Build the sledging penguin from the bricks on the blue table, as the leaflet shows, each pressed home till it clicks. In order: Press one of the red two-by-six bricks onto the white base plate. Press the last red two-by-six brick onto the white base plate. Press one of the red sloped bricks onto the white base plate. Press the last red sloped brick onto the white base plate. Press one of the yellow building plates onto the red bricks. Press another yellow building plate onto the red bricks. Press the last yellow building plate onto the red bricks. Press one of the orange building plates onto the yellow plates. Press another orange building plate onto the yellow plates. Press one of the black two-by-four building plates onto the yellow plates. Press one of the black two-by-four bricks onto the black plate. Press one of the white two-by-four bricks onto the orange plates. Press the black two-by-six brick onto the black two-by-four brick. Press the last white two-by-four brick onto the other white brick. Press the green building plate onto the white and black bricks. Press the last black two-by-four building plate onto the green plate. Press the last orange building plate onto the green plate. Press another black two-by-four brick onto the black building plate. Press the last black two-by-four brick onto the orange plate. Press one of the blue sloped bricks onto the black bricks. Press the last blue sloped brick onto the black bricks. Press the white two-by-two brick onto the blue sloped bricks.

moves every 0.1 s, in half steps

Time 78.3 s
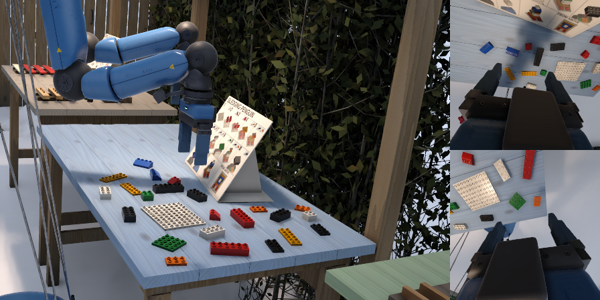C515 R495587567500600500542500409094e420551584 L478582694500600500542500409094e400542689

hold
L499502514500496500500
L499504534500492500500
L496508558500488500500
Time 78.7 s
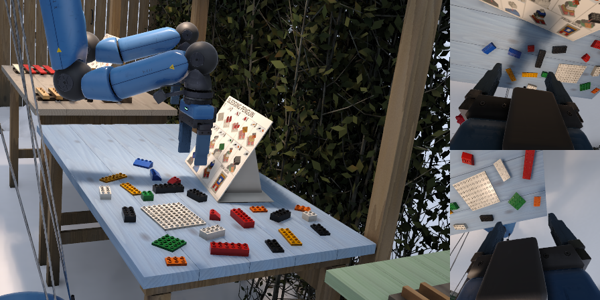C515 R495587567500600500542500409094e420551584 L478583699500600500546500411094e400542690

L495512578500482500500
L494512590500480500500
L496512592500480500500
L496512590500480500500
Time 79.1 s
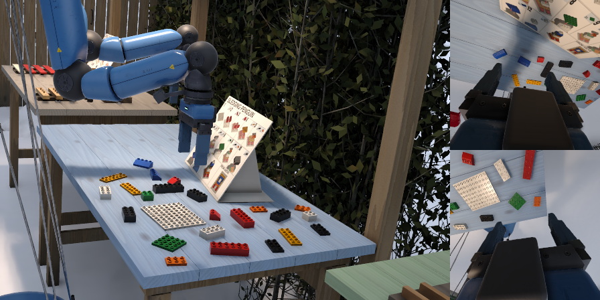C515 R495587567500600500542500409094e420551584 L477586719500600499559500419094e401541697

L494512590500480500500
L494512584502480500500
L495510574502482500500
L496508558500488500500
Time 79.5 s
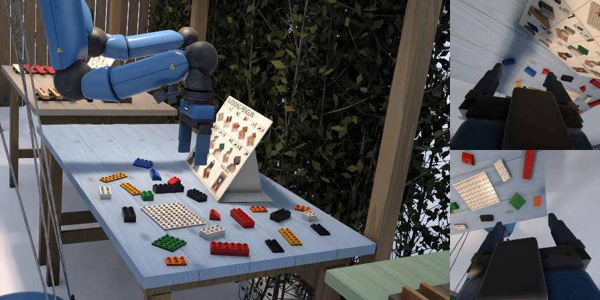C515 R495587567500600500542500409094e420551584 L476589736500600499570500428094e403539704

L498504540500492500500
L499502520
L500500508502498498500
hold
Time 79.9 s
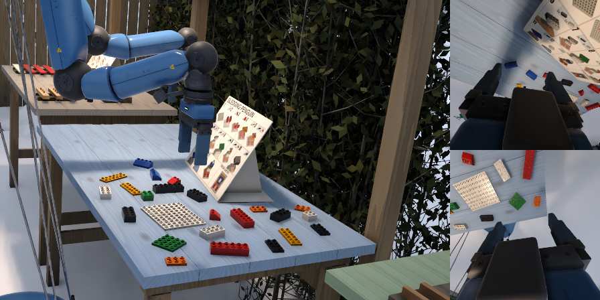C515 R495587567500600500542500409094e420551584 L476589741500600500572500430094e403537707

hold
hold
hold
R500502500 L500504498
R500512500e500514500 L500514498e502514500
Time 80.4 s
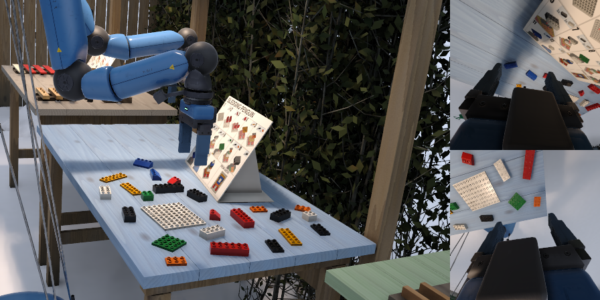C515 R495587567500600500542500409094e420551584 L476590740500600500572500430094e403538707

R498526500e500530500 L498526500e502528500
R498540500e500540500 L500538500e502538500
R500548500e498542500 L500548500e502540500
R500550500e498542500 L500550500e500540500
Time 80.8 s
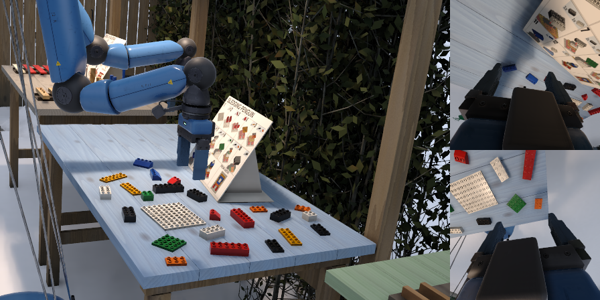C515 R495597567500600500542500409094e420559584 L476599740500600500572500430094e403545707

R500544500e500540500 L500544500e500540500
R500540500e500540500 L500540500e502540500
R500538500e500540500 L498538500e502540500
R500538500e500540500 L498538500e500538500
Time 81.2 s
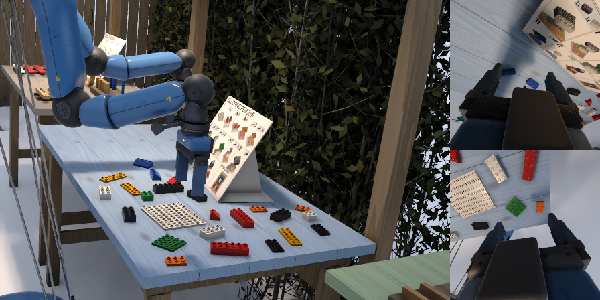C515 R495606567500600500542500409094e420568584 L476609740500600500572500430094e403554707

R500534500e500538500 L500536500e502538500
R500536500e500538500 L500538500e502538500
R500538500e500540500 L500536500e502538500
R500538500e500540500 L500536500e502540500
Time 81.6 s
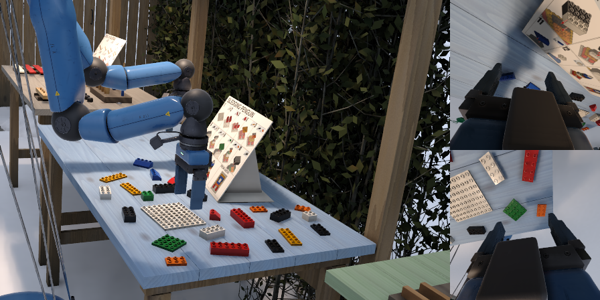C515 R495615567500600500542500409094e420576584 L476617741500600500572500430094e403563707

R500538500e500540500 L500536500e502540500
R500536500e500540500 L498538500e502540500
R500528500e502540500 L498530500e502538500
R500516500e504528500 L500516500e502528500
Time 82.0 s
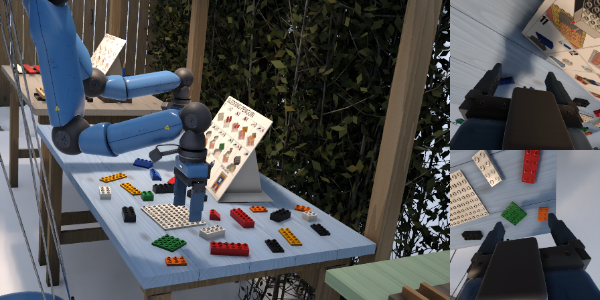C515 R495622567500600500542500409094e420585584 L476625741500600500572500430094e403572707

hold
hold
hold
hold
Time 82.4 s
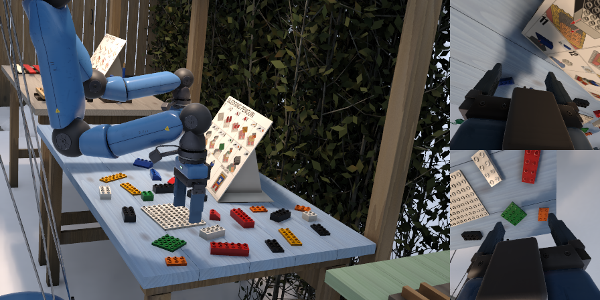C515 R495622567500600500542500409094e421586584 L476624740500600500572500430094e403573707

hold
R516510503500506500460
R536520504500512500460
R554530506500518500460
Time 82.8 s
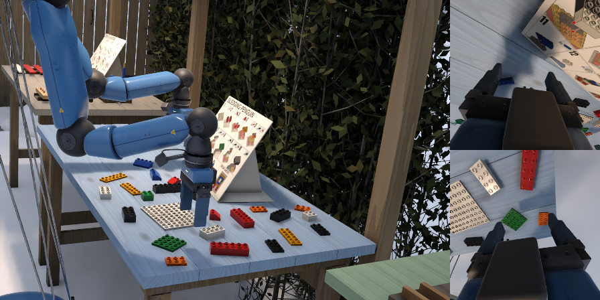C515 R500625568500600500537500407094e423586584 L476624741500600500572500430094e403573707

R566536509500522500500
R572538509500524498500
R570536509500524498461
R562532509500522498500
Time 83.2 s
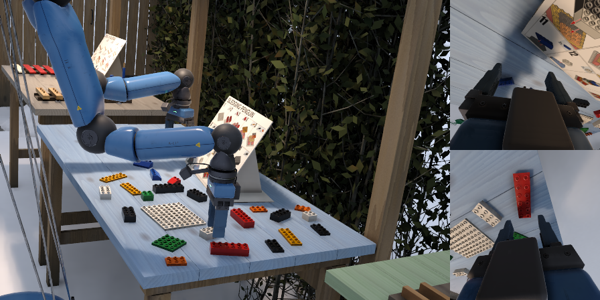C515 R516634570499600500519500402053e436582582 L476625741500600500572500430094e403573707

R554528508500518498500
R540520506500512500500
R526512503500508500500
R512506501500504498500
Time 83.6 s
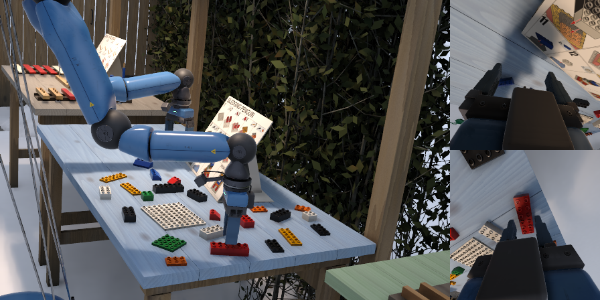C515 R523638571499600500511500401041e444578582 L476625741500600500572500430094e403573707

hold
hold
hold
R500506500500502500500
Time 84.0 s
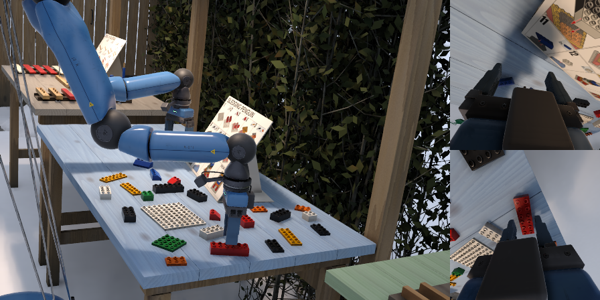C515 R523638571500600500510500401041e444578582 L476625741500600500572500430094e403573707

R502514498
R502518498
R500516500
R498510500
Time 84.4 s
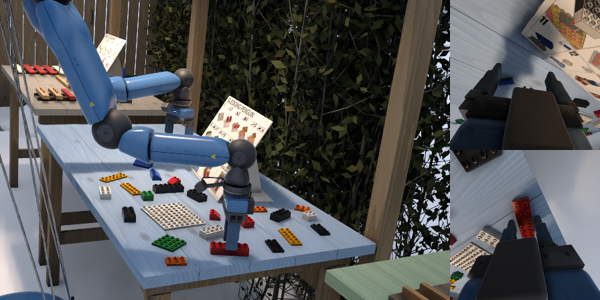C515 R524642570500600500510500400041e445578582 L476625740500600500572500430094e403573707

hold
hold
R500500500500500500460
hold
hold
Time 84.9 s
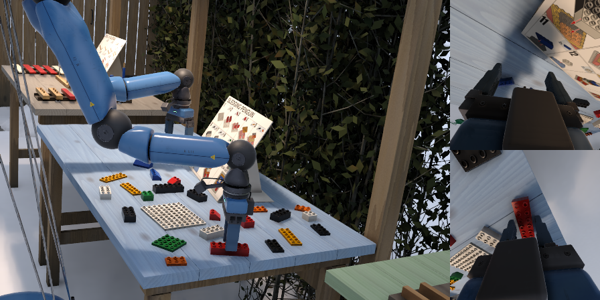C515 R524642570500600500510500400036e445578582 L476625741500600500572500430094e403573707

hold
hold
hold
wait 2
R500486500
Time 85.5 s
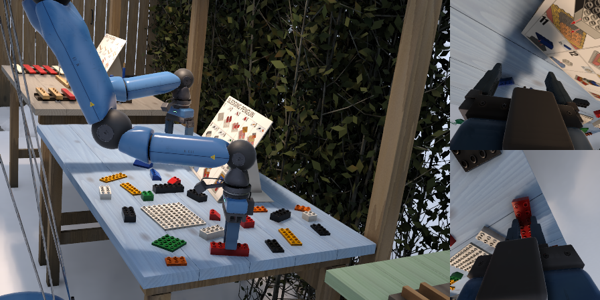C515 R524642570500600500510500400024e445578582 L476625741500600500572500430094e403573707

R496472504500502500500
R479464519500512500500
R458464538500524500500
R439468557500538500500
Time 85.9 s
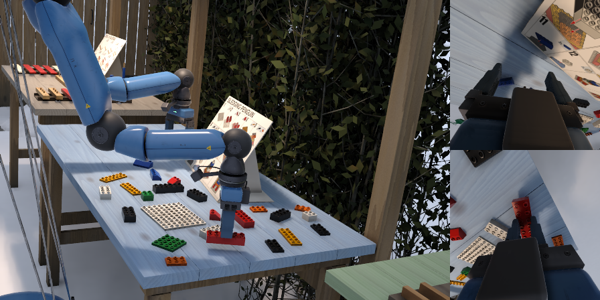C515 R519635575500600500500500400024e440581584 L476625740500600500572500430094e403573707

R427478571500546500500
R421488577502550500500
R419496579502552502500
R421504579502554502500
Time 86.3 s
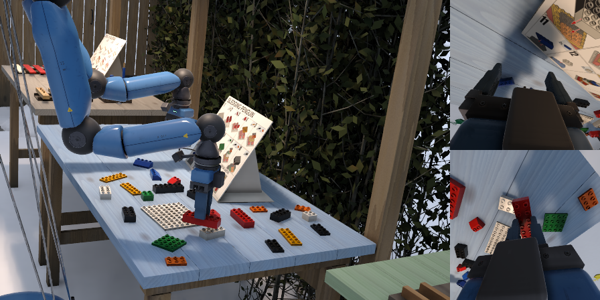C515 R502632591500600500464500407024e423586588 L476625741500600500572500430094e403573707

R423508579500554500500
R423512577500552500500
R423516577502550502500
R431518569502546500500
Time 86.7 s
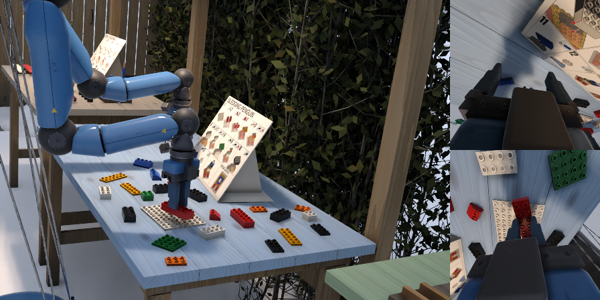C515 R485634608500600499431500428024e409588589 L476625741500600500572500430094e403573707

R441520560502540500500
R456516544502530500500
R473510529502518500500
R487506513502508502500
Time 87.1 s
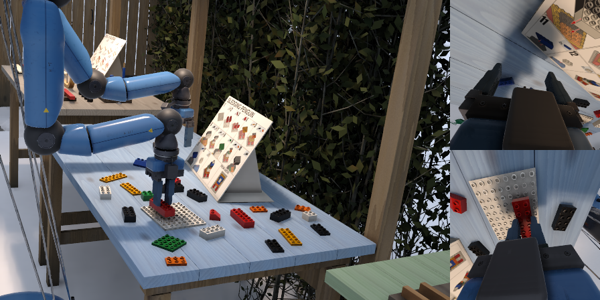C515 R475637618500600500416500446024e402588587 L476625741500600500572500430094e403573707

hold
R500500500500500500500
hold
hold
R498508500
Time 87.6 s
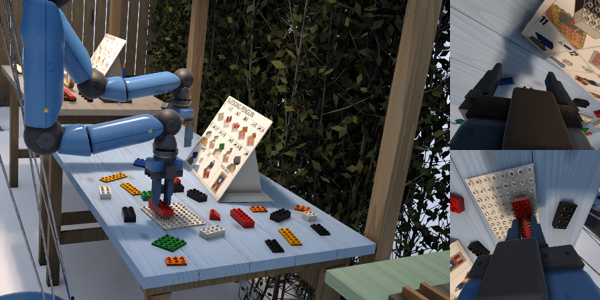C515 R475638618500600500415500447024e402588587 L476625741500600500572500430094e403573707

R498516500
R500512498
R502502496
R502498500
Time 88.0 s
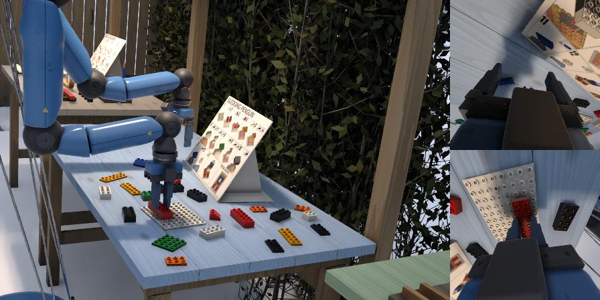C515 R475640618500600500415500447024e402588587 L476625741500600500572500430094e403573707

hold
R500506502
R498514500
R498522498
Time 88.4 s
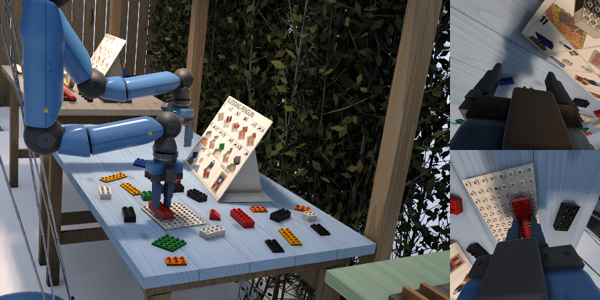C515 R475640618500600500415500447024e402588587 L476624740500600500572500430094e403573707

R498528498
R498536498
R498536498 L504502500500500502500
R498538498
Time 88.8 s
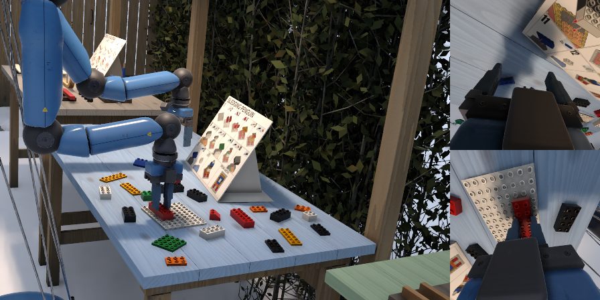C515 R475640618501600500415501447025e402588587 L475624741500600500572500430094e403573707

R498534498
R498520498
R498506498
R498502498
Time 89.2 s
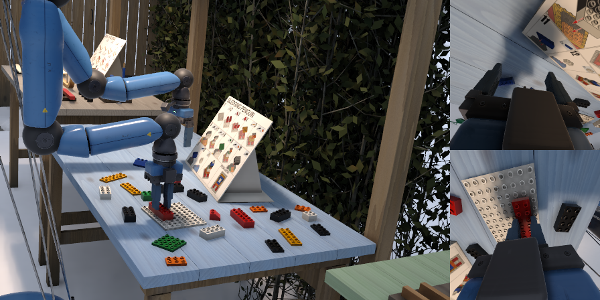C515 R475640618501600500415501447024e402588587 L475625741500600500572500430094e404573707

hold
hold
hold
hold
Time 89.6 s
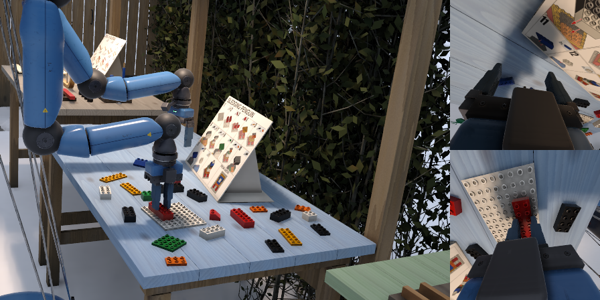C515 R475640618500600500415500447024e402588587 L476624741500600500572500430094e404573707

R500500500500502500510
R500498500
hold
hold
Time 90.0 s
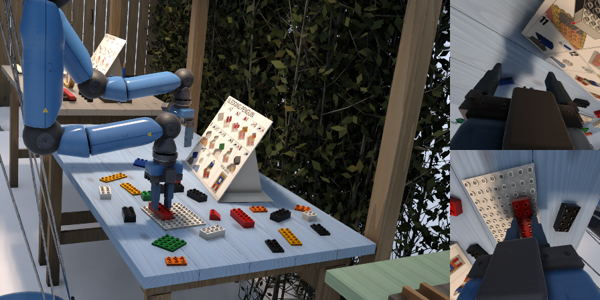C515 R475640618500600500415500447035e402588587 L476625741500600500572500430094e404573707

hold
hold
hold
R500486500
R502474500
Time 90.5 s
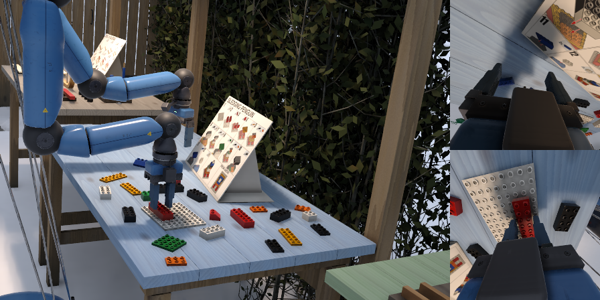C515 R475639618500600500415501447034e402588587 L476625741500600500572500430094e404573707

R522474503
R550480506500502500506
R574488507500506502500
R588498508500506502500
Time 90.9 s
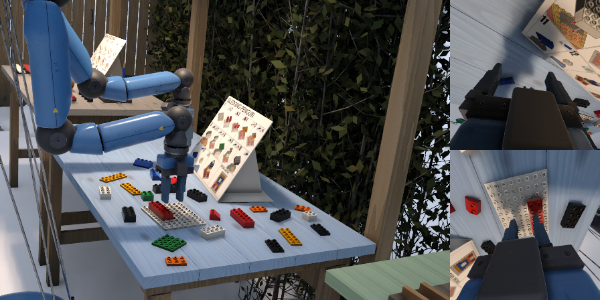C515 R485635619500600500414500449034e411588591 L475624741500600500572500430094e404573707

R592502508498506500500
R592502508498506498500
R592502510500506498500
R592504510500506500500
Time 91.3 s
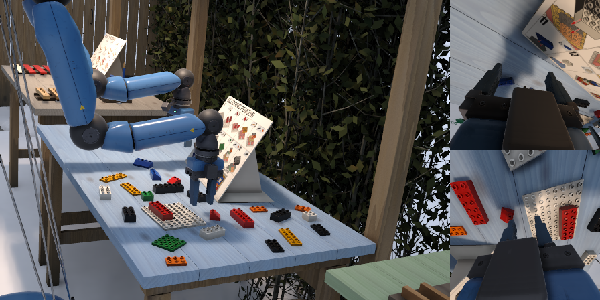C515 R506635621500600500412500453040e430584597 L476625741500600500572500430094e404573707

R590506508500506500500
R590506508500506498500
R582506508500506498500
R570504507500506498500
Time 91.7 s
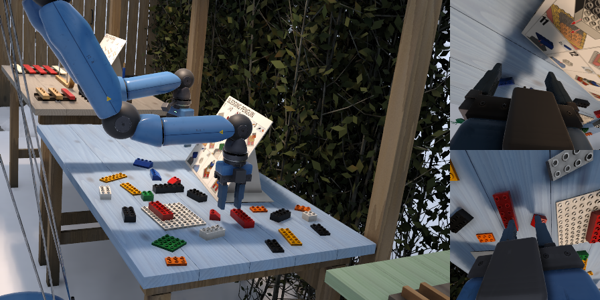C515 R525637623499600499410499457040e449575601 L476625741500600500572500430094e404573707

R550504506
R532502503
R516500501
hold
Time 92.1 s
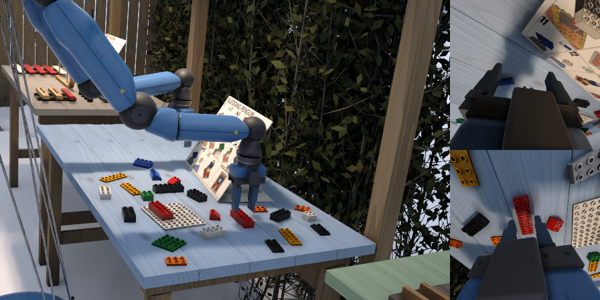C515 R533638624500600499409500459040e457569603 L476625741500600500572500430094e404573707

hold
hold
hold
R498506500502502500500
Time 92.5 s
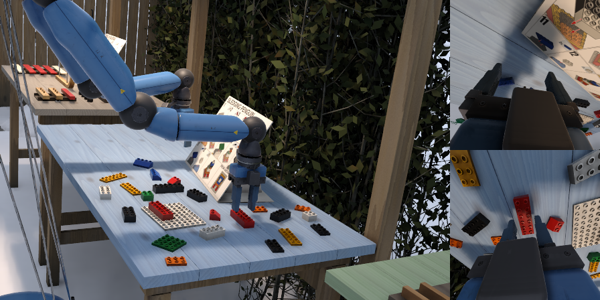C515 R533638624500600500409500459040e457569603 L476625741500600500572500430094e404573707

R498514500
R500518500
R502516500
R500510500
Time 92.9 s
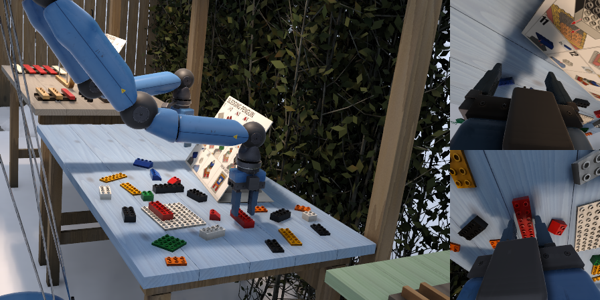C515 R533642624500600500409500459040e457569603 L476625741500600500572500430094e404573707

hold
hold
R498500500500500500460
hold
hold
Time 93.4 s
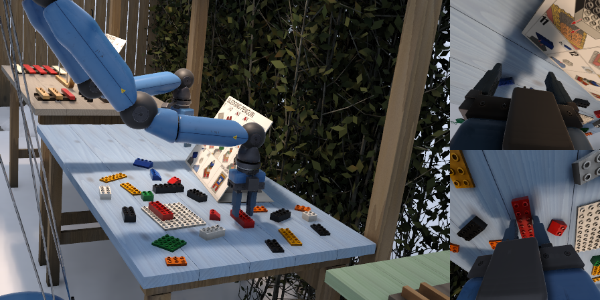C515 R533642624500600500409500459027e457569603 L476625741500600500572500430094e404573707

R500498500
hold
hold
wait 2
R500486500
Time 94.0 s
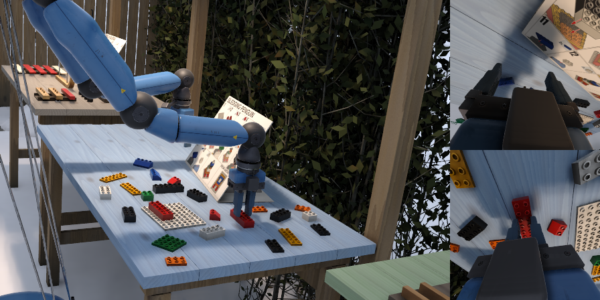C515 R533642624500600500409500459024e457569603 L476625741500600500572500430094e404573707

R496474500
R480466501
R458464504500498500500
R436470507500494500500
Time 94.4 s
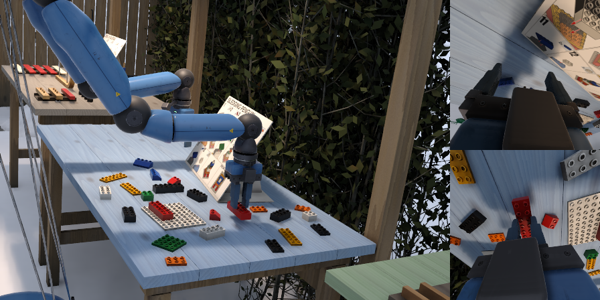C515 R529635624500600500409501459024e452573602 L476625741500600500572500430094e404573707

R420478509500494500500
R412488506500492502500
R410494506500492502500
R412500506500492502500
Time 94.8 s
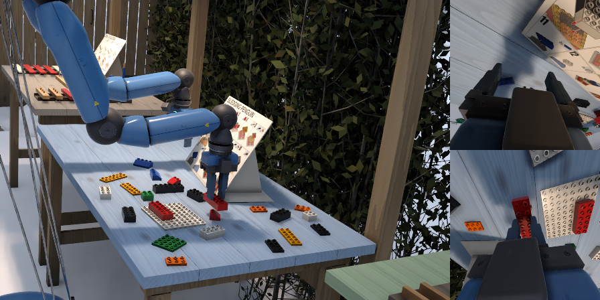C515 R510631626501600501411501454024e435582599 L476625741500600500572500430094e404573707

R414504504500490502500
R422504503500492500500
R432504503500494500500
R450504504500494502500
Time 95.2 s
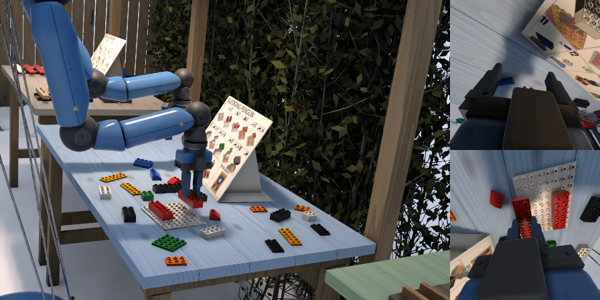C515 R493632627501600500414501448024e420586595 L476625741500600500572500430094e404573707

R468502503
R486502499
R496502500
hold
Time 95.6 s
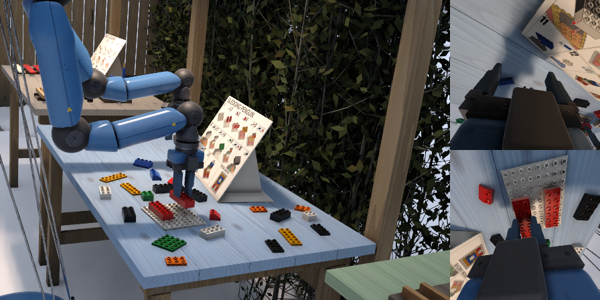C515 R489633627500600500415500447024e417587594 L476625741500600500572500430094e404573707

hold
R498524498
R496546498
R496536498
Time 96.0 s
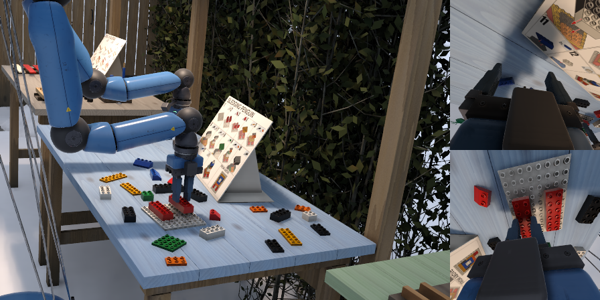C515 R488638627499600500415500447024e416587594 L476625741500600500572500430094e404573707

R500512500
R504502500
R506500500
R504498500
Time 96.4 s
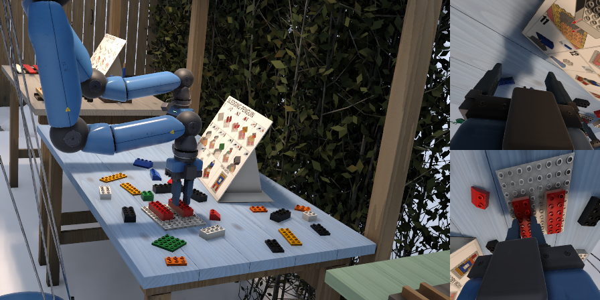C515 R489639627500600500415500447024e416587594 L475625741500600500572500430094e404573707

R500498502
R498506502
R498516500
R498522498
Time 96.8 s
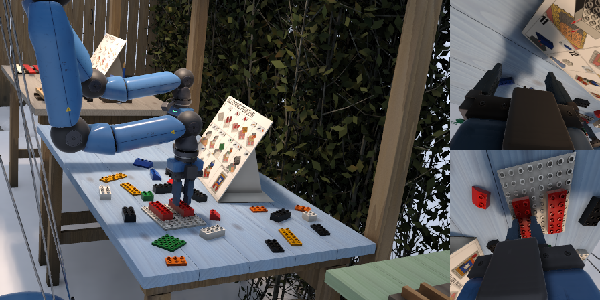C515 R489639627500600500415500447025e417587594 L475624740500600500572500430094e404573707

R498530498
R498536498
R498542498498500502500
R498544498
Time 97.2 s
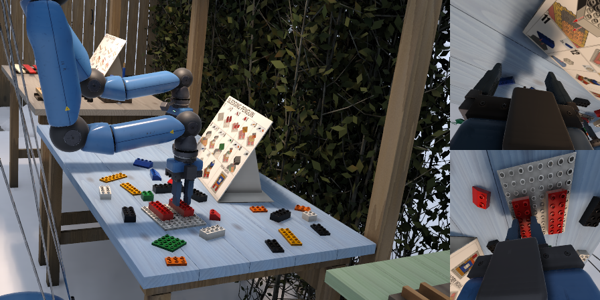C515 R489639627501600500415500447025e417587594 L475624740500600500572500430094e404573707

R498540498
R496526498
R496512498
R496508498
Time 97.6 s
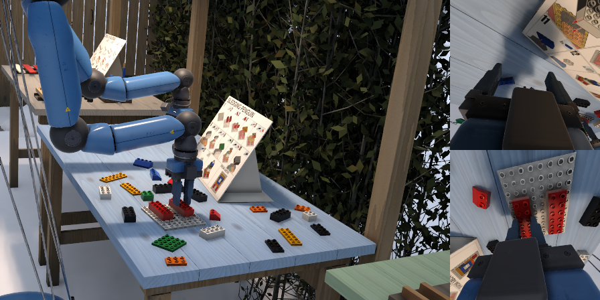C515 R489639627501600500415500447025e416587594 L475625741500600500572500430094e404573707

hold
hold
hold
R498500498
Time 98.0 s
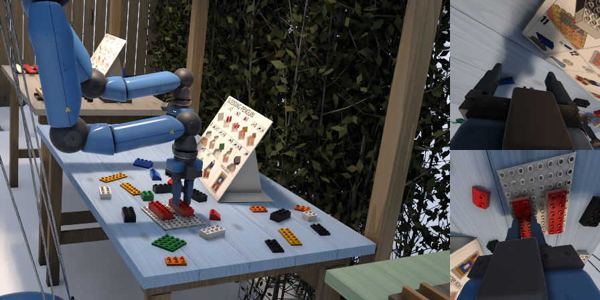C515 R489639627501600500415501447024e416587594 L475624741500600500572500430094e404573707

R498494498
R500498500
R498504502
R500504500
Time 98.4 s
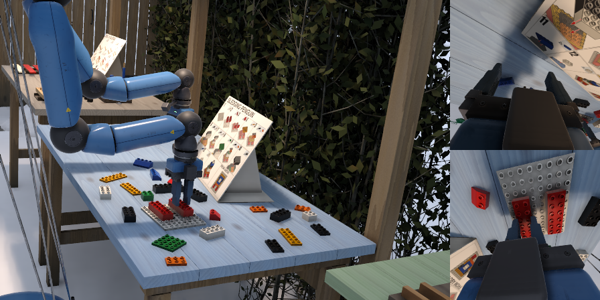C515 R488639627500600500415500447024e416587594 L476625741500600500572500430094e404573707

R502498498
R502496500
R500498504
R500506502
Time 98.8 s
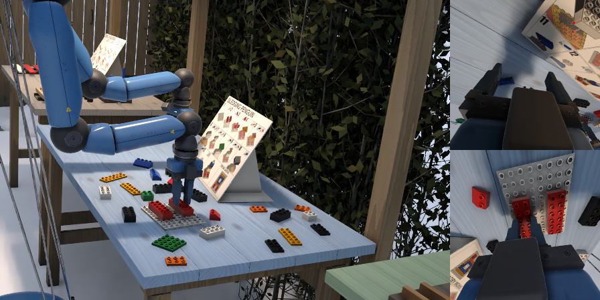C515 R489639627500600500415500447024e416587594 L476625741500600500572500430094e404573707

R500516500
R498520498
R498526498
R500534498
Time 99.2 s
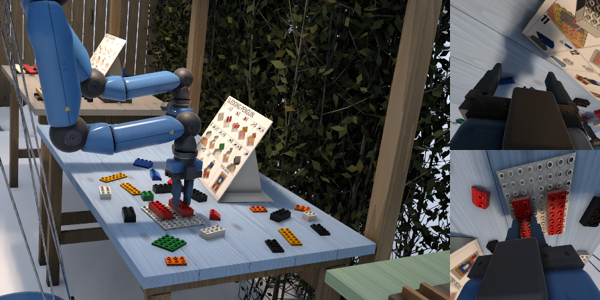C515 R489640627501600500415501447024e417587594 L475624740500600500572500430094e404573707

R498540498
hold
R498532498
R498518498
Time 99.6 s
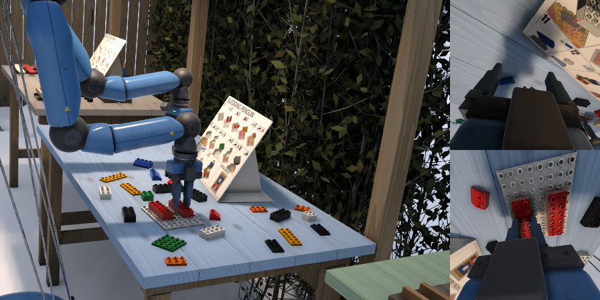C515 R489640627501600500415501447025e417587594 L475624740500600500572500430094e404573707

R498504498
R498500498
hold
hold
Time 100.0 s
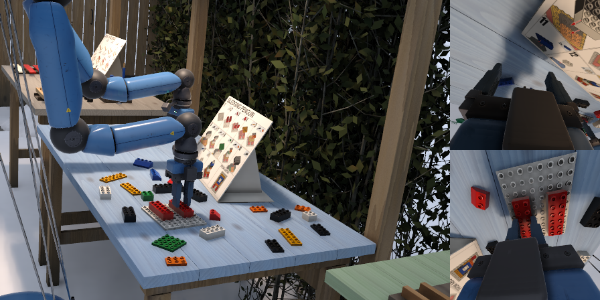C515 R489640627500600500415500447024e416587594 L476625741500600500572500430094e404573707

hold
R500500500
hold
R500500500500500500510
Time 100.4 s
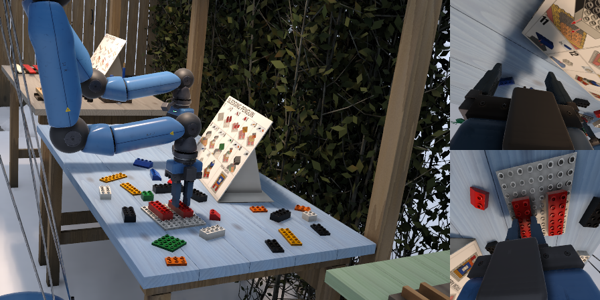C515 R489640627500600500415500447024e416587594 L476624741500600500572500430094e404573707

R500498500
hold
hold
hold
hold
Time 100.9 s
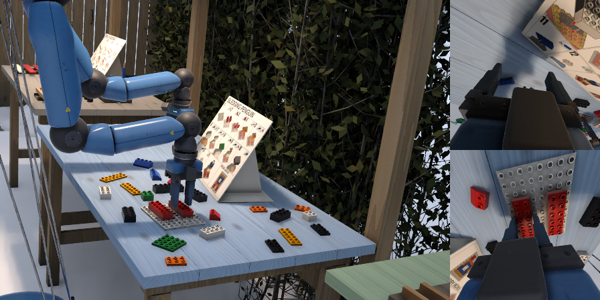C515 R489640627500600500415500447034e416587594 L476625741500600500572500430094e404573707

R500486500
R502474500500496500500
R516474499500480500500
R534478495500462500512
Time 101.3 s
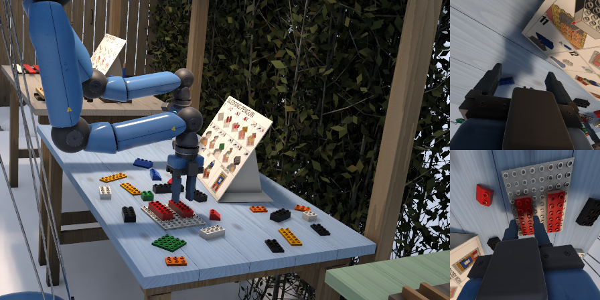C515 R490636627500600500419500441034e418587594 L476625741500600500572500430094e404573707

R548488496500444500500
R558498494500432500500
R560506495500428500500
R558508494500428500500
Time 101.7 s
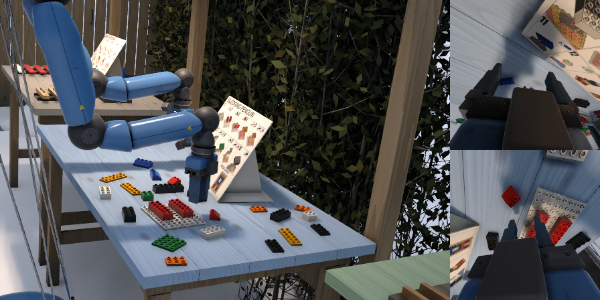C515 R502635626500600500455500411045e428584597 L476625741500600500572500430094e404573707

R552510494500434500500
R546510494500444500500
R534508497500458498500
R522504499500474498500
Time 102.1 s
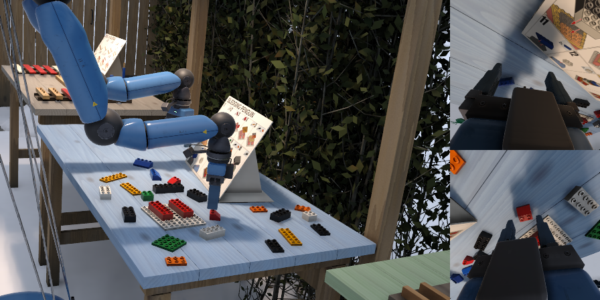C515 R512637625500600500496500400046e437581599 L476625741500600500572500430094e404573707

R510502498500488500500
hold
hold
hold
hold
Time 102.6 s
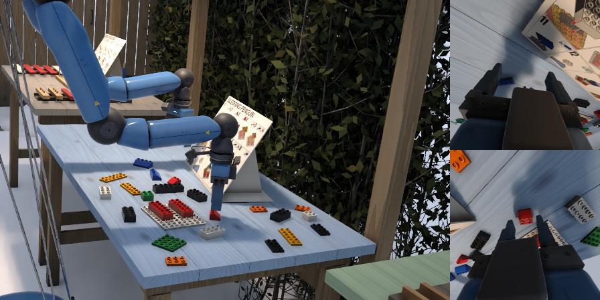C515 R514638625500600500502500400046e438581599 L476625741500600500572500430094e404573707

R500520500
R500536498500498500500
R500534498
R500522500500500498500
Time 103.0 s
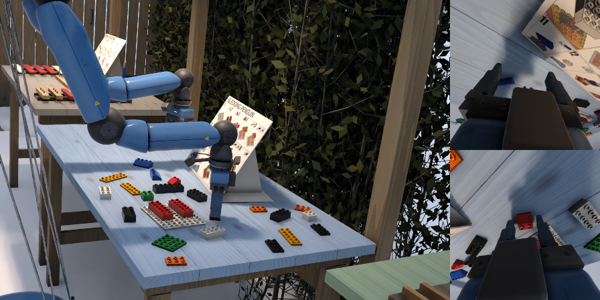C515 R514643625499600500503500400046e438580599 L476625741500600500572500430094e404573707

R500512500
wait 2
R500498500500500500460
R500498500500500500460
R500498500500500500460
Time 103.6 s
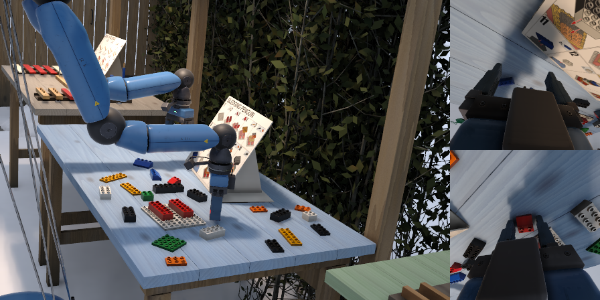C515 R514645625500600500502500400046e438581599 L476625741500600500572500430094e404573707

hold
hold
R500500500500500500463
hold
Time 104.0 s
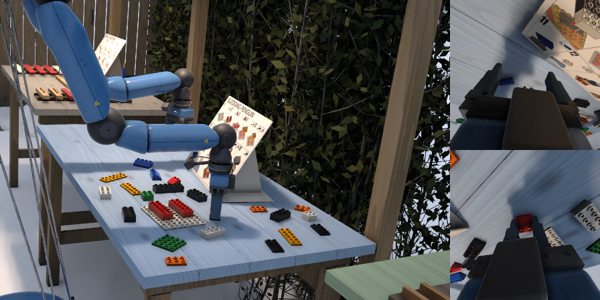C515 R514645625500600500502500400030e438581599 L476625741500600500572500430094e404573707

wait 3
R498500500
hold
hold
R500500500
hold
R500494500
R500482500
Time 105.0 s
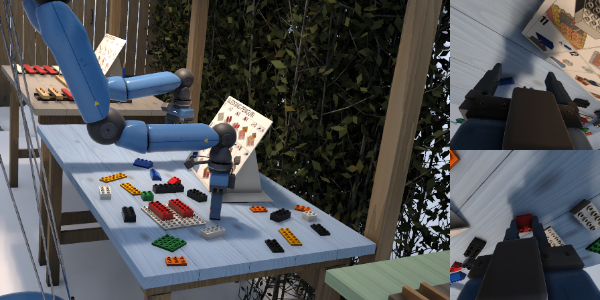C515 R514644625500600500502500400030e438581599 L476625741500600500572500430094e404573707

R494470496500510500500
R483462487500530500500
R473462481500550500500
R463470474500564500500
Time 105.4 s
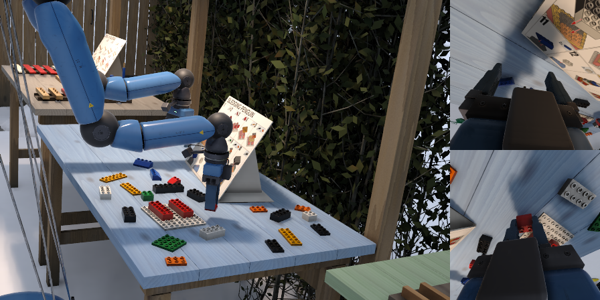C515 R509636622501600500475500403030e434582598 L476625741500600500572500430094e404573707

R459478472500570502500
R459488472500572502500
R463496474500568500500
R465506478500562500500
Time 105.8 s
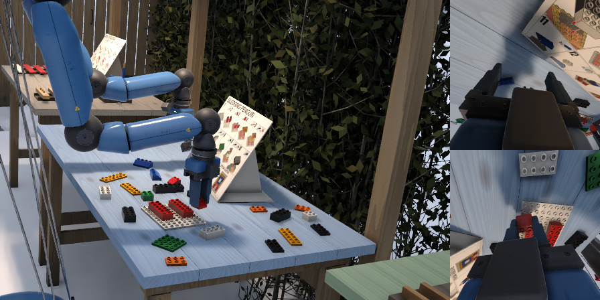C515 R501634616501600500429500429030e425585594 L476625741500600500572500430094e404573707

R471510483500550500500
R480510489500534500500
R490506494500518500500
R496504498500508502500
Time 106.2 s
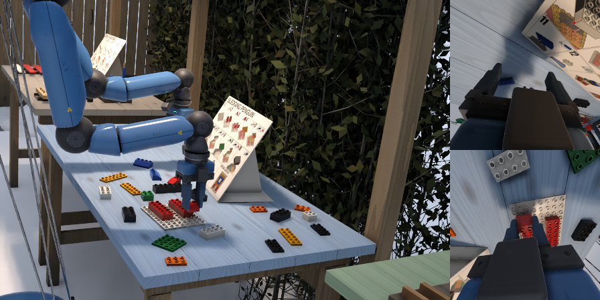C515 R497636613500600500415500447030e420586592 L476625741500600500572500430094e404573707

hold
hold
hold
R500512498
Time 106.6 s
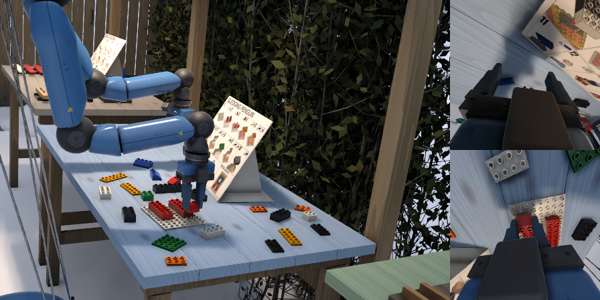C515 R497636614500600500415500447030e421586592 L476625741500600500572500430094e404573707

R502528498
R502532500500500498500
R500526504
R498514504
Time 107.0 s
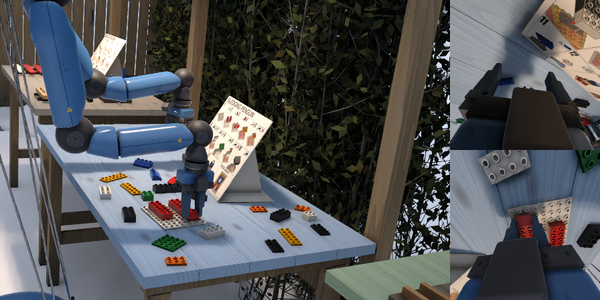C515 R497642614500600500415500447030e420586592 L476625741500600500572500430094e404573707

R496504502
R496500500
R496498498
R500506498
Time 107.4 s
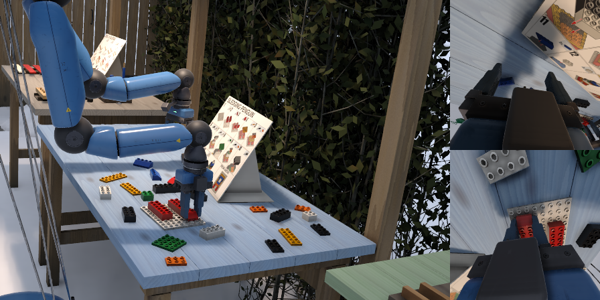C515 R497642614500600500415500447030e419587592 L476625741500600500572500430094e404573707

R502514498
R502516498
R502520498
hold
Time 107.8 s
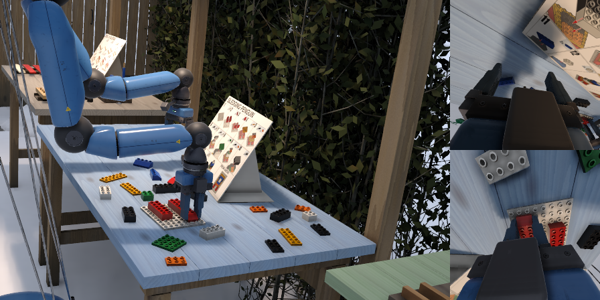C515 R497643614501600500415500447030e420586592 L475624741500600500572500430094e404573707

hold
R502510500
R502502500
hold
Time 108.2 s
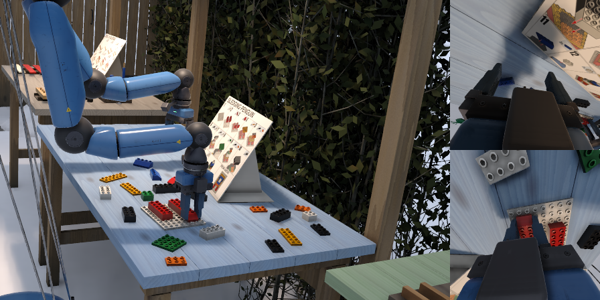C515 R497643614500600500415500447030e420587592 L476625741500600500572500430094e404573707

hold
hold
R500500498500500500510
hold
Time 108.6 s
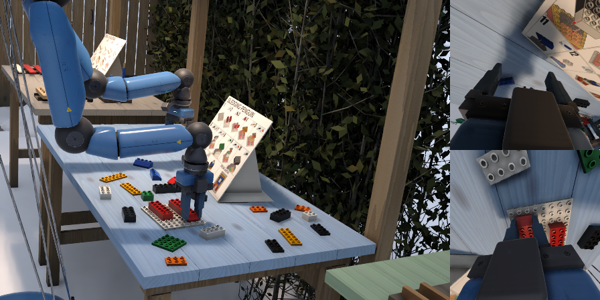C515 R497643613500600500415500447030e420587592 L476625741500600500572500430094e404573707

R500500500
hold
hold
R500500500
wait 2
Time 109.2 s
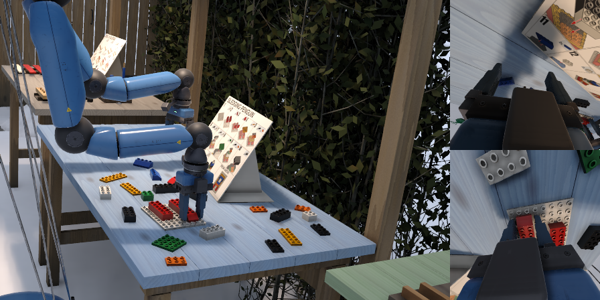C515 R497644613500600500415500447040e420586592 L476625741500600500572500430094e404573707

R500474500
R498452504500496500500
R493456528500482500500
R486472555500466500506
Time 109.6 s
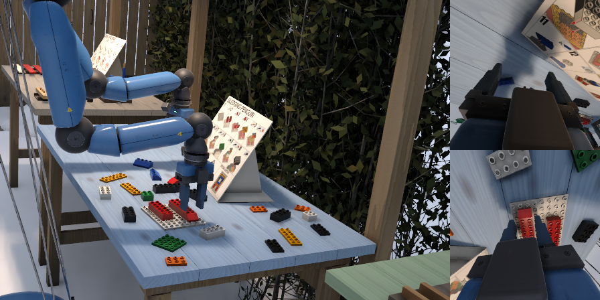C515 R496636616501600500418501442040e420586593 L476625740500600500572500430094e404573707

R481484579500448500500
R476496597500438502500
R474502603500434502500
R474502603500434500500
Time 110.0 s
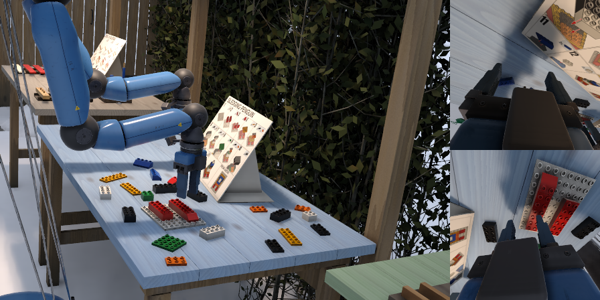C515 R492635636500600500451500413046e422586598 L476625741500600500572500430094e404573707

R474502603500434500500
R474502603502434500500
R474504603502434500500
R474504603500434500500
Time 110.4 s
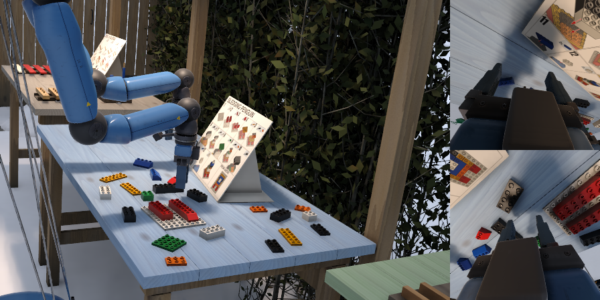C515 R486635659500600500500500400046e425583607 L476625741500600500572500430094e404573707

R474504603500434500500
R476506601502436500500
R478506591502440500500
R479506577500450500500
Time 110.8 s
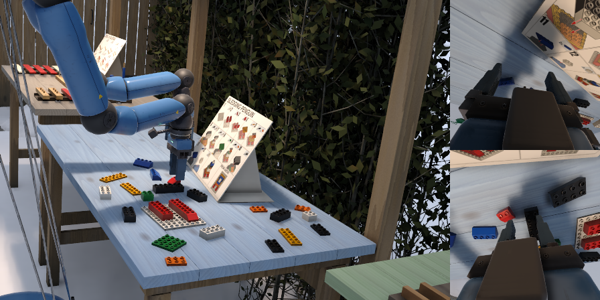C515 R480637681501600500547499412046e429579619 L476625741500600500572500430094e404573707

R484506555500464500500
R490504536502476500500
R497500516502488502500
R500498506
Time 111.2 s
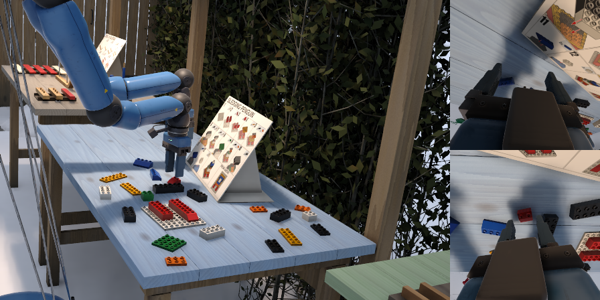C515 R478638690500600500564500423046e431575625 L476625741500600500572500430094e404573707

R500500500
hold
R500502498
R500518498
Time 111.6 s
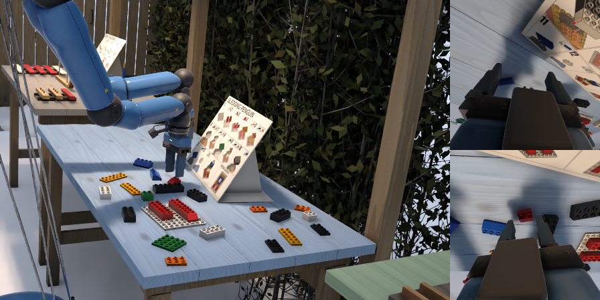C515 R478638690500600500564500423046e431575625 L476625741500600500572500430094e404573707

R502534498500498500500
R502534498
R500522500
R500510500
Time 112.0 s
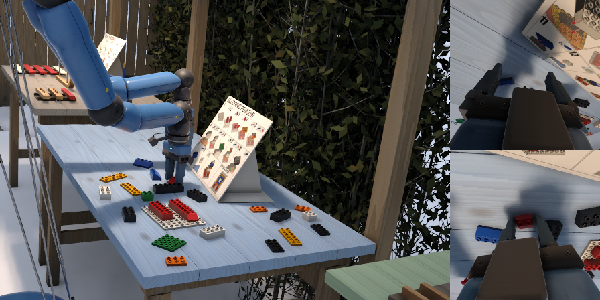C515 R478645690500600500565500424046e432575626 L476625741500600500572500430094e404573707

hold
R500500500
R500500500500500498460
R500500500500500498460
R498500500500500500460
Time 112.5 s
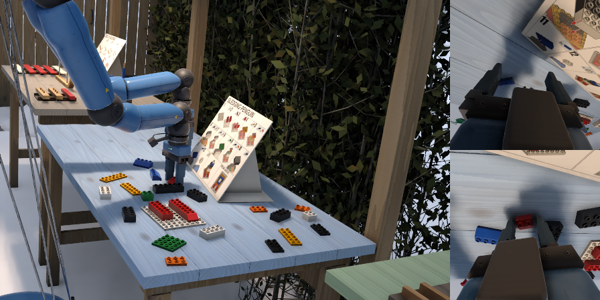C515 R478645690501600500565500424046e431575626 L476625741500600500572500430094e404573707

hold
R500498500500500500460
R500498500500500500469
hold
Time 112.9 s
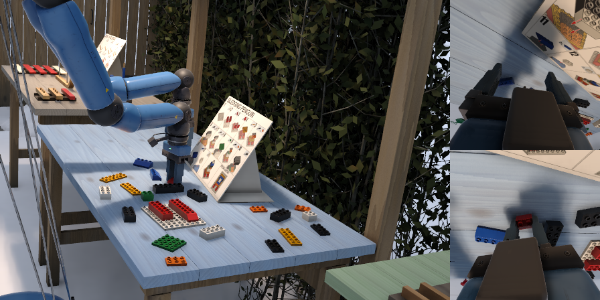C515 R478645690500600500565500424030e431575626 L476625741500600500572500430094e404573707

hold
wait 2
R500488500
R500474496500498500500
R501462476500488500500
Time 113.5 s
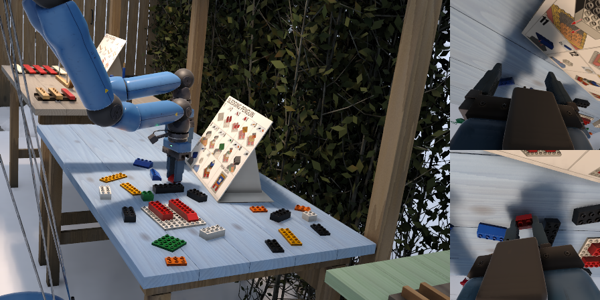C515 R478641689500600500566500425030e431575625 L476625741500600500572500430094e404573707

R502456452500478500500
R503464426500466500500
R504476408498456500500
R506484398498452500500
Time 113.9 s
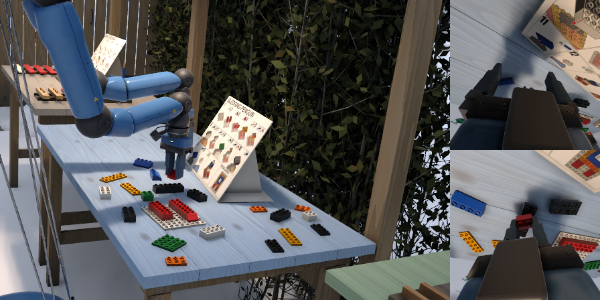C515 R479634672501600500584500446030e426581614 L476625741500600500572500430094e404573707

R506490396498450500500
R506494398498450500500
R506496398498452500500
R506496396498452500500
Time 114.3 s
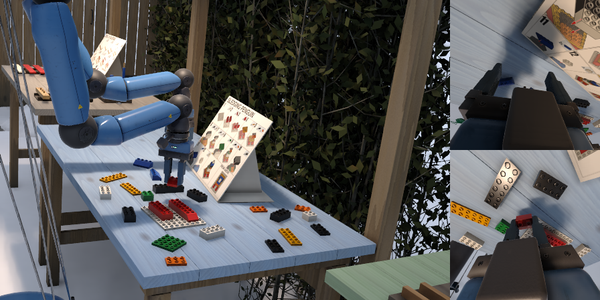C515 R481633649500600500598500481030e420586601 L476625741500600500572500430094e404573707

R506498396500450500500
R506500398500450500500
R506500398498452500500
R508502398498452500500
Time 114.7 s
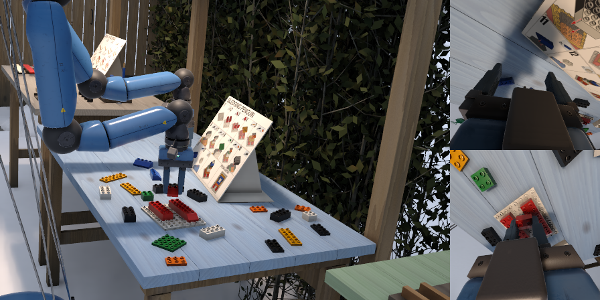C515 R482632627500600501598500518030e412588592 L476625741500600500572500430094e404573707

R508506400498452500500
R506512410498456498500
R505514422498462498500
R504514442498472500500
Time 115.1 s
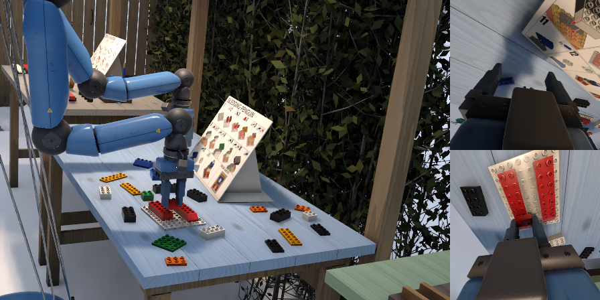C515 R483635608500600501588500548030e407588589 L476625741500600500572500430094e404573707

R504510464498482500500
R503506484
R500502496
hold
hold
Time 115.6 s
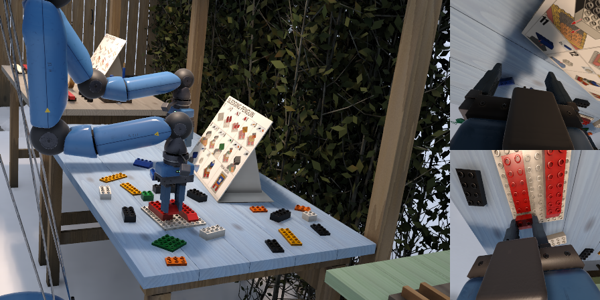C515 R483636605500600500585500552030e406588588 L476625741500600500572500430094e404573707

R502514498500498500500
R502530496
R502532500
R500526504
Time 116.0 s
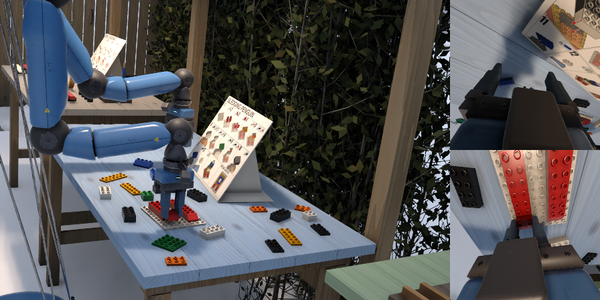C515 R484641604500600500585500553030e406588588 L476625741500600500572500430094e404573707

R498514504
R496504500
R496500498
R496498498
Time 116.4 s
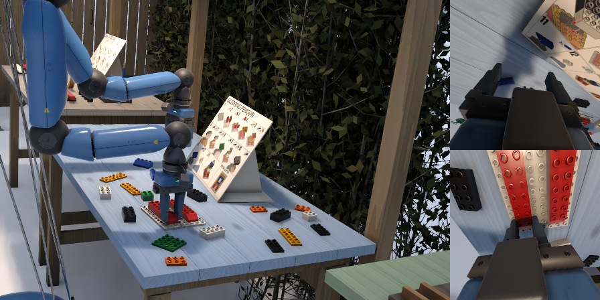C515 R483643605500600500585500553030e405588588 L476625741500600500572500430094e404573707

R500504498
R502512500
R502516500
R502520500
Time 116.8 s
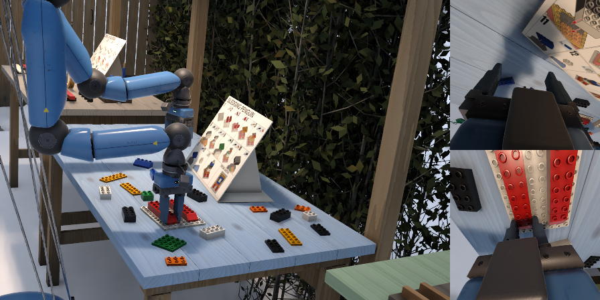C515 R483644605500600500585500553030e405588588 L475624741500600500572500430094e404573707

R502518500
R502516500
R502510500
R502502500
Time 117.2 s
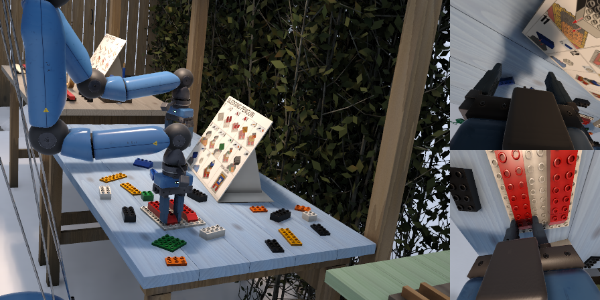C515 R483644605500600500585500553030e405588588 L475625741500600500572500430094e404573707

R500500500
R500500500500500500500
hold
hold
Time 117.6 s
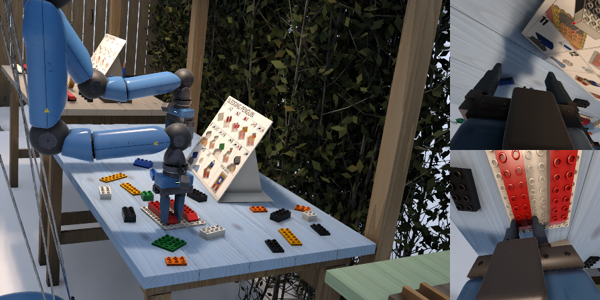C515 R484644605500600500585500553030e405588588 L476625741500600500572500430094e404573707

R500500500500500500510
hold
hold
hold
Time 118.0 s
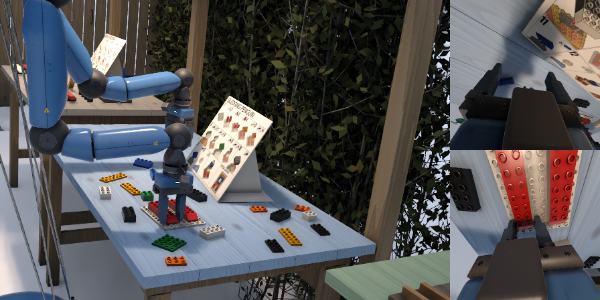C515 R484644605500600500585500553040e405588588 L476625741500600500572500430094e404573707

hold
hold
R500474500
R498452504
R487456521
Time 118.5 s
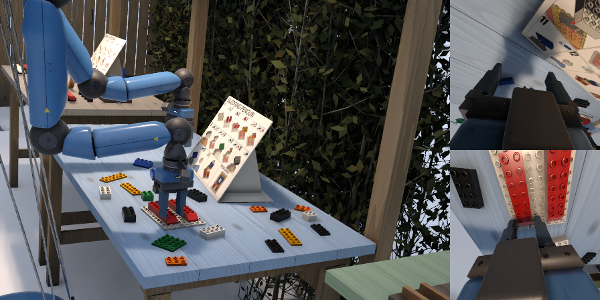C515 R483638605500600500585500553040e405588588 L476625741500600500572500430094e404573707

R472474543500498500500
R459488562
R453496576
R448500582500498502500
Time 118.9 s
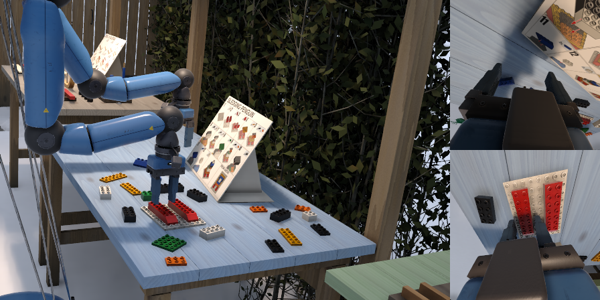C515 R475635618501600500584500554040e402588587 L476625741500600500572500430094e404573707

R448502584
R448504582502498500500
R448506582502498500500
R448506584
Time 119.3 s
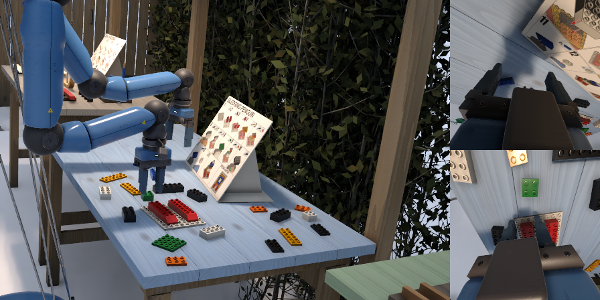C515 R464635636501600499583500555040e402588587 L476625741500600500572500430094e404573707

R450506584502498500500
R450506584
R451506580502498502500
R455506574
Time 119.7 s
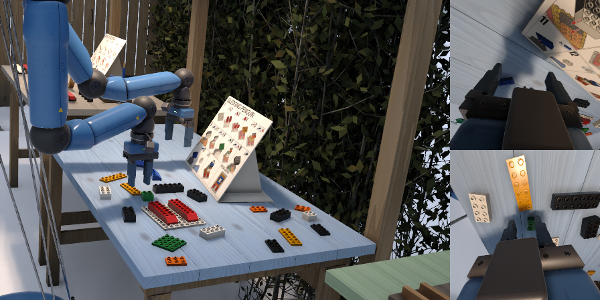C515 R453637654501600500582500557040e406588590 L476625741500600500572500430094e404573707

R461504564500498500500
R472502547500498500500
R483502529
R491500516
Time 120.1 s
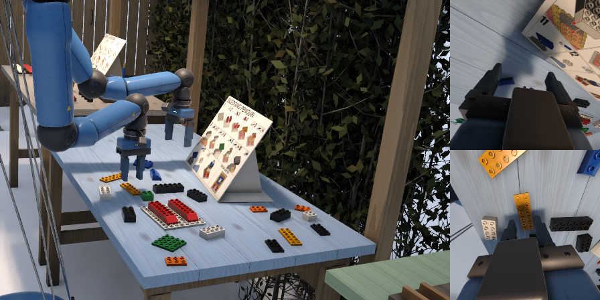C515 R447638665501600499582500557040e408588596 L476625741500600500572500430094e404573707

hold
hold
hold
R500520498
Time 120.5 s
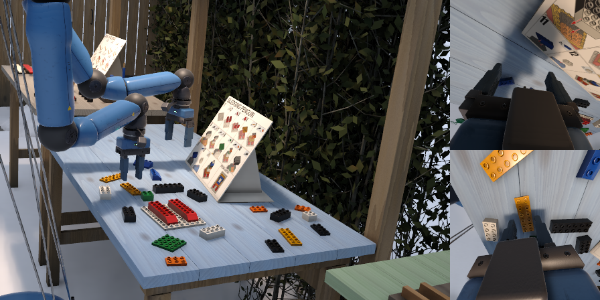C515 R446638665500600500582500558040e408588596 L476625741500600500572500430094e404573707

R502538498
R502536498
R500522500
R500510500
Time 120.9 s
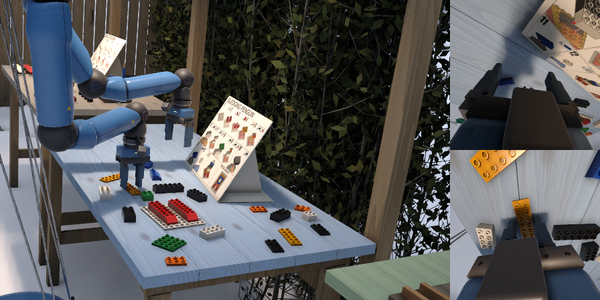C515 R447644665500600500582500557040e408588596 L476625741500600500572500430094e404573707

hold
hold
R498500500502500500460
hold
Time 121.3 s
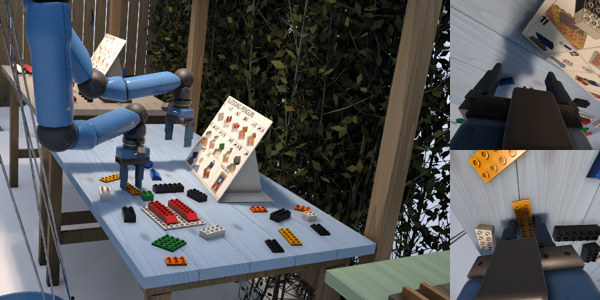C515 R446645665500600500582500557040e408588595 L476625741500600500572500430094e404573707

hold
hold
hold
hold
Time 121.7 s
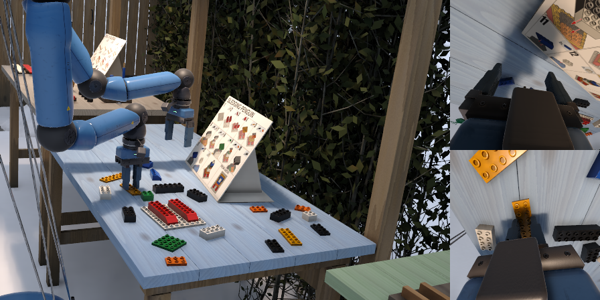C515 R446645665500600500582500557024e408588595 L476625741500600500572500430094e404573707

hold
hold
R500486500
R502472496500502500500
R515460483500518500500
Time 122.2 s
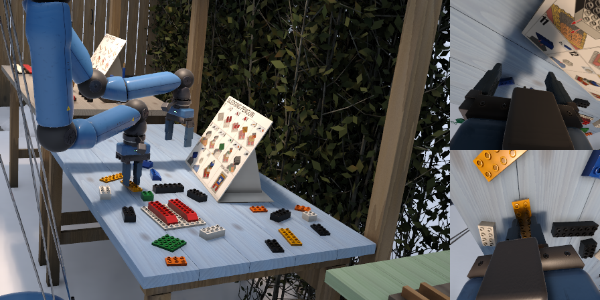C515 R447641664500600501583499556024e408588595 L476625741500600500572500430094e404573707

R528454465498538500500
R544462444498558502500
R557476428500570500500
R563486421500574500500
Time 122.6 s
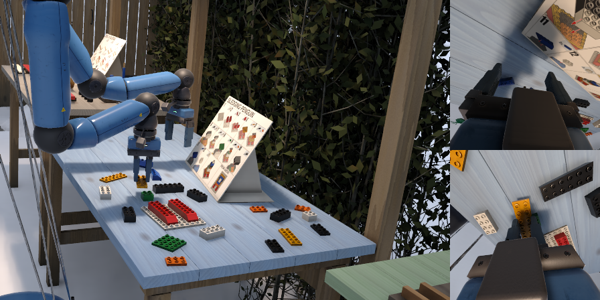C515 R458634651500600501599500513024e407588592 L476625741500600500572500430094e404573707

R564492419498574500500
R566496419498574500500
R566498419498576498500
R566500417498576498500
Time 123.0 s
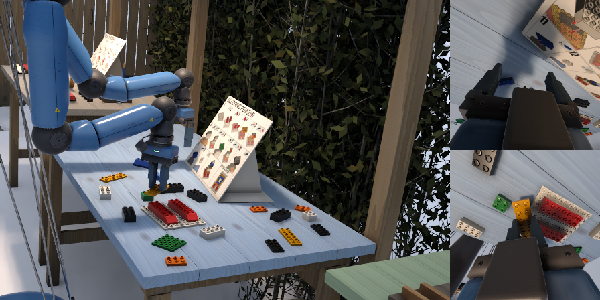C515 R472633634500600500590500457024e406588590 L476625741500600500572500430094e404573707

R566504419498574500500
R559510426500568500500
R551514438500556498500
R538514454498542498500
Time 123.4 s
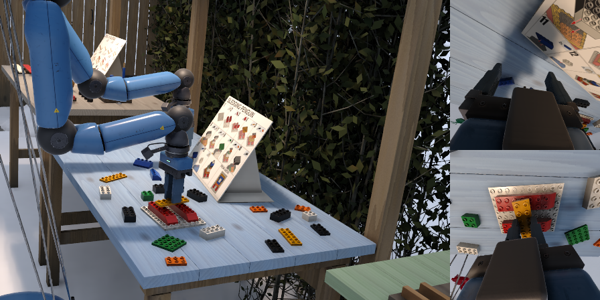C515 R484635619500600501561501421024e409588590 L476625741500600500572500430094e404573707

R523510469498528500500
R511506486
R504502498500504500500
hold
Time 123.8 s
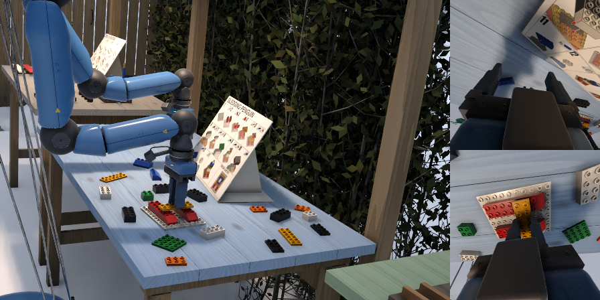C515 R486636616500600500553500415024e411588590 L476625741500600500572500430094e404573707

R500498500
hold
hold
R498510500
R496518500
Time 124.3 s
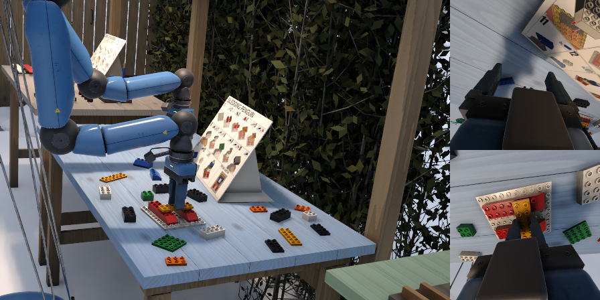C515 R486638616500600500553500415024e411588590 L476625741500600500572500430094e404573707

R498510498
R502502498
R502500500
R500500502
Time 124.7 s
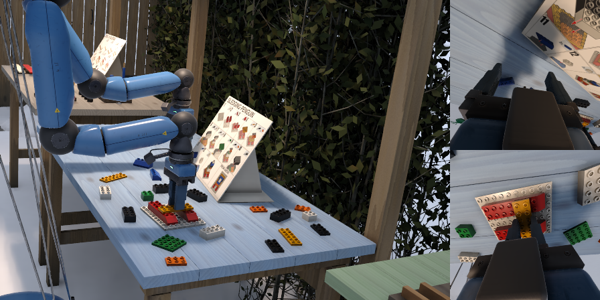C515 R486638616500600500553500415024e411588590 L476625741500600500572500430094e404573707

R500508502
R500518500
R500526498
R500532498
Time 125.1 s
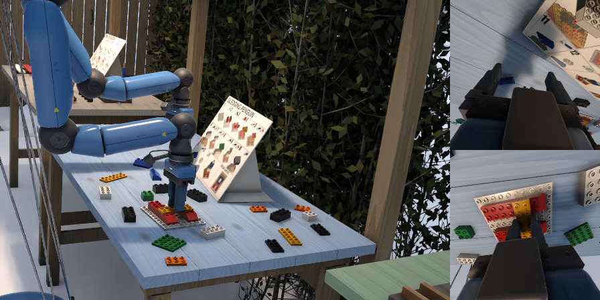C515 R486639616501600500553500415025e411588590 L475624741500600500572500430094e404573707

R498528498
R498526498
R498516498
R498504498
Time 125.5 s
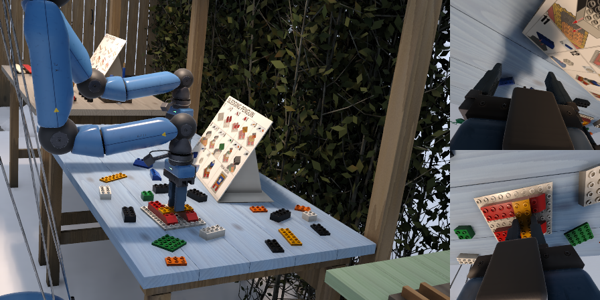C515 R486639616501600500553500415024e411588590 L475625741500600500572500430094e404573707

R500502500
hold
hold
R498502498
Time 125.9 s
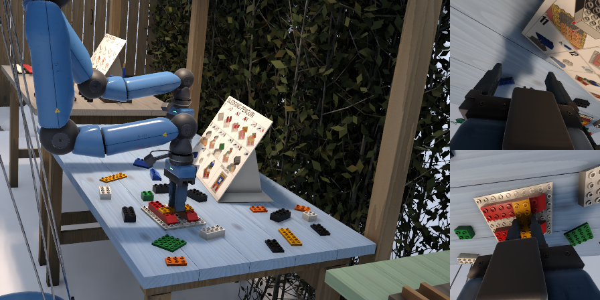C515 R486639616500600500553500415024e411588590 L476624741500600500572500430094e404573707

R498502498500500500510
R498500500
R498498500
hold
hold
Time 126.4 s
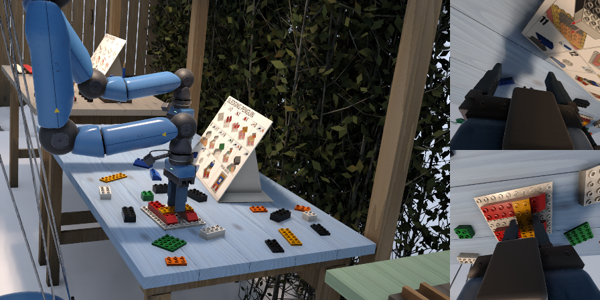C515 R486639616500600500553500415034e410588590 L476625741500600500572500430094e404573707

hold
R500488500
R500474502500498500500
R493470520500492500500
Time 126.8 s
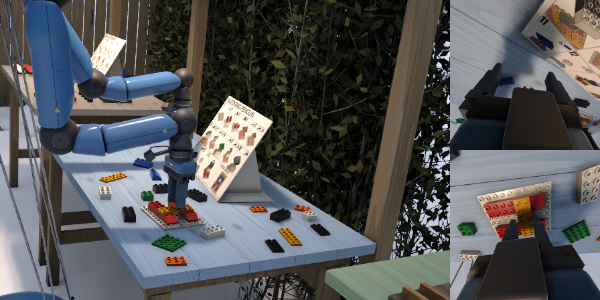C515 R486635616500600500554500416034e411588590 L476625741500600500572500430094e404573707

R484474539500486500540
R479482559500480500540
R473490573500476500540
R471494577500474500540
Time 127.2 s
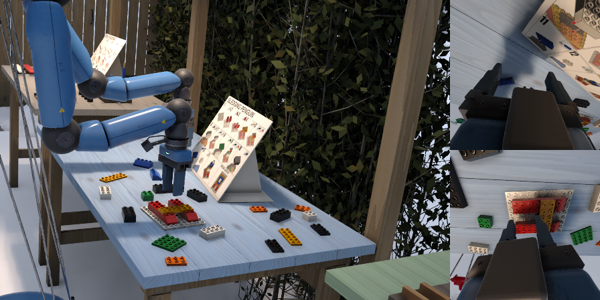C515 R481632630501600500567500426050e411588592 L476625741500600500572500430094e404573707

R471496577500474502540
R473498569500476502537
R477498559502480500500
R484498543502486500500
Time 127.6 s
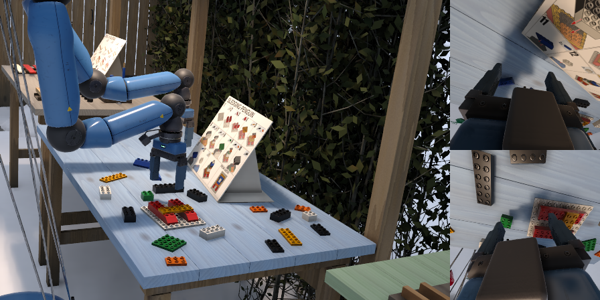C515 R475631645500600500578500438094e413587595 L476625741500600500572500430094e404573707

R489500528500492500500
R493500514500496500500
hold
hold
hold
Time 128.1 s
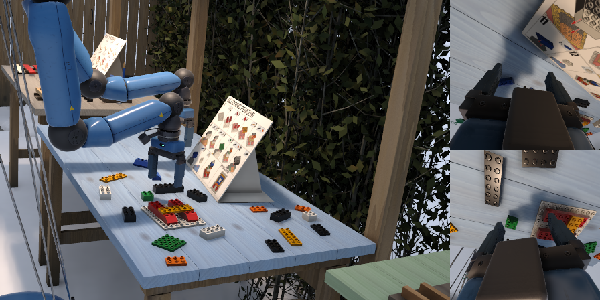C515 R474631647500600500580500440094e414587597 L476625741500600500572500430094e404573707

B500498503
B499492514
B497484528
B496476542
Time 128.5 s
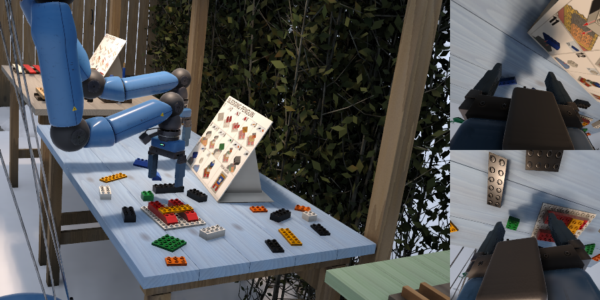C515 R474631649500600499583500444094e416587596 L472625743500600500575500434094e401573705

B495469553
B495464563
B495462568
B495460571
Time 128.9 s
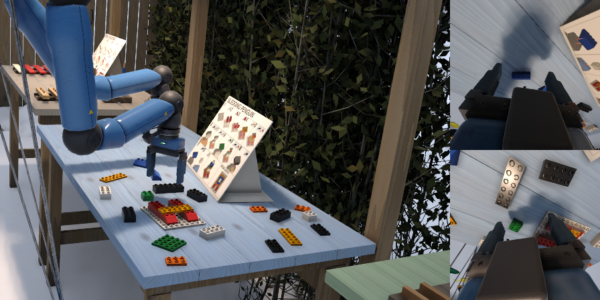C515 R473631654500600500592500460094e426587592 L454624746500600500586500449094e391573697

B495461570
B496463566
B496468558
B496473549
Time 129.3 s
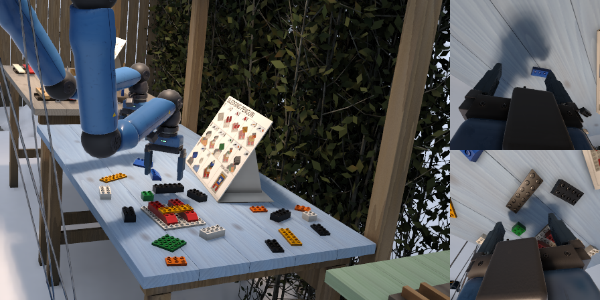C515 R472631661500600500598500479094e438587590 L434624746500600500594500467094e382573685

B497480537
B498488522
B499496508
hold
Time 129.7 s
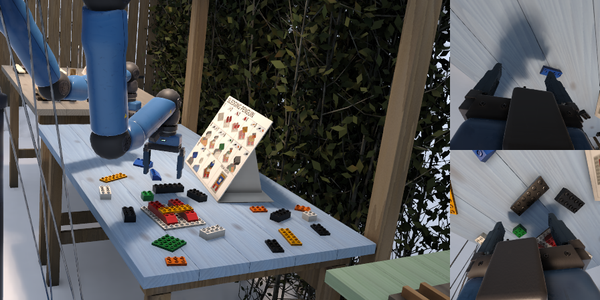C515 R471631663500600500599500487094e443587590 L427624745500600500597500474094e380573681

hold
hold
hold
hold
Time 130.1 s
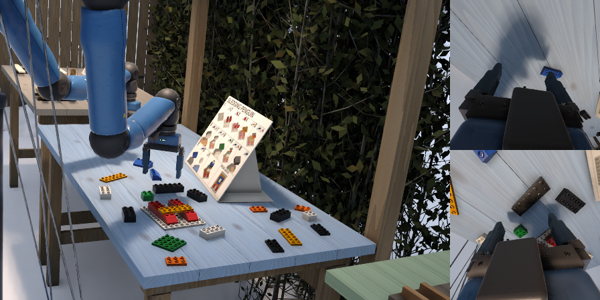C515 R470631663500600500599500486094e442587590 L426625746500600500597500474094e380573681

hold
hold
hold
R480502511500486500500
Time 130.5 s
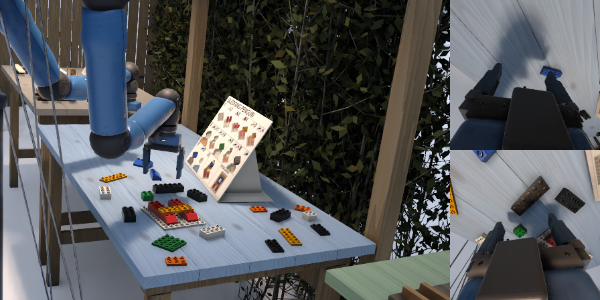C515 R470631663500600500599500486094e442587590 L426625745500600500597500474094e380573681

R457506524500468500500
R436510537500454500500
R424512545500444500500
R418512549500438500500
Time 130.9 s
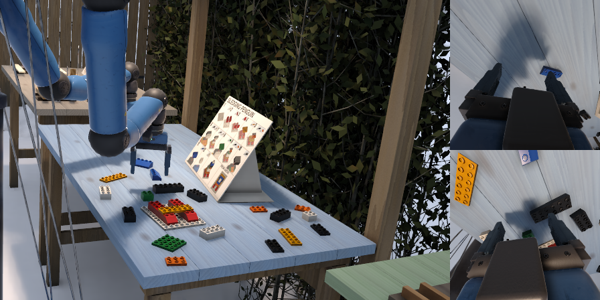C515 R458633671501600500598500519094e441586593 L426625745500600500597500474094e380573681

R416512548500438502500
R416512548500440502500
R418512549502440500500
R426510543502444500500
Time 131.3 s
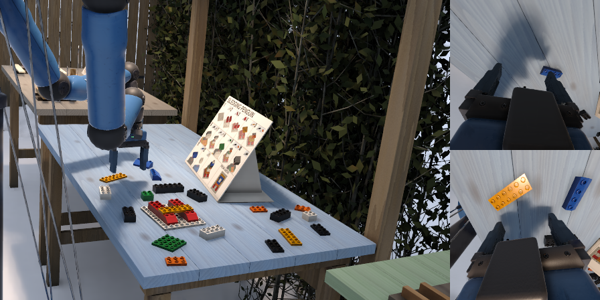C515 R439636682501600500579500562094e438584602 L426625745500600500597500474094e380573681

R436508535500452502500
R455506528500466502500
R471504517500480500500
R486502507502490500500
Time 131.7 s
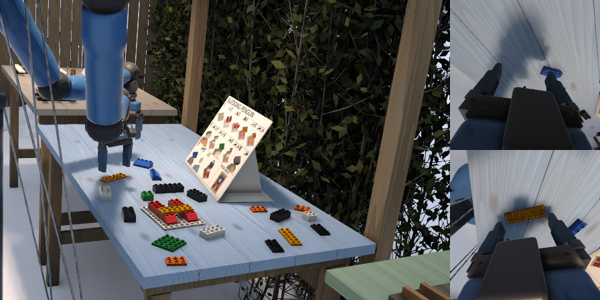C515 R428638688501600499559500581094e435582609 L426625745500600500597500474094e380573681

hold
hold
hold
R502516498
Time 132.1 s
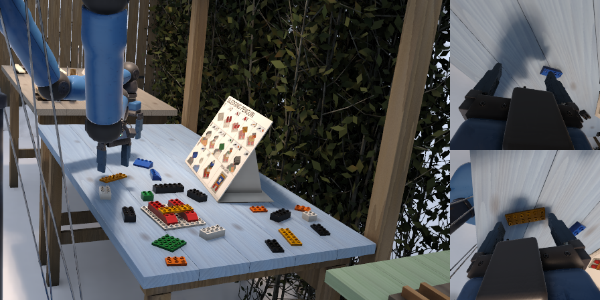C515 R428638688500600500557500582094e435582608 L426625745500600500597500474094e380573681

R504530498498498500500
R504530498
R502520500
R500512500
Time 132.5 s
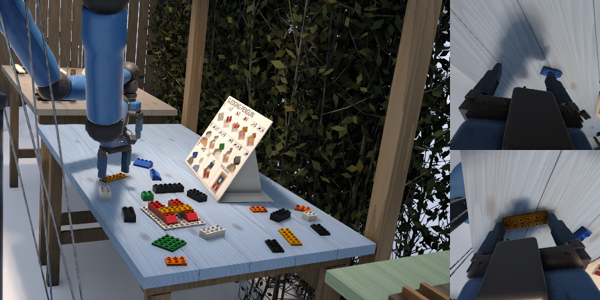C515 R429644688500600499557500582094e435582609 L426625745500600500597500474094e380573681

R500506498
R500502500
hold
hold
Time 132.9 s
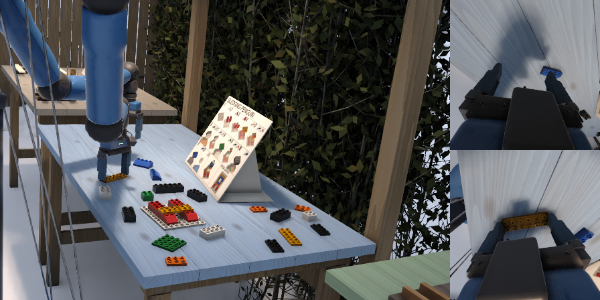C515 R429645688500600499557500582094e435582609 L426625745500600500597500474094e380573681

R500500500502500500460
R500500500502500500460
R500500498500500500460
hold
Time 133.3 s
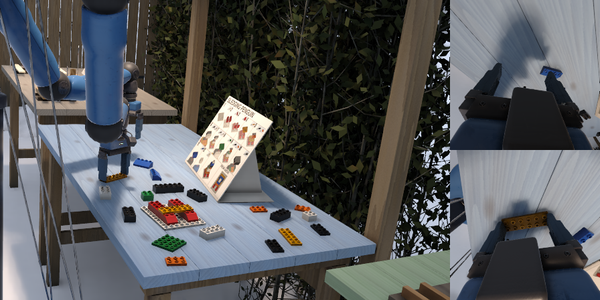C515 R429645688500600500557500582089e435582608 L426625745500600500597500474094e380573681

R500498500500500500490
R500498500500500500490
R500500500500500500490
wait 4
R500486500
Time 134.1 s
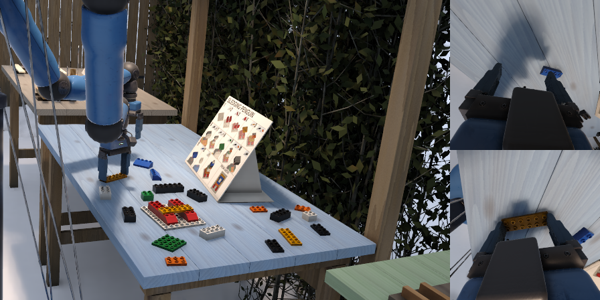C515 R429645688500600500557500582088e435582608 L426625745500600500597500474094e380573681

R502474496
R515470479500504500500
R532470459500508500500
R549476442500510500500
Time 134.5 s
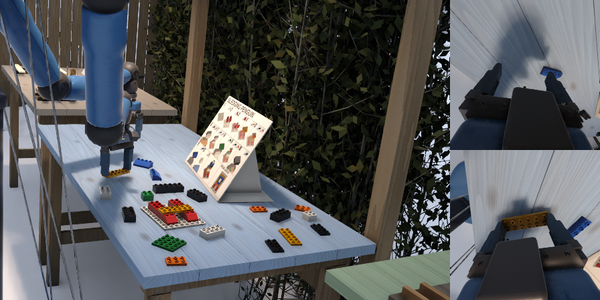C515 R432639683500600500559500581088e436584603 L426625746500600500597500474094e380573681

R559484428498512500500
R561488423498514500500
R563490423500514500500
R563492425500514500500
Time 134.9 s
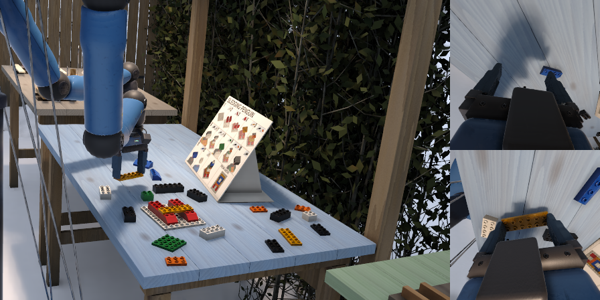C515 R446636667500600501567500574088e439587588 L426625745500600500597500474094e380573681

R561492423498514500500
R561494423498514498500
R563494423498514498500
R563494425500514498500
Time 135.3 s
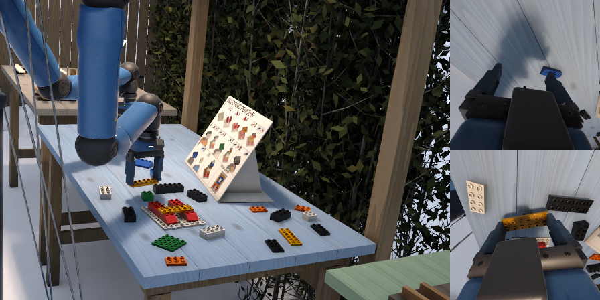C515 R459634650499600500575500567088e437588574 L426625745500600500597500474094e380573681

R563496425500514498500
R563498423498514500500
R563500425498514500500
R557502432498512498500
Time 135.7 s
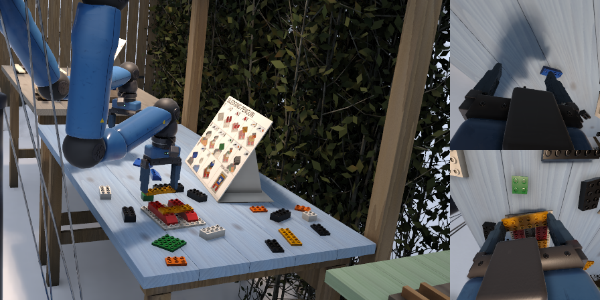C515 R473633633499600500581501558088e431587567 L426625745500600500597500474094e380573681

R549504440498510498500
R536506456500508498500
R523504473500506498500
R513502489
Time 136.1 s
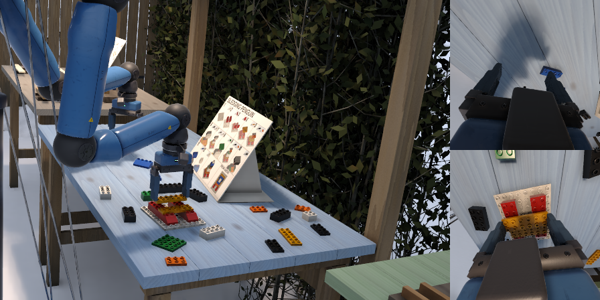C515 R481634623500600500585500553088e427587565 L426625745500600500597500474094e380573681

hold
R502500500
hold
hold
R498514500
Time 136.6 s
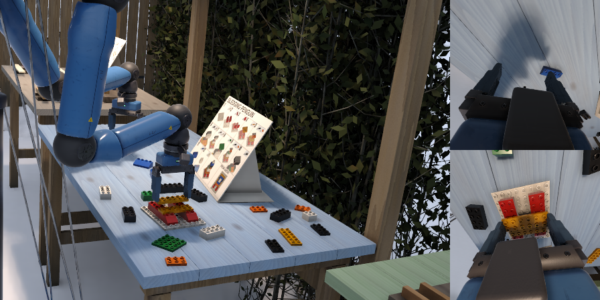C515 R482634623500600500585500553088e427587566 L426625745500600500597500474094e380573681

R498526500500498500500
R498520498
R502506496
R502500496
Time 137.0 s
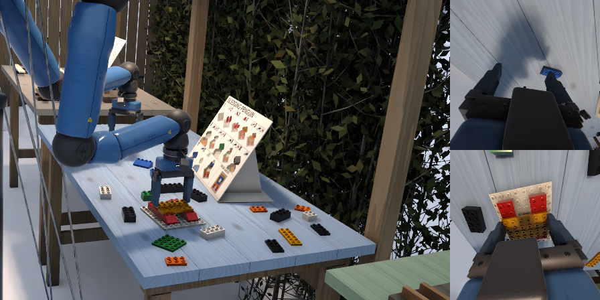C515 R482638622500600500585500553088e426587565 L426625745500600500597500474094e380573681

R502498500
R502506500
R498516500
R498526500
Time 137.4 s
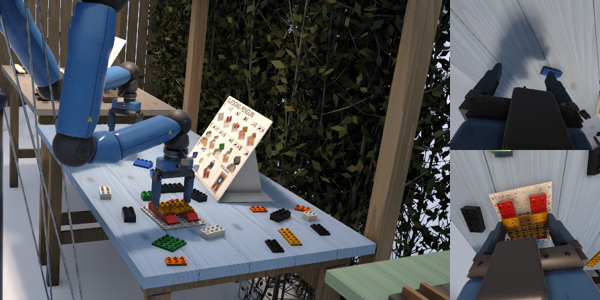C515 R482638623501600500585499553088e426587565 L426624745500600500597500474094e380573681

R498532500
R498528500
R498526500
R498514500
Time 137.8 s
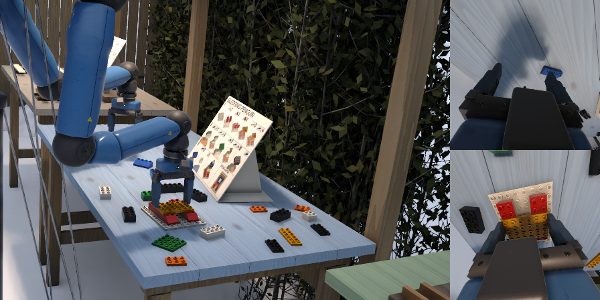C515 R482639623500600500584500554089e427587566 L426624745500600500597500474094e380573681

R498502500
R498500500
hold
hold
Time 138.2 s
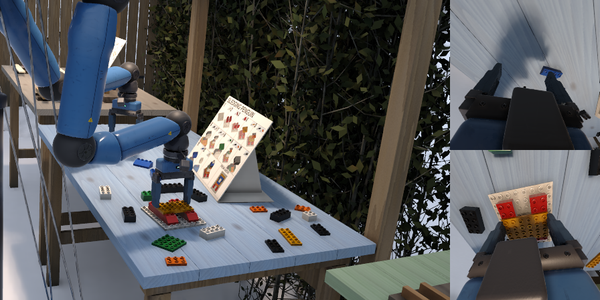C515 R482639623500600500584500553088e426587565 L426625745500600500597500474094e380573681

hold
hold
R500498500500500502510
hold
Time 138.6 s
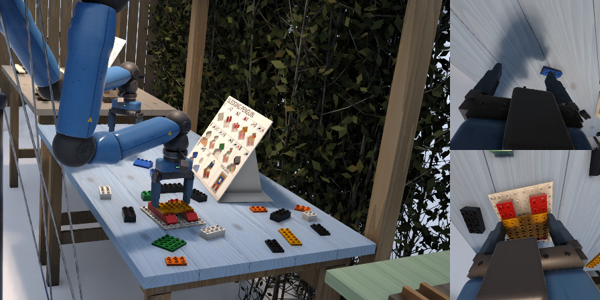C515 R482639623500600500584500554088e426587565 L426625745500600500597500474094e380573681

R500498500
hold
hold
hold
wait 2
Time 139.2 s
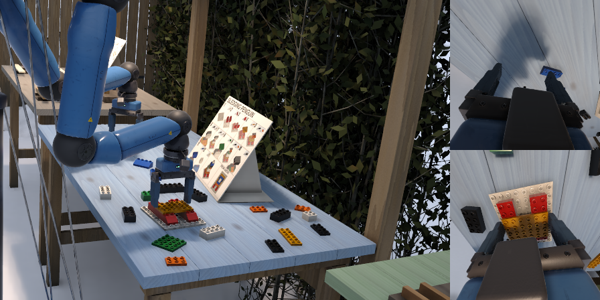C515 R482638623499600500584501554094e427587566 L426625745500600500597500474094e380573681

R500488500
R504474498500504498500
R526472493500518498500
R553478488500532500500
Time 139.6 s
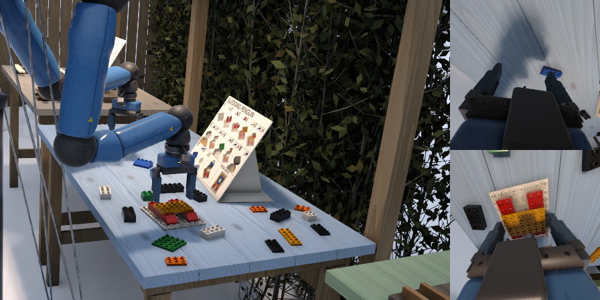C515 R484634622500600500588500548094e427587567 L426625745500600500597500474094e380573681

R577488483500546502500
R593498478500558500500
R599504476500562500500
R599504476500564500500
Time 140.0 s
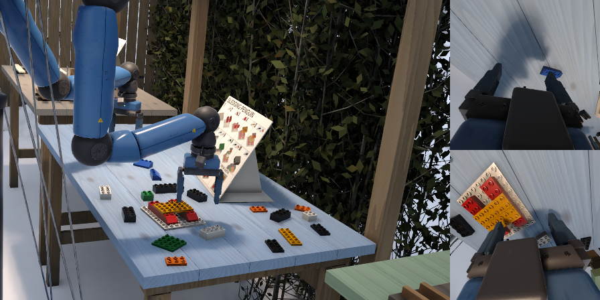C515 R503633618499600500600501509094e436588576 L426625745500600500597500474094e380573681

R599504476498564498500
R597506476498562498500
R599506478500562498500
R599508478500562500500
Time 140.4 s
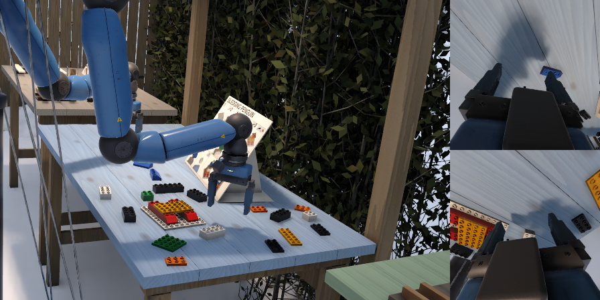C515 R525634612500600500592501462094e452587583 L426625745500600500597500474094e380573681

R599508476498562500500
R597506476498562498500
R597506478500562498500
R595506478500562498500
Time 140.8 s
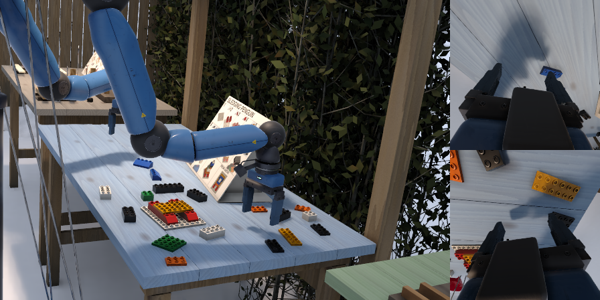C515 R547636607499600500564500423094e470581586 L426625745500600500597500474094e380573681

R587504480500556498500
R575504481500548500500
R553504486500534500500
R534502493500522498500
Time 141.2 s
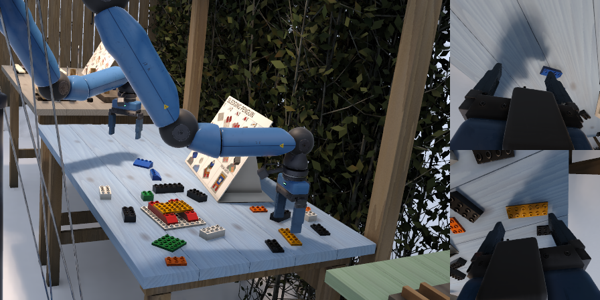C515 R563638603499600500532500405094e486574587 L426625745500600500597500474094e380573681

R516500497
R504498498
R500498500500500500500
hold
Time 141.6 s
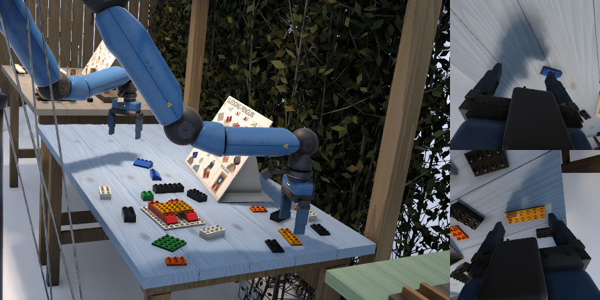C515 R565638603500600500528500404094e488572587 L426625745500600500597500474094e380573681

hold
R500518500
R502534500
R500530500500502500500
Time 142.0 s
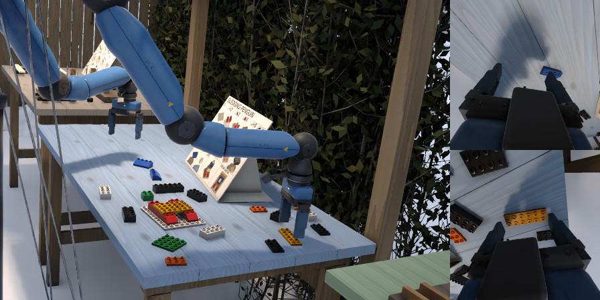C515 R566642603500600500528500404094e488572587 L426625745500600500597500474094e380573681

R500520500
R500512500
R500506500
hold
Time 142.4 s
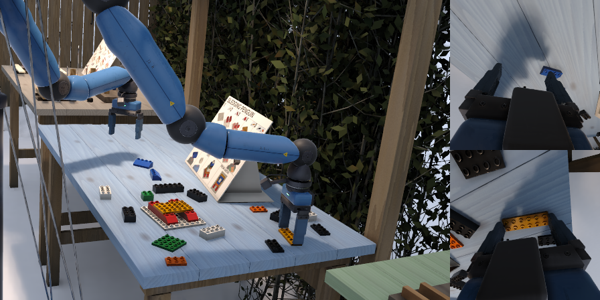C515 R566645603500600500527500404094e489571587 L426625745500600500597500474094e380573681

hold
R500500500500500500460
R500500498500500500460
R500500500500500500460
hold
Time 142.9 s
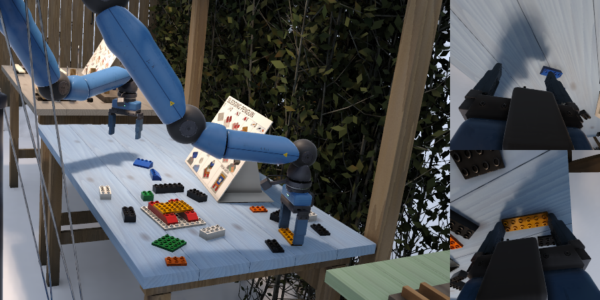C515 R566645603500600500527500404089e489571587 L426625745500600500597500474094e380573681

R498498500500500500460
R500498498500500500490
R500500500500500500490
R500500500500500500490
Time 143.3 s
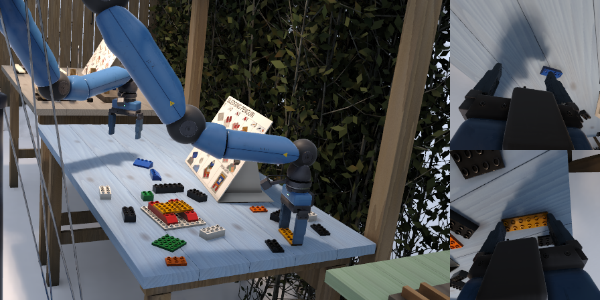C515 R566645603500600500527500404088e489571587 L426625745500600500597500474094e380573681

hold
hold
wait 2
R500486500
R494474502500502500500
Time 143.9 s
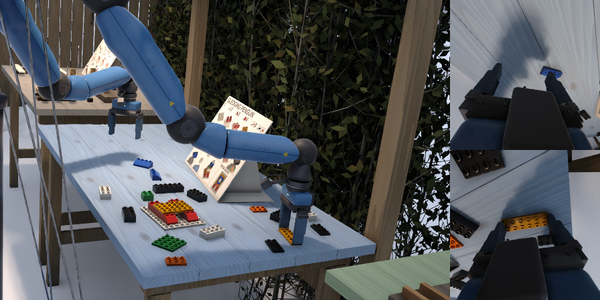C515 R566644603500600500527500404088e489572587 L426625745500600500597500474094e380573681

R472468509500510500500
R445468516500522500500
R419474523500534500500
R401480530500540500500
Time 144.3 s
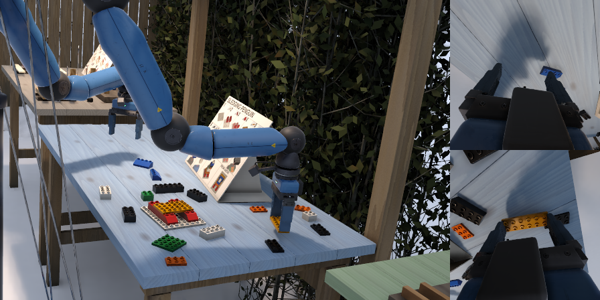C515 R555637606500600500511500401088e477578587 L426625745500600500597500474094e380573681

R395486532500542500500
R395488532500544502500
R393490531500544502500
R395490532500544502500
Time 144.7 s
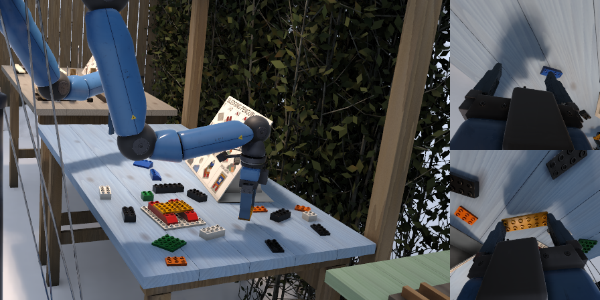C515 R532634613501600500479500402088e458585585 L426625745500600500597500474094e380573681

R395490532500544502500
R393492531502544500500
R393494531502544500500
R395494532500544502500
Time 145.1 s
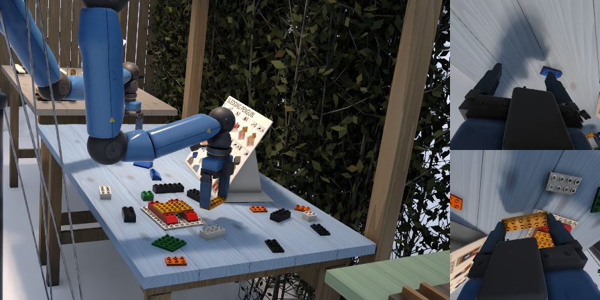C515 R509632620501600500448500415088e441588579 L426625745500600500597500474094e380573681

R395496532500544502500
R397502532502544502500
R405508528502540502500
R419512525500534502500
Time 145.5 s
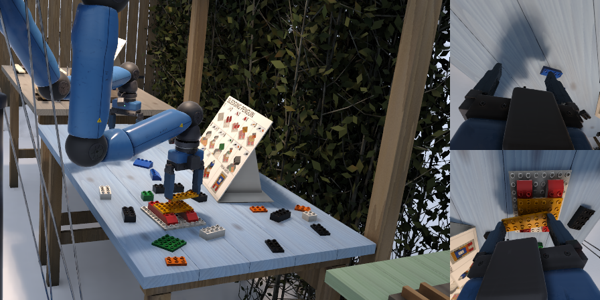C515 R487632626500600500423500436088e431588571 L426625745500600500597500474094e380573681

R439512517500524500500
R461510512502516500500
R482506505
hold
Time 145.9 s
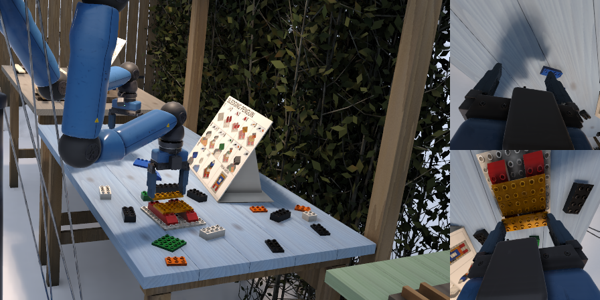C515 R477634629500600500416500446088e429587566 L426625745500600500597500474094e380573681

hold
hold
R498514502500502500500
R496526502
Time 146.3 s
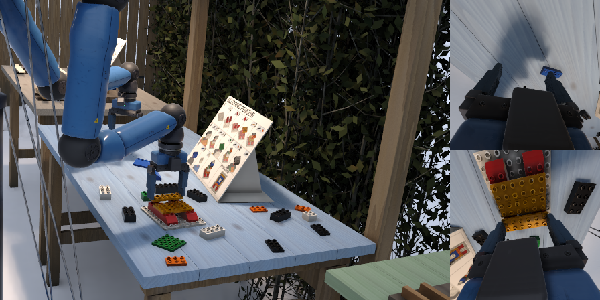C515 R477636629500600500415500447088e429587566 L426625745500600500597500474094e380573681

R498520498
R502506496
R504502498
R504500500
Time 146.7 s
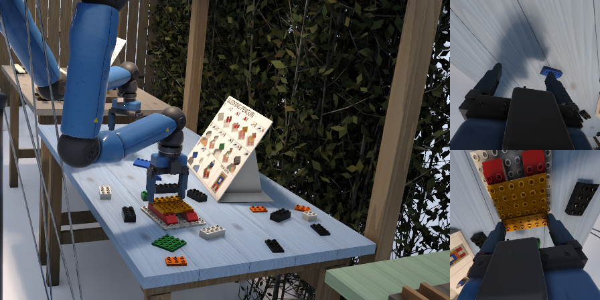C515 R477638629500600500415500447088e429587566 L426625745500600500597500474094e380573681

R502508500
R498518500
R498526500
R498530500
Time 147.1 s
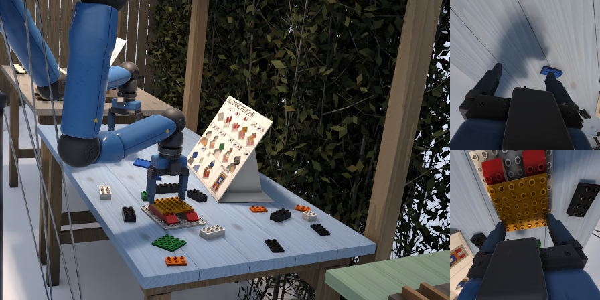C515 R478639629500600500415500447089e429587566 L426624745500600500597500474094e380573681

R498528500
R498526500
R498516500
R498504500
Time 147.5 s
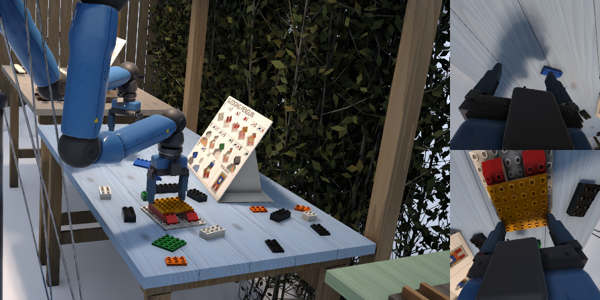C515 R478639629500600500415500447088e430587566 L426625745500600500597500474094e380573681

R498502500
hold
hold
hold
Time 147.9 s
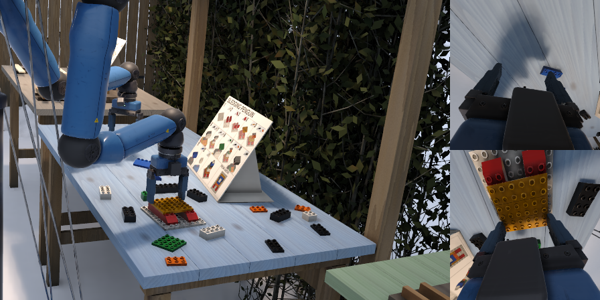C515 R477639629500600500415500447088e429587566 L426625745500600500597500474094e380573681

hold
R500500500500500500510
R500498500
hold
hold
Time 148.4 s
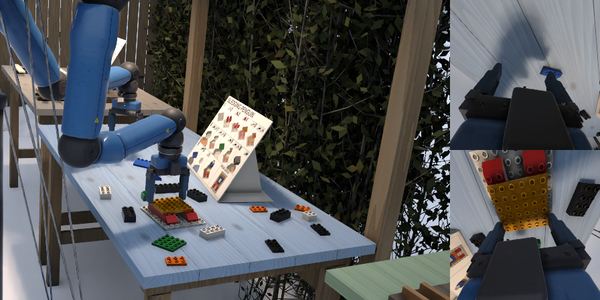C515 R477639629500600500415500447094e429587566 L426625745500600500597500474094e380573681

hold
R500486500
R504474498500502500500
R526470491500510500500
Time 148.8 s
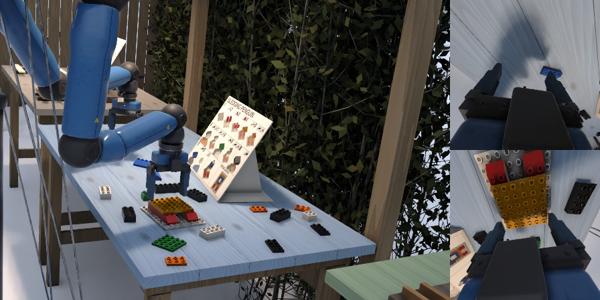C515 R478635629500600500414500448094e429587566 L426625745500600500597500474094e380573681

R551470486500520500463
R565480483500524500500
R569490481500526500500
R555496484500520500500
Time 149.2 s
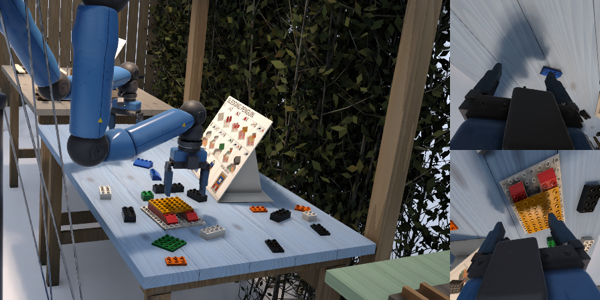C515 R492631625500600500406500465086e433588573 L426625745500600500597500474094e380573681

R536498490498514500500
R516498493
R504498498
R500500500
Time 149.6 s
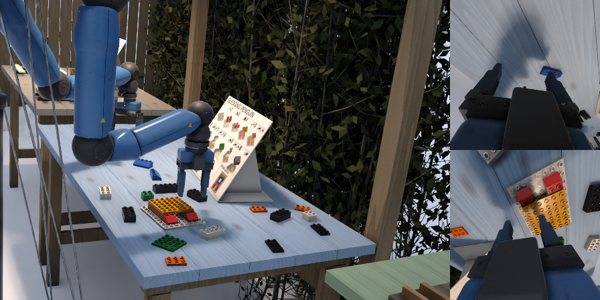C515 R496631624499600500405499469057e435588575 L426625745500600500597500474094e380573681

hold
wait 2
B501500503
B503499514
B505499529
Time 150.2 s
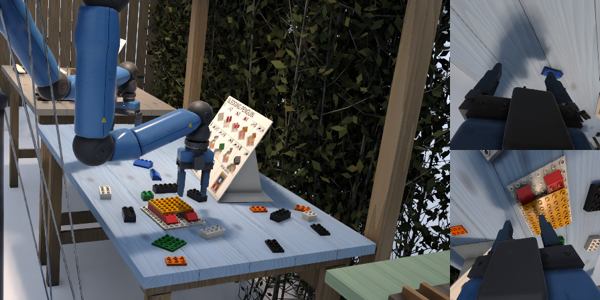C515 R495631626500600500406500467057e436588576 L424624746500600500597500476094e379573681

B508498543
B511498554
B513498563
B514498568
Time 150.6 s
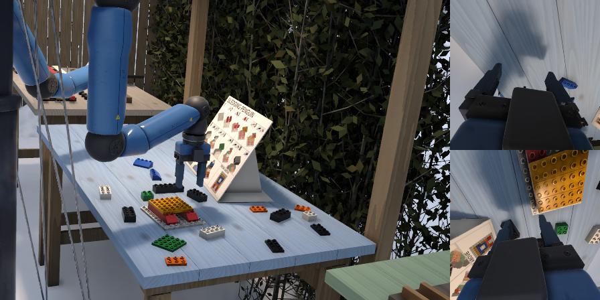C515 R492631647500600500412500452057e441588588 L402625754500600500600500491094e368573683

B514498570
B514498569
B512498564
B511498556
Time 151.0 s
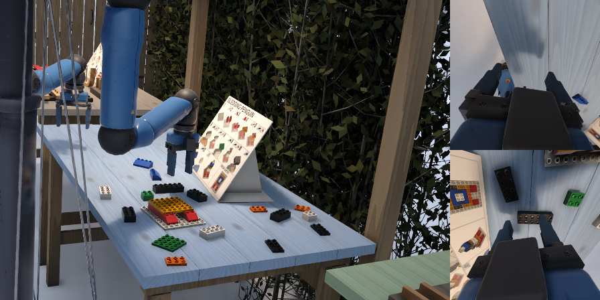C515 R482631674500600499424499435057e445588605 L372625760500600500599500512094e353573682

B509498546
B506498533
B503499518
hold
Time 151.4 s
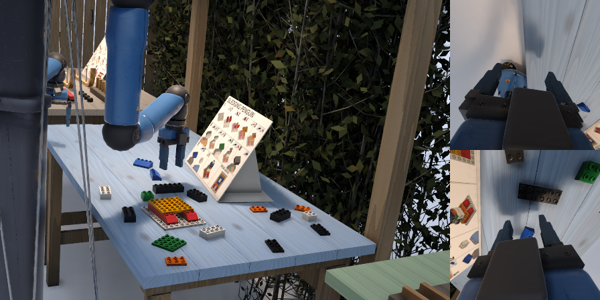C515 R475631686500600499431499427057e445588614 L356625760500600500597500523094e346573681

hold
hold
hold
hold
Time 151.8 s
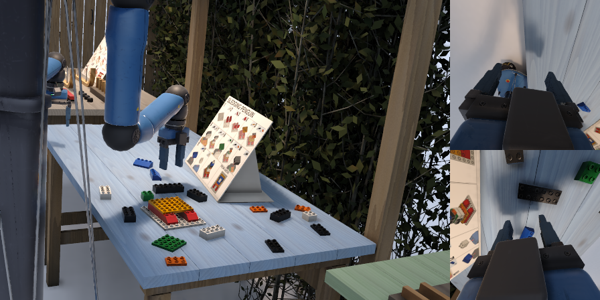C515 R475631685500600499431500427057e445588614 L357624759500600500597500523094e346573681

R517496483500484500500
R538492462500468500500
R557490440500452500500
R571488427500440500500
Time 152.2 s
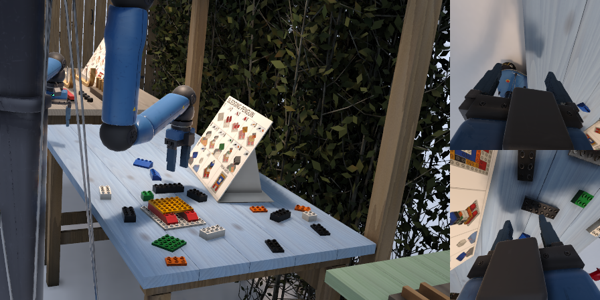C515 R483630678500600500449500414057e443588611 L357625760500600500597500523094e346573681

R575488421500434500500
R577486423500432500500
R579486423498430498500
R579488423498430498500
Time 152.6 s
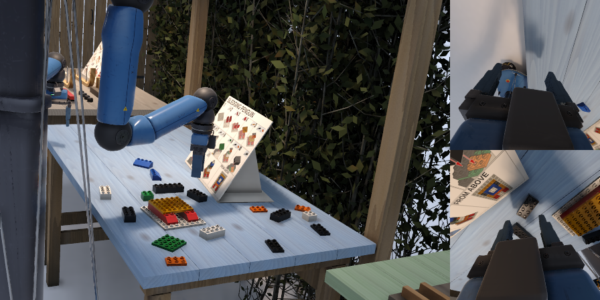C515 R500627661500600500498500400057e440588611 L357625760500600500597500523094e346573681

R581490425498432500500
R585490432498432498500
R593494442498434498500
R598502454498438500500
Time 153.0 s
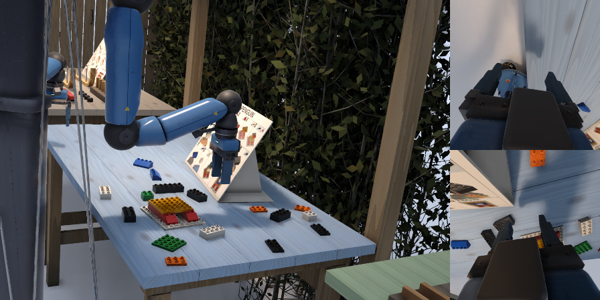C515 R518625646500600500548500412057e447588617 L357625760500600500597500523094e346573681

R605508474498448500500
R608514495498456498500
R607518515500462498500
R605520527500466498500
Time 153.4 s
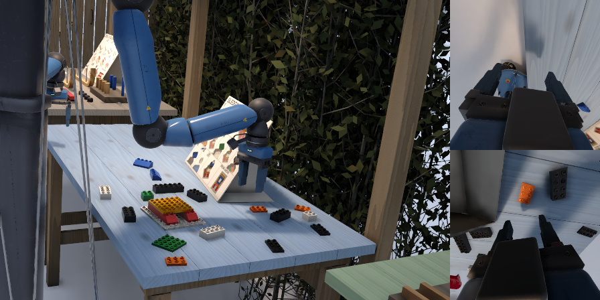C515 R541628644499600500575500434057e466586622 L357625760500600500597500523094e346573681

R605520535500468498500
R602522538500468500500
R600522542500468500500
R598522542500470498500
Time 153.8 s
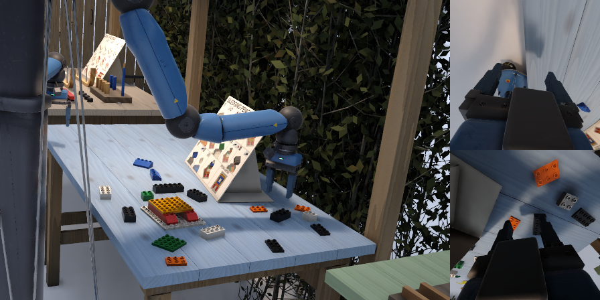C515 R563633652499600500589501455057e488577629 L357625760500600500597500523094e346573681

R590520540500474498500
R576516537500476498500
R555510528500482498500
R535504520500490498500
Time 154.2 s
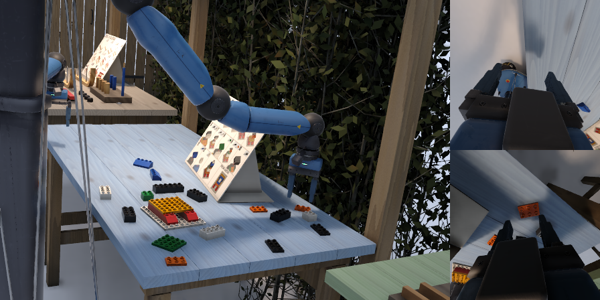C515 R580637659499600499596501471057e505564635 L357625760500600500597500523094e346573681

R518502511500494498500
hold
hold
hold
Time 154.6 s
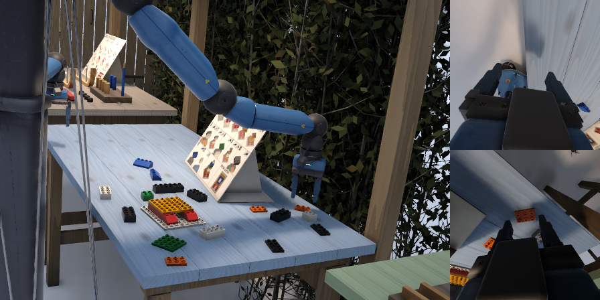C515 R582638660500600499596500474057e508561636 L357625760500600500597500523094e346573681

R500518500500502500500
R500536500502504500500
R500534500
R500522500
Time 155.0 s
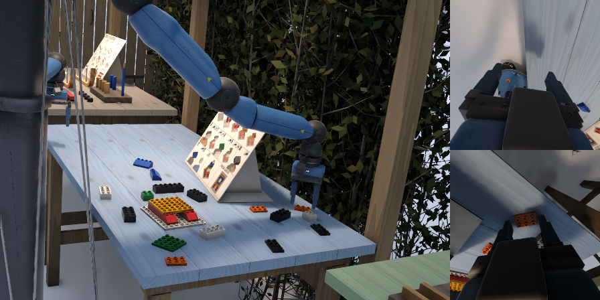C515 R582643660500600500596500472057e510558637 L357625760500600500597500523094e346573681

hold
R500500500
R500498500500500500460
R500500500500500500460
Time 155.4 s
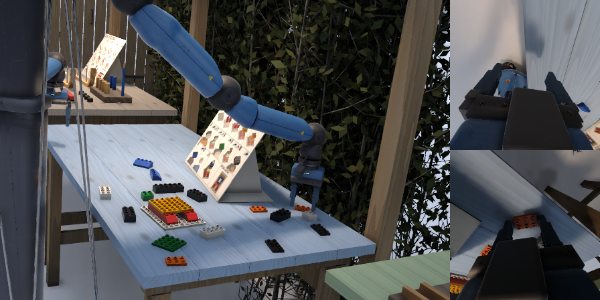C515 R582645660500600500596500472057e511558637 L357625760500600500597500523094e346573681

R500500500500500500460
hold
R500498500500500500460
R500500500500500500460
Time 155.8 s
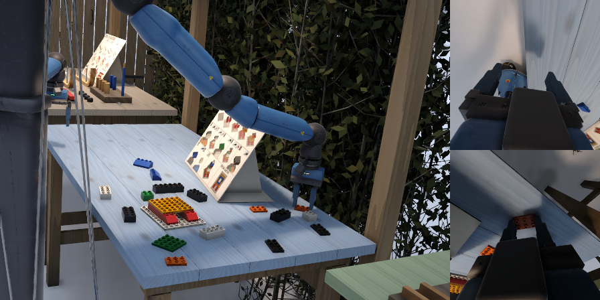C515 R582645660500600500596500472041e511558637 L357625760500600500597500523094e346573681

hold
hold
hold
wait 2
R500486498
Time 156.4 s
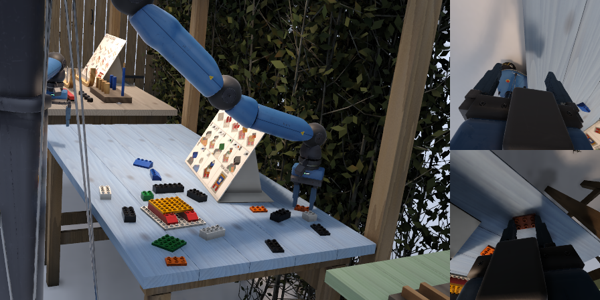C515 R582645660500600500596500472040e511557637 L357625760500600500597500523094e346573681

R496474498
R478468491500498500500
R459468480500496500500
R437470471500494500500
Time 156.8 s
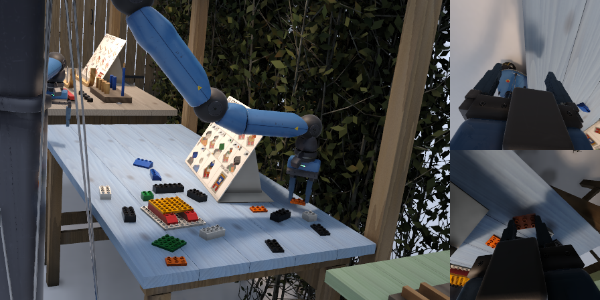C515 R576638657500600500596500474040e502567634 L357625760500600500597500523094e346573681

R419472467500492500500
R410474462498492500500
R406476462498492502500
R405480466500492502500
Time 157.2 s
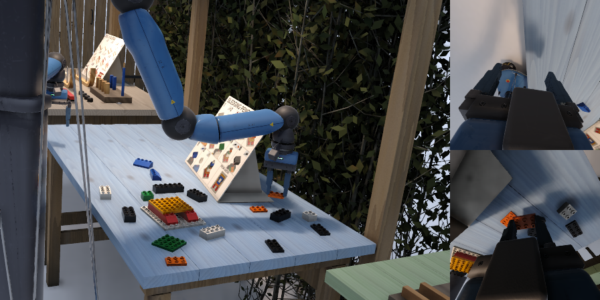C515 R556632649501600500598499480040e482580627 L357625760500600500597500523094e346573681

R403482470500490502500
R401482476500490502500
R399482482500488502500
R398486494500486502500
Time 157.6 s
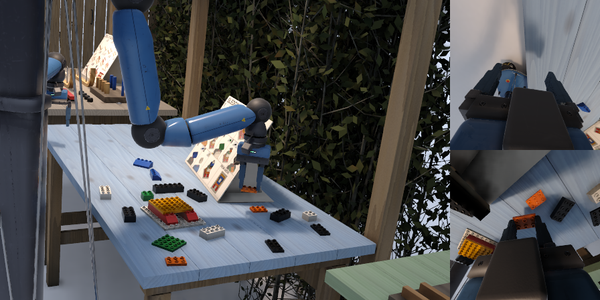C515 R535628645501600500599499488040e463586622 L357625760500600500597500523094e346573681

R398490506500484502500
R399494518500482502500
R403498532500480500500
R412506546500480500500
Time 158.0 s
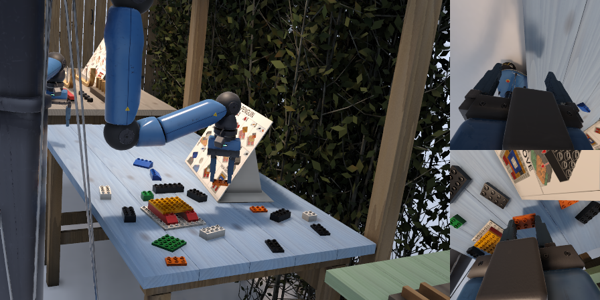C515 R513627650501600500600499502040e445588616 L357625760500600500597500523094e346573681

R419514559500478502500
R429520569500474502500
R439526577502474502500
R449528576502476502500
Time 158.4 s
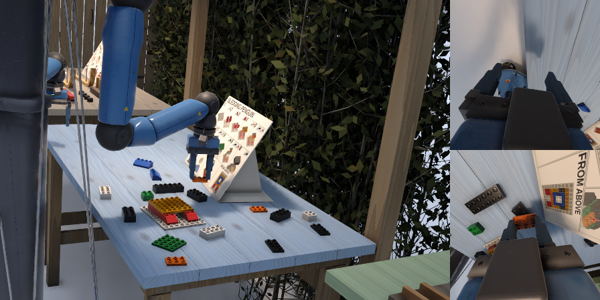C515 R498631665500600499598500520040e441588612 L357625760500600500597500523094e346573681

R459526570502478500500
R470520555502484500500
R480514537502490500500
R489508520500494500500
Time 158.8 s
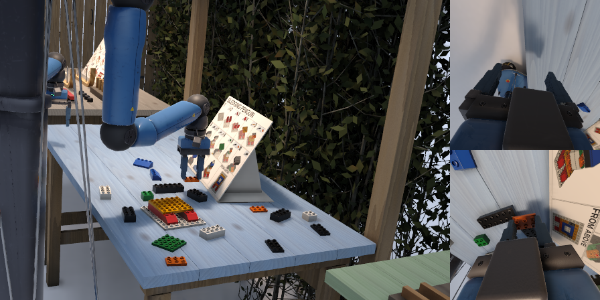C515 R492635676500600500595500531040e444588613 L357625760500600500597500523094e346573681

R496502508
R500500502
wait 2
B500500496
B500501488
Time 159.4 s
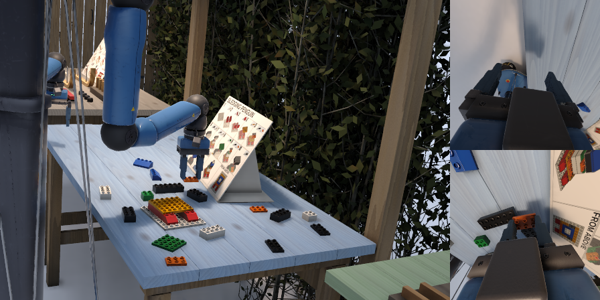C515 R492635676500600500595500531040e444588613 L357625760500600500597500522094e346573681

B501501477
B501501466
B501502455
B501502446
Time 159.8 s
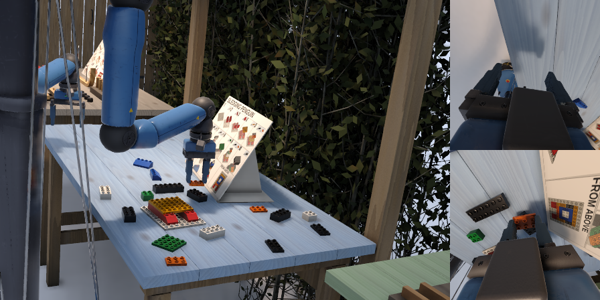C515 R498635666500600499598500522040e444588608 L372625763500600500599500513094e354573685

B502503439
B502503433
B502503429
B502503425
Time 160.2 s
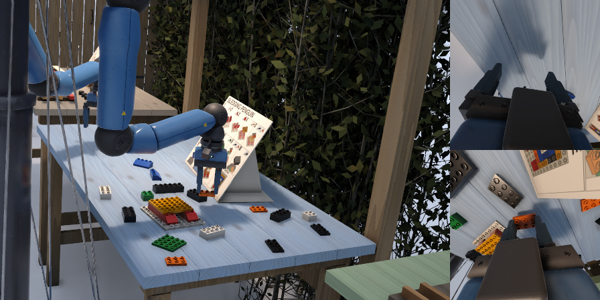C515 R507635644500600499600500501040e443588598 L404625764500600500600500492094e370573692

B503503423
B503503423
B502503424
B502503428
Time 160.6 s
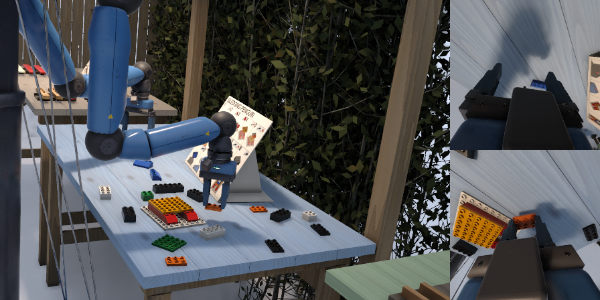C515 R513636616500600499597500478040e439588587 L440625758500600500595500469094e390573696

B502503434
B502503440
B501502447
B501502456
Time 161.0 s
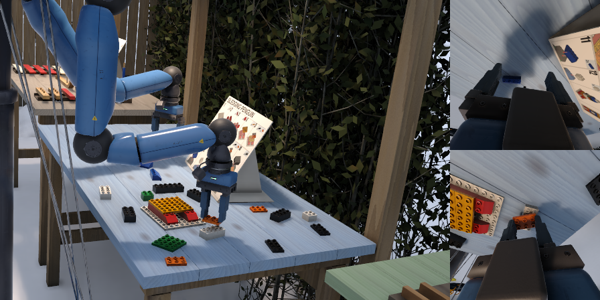C515 R512635594500600499592500460040e434588579 L467625746500600500588500452094e407573695

B501502466
B501501476
B501500488
hold
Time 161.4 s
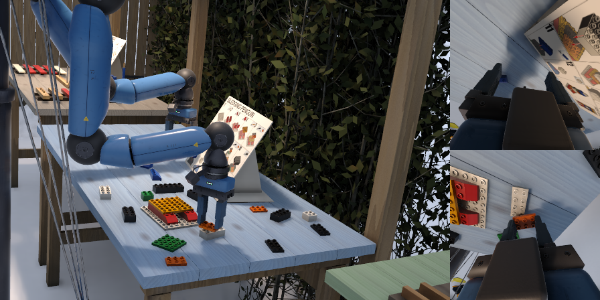C515 R510635585500600499588500453040e431588576 L478625740500600500584500445094e413573694

hold
hold
hold
hold
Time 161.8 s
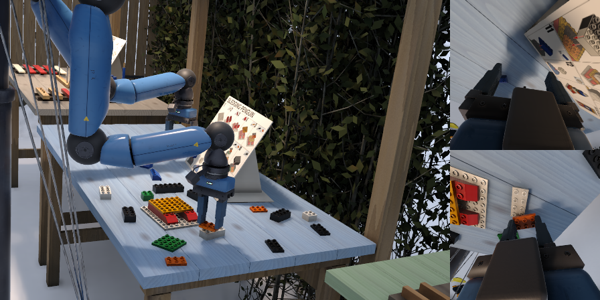C515 R510635585500600499588500453040e432588577 L477625741500600500584500445094e413573694

R487496519500508500500
R472490545500518500500
R457486566500528500500
R449486580502536500500
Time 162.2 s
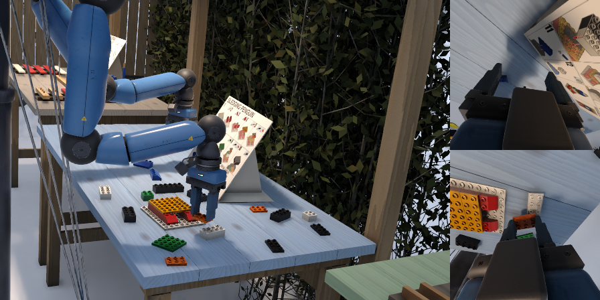C515 R503633596500600499579499439040e428588575 L478625741500600500584500445094e413573694

R444488588502538500500
R446492588502536500500
R451500578502534502500
R457508566502530502500
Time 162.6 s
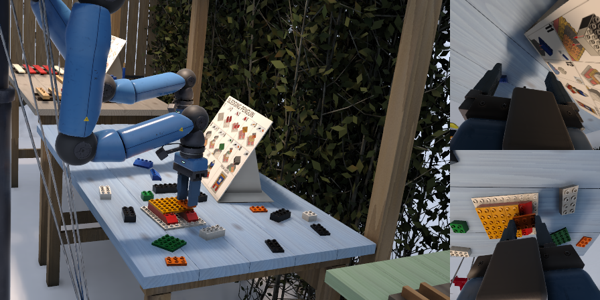C515 R492632614500600499560499420040e426587571 L477625741500600500584500445094e413573694

R470512549502522500500
R481512533502514500500
R489508516
hold
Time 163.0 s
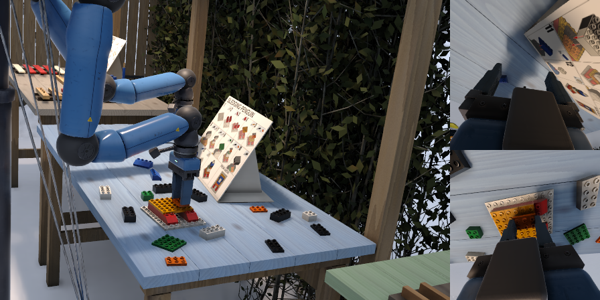C515 R488634620500600500553500415040e427587570 L477625741500600500584500445094e413573694

hold
hold
R498508500
R496514500
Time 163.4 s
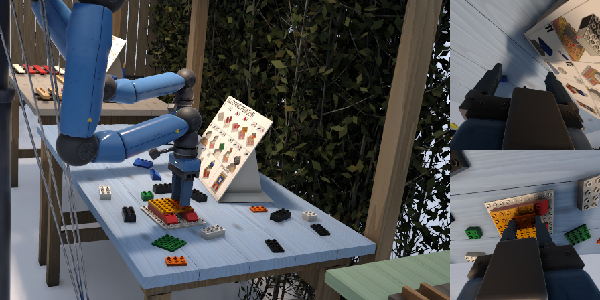C515 R488636620500600500553500415040e427587570 L477625741500600500584500445094e413573694

R498508498
R502500498
R502498500
R500498502
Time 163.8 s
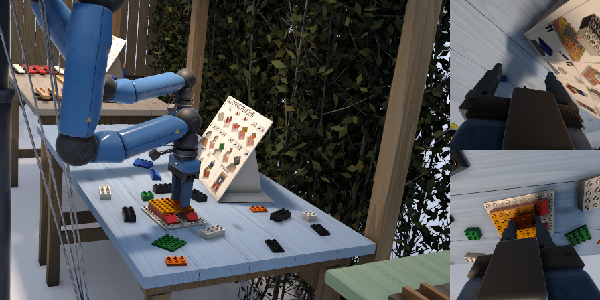C515 R488636620500600500553500415040e427587570 L477625741500600500584500445094e413573694

R498506502
R498516500
R498522498
R498526498
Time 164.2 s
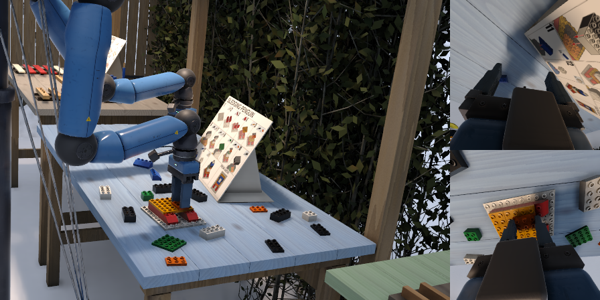C515 R488637620501600500553500415041e427587570 L477624741500600500584500445094e413573694

R498524498
R498522498
R498512498
R498502498
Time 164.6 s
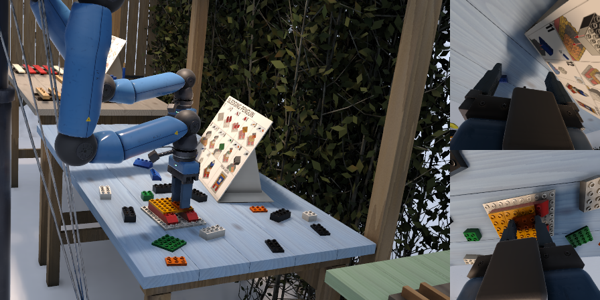C515 R488637620501600500553500415040e427587570 L477625741500600500584500445094e413573694

R498500498
hold
hold
hold
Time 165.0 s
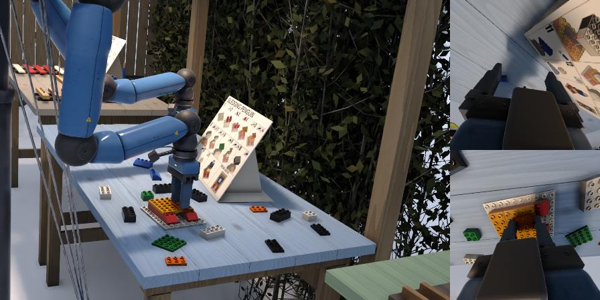C515 R488637620501600500553500415040e426587570 L477625741500600500584500445094e413573694

hold
R500500500500500502510
R500498500
hold
hold
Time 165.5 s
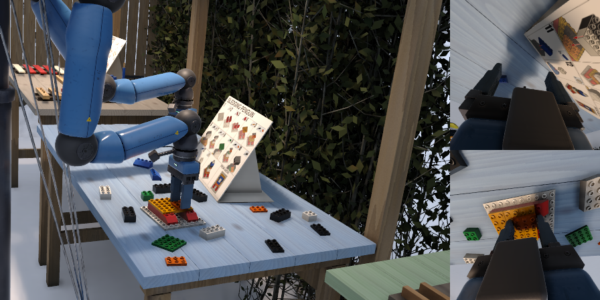C515 R488637620500600500553500415050e427587570 L478625741500600500584500445094e413573694

hold
R500488500
R504476502500496500500
R526474511500482500500
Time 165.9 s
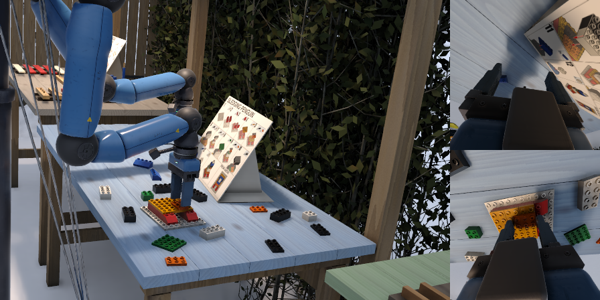C515 R489634620500600500554500416050e427587570 L477625741500600500584500445094e413573694

R553480522500468500506
R577492533500454500500
R588502540500442500500
R594508540500438500500
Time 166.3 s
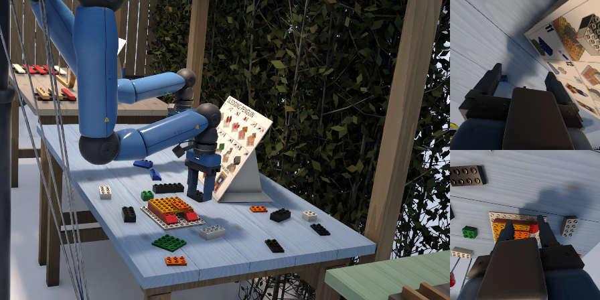C515 R504632627499600500579500439050e440588581 L477625741500600500584500445094e413573694

R596510540500438500500
R594510542500440498500
R594510544500440498500
R592512546500438498500
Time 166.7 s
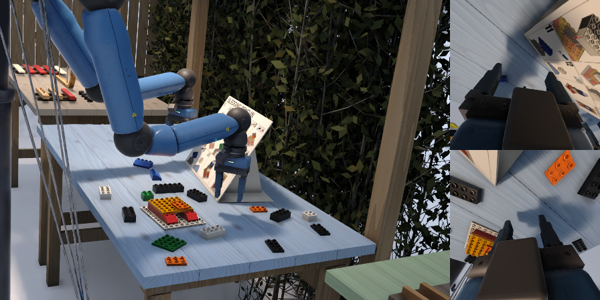C515 R525635636499600500598501481056e459584593 L477625741500600500584500445094e413573694

R590510548500438498500
R580510547500446498500
R566508543500454498500
R545506532502466500500
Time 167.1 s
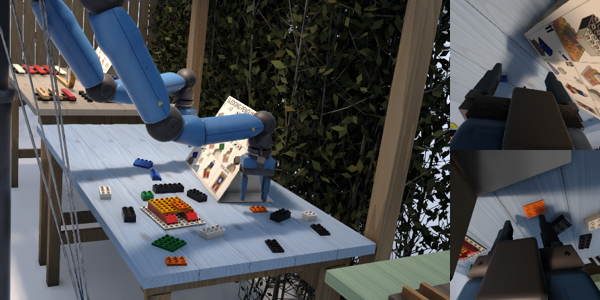C515 R543637646500600499597501523056e476574603 L478625741500600500584500445094e413573694

R527502523502478500500
R514500511500490498500
hold
hold
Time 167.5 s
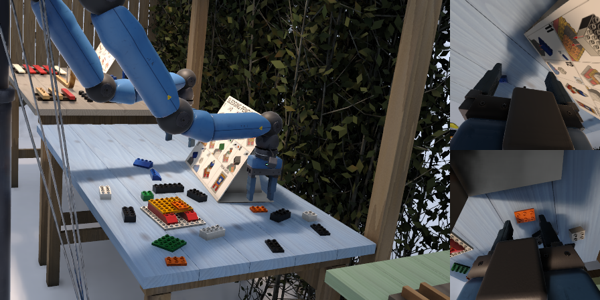C515 R547638649500600499595500533056e480571606 L477625741500600500584500445094e413573694

R500520498500498500500
R502536498502496500500
R502534498
R502522500
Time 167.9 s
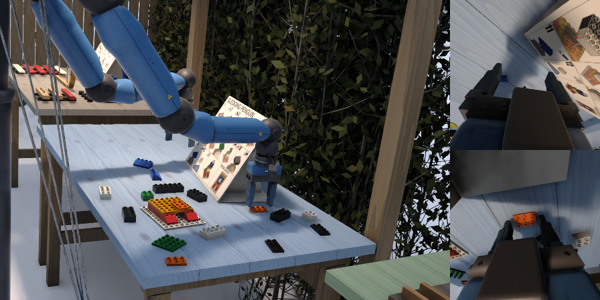C515 R547644649500600500594500534056e481570606 L478625741500600500584500445094e413573694

R500510500
hold
hold
R500500500500500500460
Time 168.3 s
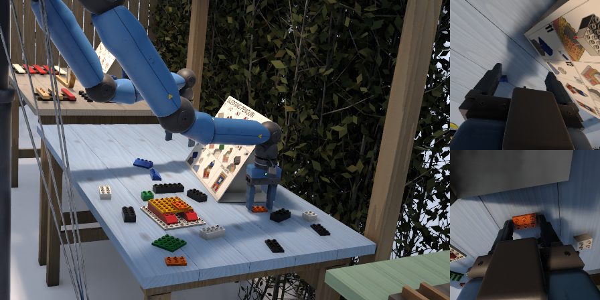C515 R547645649500600500594500534056e481570606 L477625741500600500584500445094e413573694

R500500500500500500460
R500500500500500500460
hold
R500498500500500500460
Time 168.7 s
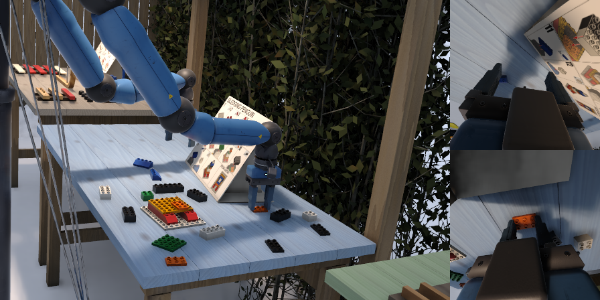C515 R547645649500600500594500534041e481570606 L478625741500600500584500445094e413573694

R500498500500500500490
R500500500500500500490
R500500500500500500490
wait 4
R500486500
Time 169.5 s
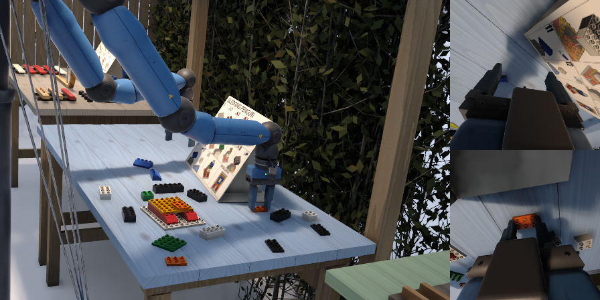C515 R547645649500600500594500534040e481570607 L477625741500600500584500445094e413573694

R496474496500502500500
R479468481500512500500
R459468464500526500500
R438470455500540500500
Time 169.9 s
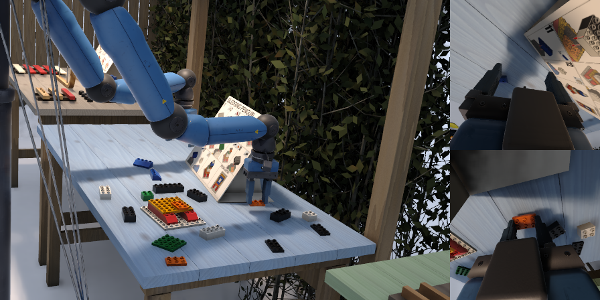C515 R543639645500600500597500525040e475575602 L478625741500600500584500445094e413573694

R420476453498550500500
R410482452498554502500
R408484456500554502500
R408484458500554502500
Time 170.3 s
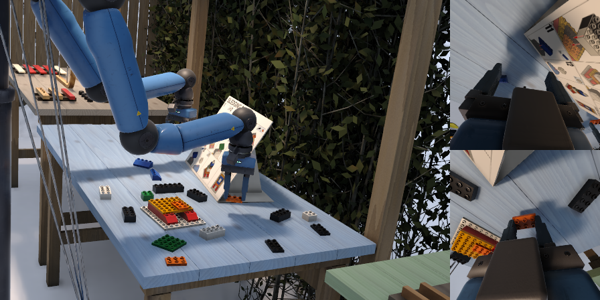C515 R524634635501600500599499486040e458584591 L477625741500600500584500445094e413573694

R408486458500554502500
R406488456500554502500
R404490456500554502500
R406492458500554500500
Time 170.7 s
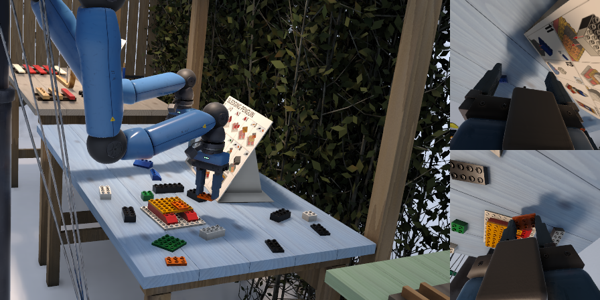C515 R504631626500600500585500447040e440588580 L478625741500600500584500445094e413573694

R408498460500554500500
R417504464500548502500
R429510469500540502500
R449512478500530502500
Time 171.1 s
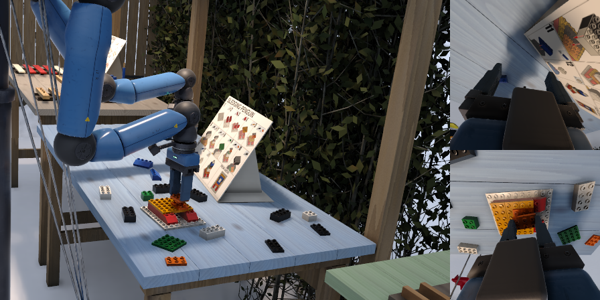C515 R486631618500600500561500421040e425587568 L477625741500600500584500445094e413573694

R469510485500518500500
R486504493500508500500
hold
R500500500
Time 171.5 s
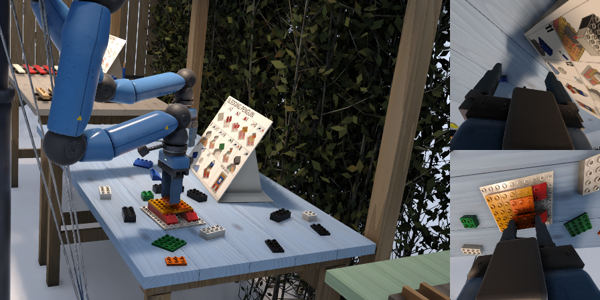C515 R482633616500600500553500415040e421586565 L477625741500600500584500445094e413573694

hold
hold
R498514498
R496526496
R500520498
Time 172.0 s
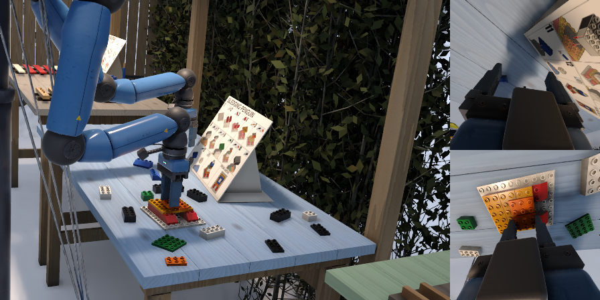C515 R481636615500600500554500416040e420586564 L477625741500600500584500445094e413573694

hold
R502500504
hold
R500508502
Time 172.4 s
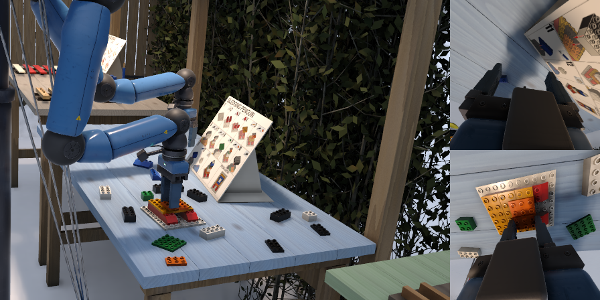C515 R481636616500600500554500416040e421586564 L477625741500600500584500445094e413573694

R498516498
R498522498
R498526498
hold
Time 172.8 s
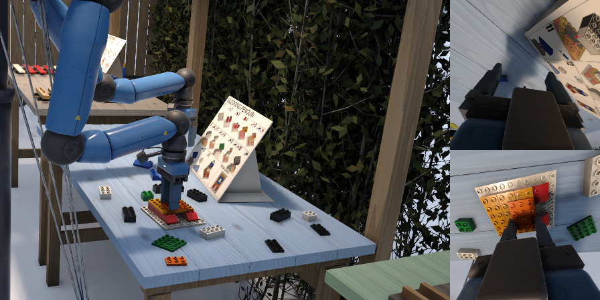C515 R481637616501600500554500416040e420586564 L477624741500600500584500445094e413573694

R498522498
R498514498
R498504498
R498502498
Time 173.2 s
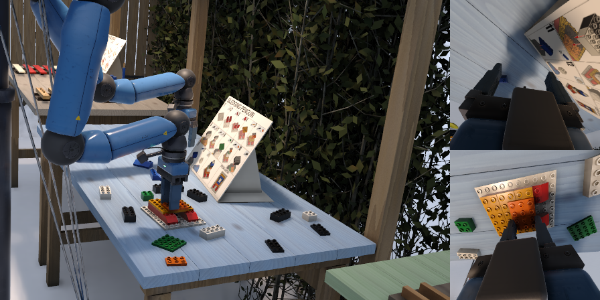C515 R481637616501600500554500416040e420586564 L477625741500600500584500445094e413573694

hold
hold
hold
R498500498500500502510
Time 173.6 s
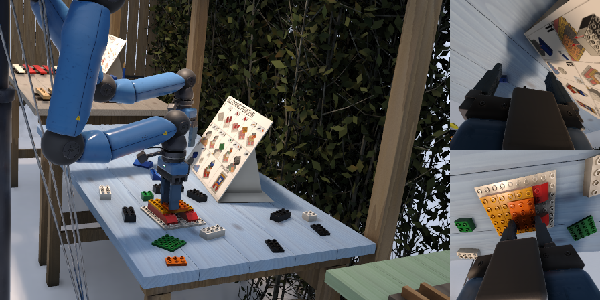C515 R481637616501600500554500416040e420586564 L477625741500600500584500445094e413573694

R500498498
hold
hold
hold
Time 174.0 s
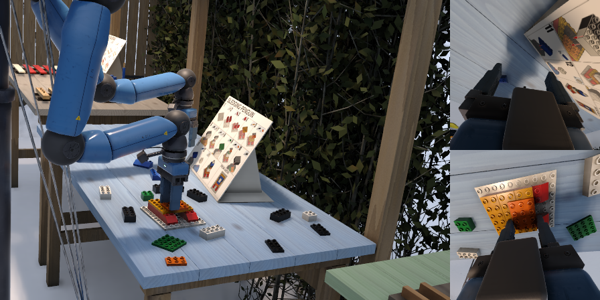C515 R481637615500600500554500416050e420586564 L478625741500600500584500445094e413573694

hold
hold
hold
R500486500
R504474498
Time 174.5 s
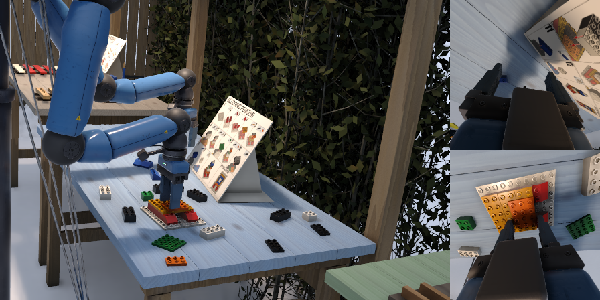C515 R481635615500600500554500416050e420586564 L477625741500600500584500445094e413573694

R526474489500504500500
R551480478498508500522
R575490469498510500500
R592500462500510500500
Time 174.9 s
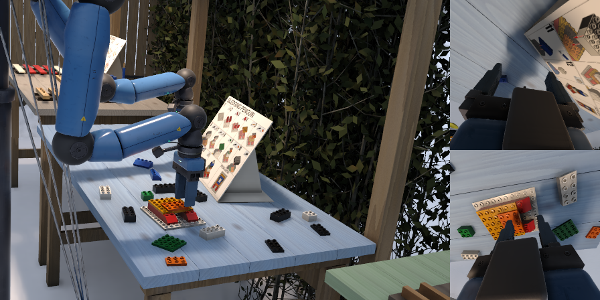C515 R494632610499600500548500413051e425587571 L477625741500600500584500445094e413573694

R598506458500510500500
R598508458500512498500
R598510460498512498500
R598510460498512500500
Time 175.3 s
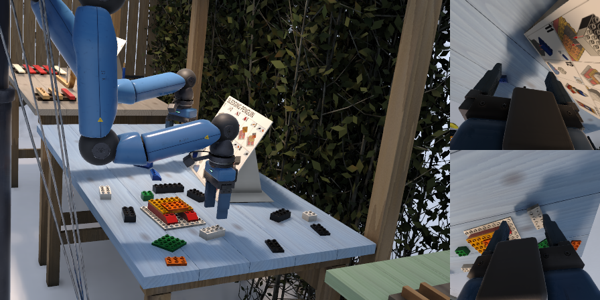C515 R516634601499600500541500409072e438588578 L477625741500600500584500445094e413573694

R598510460500512498500
R598510460500512498500
R598510460498512500500
R596510460498512498500
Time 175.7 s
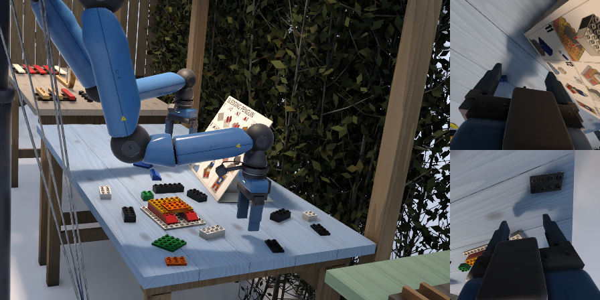C515 R537636592499600500532500405072e457585580 L477625741500600500584500445094e413573694

R586510464500510498500
R573508469500508498500
R553504478500506498500
R535502487500504500500
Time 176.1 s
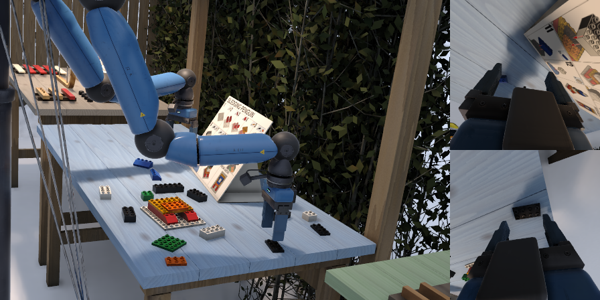C515 R552638586500600500527500404072e471581580 L478625741500600500584500445094e413573694

R516500493
R504500498
R500500500498500498500
hold
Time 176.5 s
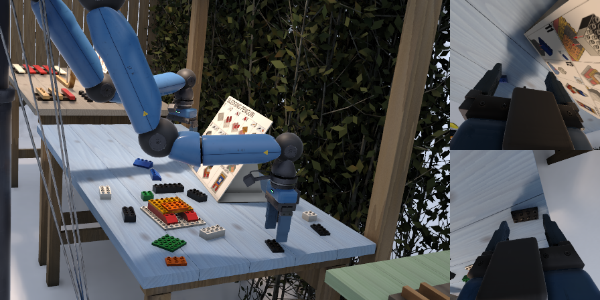C515 R553638585500600500526500403072e474580580 L477625741500600500584500445094e413573694

hold
R502518500
R502534500
R502532500
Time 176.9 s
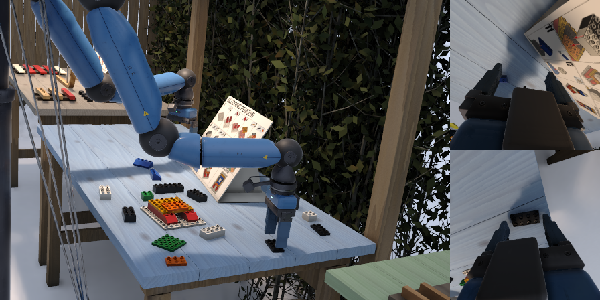C515 R553643585500600499526500403072e474580580 L477625741500600500584500445094e413573694

R500522500
R500510500
hold
hold
R500500500502500500460
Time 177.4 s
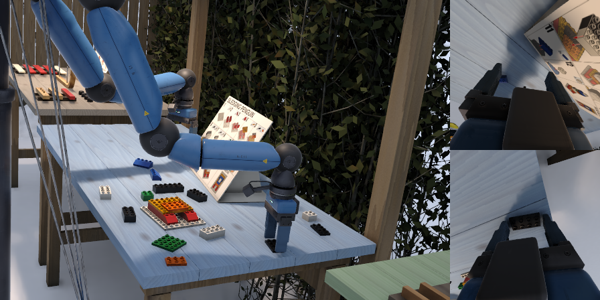C515 R554645585500600500526500403072e474579580 L477625741500600500584500445094e413573694

R498500498502500500460
R500500498500500500460
R500500500
R500498502500500500460
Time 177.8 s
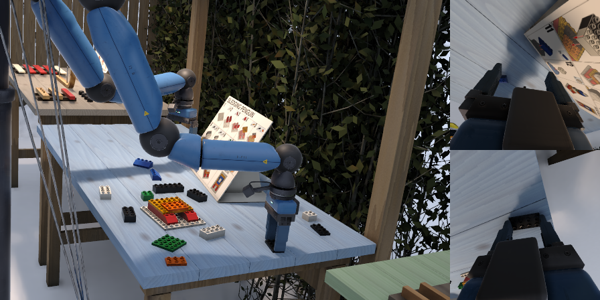C515 R554645585500600500526500404057e474579580 L477625741500600500584500445094e413573694

R498498500500500500490
R500500500500500500490
R500500500500500500490
hold
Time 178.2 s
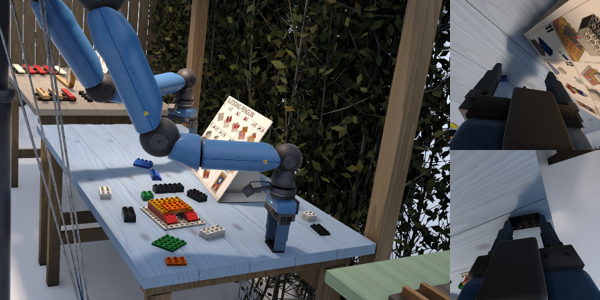C515 R554645585500600500526500404056e474579580 L477625741500600500584500445094e413573694

hold
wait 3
R500488500
R496474502500502500500
R478466511500512500500
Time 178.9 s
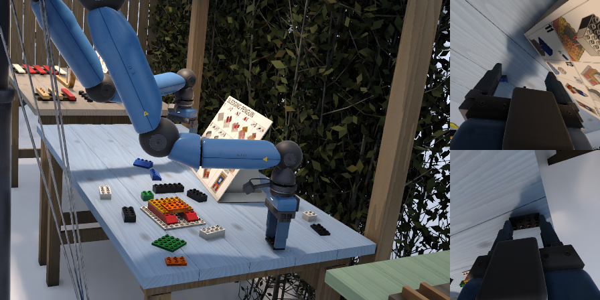C515 R553642586500600500526500403056e474580580 L478625741500600500584500445094e413573694

R455466524500522500500
R432472537500532500500
R418478547500540500500
R412484548500542502500
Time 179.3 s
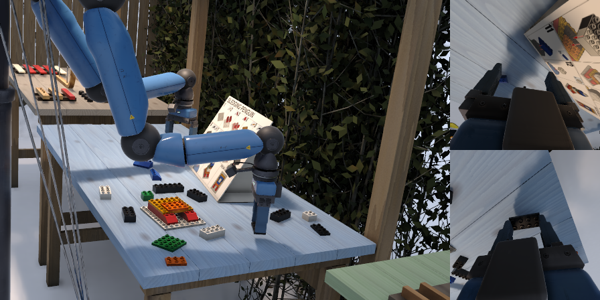C515 R540636593501600500502500400056e461584581 L477625741500600500584500445094e413573694

R412486548500542502500
R412486548502544502500
R412486548502544500500
R412488548500544500500
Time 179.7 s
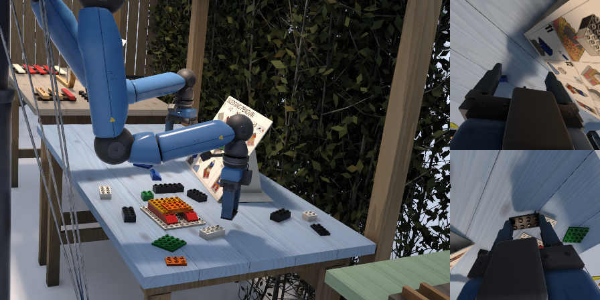C515 R520632604501600500470500405056e445587580 L478625741500600500584500445094e413573694

R412490550500544502500
R412490550502544502500
R412492550502544500500
R410496550502544500500
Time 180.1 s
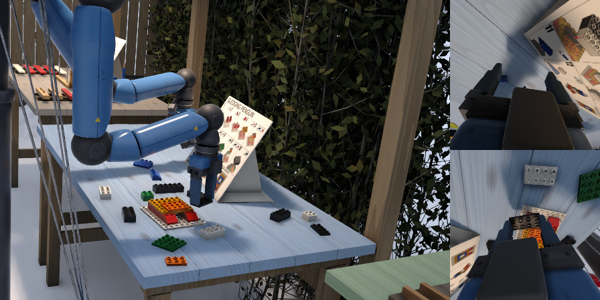C515 R501630615501600500440500420056e433588576 L477625741500600500584500445094e413573694

R412500548502542502500
R422506545502538502500
R434512539500532502500
R451514528500524502500
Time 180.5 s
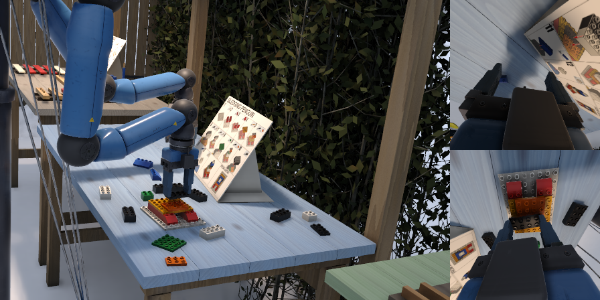C515 R484631624500600499420500441056e428587569 L477625741500600500584500445094e413573694

R469512517502516500500
R486506509502508500500
hold
hold
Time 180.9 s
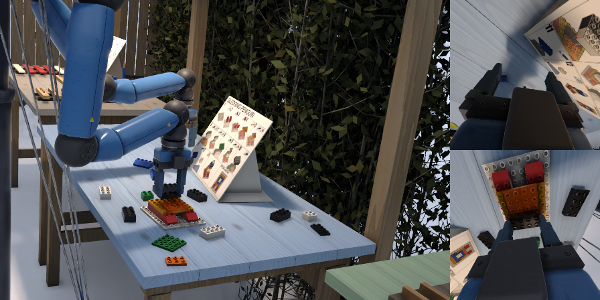C515 R480633627500600500415500447056e427587568 L477625741500600500584500445094e413573694

R500500500
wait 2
R498514498
R496526498
R498518496500498500500
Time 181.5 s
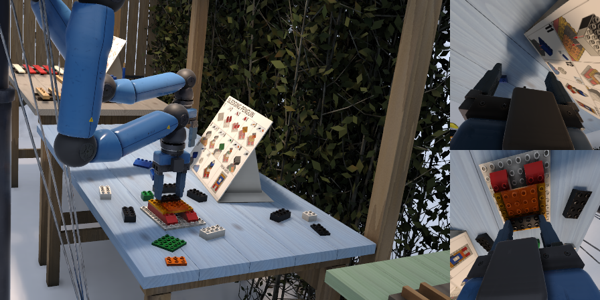C515 R479636626500600500415500447056e427587567 L477625741500600500584500445094e413573694

R502506494
R502500496
R502498500
R502506502
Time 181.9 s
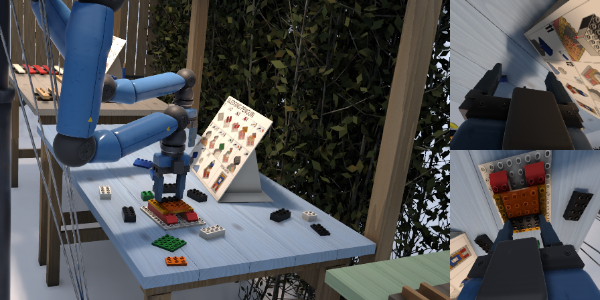C515 R480636626500600500416500446056e426587567 L477625741500600500584500445094e413573694

R498518500
R498524500
R498530500
hold
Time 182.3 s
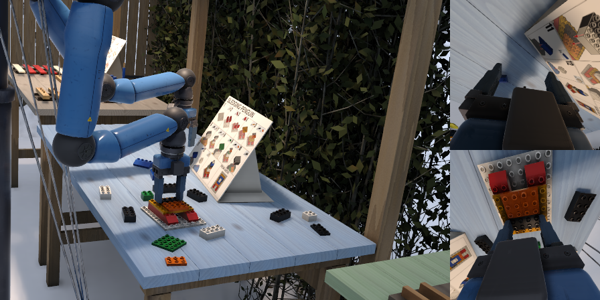C515 R480637626501600500416501446057e427587567 L477624740500600500584500445094e413573694

hold
R498514500
R498502500
R498500500
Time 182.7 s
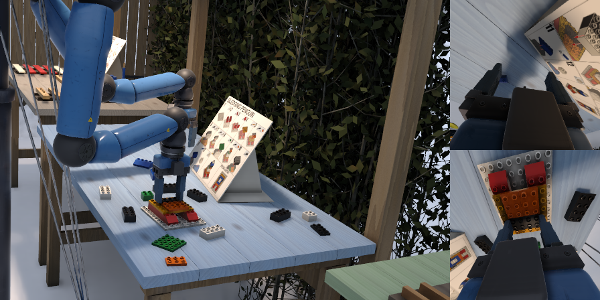C515 R480637626500600500416500446056e426587567 L477625741500600500584500445094e413573694

hold
hold
hold
hold
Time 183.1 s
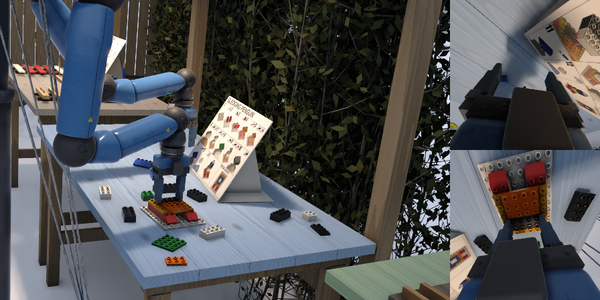C515 R479637626500600500416500446056e426587567 L477624741500600500584500445094e413573694

R500498500500500502510
hold
hold
hold
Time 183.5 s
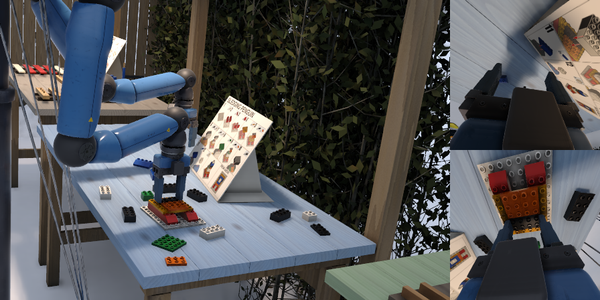C515 R479637626500600500416500446057e426587567 L477625741500600500584500445094e413573694

hold
hold
hold
hold
R500486500
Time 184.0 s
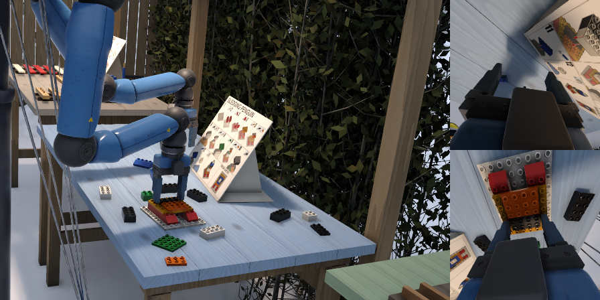C515 R479637626499600500416499446066e427587567 L477625741500600500584500445094e413573694

R504474500
R524474503500498500500
R552480506500494500512
R578488509500492500500
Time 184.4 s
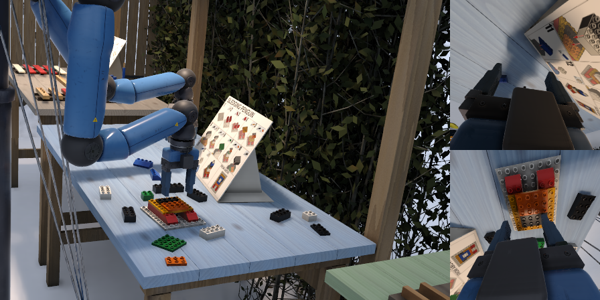C515 R487631627500600500417500444066e430588571 L477624741500600500584500445094e413573694

R592498512500490500500
R598504512500488498500
R598506512498488498500
R596506510498488500500
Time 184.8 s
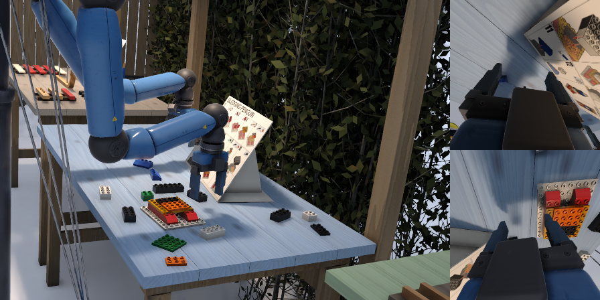C515 R509633630499600500423499437078e443588583 L478625741500600500584500445094e413573694

R596506512500488500500
R598506512500490498500
R598506512500490498500
R598508512500488498500
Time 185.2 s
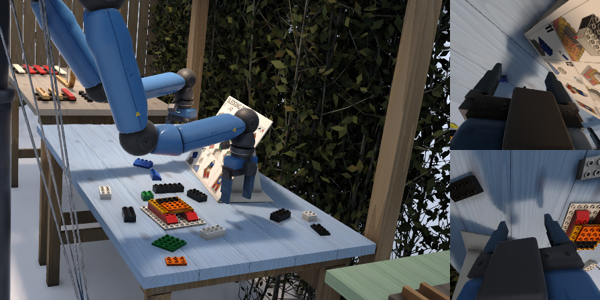C515 R530634632499600500428499430078e460584592 L477625741500600500584500445094e413573694

R596508512500490498500
R595508514500490498500
R593508514502490500500
R585508514502492500500
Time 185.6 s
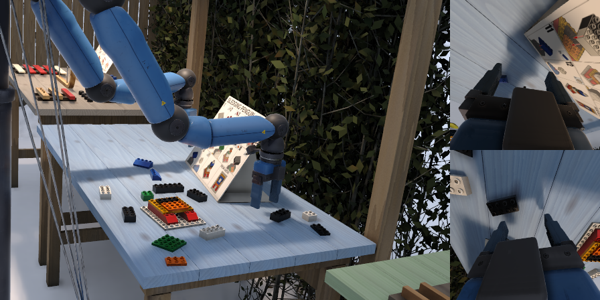C515 R551636635499600500434499425078e478574599 L477625741500600500584500445094e413573694

R574508513500494498500
R554506510
R534504505
R514502503
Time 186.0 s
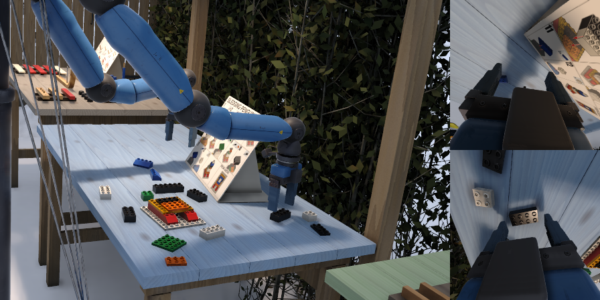C515 R562638637499600500435499424078e491564603 L478625741500600500584500445094e413573694

hold
R500498500
R500498500
R500502500
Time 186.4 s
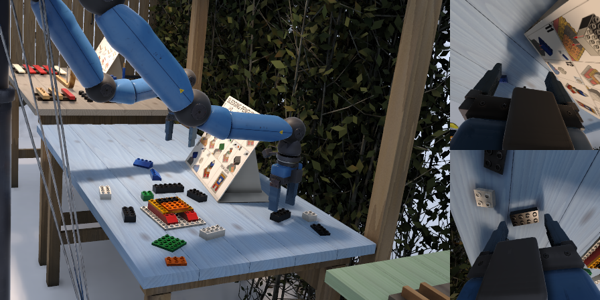C515 R562638637500600500435500424078e491564603 L477625741500600500584500445094e413573694

R500518500
R502532500
R502532500
R500524500
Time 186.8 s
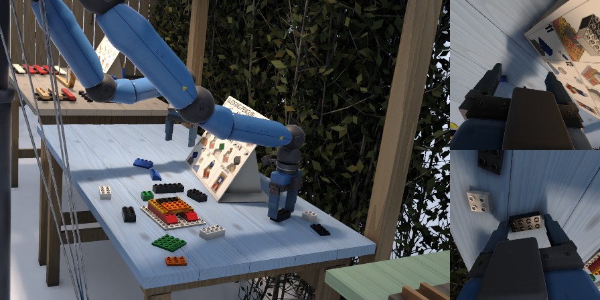C515 R562644637500600500435500424078e493562604 L478625741500600500584500445094e413573694

hold
hold
hold
R498500500500498500460
R500500500500498500460
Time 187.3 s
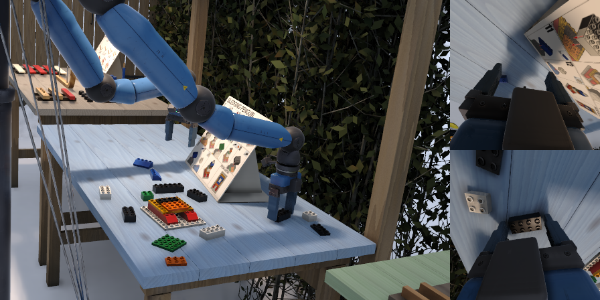C515 R562645637500600500436500423078e494561605 L477625741500600500584500445094e413573694

R500500500500500500460
hold
R498500500500500500460
R500500500500500500490
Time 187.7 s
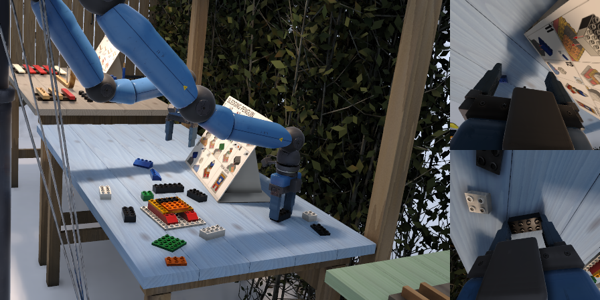C515 R562645637500600500436500423062e494561605 L478625741500600500584500445094e413573694

R500500500500500500490
R500500500500500500490
hold
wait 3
R500488498
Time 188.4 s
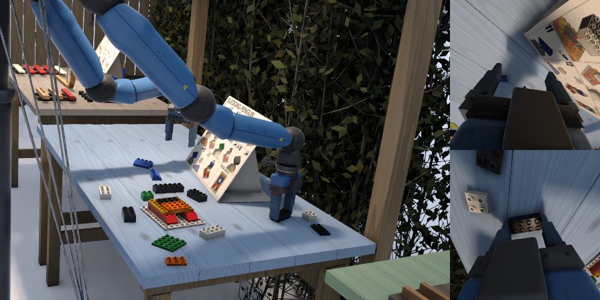C515 R562645637500600500436500423062e494561605 L477625741500600500584500445094e413573694

R496474498
R476466495500502500500
R450466492
R424472487500506500500
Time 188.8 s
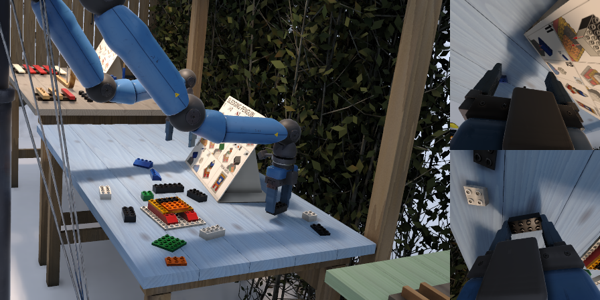C515 R557638636500600500435500424062e486569601 L478625741500600500584500445094e413573694

R409478486500508500500
R401482486500508500500
R401484486500510502500
R401486486500512502500
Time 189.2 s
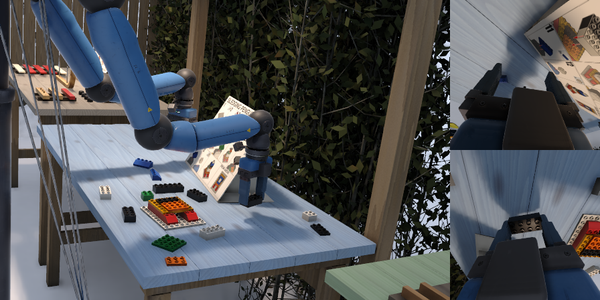C515 R536634633501600500430501428062e466581594 L477625741500600500584500445094e413573694

R400486488500512502500
R398488488500512502500
R398488488500512502500
R400490488500512500500
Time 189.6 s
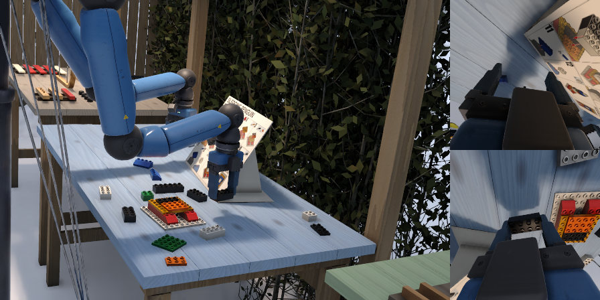C515 R514631630500600500424500435062e449587586 L478625741500600500584500445094e413573694

R400494488500510500500
R400498488500510502500
R402502488500512502500
R412508490500512502500
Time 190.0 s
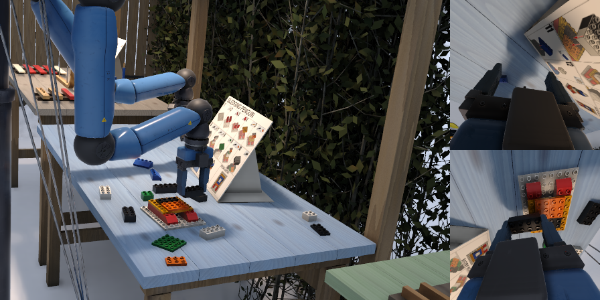C515 R493630628500600500419500442062e434588576 L477625741500600500584500445094e413573694

R426512491500508502500
R446510494500506500500
R464508496500504500500
R482506497
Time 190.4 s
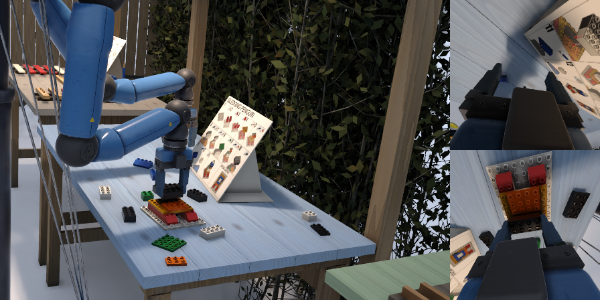C515 R480632626500600500416500446062e427587568 L477625741500600500584500445094e413573694

R496502500
hold
hold
hold
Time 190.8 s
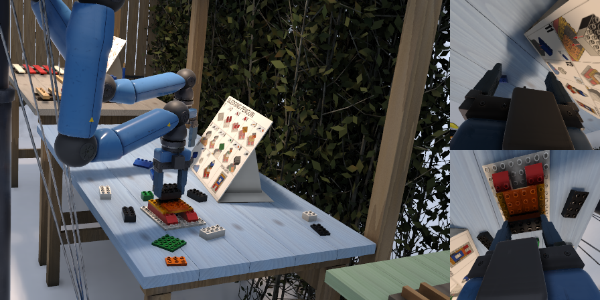C515 R480633626500600500416500446062e427587567 L478625741500600500584500445094e413573694

R498508500
R496516498
R500510498
R504500498500502500500
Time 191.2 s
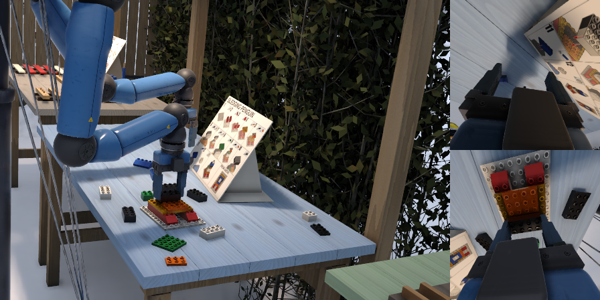C515 R479634626500600500416500446062e427587567 L477625741500600500584500445094e413573694

R502498500
R498498504
R498506502
R500518498
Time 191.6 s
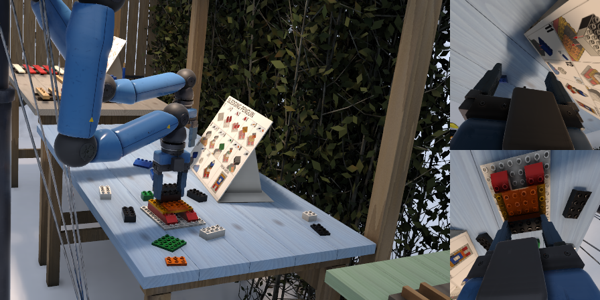C515 R479634626500600500415500447062e427587567 L478625741500600500584500445094e413573694

R500526498
R500530498
R500528498
hold
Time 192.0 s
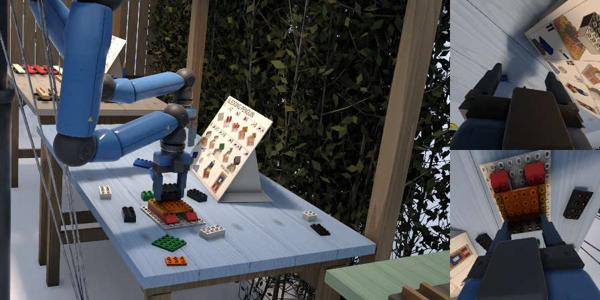C515 R479635626500600500415500447062e427587567 L477624740500600500584500445094e413573694

R500516498
R500504498
R500502498
hold
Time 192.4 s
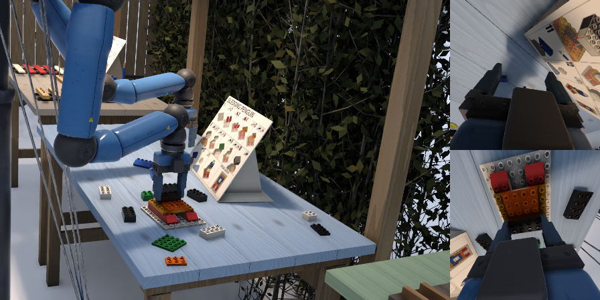C515 R480635626500600500415500447062e427587567 L478625741500600500584500445094e413573694

hold
hold
R500502498500500502510
hold
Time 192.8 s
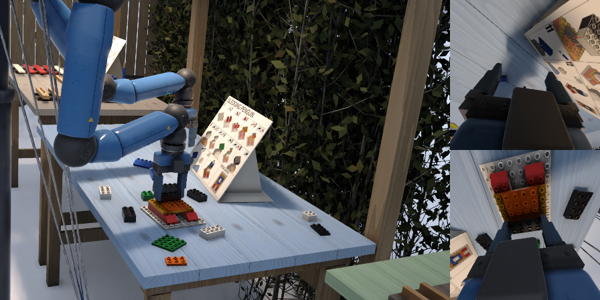C515 R480635626500600500415500447062e427587567 L477624741500600500584500445094e413573694

hold
R498500500500500500500
hold
R500500500
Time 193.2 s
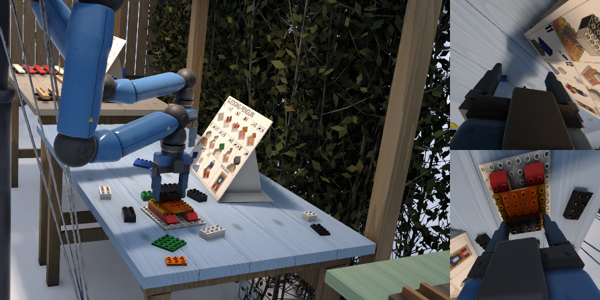C515 R479635626500600500415500447072e427587567 L478625741500600500584500445094e413573694

hold
hold
R500476500
R504452500
R528456503500504500500
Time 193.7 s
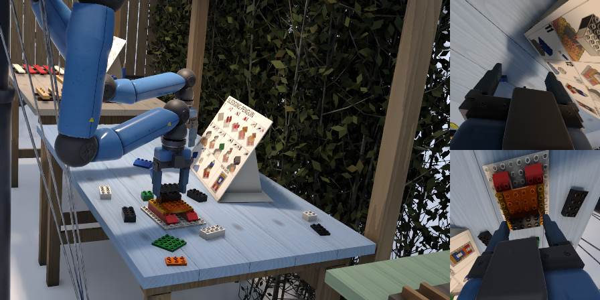C515 R480630626500600500415500447072e427587568 L478625741500600500584500445094e413573694

R556472508500510500506
R581488514500516500500
R595500518500520500500
R593504516500518500500
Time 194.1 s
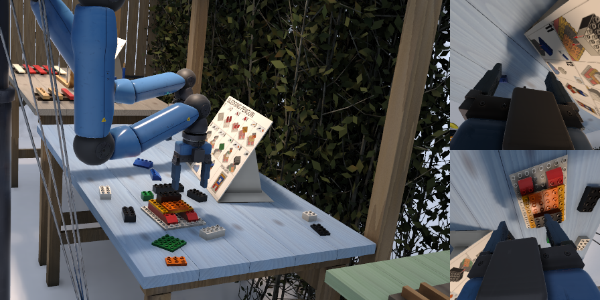C515 R496627629500600500410500456078e437588579 L477625741500600500584500445094e413573694

R580504511498516500500
R558504508498512498500
R536502508500508498500
R516500503
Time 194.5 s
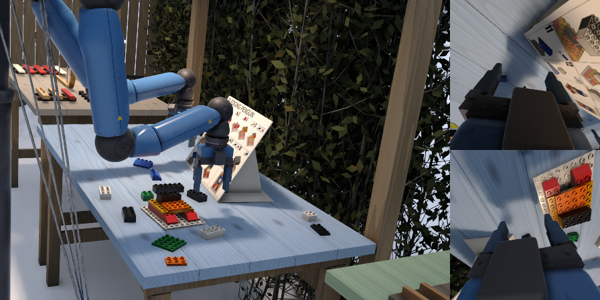C515 R510628631500600500406499465078e447587585 L478625741500600500584500445094e413573694

hold
R500500500
hold
B499500500
B492498496
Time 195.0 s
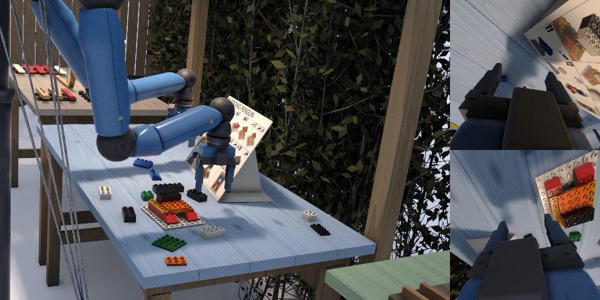C515 R510628631500600500406500465078e447587585 L477625740500600500584500445094e413573694

B480496490
R496498496 B465494484
B453492479
B446490476
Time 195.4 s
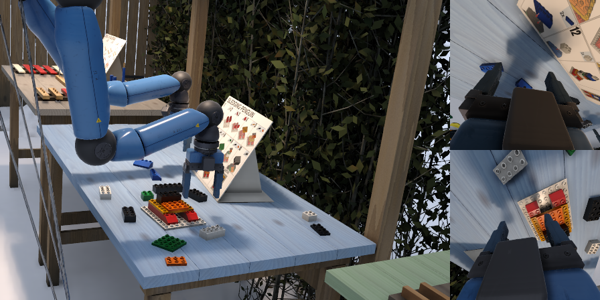C515 R500628613500600500404500471078e436587573 L473625724499600500580500441094e407573683

B443489475
B445490475
B451492477
B461493481
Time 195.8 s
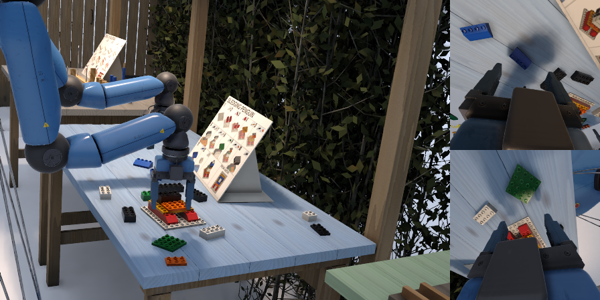C515 R482628587500600500403500478078e416587552 L464624699500600500576500435094e395573663

B474495487
B488498494
hold
hold
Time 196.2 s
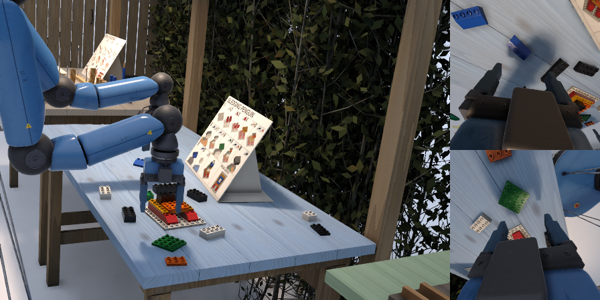C515 R478628582500600500402500479078e409587546 L462624695500600500575500434094e391573658

hold
hold
hold
hold
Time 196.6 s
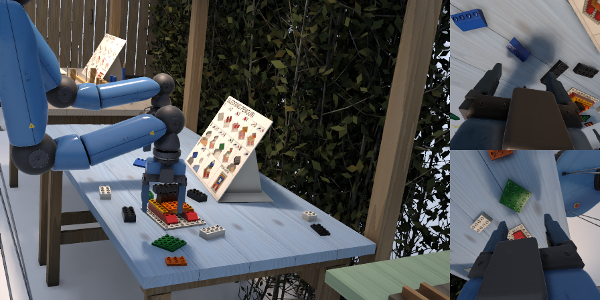C515 R479628582500600500402500479078e410587546 L462624695500600500575500434094e392573658

hold
hold
hold
R520506507500492500500
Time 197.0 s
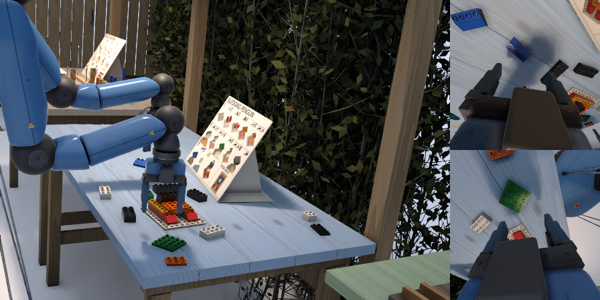C515 R479628582500600500402500478078e410587546 L462625695500600500575500434094e392573658

R541510514500482500500
R563516521500472500500
R579520527500464500500
R585522530500462500500
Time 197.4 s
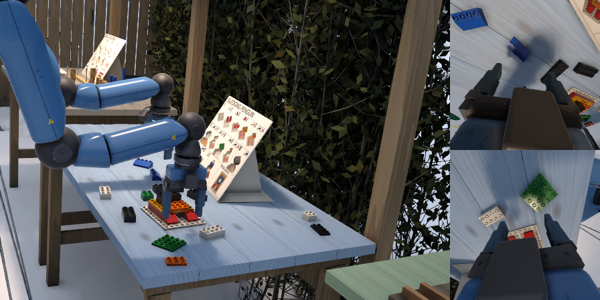C515 R494632587499600500410499457078e421584551 L462625695500600500575500434094e392573658

R583522530500464498500
R575520525500468498500
R563516521502472498500
R545512516502478498500
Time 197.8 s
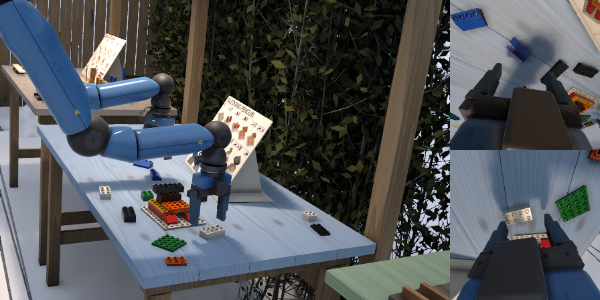C515 R510637592500600500422500437078e436577558 L462625695500600500575500434094e392573658

R530508511500486500500
R516502505500494500500
R504500502
hold
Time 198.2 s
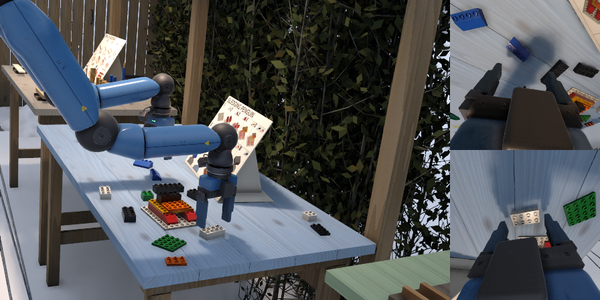C515 R512638594500600500425500434078e440574560 L462625695500600500575500434094e392573658

hold
R500518500
R500536500
R498532498
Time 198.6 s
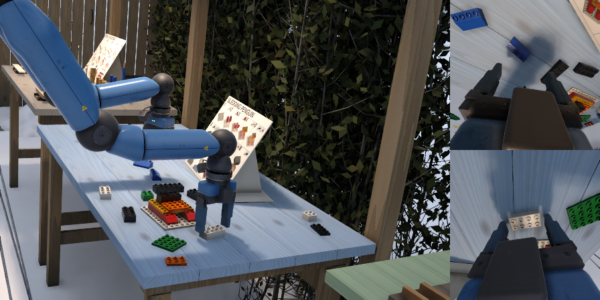C515 R512643594500600500425500434078e441574560 L462625695500600500575500434094e392573658

R498522498
R500512500
R500502500
hold
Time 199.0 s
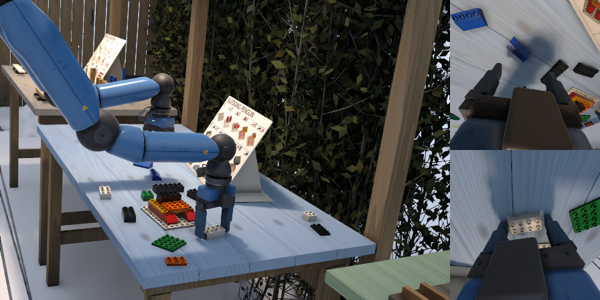C515 R512645593500600500425500434078e441574560 L462625695500600500575500434094e392573658

R498500500500500500460
R500500500500500500460
R500498500500500500460
R500498500500500500460
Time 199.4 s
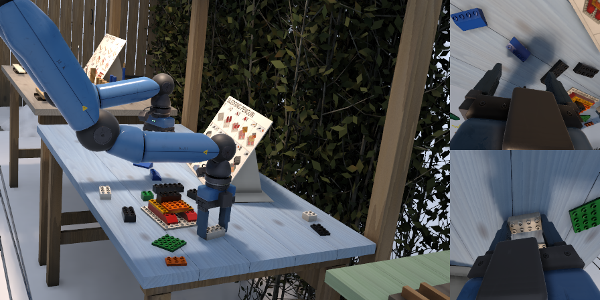C515 R512645594500600500425500434063e441574560 L462625695500600500575500434094e392573658

R500500500500500500460
R500500500500500500490
R500498500500500500490
R500498500500500500490
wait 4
R500488500
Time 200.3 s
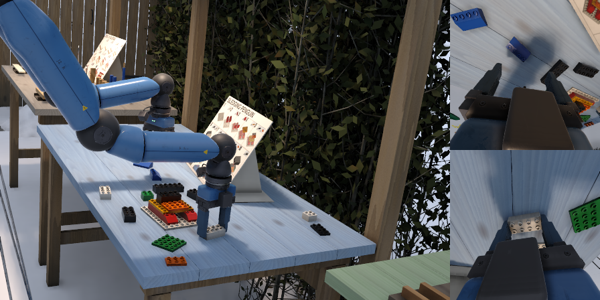C515 R512645594500600500425500434062e441574560 L462625695500600500575500434094e392573658

R496474502
R481464515500504500500
R465460533500506500500
R446462550500508500500
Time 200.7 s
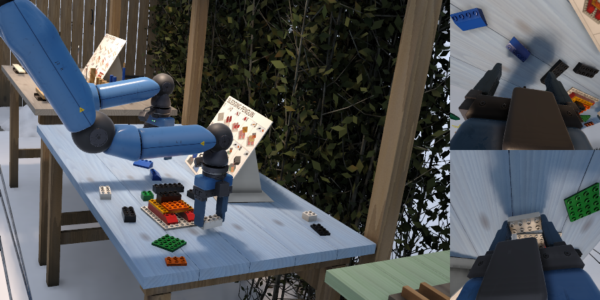C515 R508638597500600500424500435062e437576560 L462625695500600500575500434094e392573658

R433466559500512500500
R429470563500512500500
R431472565500510500500
R435478559500510502500
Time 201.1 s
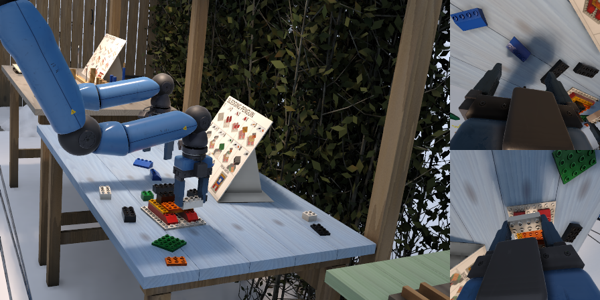C515 R493631611501600500418501442062e429579563 L462625695500600500575500434094e392573658

R444484552500510502500
R460490536
R475494523502504500500
R487496511
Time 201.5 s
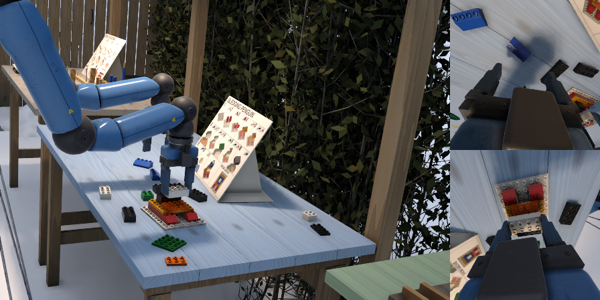C515 R484628620500600500415500447062e426579566 L462625695500600500575500434094e392573658

hold
hold
hold
R500514498
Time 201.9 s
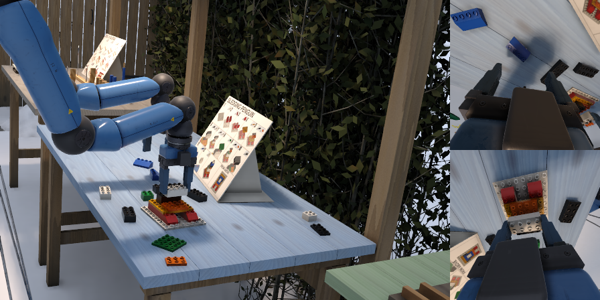C515 R484628620500600500415500447062e426579566 L462625695500600500575500434094e392573658

R500528498
R500532500
R500526502
R498514502
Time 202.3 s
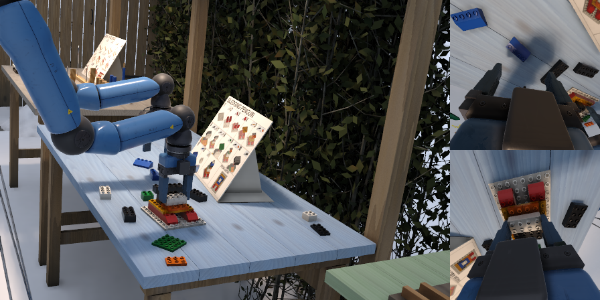C515 R484634620500600500415500447062e425579565 L462625695500600500575500434094e392573658

R496504502
R496500500500500500500
R496500498
R500508498
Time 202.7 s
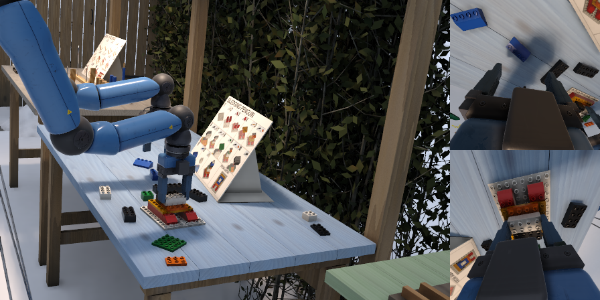C515 R483634620500600500415500447062e425580565 L462625695500600500575500434094e392573658

R502516500
R502524500
R502532500
R502530498
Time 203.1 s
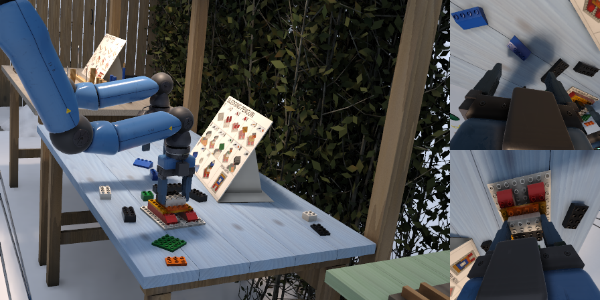C515 R483635620500600500415501447062e425579566 L461624695500600500575500434094e392573658

R502526498
R502514498
R502504498
R502502500
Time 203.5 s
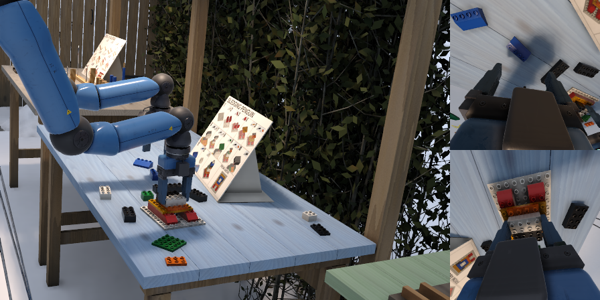C515 R484635620500600500415501447062e425580565 L462625695500600500575500434094e392573658

hold
hold
hold
R500500498498500500510
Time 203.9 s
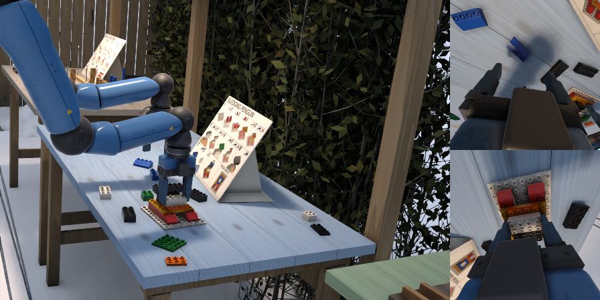C515 R484635620500600500415500447062e425579565 L462624695500600500575500434094e392573658

hold
hold
hold
hold
hold
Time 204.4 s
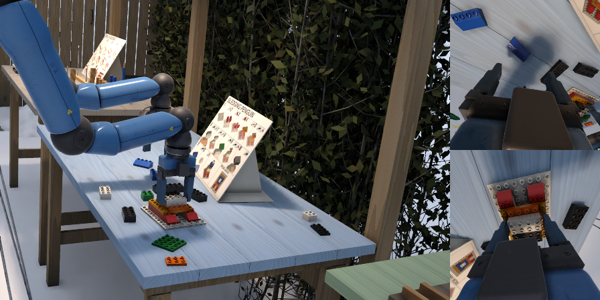C515 R484635620500600500415500447072e425579565 L462625695500600500575500434094e392573658

hold
hold
R498476500 L511510480500508500460
R500454496 L524522459500520500460
R509458476500506500500 L535534439500528500460
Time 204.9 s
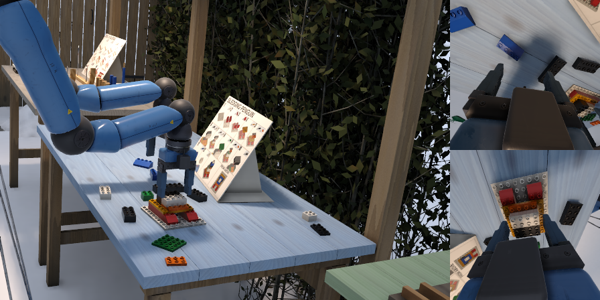C515 R484629619501600500415500447072e425579565 L466628689500600500568500427080e393573656

R518472451500512502500 L541540428500534500460
R525486429500518502500 L541538428500534500500
R532496415500524500500 L535534437500528500500
R532502409500524500500 L526526455500520500500
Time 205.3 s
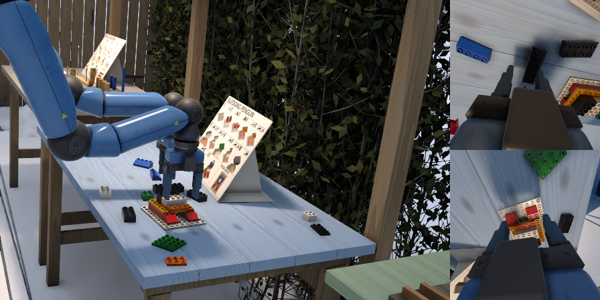C515 R490627603500600500408500461072e425581559 L474636674499600500549501413047e398571651

R532500411500524500500 L517514473500514498500
R532502411500524500500 L507506486500508498500
R534502411498524500500
R532502409498524500500
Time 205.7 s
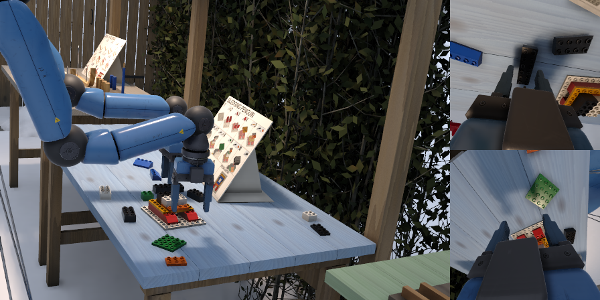C515 R497627583500600500402500479072e425582552 L475638672500600500545501410047e399570650

R532504411498524498500
R529504419500522498500
R525502431500518500500
R518500451498512500500
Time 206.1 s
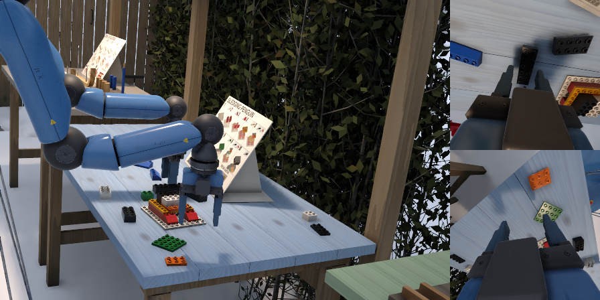C515 R503628566500600500400500494072e427583547 L475638672500600500545500411047e399570650

R511500468498508500500
R505500484
R502500496500502500500
L500500500
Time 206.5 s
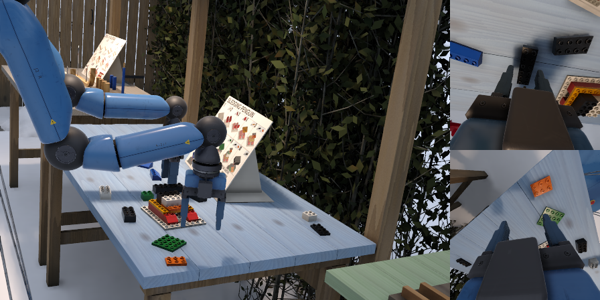C515 R504628563500600500400500497072e428582546 L475638672500600500545500411047e399570650

hold
L500502500
L500518498
L502534496
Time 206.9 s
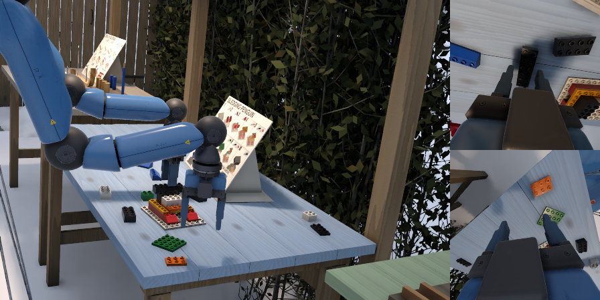C515 R504628563500600500400500497072e428582546 L475641672500600500545500411047e399570650

L500532498
L500522500
L500510500
hold
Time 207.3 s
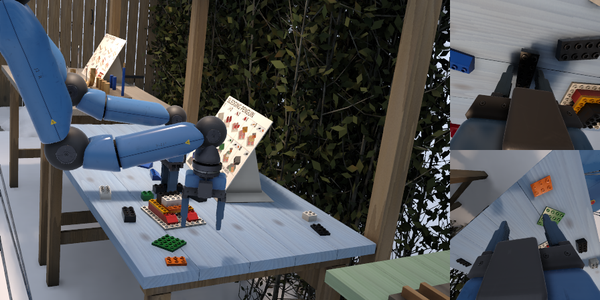C515 R504628563500600500400500497072e428582546 L476645671500600500545500411047e401569650

hold
L500500500498500500460
L500500500498500500460
L500500500500500500460
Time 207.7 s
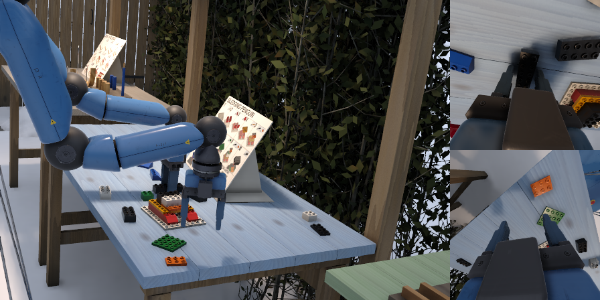C515 R504628563500600500400500497072e428582546 L476645671500600500545500411047e401569650

hold
L500500500500500500460
L500498500500500500469
hold
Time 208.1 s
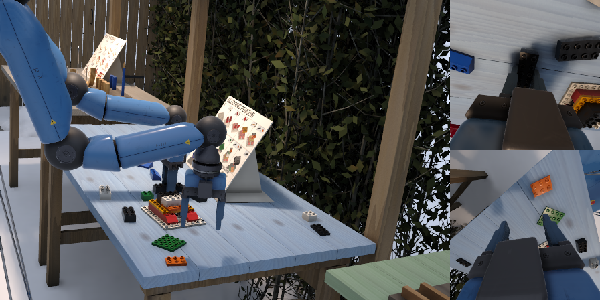C515 R504628563500600500400500497072e428582546 L476645671500600500545500411030e401569650

hold
hold
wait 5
L500488500
L500474496
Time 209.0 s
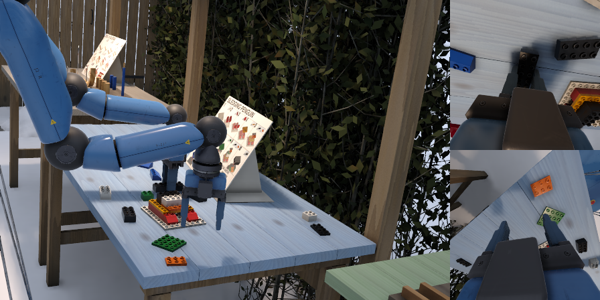C515 R504628563500600500400500497072e428582546 L476643671500600500545500411030e401569650

L501462480
L504458458500498500500
L507458436500496500500
L507460422500494500500
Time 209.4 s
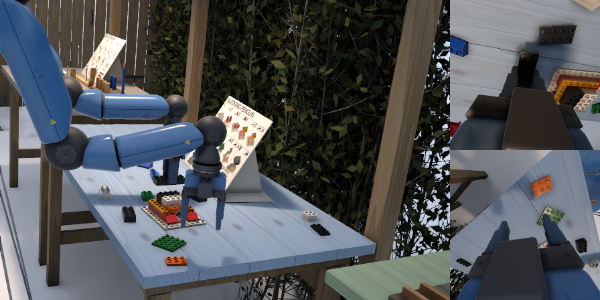C515 R504628563500600500400500497072e428582546 L477634661500600500547500412030e399571646

L508464416500494500500
L508468416
L508474414498496502500
L508480412498494500500
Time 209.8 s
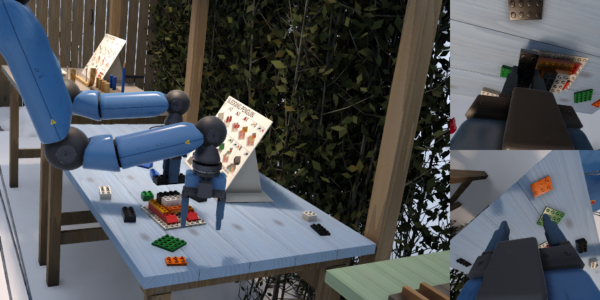C515 R504628563500600500400500497072e428582546 L478628642500600500550500413030e399572638

L508490418500494500500
L507500430500496500500
L504504450500496500500
L503504468
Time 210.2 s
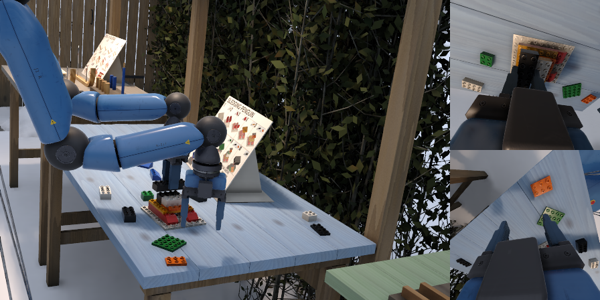C515 R504628563500600500400500497072e428582546 L480628628500600500553501415030e400571632

L503502486
L500500496
hold
hold
L498510500
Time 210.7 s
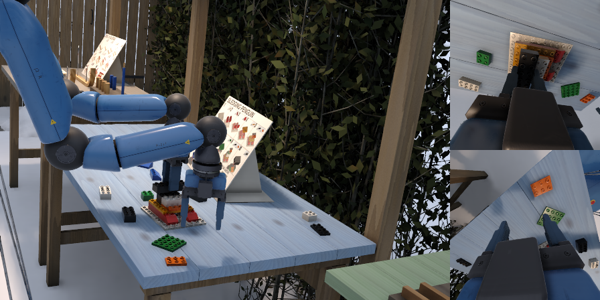C515 R504628563500600500400500497072e428582546 L480628627500600500553500415030e400571632

L498516500
L500510498
L502502496
R500500500 L502500498
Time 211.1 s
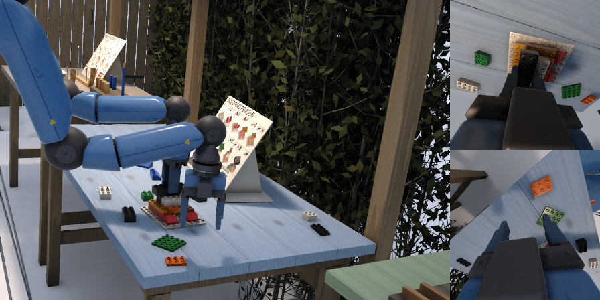C515 R504628563500600500400500497072e428582546 L480630627500600500553500415030e400571631

L500498502500498500500
L500506502
L498516500
L498524500
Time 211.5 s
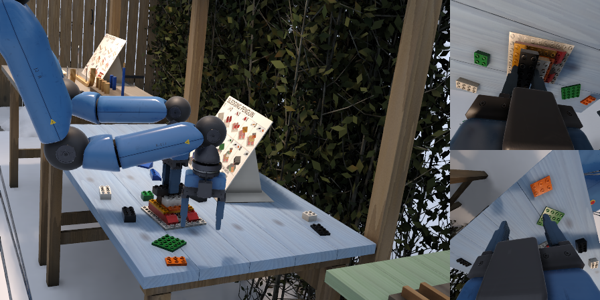C515 R504628563500600500400500497072e428582546 L480630627500600500554500416030e401570631

L498532500
L498528500
hold
L498514500
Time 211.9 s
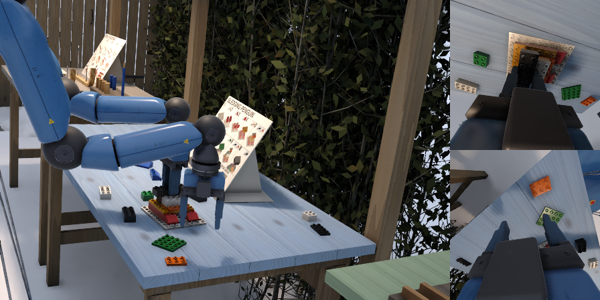C515 R504628563500600500400500497072e428582546 L480631627500600500554500416030e401570631

L498504500
L498502500
L498500500
hold
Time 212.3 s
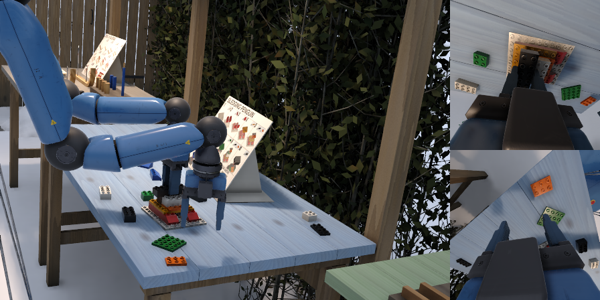C515 R504628563500600500400500497072e428583546 L480631627500600500554500416030e400571631

hold
hold
hold
L500500500498500500510
hold
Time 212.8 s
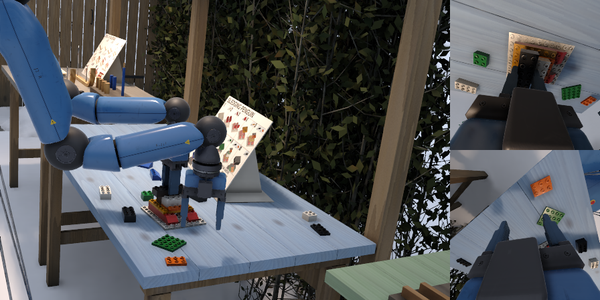C515 R504628563500600500400500497072e428582546 L480631627500600500554500416030e400571631

hold
hold
L500500500
hold
hold
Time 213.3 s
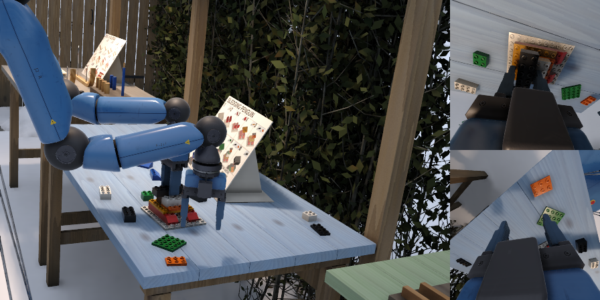C515 R504628563500600500400500497072e428582546 L480631627500600499554499416040e400571632

L498474500
L494452502500502500500
L474456511500506500500
L445474524500508502538
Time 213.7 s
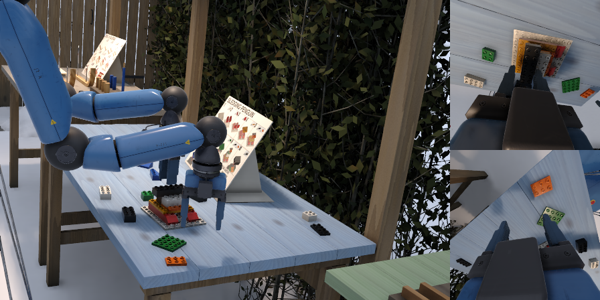C515 R504628563500600500400500497072e428582546 L476623628500600499551499414040e398572632

L419494533500512502500
L404510538500516500500
L400524542502516500500
L402532540502516500500
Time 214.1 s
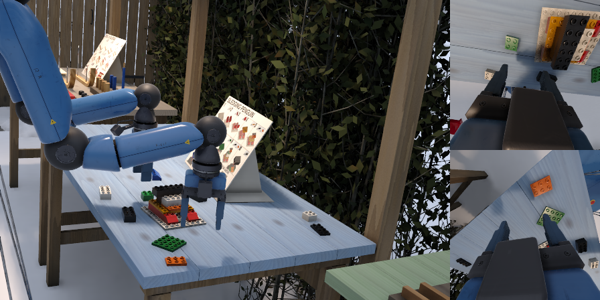C515 R504628563500600500400500497072e428582546 L455626637500600500541500409077e380582635

L404540540500514502500
L406542538500514502500
L417540532500514500500
L429536527500512500500
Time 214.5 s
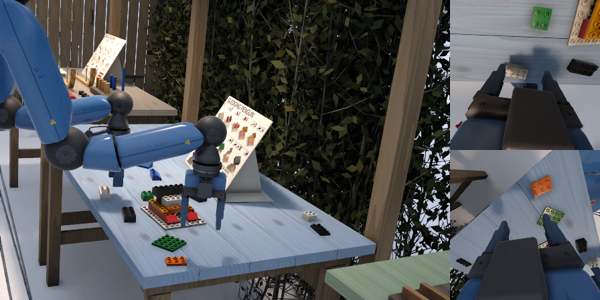C515 R504628563500600500400500497072e428582546 L436634645500600499531499405078e359587636

L449526522500508500500
L467516515502504500500
L484508505502502502500
hold
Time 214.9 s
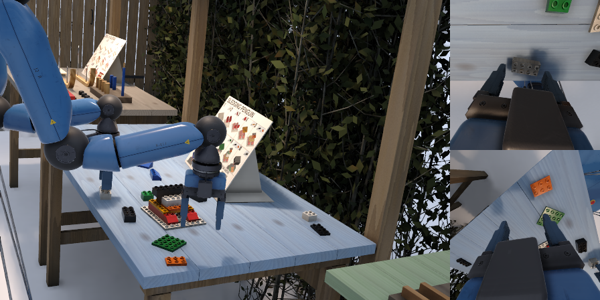C515 R504628563500600500400500497072e428582546 L430638647500600500528500404078e351588635

hold
L498520500
L496538498500502500500
L496534498
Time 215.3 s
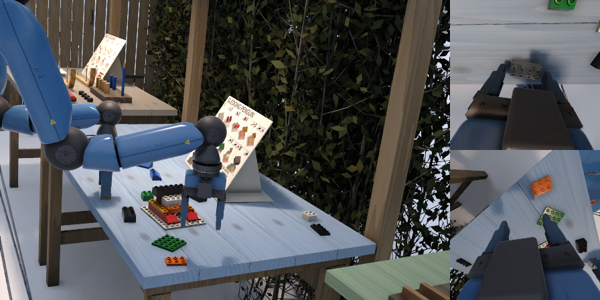C515 R504628563500600500400500497072e428582546 L429643647499600500528500404078e351588635

L498522500
L500512500
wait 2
L500498500500500500460
L500498500500500500460
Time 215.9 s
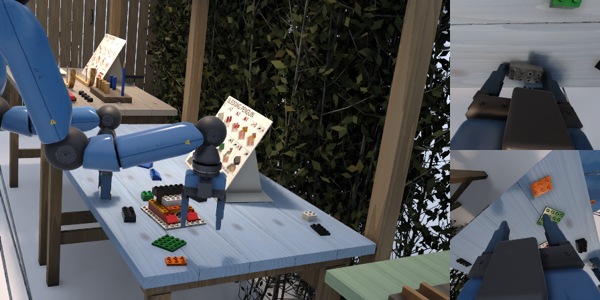C515 R504628563500600500400500497072e428582546 L429645647500600500528500404078e351588635

L500498500500500500460
hold
L500500500500500500460
L500500500500500500490
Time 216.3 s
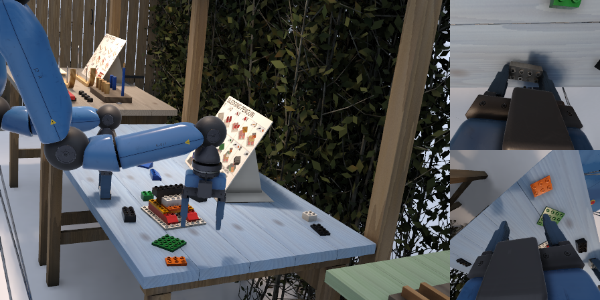C515 R504628563500600500400500497072e428582546 L429645647500600500527500404062e351588635

L498500500500500500490
L498500500500500500490
L500500500
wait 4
L500488500
L502474498500502500500
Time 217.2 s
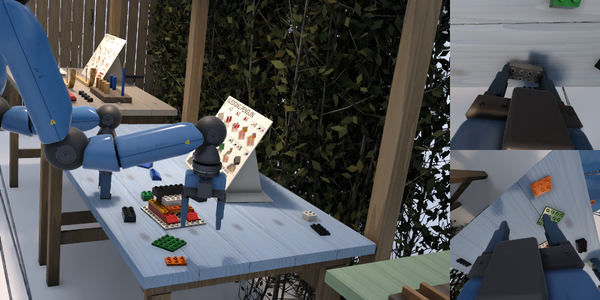C515 R504628563500600500400500497072e428582546 L429644647500600500527500404062e351588635

L520460491500514500500
L541452480500530500500
L563448469500544500500
L578450463500554500500
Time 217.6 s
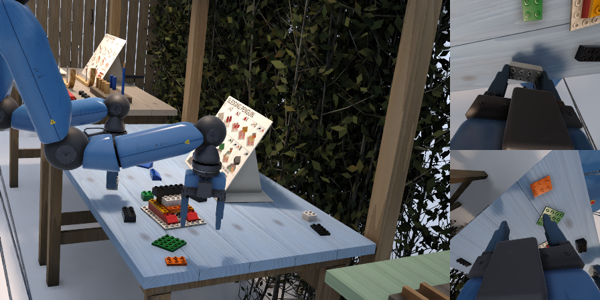C515 R504628563500600500400500497072e428582546 L438634643500600500507500400062e359587636

L584452460498558500500
L584456458498560500500
L586460458500562500500
L588466458500560500500
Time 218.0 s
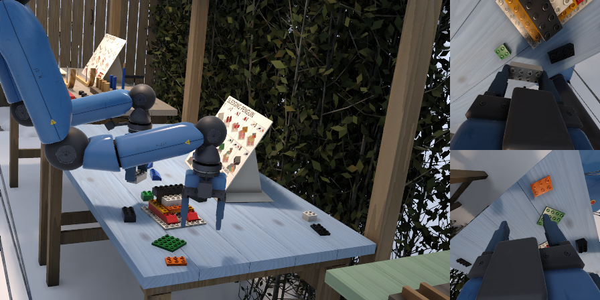C515 R504628563500600500400500497072e428582546 L457624634499600500461500408062e379582634

L590474456500560498500
L590486456498558498500
L582498459498552498500
L569508467500544498500
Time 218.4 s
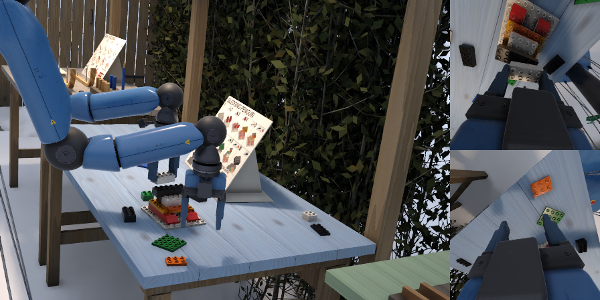C515 R504628563500600500400500497072e428582546 L476621624499600500426499433062e397573631

L549510476500532498500
L531508485500520498500
L514506495500510498500
L504502498
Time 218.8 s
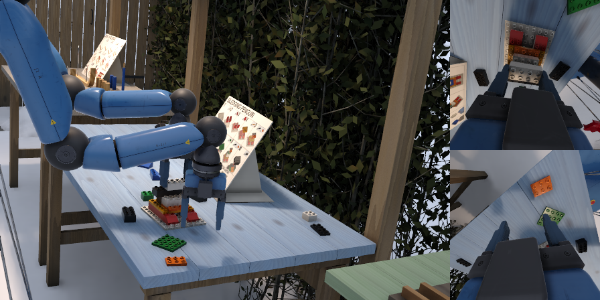C515 R504628563500600500400500497072e428582546 L484623620500600500415500447062e404567629

hold
hold
hold
L500514500500498500500
L500528500
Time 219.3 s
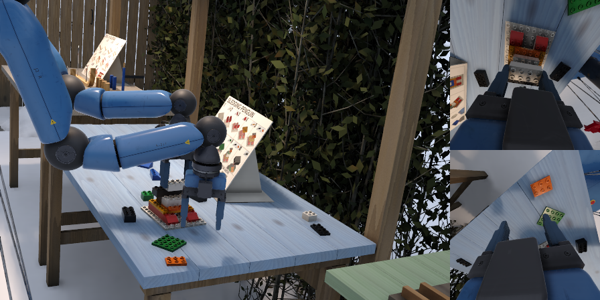C515 R504628563500600500400500497072e428582546 L484624620500600500416500446062e404567629

L500532502
L500526504
L498514504
L496504502
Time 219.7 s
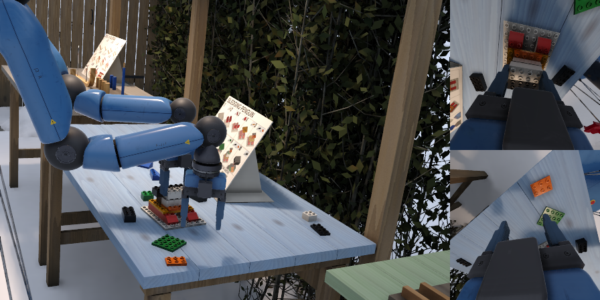C515 R504628563500600500400500497072e428582546 L484629621500600500416500446062e405567629

L494502500
L494500498
L498508498
L500518500
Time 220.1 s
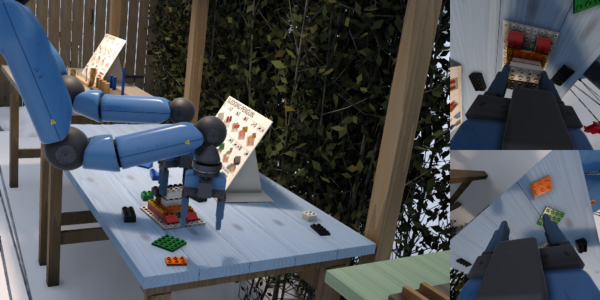C515 R504628563500600500400500497072e428582546 L484629621500600500416500446062e404567629

L500528500
L500536500
hold
hold
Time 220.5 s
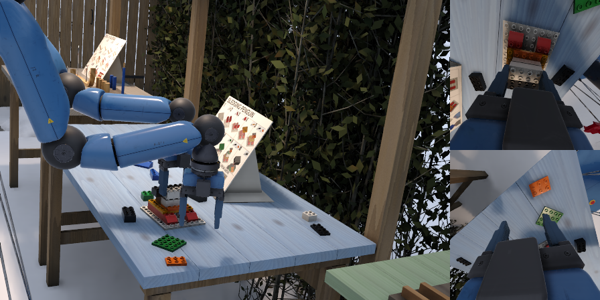C515 R503627563500600500400500497072e427582546 L484629621500600500416500446062e405566629

L500524500
L500512500
L500510500
hold
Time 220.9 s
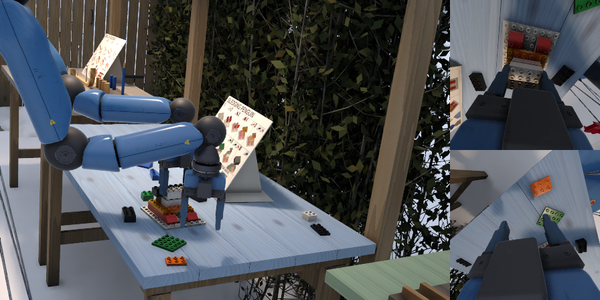C515 R504628563500600500400500497072e428583546 L484629621500600500416500446062e404567629

hold
L498502500
L500498500
hold
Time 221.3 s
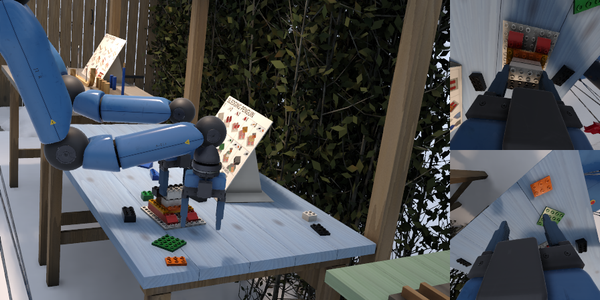C515 R504628563500600500400500497072e428583546 L484629621500600500416500446062e404568629

L500502500
L498504502
L496504504
L494500502
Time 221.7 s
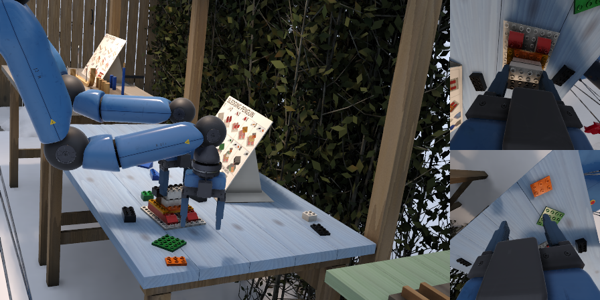C515 R504628563500600500400500497072e428582546 L484629621500600500416500446062e404568629

hold
L500508498
L500518498
L500528500
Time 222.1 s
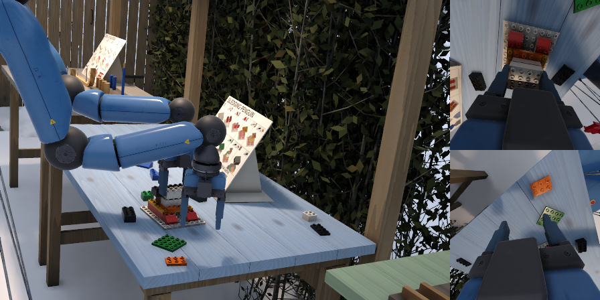C515 R504628563500600500400500497072e428582546 L483629621500600500416500446062e404567629

L500534500
L500536500
L500534500
L500524500
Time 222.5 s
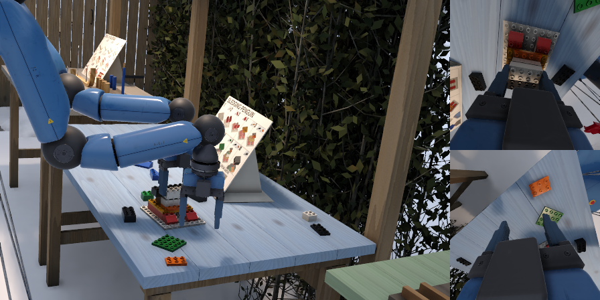C515 R503627563500600500400500497072e427582546 L483629621500600500416500446062e405567629

L500512500
L500510500
hold
hold
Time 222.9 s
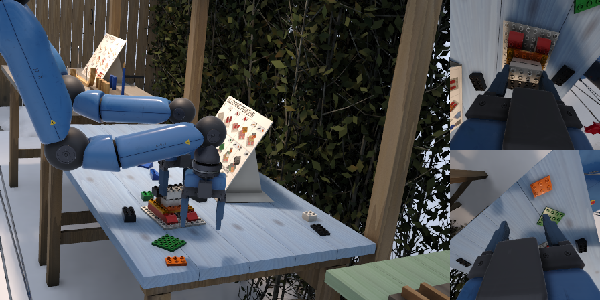C515 R504628563500600500400500497072e428583546 L484629621500600500416500446062e404568629

L498502500
L498496500
L500498500
L502504500
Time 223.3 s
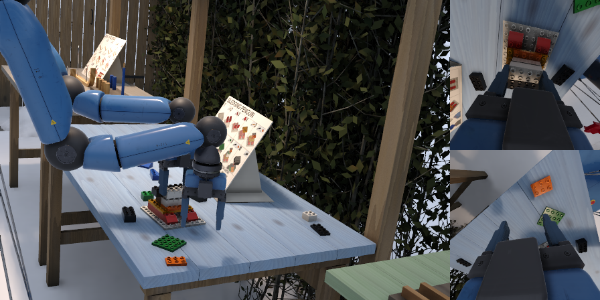C515 R504628563500600500400500497072e428582546 L484629621500600500416500446062e404568629

L500504502
L496504504
L496500502
L496498500
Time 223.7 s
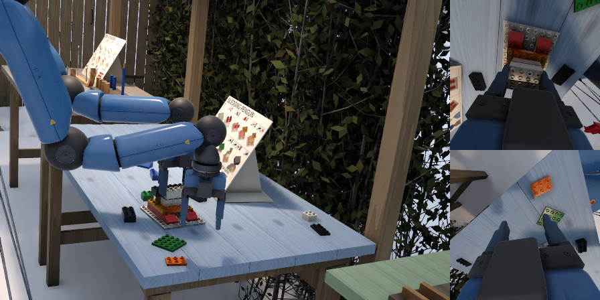C515 R504628563500600500400500497072e428582546 L483629621500600500416500446062e404568629

hold
L498502498
L500502498
hold
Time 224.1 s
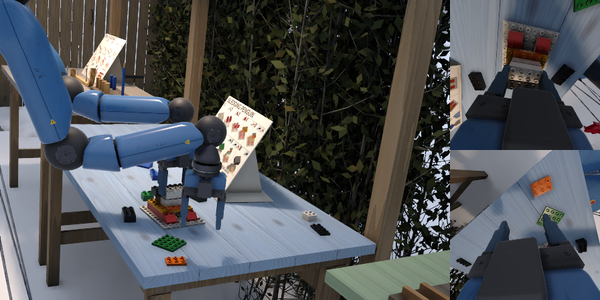C515 R504628563500600500400500497072e428582546 L483629621500600500416500446062e404568629

L502502498
L504502498
L504502500
L502502502
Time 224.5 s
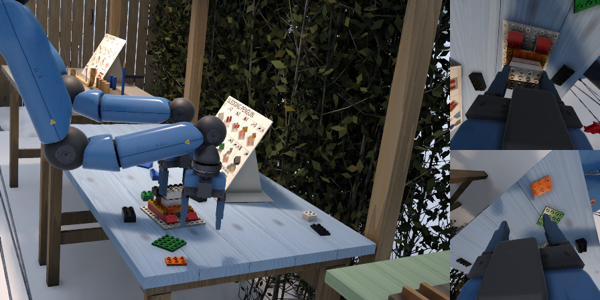C515 R504628563500600500400500497072e428582546 L484629621500600500416500446062e404568629

hold
L498502504
hold
L496502502
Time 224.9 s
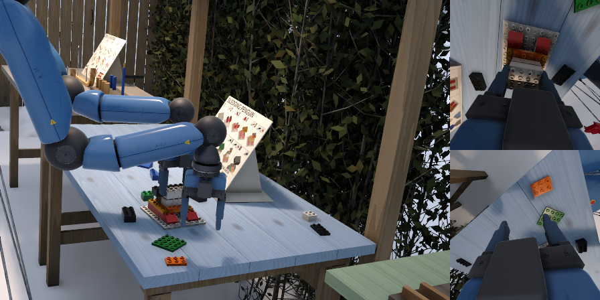C515 R504628563500600500400500497072e428582546 L483629621500600500416500446062e404568629

L498502500
L500502498
L500510498
L500518498
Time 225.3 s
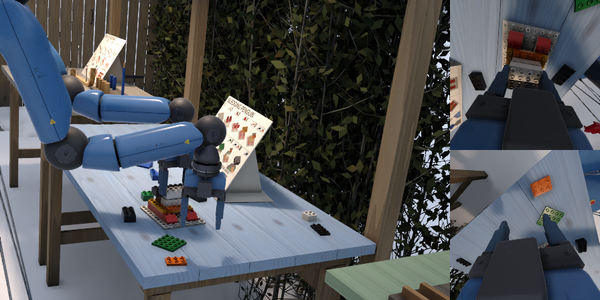C515 R504628563500600500400500497072e428582546 L483630621500600501416500446062e404568629

L500528500
L500532500
L500534500
L500528500498500502500
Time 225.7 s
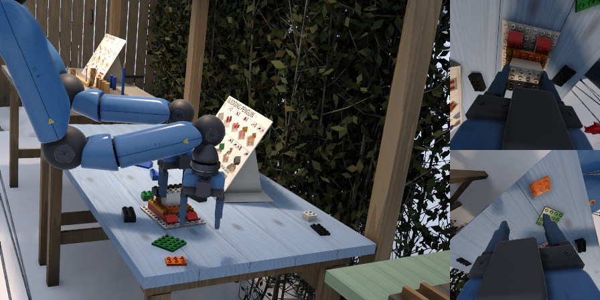C515 R504627563500600500400500497072e428582546 L483631621500600500416501446062e405567629

L498516500
L498504500
L500502500
hold
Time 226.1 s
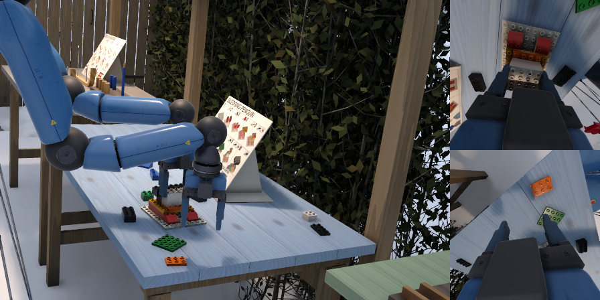C515 R505628563500600500400500497072e428583546 L484630621500600500416500446062e404568629

hold
hold
hold
L498502500498500502510
hold
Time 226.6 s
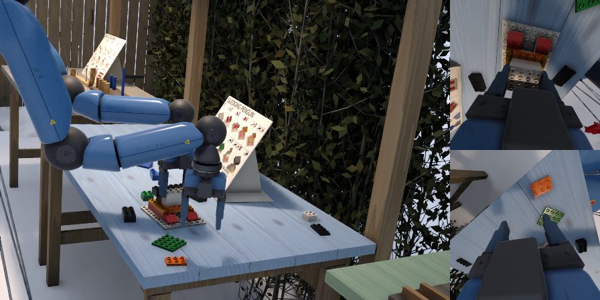C515 R504628563500600500400500497072e428582546 L484630621500600500416500446062e404568629

hold
L500500500
hold
hold
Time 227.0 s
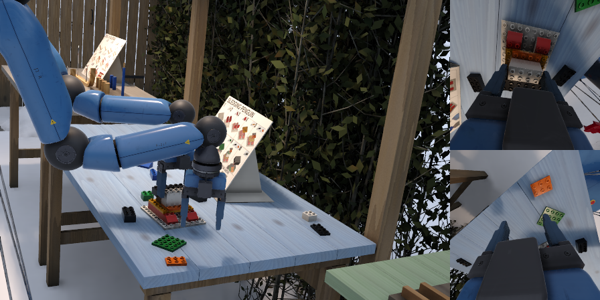C515 R504628563500600500400500497072e428582546 L483631621500600500416499446072e404568629

R488506505500482500500 L500474500
R475512513500462500500 L496452502500498500500
R465518523500446498500 L475458517500494500500
R457520526500432498500 L450474536500490500500
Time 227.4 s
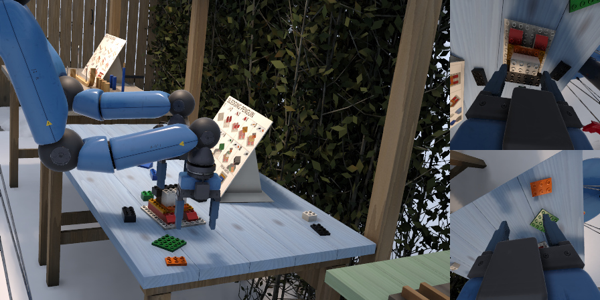C515 R500630566500600500404500472072e423584546 L482624622500600500417500445072e402569630

R451522528500426500500 L428490553500486500500
R453524528500428500500 L413500562500484500500
R459522526500434500500 L409504566500482502500
R465518521500444502500 L409506566502482502500
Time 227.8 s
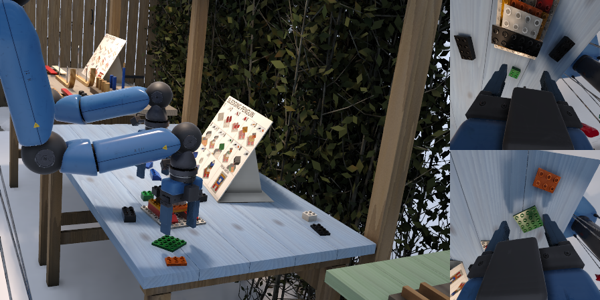C515 R490635572500600500433500426072e415586545 L464622635500600499424500435072e386579635

R475514515500458500500 L409508566502482500500
R484508509500472500500 L411508564500482500500
R490502504 L419508559500484502500
R498500502500498500500 L430506549500486502500
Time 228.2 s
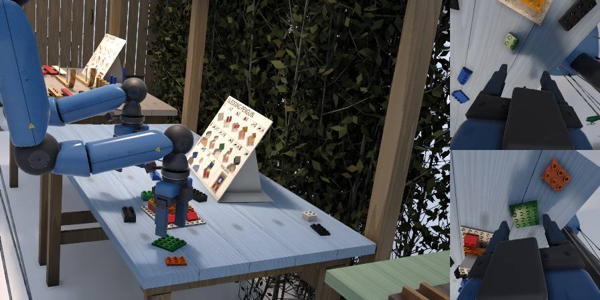C515 R486637574500600500451500413072e412587545 L445624649500600499433500426072e369585638

L450504536500490502500
L469504525502494502500
L485502511
hold
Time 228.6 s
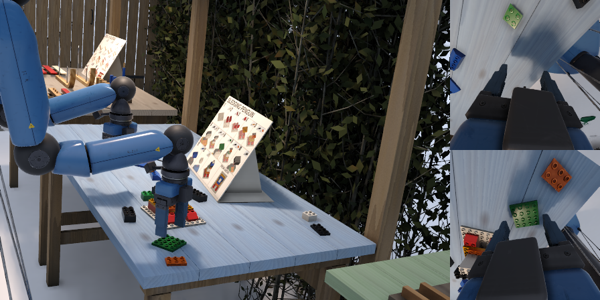C515 R486638574500600500451500413072e412587545 L437624655500600500437500422072e362587638

L498500500500500500500
hold
R498502500
R498518498
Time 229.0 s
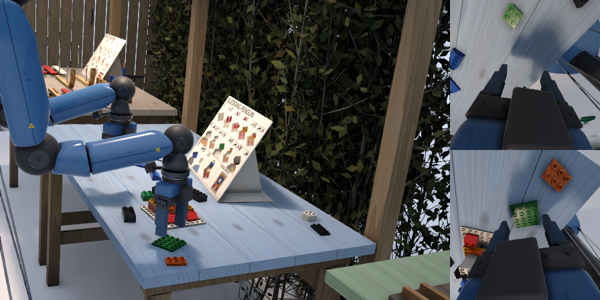C515 R486638574500600500451500413072e412587545 L437624655500600500437500422072e362587638

R500536498
R500534498
R500522500
R500510500
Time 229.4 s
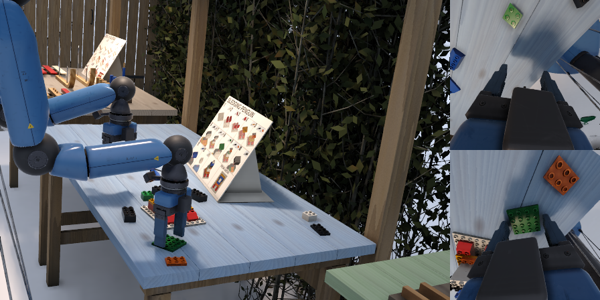C515 R486644574500600500451500413072e411587545 L437624655500600500437500422072e362587638

R500502500
hold
R500500500500500500460
R500500500500500500460
R500500500500500500460
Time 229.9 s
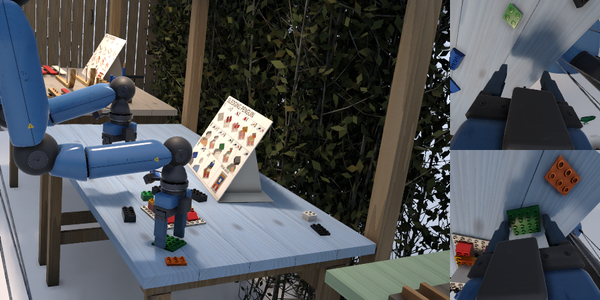C515 R486645574500600500451500413069e411587545 L437624655500600500437500422072e362587638

R498500500500500500460
R498500500500500500460
R500500500500500500490
R500500500500500500490
R500500500500500500490
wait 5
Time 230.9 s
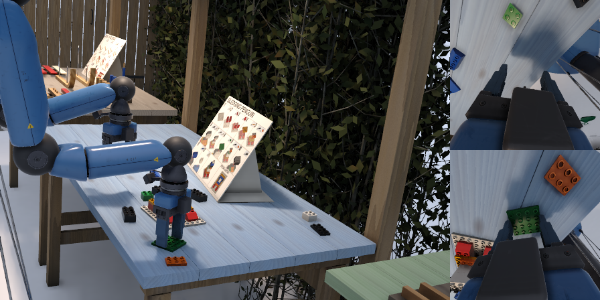C515 R486645574500600500451500413056e411587545 L437624655500600500437500422072e362587638

R500486500
R500472502
R499458522500508500500
R498446544500516500500
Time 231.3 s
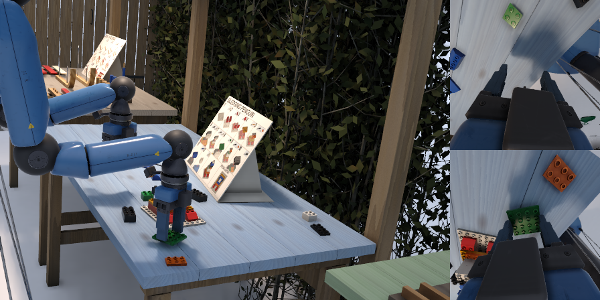C515 R486639576500600500449500414056e412587545 L437624655500600500437500422072e362587638

R497440566500522502500
R496442582500526502500
R496446592500528500500
R494452596502530500500
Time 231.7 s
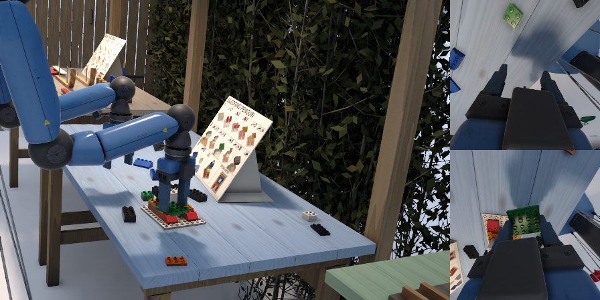C515 R485627593500600499433499425056e418584552 L437625655500600500437500422072e362587638

R490466600502528500500
R490478600502526500500
R490492592502522500500
R491502580502518500500
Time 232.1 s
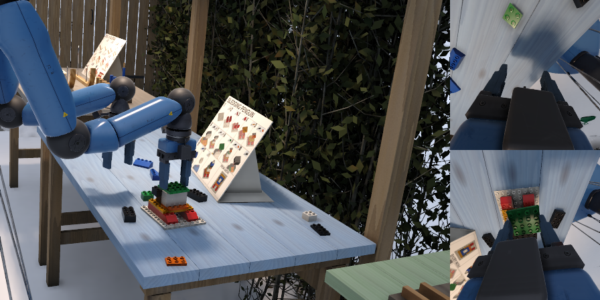C515 R483622614500600500420500440056e424580563 L437624655500600500437500422072e362587638

R494508558500514500500
R496508538500510500500
R497504518
hold
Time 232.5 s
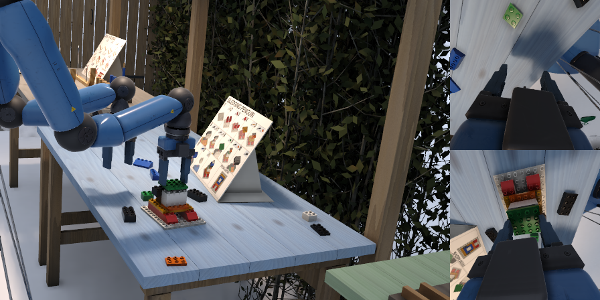C515 R482623624500600499416500446056e426578568 L437625655500600500437500422072e362587638

hold
hold
hold
R496508498
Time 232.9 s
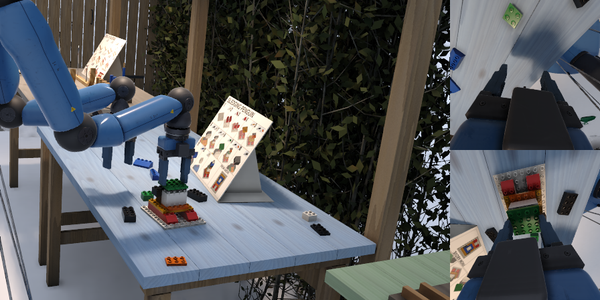C515 R482623624500600500416500446056e426578568 L437625655500600500437500422072e362587638

R496516498
hold
R502502500
R502500500
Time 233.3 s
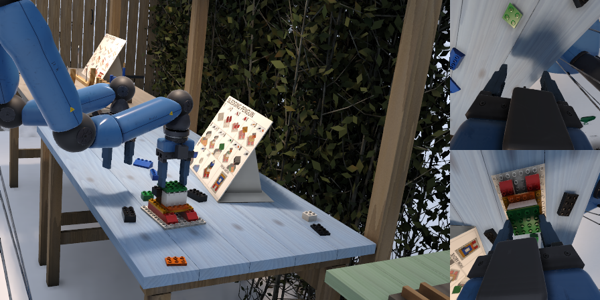C515 R481625624500600500416500446056e426578568 L437624655500600500437500422072e362587638

R500500502
R500508502
R500518500
R500524498
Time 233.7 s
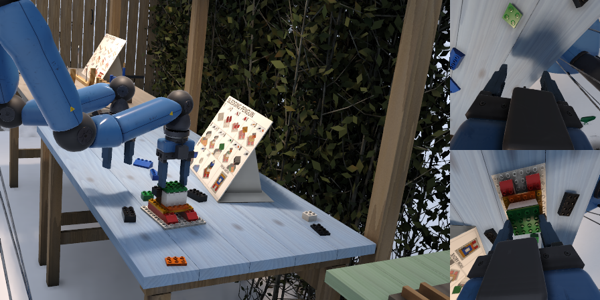C515 R482625624500600500416500446056e426578568 L437624655500600500437500422072e362587638

R500532498
R500540498
R500542498500500502500 L506502502
R500544498504500500500
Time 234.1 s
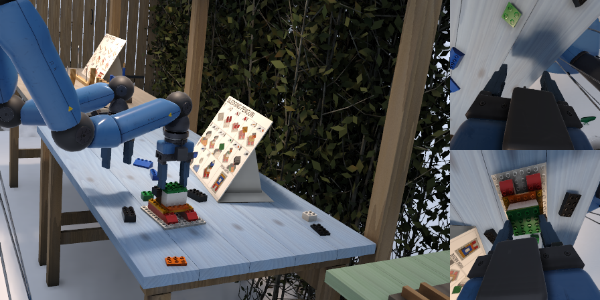C515 R482626624501600501416501446057e426578568 L436624654500600500437500422072e362587638

R500540498506500502500
R500540498502500504500
R500540498498500508500
R500538498494500506500
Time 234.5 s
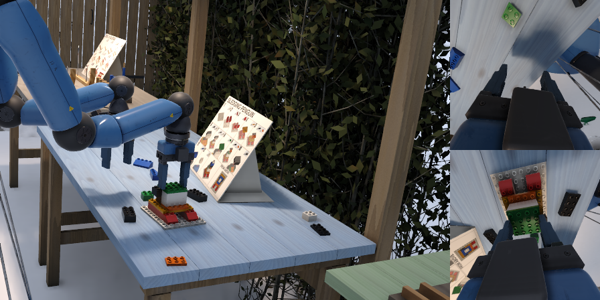C515 R482626624499600501416500446057e427578568 L436624654500600500437500422072e362587638

R500538498492500500500
R500538498494500496500
R500534498498500494500
R500518498500500496500
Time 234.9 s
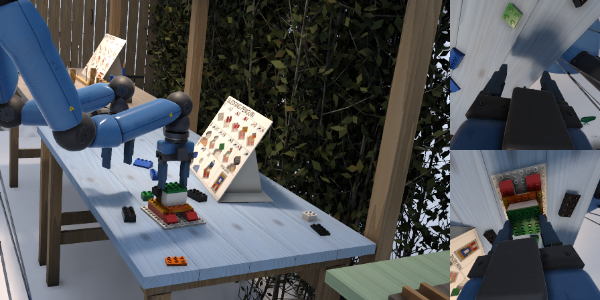C515 R482626624500600499416500446057e426578569 L437624655500600500437500422072e362587638

R500502498502500500500
R500498498
R500498498502500500500
hold
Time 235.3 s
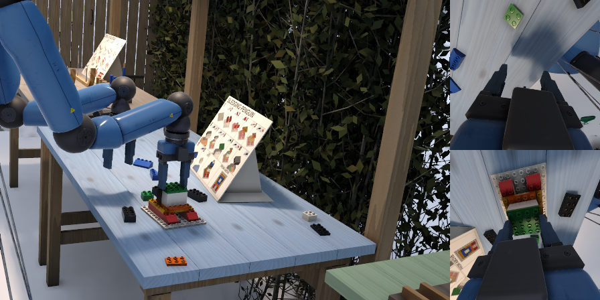C515 R482626624500600500416500446057e426579568 L437624655500600500437500422072e362587638

R498498500
hold
hold
R500498500500500500510
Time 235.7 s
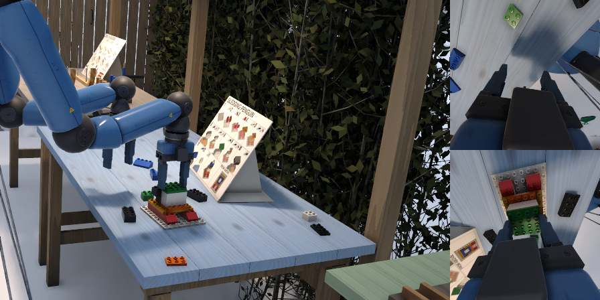C515 R481626624500600500416500446057e425579568 L437624655500600500437500422072e362587638

hold
R500496500
R500498500
hold
hold
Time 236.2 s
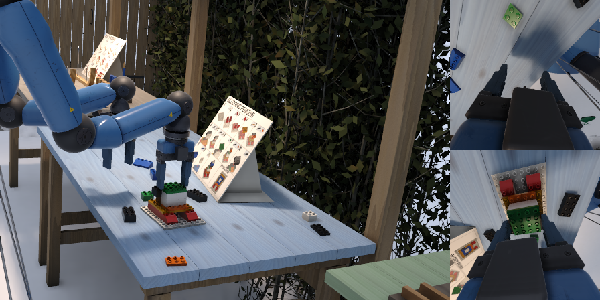C515 R482626624500600500416500446067e426579568 L437624655500600500437500422072e362587638

hold
hold
hold
R500486500
R500474500500500500506
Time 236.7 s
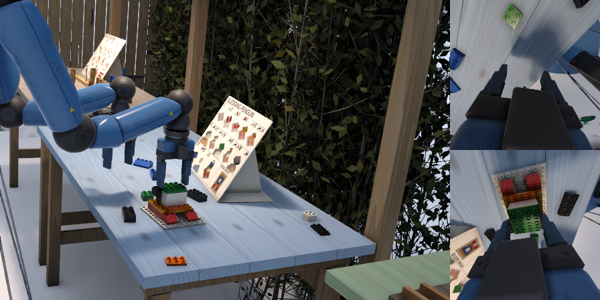C515 R482624624500600500416500446067e426578568 L437624655500600500437500422072e362587638

R500472500
R500478500
hold
hold
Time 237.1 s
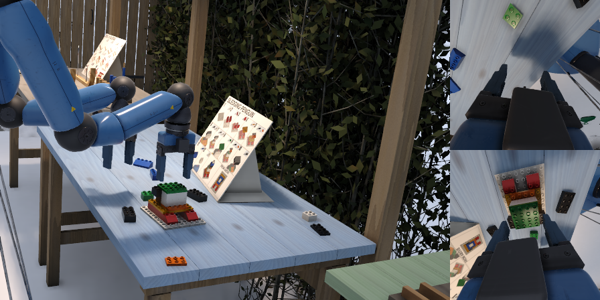C515 R482620624500600500416500446073e426578568 L437624655500600500437500422072e362587638

R498500500
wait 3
B501500503
B504499510
B508498522
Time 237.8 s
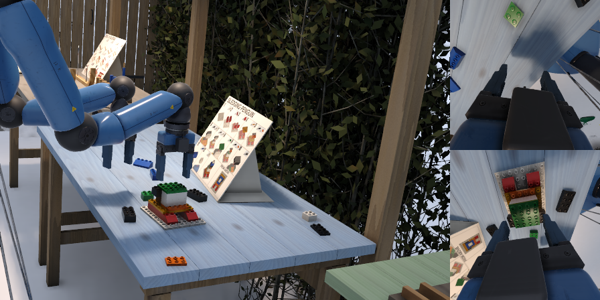C515 R481620625500600500416500445073e427578569 L437624656500600500438500422072e362587638

B513497534
B518496544
B522495552
B525495561
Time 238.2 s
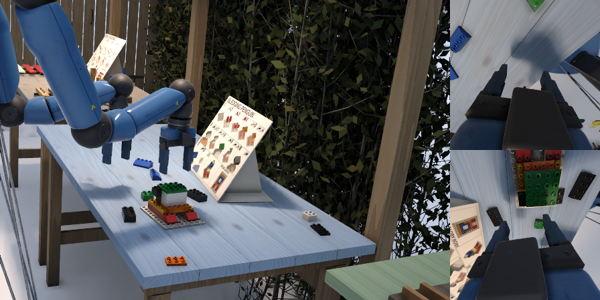C515 R481620643500600500424500435073e435578581 L433624668500600500449500414072e361587641

B527495567
B528495572
B529495575
B530495577
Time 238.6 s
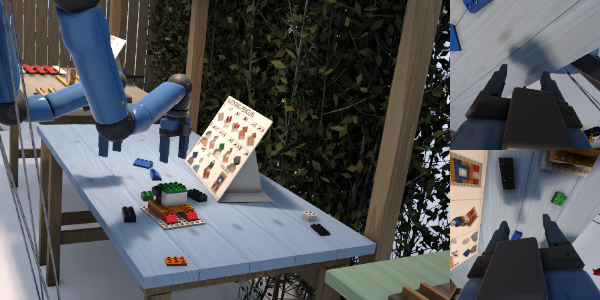C515 R476620674500600500440500420073e444578603 L424624687500600500469500405072e359587645

R500500500 B530495576
B529495573
B528495570
B525495564
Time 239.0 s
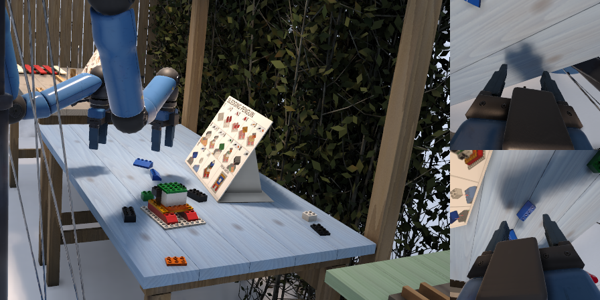C515 R464620704500600500460500408073e448578627 L409625705500600499491499400072e356587649

B522496557
B519496548
B515497538
B511497527
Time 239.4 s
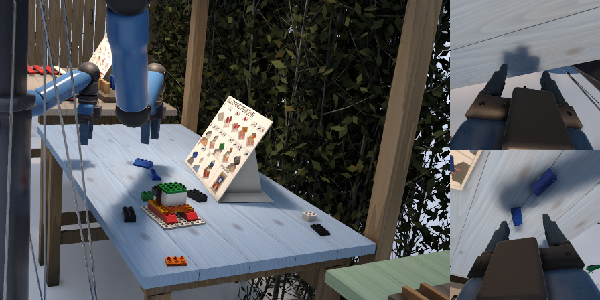C515 R451620722500600500474500403073e448578644 L397625715500600499506499400072e354587652

B506498516
hold
hold
hold
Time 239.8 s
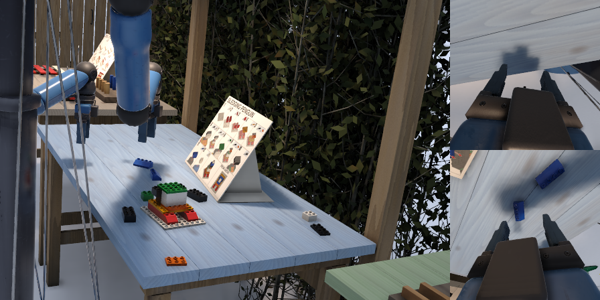C515 R449620725500600500477500403073e448578646 L395624716500600499509499400072e353587652

hold
hold
R517502483500494500500
R536504461500488500500
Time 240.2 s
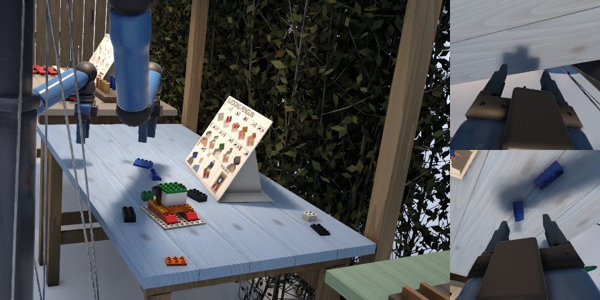C515 R450620723500600500479500402073e448579645 L395625716500600499509499400072e353587652

R555506442500484500500
R567506429500478500500
R571508423500476500500
R571510423500476500500
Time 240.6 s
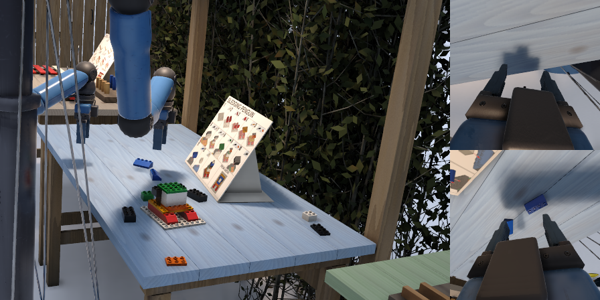C515 R464622708500600501494501400073e452584632 L395624716500600500509500400072e353587652

R571510423498476498500
R569508423498478498500
R569508421500478500500
R569508421500476500500
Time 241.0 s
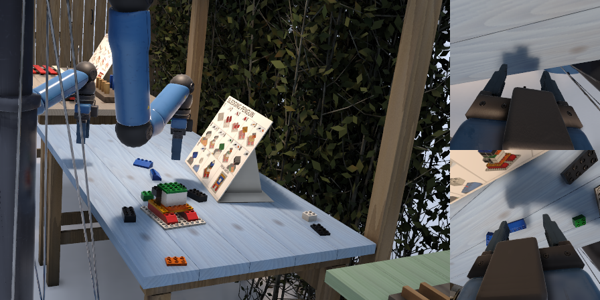C515 R480624691499600501512501401073e452587619 L395624716500600499509499400072e353587652

R569506421498476498500
R569504421498476498500
R569504421500476498500
R569502421500476498500
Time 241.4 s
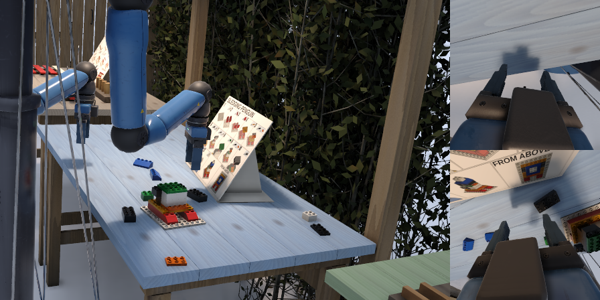C515 R495625674500600501530501405073e451588610 L395624716500600500509500400072e353587652

R569500421498476498500
R567500421498476500500
R569500421498476500500
R573500421498478498500
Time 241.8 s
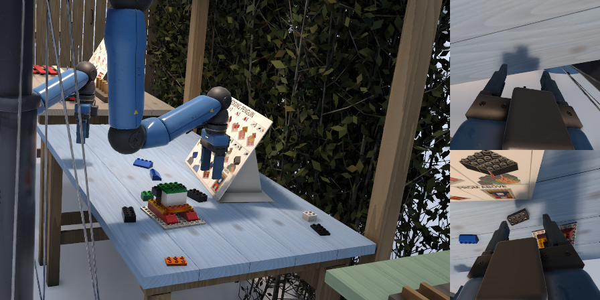C515 R510625656499600501547501412073e450588607 L395624716500600500509500400072e353587652

R577502427498484498500
R581502433498488498500
R589506442
R594510452
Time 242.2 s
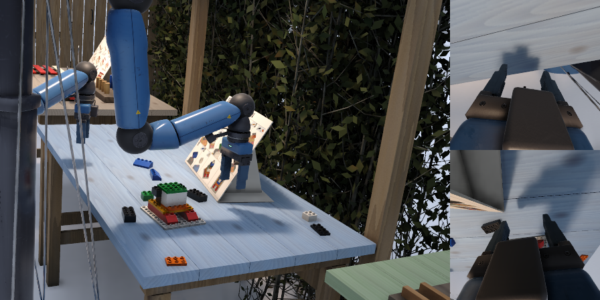C515 R527626641500600500556500417073e457587609 L395624716500600500509500400072e353587652

R598514460500508500500
R602516466500512500500
R603518470498512498500
R603518472498514498500
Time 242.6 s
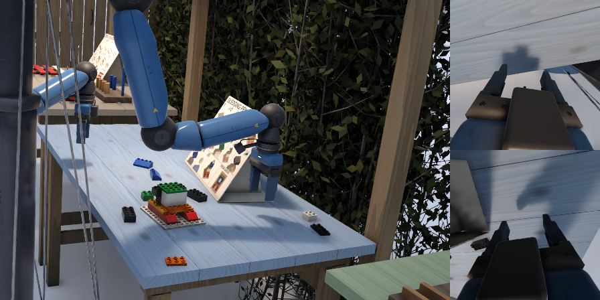C515 R548630633499600500550501413073e473584612 L395624716500600500509500400072e353587652

R603518474500514498500
R603518474500514498500
R603518474500514498500
R601518474498514498500
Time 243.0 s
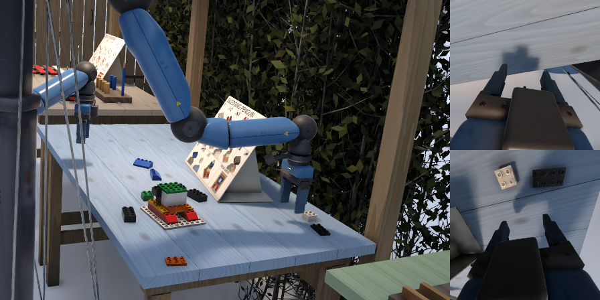C515 R571634627499600501541501409073e492576613 L395624716500600500509500400072e353587652

R591516478498512498500
R579514481500510498500
R559508489500508498500
R538502492500506498500
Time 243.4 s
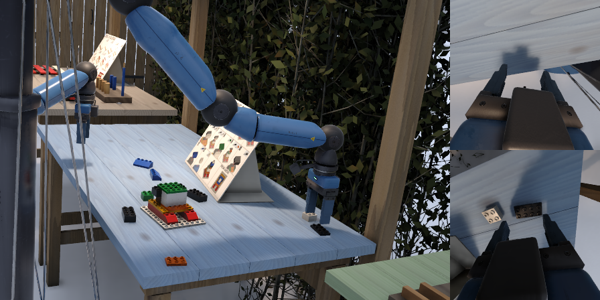C515 R587638622500600500534500406073e510563612 L395624716500600500509500400072e353587652

R518500497
hold
hold
hold
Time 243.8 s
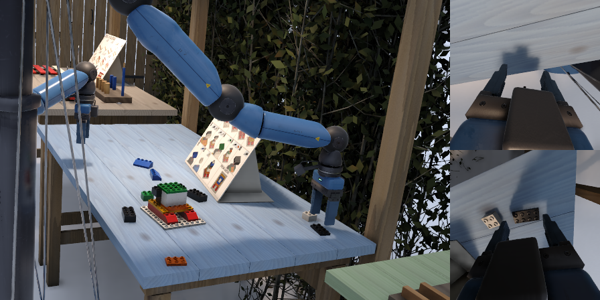C515 R590638622500600500533500406073e512560612 L395624716500600500509500400072e353587652

R502518498500502502500
R502536498500504502500
R502532498500504500500
R500522500
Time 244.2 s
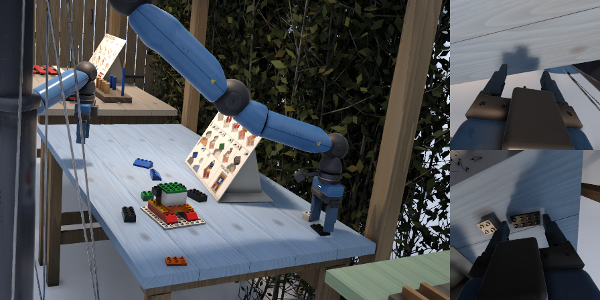C515 R590643621499600500531500405073e516556613 L395624716500600500509500400072e353587652

R500510500
hold
hold
R498500500500500500460
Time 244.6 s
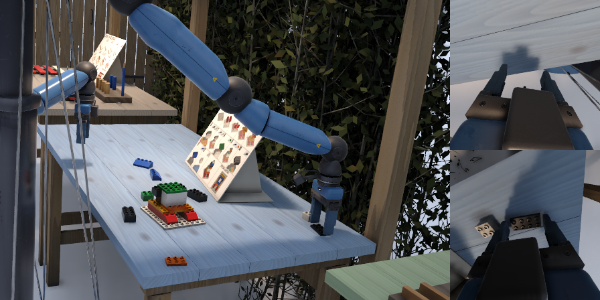C515 R590645621500600500531500405073e517555613 L395624716500600500509500400072e353587652

R498500500500500500460
R500500500500500500460
R500500500500500500460
R500498500500500500490
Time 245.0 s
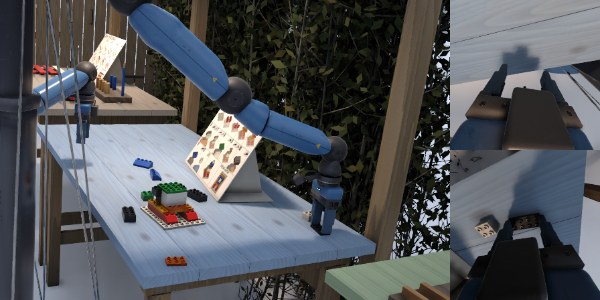C515 R590645621500600500531500405057e517555613 L395624716500600500509500400072e353587652

R500498500500500500490
R500500498500500500490
hold
hold
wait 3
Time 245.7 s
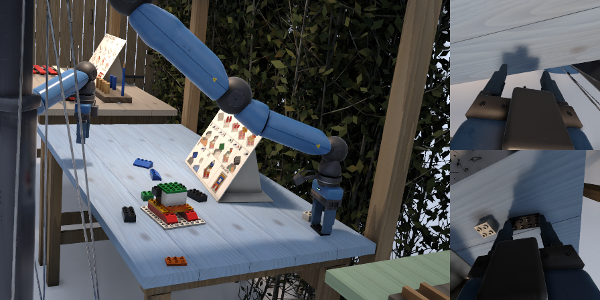C515 R590645621500600500531500405056e517555613 L395624716500600500509500400072e353587652

R500486500 L487500481
R496474502 L474500461
R478468505500498500500 L468500451
R460468510500496500500 L466500450500500500506
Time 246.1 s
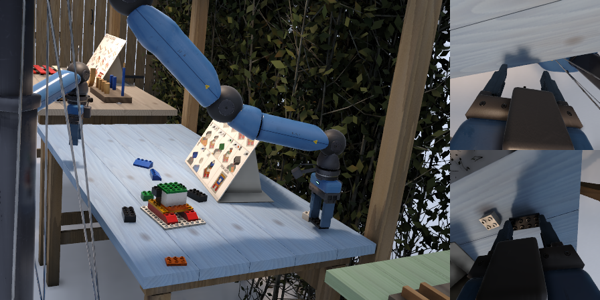C515 R587640622500600500532500405056e511561613 L390625708500600500509500400072e349588645

R437470517500494500500 L470500457
R417474522500494500500 L479498469
R405478526500492502500 L489498482
R401478530500492502500
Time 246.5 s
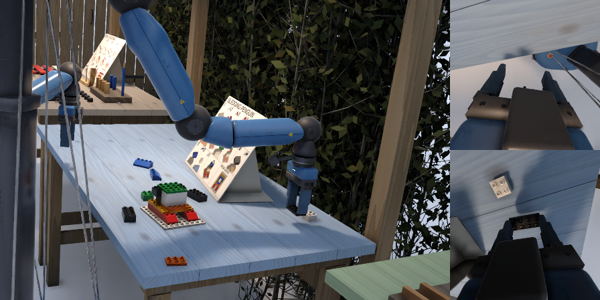C515 R569634627500600500537500407056e493575613 L386624702500600500509500400078e344588638

R401480530500492502500
R401482530500490502500
R399482530500490502500
R399482532500492502500
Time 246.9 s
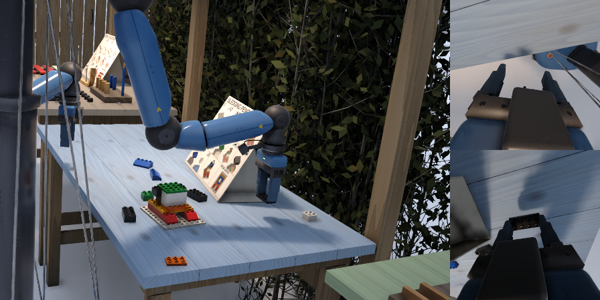C515 R547629634500600500543500410056e473584612 L386624702500600500509500400078e344588638

R400484534500492502500
R400484536500492500500
R400486540502494500500
R404488546502496502500
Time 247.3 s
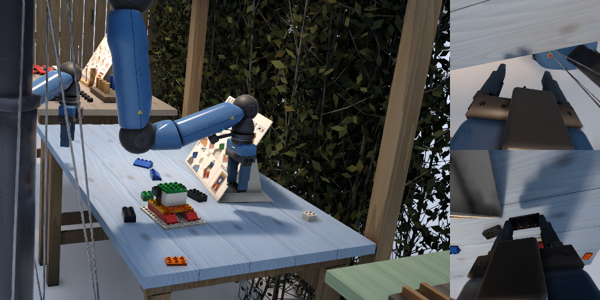C515 R525626642501600500547500412056e457587609 L386624702500600500509500400078e344588638

R408492552
R413496560
R417498567500502502500
R419500571500506502500
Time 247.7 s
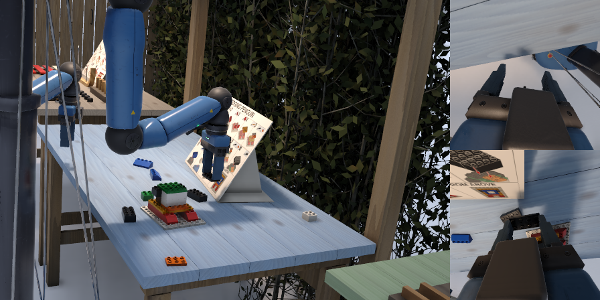C515 R506624655500600499547499412056e448588606 L386624702500600500509500400078e344588638

R423500575502508500500
R425500577502508500500
R425500577502508502500 L498500500
R425500579500508502500
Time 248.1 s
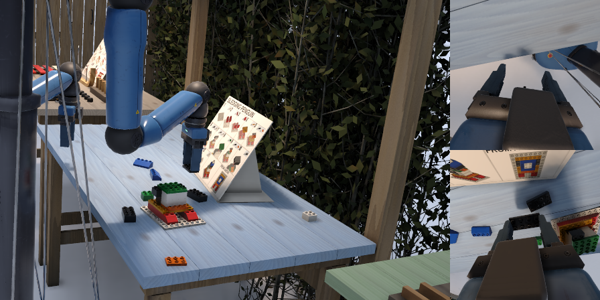C515 R490624672500600500541500409056e448588607 L386624702500600500509500400078e344588638

R427500579500508502500
R426498581502508502500
R426496581502508502500
R427494579500508502500
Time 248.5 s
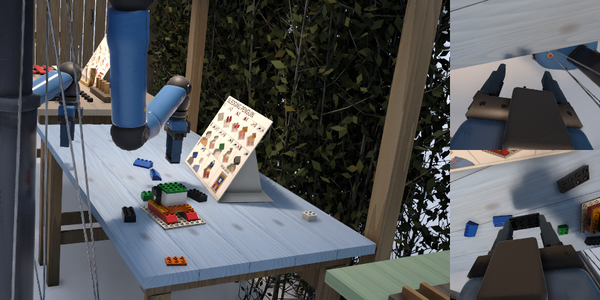C515 R474624689500600499535499406056e450587615 L386624702500600500509500400078e344588638

R427492579500506500500
R425490579502506500500
R425490577502508502500
R427488577500508502500
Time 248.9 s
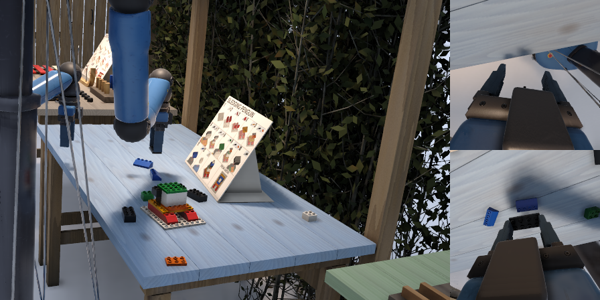C515 R458622706500600500530500405056e450585628 L386624702500600500509500400078e344588638

R427486577500506500500
R427486577502506500500
R431488573502506502500
R437490563502506502500
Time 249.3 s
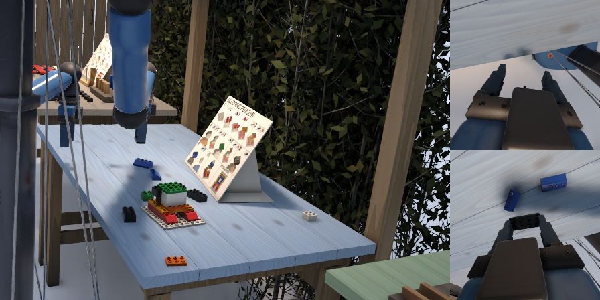C515 R442619722500600500526500403056e446580643 L386624702500600500509500400078e344588638

R450492548
R466492535500504500500
R481494519
R494498508
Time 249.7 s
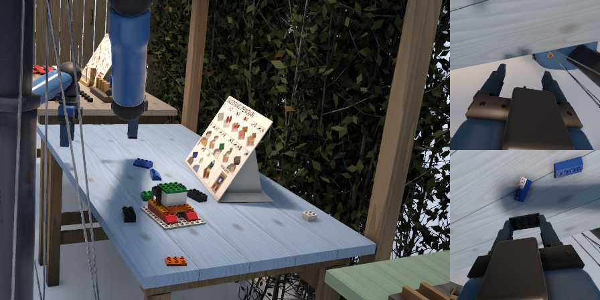C515 R436618729500600499523499403056e443575651 L386624702500600500509500400078e344588638

hold
hold
hold
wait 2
B499501496
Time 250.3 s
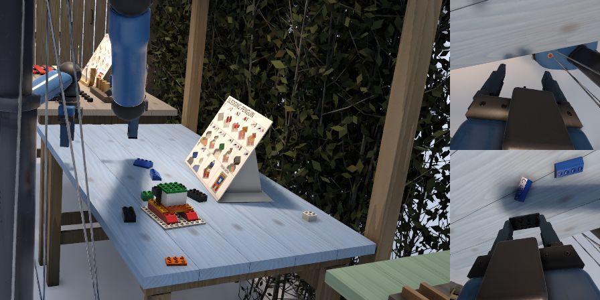C515 R436618729500600500523500403056e443575651 L386624702500600500509500400078e344588638

B498503489
B498506480
B497508472
B496511465
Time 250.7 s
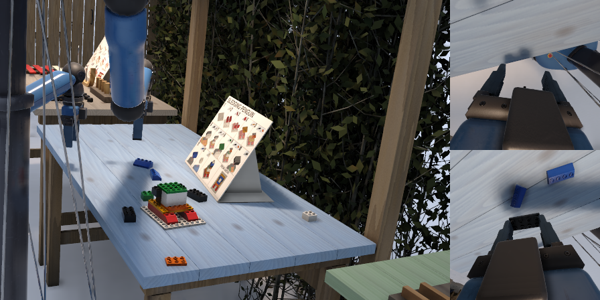C515 R442618725500600500517500401056e443575648 L390624702500600500502500400078e344588640

B495513458
B495514451
B495516444
B494518439
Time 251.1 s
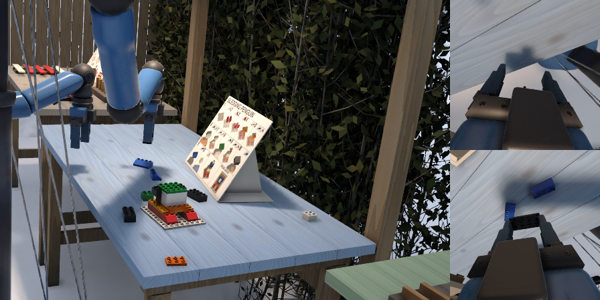C515 R453618715500600500501500400056e443575639 L398624701500600500486500401078e343588647

B494519434
B493520430
B493522426
B492523423
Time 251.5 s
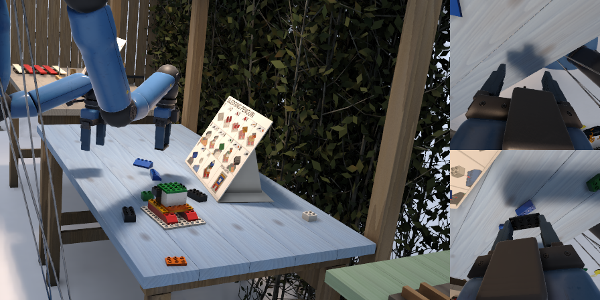C515 R467618699500600500479500402056e440575628 L410624697500600500465500406078e344588656

B493523421
B493524419
B493524418
B492524419
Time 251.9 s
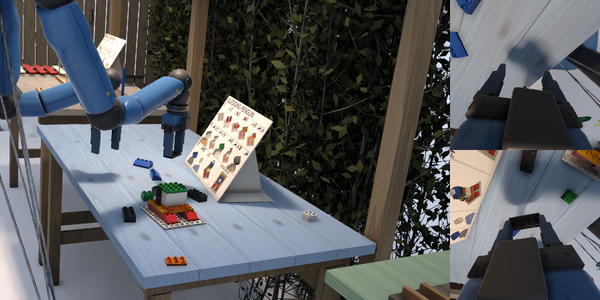C515 R477618678499600500455500411056e433575615 L422624689500600500443500418078e348588666

B492523420
B493523422
B493522425
B493521429
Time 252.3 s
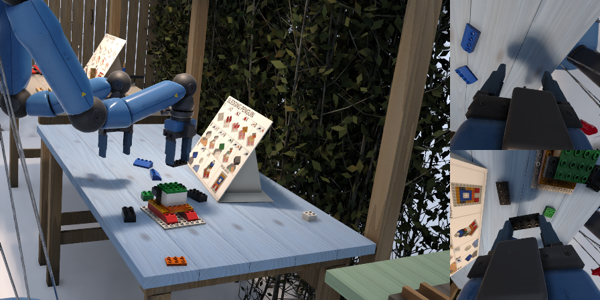C515 R482618655500600500435500424056e424575605 L430624680500600500425500434078e353588675

B493519433
B494518438
B495517443
B495515449
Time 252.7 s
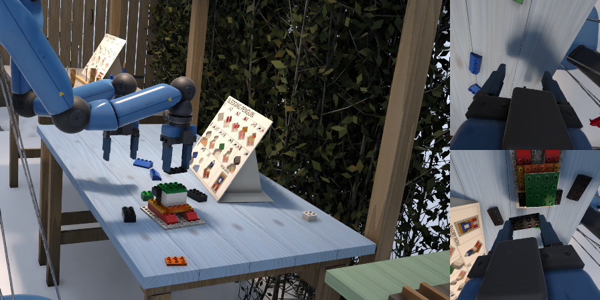C515 R482618638500600500422500437056e416575598 L436624671500600500414500449078e360588681

B495513456
B496510463
B497508470
B498506478
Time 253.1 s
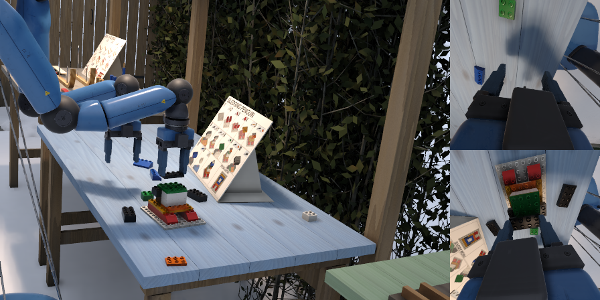C515 R480618627500600500416500446056e410575595 L438624666500600500409500459078e364588684

B498504487
B499502495
hold
hold
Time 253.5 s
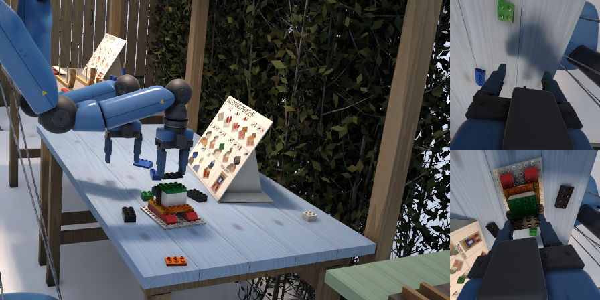C515 R480618626500600500415500447056e408575595 L439624665500600500408500460078e365588684

hold
R498514500
R496524502500498500500
R498518502
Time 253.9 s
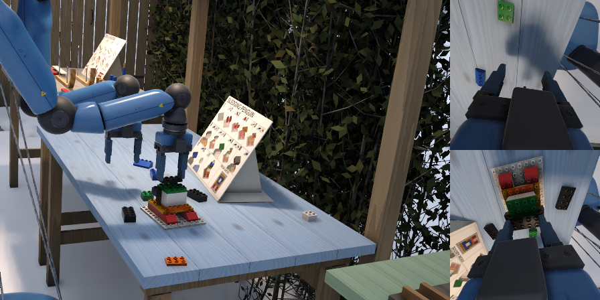C515 R479621626499600500416499446056e408576595 L439624665500600500408500460078e365588684

hold
R500500500
hold
hold
R498508502
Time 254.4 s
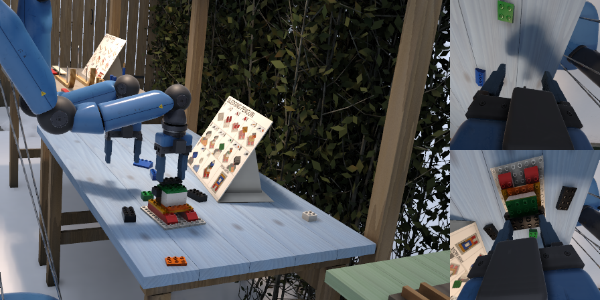C515 R479622626500600500416500446056e407576595 L439624665500600500408500460078e365588684

R498516502
R500510500500500498500
R502502498
R502498500
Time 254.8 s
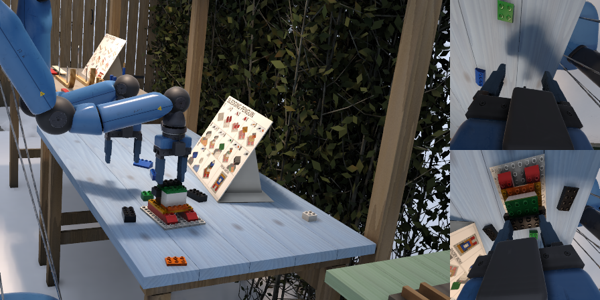C515 R479623627500600500416500446056e407576595 L438624665500600500408500460078e365588684

R502498502
R500506502
R498518500
R498526498
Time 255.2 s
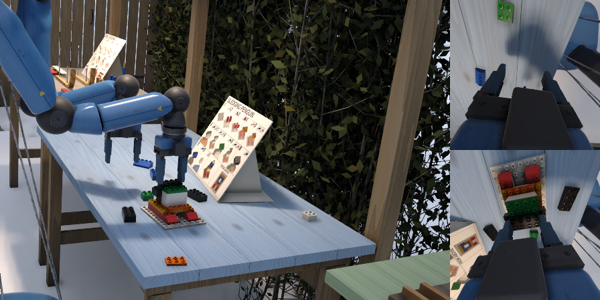C515 R480624627501600500416501446056e407576595 L438624665500600500408500460078e365588684

R498532498
R498530498
R498526498
R498514498
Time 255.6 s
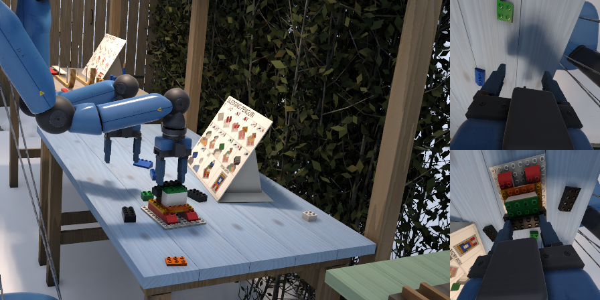C515 R480624627501600500416501446056e407576595 L438624665500600500408500460078e365588684

R498504498
R498500498
hold
hold
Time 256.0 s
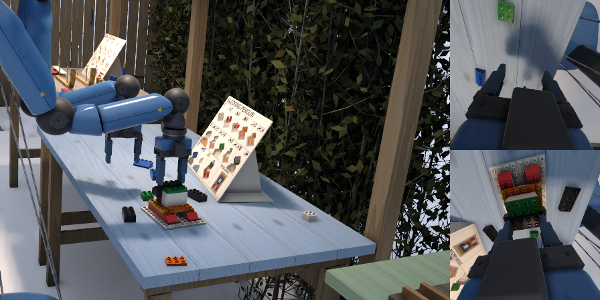C515 R480624627501600500416501446056e407576595 L439624665499600500408500460078e365588684

R498498500500500502510
hold
R500498500
hold
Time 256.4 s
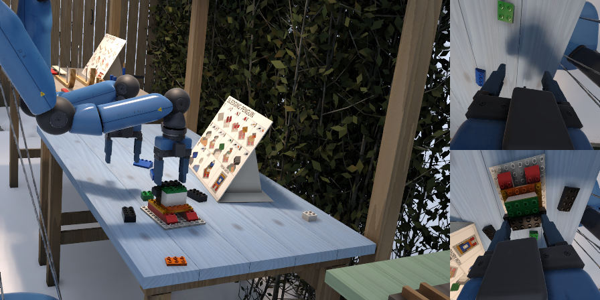C515 R479624627500600500416500446066e407576595 L439624665500600500408500460078e365588684

hold
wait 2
R500486500
R500476496500498500500
R505476470500486500500
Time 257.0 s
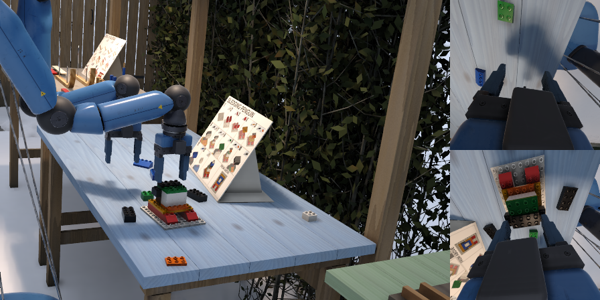C515 R480621626500600500416500446066e407576595 L439624665500600500408500460078e365588684

R509482440500474500474
R512496416500464500500
R512512400500456500500
R515520395500452500500
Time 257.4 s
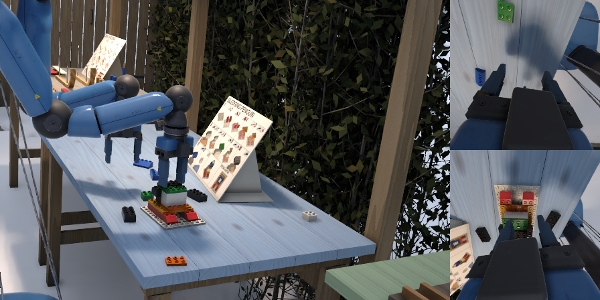C515 R482620609500600501433500426044e407578588 L439624665500600500408500460078e365588684

R514524397498452500500
R514528399498450500500
R514530399498448500500
R512530396500450498500
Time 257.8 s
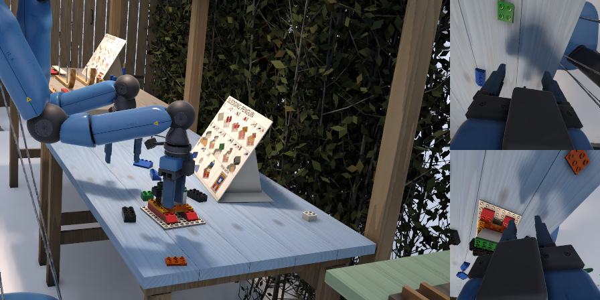C515 R485626586500600500466500406040e406578580 L439624665500600500408500460078e365588684

R512530396500450498500
R514530399498450500500
R514528401498450500500
R512528408498454500500
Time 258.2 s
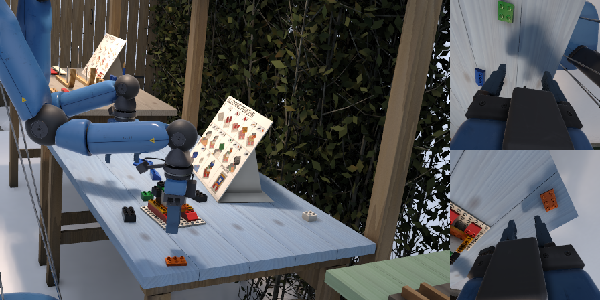C515 R488633564500600501503501400040e409577572 L439624665500600500408500460078e365588684

R511524422498460500500
R508516444500472498500
R506510464500482498500
R501504484498490500500
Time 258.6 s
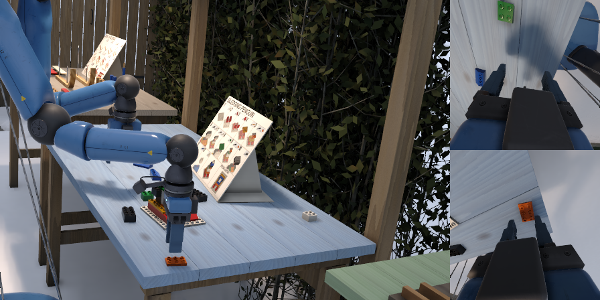C515 R490638550500600501525501403040e412575567 L439624665500600500408500460078e365588684

R500500496
hold
hold
R500518500
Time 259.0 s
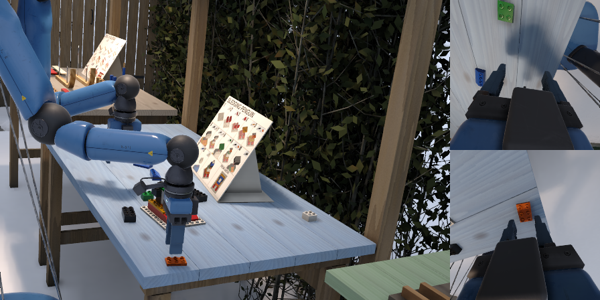C515 R490638550500600500527500404040e412575567 L439624665500600500408500460078e365588684

R500536500500502500500
R500534500
R502522500
R500510500
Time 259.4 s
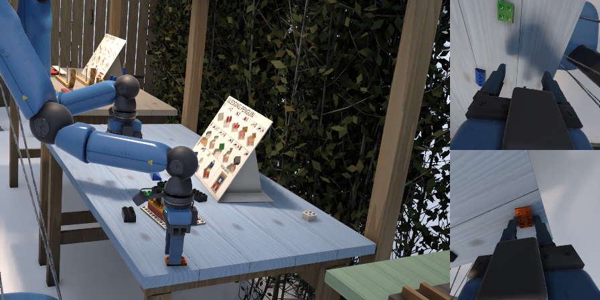C515 R490644550500600500526500403040e413574566 L439624665500600500408500460078e365588684

hold
hold
R500500500500500500460
hold
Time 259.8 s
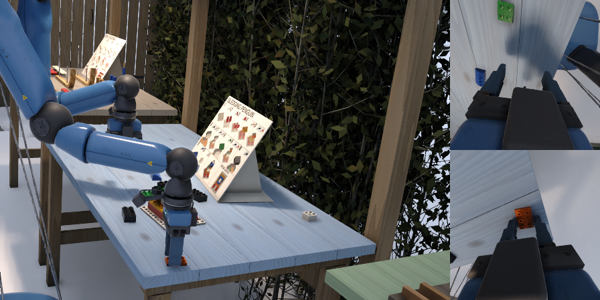C515 R490645550500600500526500403040e413574566 L439624665500600500408500460078e365588684

hold
hold
hold
hold
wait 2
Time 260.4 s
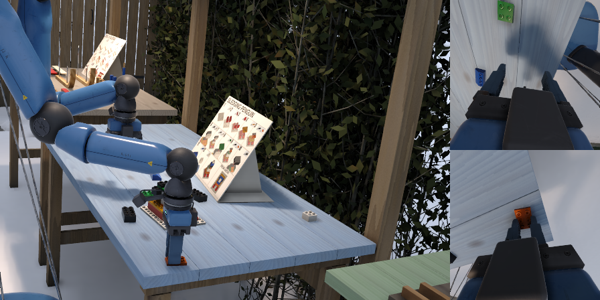C515 R490645550500600500526500403024e413574566 L439624665500600500408500460078e365588684

R500486500
R500472504500502500500
R497464522500512500500
R494460546500524500500
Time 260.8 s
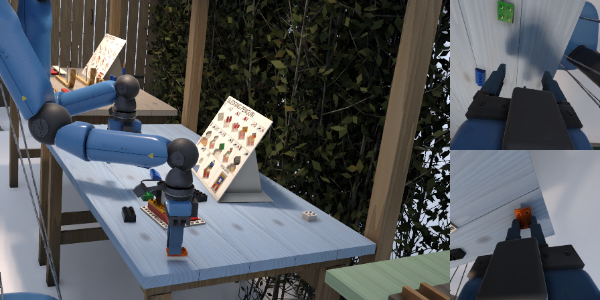C515 R490639553500600500520500402024e412575567 L439624665500600500408500460078e365588684

R493458570500536500500
R492460586502544500500
R492464594502548500500
R492468596500550502500
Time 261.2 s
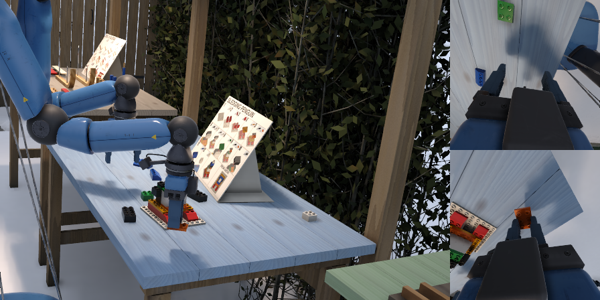C515 R488630572500600500486500401024e409577574 L439624665500600500408500460078e365588684

R492468596500550502500
R492468594502550500500
R490470594502550500500
R490472596502550500500
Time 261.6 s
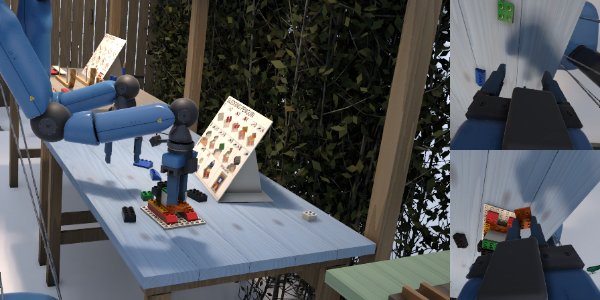C515 R486623593500600500450500413024e408577581 L439624665500600500408500460078e365588684

R492476596500550500500
R492480596500550500500
R492486588502546500500
R493494574502540500500
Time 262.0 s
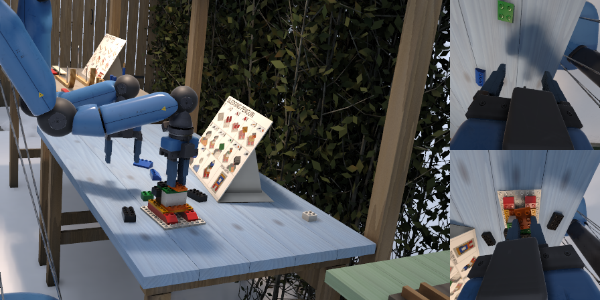C515 R485620613500600500423500437024e409576589 L439624665500600500408500460078e365588684

R496498554502528500500
R496500536500518500500
R497502516500510500500
R500500504
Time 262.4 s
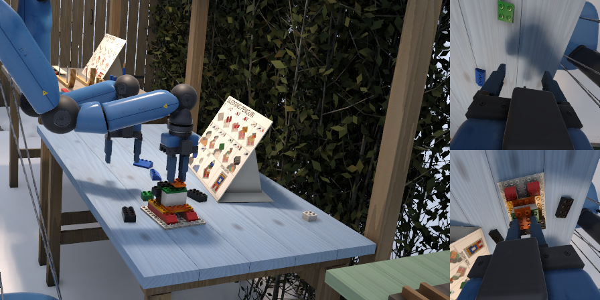C515 R484620620500600500415500447024e410575593 L439624665500600500408500460078e365588684

hold
hold
hold
R500514500
R500526500
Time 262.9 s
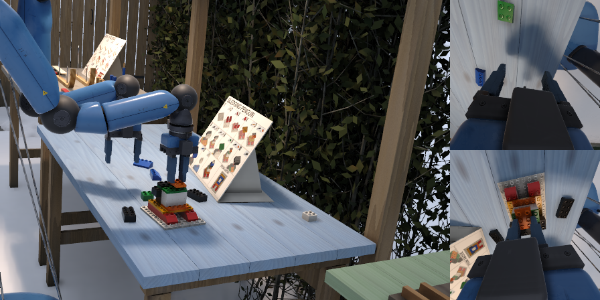C515 R484621620500600500416500447024e410575593 L439624665500600500408500460078e365588684

R496520502
hold
R496500502
R496498500
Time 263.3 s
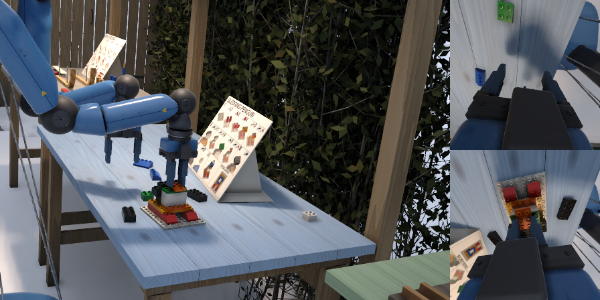C515 R484623620500600500416500446024e409575593 L439624665500600500408500460078e365588684

R498504498
R500514498
R500518498
R500522498
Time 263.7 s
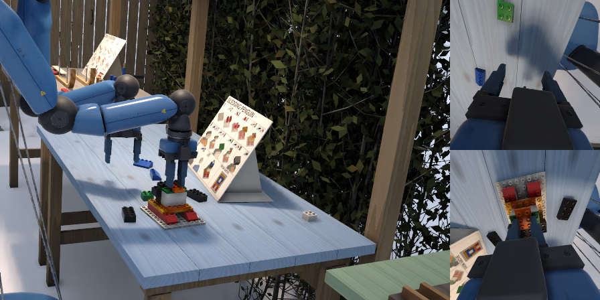C515 R484624620500600500416500446024e409575592 L438624665500600500408500460078e365588684

hold
hold
R500510498
R500502498
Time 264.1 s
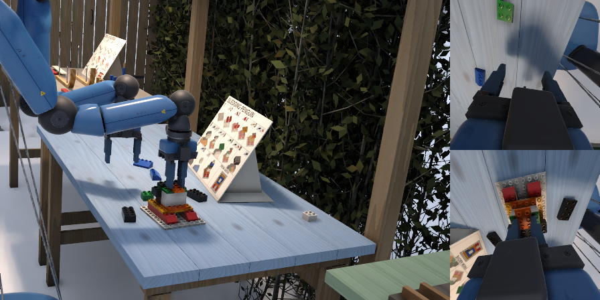C515 R484624620500600500416500446024e409575592 L438624665500600500408500460078e364588684

hold
R500500498
hold
hold
R500498500500500500510
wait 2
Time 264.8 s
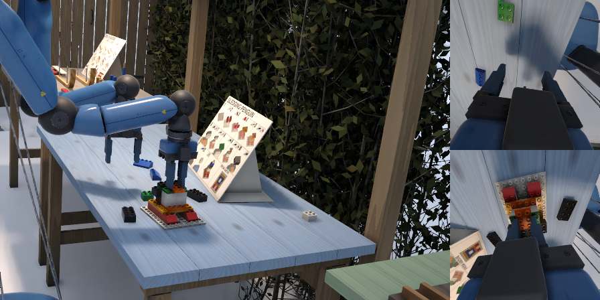C515 R484624620500600500416500446024e409576592 L439624665500600500408500460078e365588684

hold
R500496500
hold
hold
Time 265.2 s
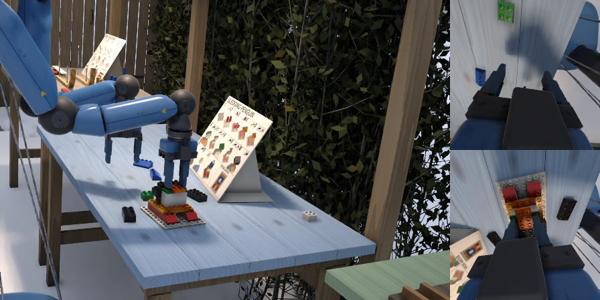C515 R484624620500600500416500446034e409575592 L439624665500600500408500460078e365588684

hold
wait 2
R500488500 L505504478500484500500
R498476496 L512510454500466500500
R495474474500506500500 L519514433500452500500
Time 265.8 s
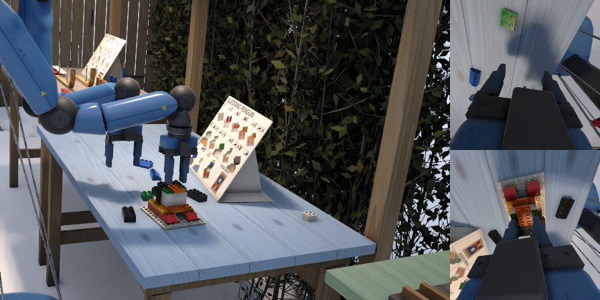C515 R483620619500600500415500447034e409575592 L440626659500600500417500445078e367588684

R492482448500512500500 L523518419500440500500
R489492423500518500500 L526518411500434498500
R484500407500522502500 L524520409500432500500
R484506403500524502500 L524520409498432500500
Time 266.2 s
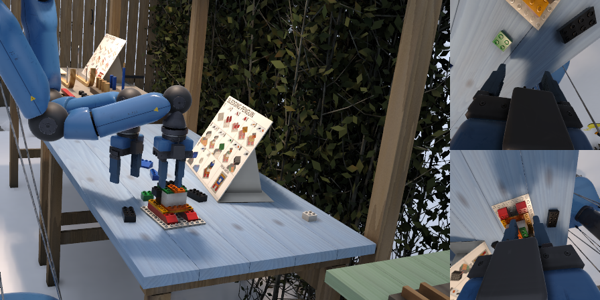C515 R481619601500600500408500460034e405578586 L446630639499600501453500412078e376587678

R484508403500524500500 L526520411498434500500
R484510403500524500500 L526520411500434500500
R484510403498524500500 L526520413500434498500
R484510403498524500500 L523520421498440498500
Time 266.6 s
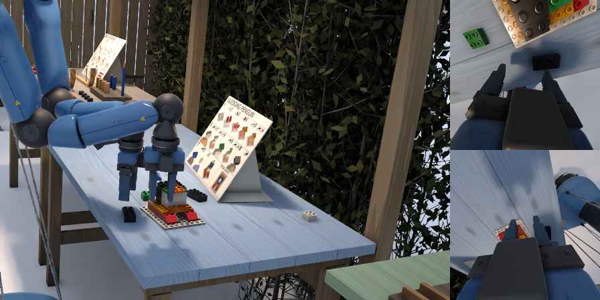C515 R477621580500600500403500477034e400581578 L451635620500600501501501400078e387584668

R484508403500524500500 L519516431498448500500
R484510403500524500500 L514512451498462500500
R486510405498522500500 L509508468498476500500
R486508415498520500500 L505504486500488500500
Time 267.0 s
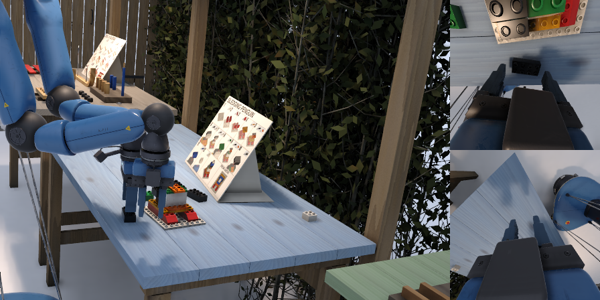C515 R474623559500600501400500495034e397582572 L454638610499600500527500404078e393581661

R487506427498518500500
R490506448498514500500
R495504466500508500500
R497502484500504500500
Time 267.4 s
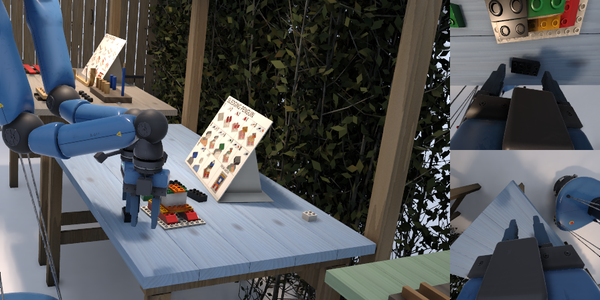C515 R472625548500600501400500504034e396582568 L454638610500600501527501404078e393581661

hold
R500498500
hold
hold
hold
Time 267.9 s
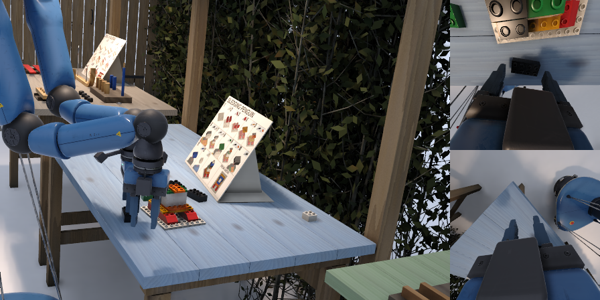C515 R472624548500600500400500504034e396582568 L454638610500600500527501404078e393581661

L498518498498498500500
L500536498
L500534500500498498500
L500522500
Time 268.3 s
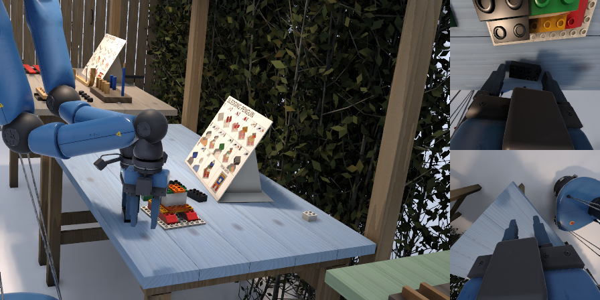C515 R472624548500600500400500504034e396582568 L454643610500600500528500404078e393581661

L500510500500500500500
L500502500
hold
L498500500500500500460
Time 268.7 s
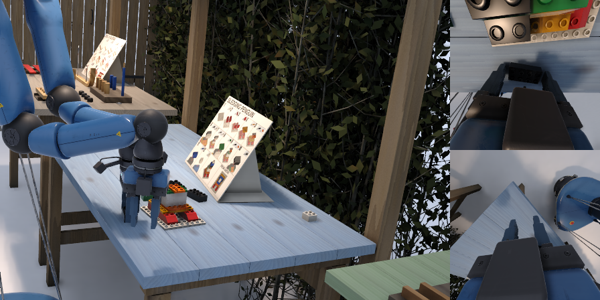C515 R472625548500600500400500504034e396582568 L454645610500600500528500404078e393581661

L500498500500500500460
L500498500500500500460
L500500500500500500460
L500500500500500500490
L500500500500500500490
L500500500500500500490
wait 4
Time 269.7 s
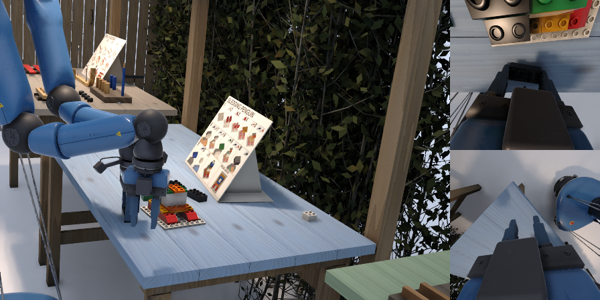C515 R472624548500600500400500504034e396582568 L454645610500600500528500404062e393581661

L500488500
L500472500500502500500
L506450506500518500500
L513432513500538500500
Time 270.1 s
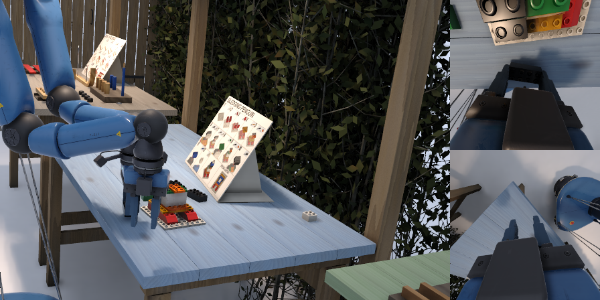C515 R472625548500600500400500504034e396582568 L455639610500600500523500403062e393581661

L521418519500556500500
L527416523500566500500
L537428528502570500500
L545446530502572500500
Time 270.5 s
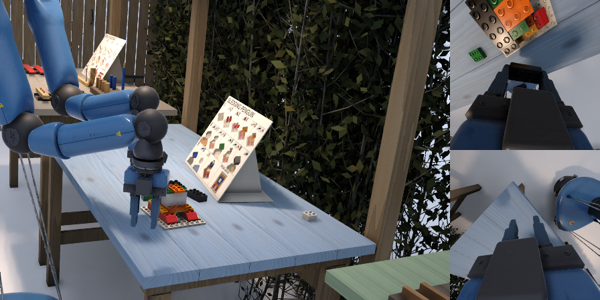C515 R472624548500600500400500504034e396582568 L461622615500600500476500403062e397579661

L555470534500572500500
L560490539500572500500
L558500539500566500500
L551504532500556500500
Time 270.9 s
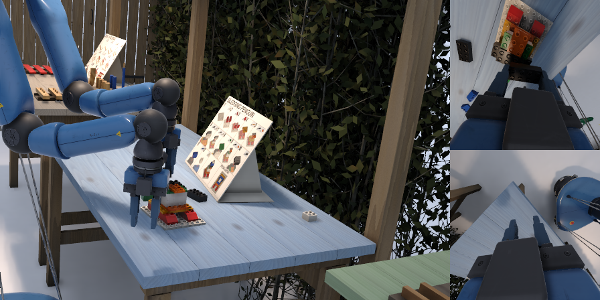C515 R472625548500600500400500504034e396582568 L473618623499600499430499429062e406576662

L537510524502540498500
L523512515500526498500
L512508507500514500500
hold
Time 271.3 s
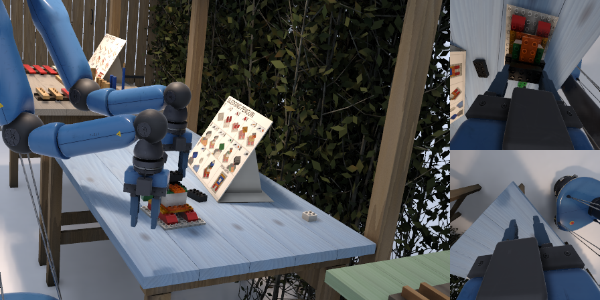C515 R472625548500600500400500504034e396582568 L479620627499600500416499446062e409574662

hold
hold
hold
L498508502
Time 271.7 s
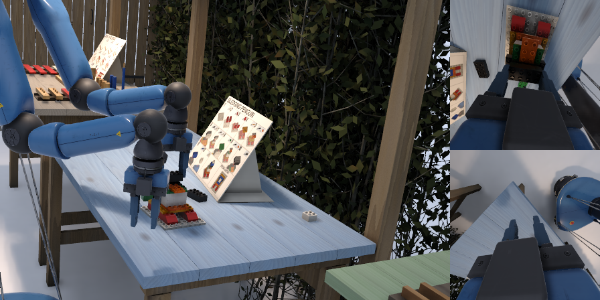C515 R472625548500600500400500504034e396582568 L479620627500600500416500446062e409574662

L498516502
L498510500
L500500496
L500498498
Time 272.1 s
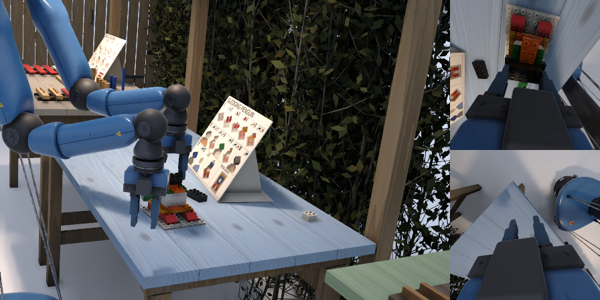C515 R472624548500600500400500504034e396582568 L479622627500600500416500446062e409574662

L502498502
L500506502
L498516500
L498526500
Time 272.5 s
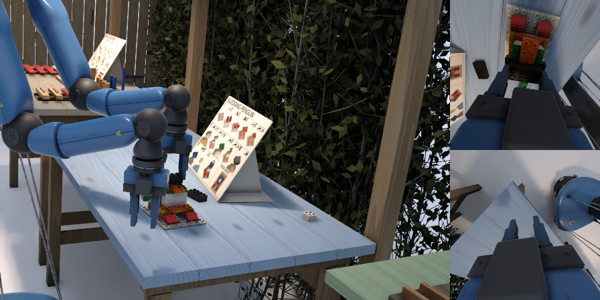C515 R472624548501600500400501504034e396582568 L480622627500600500416500446062e409574662

L498532500500500500500
L498528500
hold
L498516500
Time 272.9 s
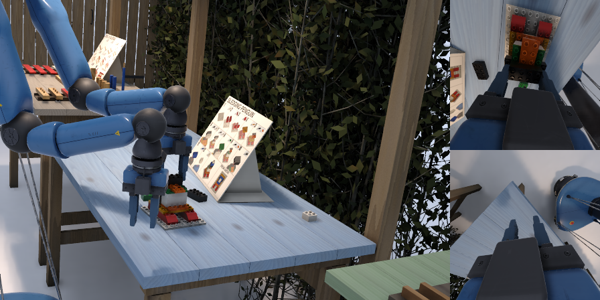C515 R472624548501600500400501504034e396582568 L480622627500600500416500446062e409574662

L498504500
L498502500
hold
hold
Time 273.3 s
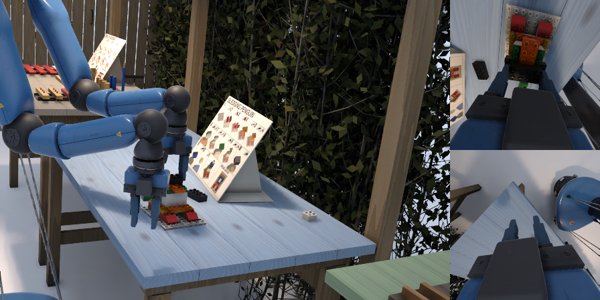C515 R472625548500600500400500504034e396582568 L480622627500600500416500446062e409574662

hold
L498502500500500500510
hold
hold
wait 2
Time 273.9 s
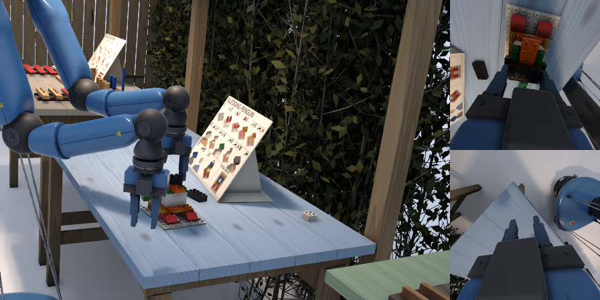C515 R472624548500600500400500504034e396582568 L479623627500600500416500446072e408574663

hold
hold
hold
L500474500
L502452502500498500500
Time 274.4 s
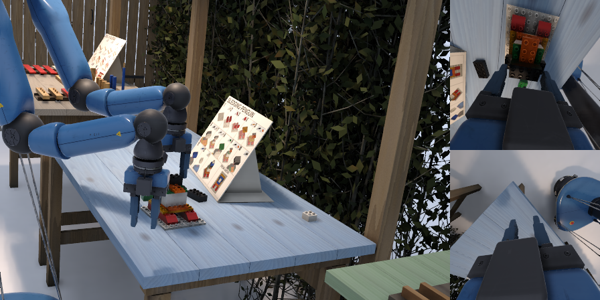C515 R472624548500600500400500504034e396582568 L479619627500600500416500446072e409574662

L507456512500482500500
L515470527500464500506
L522482537500450500500
L528492545500438502500
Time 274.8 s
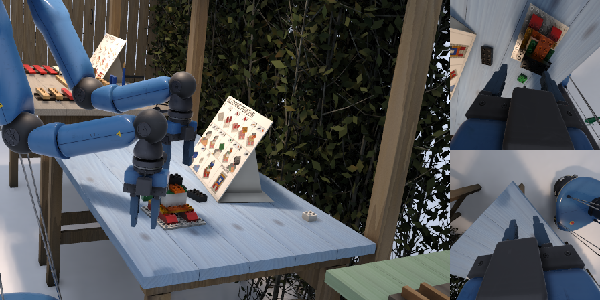C515 R472624548500600500400500504034e396582568 L483613633500600500436500423072e411573664

L530502547500434502500
L530508547500434500500
L528516547500434498500
L526524547500434500500
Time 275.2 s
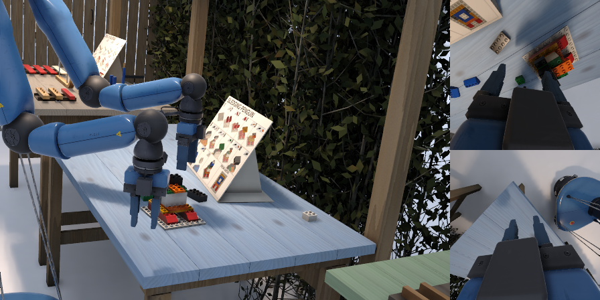C515 R472624548500600500400500504034e396582568 L490616644500600500482500402078e415572668

L526536547500434500500
L524546547500434500500
L522554545500434500500
L522558543500434498500
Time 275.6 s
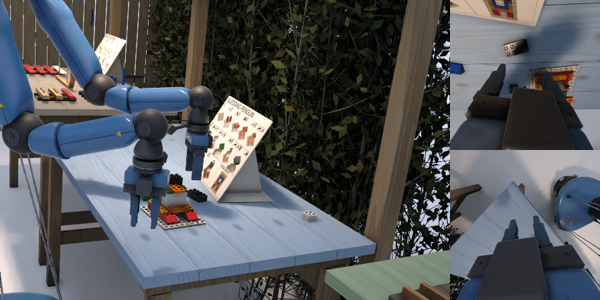C515 R472624548500600500400500504034e396582568 L495627654500600500532500405078e417571672

L520556541500440498500
L516550537500450500500
L511538524500464500500
L505524516500476500500
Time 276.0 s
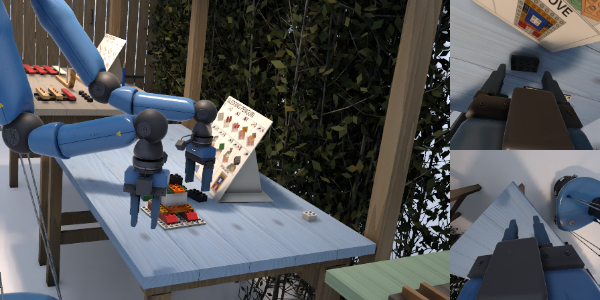C515 R472625548500600500400500504034e396582568 L498637661500600499562500422078e420569675

L504510508500488498500
hold
hold
hold
hold
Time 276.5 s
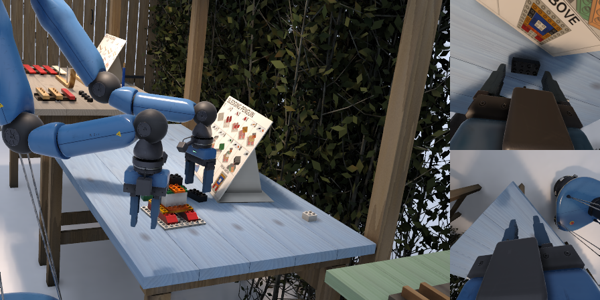C515 R472624548500600500400500504034e396582568 L499638661500600500565499424078e420569675

L500520498502498500500
L500536498
L500534500500498500500
L500522500
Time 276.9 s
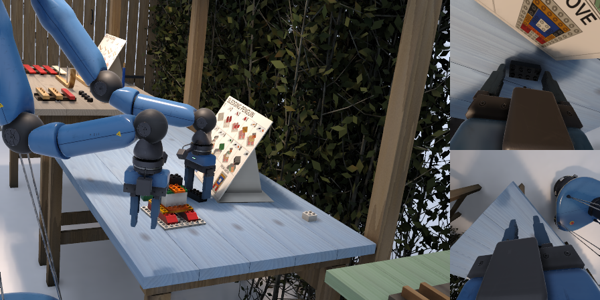C515 R472625548500600500400500504034e396582568 L499643661500600500566500425078e422568674

L500512500
hold
hold
L500498500500500500460
L498498500500500500460
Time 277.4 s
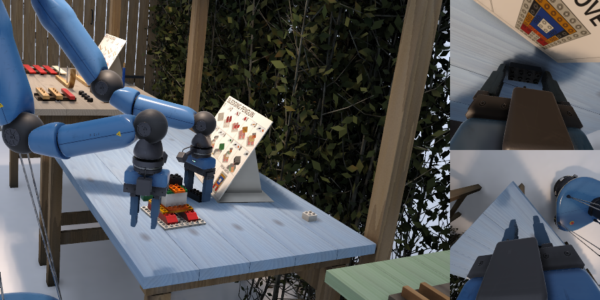C515 R472624548500600500400500504034e396582568 L499645661500600500566500425078e422568674

L500500500500500500460
L500500500
L500498500500500500460
L498498500500500500490
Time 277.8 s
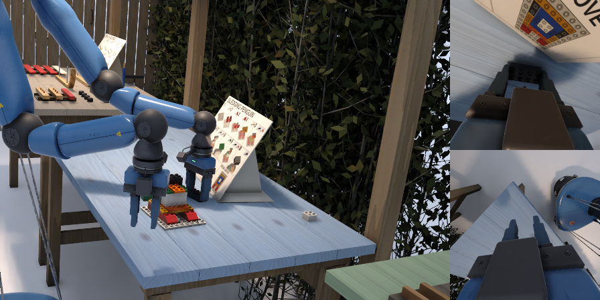C515 R472625548500600500400500504034e396582568 L499645661500600500566500425062e422568674

L498500500500500500490
L500500500500500500490
hold
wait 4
L500486500
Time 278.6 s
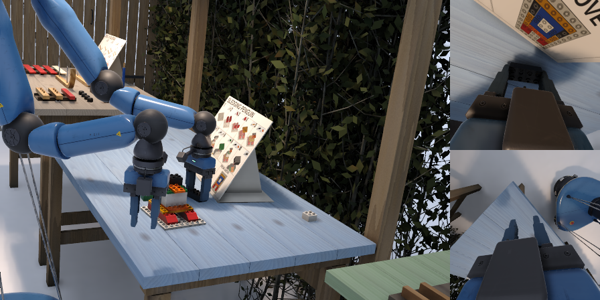C515 R472625548500600500400500504034e396582568 L499645661500600500566500425062e422568674

L500472498500502500500
L497456488500516500500
L491442474500534502500
L490434460500552502500
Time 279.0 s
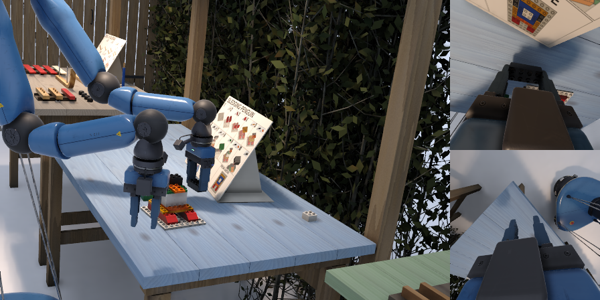C515 R472624548500600500400500504034e396582568 L498634657500600500551500414062e420569674

L488432451500562500500
L486436447500566500500
L484440447500568500500
L484446445500568502500
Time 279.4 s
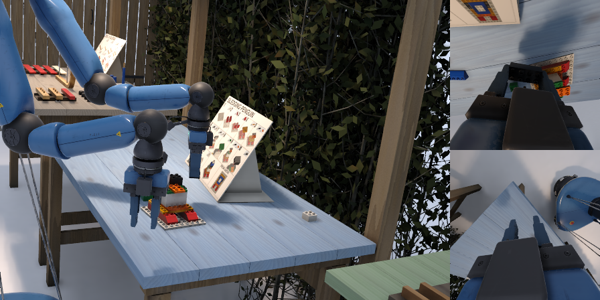C515 R472625548500600500400500504034e396582568 L495620645500600500502500400062e418570669

L482454445500566502500
L480464443500566500500
L476474443500568500500
L472486443500568500500
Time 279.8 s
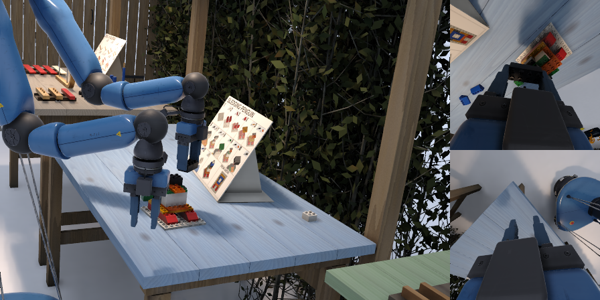C515 R472625548500600500400500504034e396582568 L490613633500600500452500412062e418569663

L472498443500566500500
L474508447500560500500
L478510453500552500500
L483510467500538502500
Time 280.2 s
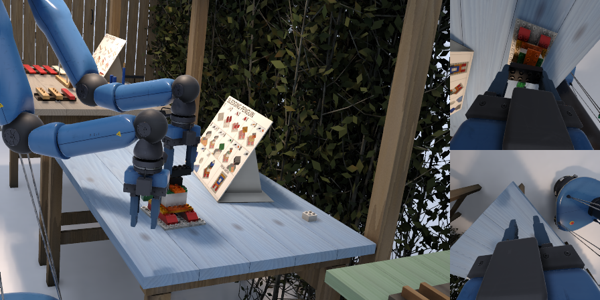C515 R472625548500600500400500504034e396582568 L485614622500600501420500440062e415569659

L491508480498524502500
L496504490498512500500
hold
hold
hold
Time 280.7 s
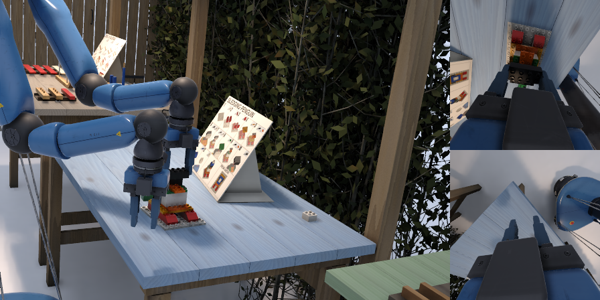C515 R472624548500600500400500504034e396582568 L484615620500600500415500447062e415569658

L498514500
L500528498
L500532502
L500524504
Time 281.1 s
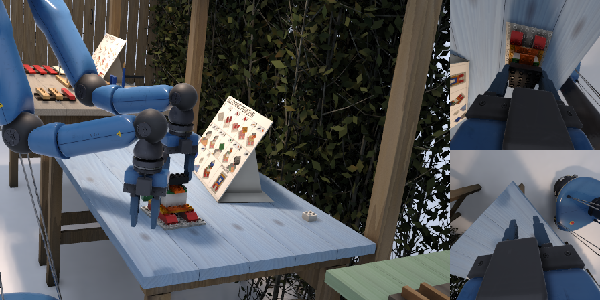C515 R472625548500600500400500504034e396582568 L484620620500600500415500447062e414569658

L498514504
L496504502
L494500500
L496498498
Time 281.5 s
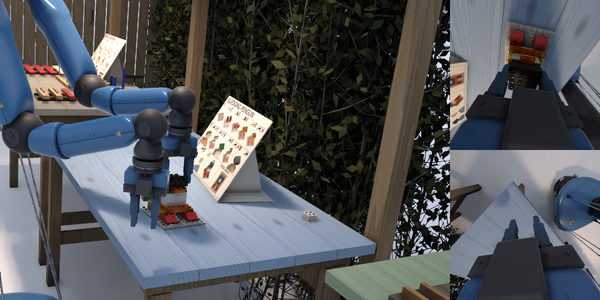C515 R472624548500600500400500504034e396582568 L483622620500600500416500446062e413570658

L500504498
L502512500
L500518500
L500522502
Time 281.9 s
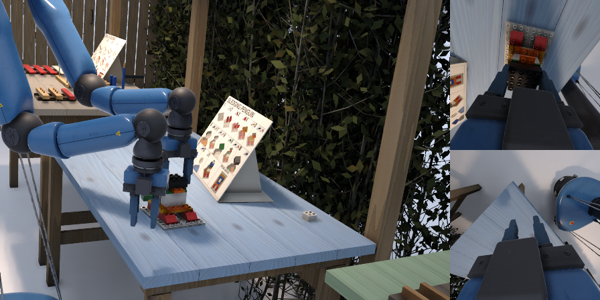C515 R472624548501600500400501504034e396582568 L483623620500600500415500447062e414570658

hold
hold
L500510502
L500502502
L500500500
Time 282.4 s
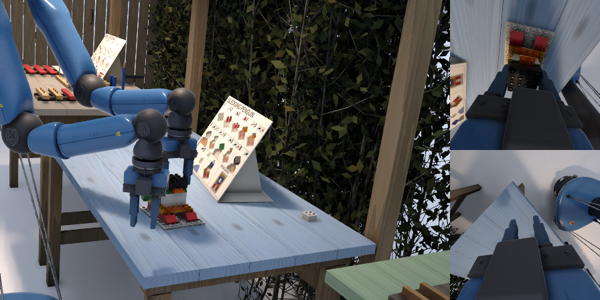C515 R472625548500600500400500504034e396582568 L483623620500600500415500447062e413570658

hold
hold
hold
L500500502500500500510
hold
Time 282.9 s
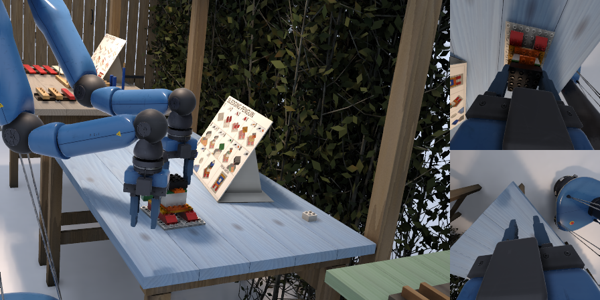C515 R472624548500600500400500504034e396582568 L483623620500600500415500447062e413570658

hold
L500500500
hold
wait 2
L500474500
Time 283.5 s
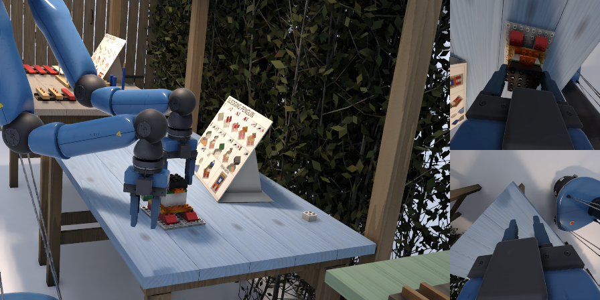C515 R472624548500600500400500504034e396582568 L484623620500600500415500447072e413570658

L498452504500498500500
L493456528500488500500
L484472555500476500506
L477490579500466500500
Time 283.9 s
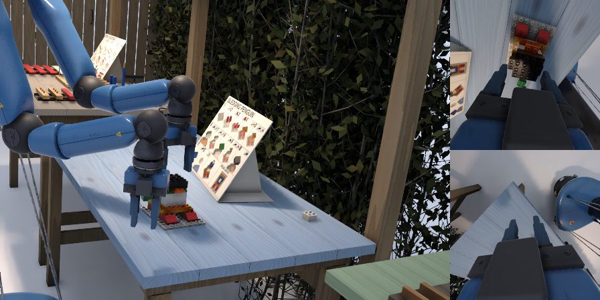C515 R472625548500600500400500504034e396582568 L482614626500600500421500439072e412572661

L474504595500458500500
L472516599502456502500
L472524599502458502500
L474530597500458500500
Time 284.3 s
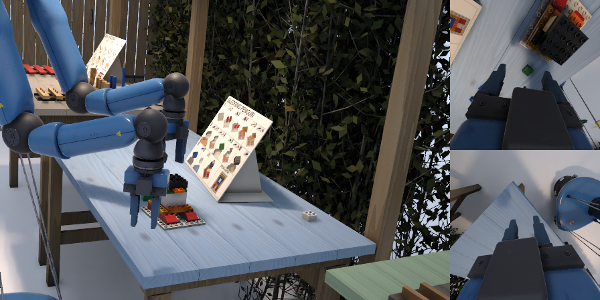C515 R472624548500600500400500504034e396582568 L476617647500600500444500417078e403579672

L474532595500458500500
L474534595502458500500
L474536597502456500500
L474536595500458500500
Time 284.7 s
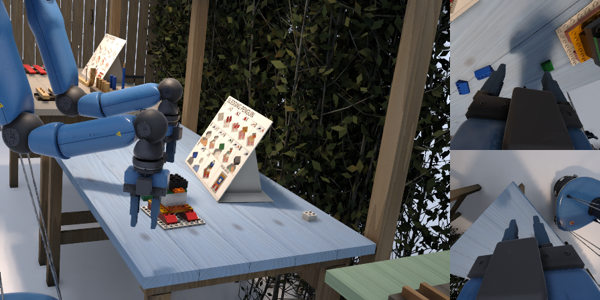C515 R472624548500600500400500504034e396582568 L470625669500600500475500403078e393584680

L474534595500458500500
L474534595502458500500
L474536593502458500500
L476532583502462500500
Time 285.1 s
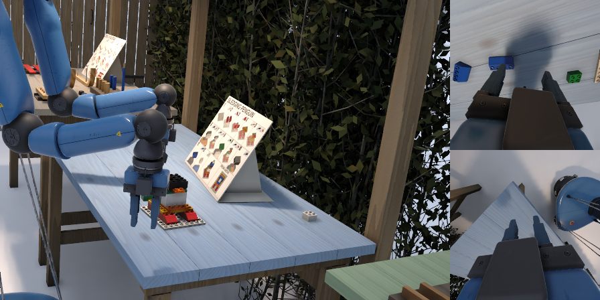C515 R472624548500600500400500504034e396582568 L465633690500600500507500400078e386586685

L479528571500468500500
L486520553500478500500
L491512534502486500500
L495506516502492500500
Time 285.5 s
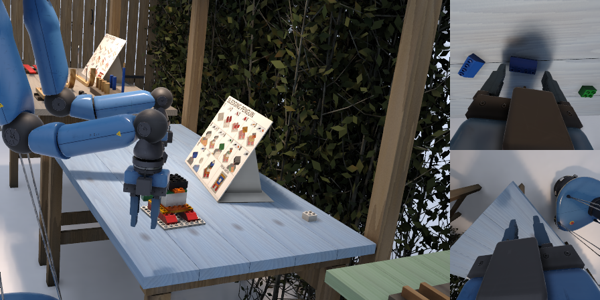C515 R472624548500600500400500504034e396582568 L461637702500600500525500403078e383586687

hold
hold
hold
L502518500
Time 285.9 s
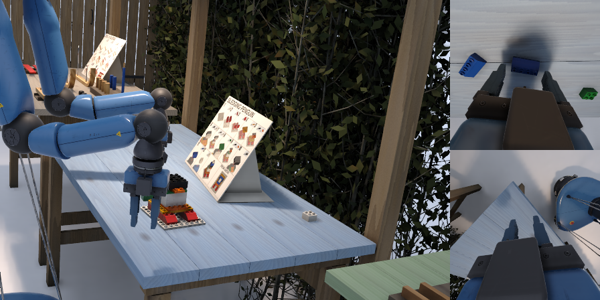C515 R472624548500600500400500504034e396582568 L461638703500600500527500404078e383586688

L504536500
L502534500
L500522500
L500510500
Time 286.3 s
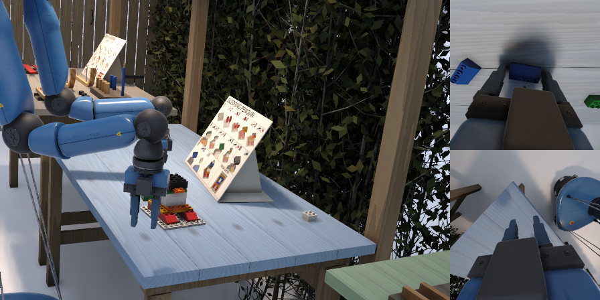C515 R472625548500600500400500504034e396582568 L461645703500600500527500404078e383586688

L500502500
hold
L500500500500500500460
L500500500500500500460
L500500500500500500460
hold
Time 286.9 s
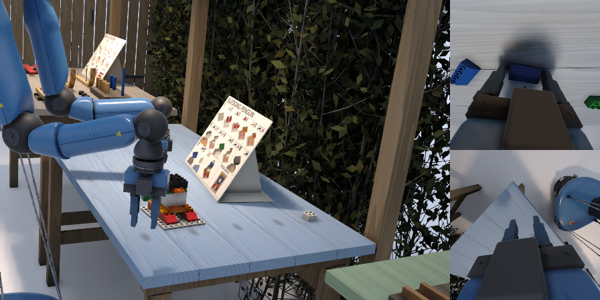C515 R472625548500600500400500504034e396582568 L462645703500600500527500404073e383586688

hold
L500498500500500500460
L500498500500500500490
L500500500500500500490
L500500500500500500490
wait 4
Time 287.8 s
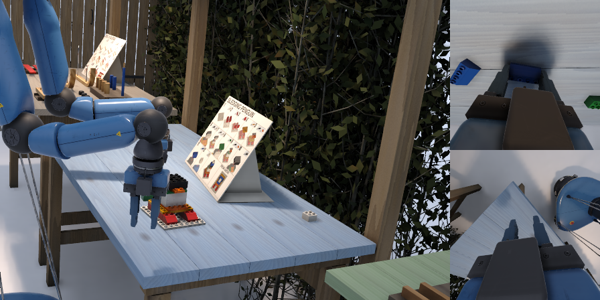C515 R472624548500600500400500504034e396582568 L462645703500600500527500404062e383586688

L498488500
L500474496500498500500
L505462478500486500500
L512456456500470500500
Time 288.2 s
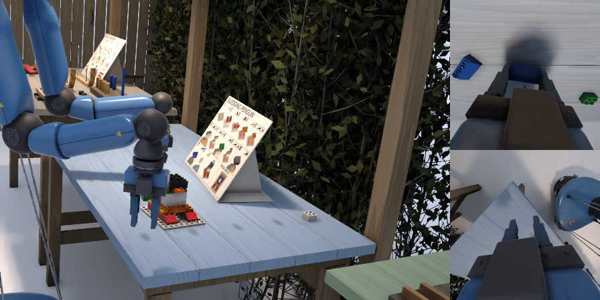C515 R472624548500600500400500504034e396582568 L462640701500600500531500405062e383586687

L517456435500454500500
L520456419500442500500
L522460413498438500500
L524462413498438500500
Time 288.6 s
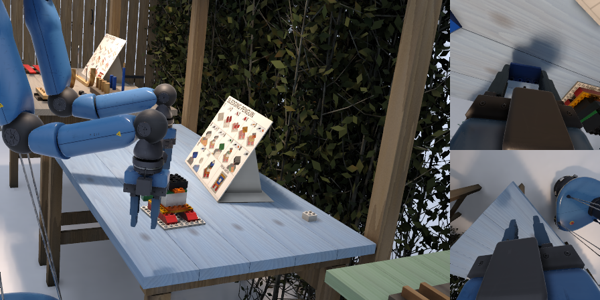C515 R472625548500600500400500504034e396582568 L466630684500600501566500425062e387585684

L524462411498436500500
L522464411500436500500
L522464411500436500500
L524464411498436500500
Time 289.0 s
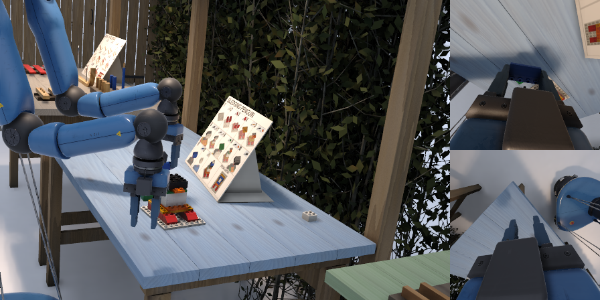C515 R472624548500600500400500504034e396582568 L471622664500600501594500465062e395583678

L522466411498436500500
L520468411500436500500
L520470409500434500500
L518474409498434500500
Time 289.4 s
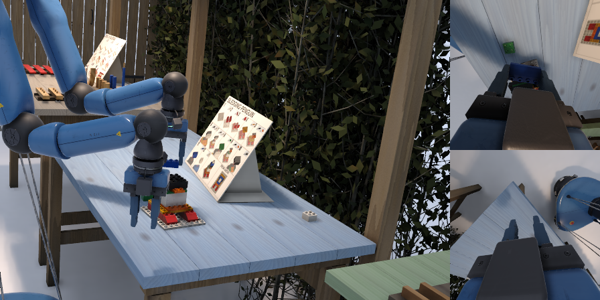C515 R472624548500600500400500504034e396582568 L476615644500600501599500513062e404578670

L516488417498442498500
L513500428500450498500
L508506446500464500500
L505508466498478500500
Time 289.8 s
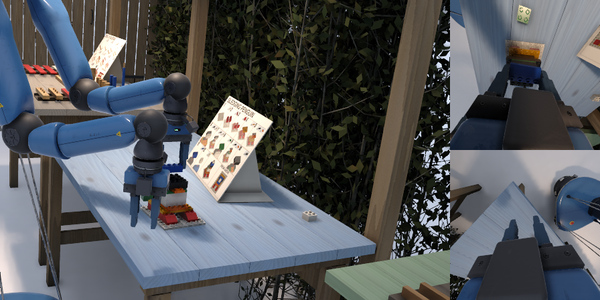C515 R472625548500600500400500504034e396582568 L479614628500600501587500549062e409574662

L503506486498488500500
hold
L500498500
hold
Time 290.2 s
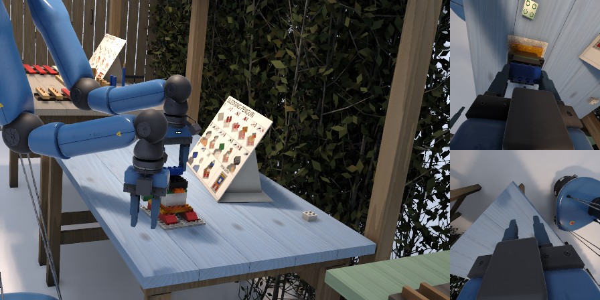C515 R472624548500600500400500504034e396582568 L479615626500600500585500553062e410573662

hold
hold
L498510504
L498516504
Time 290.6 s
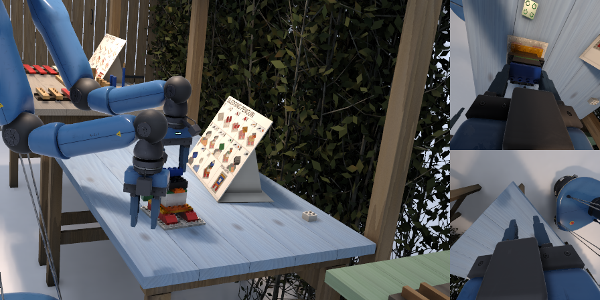C515 R472625548500600500400500504034e396582568 L479617626499600500585500553062e410573662

L500510500
L502502498
L502500498
L502500502
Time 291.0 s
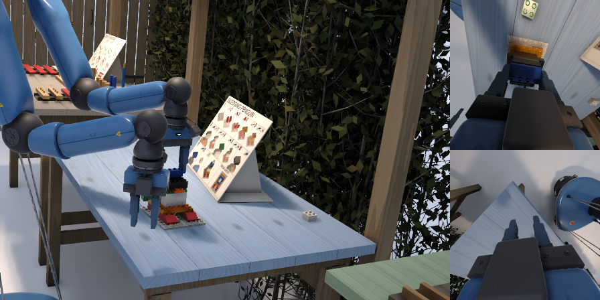C515 R472625548500600500400500504034e396582568 L479617626500600500585500553062e410573662

L502508502
L498518500
L498526500
L498532500
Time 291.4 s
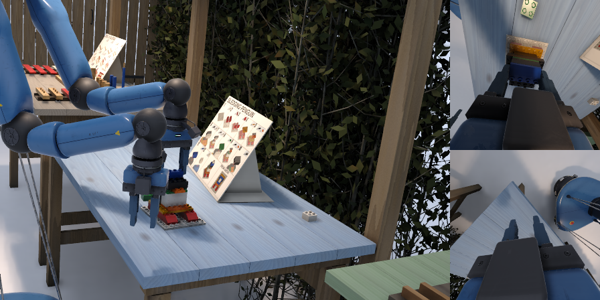C515 R472624548501600500400501504034e396582568 L480618627501600500585500553062e410573662

L498528500
L498526500
L498516500
L498504500
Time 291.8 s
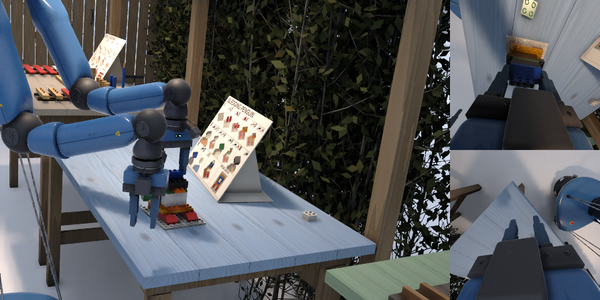C515 R472624548500600500400500504034e396582568 L480618627500600500585500553062e410573662

L498502500
hold
hold
L498502500500502500510
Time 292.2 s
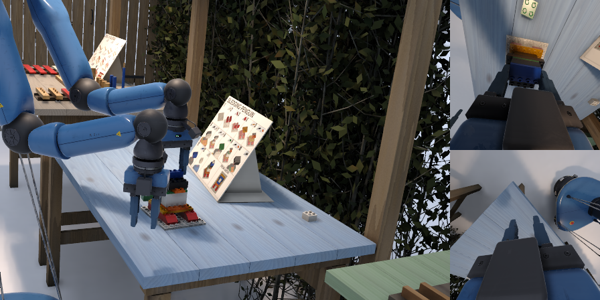C515 R472624548500600500400500504034e396582568 L480618626500600500585500553062e409574662

hold
hold
hold
hold
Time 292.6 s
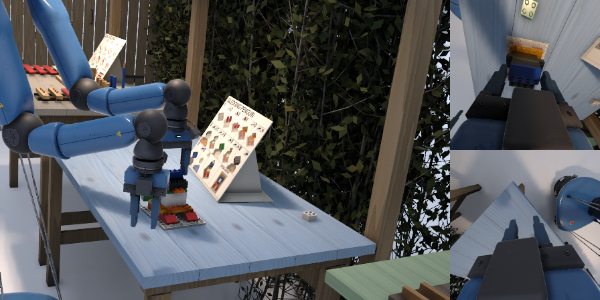C515 R472624548500600500400500504034e396582568 L479618627500600500585500553072e409574662

hold
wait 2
L500474500
L498454504
L495462520500510500500
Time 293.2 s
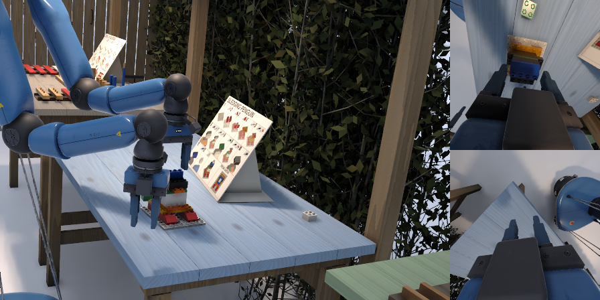C515 R472624548500600500400500504034e396582568 L479613627500600500585500552072e410573662

L492486544500520500506
L487510570500528500500
L482526589500532500500
L476532597500530500500
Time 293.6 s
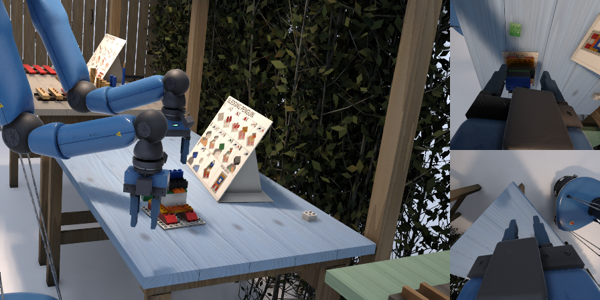C515 R472625548500600500400500504034e396582568 L477614641500600500594500535073e405578669

L472532599502526500500
L470528599502524500500
L468526599500524500500
L466526599500522500500
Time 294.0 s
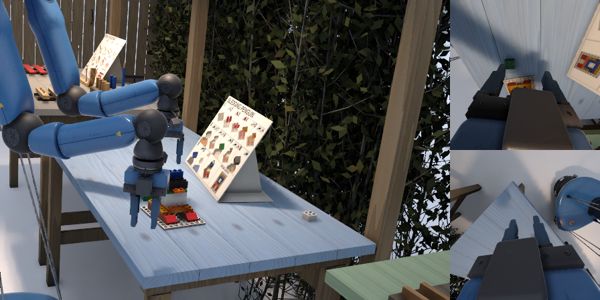C515 R472624548500600500400500504034e396582568 L470620663500600499599500516078e394583678

L466526599502522500500
L466526599502522500500
L466524599502522500500
L466524599502522500500
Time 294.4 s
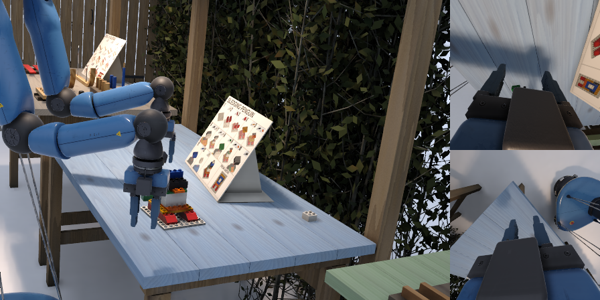C515 R472624548500600500400500504034e396582568 L463626685501600500600499499078e384586684

L466524599500522500500
L466524599500522502500
L466524599502522500500
L466524599502522500500
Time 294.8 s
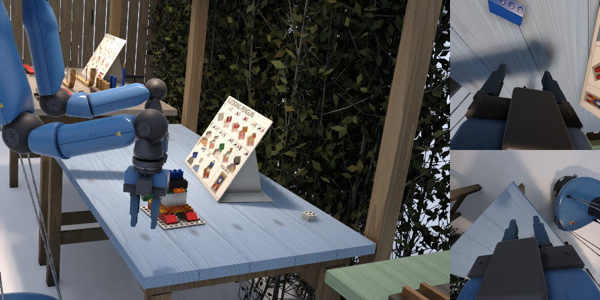C515 R472624548500600500400500504034e396582568 L455632707500600499598499482078e379587688

L466524597502522500500
L468522589502520500500
L473518575502518500500
L482514555502512500500
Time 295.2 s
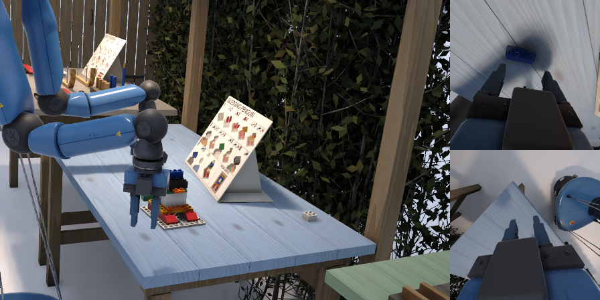C515 R472624548500600500400500504034e396582568 L448636726501600500594499467078e377587690

L488508536502508500500
L495502518
hold
hold
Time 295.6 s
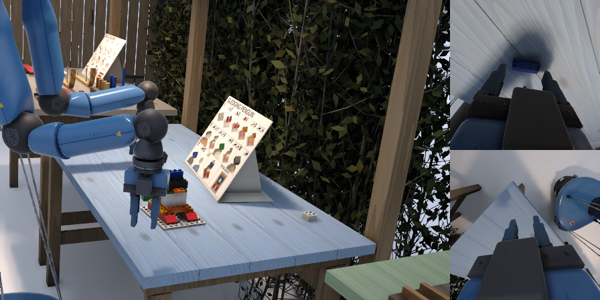C515 R472624548500600500400500504034e396582568 L446637731500600500593500464078e377587691

hold
L502520498
L504538498500498502500
L502536498
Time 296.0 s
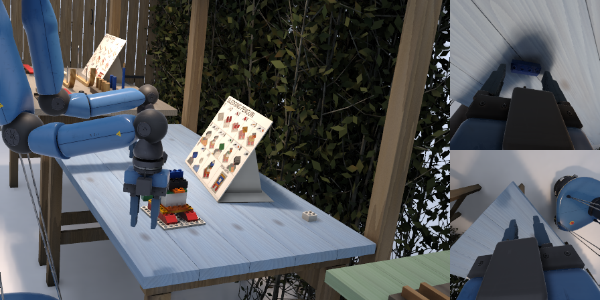C515 R472624548500600500400500504034e396582568 L447642731500600500593500464078e378587691

L502522500
L500510500
hold
hold
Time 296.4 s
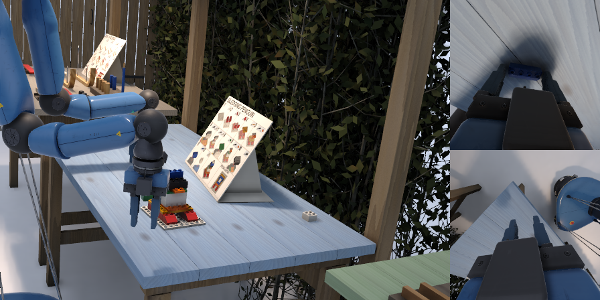C515 R472624548500600500400500504034e396582568 L447645731500600500593501465078e378587691

L500500500500500500460
L500500500500500500460
L500500500500500498460
hold
L500498500500500500460
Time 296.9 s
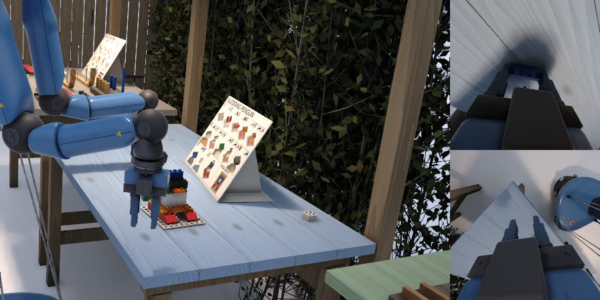C515 R472625548500600500400500504034e396582568 L447645731500600500593500464063e377587691

L500498500500500500490
L500500500500500500490
L500500500500500500490
hold
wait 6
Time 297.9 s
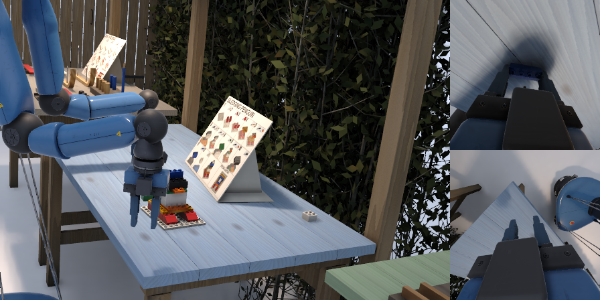C515 R472624548500600500400500504034e396582568 L447645731500600500593500464062e378587691

L498488500
L500474496
L509464476500494500500
L520460453500488500500
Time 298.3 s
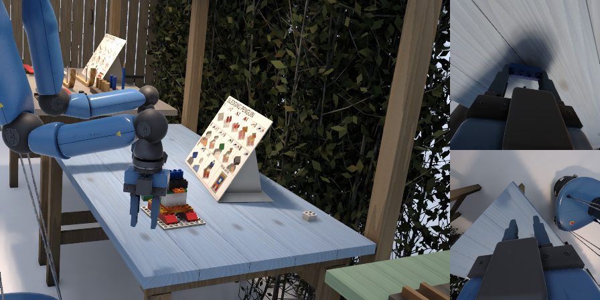C515 R472624548500600500400500504034e396582568 L448640729500600500594500466062e377587691

L531462431500484502500
L538466416498482502500
L540470410498480500500
L540472408498478498500
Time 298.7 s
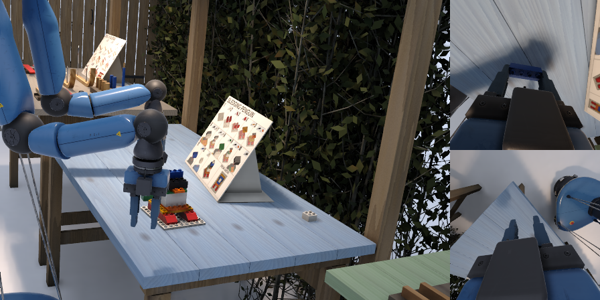C515 R472625548500600500400500504034e396582568 L456632711500600501598501479062e380587689

L540472408498478500500
L542472408498478500500
L542472408500478500500
L540472408500478500500
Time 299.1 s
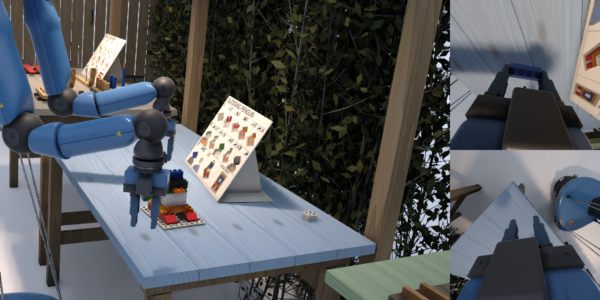C515 R472624548500600500400500504034e396582568 L465626691500600501600500496062e387585686

L540472408498480500500
L540472410498480500500
L540472408498478500500
L540472408500478498500
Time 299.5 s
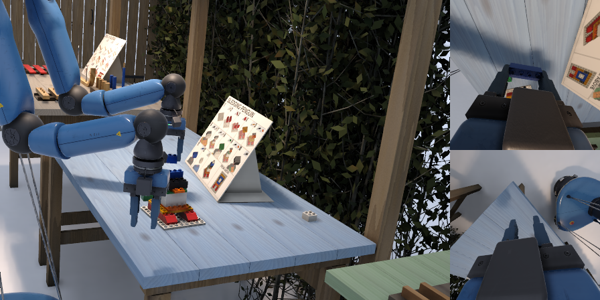C515 R472624548500600500400500504034e396582568 L473620670499600500599501513062e397582680

L536470407500478498500
L534468407498478500500
L530466407498478500500
L526466405500478500500
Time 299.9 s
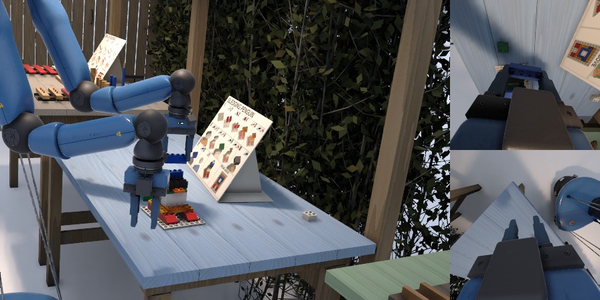C515 R472625548500600500400500504034e396582568 L481613650500600500596500529062e408577672

L520470403500476500500
L512476404498476500500
L506490410498478498500
L501502422500480498500
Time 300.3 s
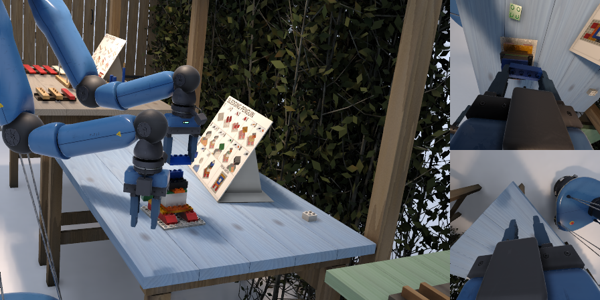C515 R472625548500600500400500504034e396582568 L484609629500600500589500546062e414570661

L498508444500484500500
L497508466498490500500
L499504484
hold
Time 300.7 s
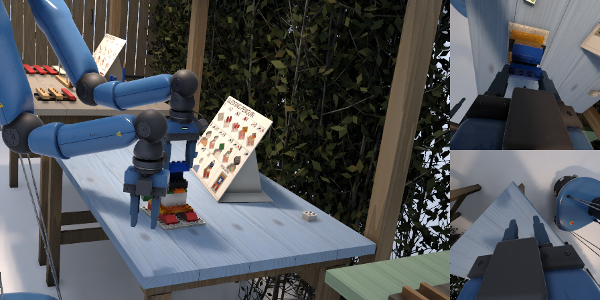C515 R472625548500600500400500504034e396582568 L484610620500600500585500553062e415568657

L500500500500500500500
hold
hold
L500514500
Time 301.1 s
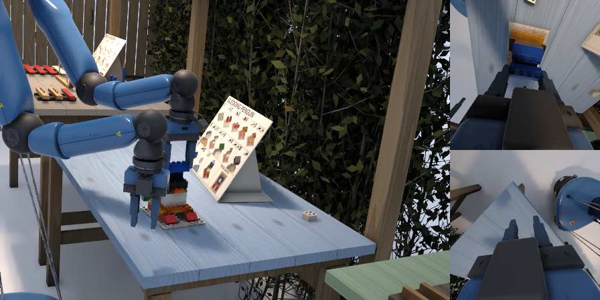C515 R472625548500600500400500504034e396582568 L484611620500600500585500553062e415568657

L500528498
L500530502
L498526504
L498516504
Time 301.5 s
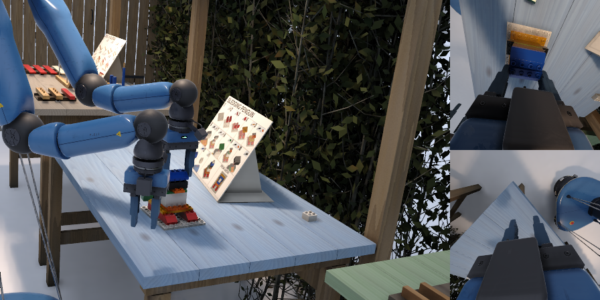C515 R472624548500600500400500504034e396582568 L484617620500600500585500553062e414569658

L498504502
L496498500
L496498498
L500506498
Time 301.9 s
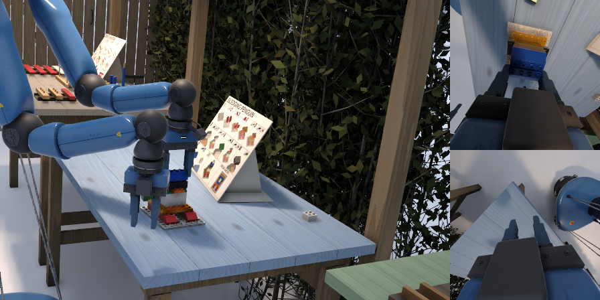C515 R472625548500600500400500504034e396582568 L483617620500600500585500553062e414570658

L502516500
L502524500
L502530500
L502528500
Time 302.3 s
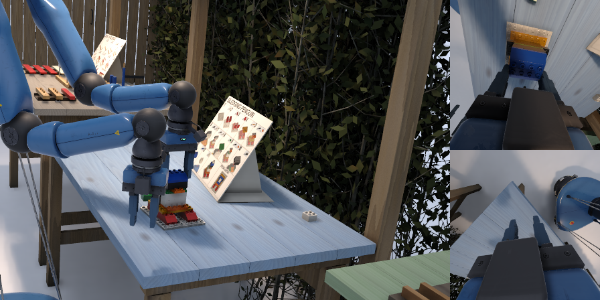C515 R471624548501600500400501504034e396582568 L483618620500600500585500553062e414569658

L502524500
L502514500
L502502500
L502500500
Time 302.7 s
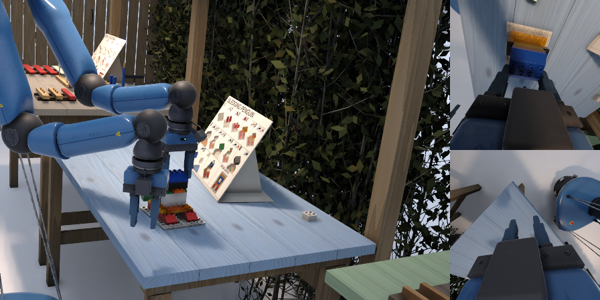C515 R472625548500600500400500504034e396582568 L484618620500600500585500553062e414569658

L500500500
hold
hold
hold
L500500500500500500510
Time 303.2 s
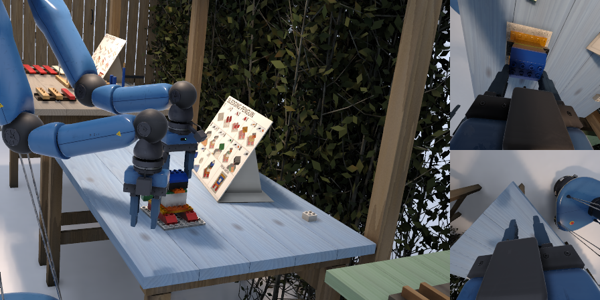C515 R472624548500600500400500504034e396582568 L484618620500600500585500553062e414569658

hold
hold
hold
hold
hold
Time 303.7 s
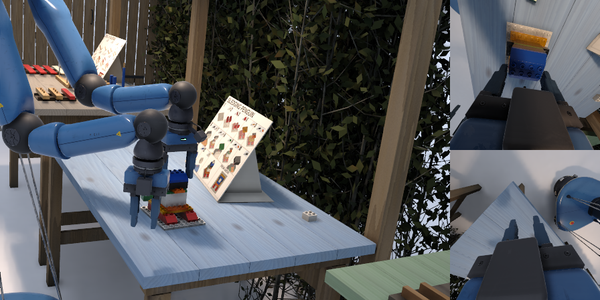C515 R472624548500600500400500504034e396582568 L484618620500600500585500553072e414569658

R491502476500494500500 L500474500
R480506449500486502500 L500452500
R471510425500480500500 L500456500
R464512406500476500512 L498474500
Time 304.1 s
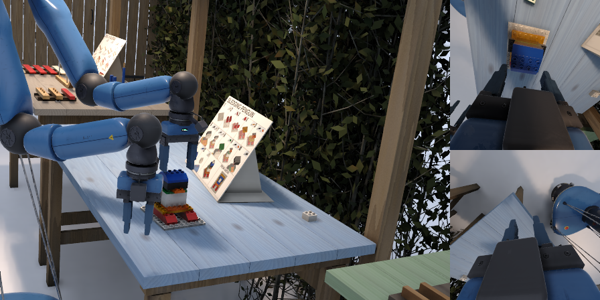C515 R468626538500600500400500495034e395583565 L484611620500600500585500553072e415569657

R462514400500474500500 L498488500
R462512400498472500500
R462512400498472500500
R462512400498474500500
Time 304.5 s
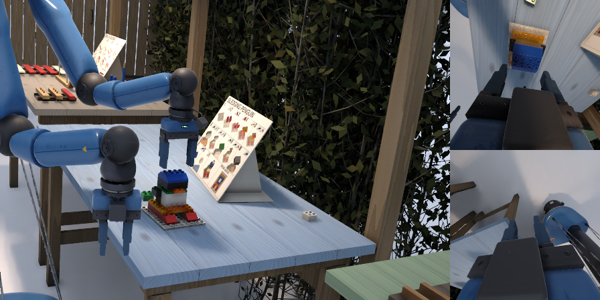C515 R460629516500600500403500474044e393582559 L484609620500600500585500553072e415568657

R462512400498474500500 L500500500
R462512398500474500500
R462512398500474500500
R462514400498472500500 L500500500
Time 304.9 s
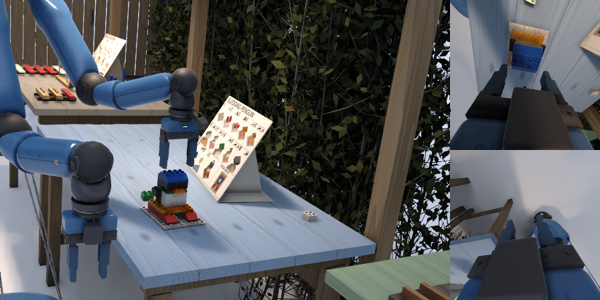C515 R452632494500600501410501456046e394579549 L484609620500600500585500553072e415568657

R462514400498472500500
R462512400498474502500
R462512400498474502500
R464512402498474500500
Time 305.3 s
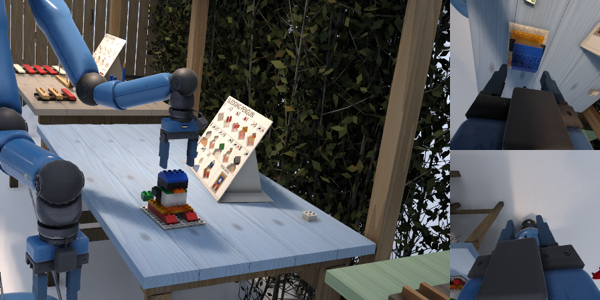C515 R443635471500600500421500438046e396572535 L484609620500600500585500553072e415568657

R468510411500476500500
R471508423500478500500
R478506443498484500500
R487504465498490500500
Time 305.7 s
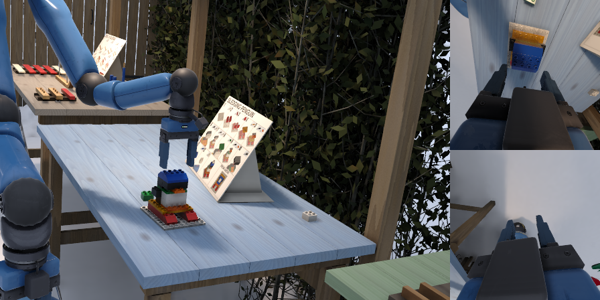C515 R437637454500600501432500426046e397563522 L484609620500600500585500553072e415568657

R495500486
hold
hold
R500500500
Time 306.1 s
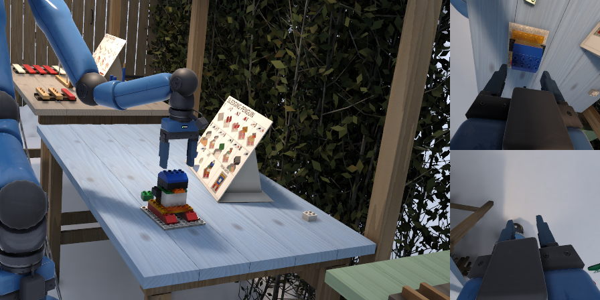C515 R436637452500600500434500425046e398561520 L484609620500600500585500553072e415568657

hold
hold
hold
B501499504
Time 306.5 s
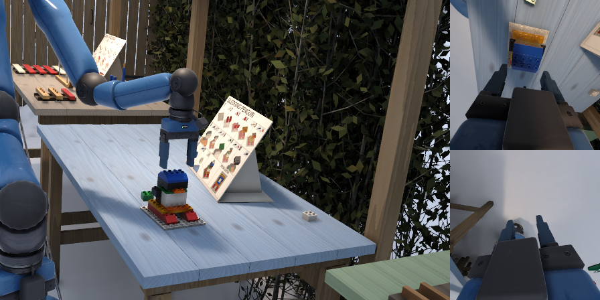C515 R436638452500600500434500425046e398561520 L484609620500600500585500553072e415568657

B502497511
B502495520
B503493528
B505491536
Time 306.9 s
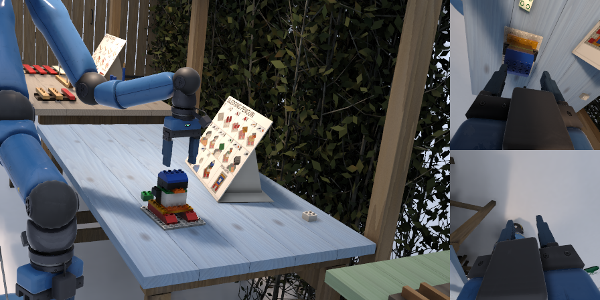C515 R450638457500600500439500421046e405561521 L485609627500600500581500559072e415568659

B506489543
B507488550
B508487556
B509485561
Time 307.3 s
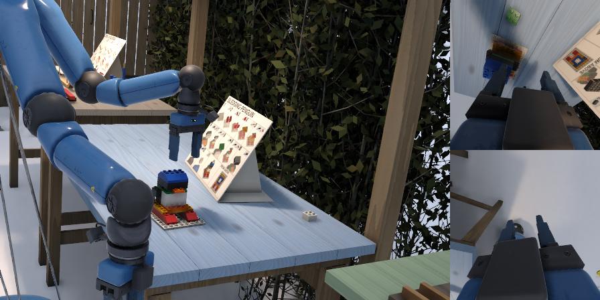C515 R479638470500600500453500412046e424561526 L488609644500600500570500571072e413568664

B509484567
B510483571
B511482575
B511481578
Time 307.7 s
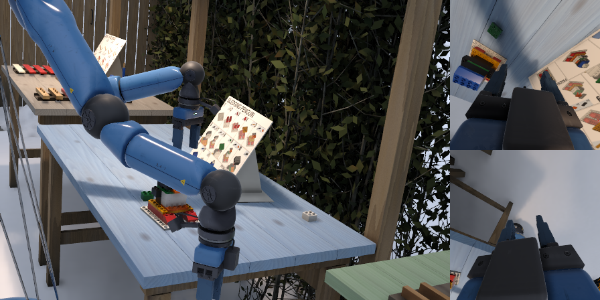C515 R517638496500600500473500404046e449561538 L486609667500600500553500585072e409568670

B511481580
B512481581
B512480581
B511480580
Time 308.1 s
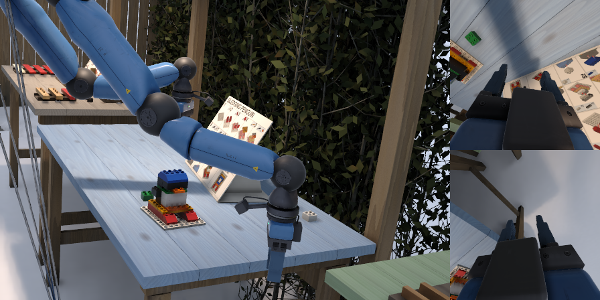C515 R550638535500600500498500400046e475561558 L478609693500600500530500595072e402568676

B511481579
B511482577
B511482575
B510483571
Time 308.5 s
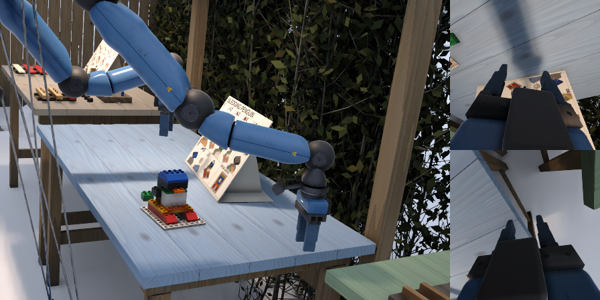C515 R572638577500600500522500402046e493561583 L465609714500600500507500600072e395568680

B509484567
B509485561
B508486555
B507488549
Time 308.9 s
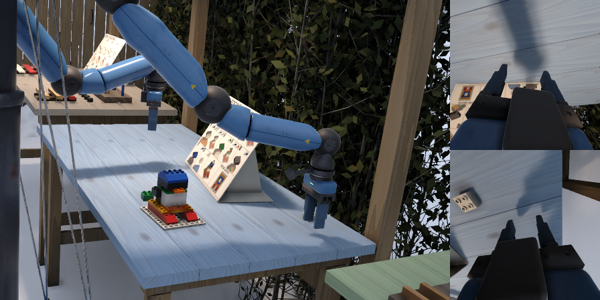C515 R582638613500600500539500408046e504561606 L452609728500600500489500599072e389568682

B505490543
B504492535
B504493527
B503495519
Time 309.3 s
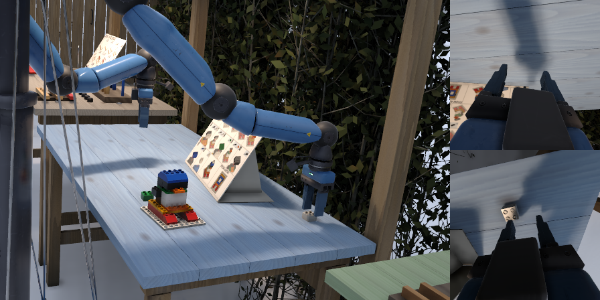C515 R585637634500600500548500412046e508561620 L443609735500600500479500598072e385568683

B501497512
hold
hold
R498498510500498500500 B500500500
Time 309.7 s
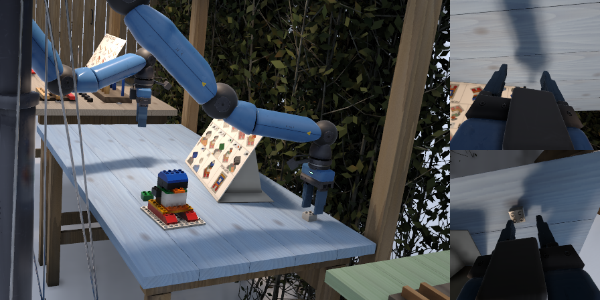C515 R585638637500600500550500413046e508561622 L442609736500600500477500597072e384568683

R497498520
R497500520500498500500
R497500516
hold
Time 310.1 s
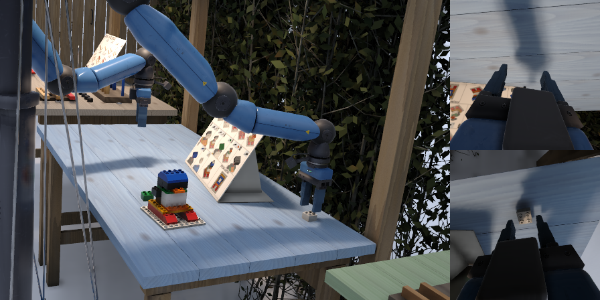C515 R584638641500600500551500414046e508561624 L442609736500600500477500597072e384568683

hold
hold
hold
R502518500
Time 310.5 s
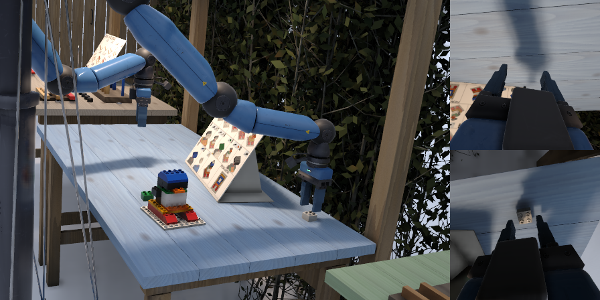C515 R584638641500600500551500414046e508561624 L442609736500600500477500597072e384568683

R502536500
R502534500
R500522500
R500510500
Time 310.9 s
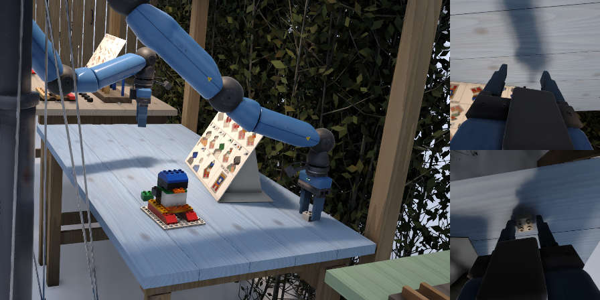C515 R584645641499600500551500414046e512557625 L442609736500600500477500597072e384568683

hold
hold
R500498500500500500460
R500500500500500500460
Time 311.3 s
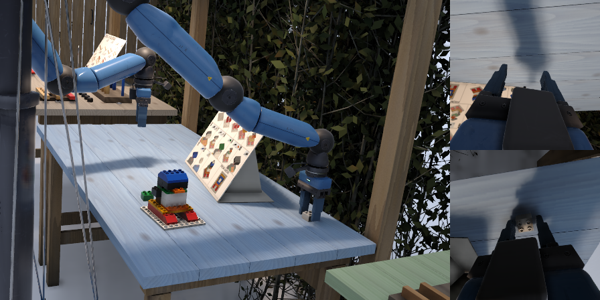C515 R584645641500600500551500414046e512556625 L442609736500600500477500597072e384568683

R500500500500500500460
R500498500500500500460
R500498500500500500469
hold
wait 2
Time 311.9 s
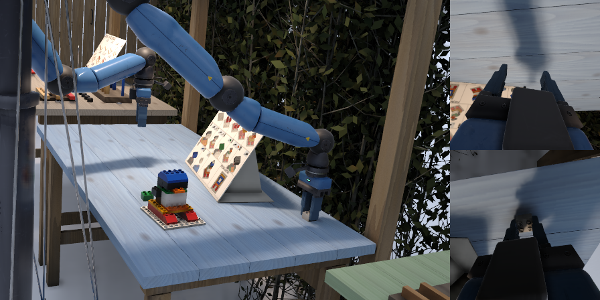C515 R584645641500600500551500414030e512556625 L442609736500600500477500597072e384568683

R500486500 L486514491500496500500
R500472502 L469530481500494500500
R493454518500494500500 L453542468500492500500
R486438539500484500500 L444550460500492500500
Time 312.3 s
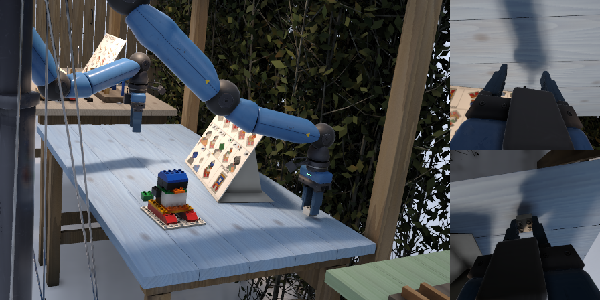C515 R584639642500600500552500415030e509560625 L436615732500600500473500596072e379573678

R477432561500478500500 L438548449
R475428575500472500500 L438540443
R475428579500470500500 L441528437500502500500
R475428581500472502500 L443516431500506500500
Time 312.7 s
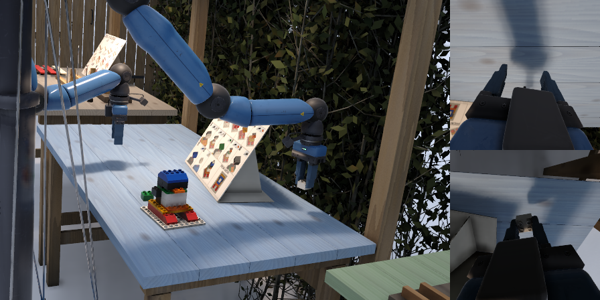C515 R579623658501600500568499427030e504563631 L422624720500600500472500596072e365583666

R472430583500474502500 L451506434500510500500
R470432583500474500500 L458500442500510500500
R468434583502476500500 L468498459498508500500
R468436585502480500500 L479498473
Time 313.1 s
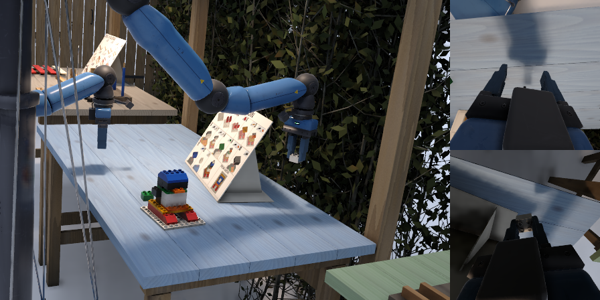C515 R573608676500600500581500442030e502561640 L413625707501600501479500598072e355587656

R466440589500484502500 L491500488
R464444589500488502500 L498500496500500502500
R462446588500492500500
R460448588500494500500
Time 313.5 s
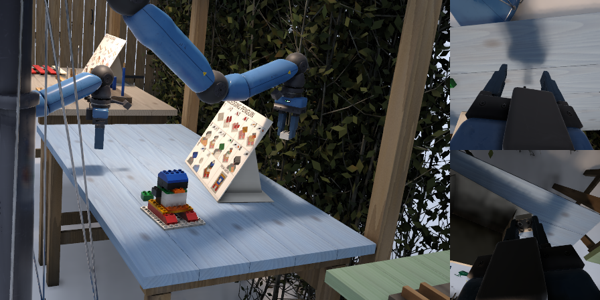C515 R565595696500600500586500450030e502555651 L412624705500600500479500598072e354587654

R456448588500494500500
R454450588
R454450588502496500500
R454450588
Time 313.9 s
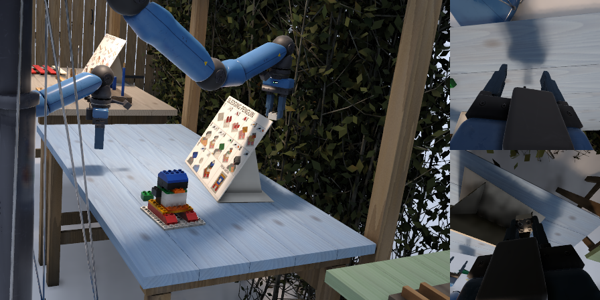C515 R555584715500600500588500453030e499548662 L412624705500600500479500598072e354587654

R450452586500496500500
R444454584500496500500
R439458579500496500500
R431460577500496500500
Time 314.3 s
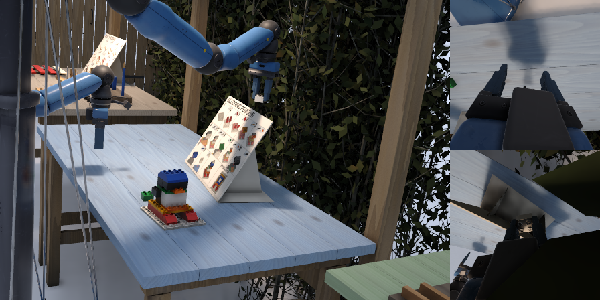C515 R543574734500600499590499455030e495538674 L412624705500600500479500598072e354587654

R423468573502494500500
R417478567502494500500
R409492558500494502500 L500500500
R404504550500494502500
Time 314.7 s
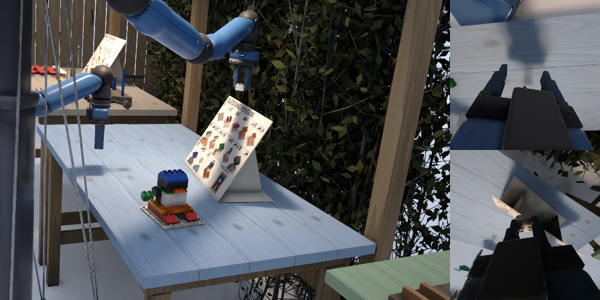C515 R525569749500600500591500459030e486533683 L412624705500600500479500598072e354587655

R400520538500494500500
R401534528500494500500
R401546518500494500500
R404552508500494500500
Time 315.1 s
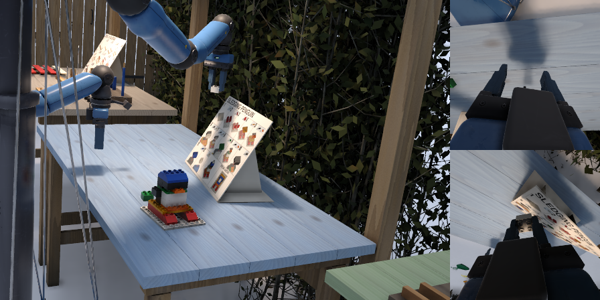C515 R503577756500600499593499464030e474540685 L412625706500600500479500598072e354587655

R406556498500494502500
R406558492500492502500
R407560486500492500500
R409560484500494500500
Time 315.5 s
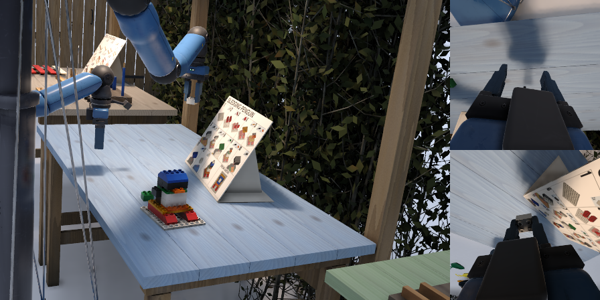C515 R482589755500600499595500469030e463552680 L412625705500600500479500598072e354587655

R409558482500494500500
R409556480500492500500
R419552482500494502500
R431546485500496502500
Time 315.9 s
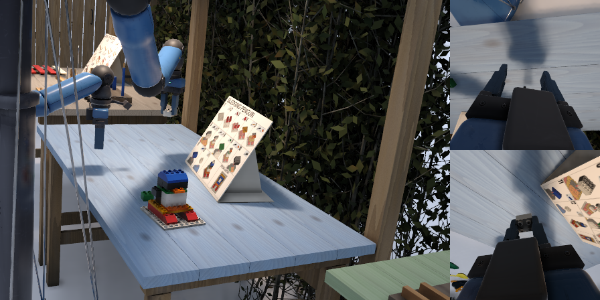C515 R462602751500600499596500473030e453562674 L412624705500600500479500598072e354587655

R448534488502496500500
R466520493500496500500
R486508497
R496502500
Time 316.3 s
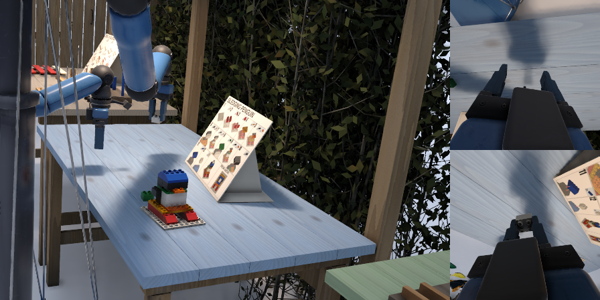C515 R454607749500600499597500476030e449564671 L412624705500600500479500598072e354587655

hold
hold
hold
B496501494
B490502484
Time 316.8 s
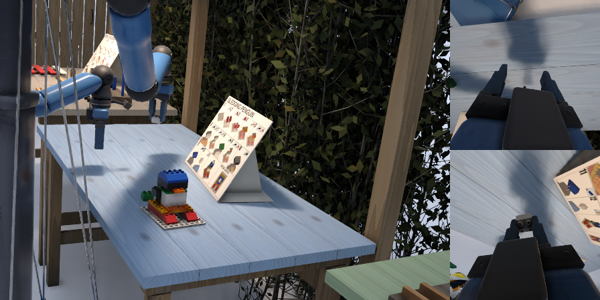C515 R455608748500600499597500475030e449564670 L412625705500600500480500598072e354587654

B483504471
R500496494502500500500 B476506461
B470507451
B465508442
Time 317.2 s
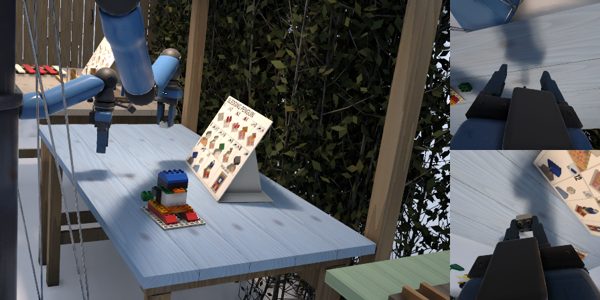C515 R465608731500600500593500464030e450565654 L418625693500600500491500600072e354587649

B461510435
B458512430
B456512426
B455512424
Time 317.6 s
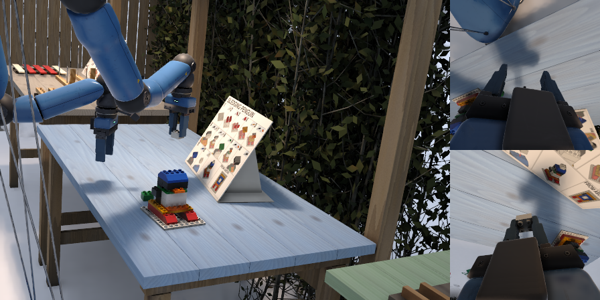C515 R478608696500600500584500445030e447565624 L424625669500600500512500599072e352587640

B455513424
R498498500 B455513425
B458511429
B461510435
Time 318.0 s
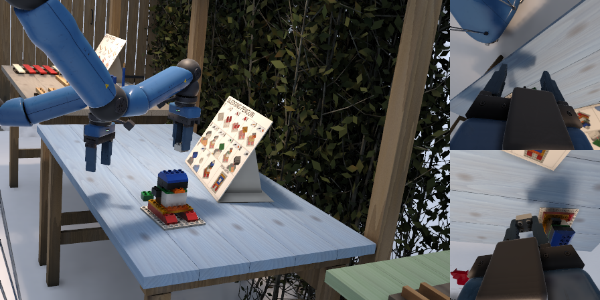C515 R483607656500600500569500428030e437565594 L424624642500600500535500594072e348587631

B465509441
B470508449
B476506459
B482504471
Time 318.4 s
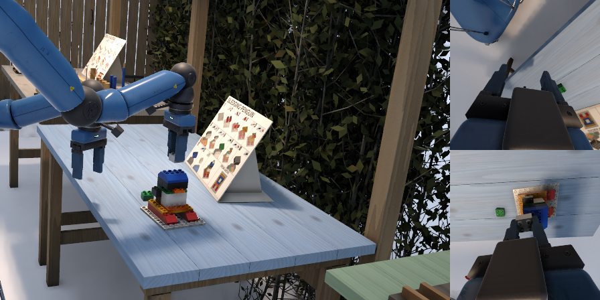C515 R482607629500600500556500417030e426565574 L421624625500600500549500587072e344587625

B489502482
B496500492
hold
hold
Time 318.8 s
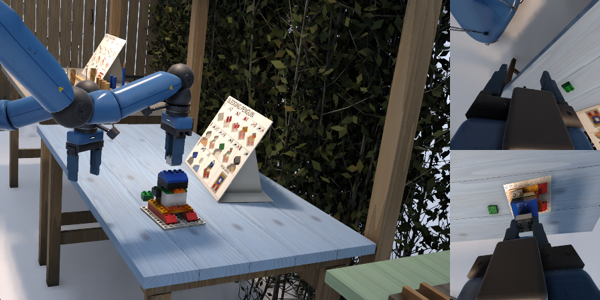C515 R481607623500600500554500416030e423565570 L420624621500600500552500585072e343587624

hold
hold
hold
hold
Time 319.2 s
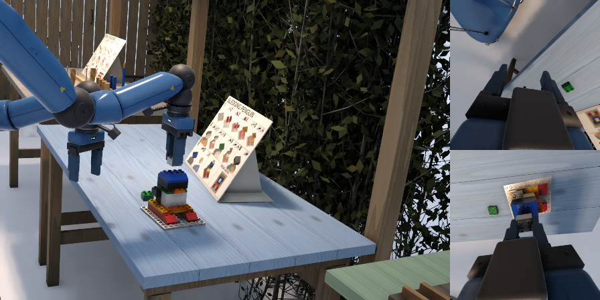C515 R481607623500600500554500416030e424565570 L420624621500600500552500585072e343587624

hold
hold
R502512498
R502520496500502500500
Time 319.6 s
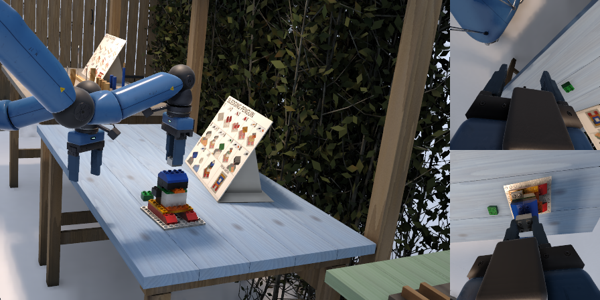C515 R481608623500600500554500416030e423565570 L420625621500600500552500585072e343587624

R502514496
hold
hold
hold
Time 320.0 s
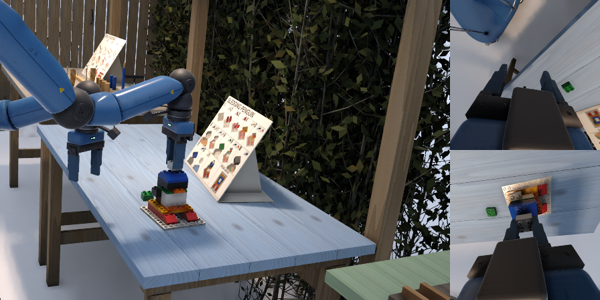C515 R482610623500600500553500415030e423565570 L420624621500600500552500585072e343587624

R496508500
R494516500
R498510500
R504500500
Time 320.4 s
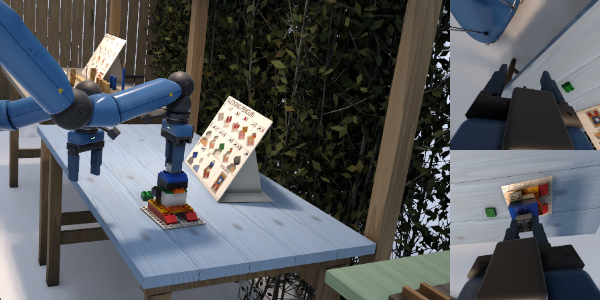C515 R481612623500600500553500415030e423566570 L420624621500600500552500585072e343587624

R502496502
hold
R498504502
R498512498
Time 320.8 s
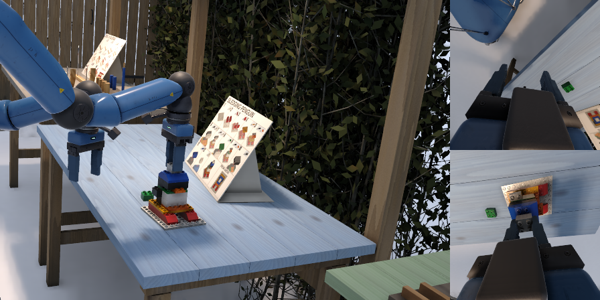C515 R482612623500600500553500415030e423565570 L420624621500600500552500585072e343587624

R498518498
R498522498
R498520498
R498518498
R498510498
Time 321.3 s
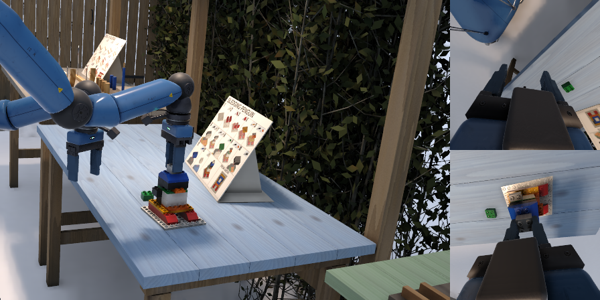C515 R482613623500600500553500415030e423565570 L420624621500600500552500585072e343587624

R498502498
hold
hold
hold
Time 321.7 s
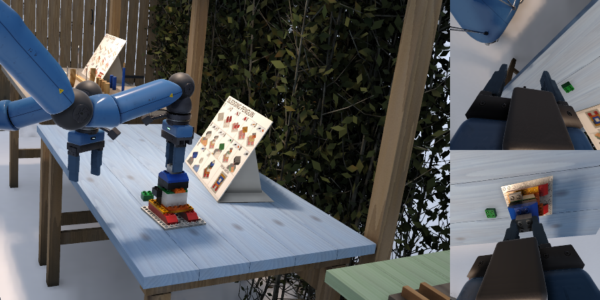C515 R481613623500600500553500415030e423566570 L420625621500600500552500585072e343587624

hold
hold
R500500500500500500510
hold
hold
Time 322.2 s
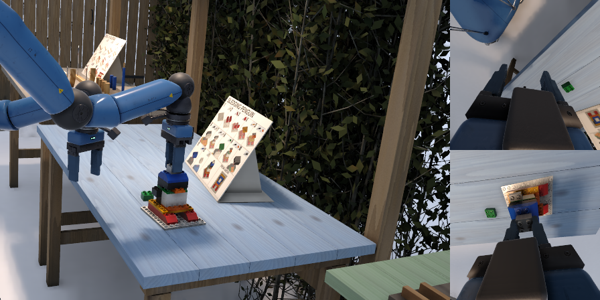C515 R481613623500600500553500415031e423566570 L420624621500600500552500585072e343587624

hold
hold
R500500500
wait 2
R500474500
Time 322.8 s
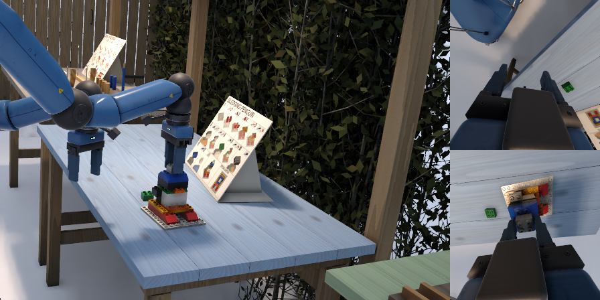C515 R481613623500600500553500415040e423566570 L420624621500600500552500585072e343587624

R496454496
R485468475500498500500
R472498453500494500540
R463522436500494500540
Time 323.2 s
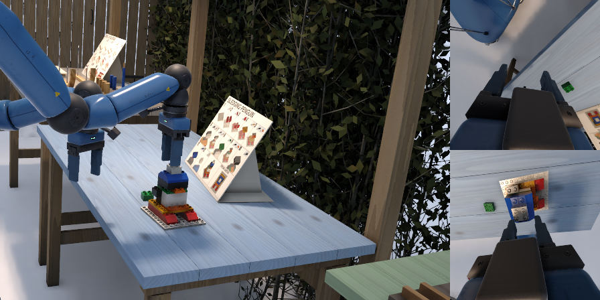C515 R478607618500600500555500416040e420569566 L420625621500600500552500585072e343587624

R455538426500494500540
R447544424500496502540
R441544427500500502534
R435542435
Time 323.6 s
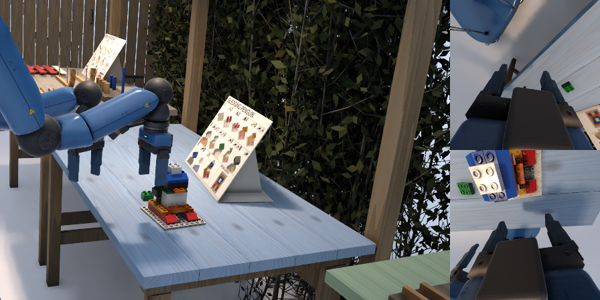C515 R467616602500600501557501418089e408580553 L420624621500600500552500585072e343587624

R426538445498502500500
R426530463498504500500
R431522479
R446514490500504500500
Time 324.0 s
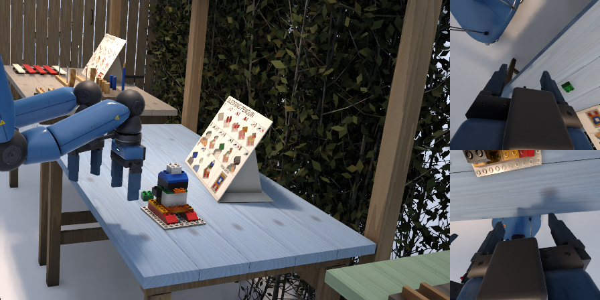C515 R451623593500600500555500417094e393586542 L420624621500600500552500585072e343587624

R464510496
R484506499
R496502500
hold
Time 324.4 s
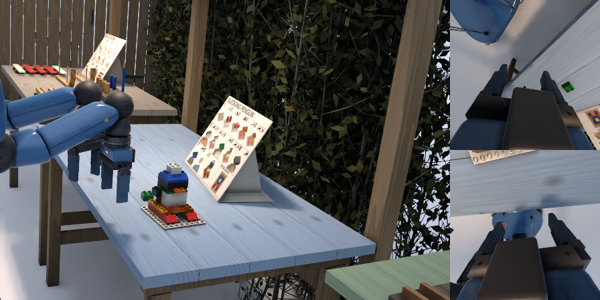C515 R446625592500600500554500416094e390587540 L420624621500600500552500585072e343587624

hold
hold
hold
hold
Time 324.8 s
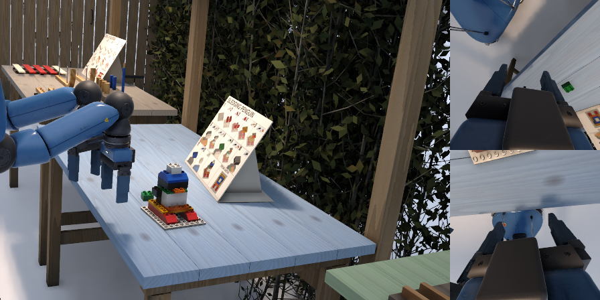C515 R446625592500600500554500416094e390587540 L420624621500600500552500585072e343587624

hold
hold
hold
hold
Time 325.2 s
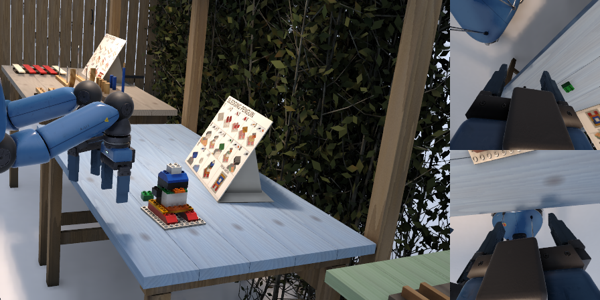C515 R446625592500600500554500416094e390587540 L420624621500600500552500585072e343587624

done
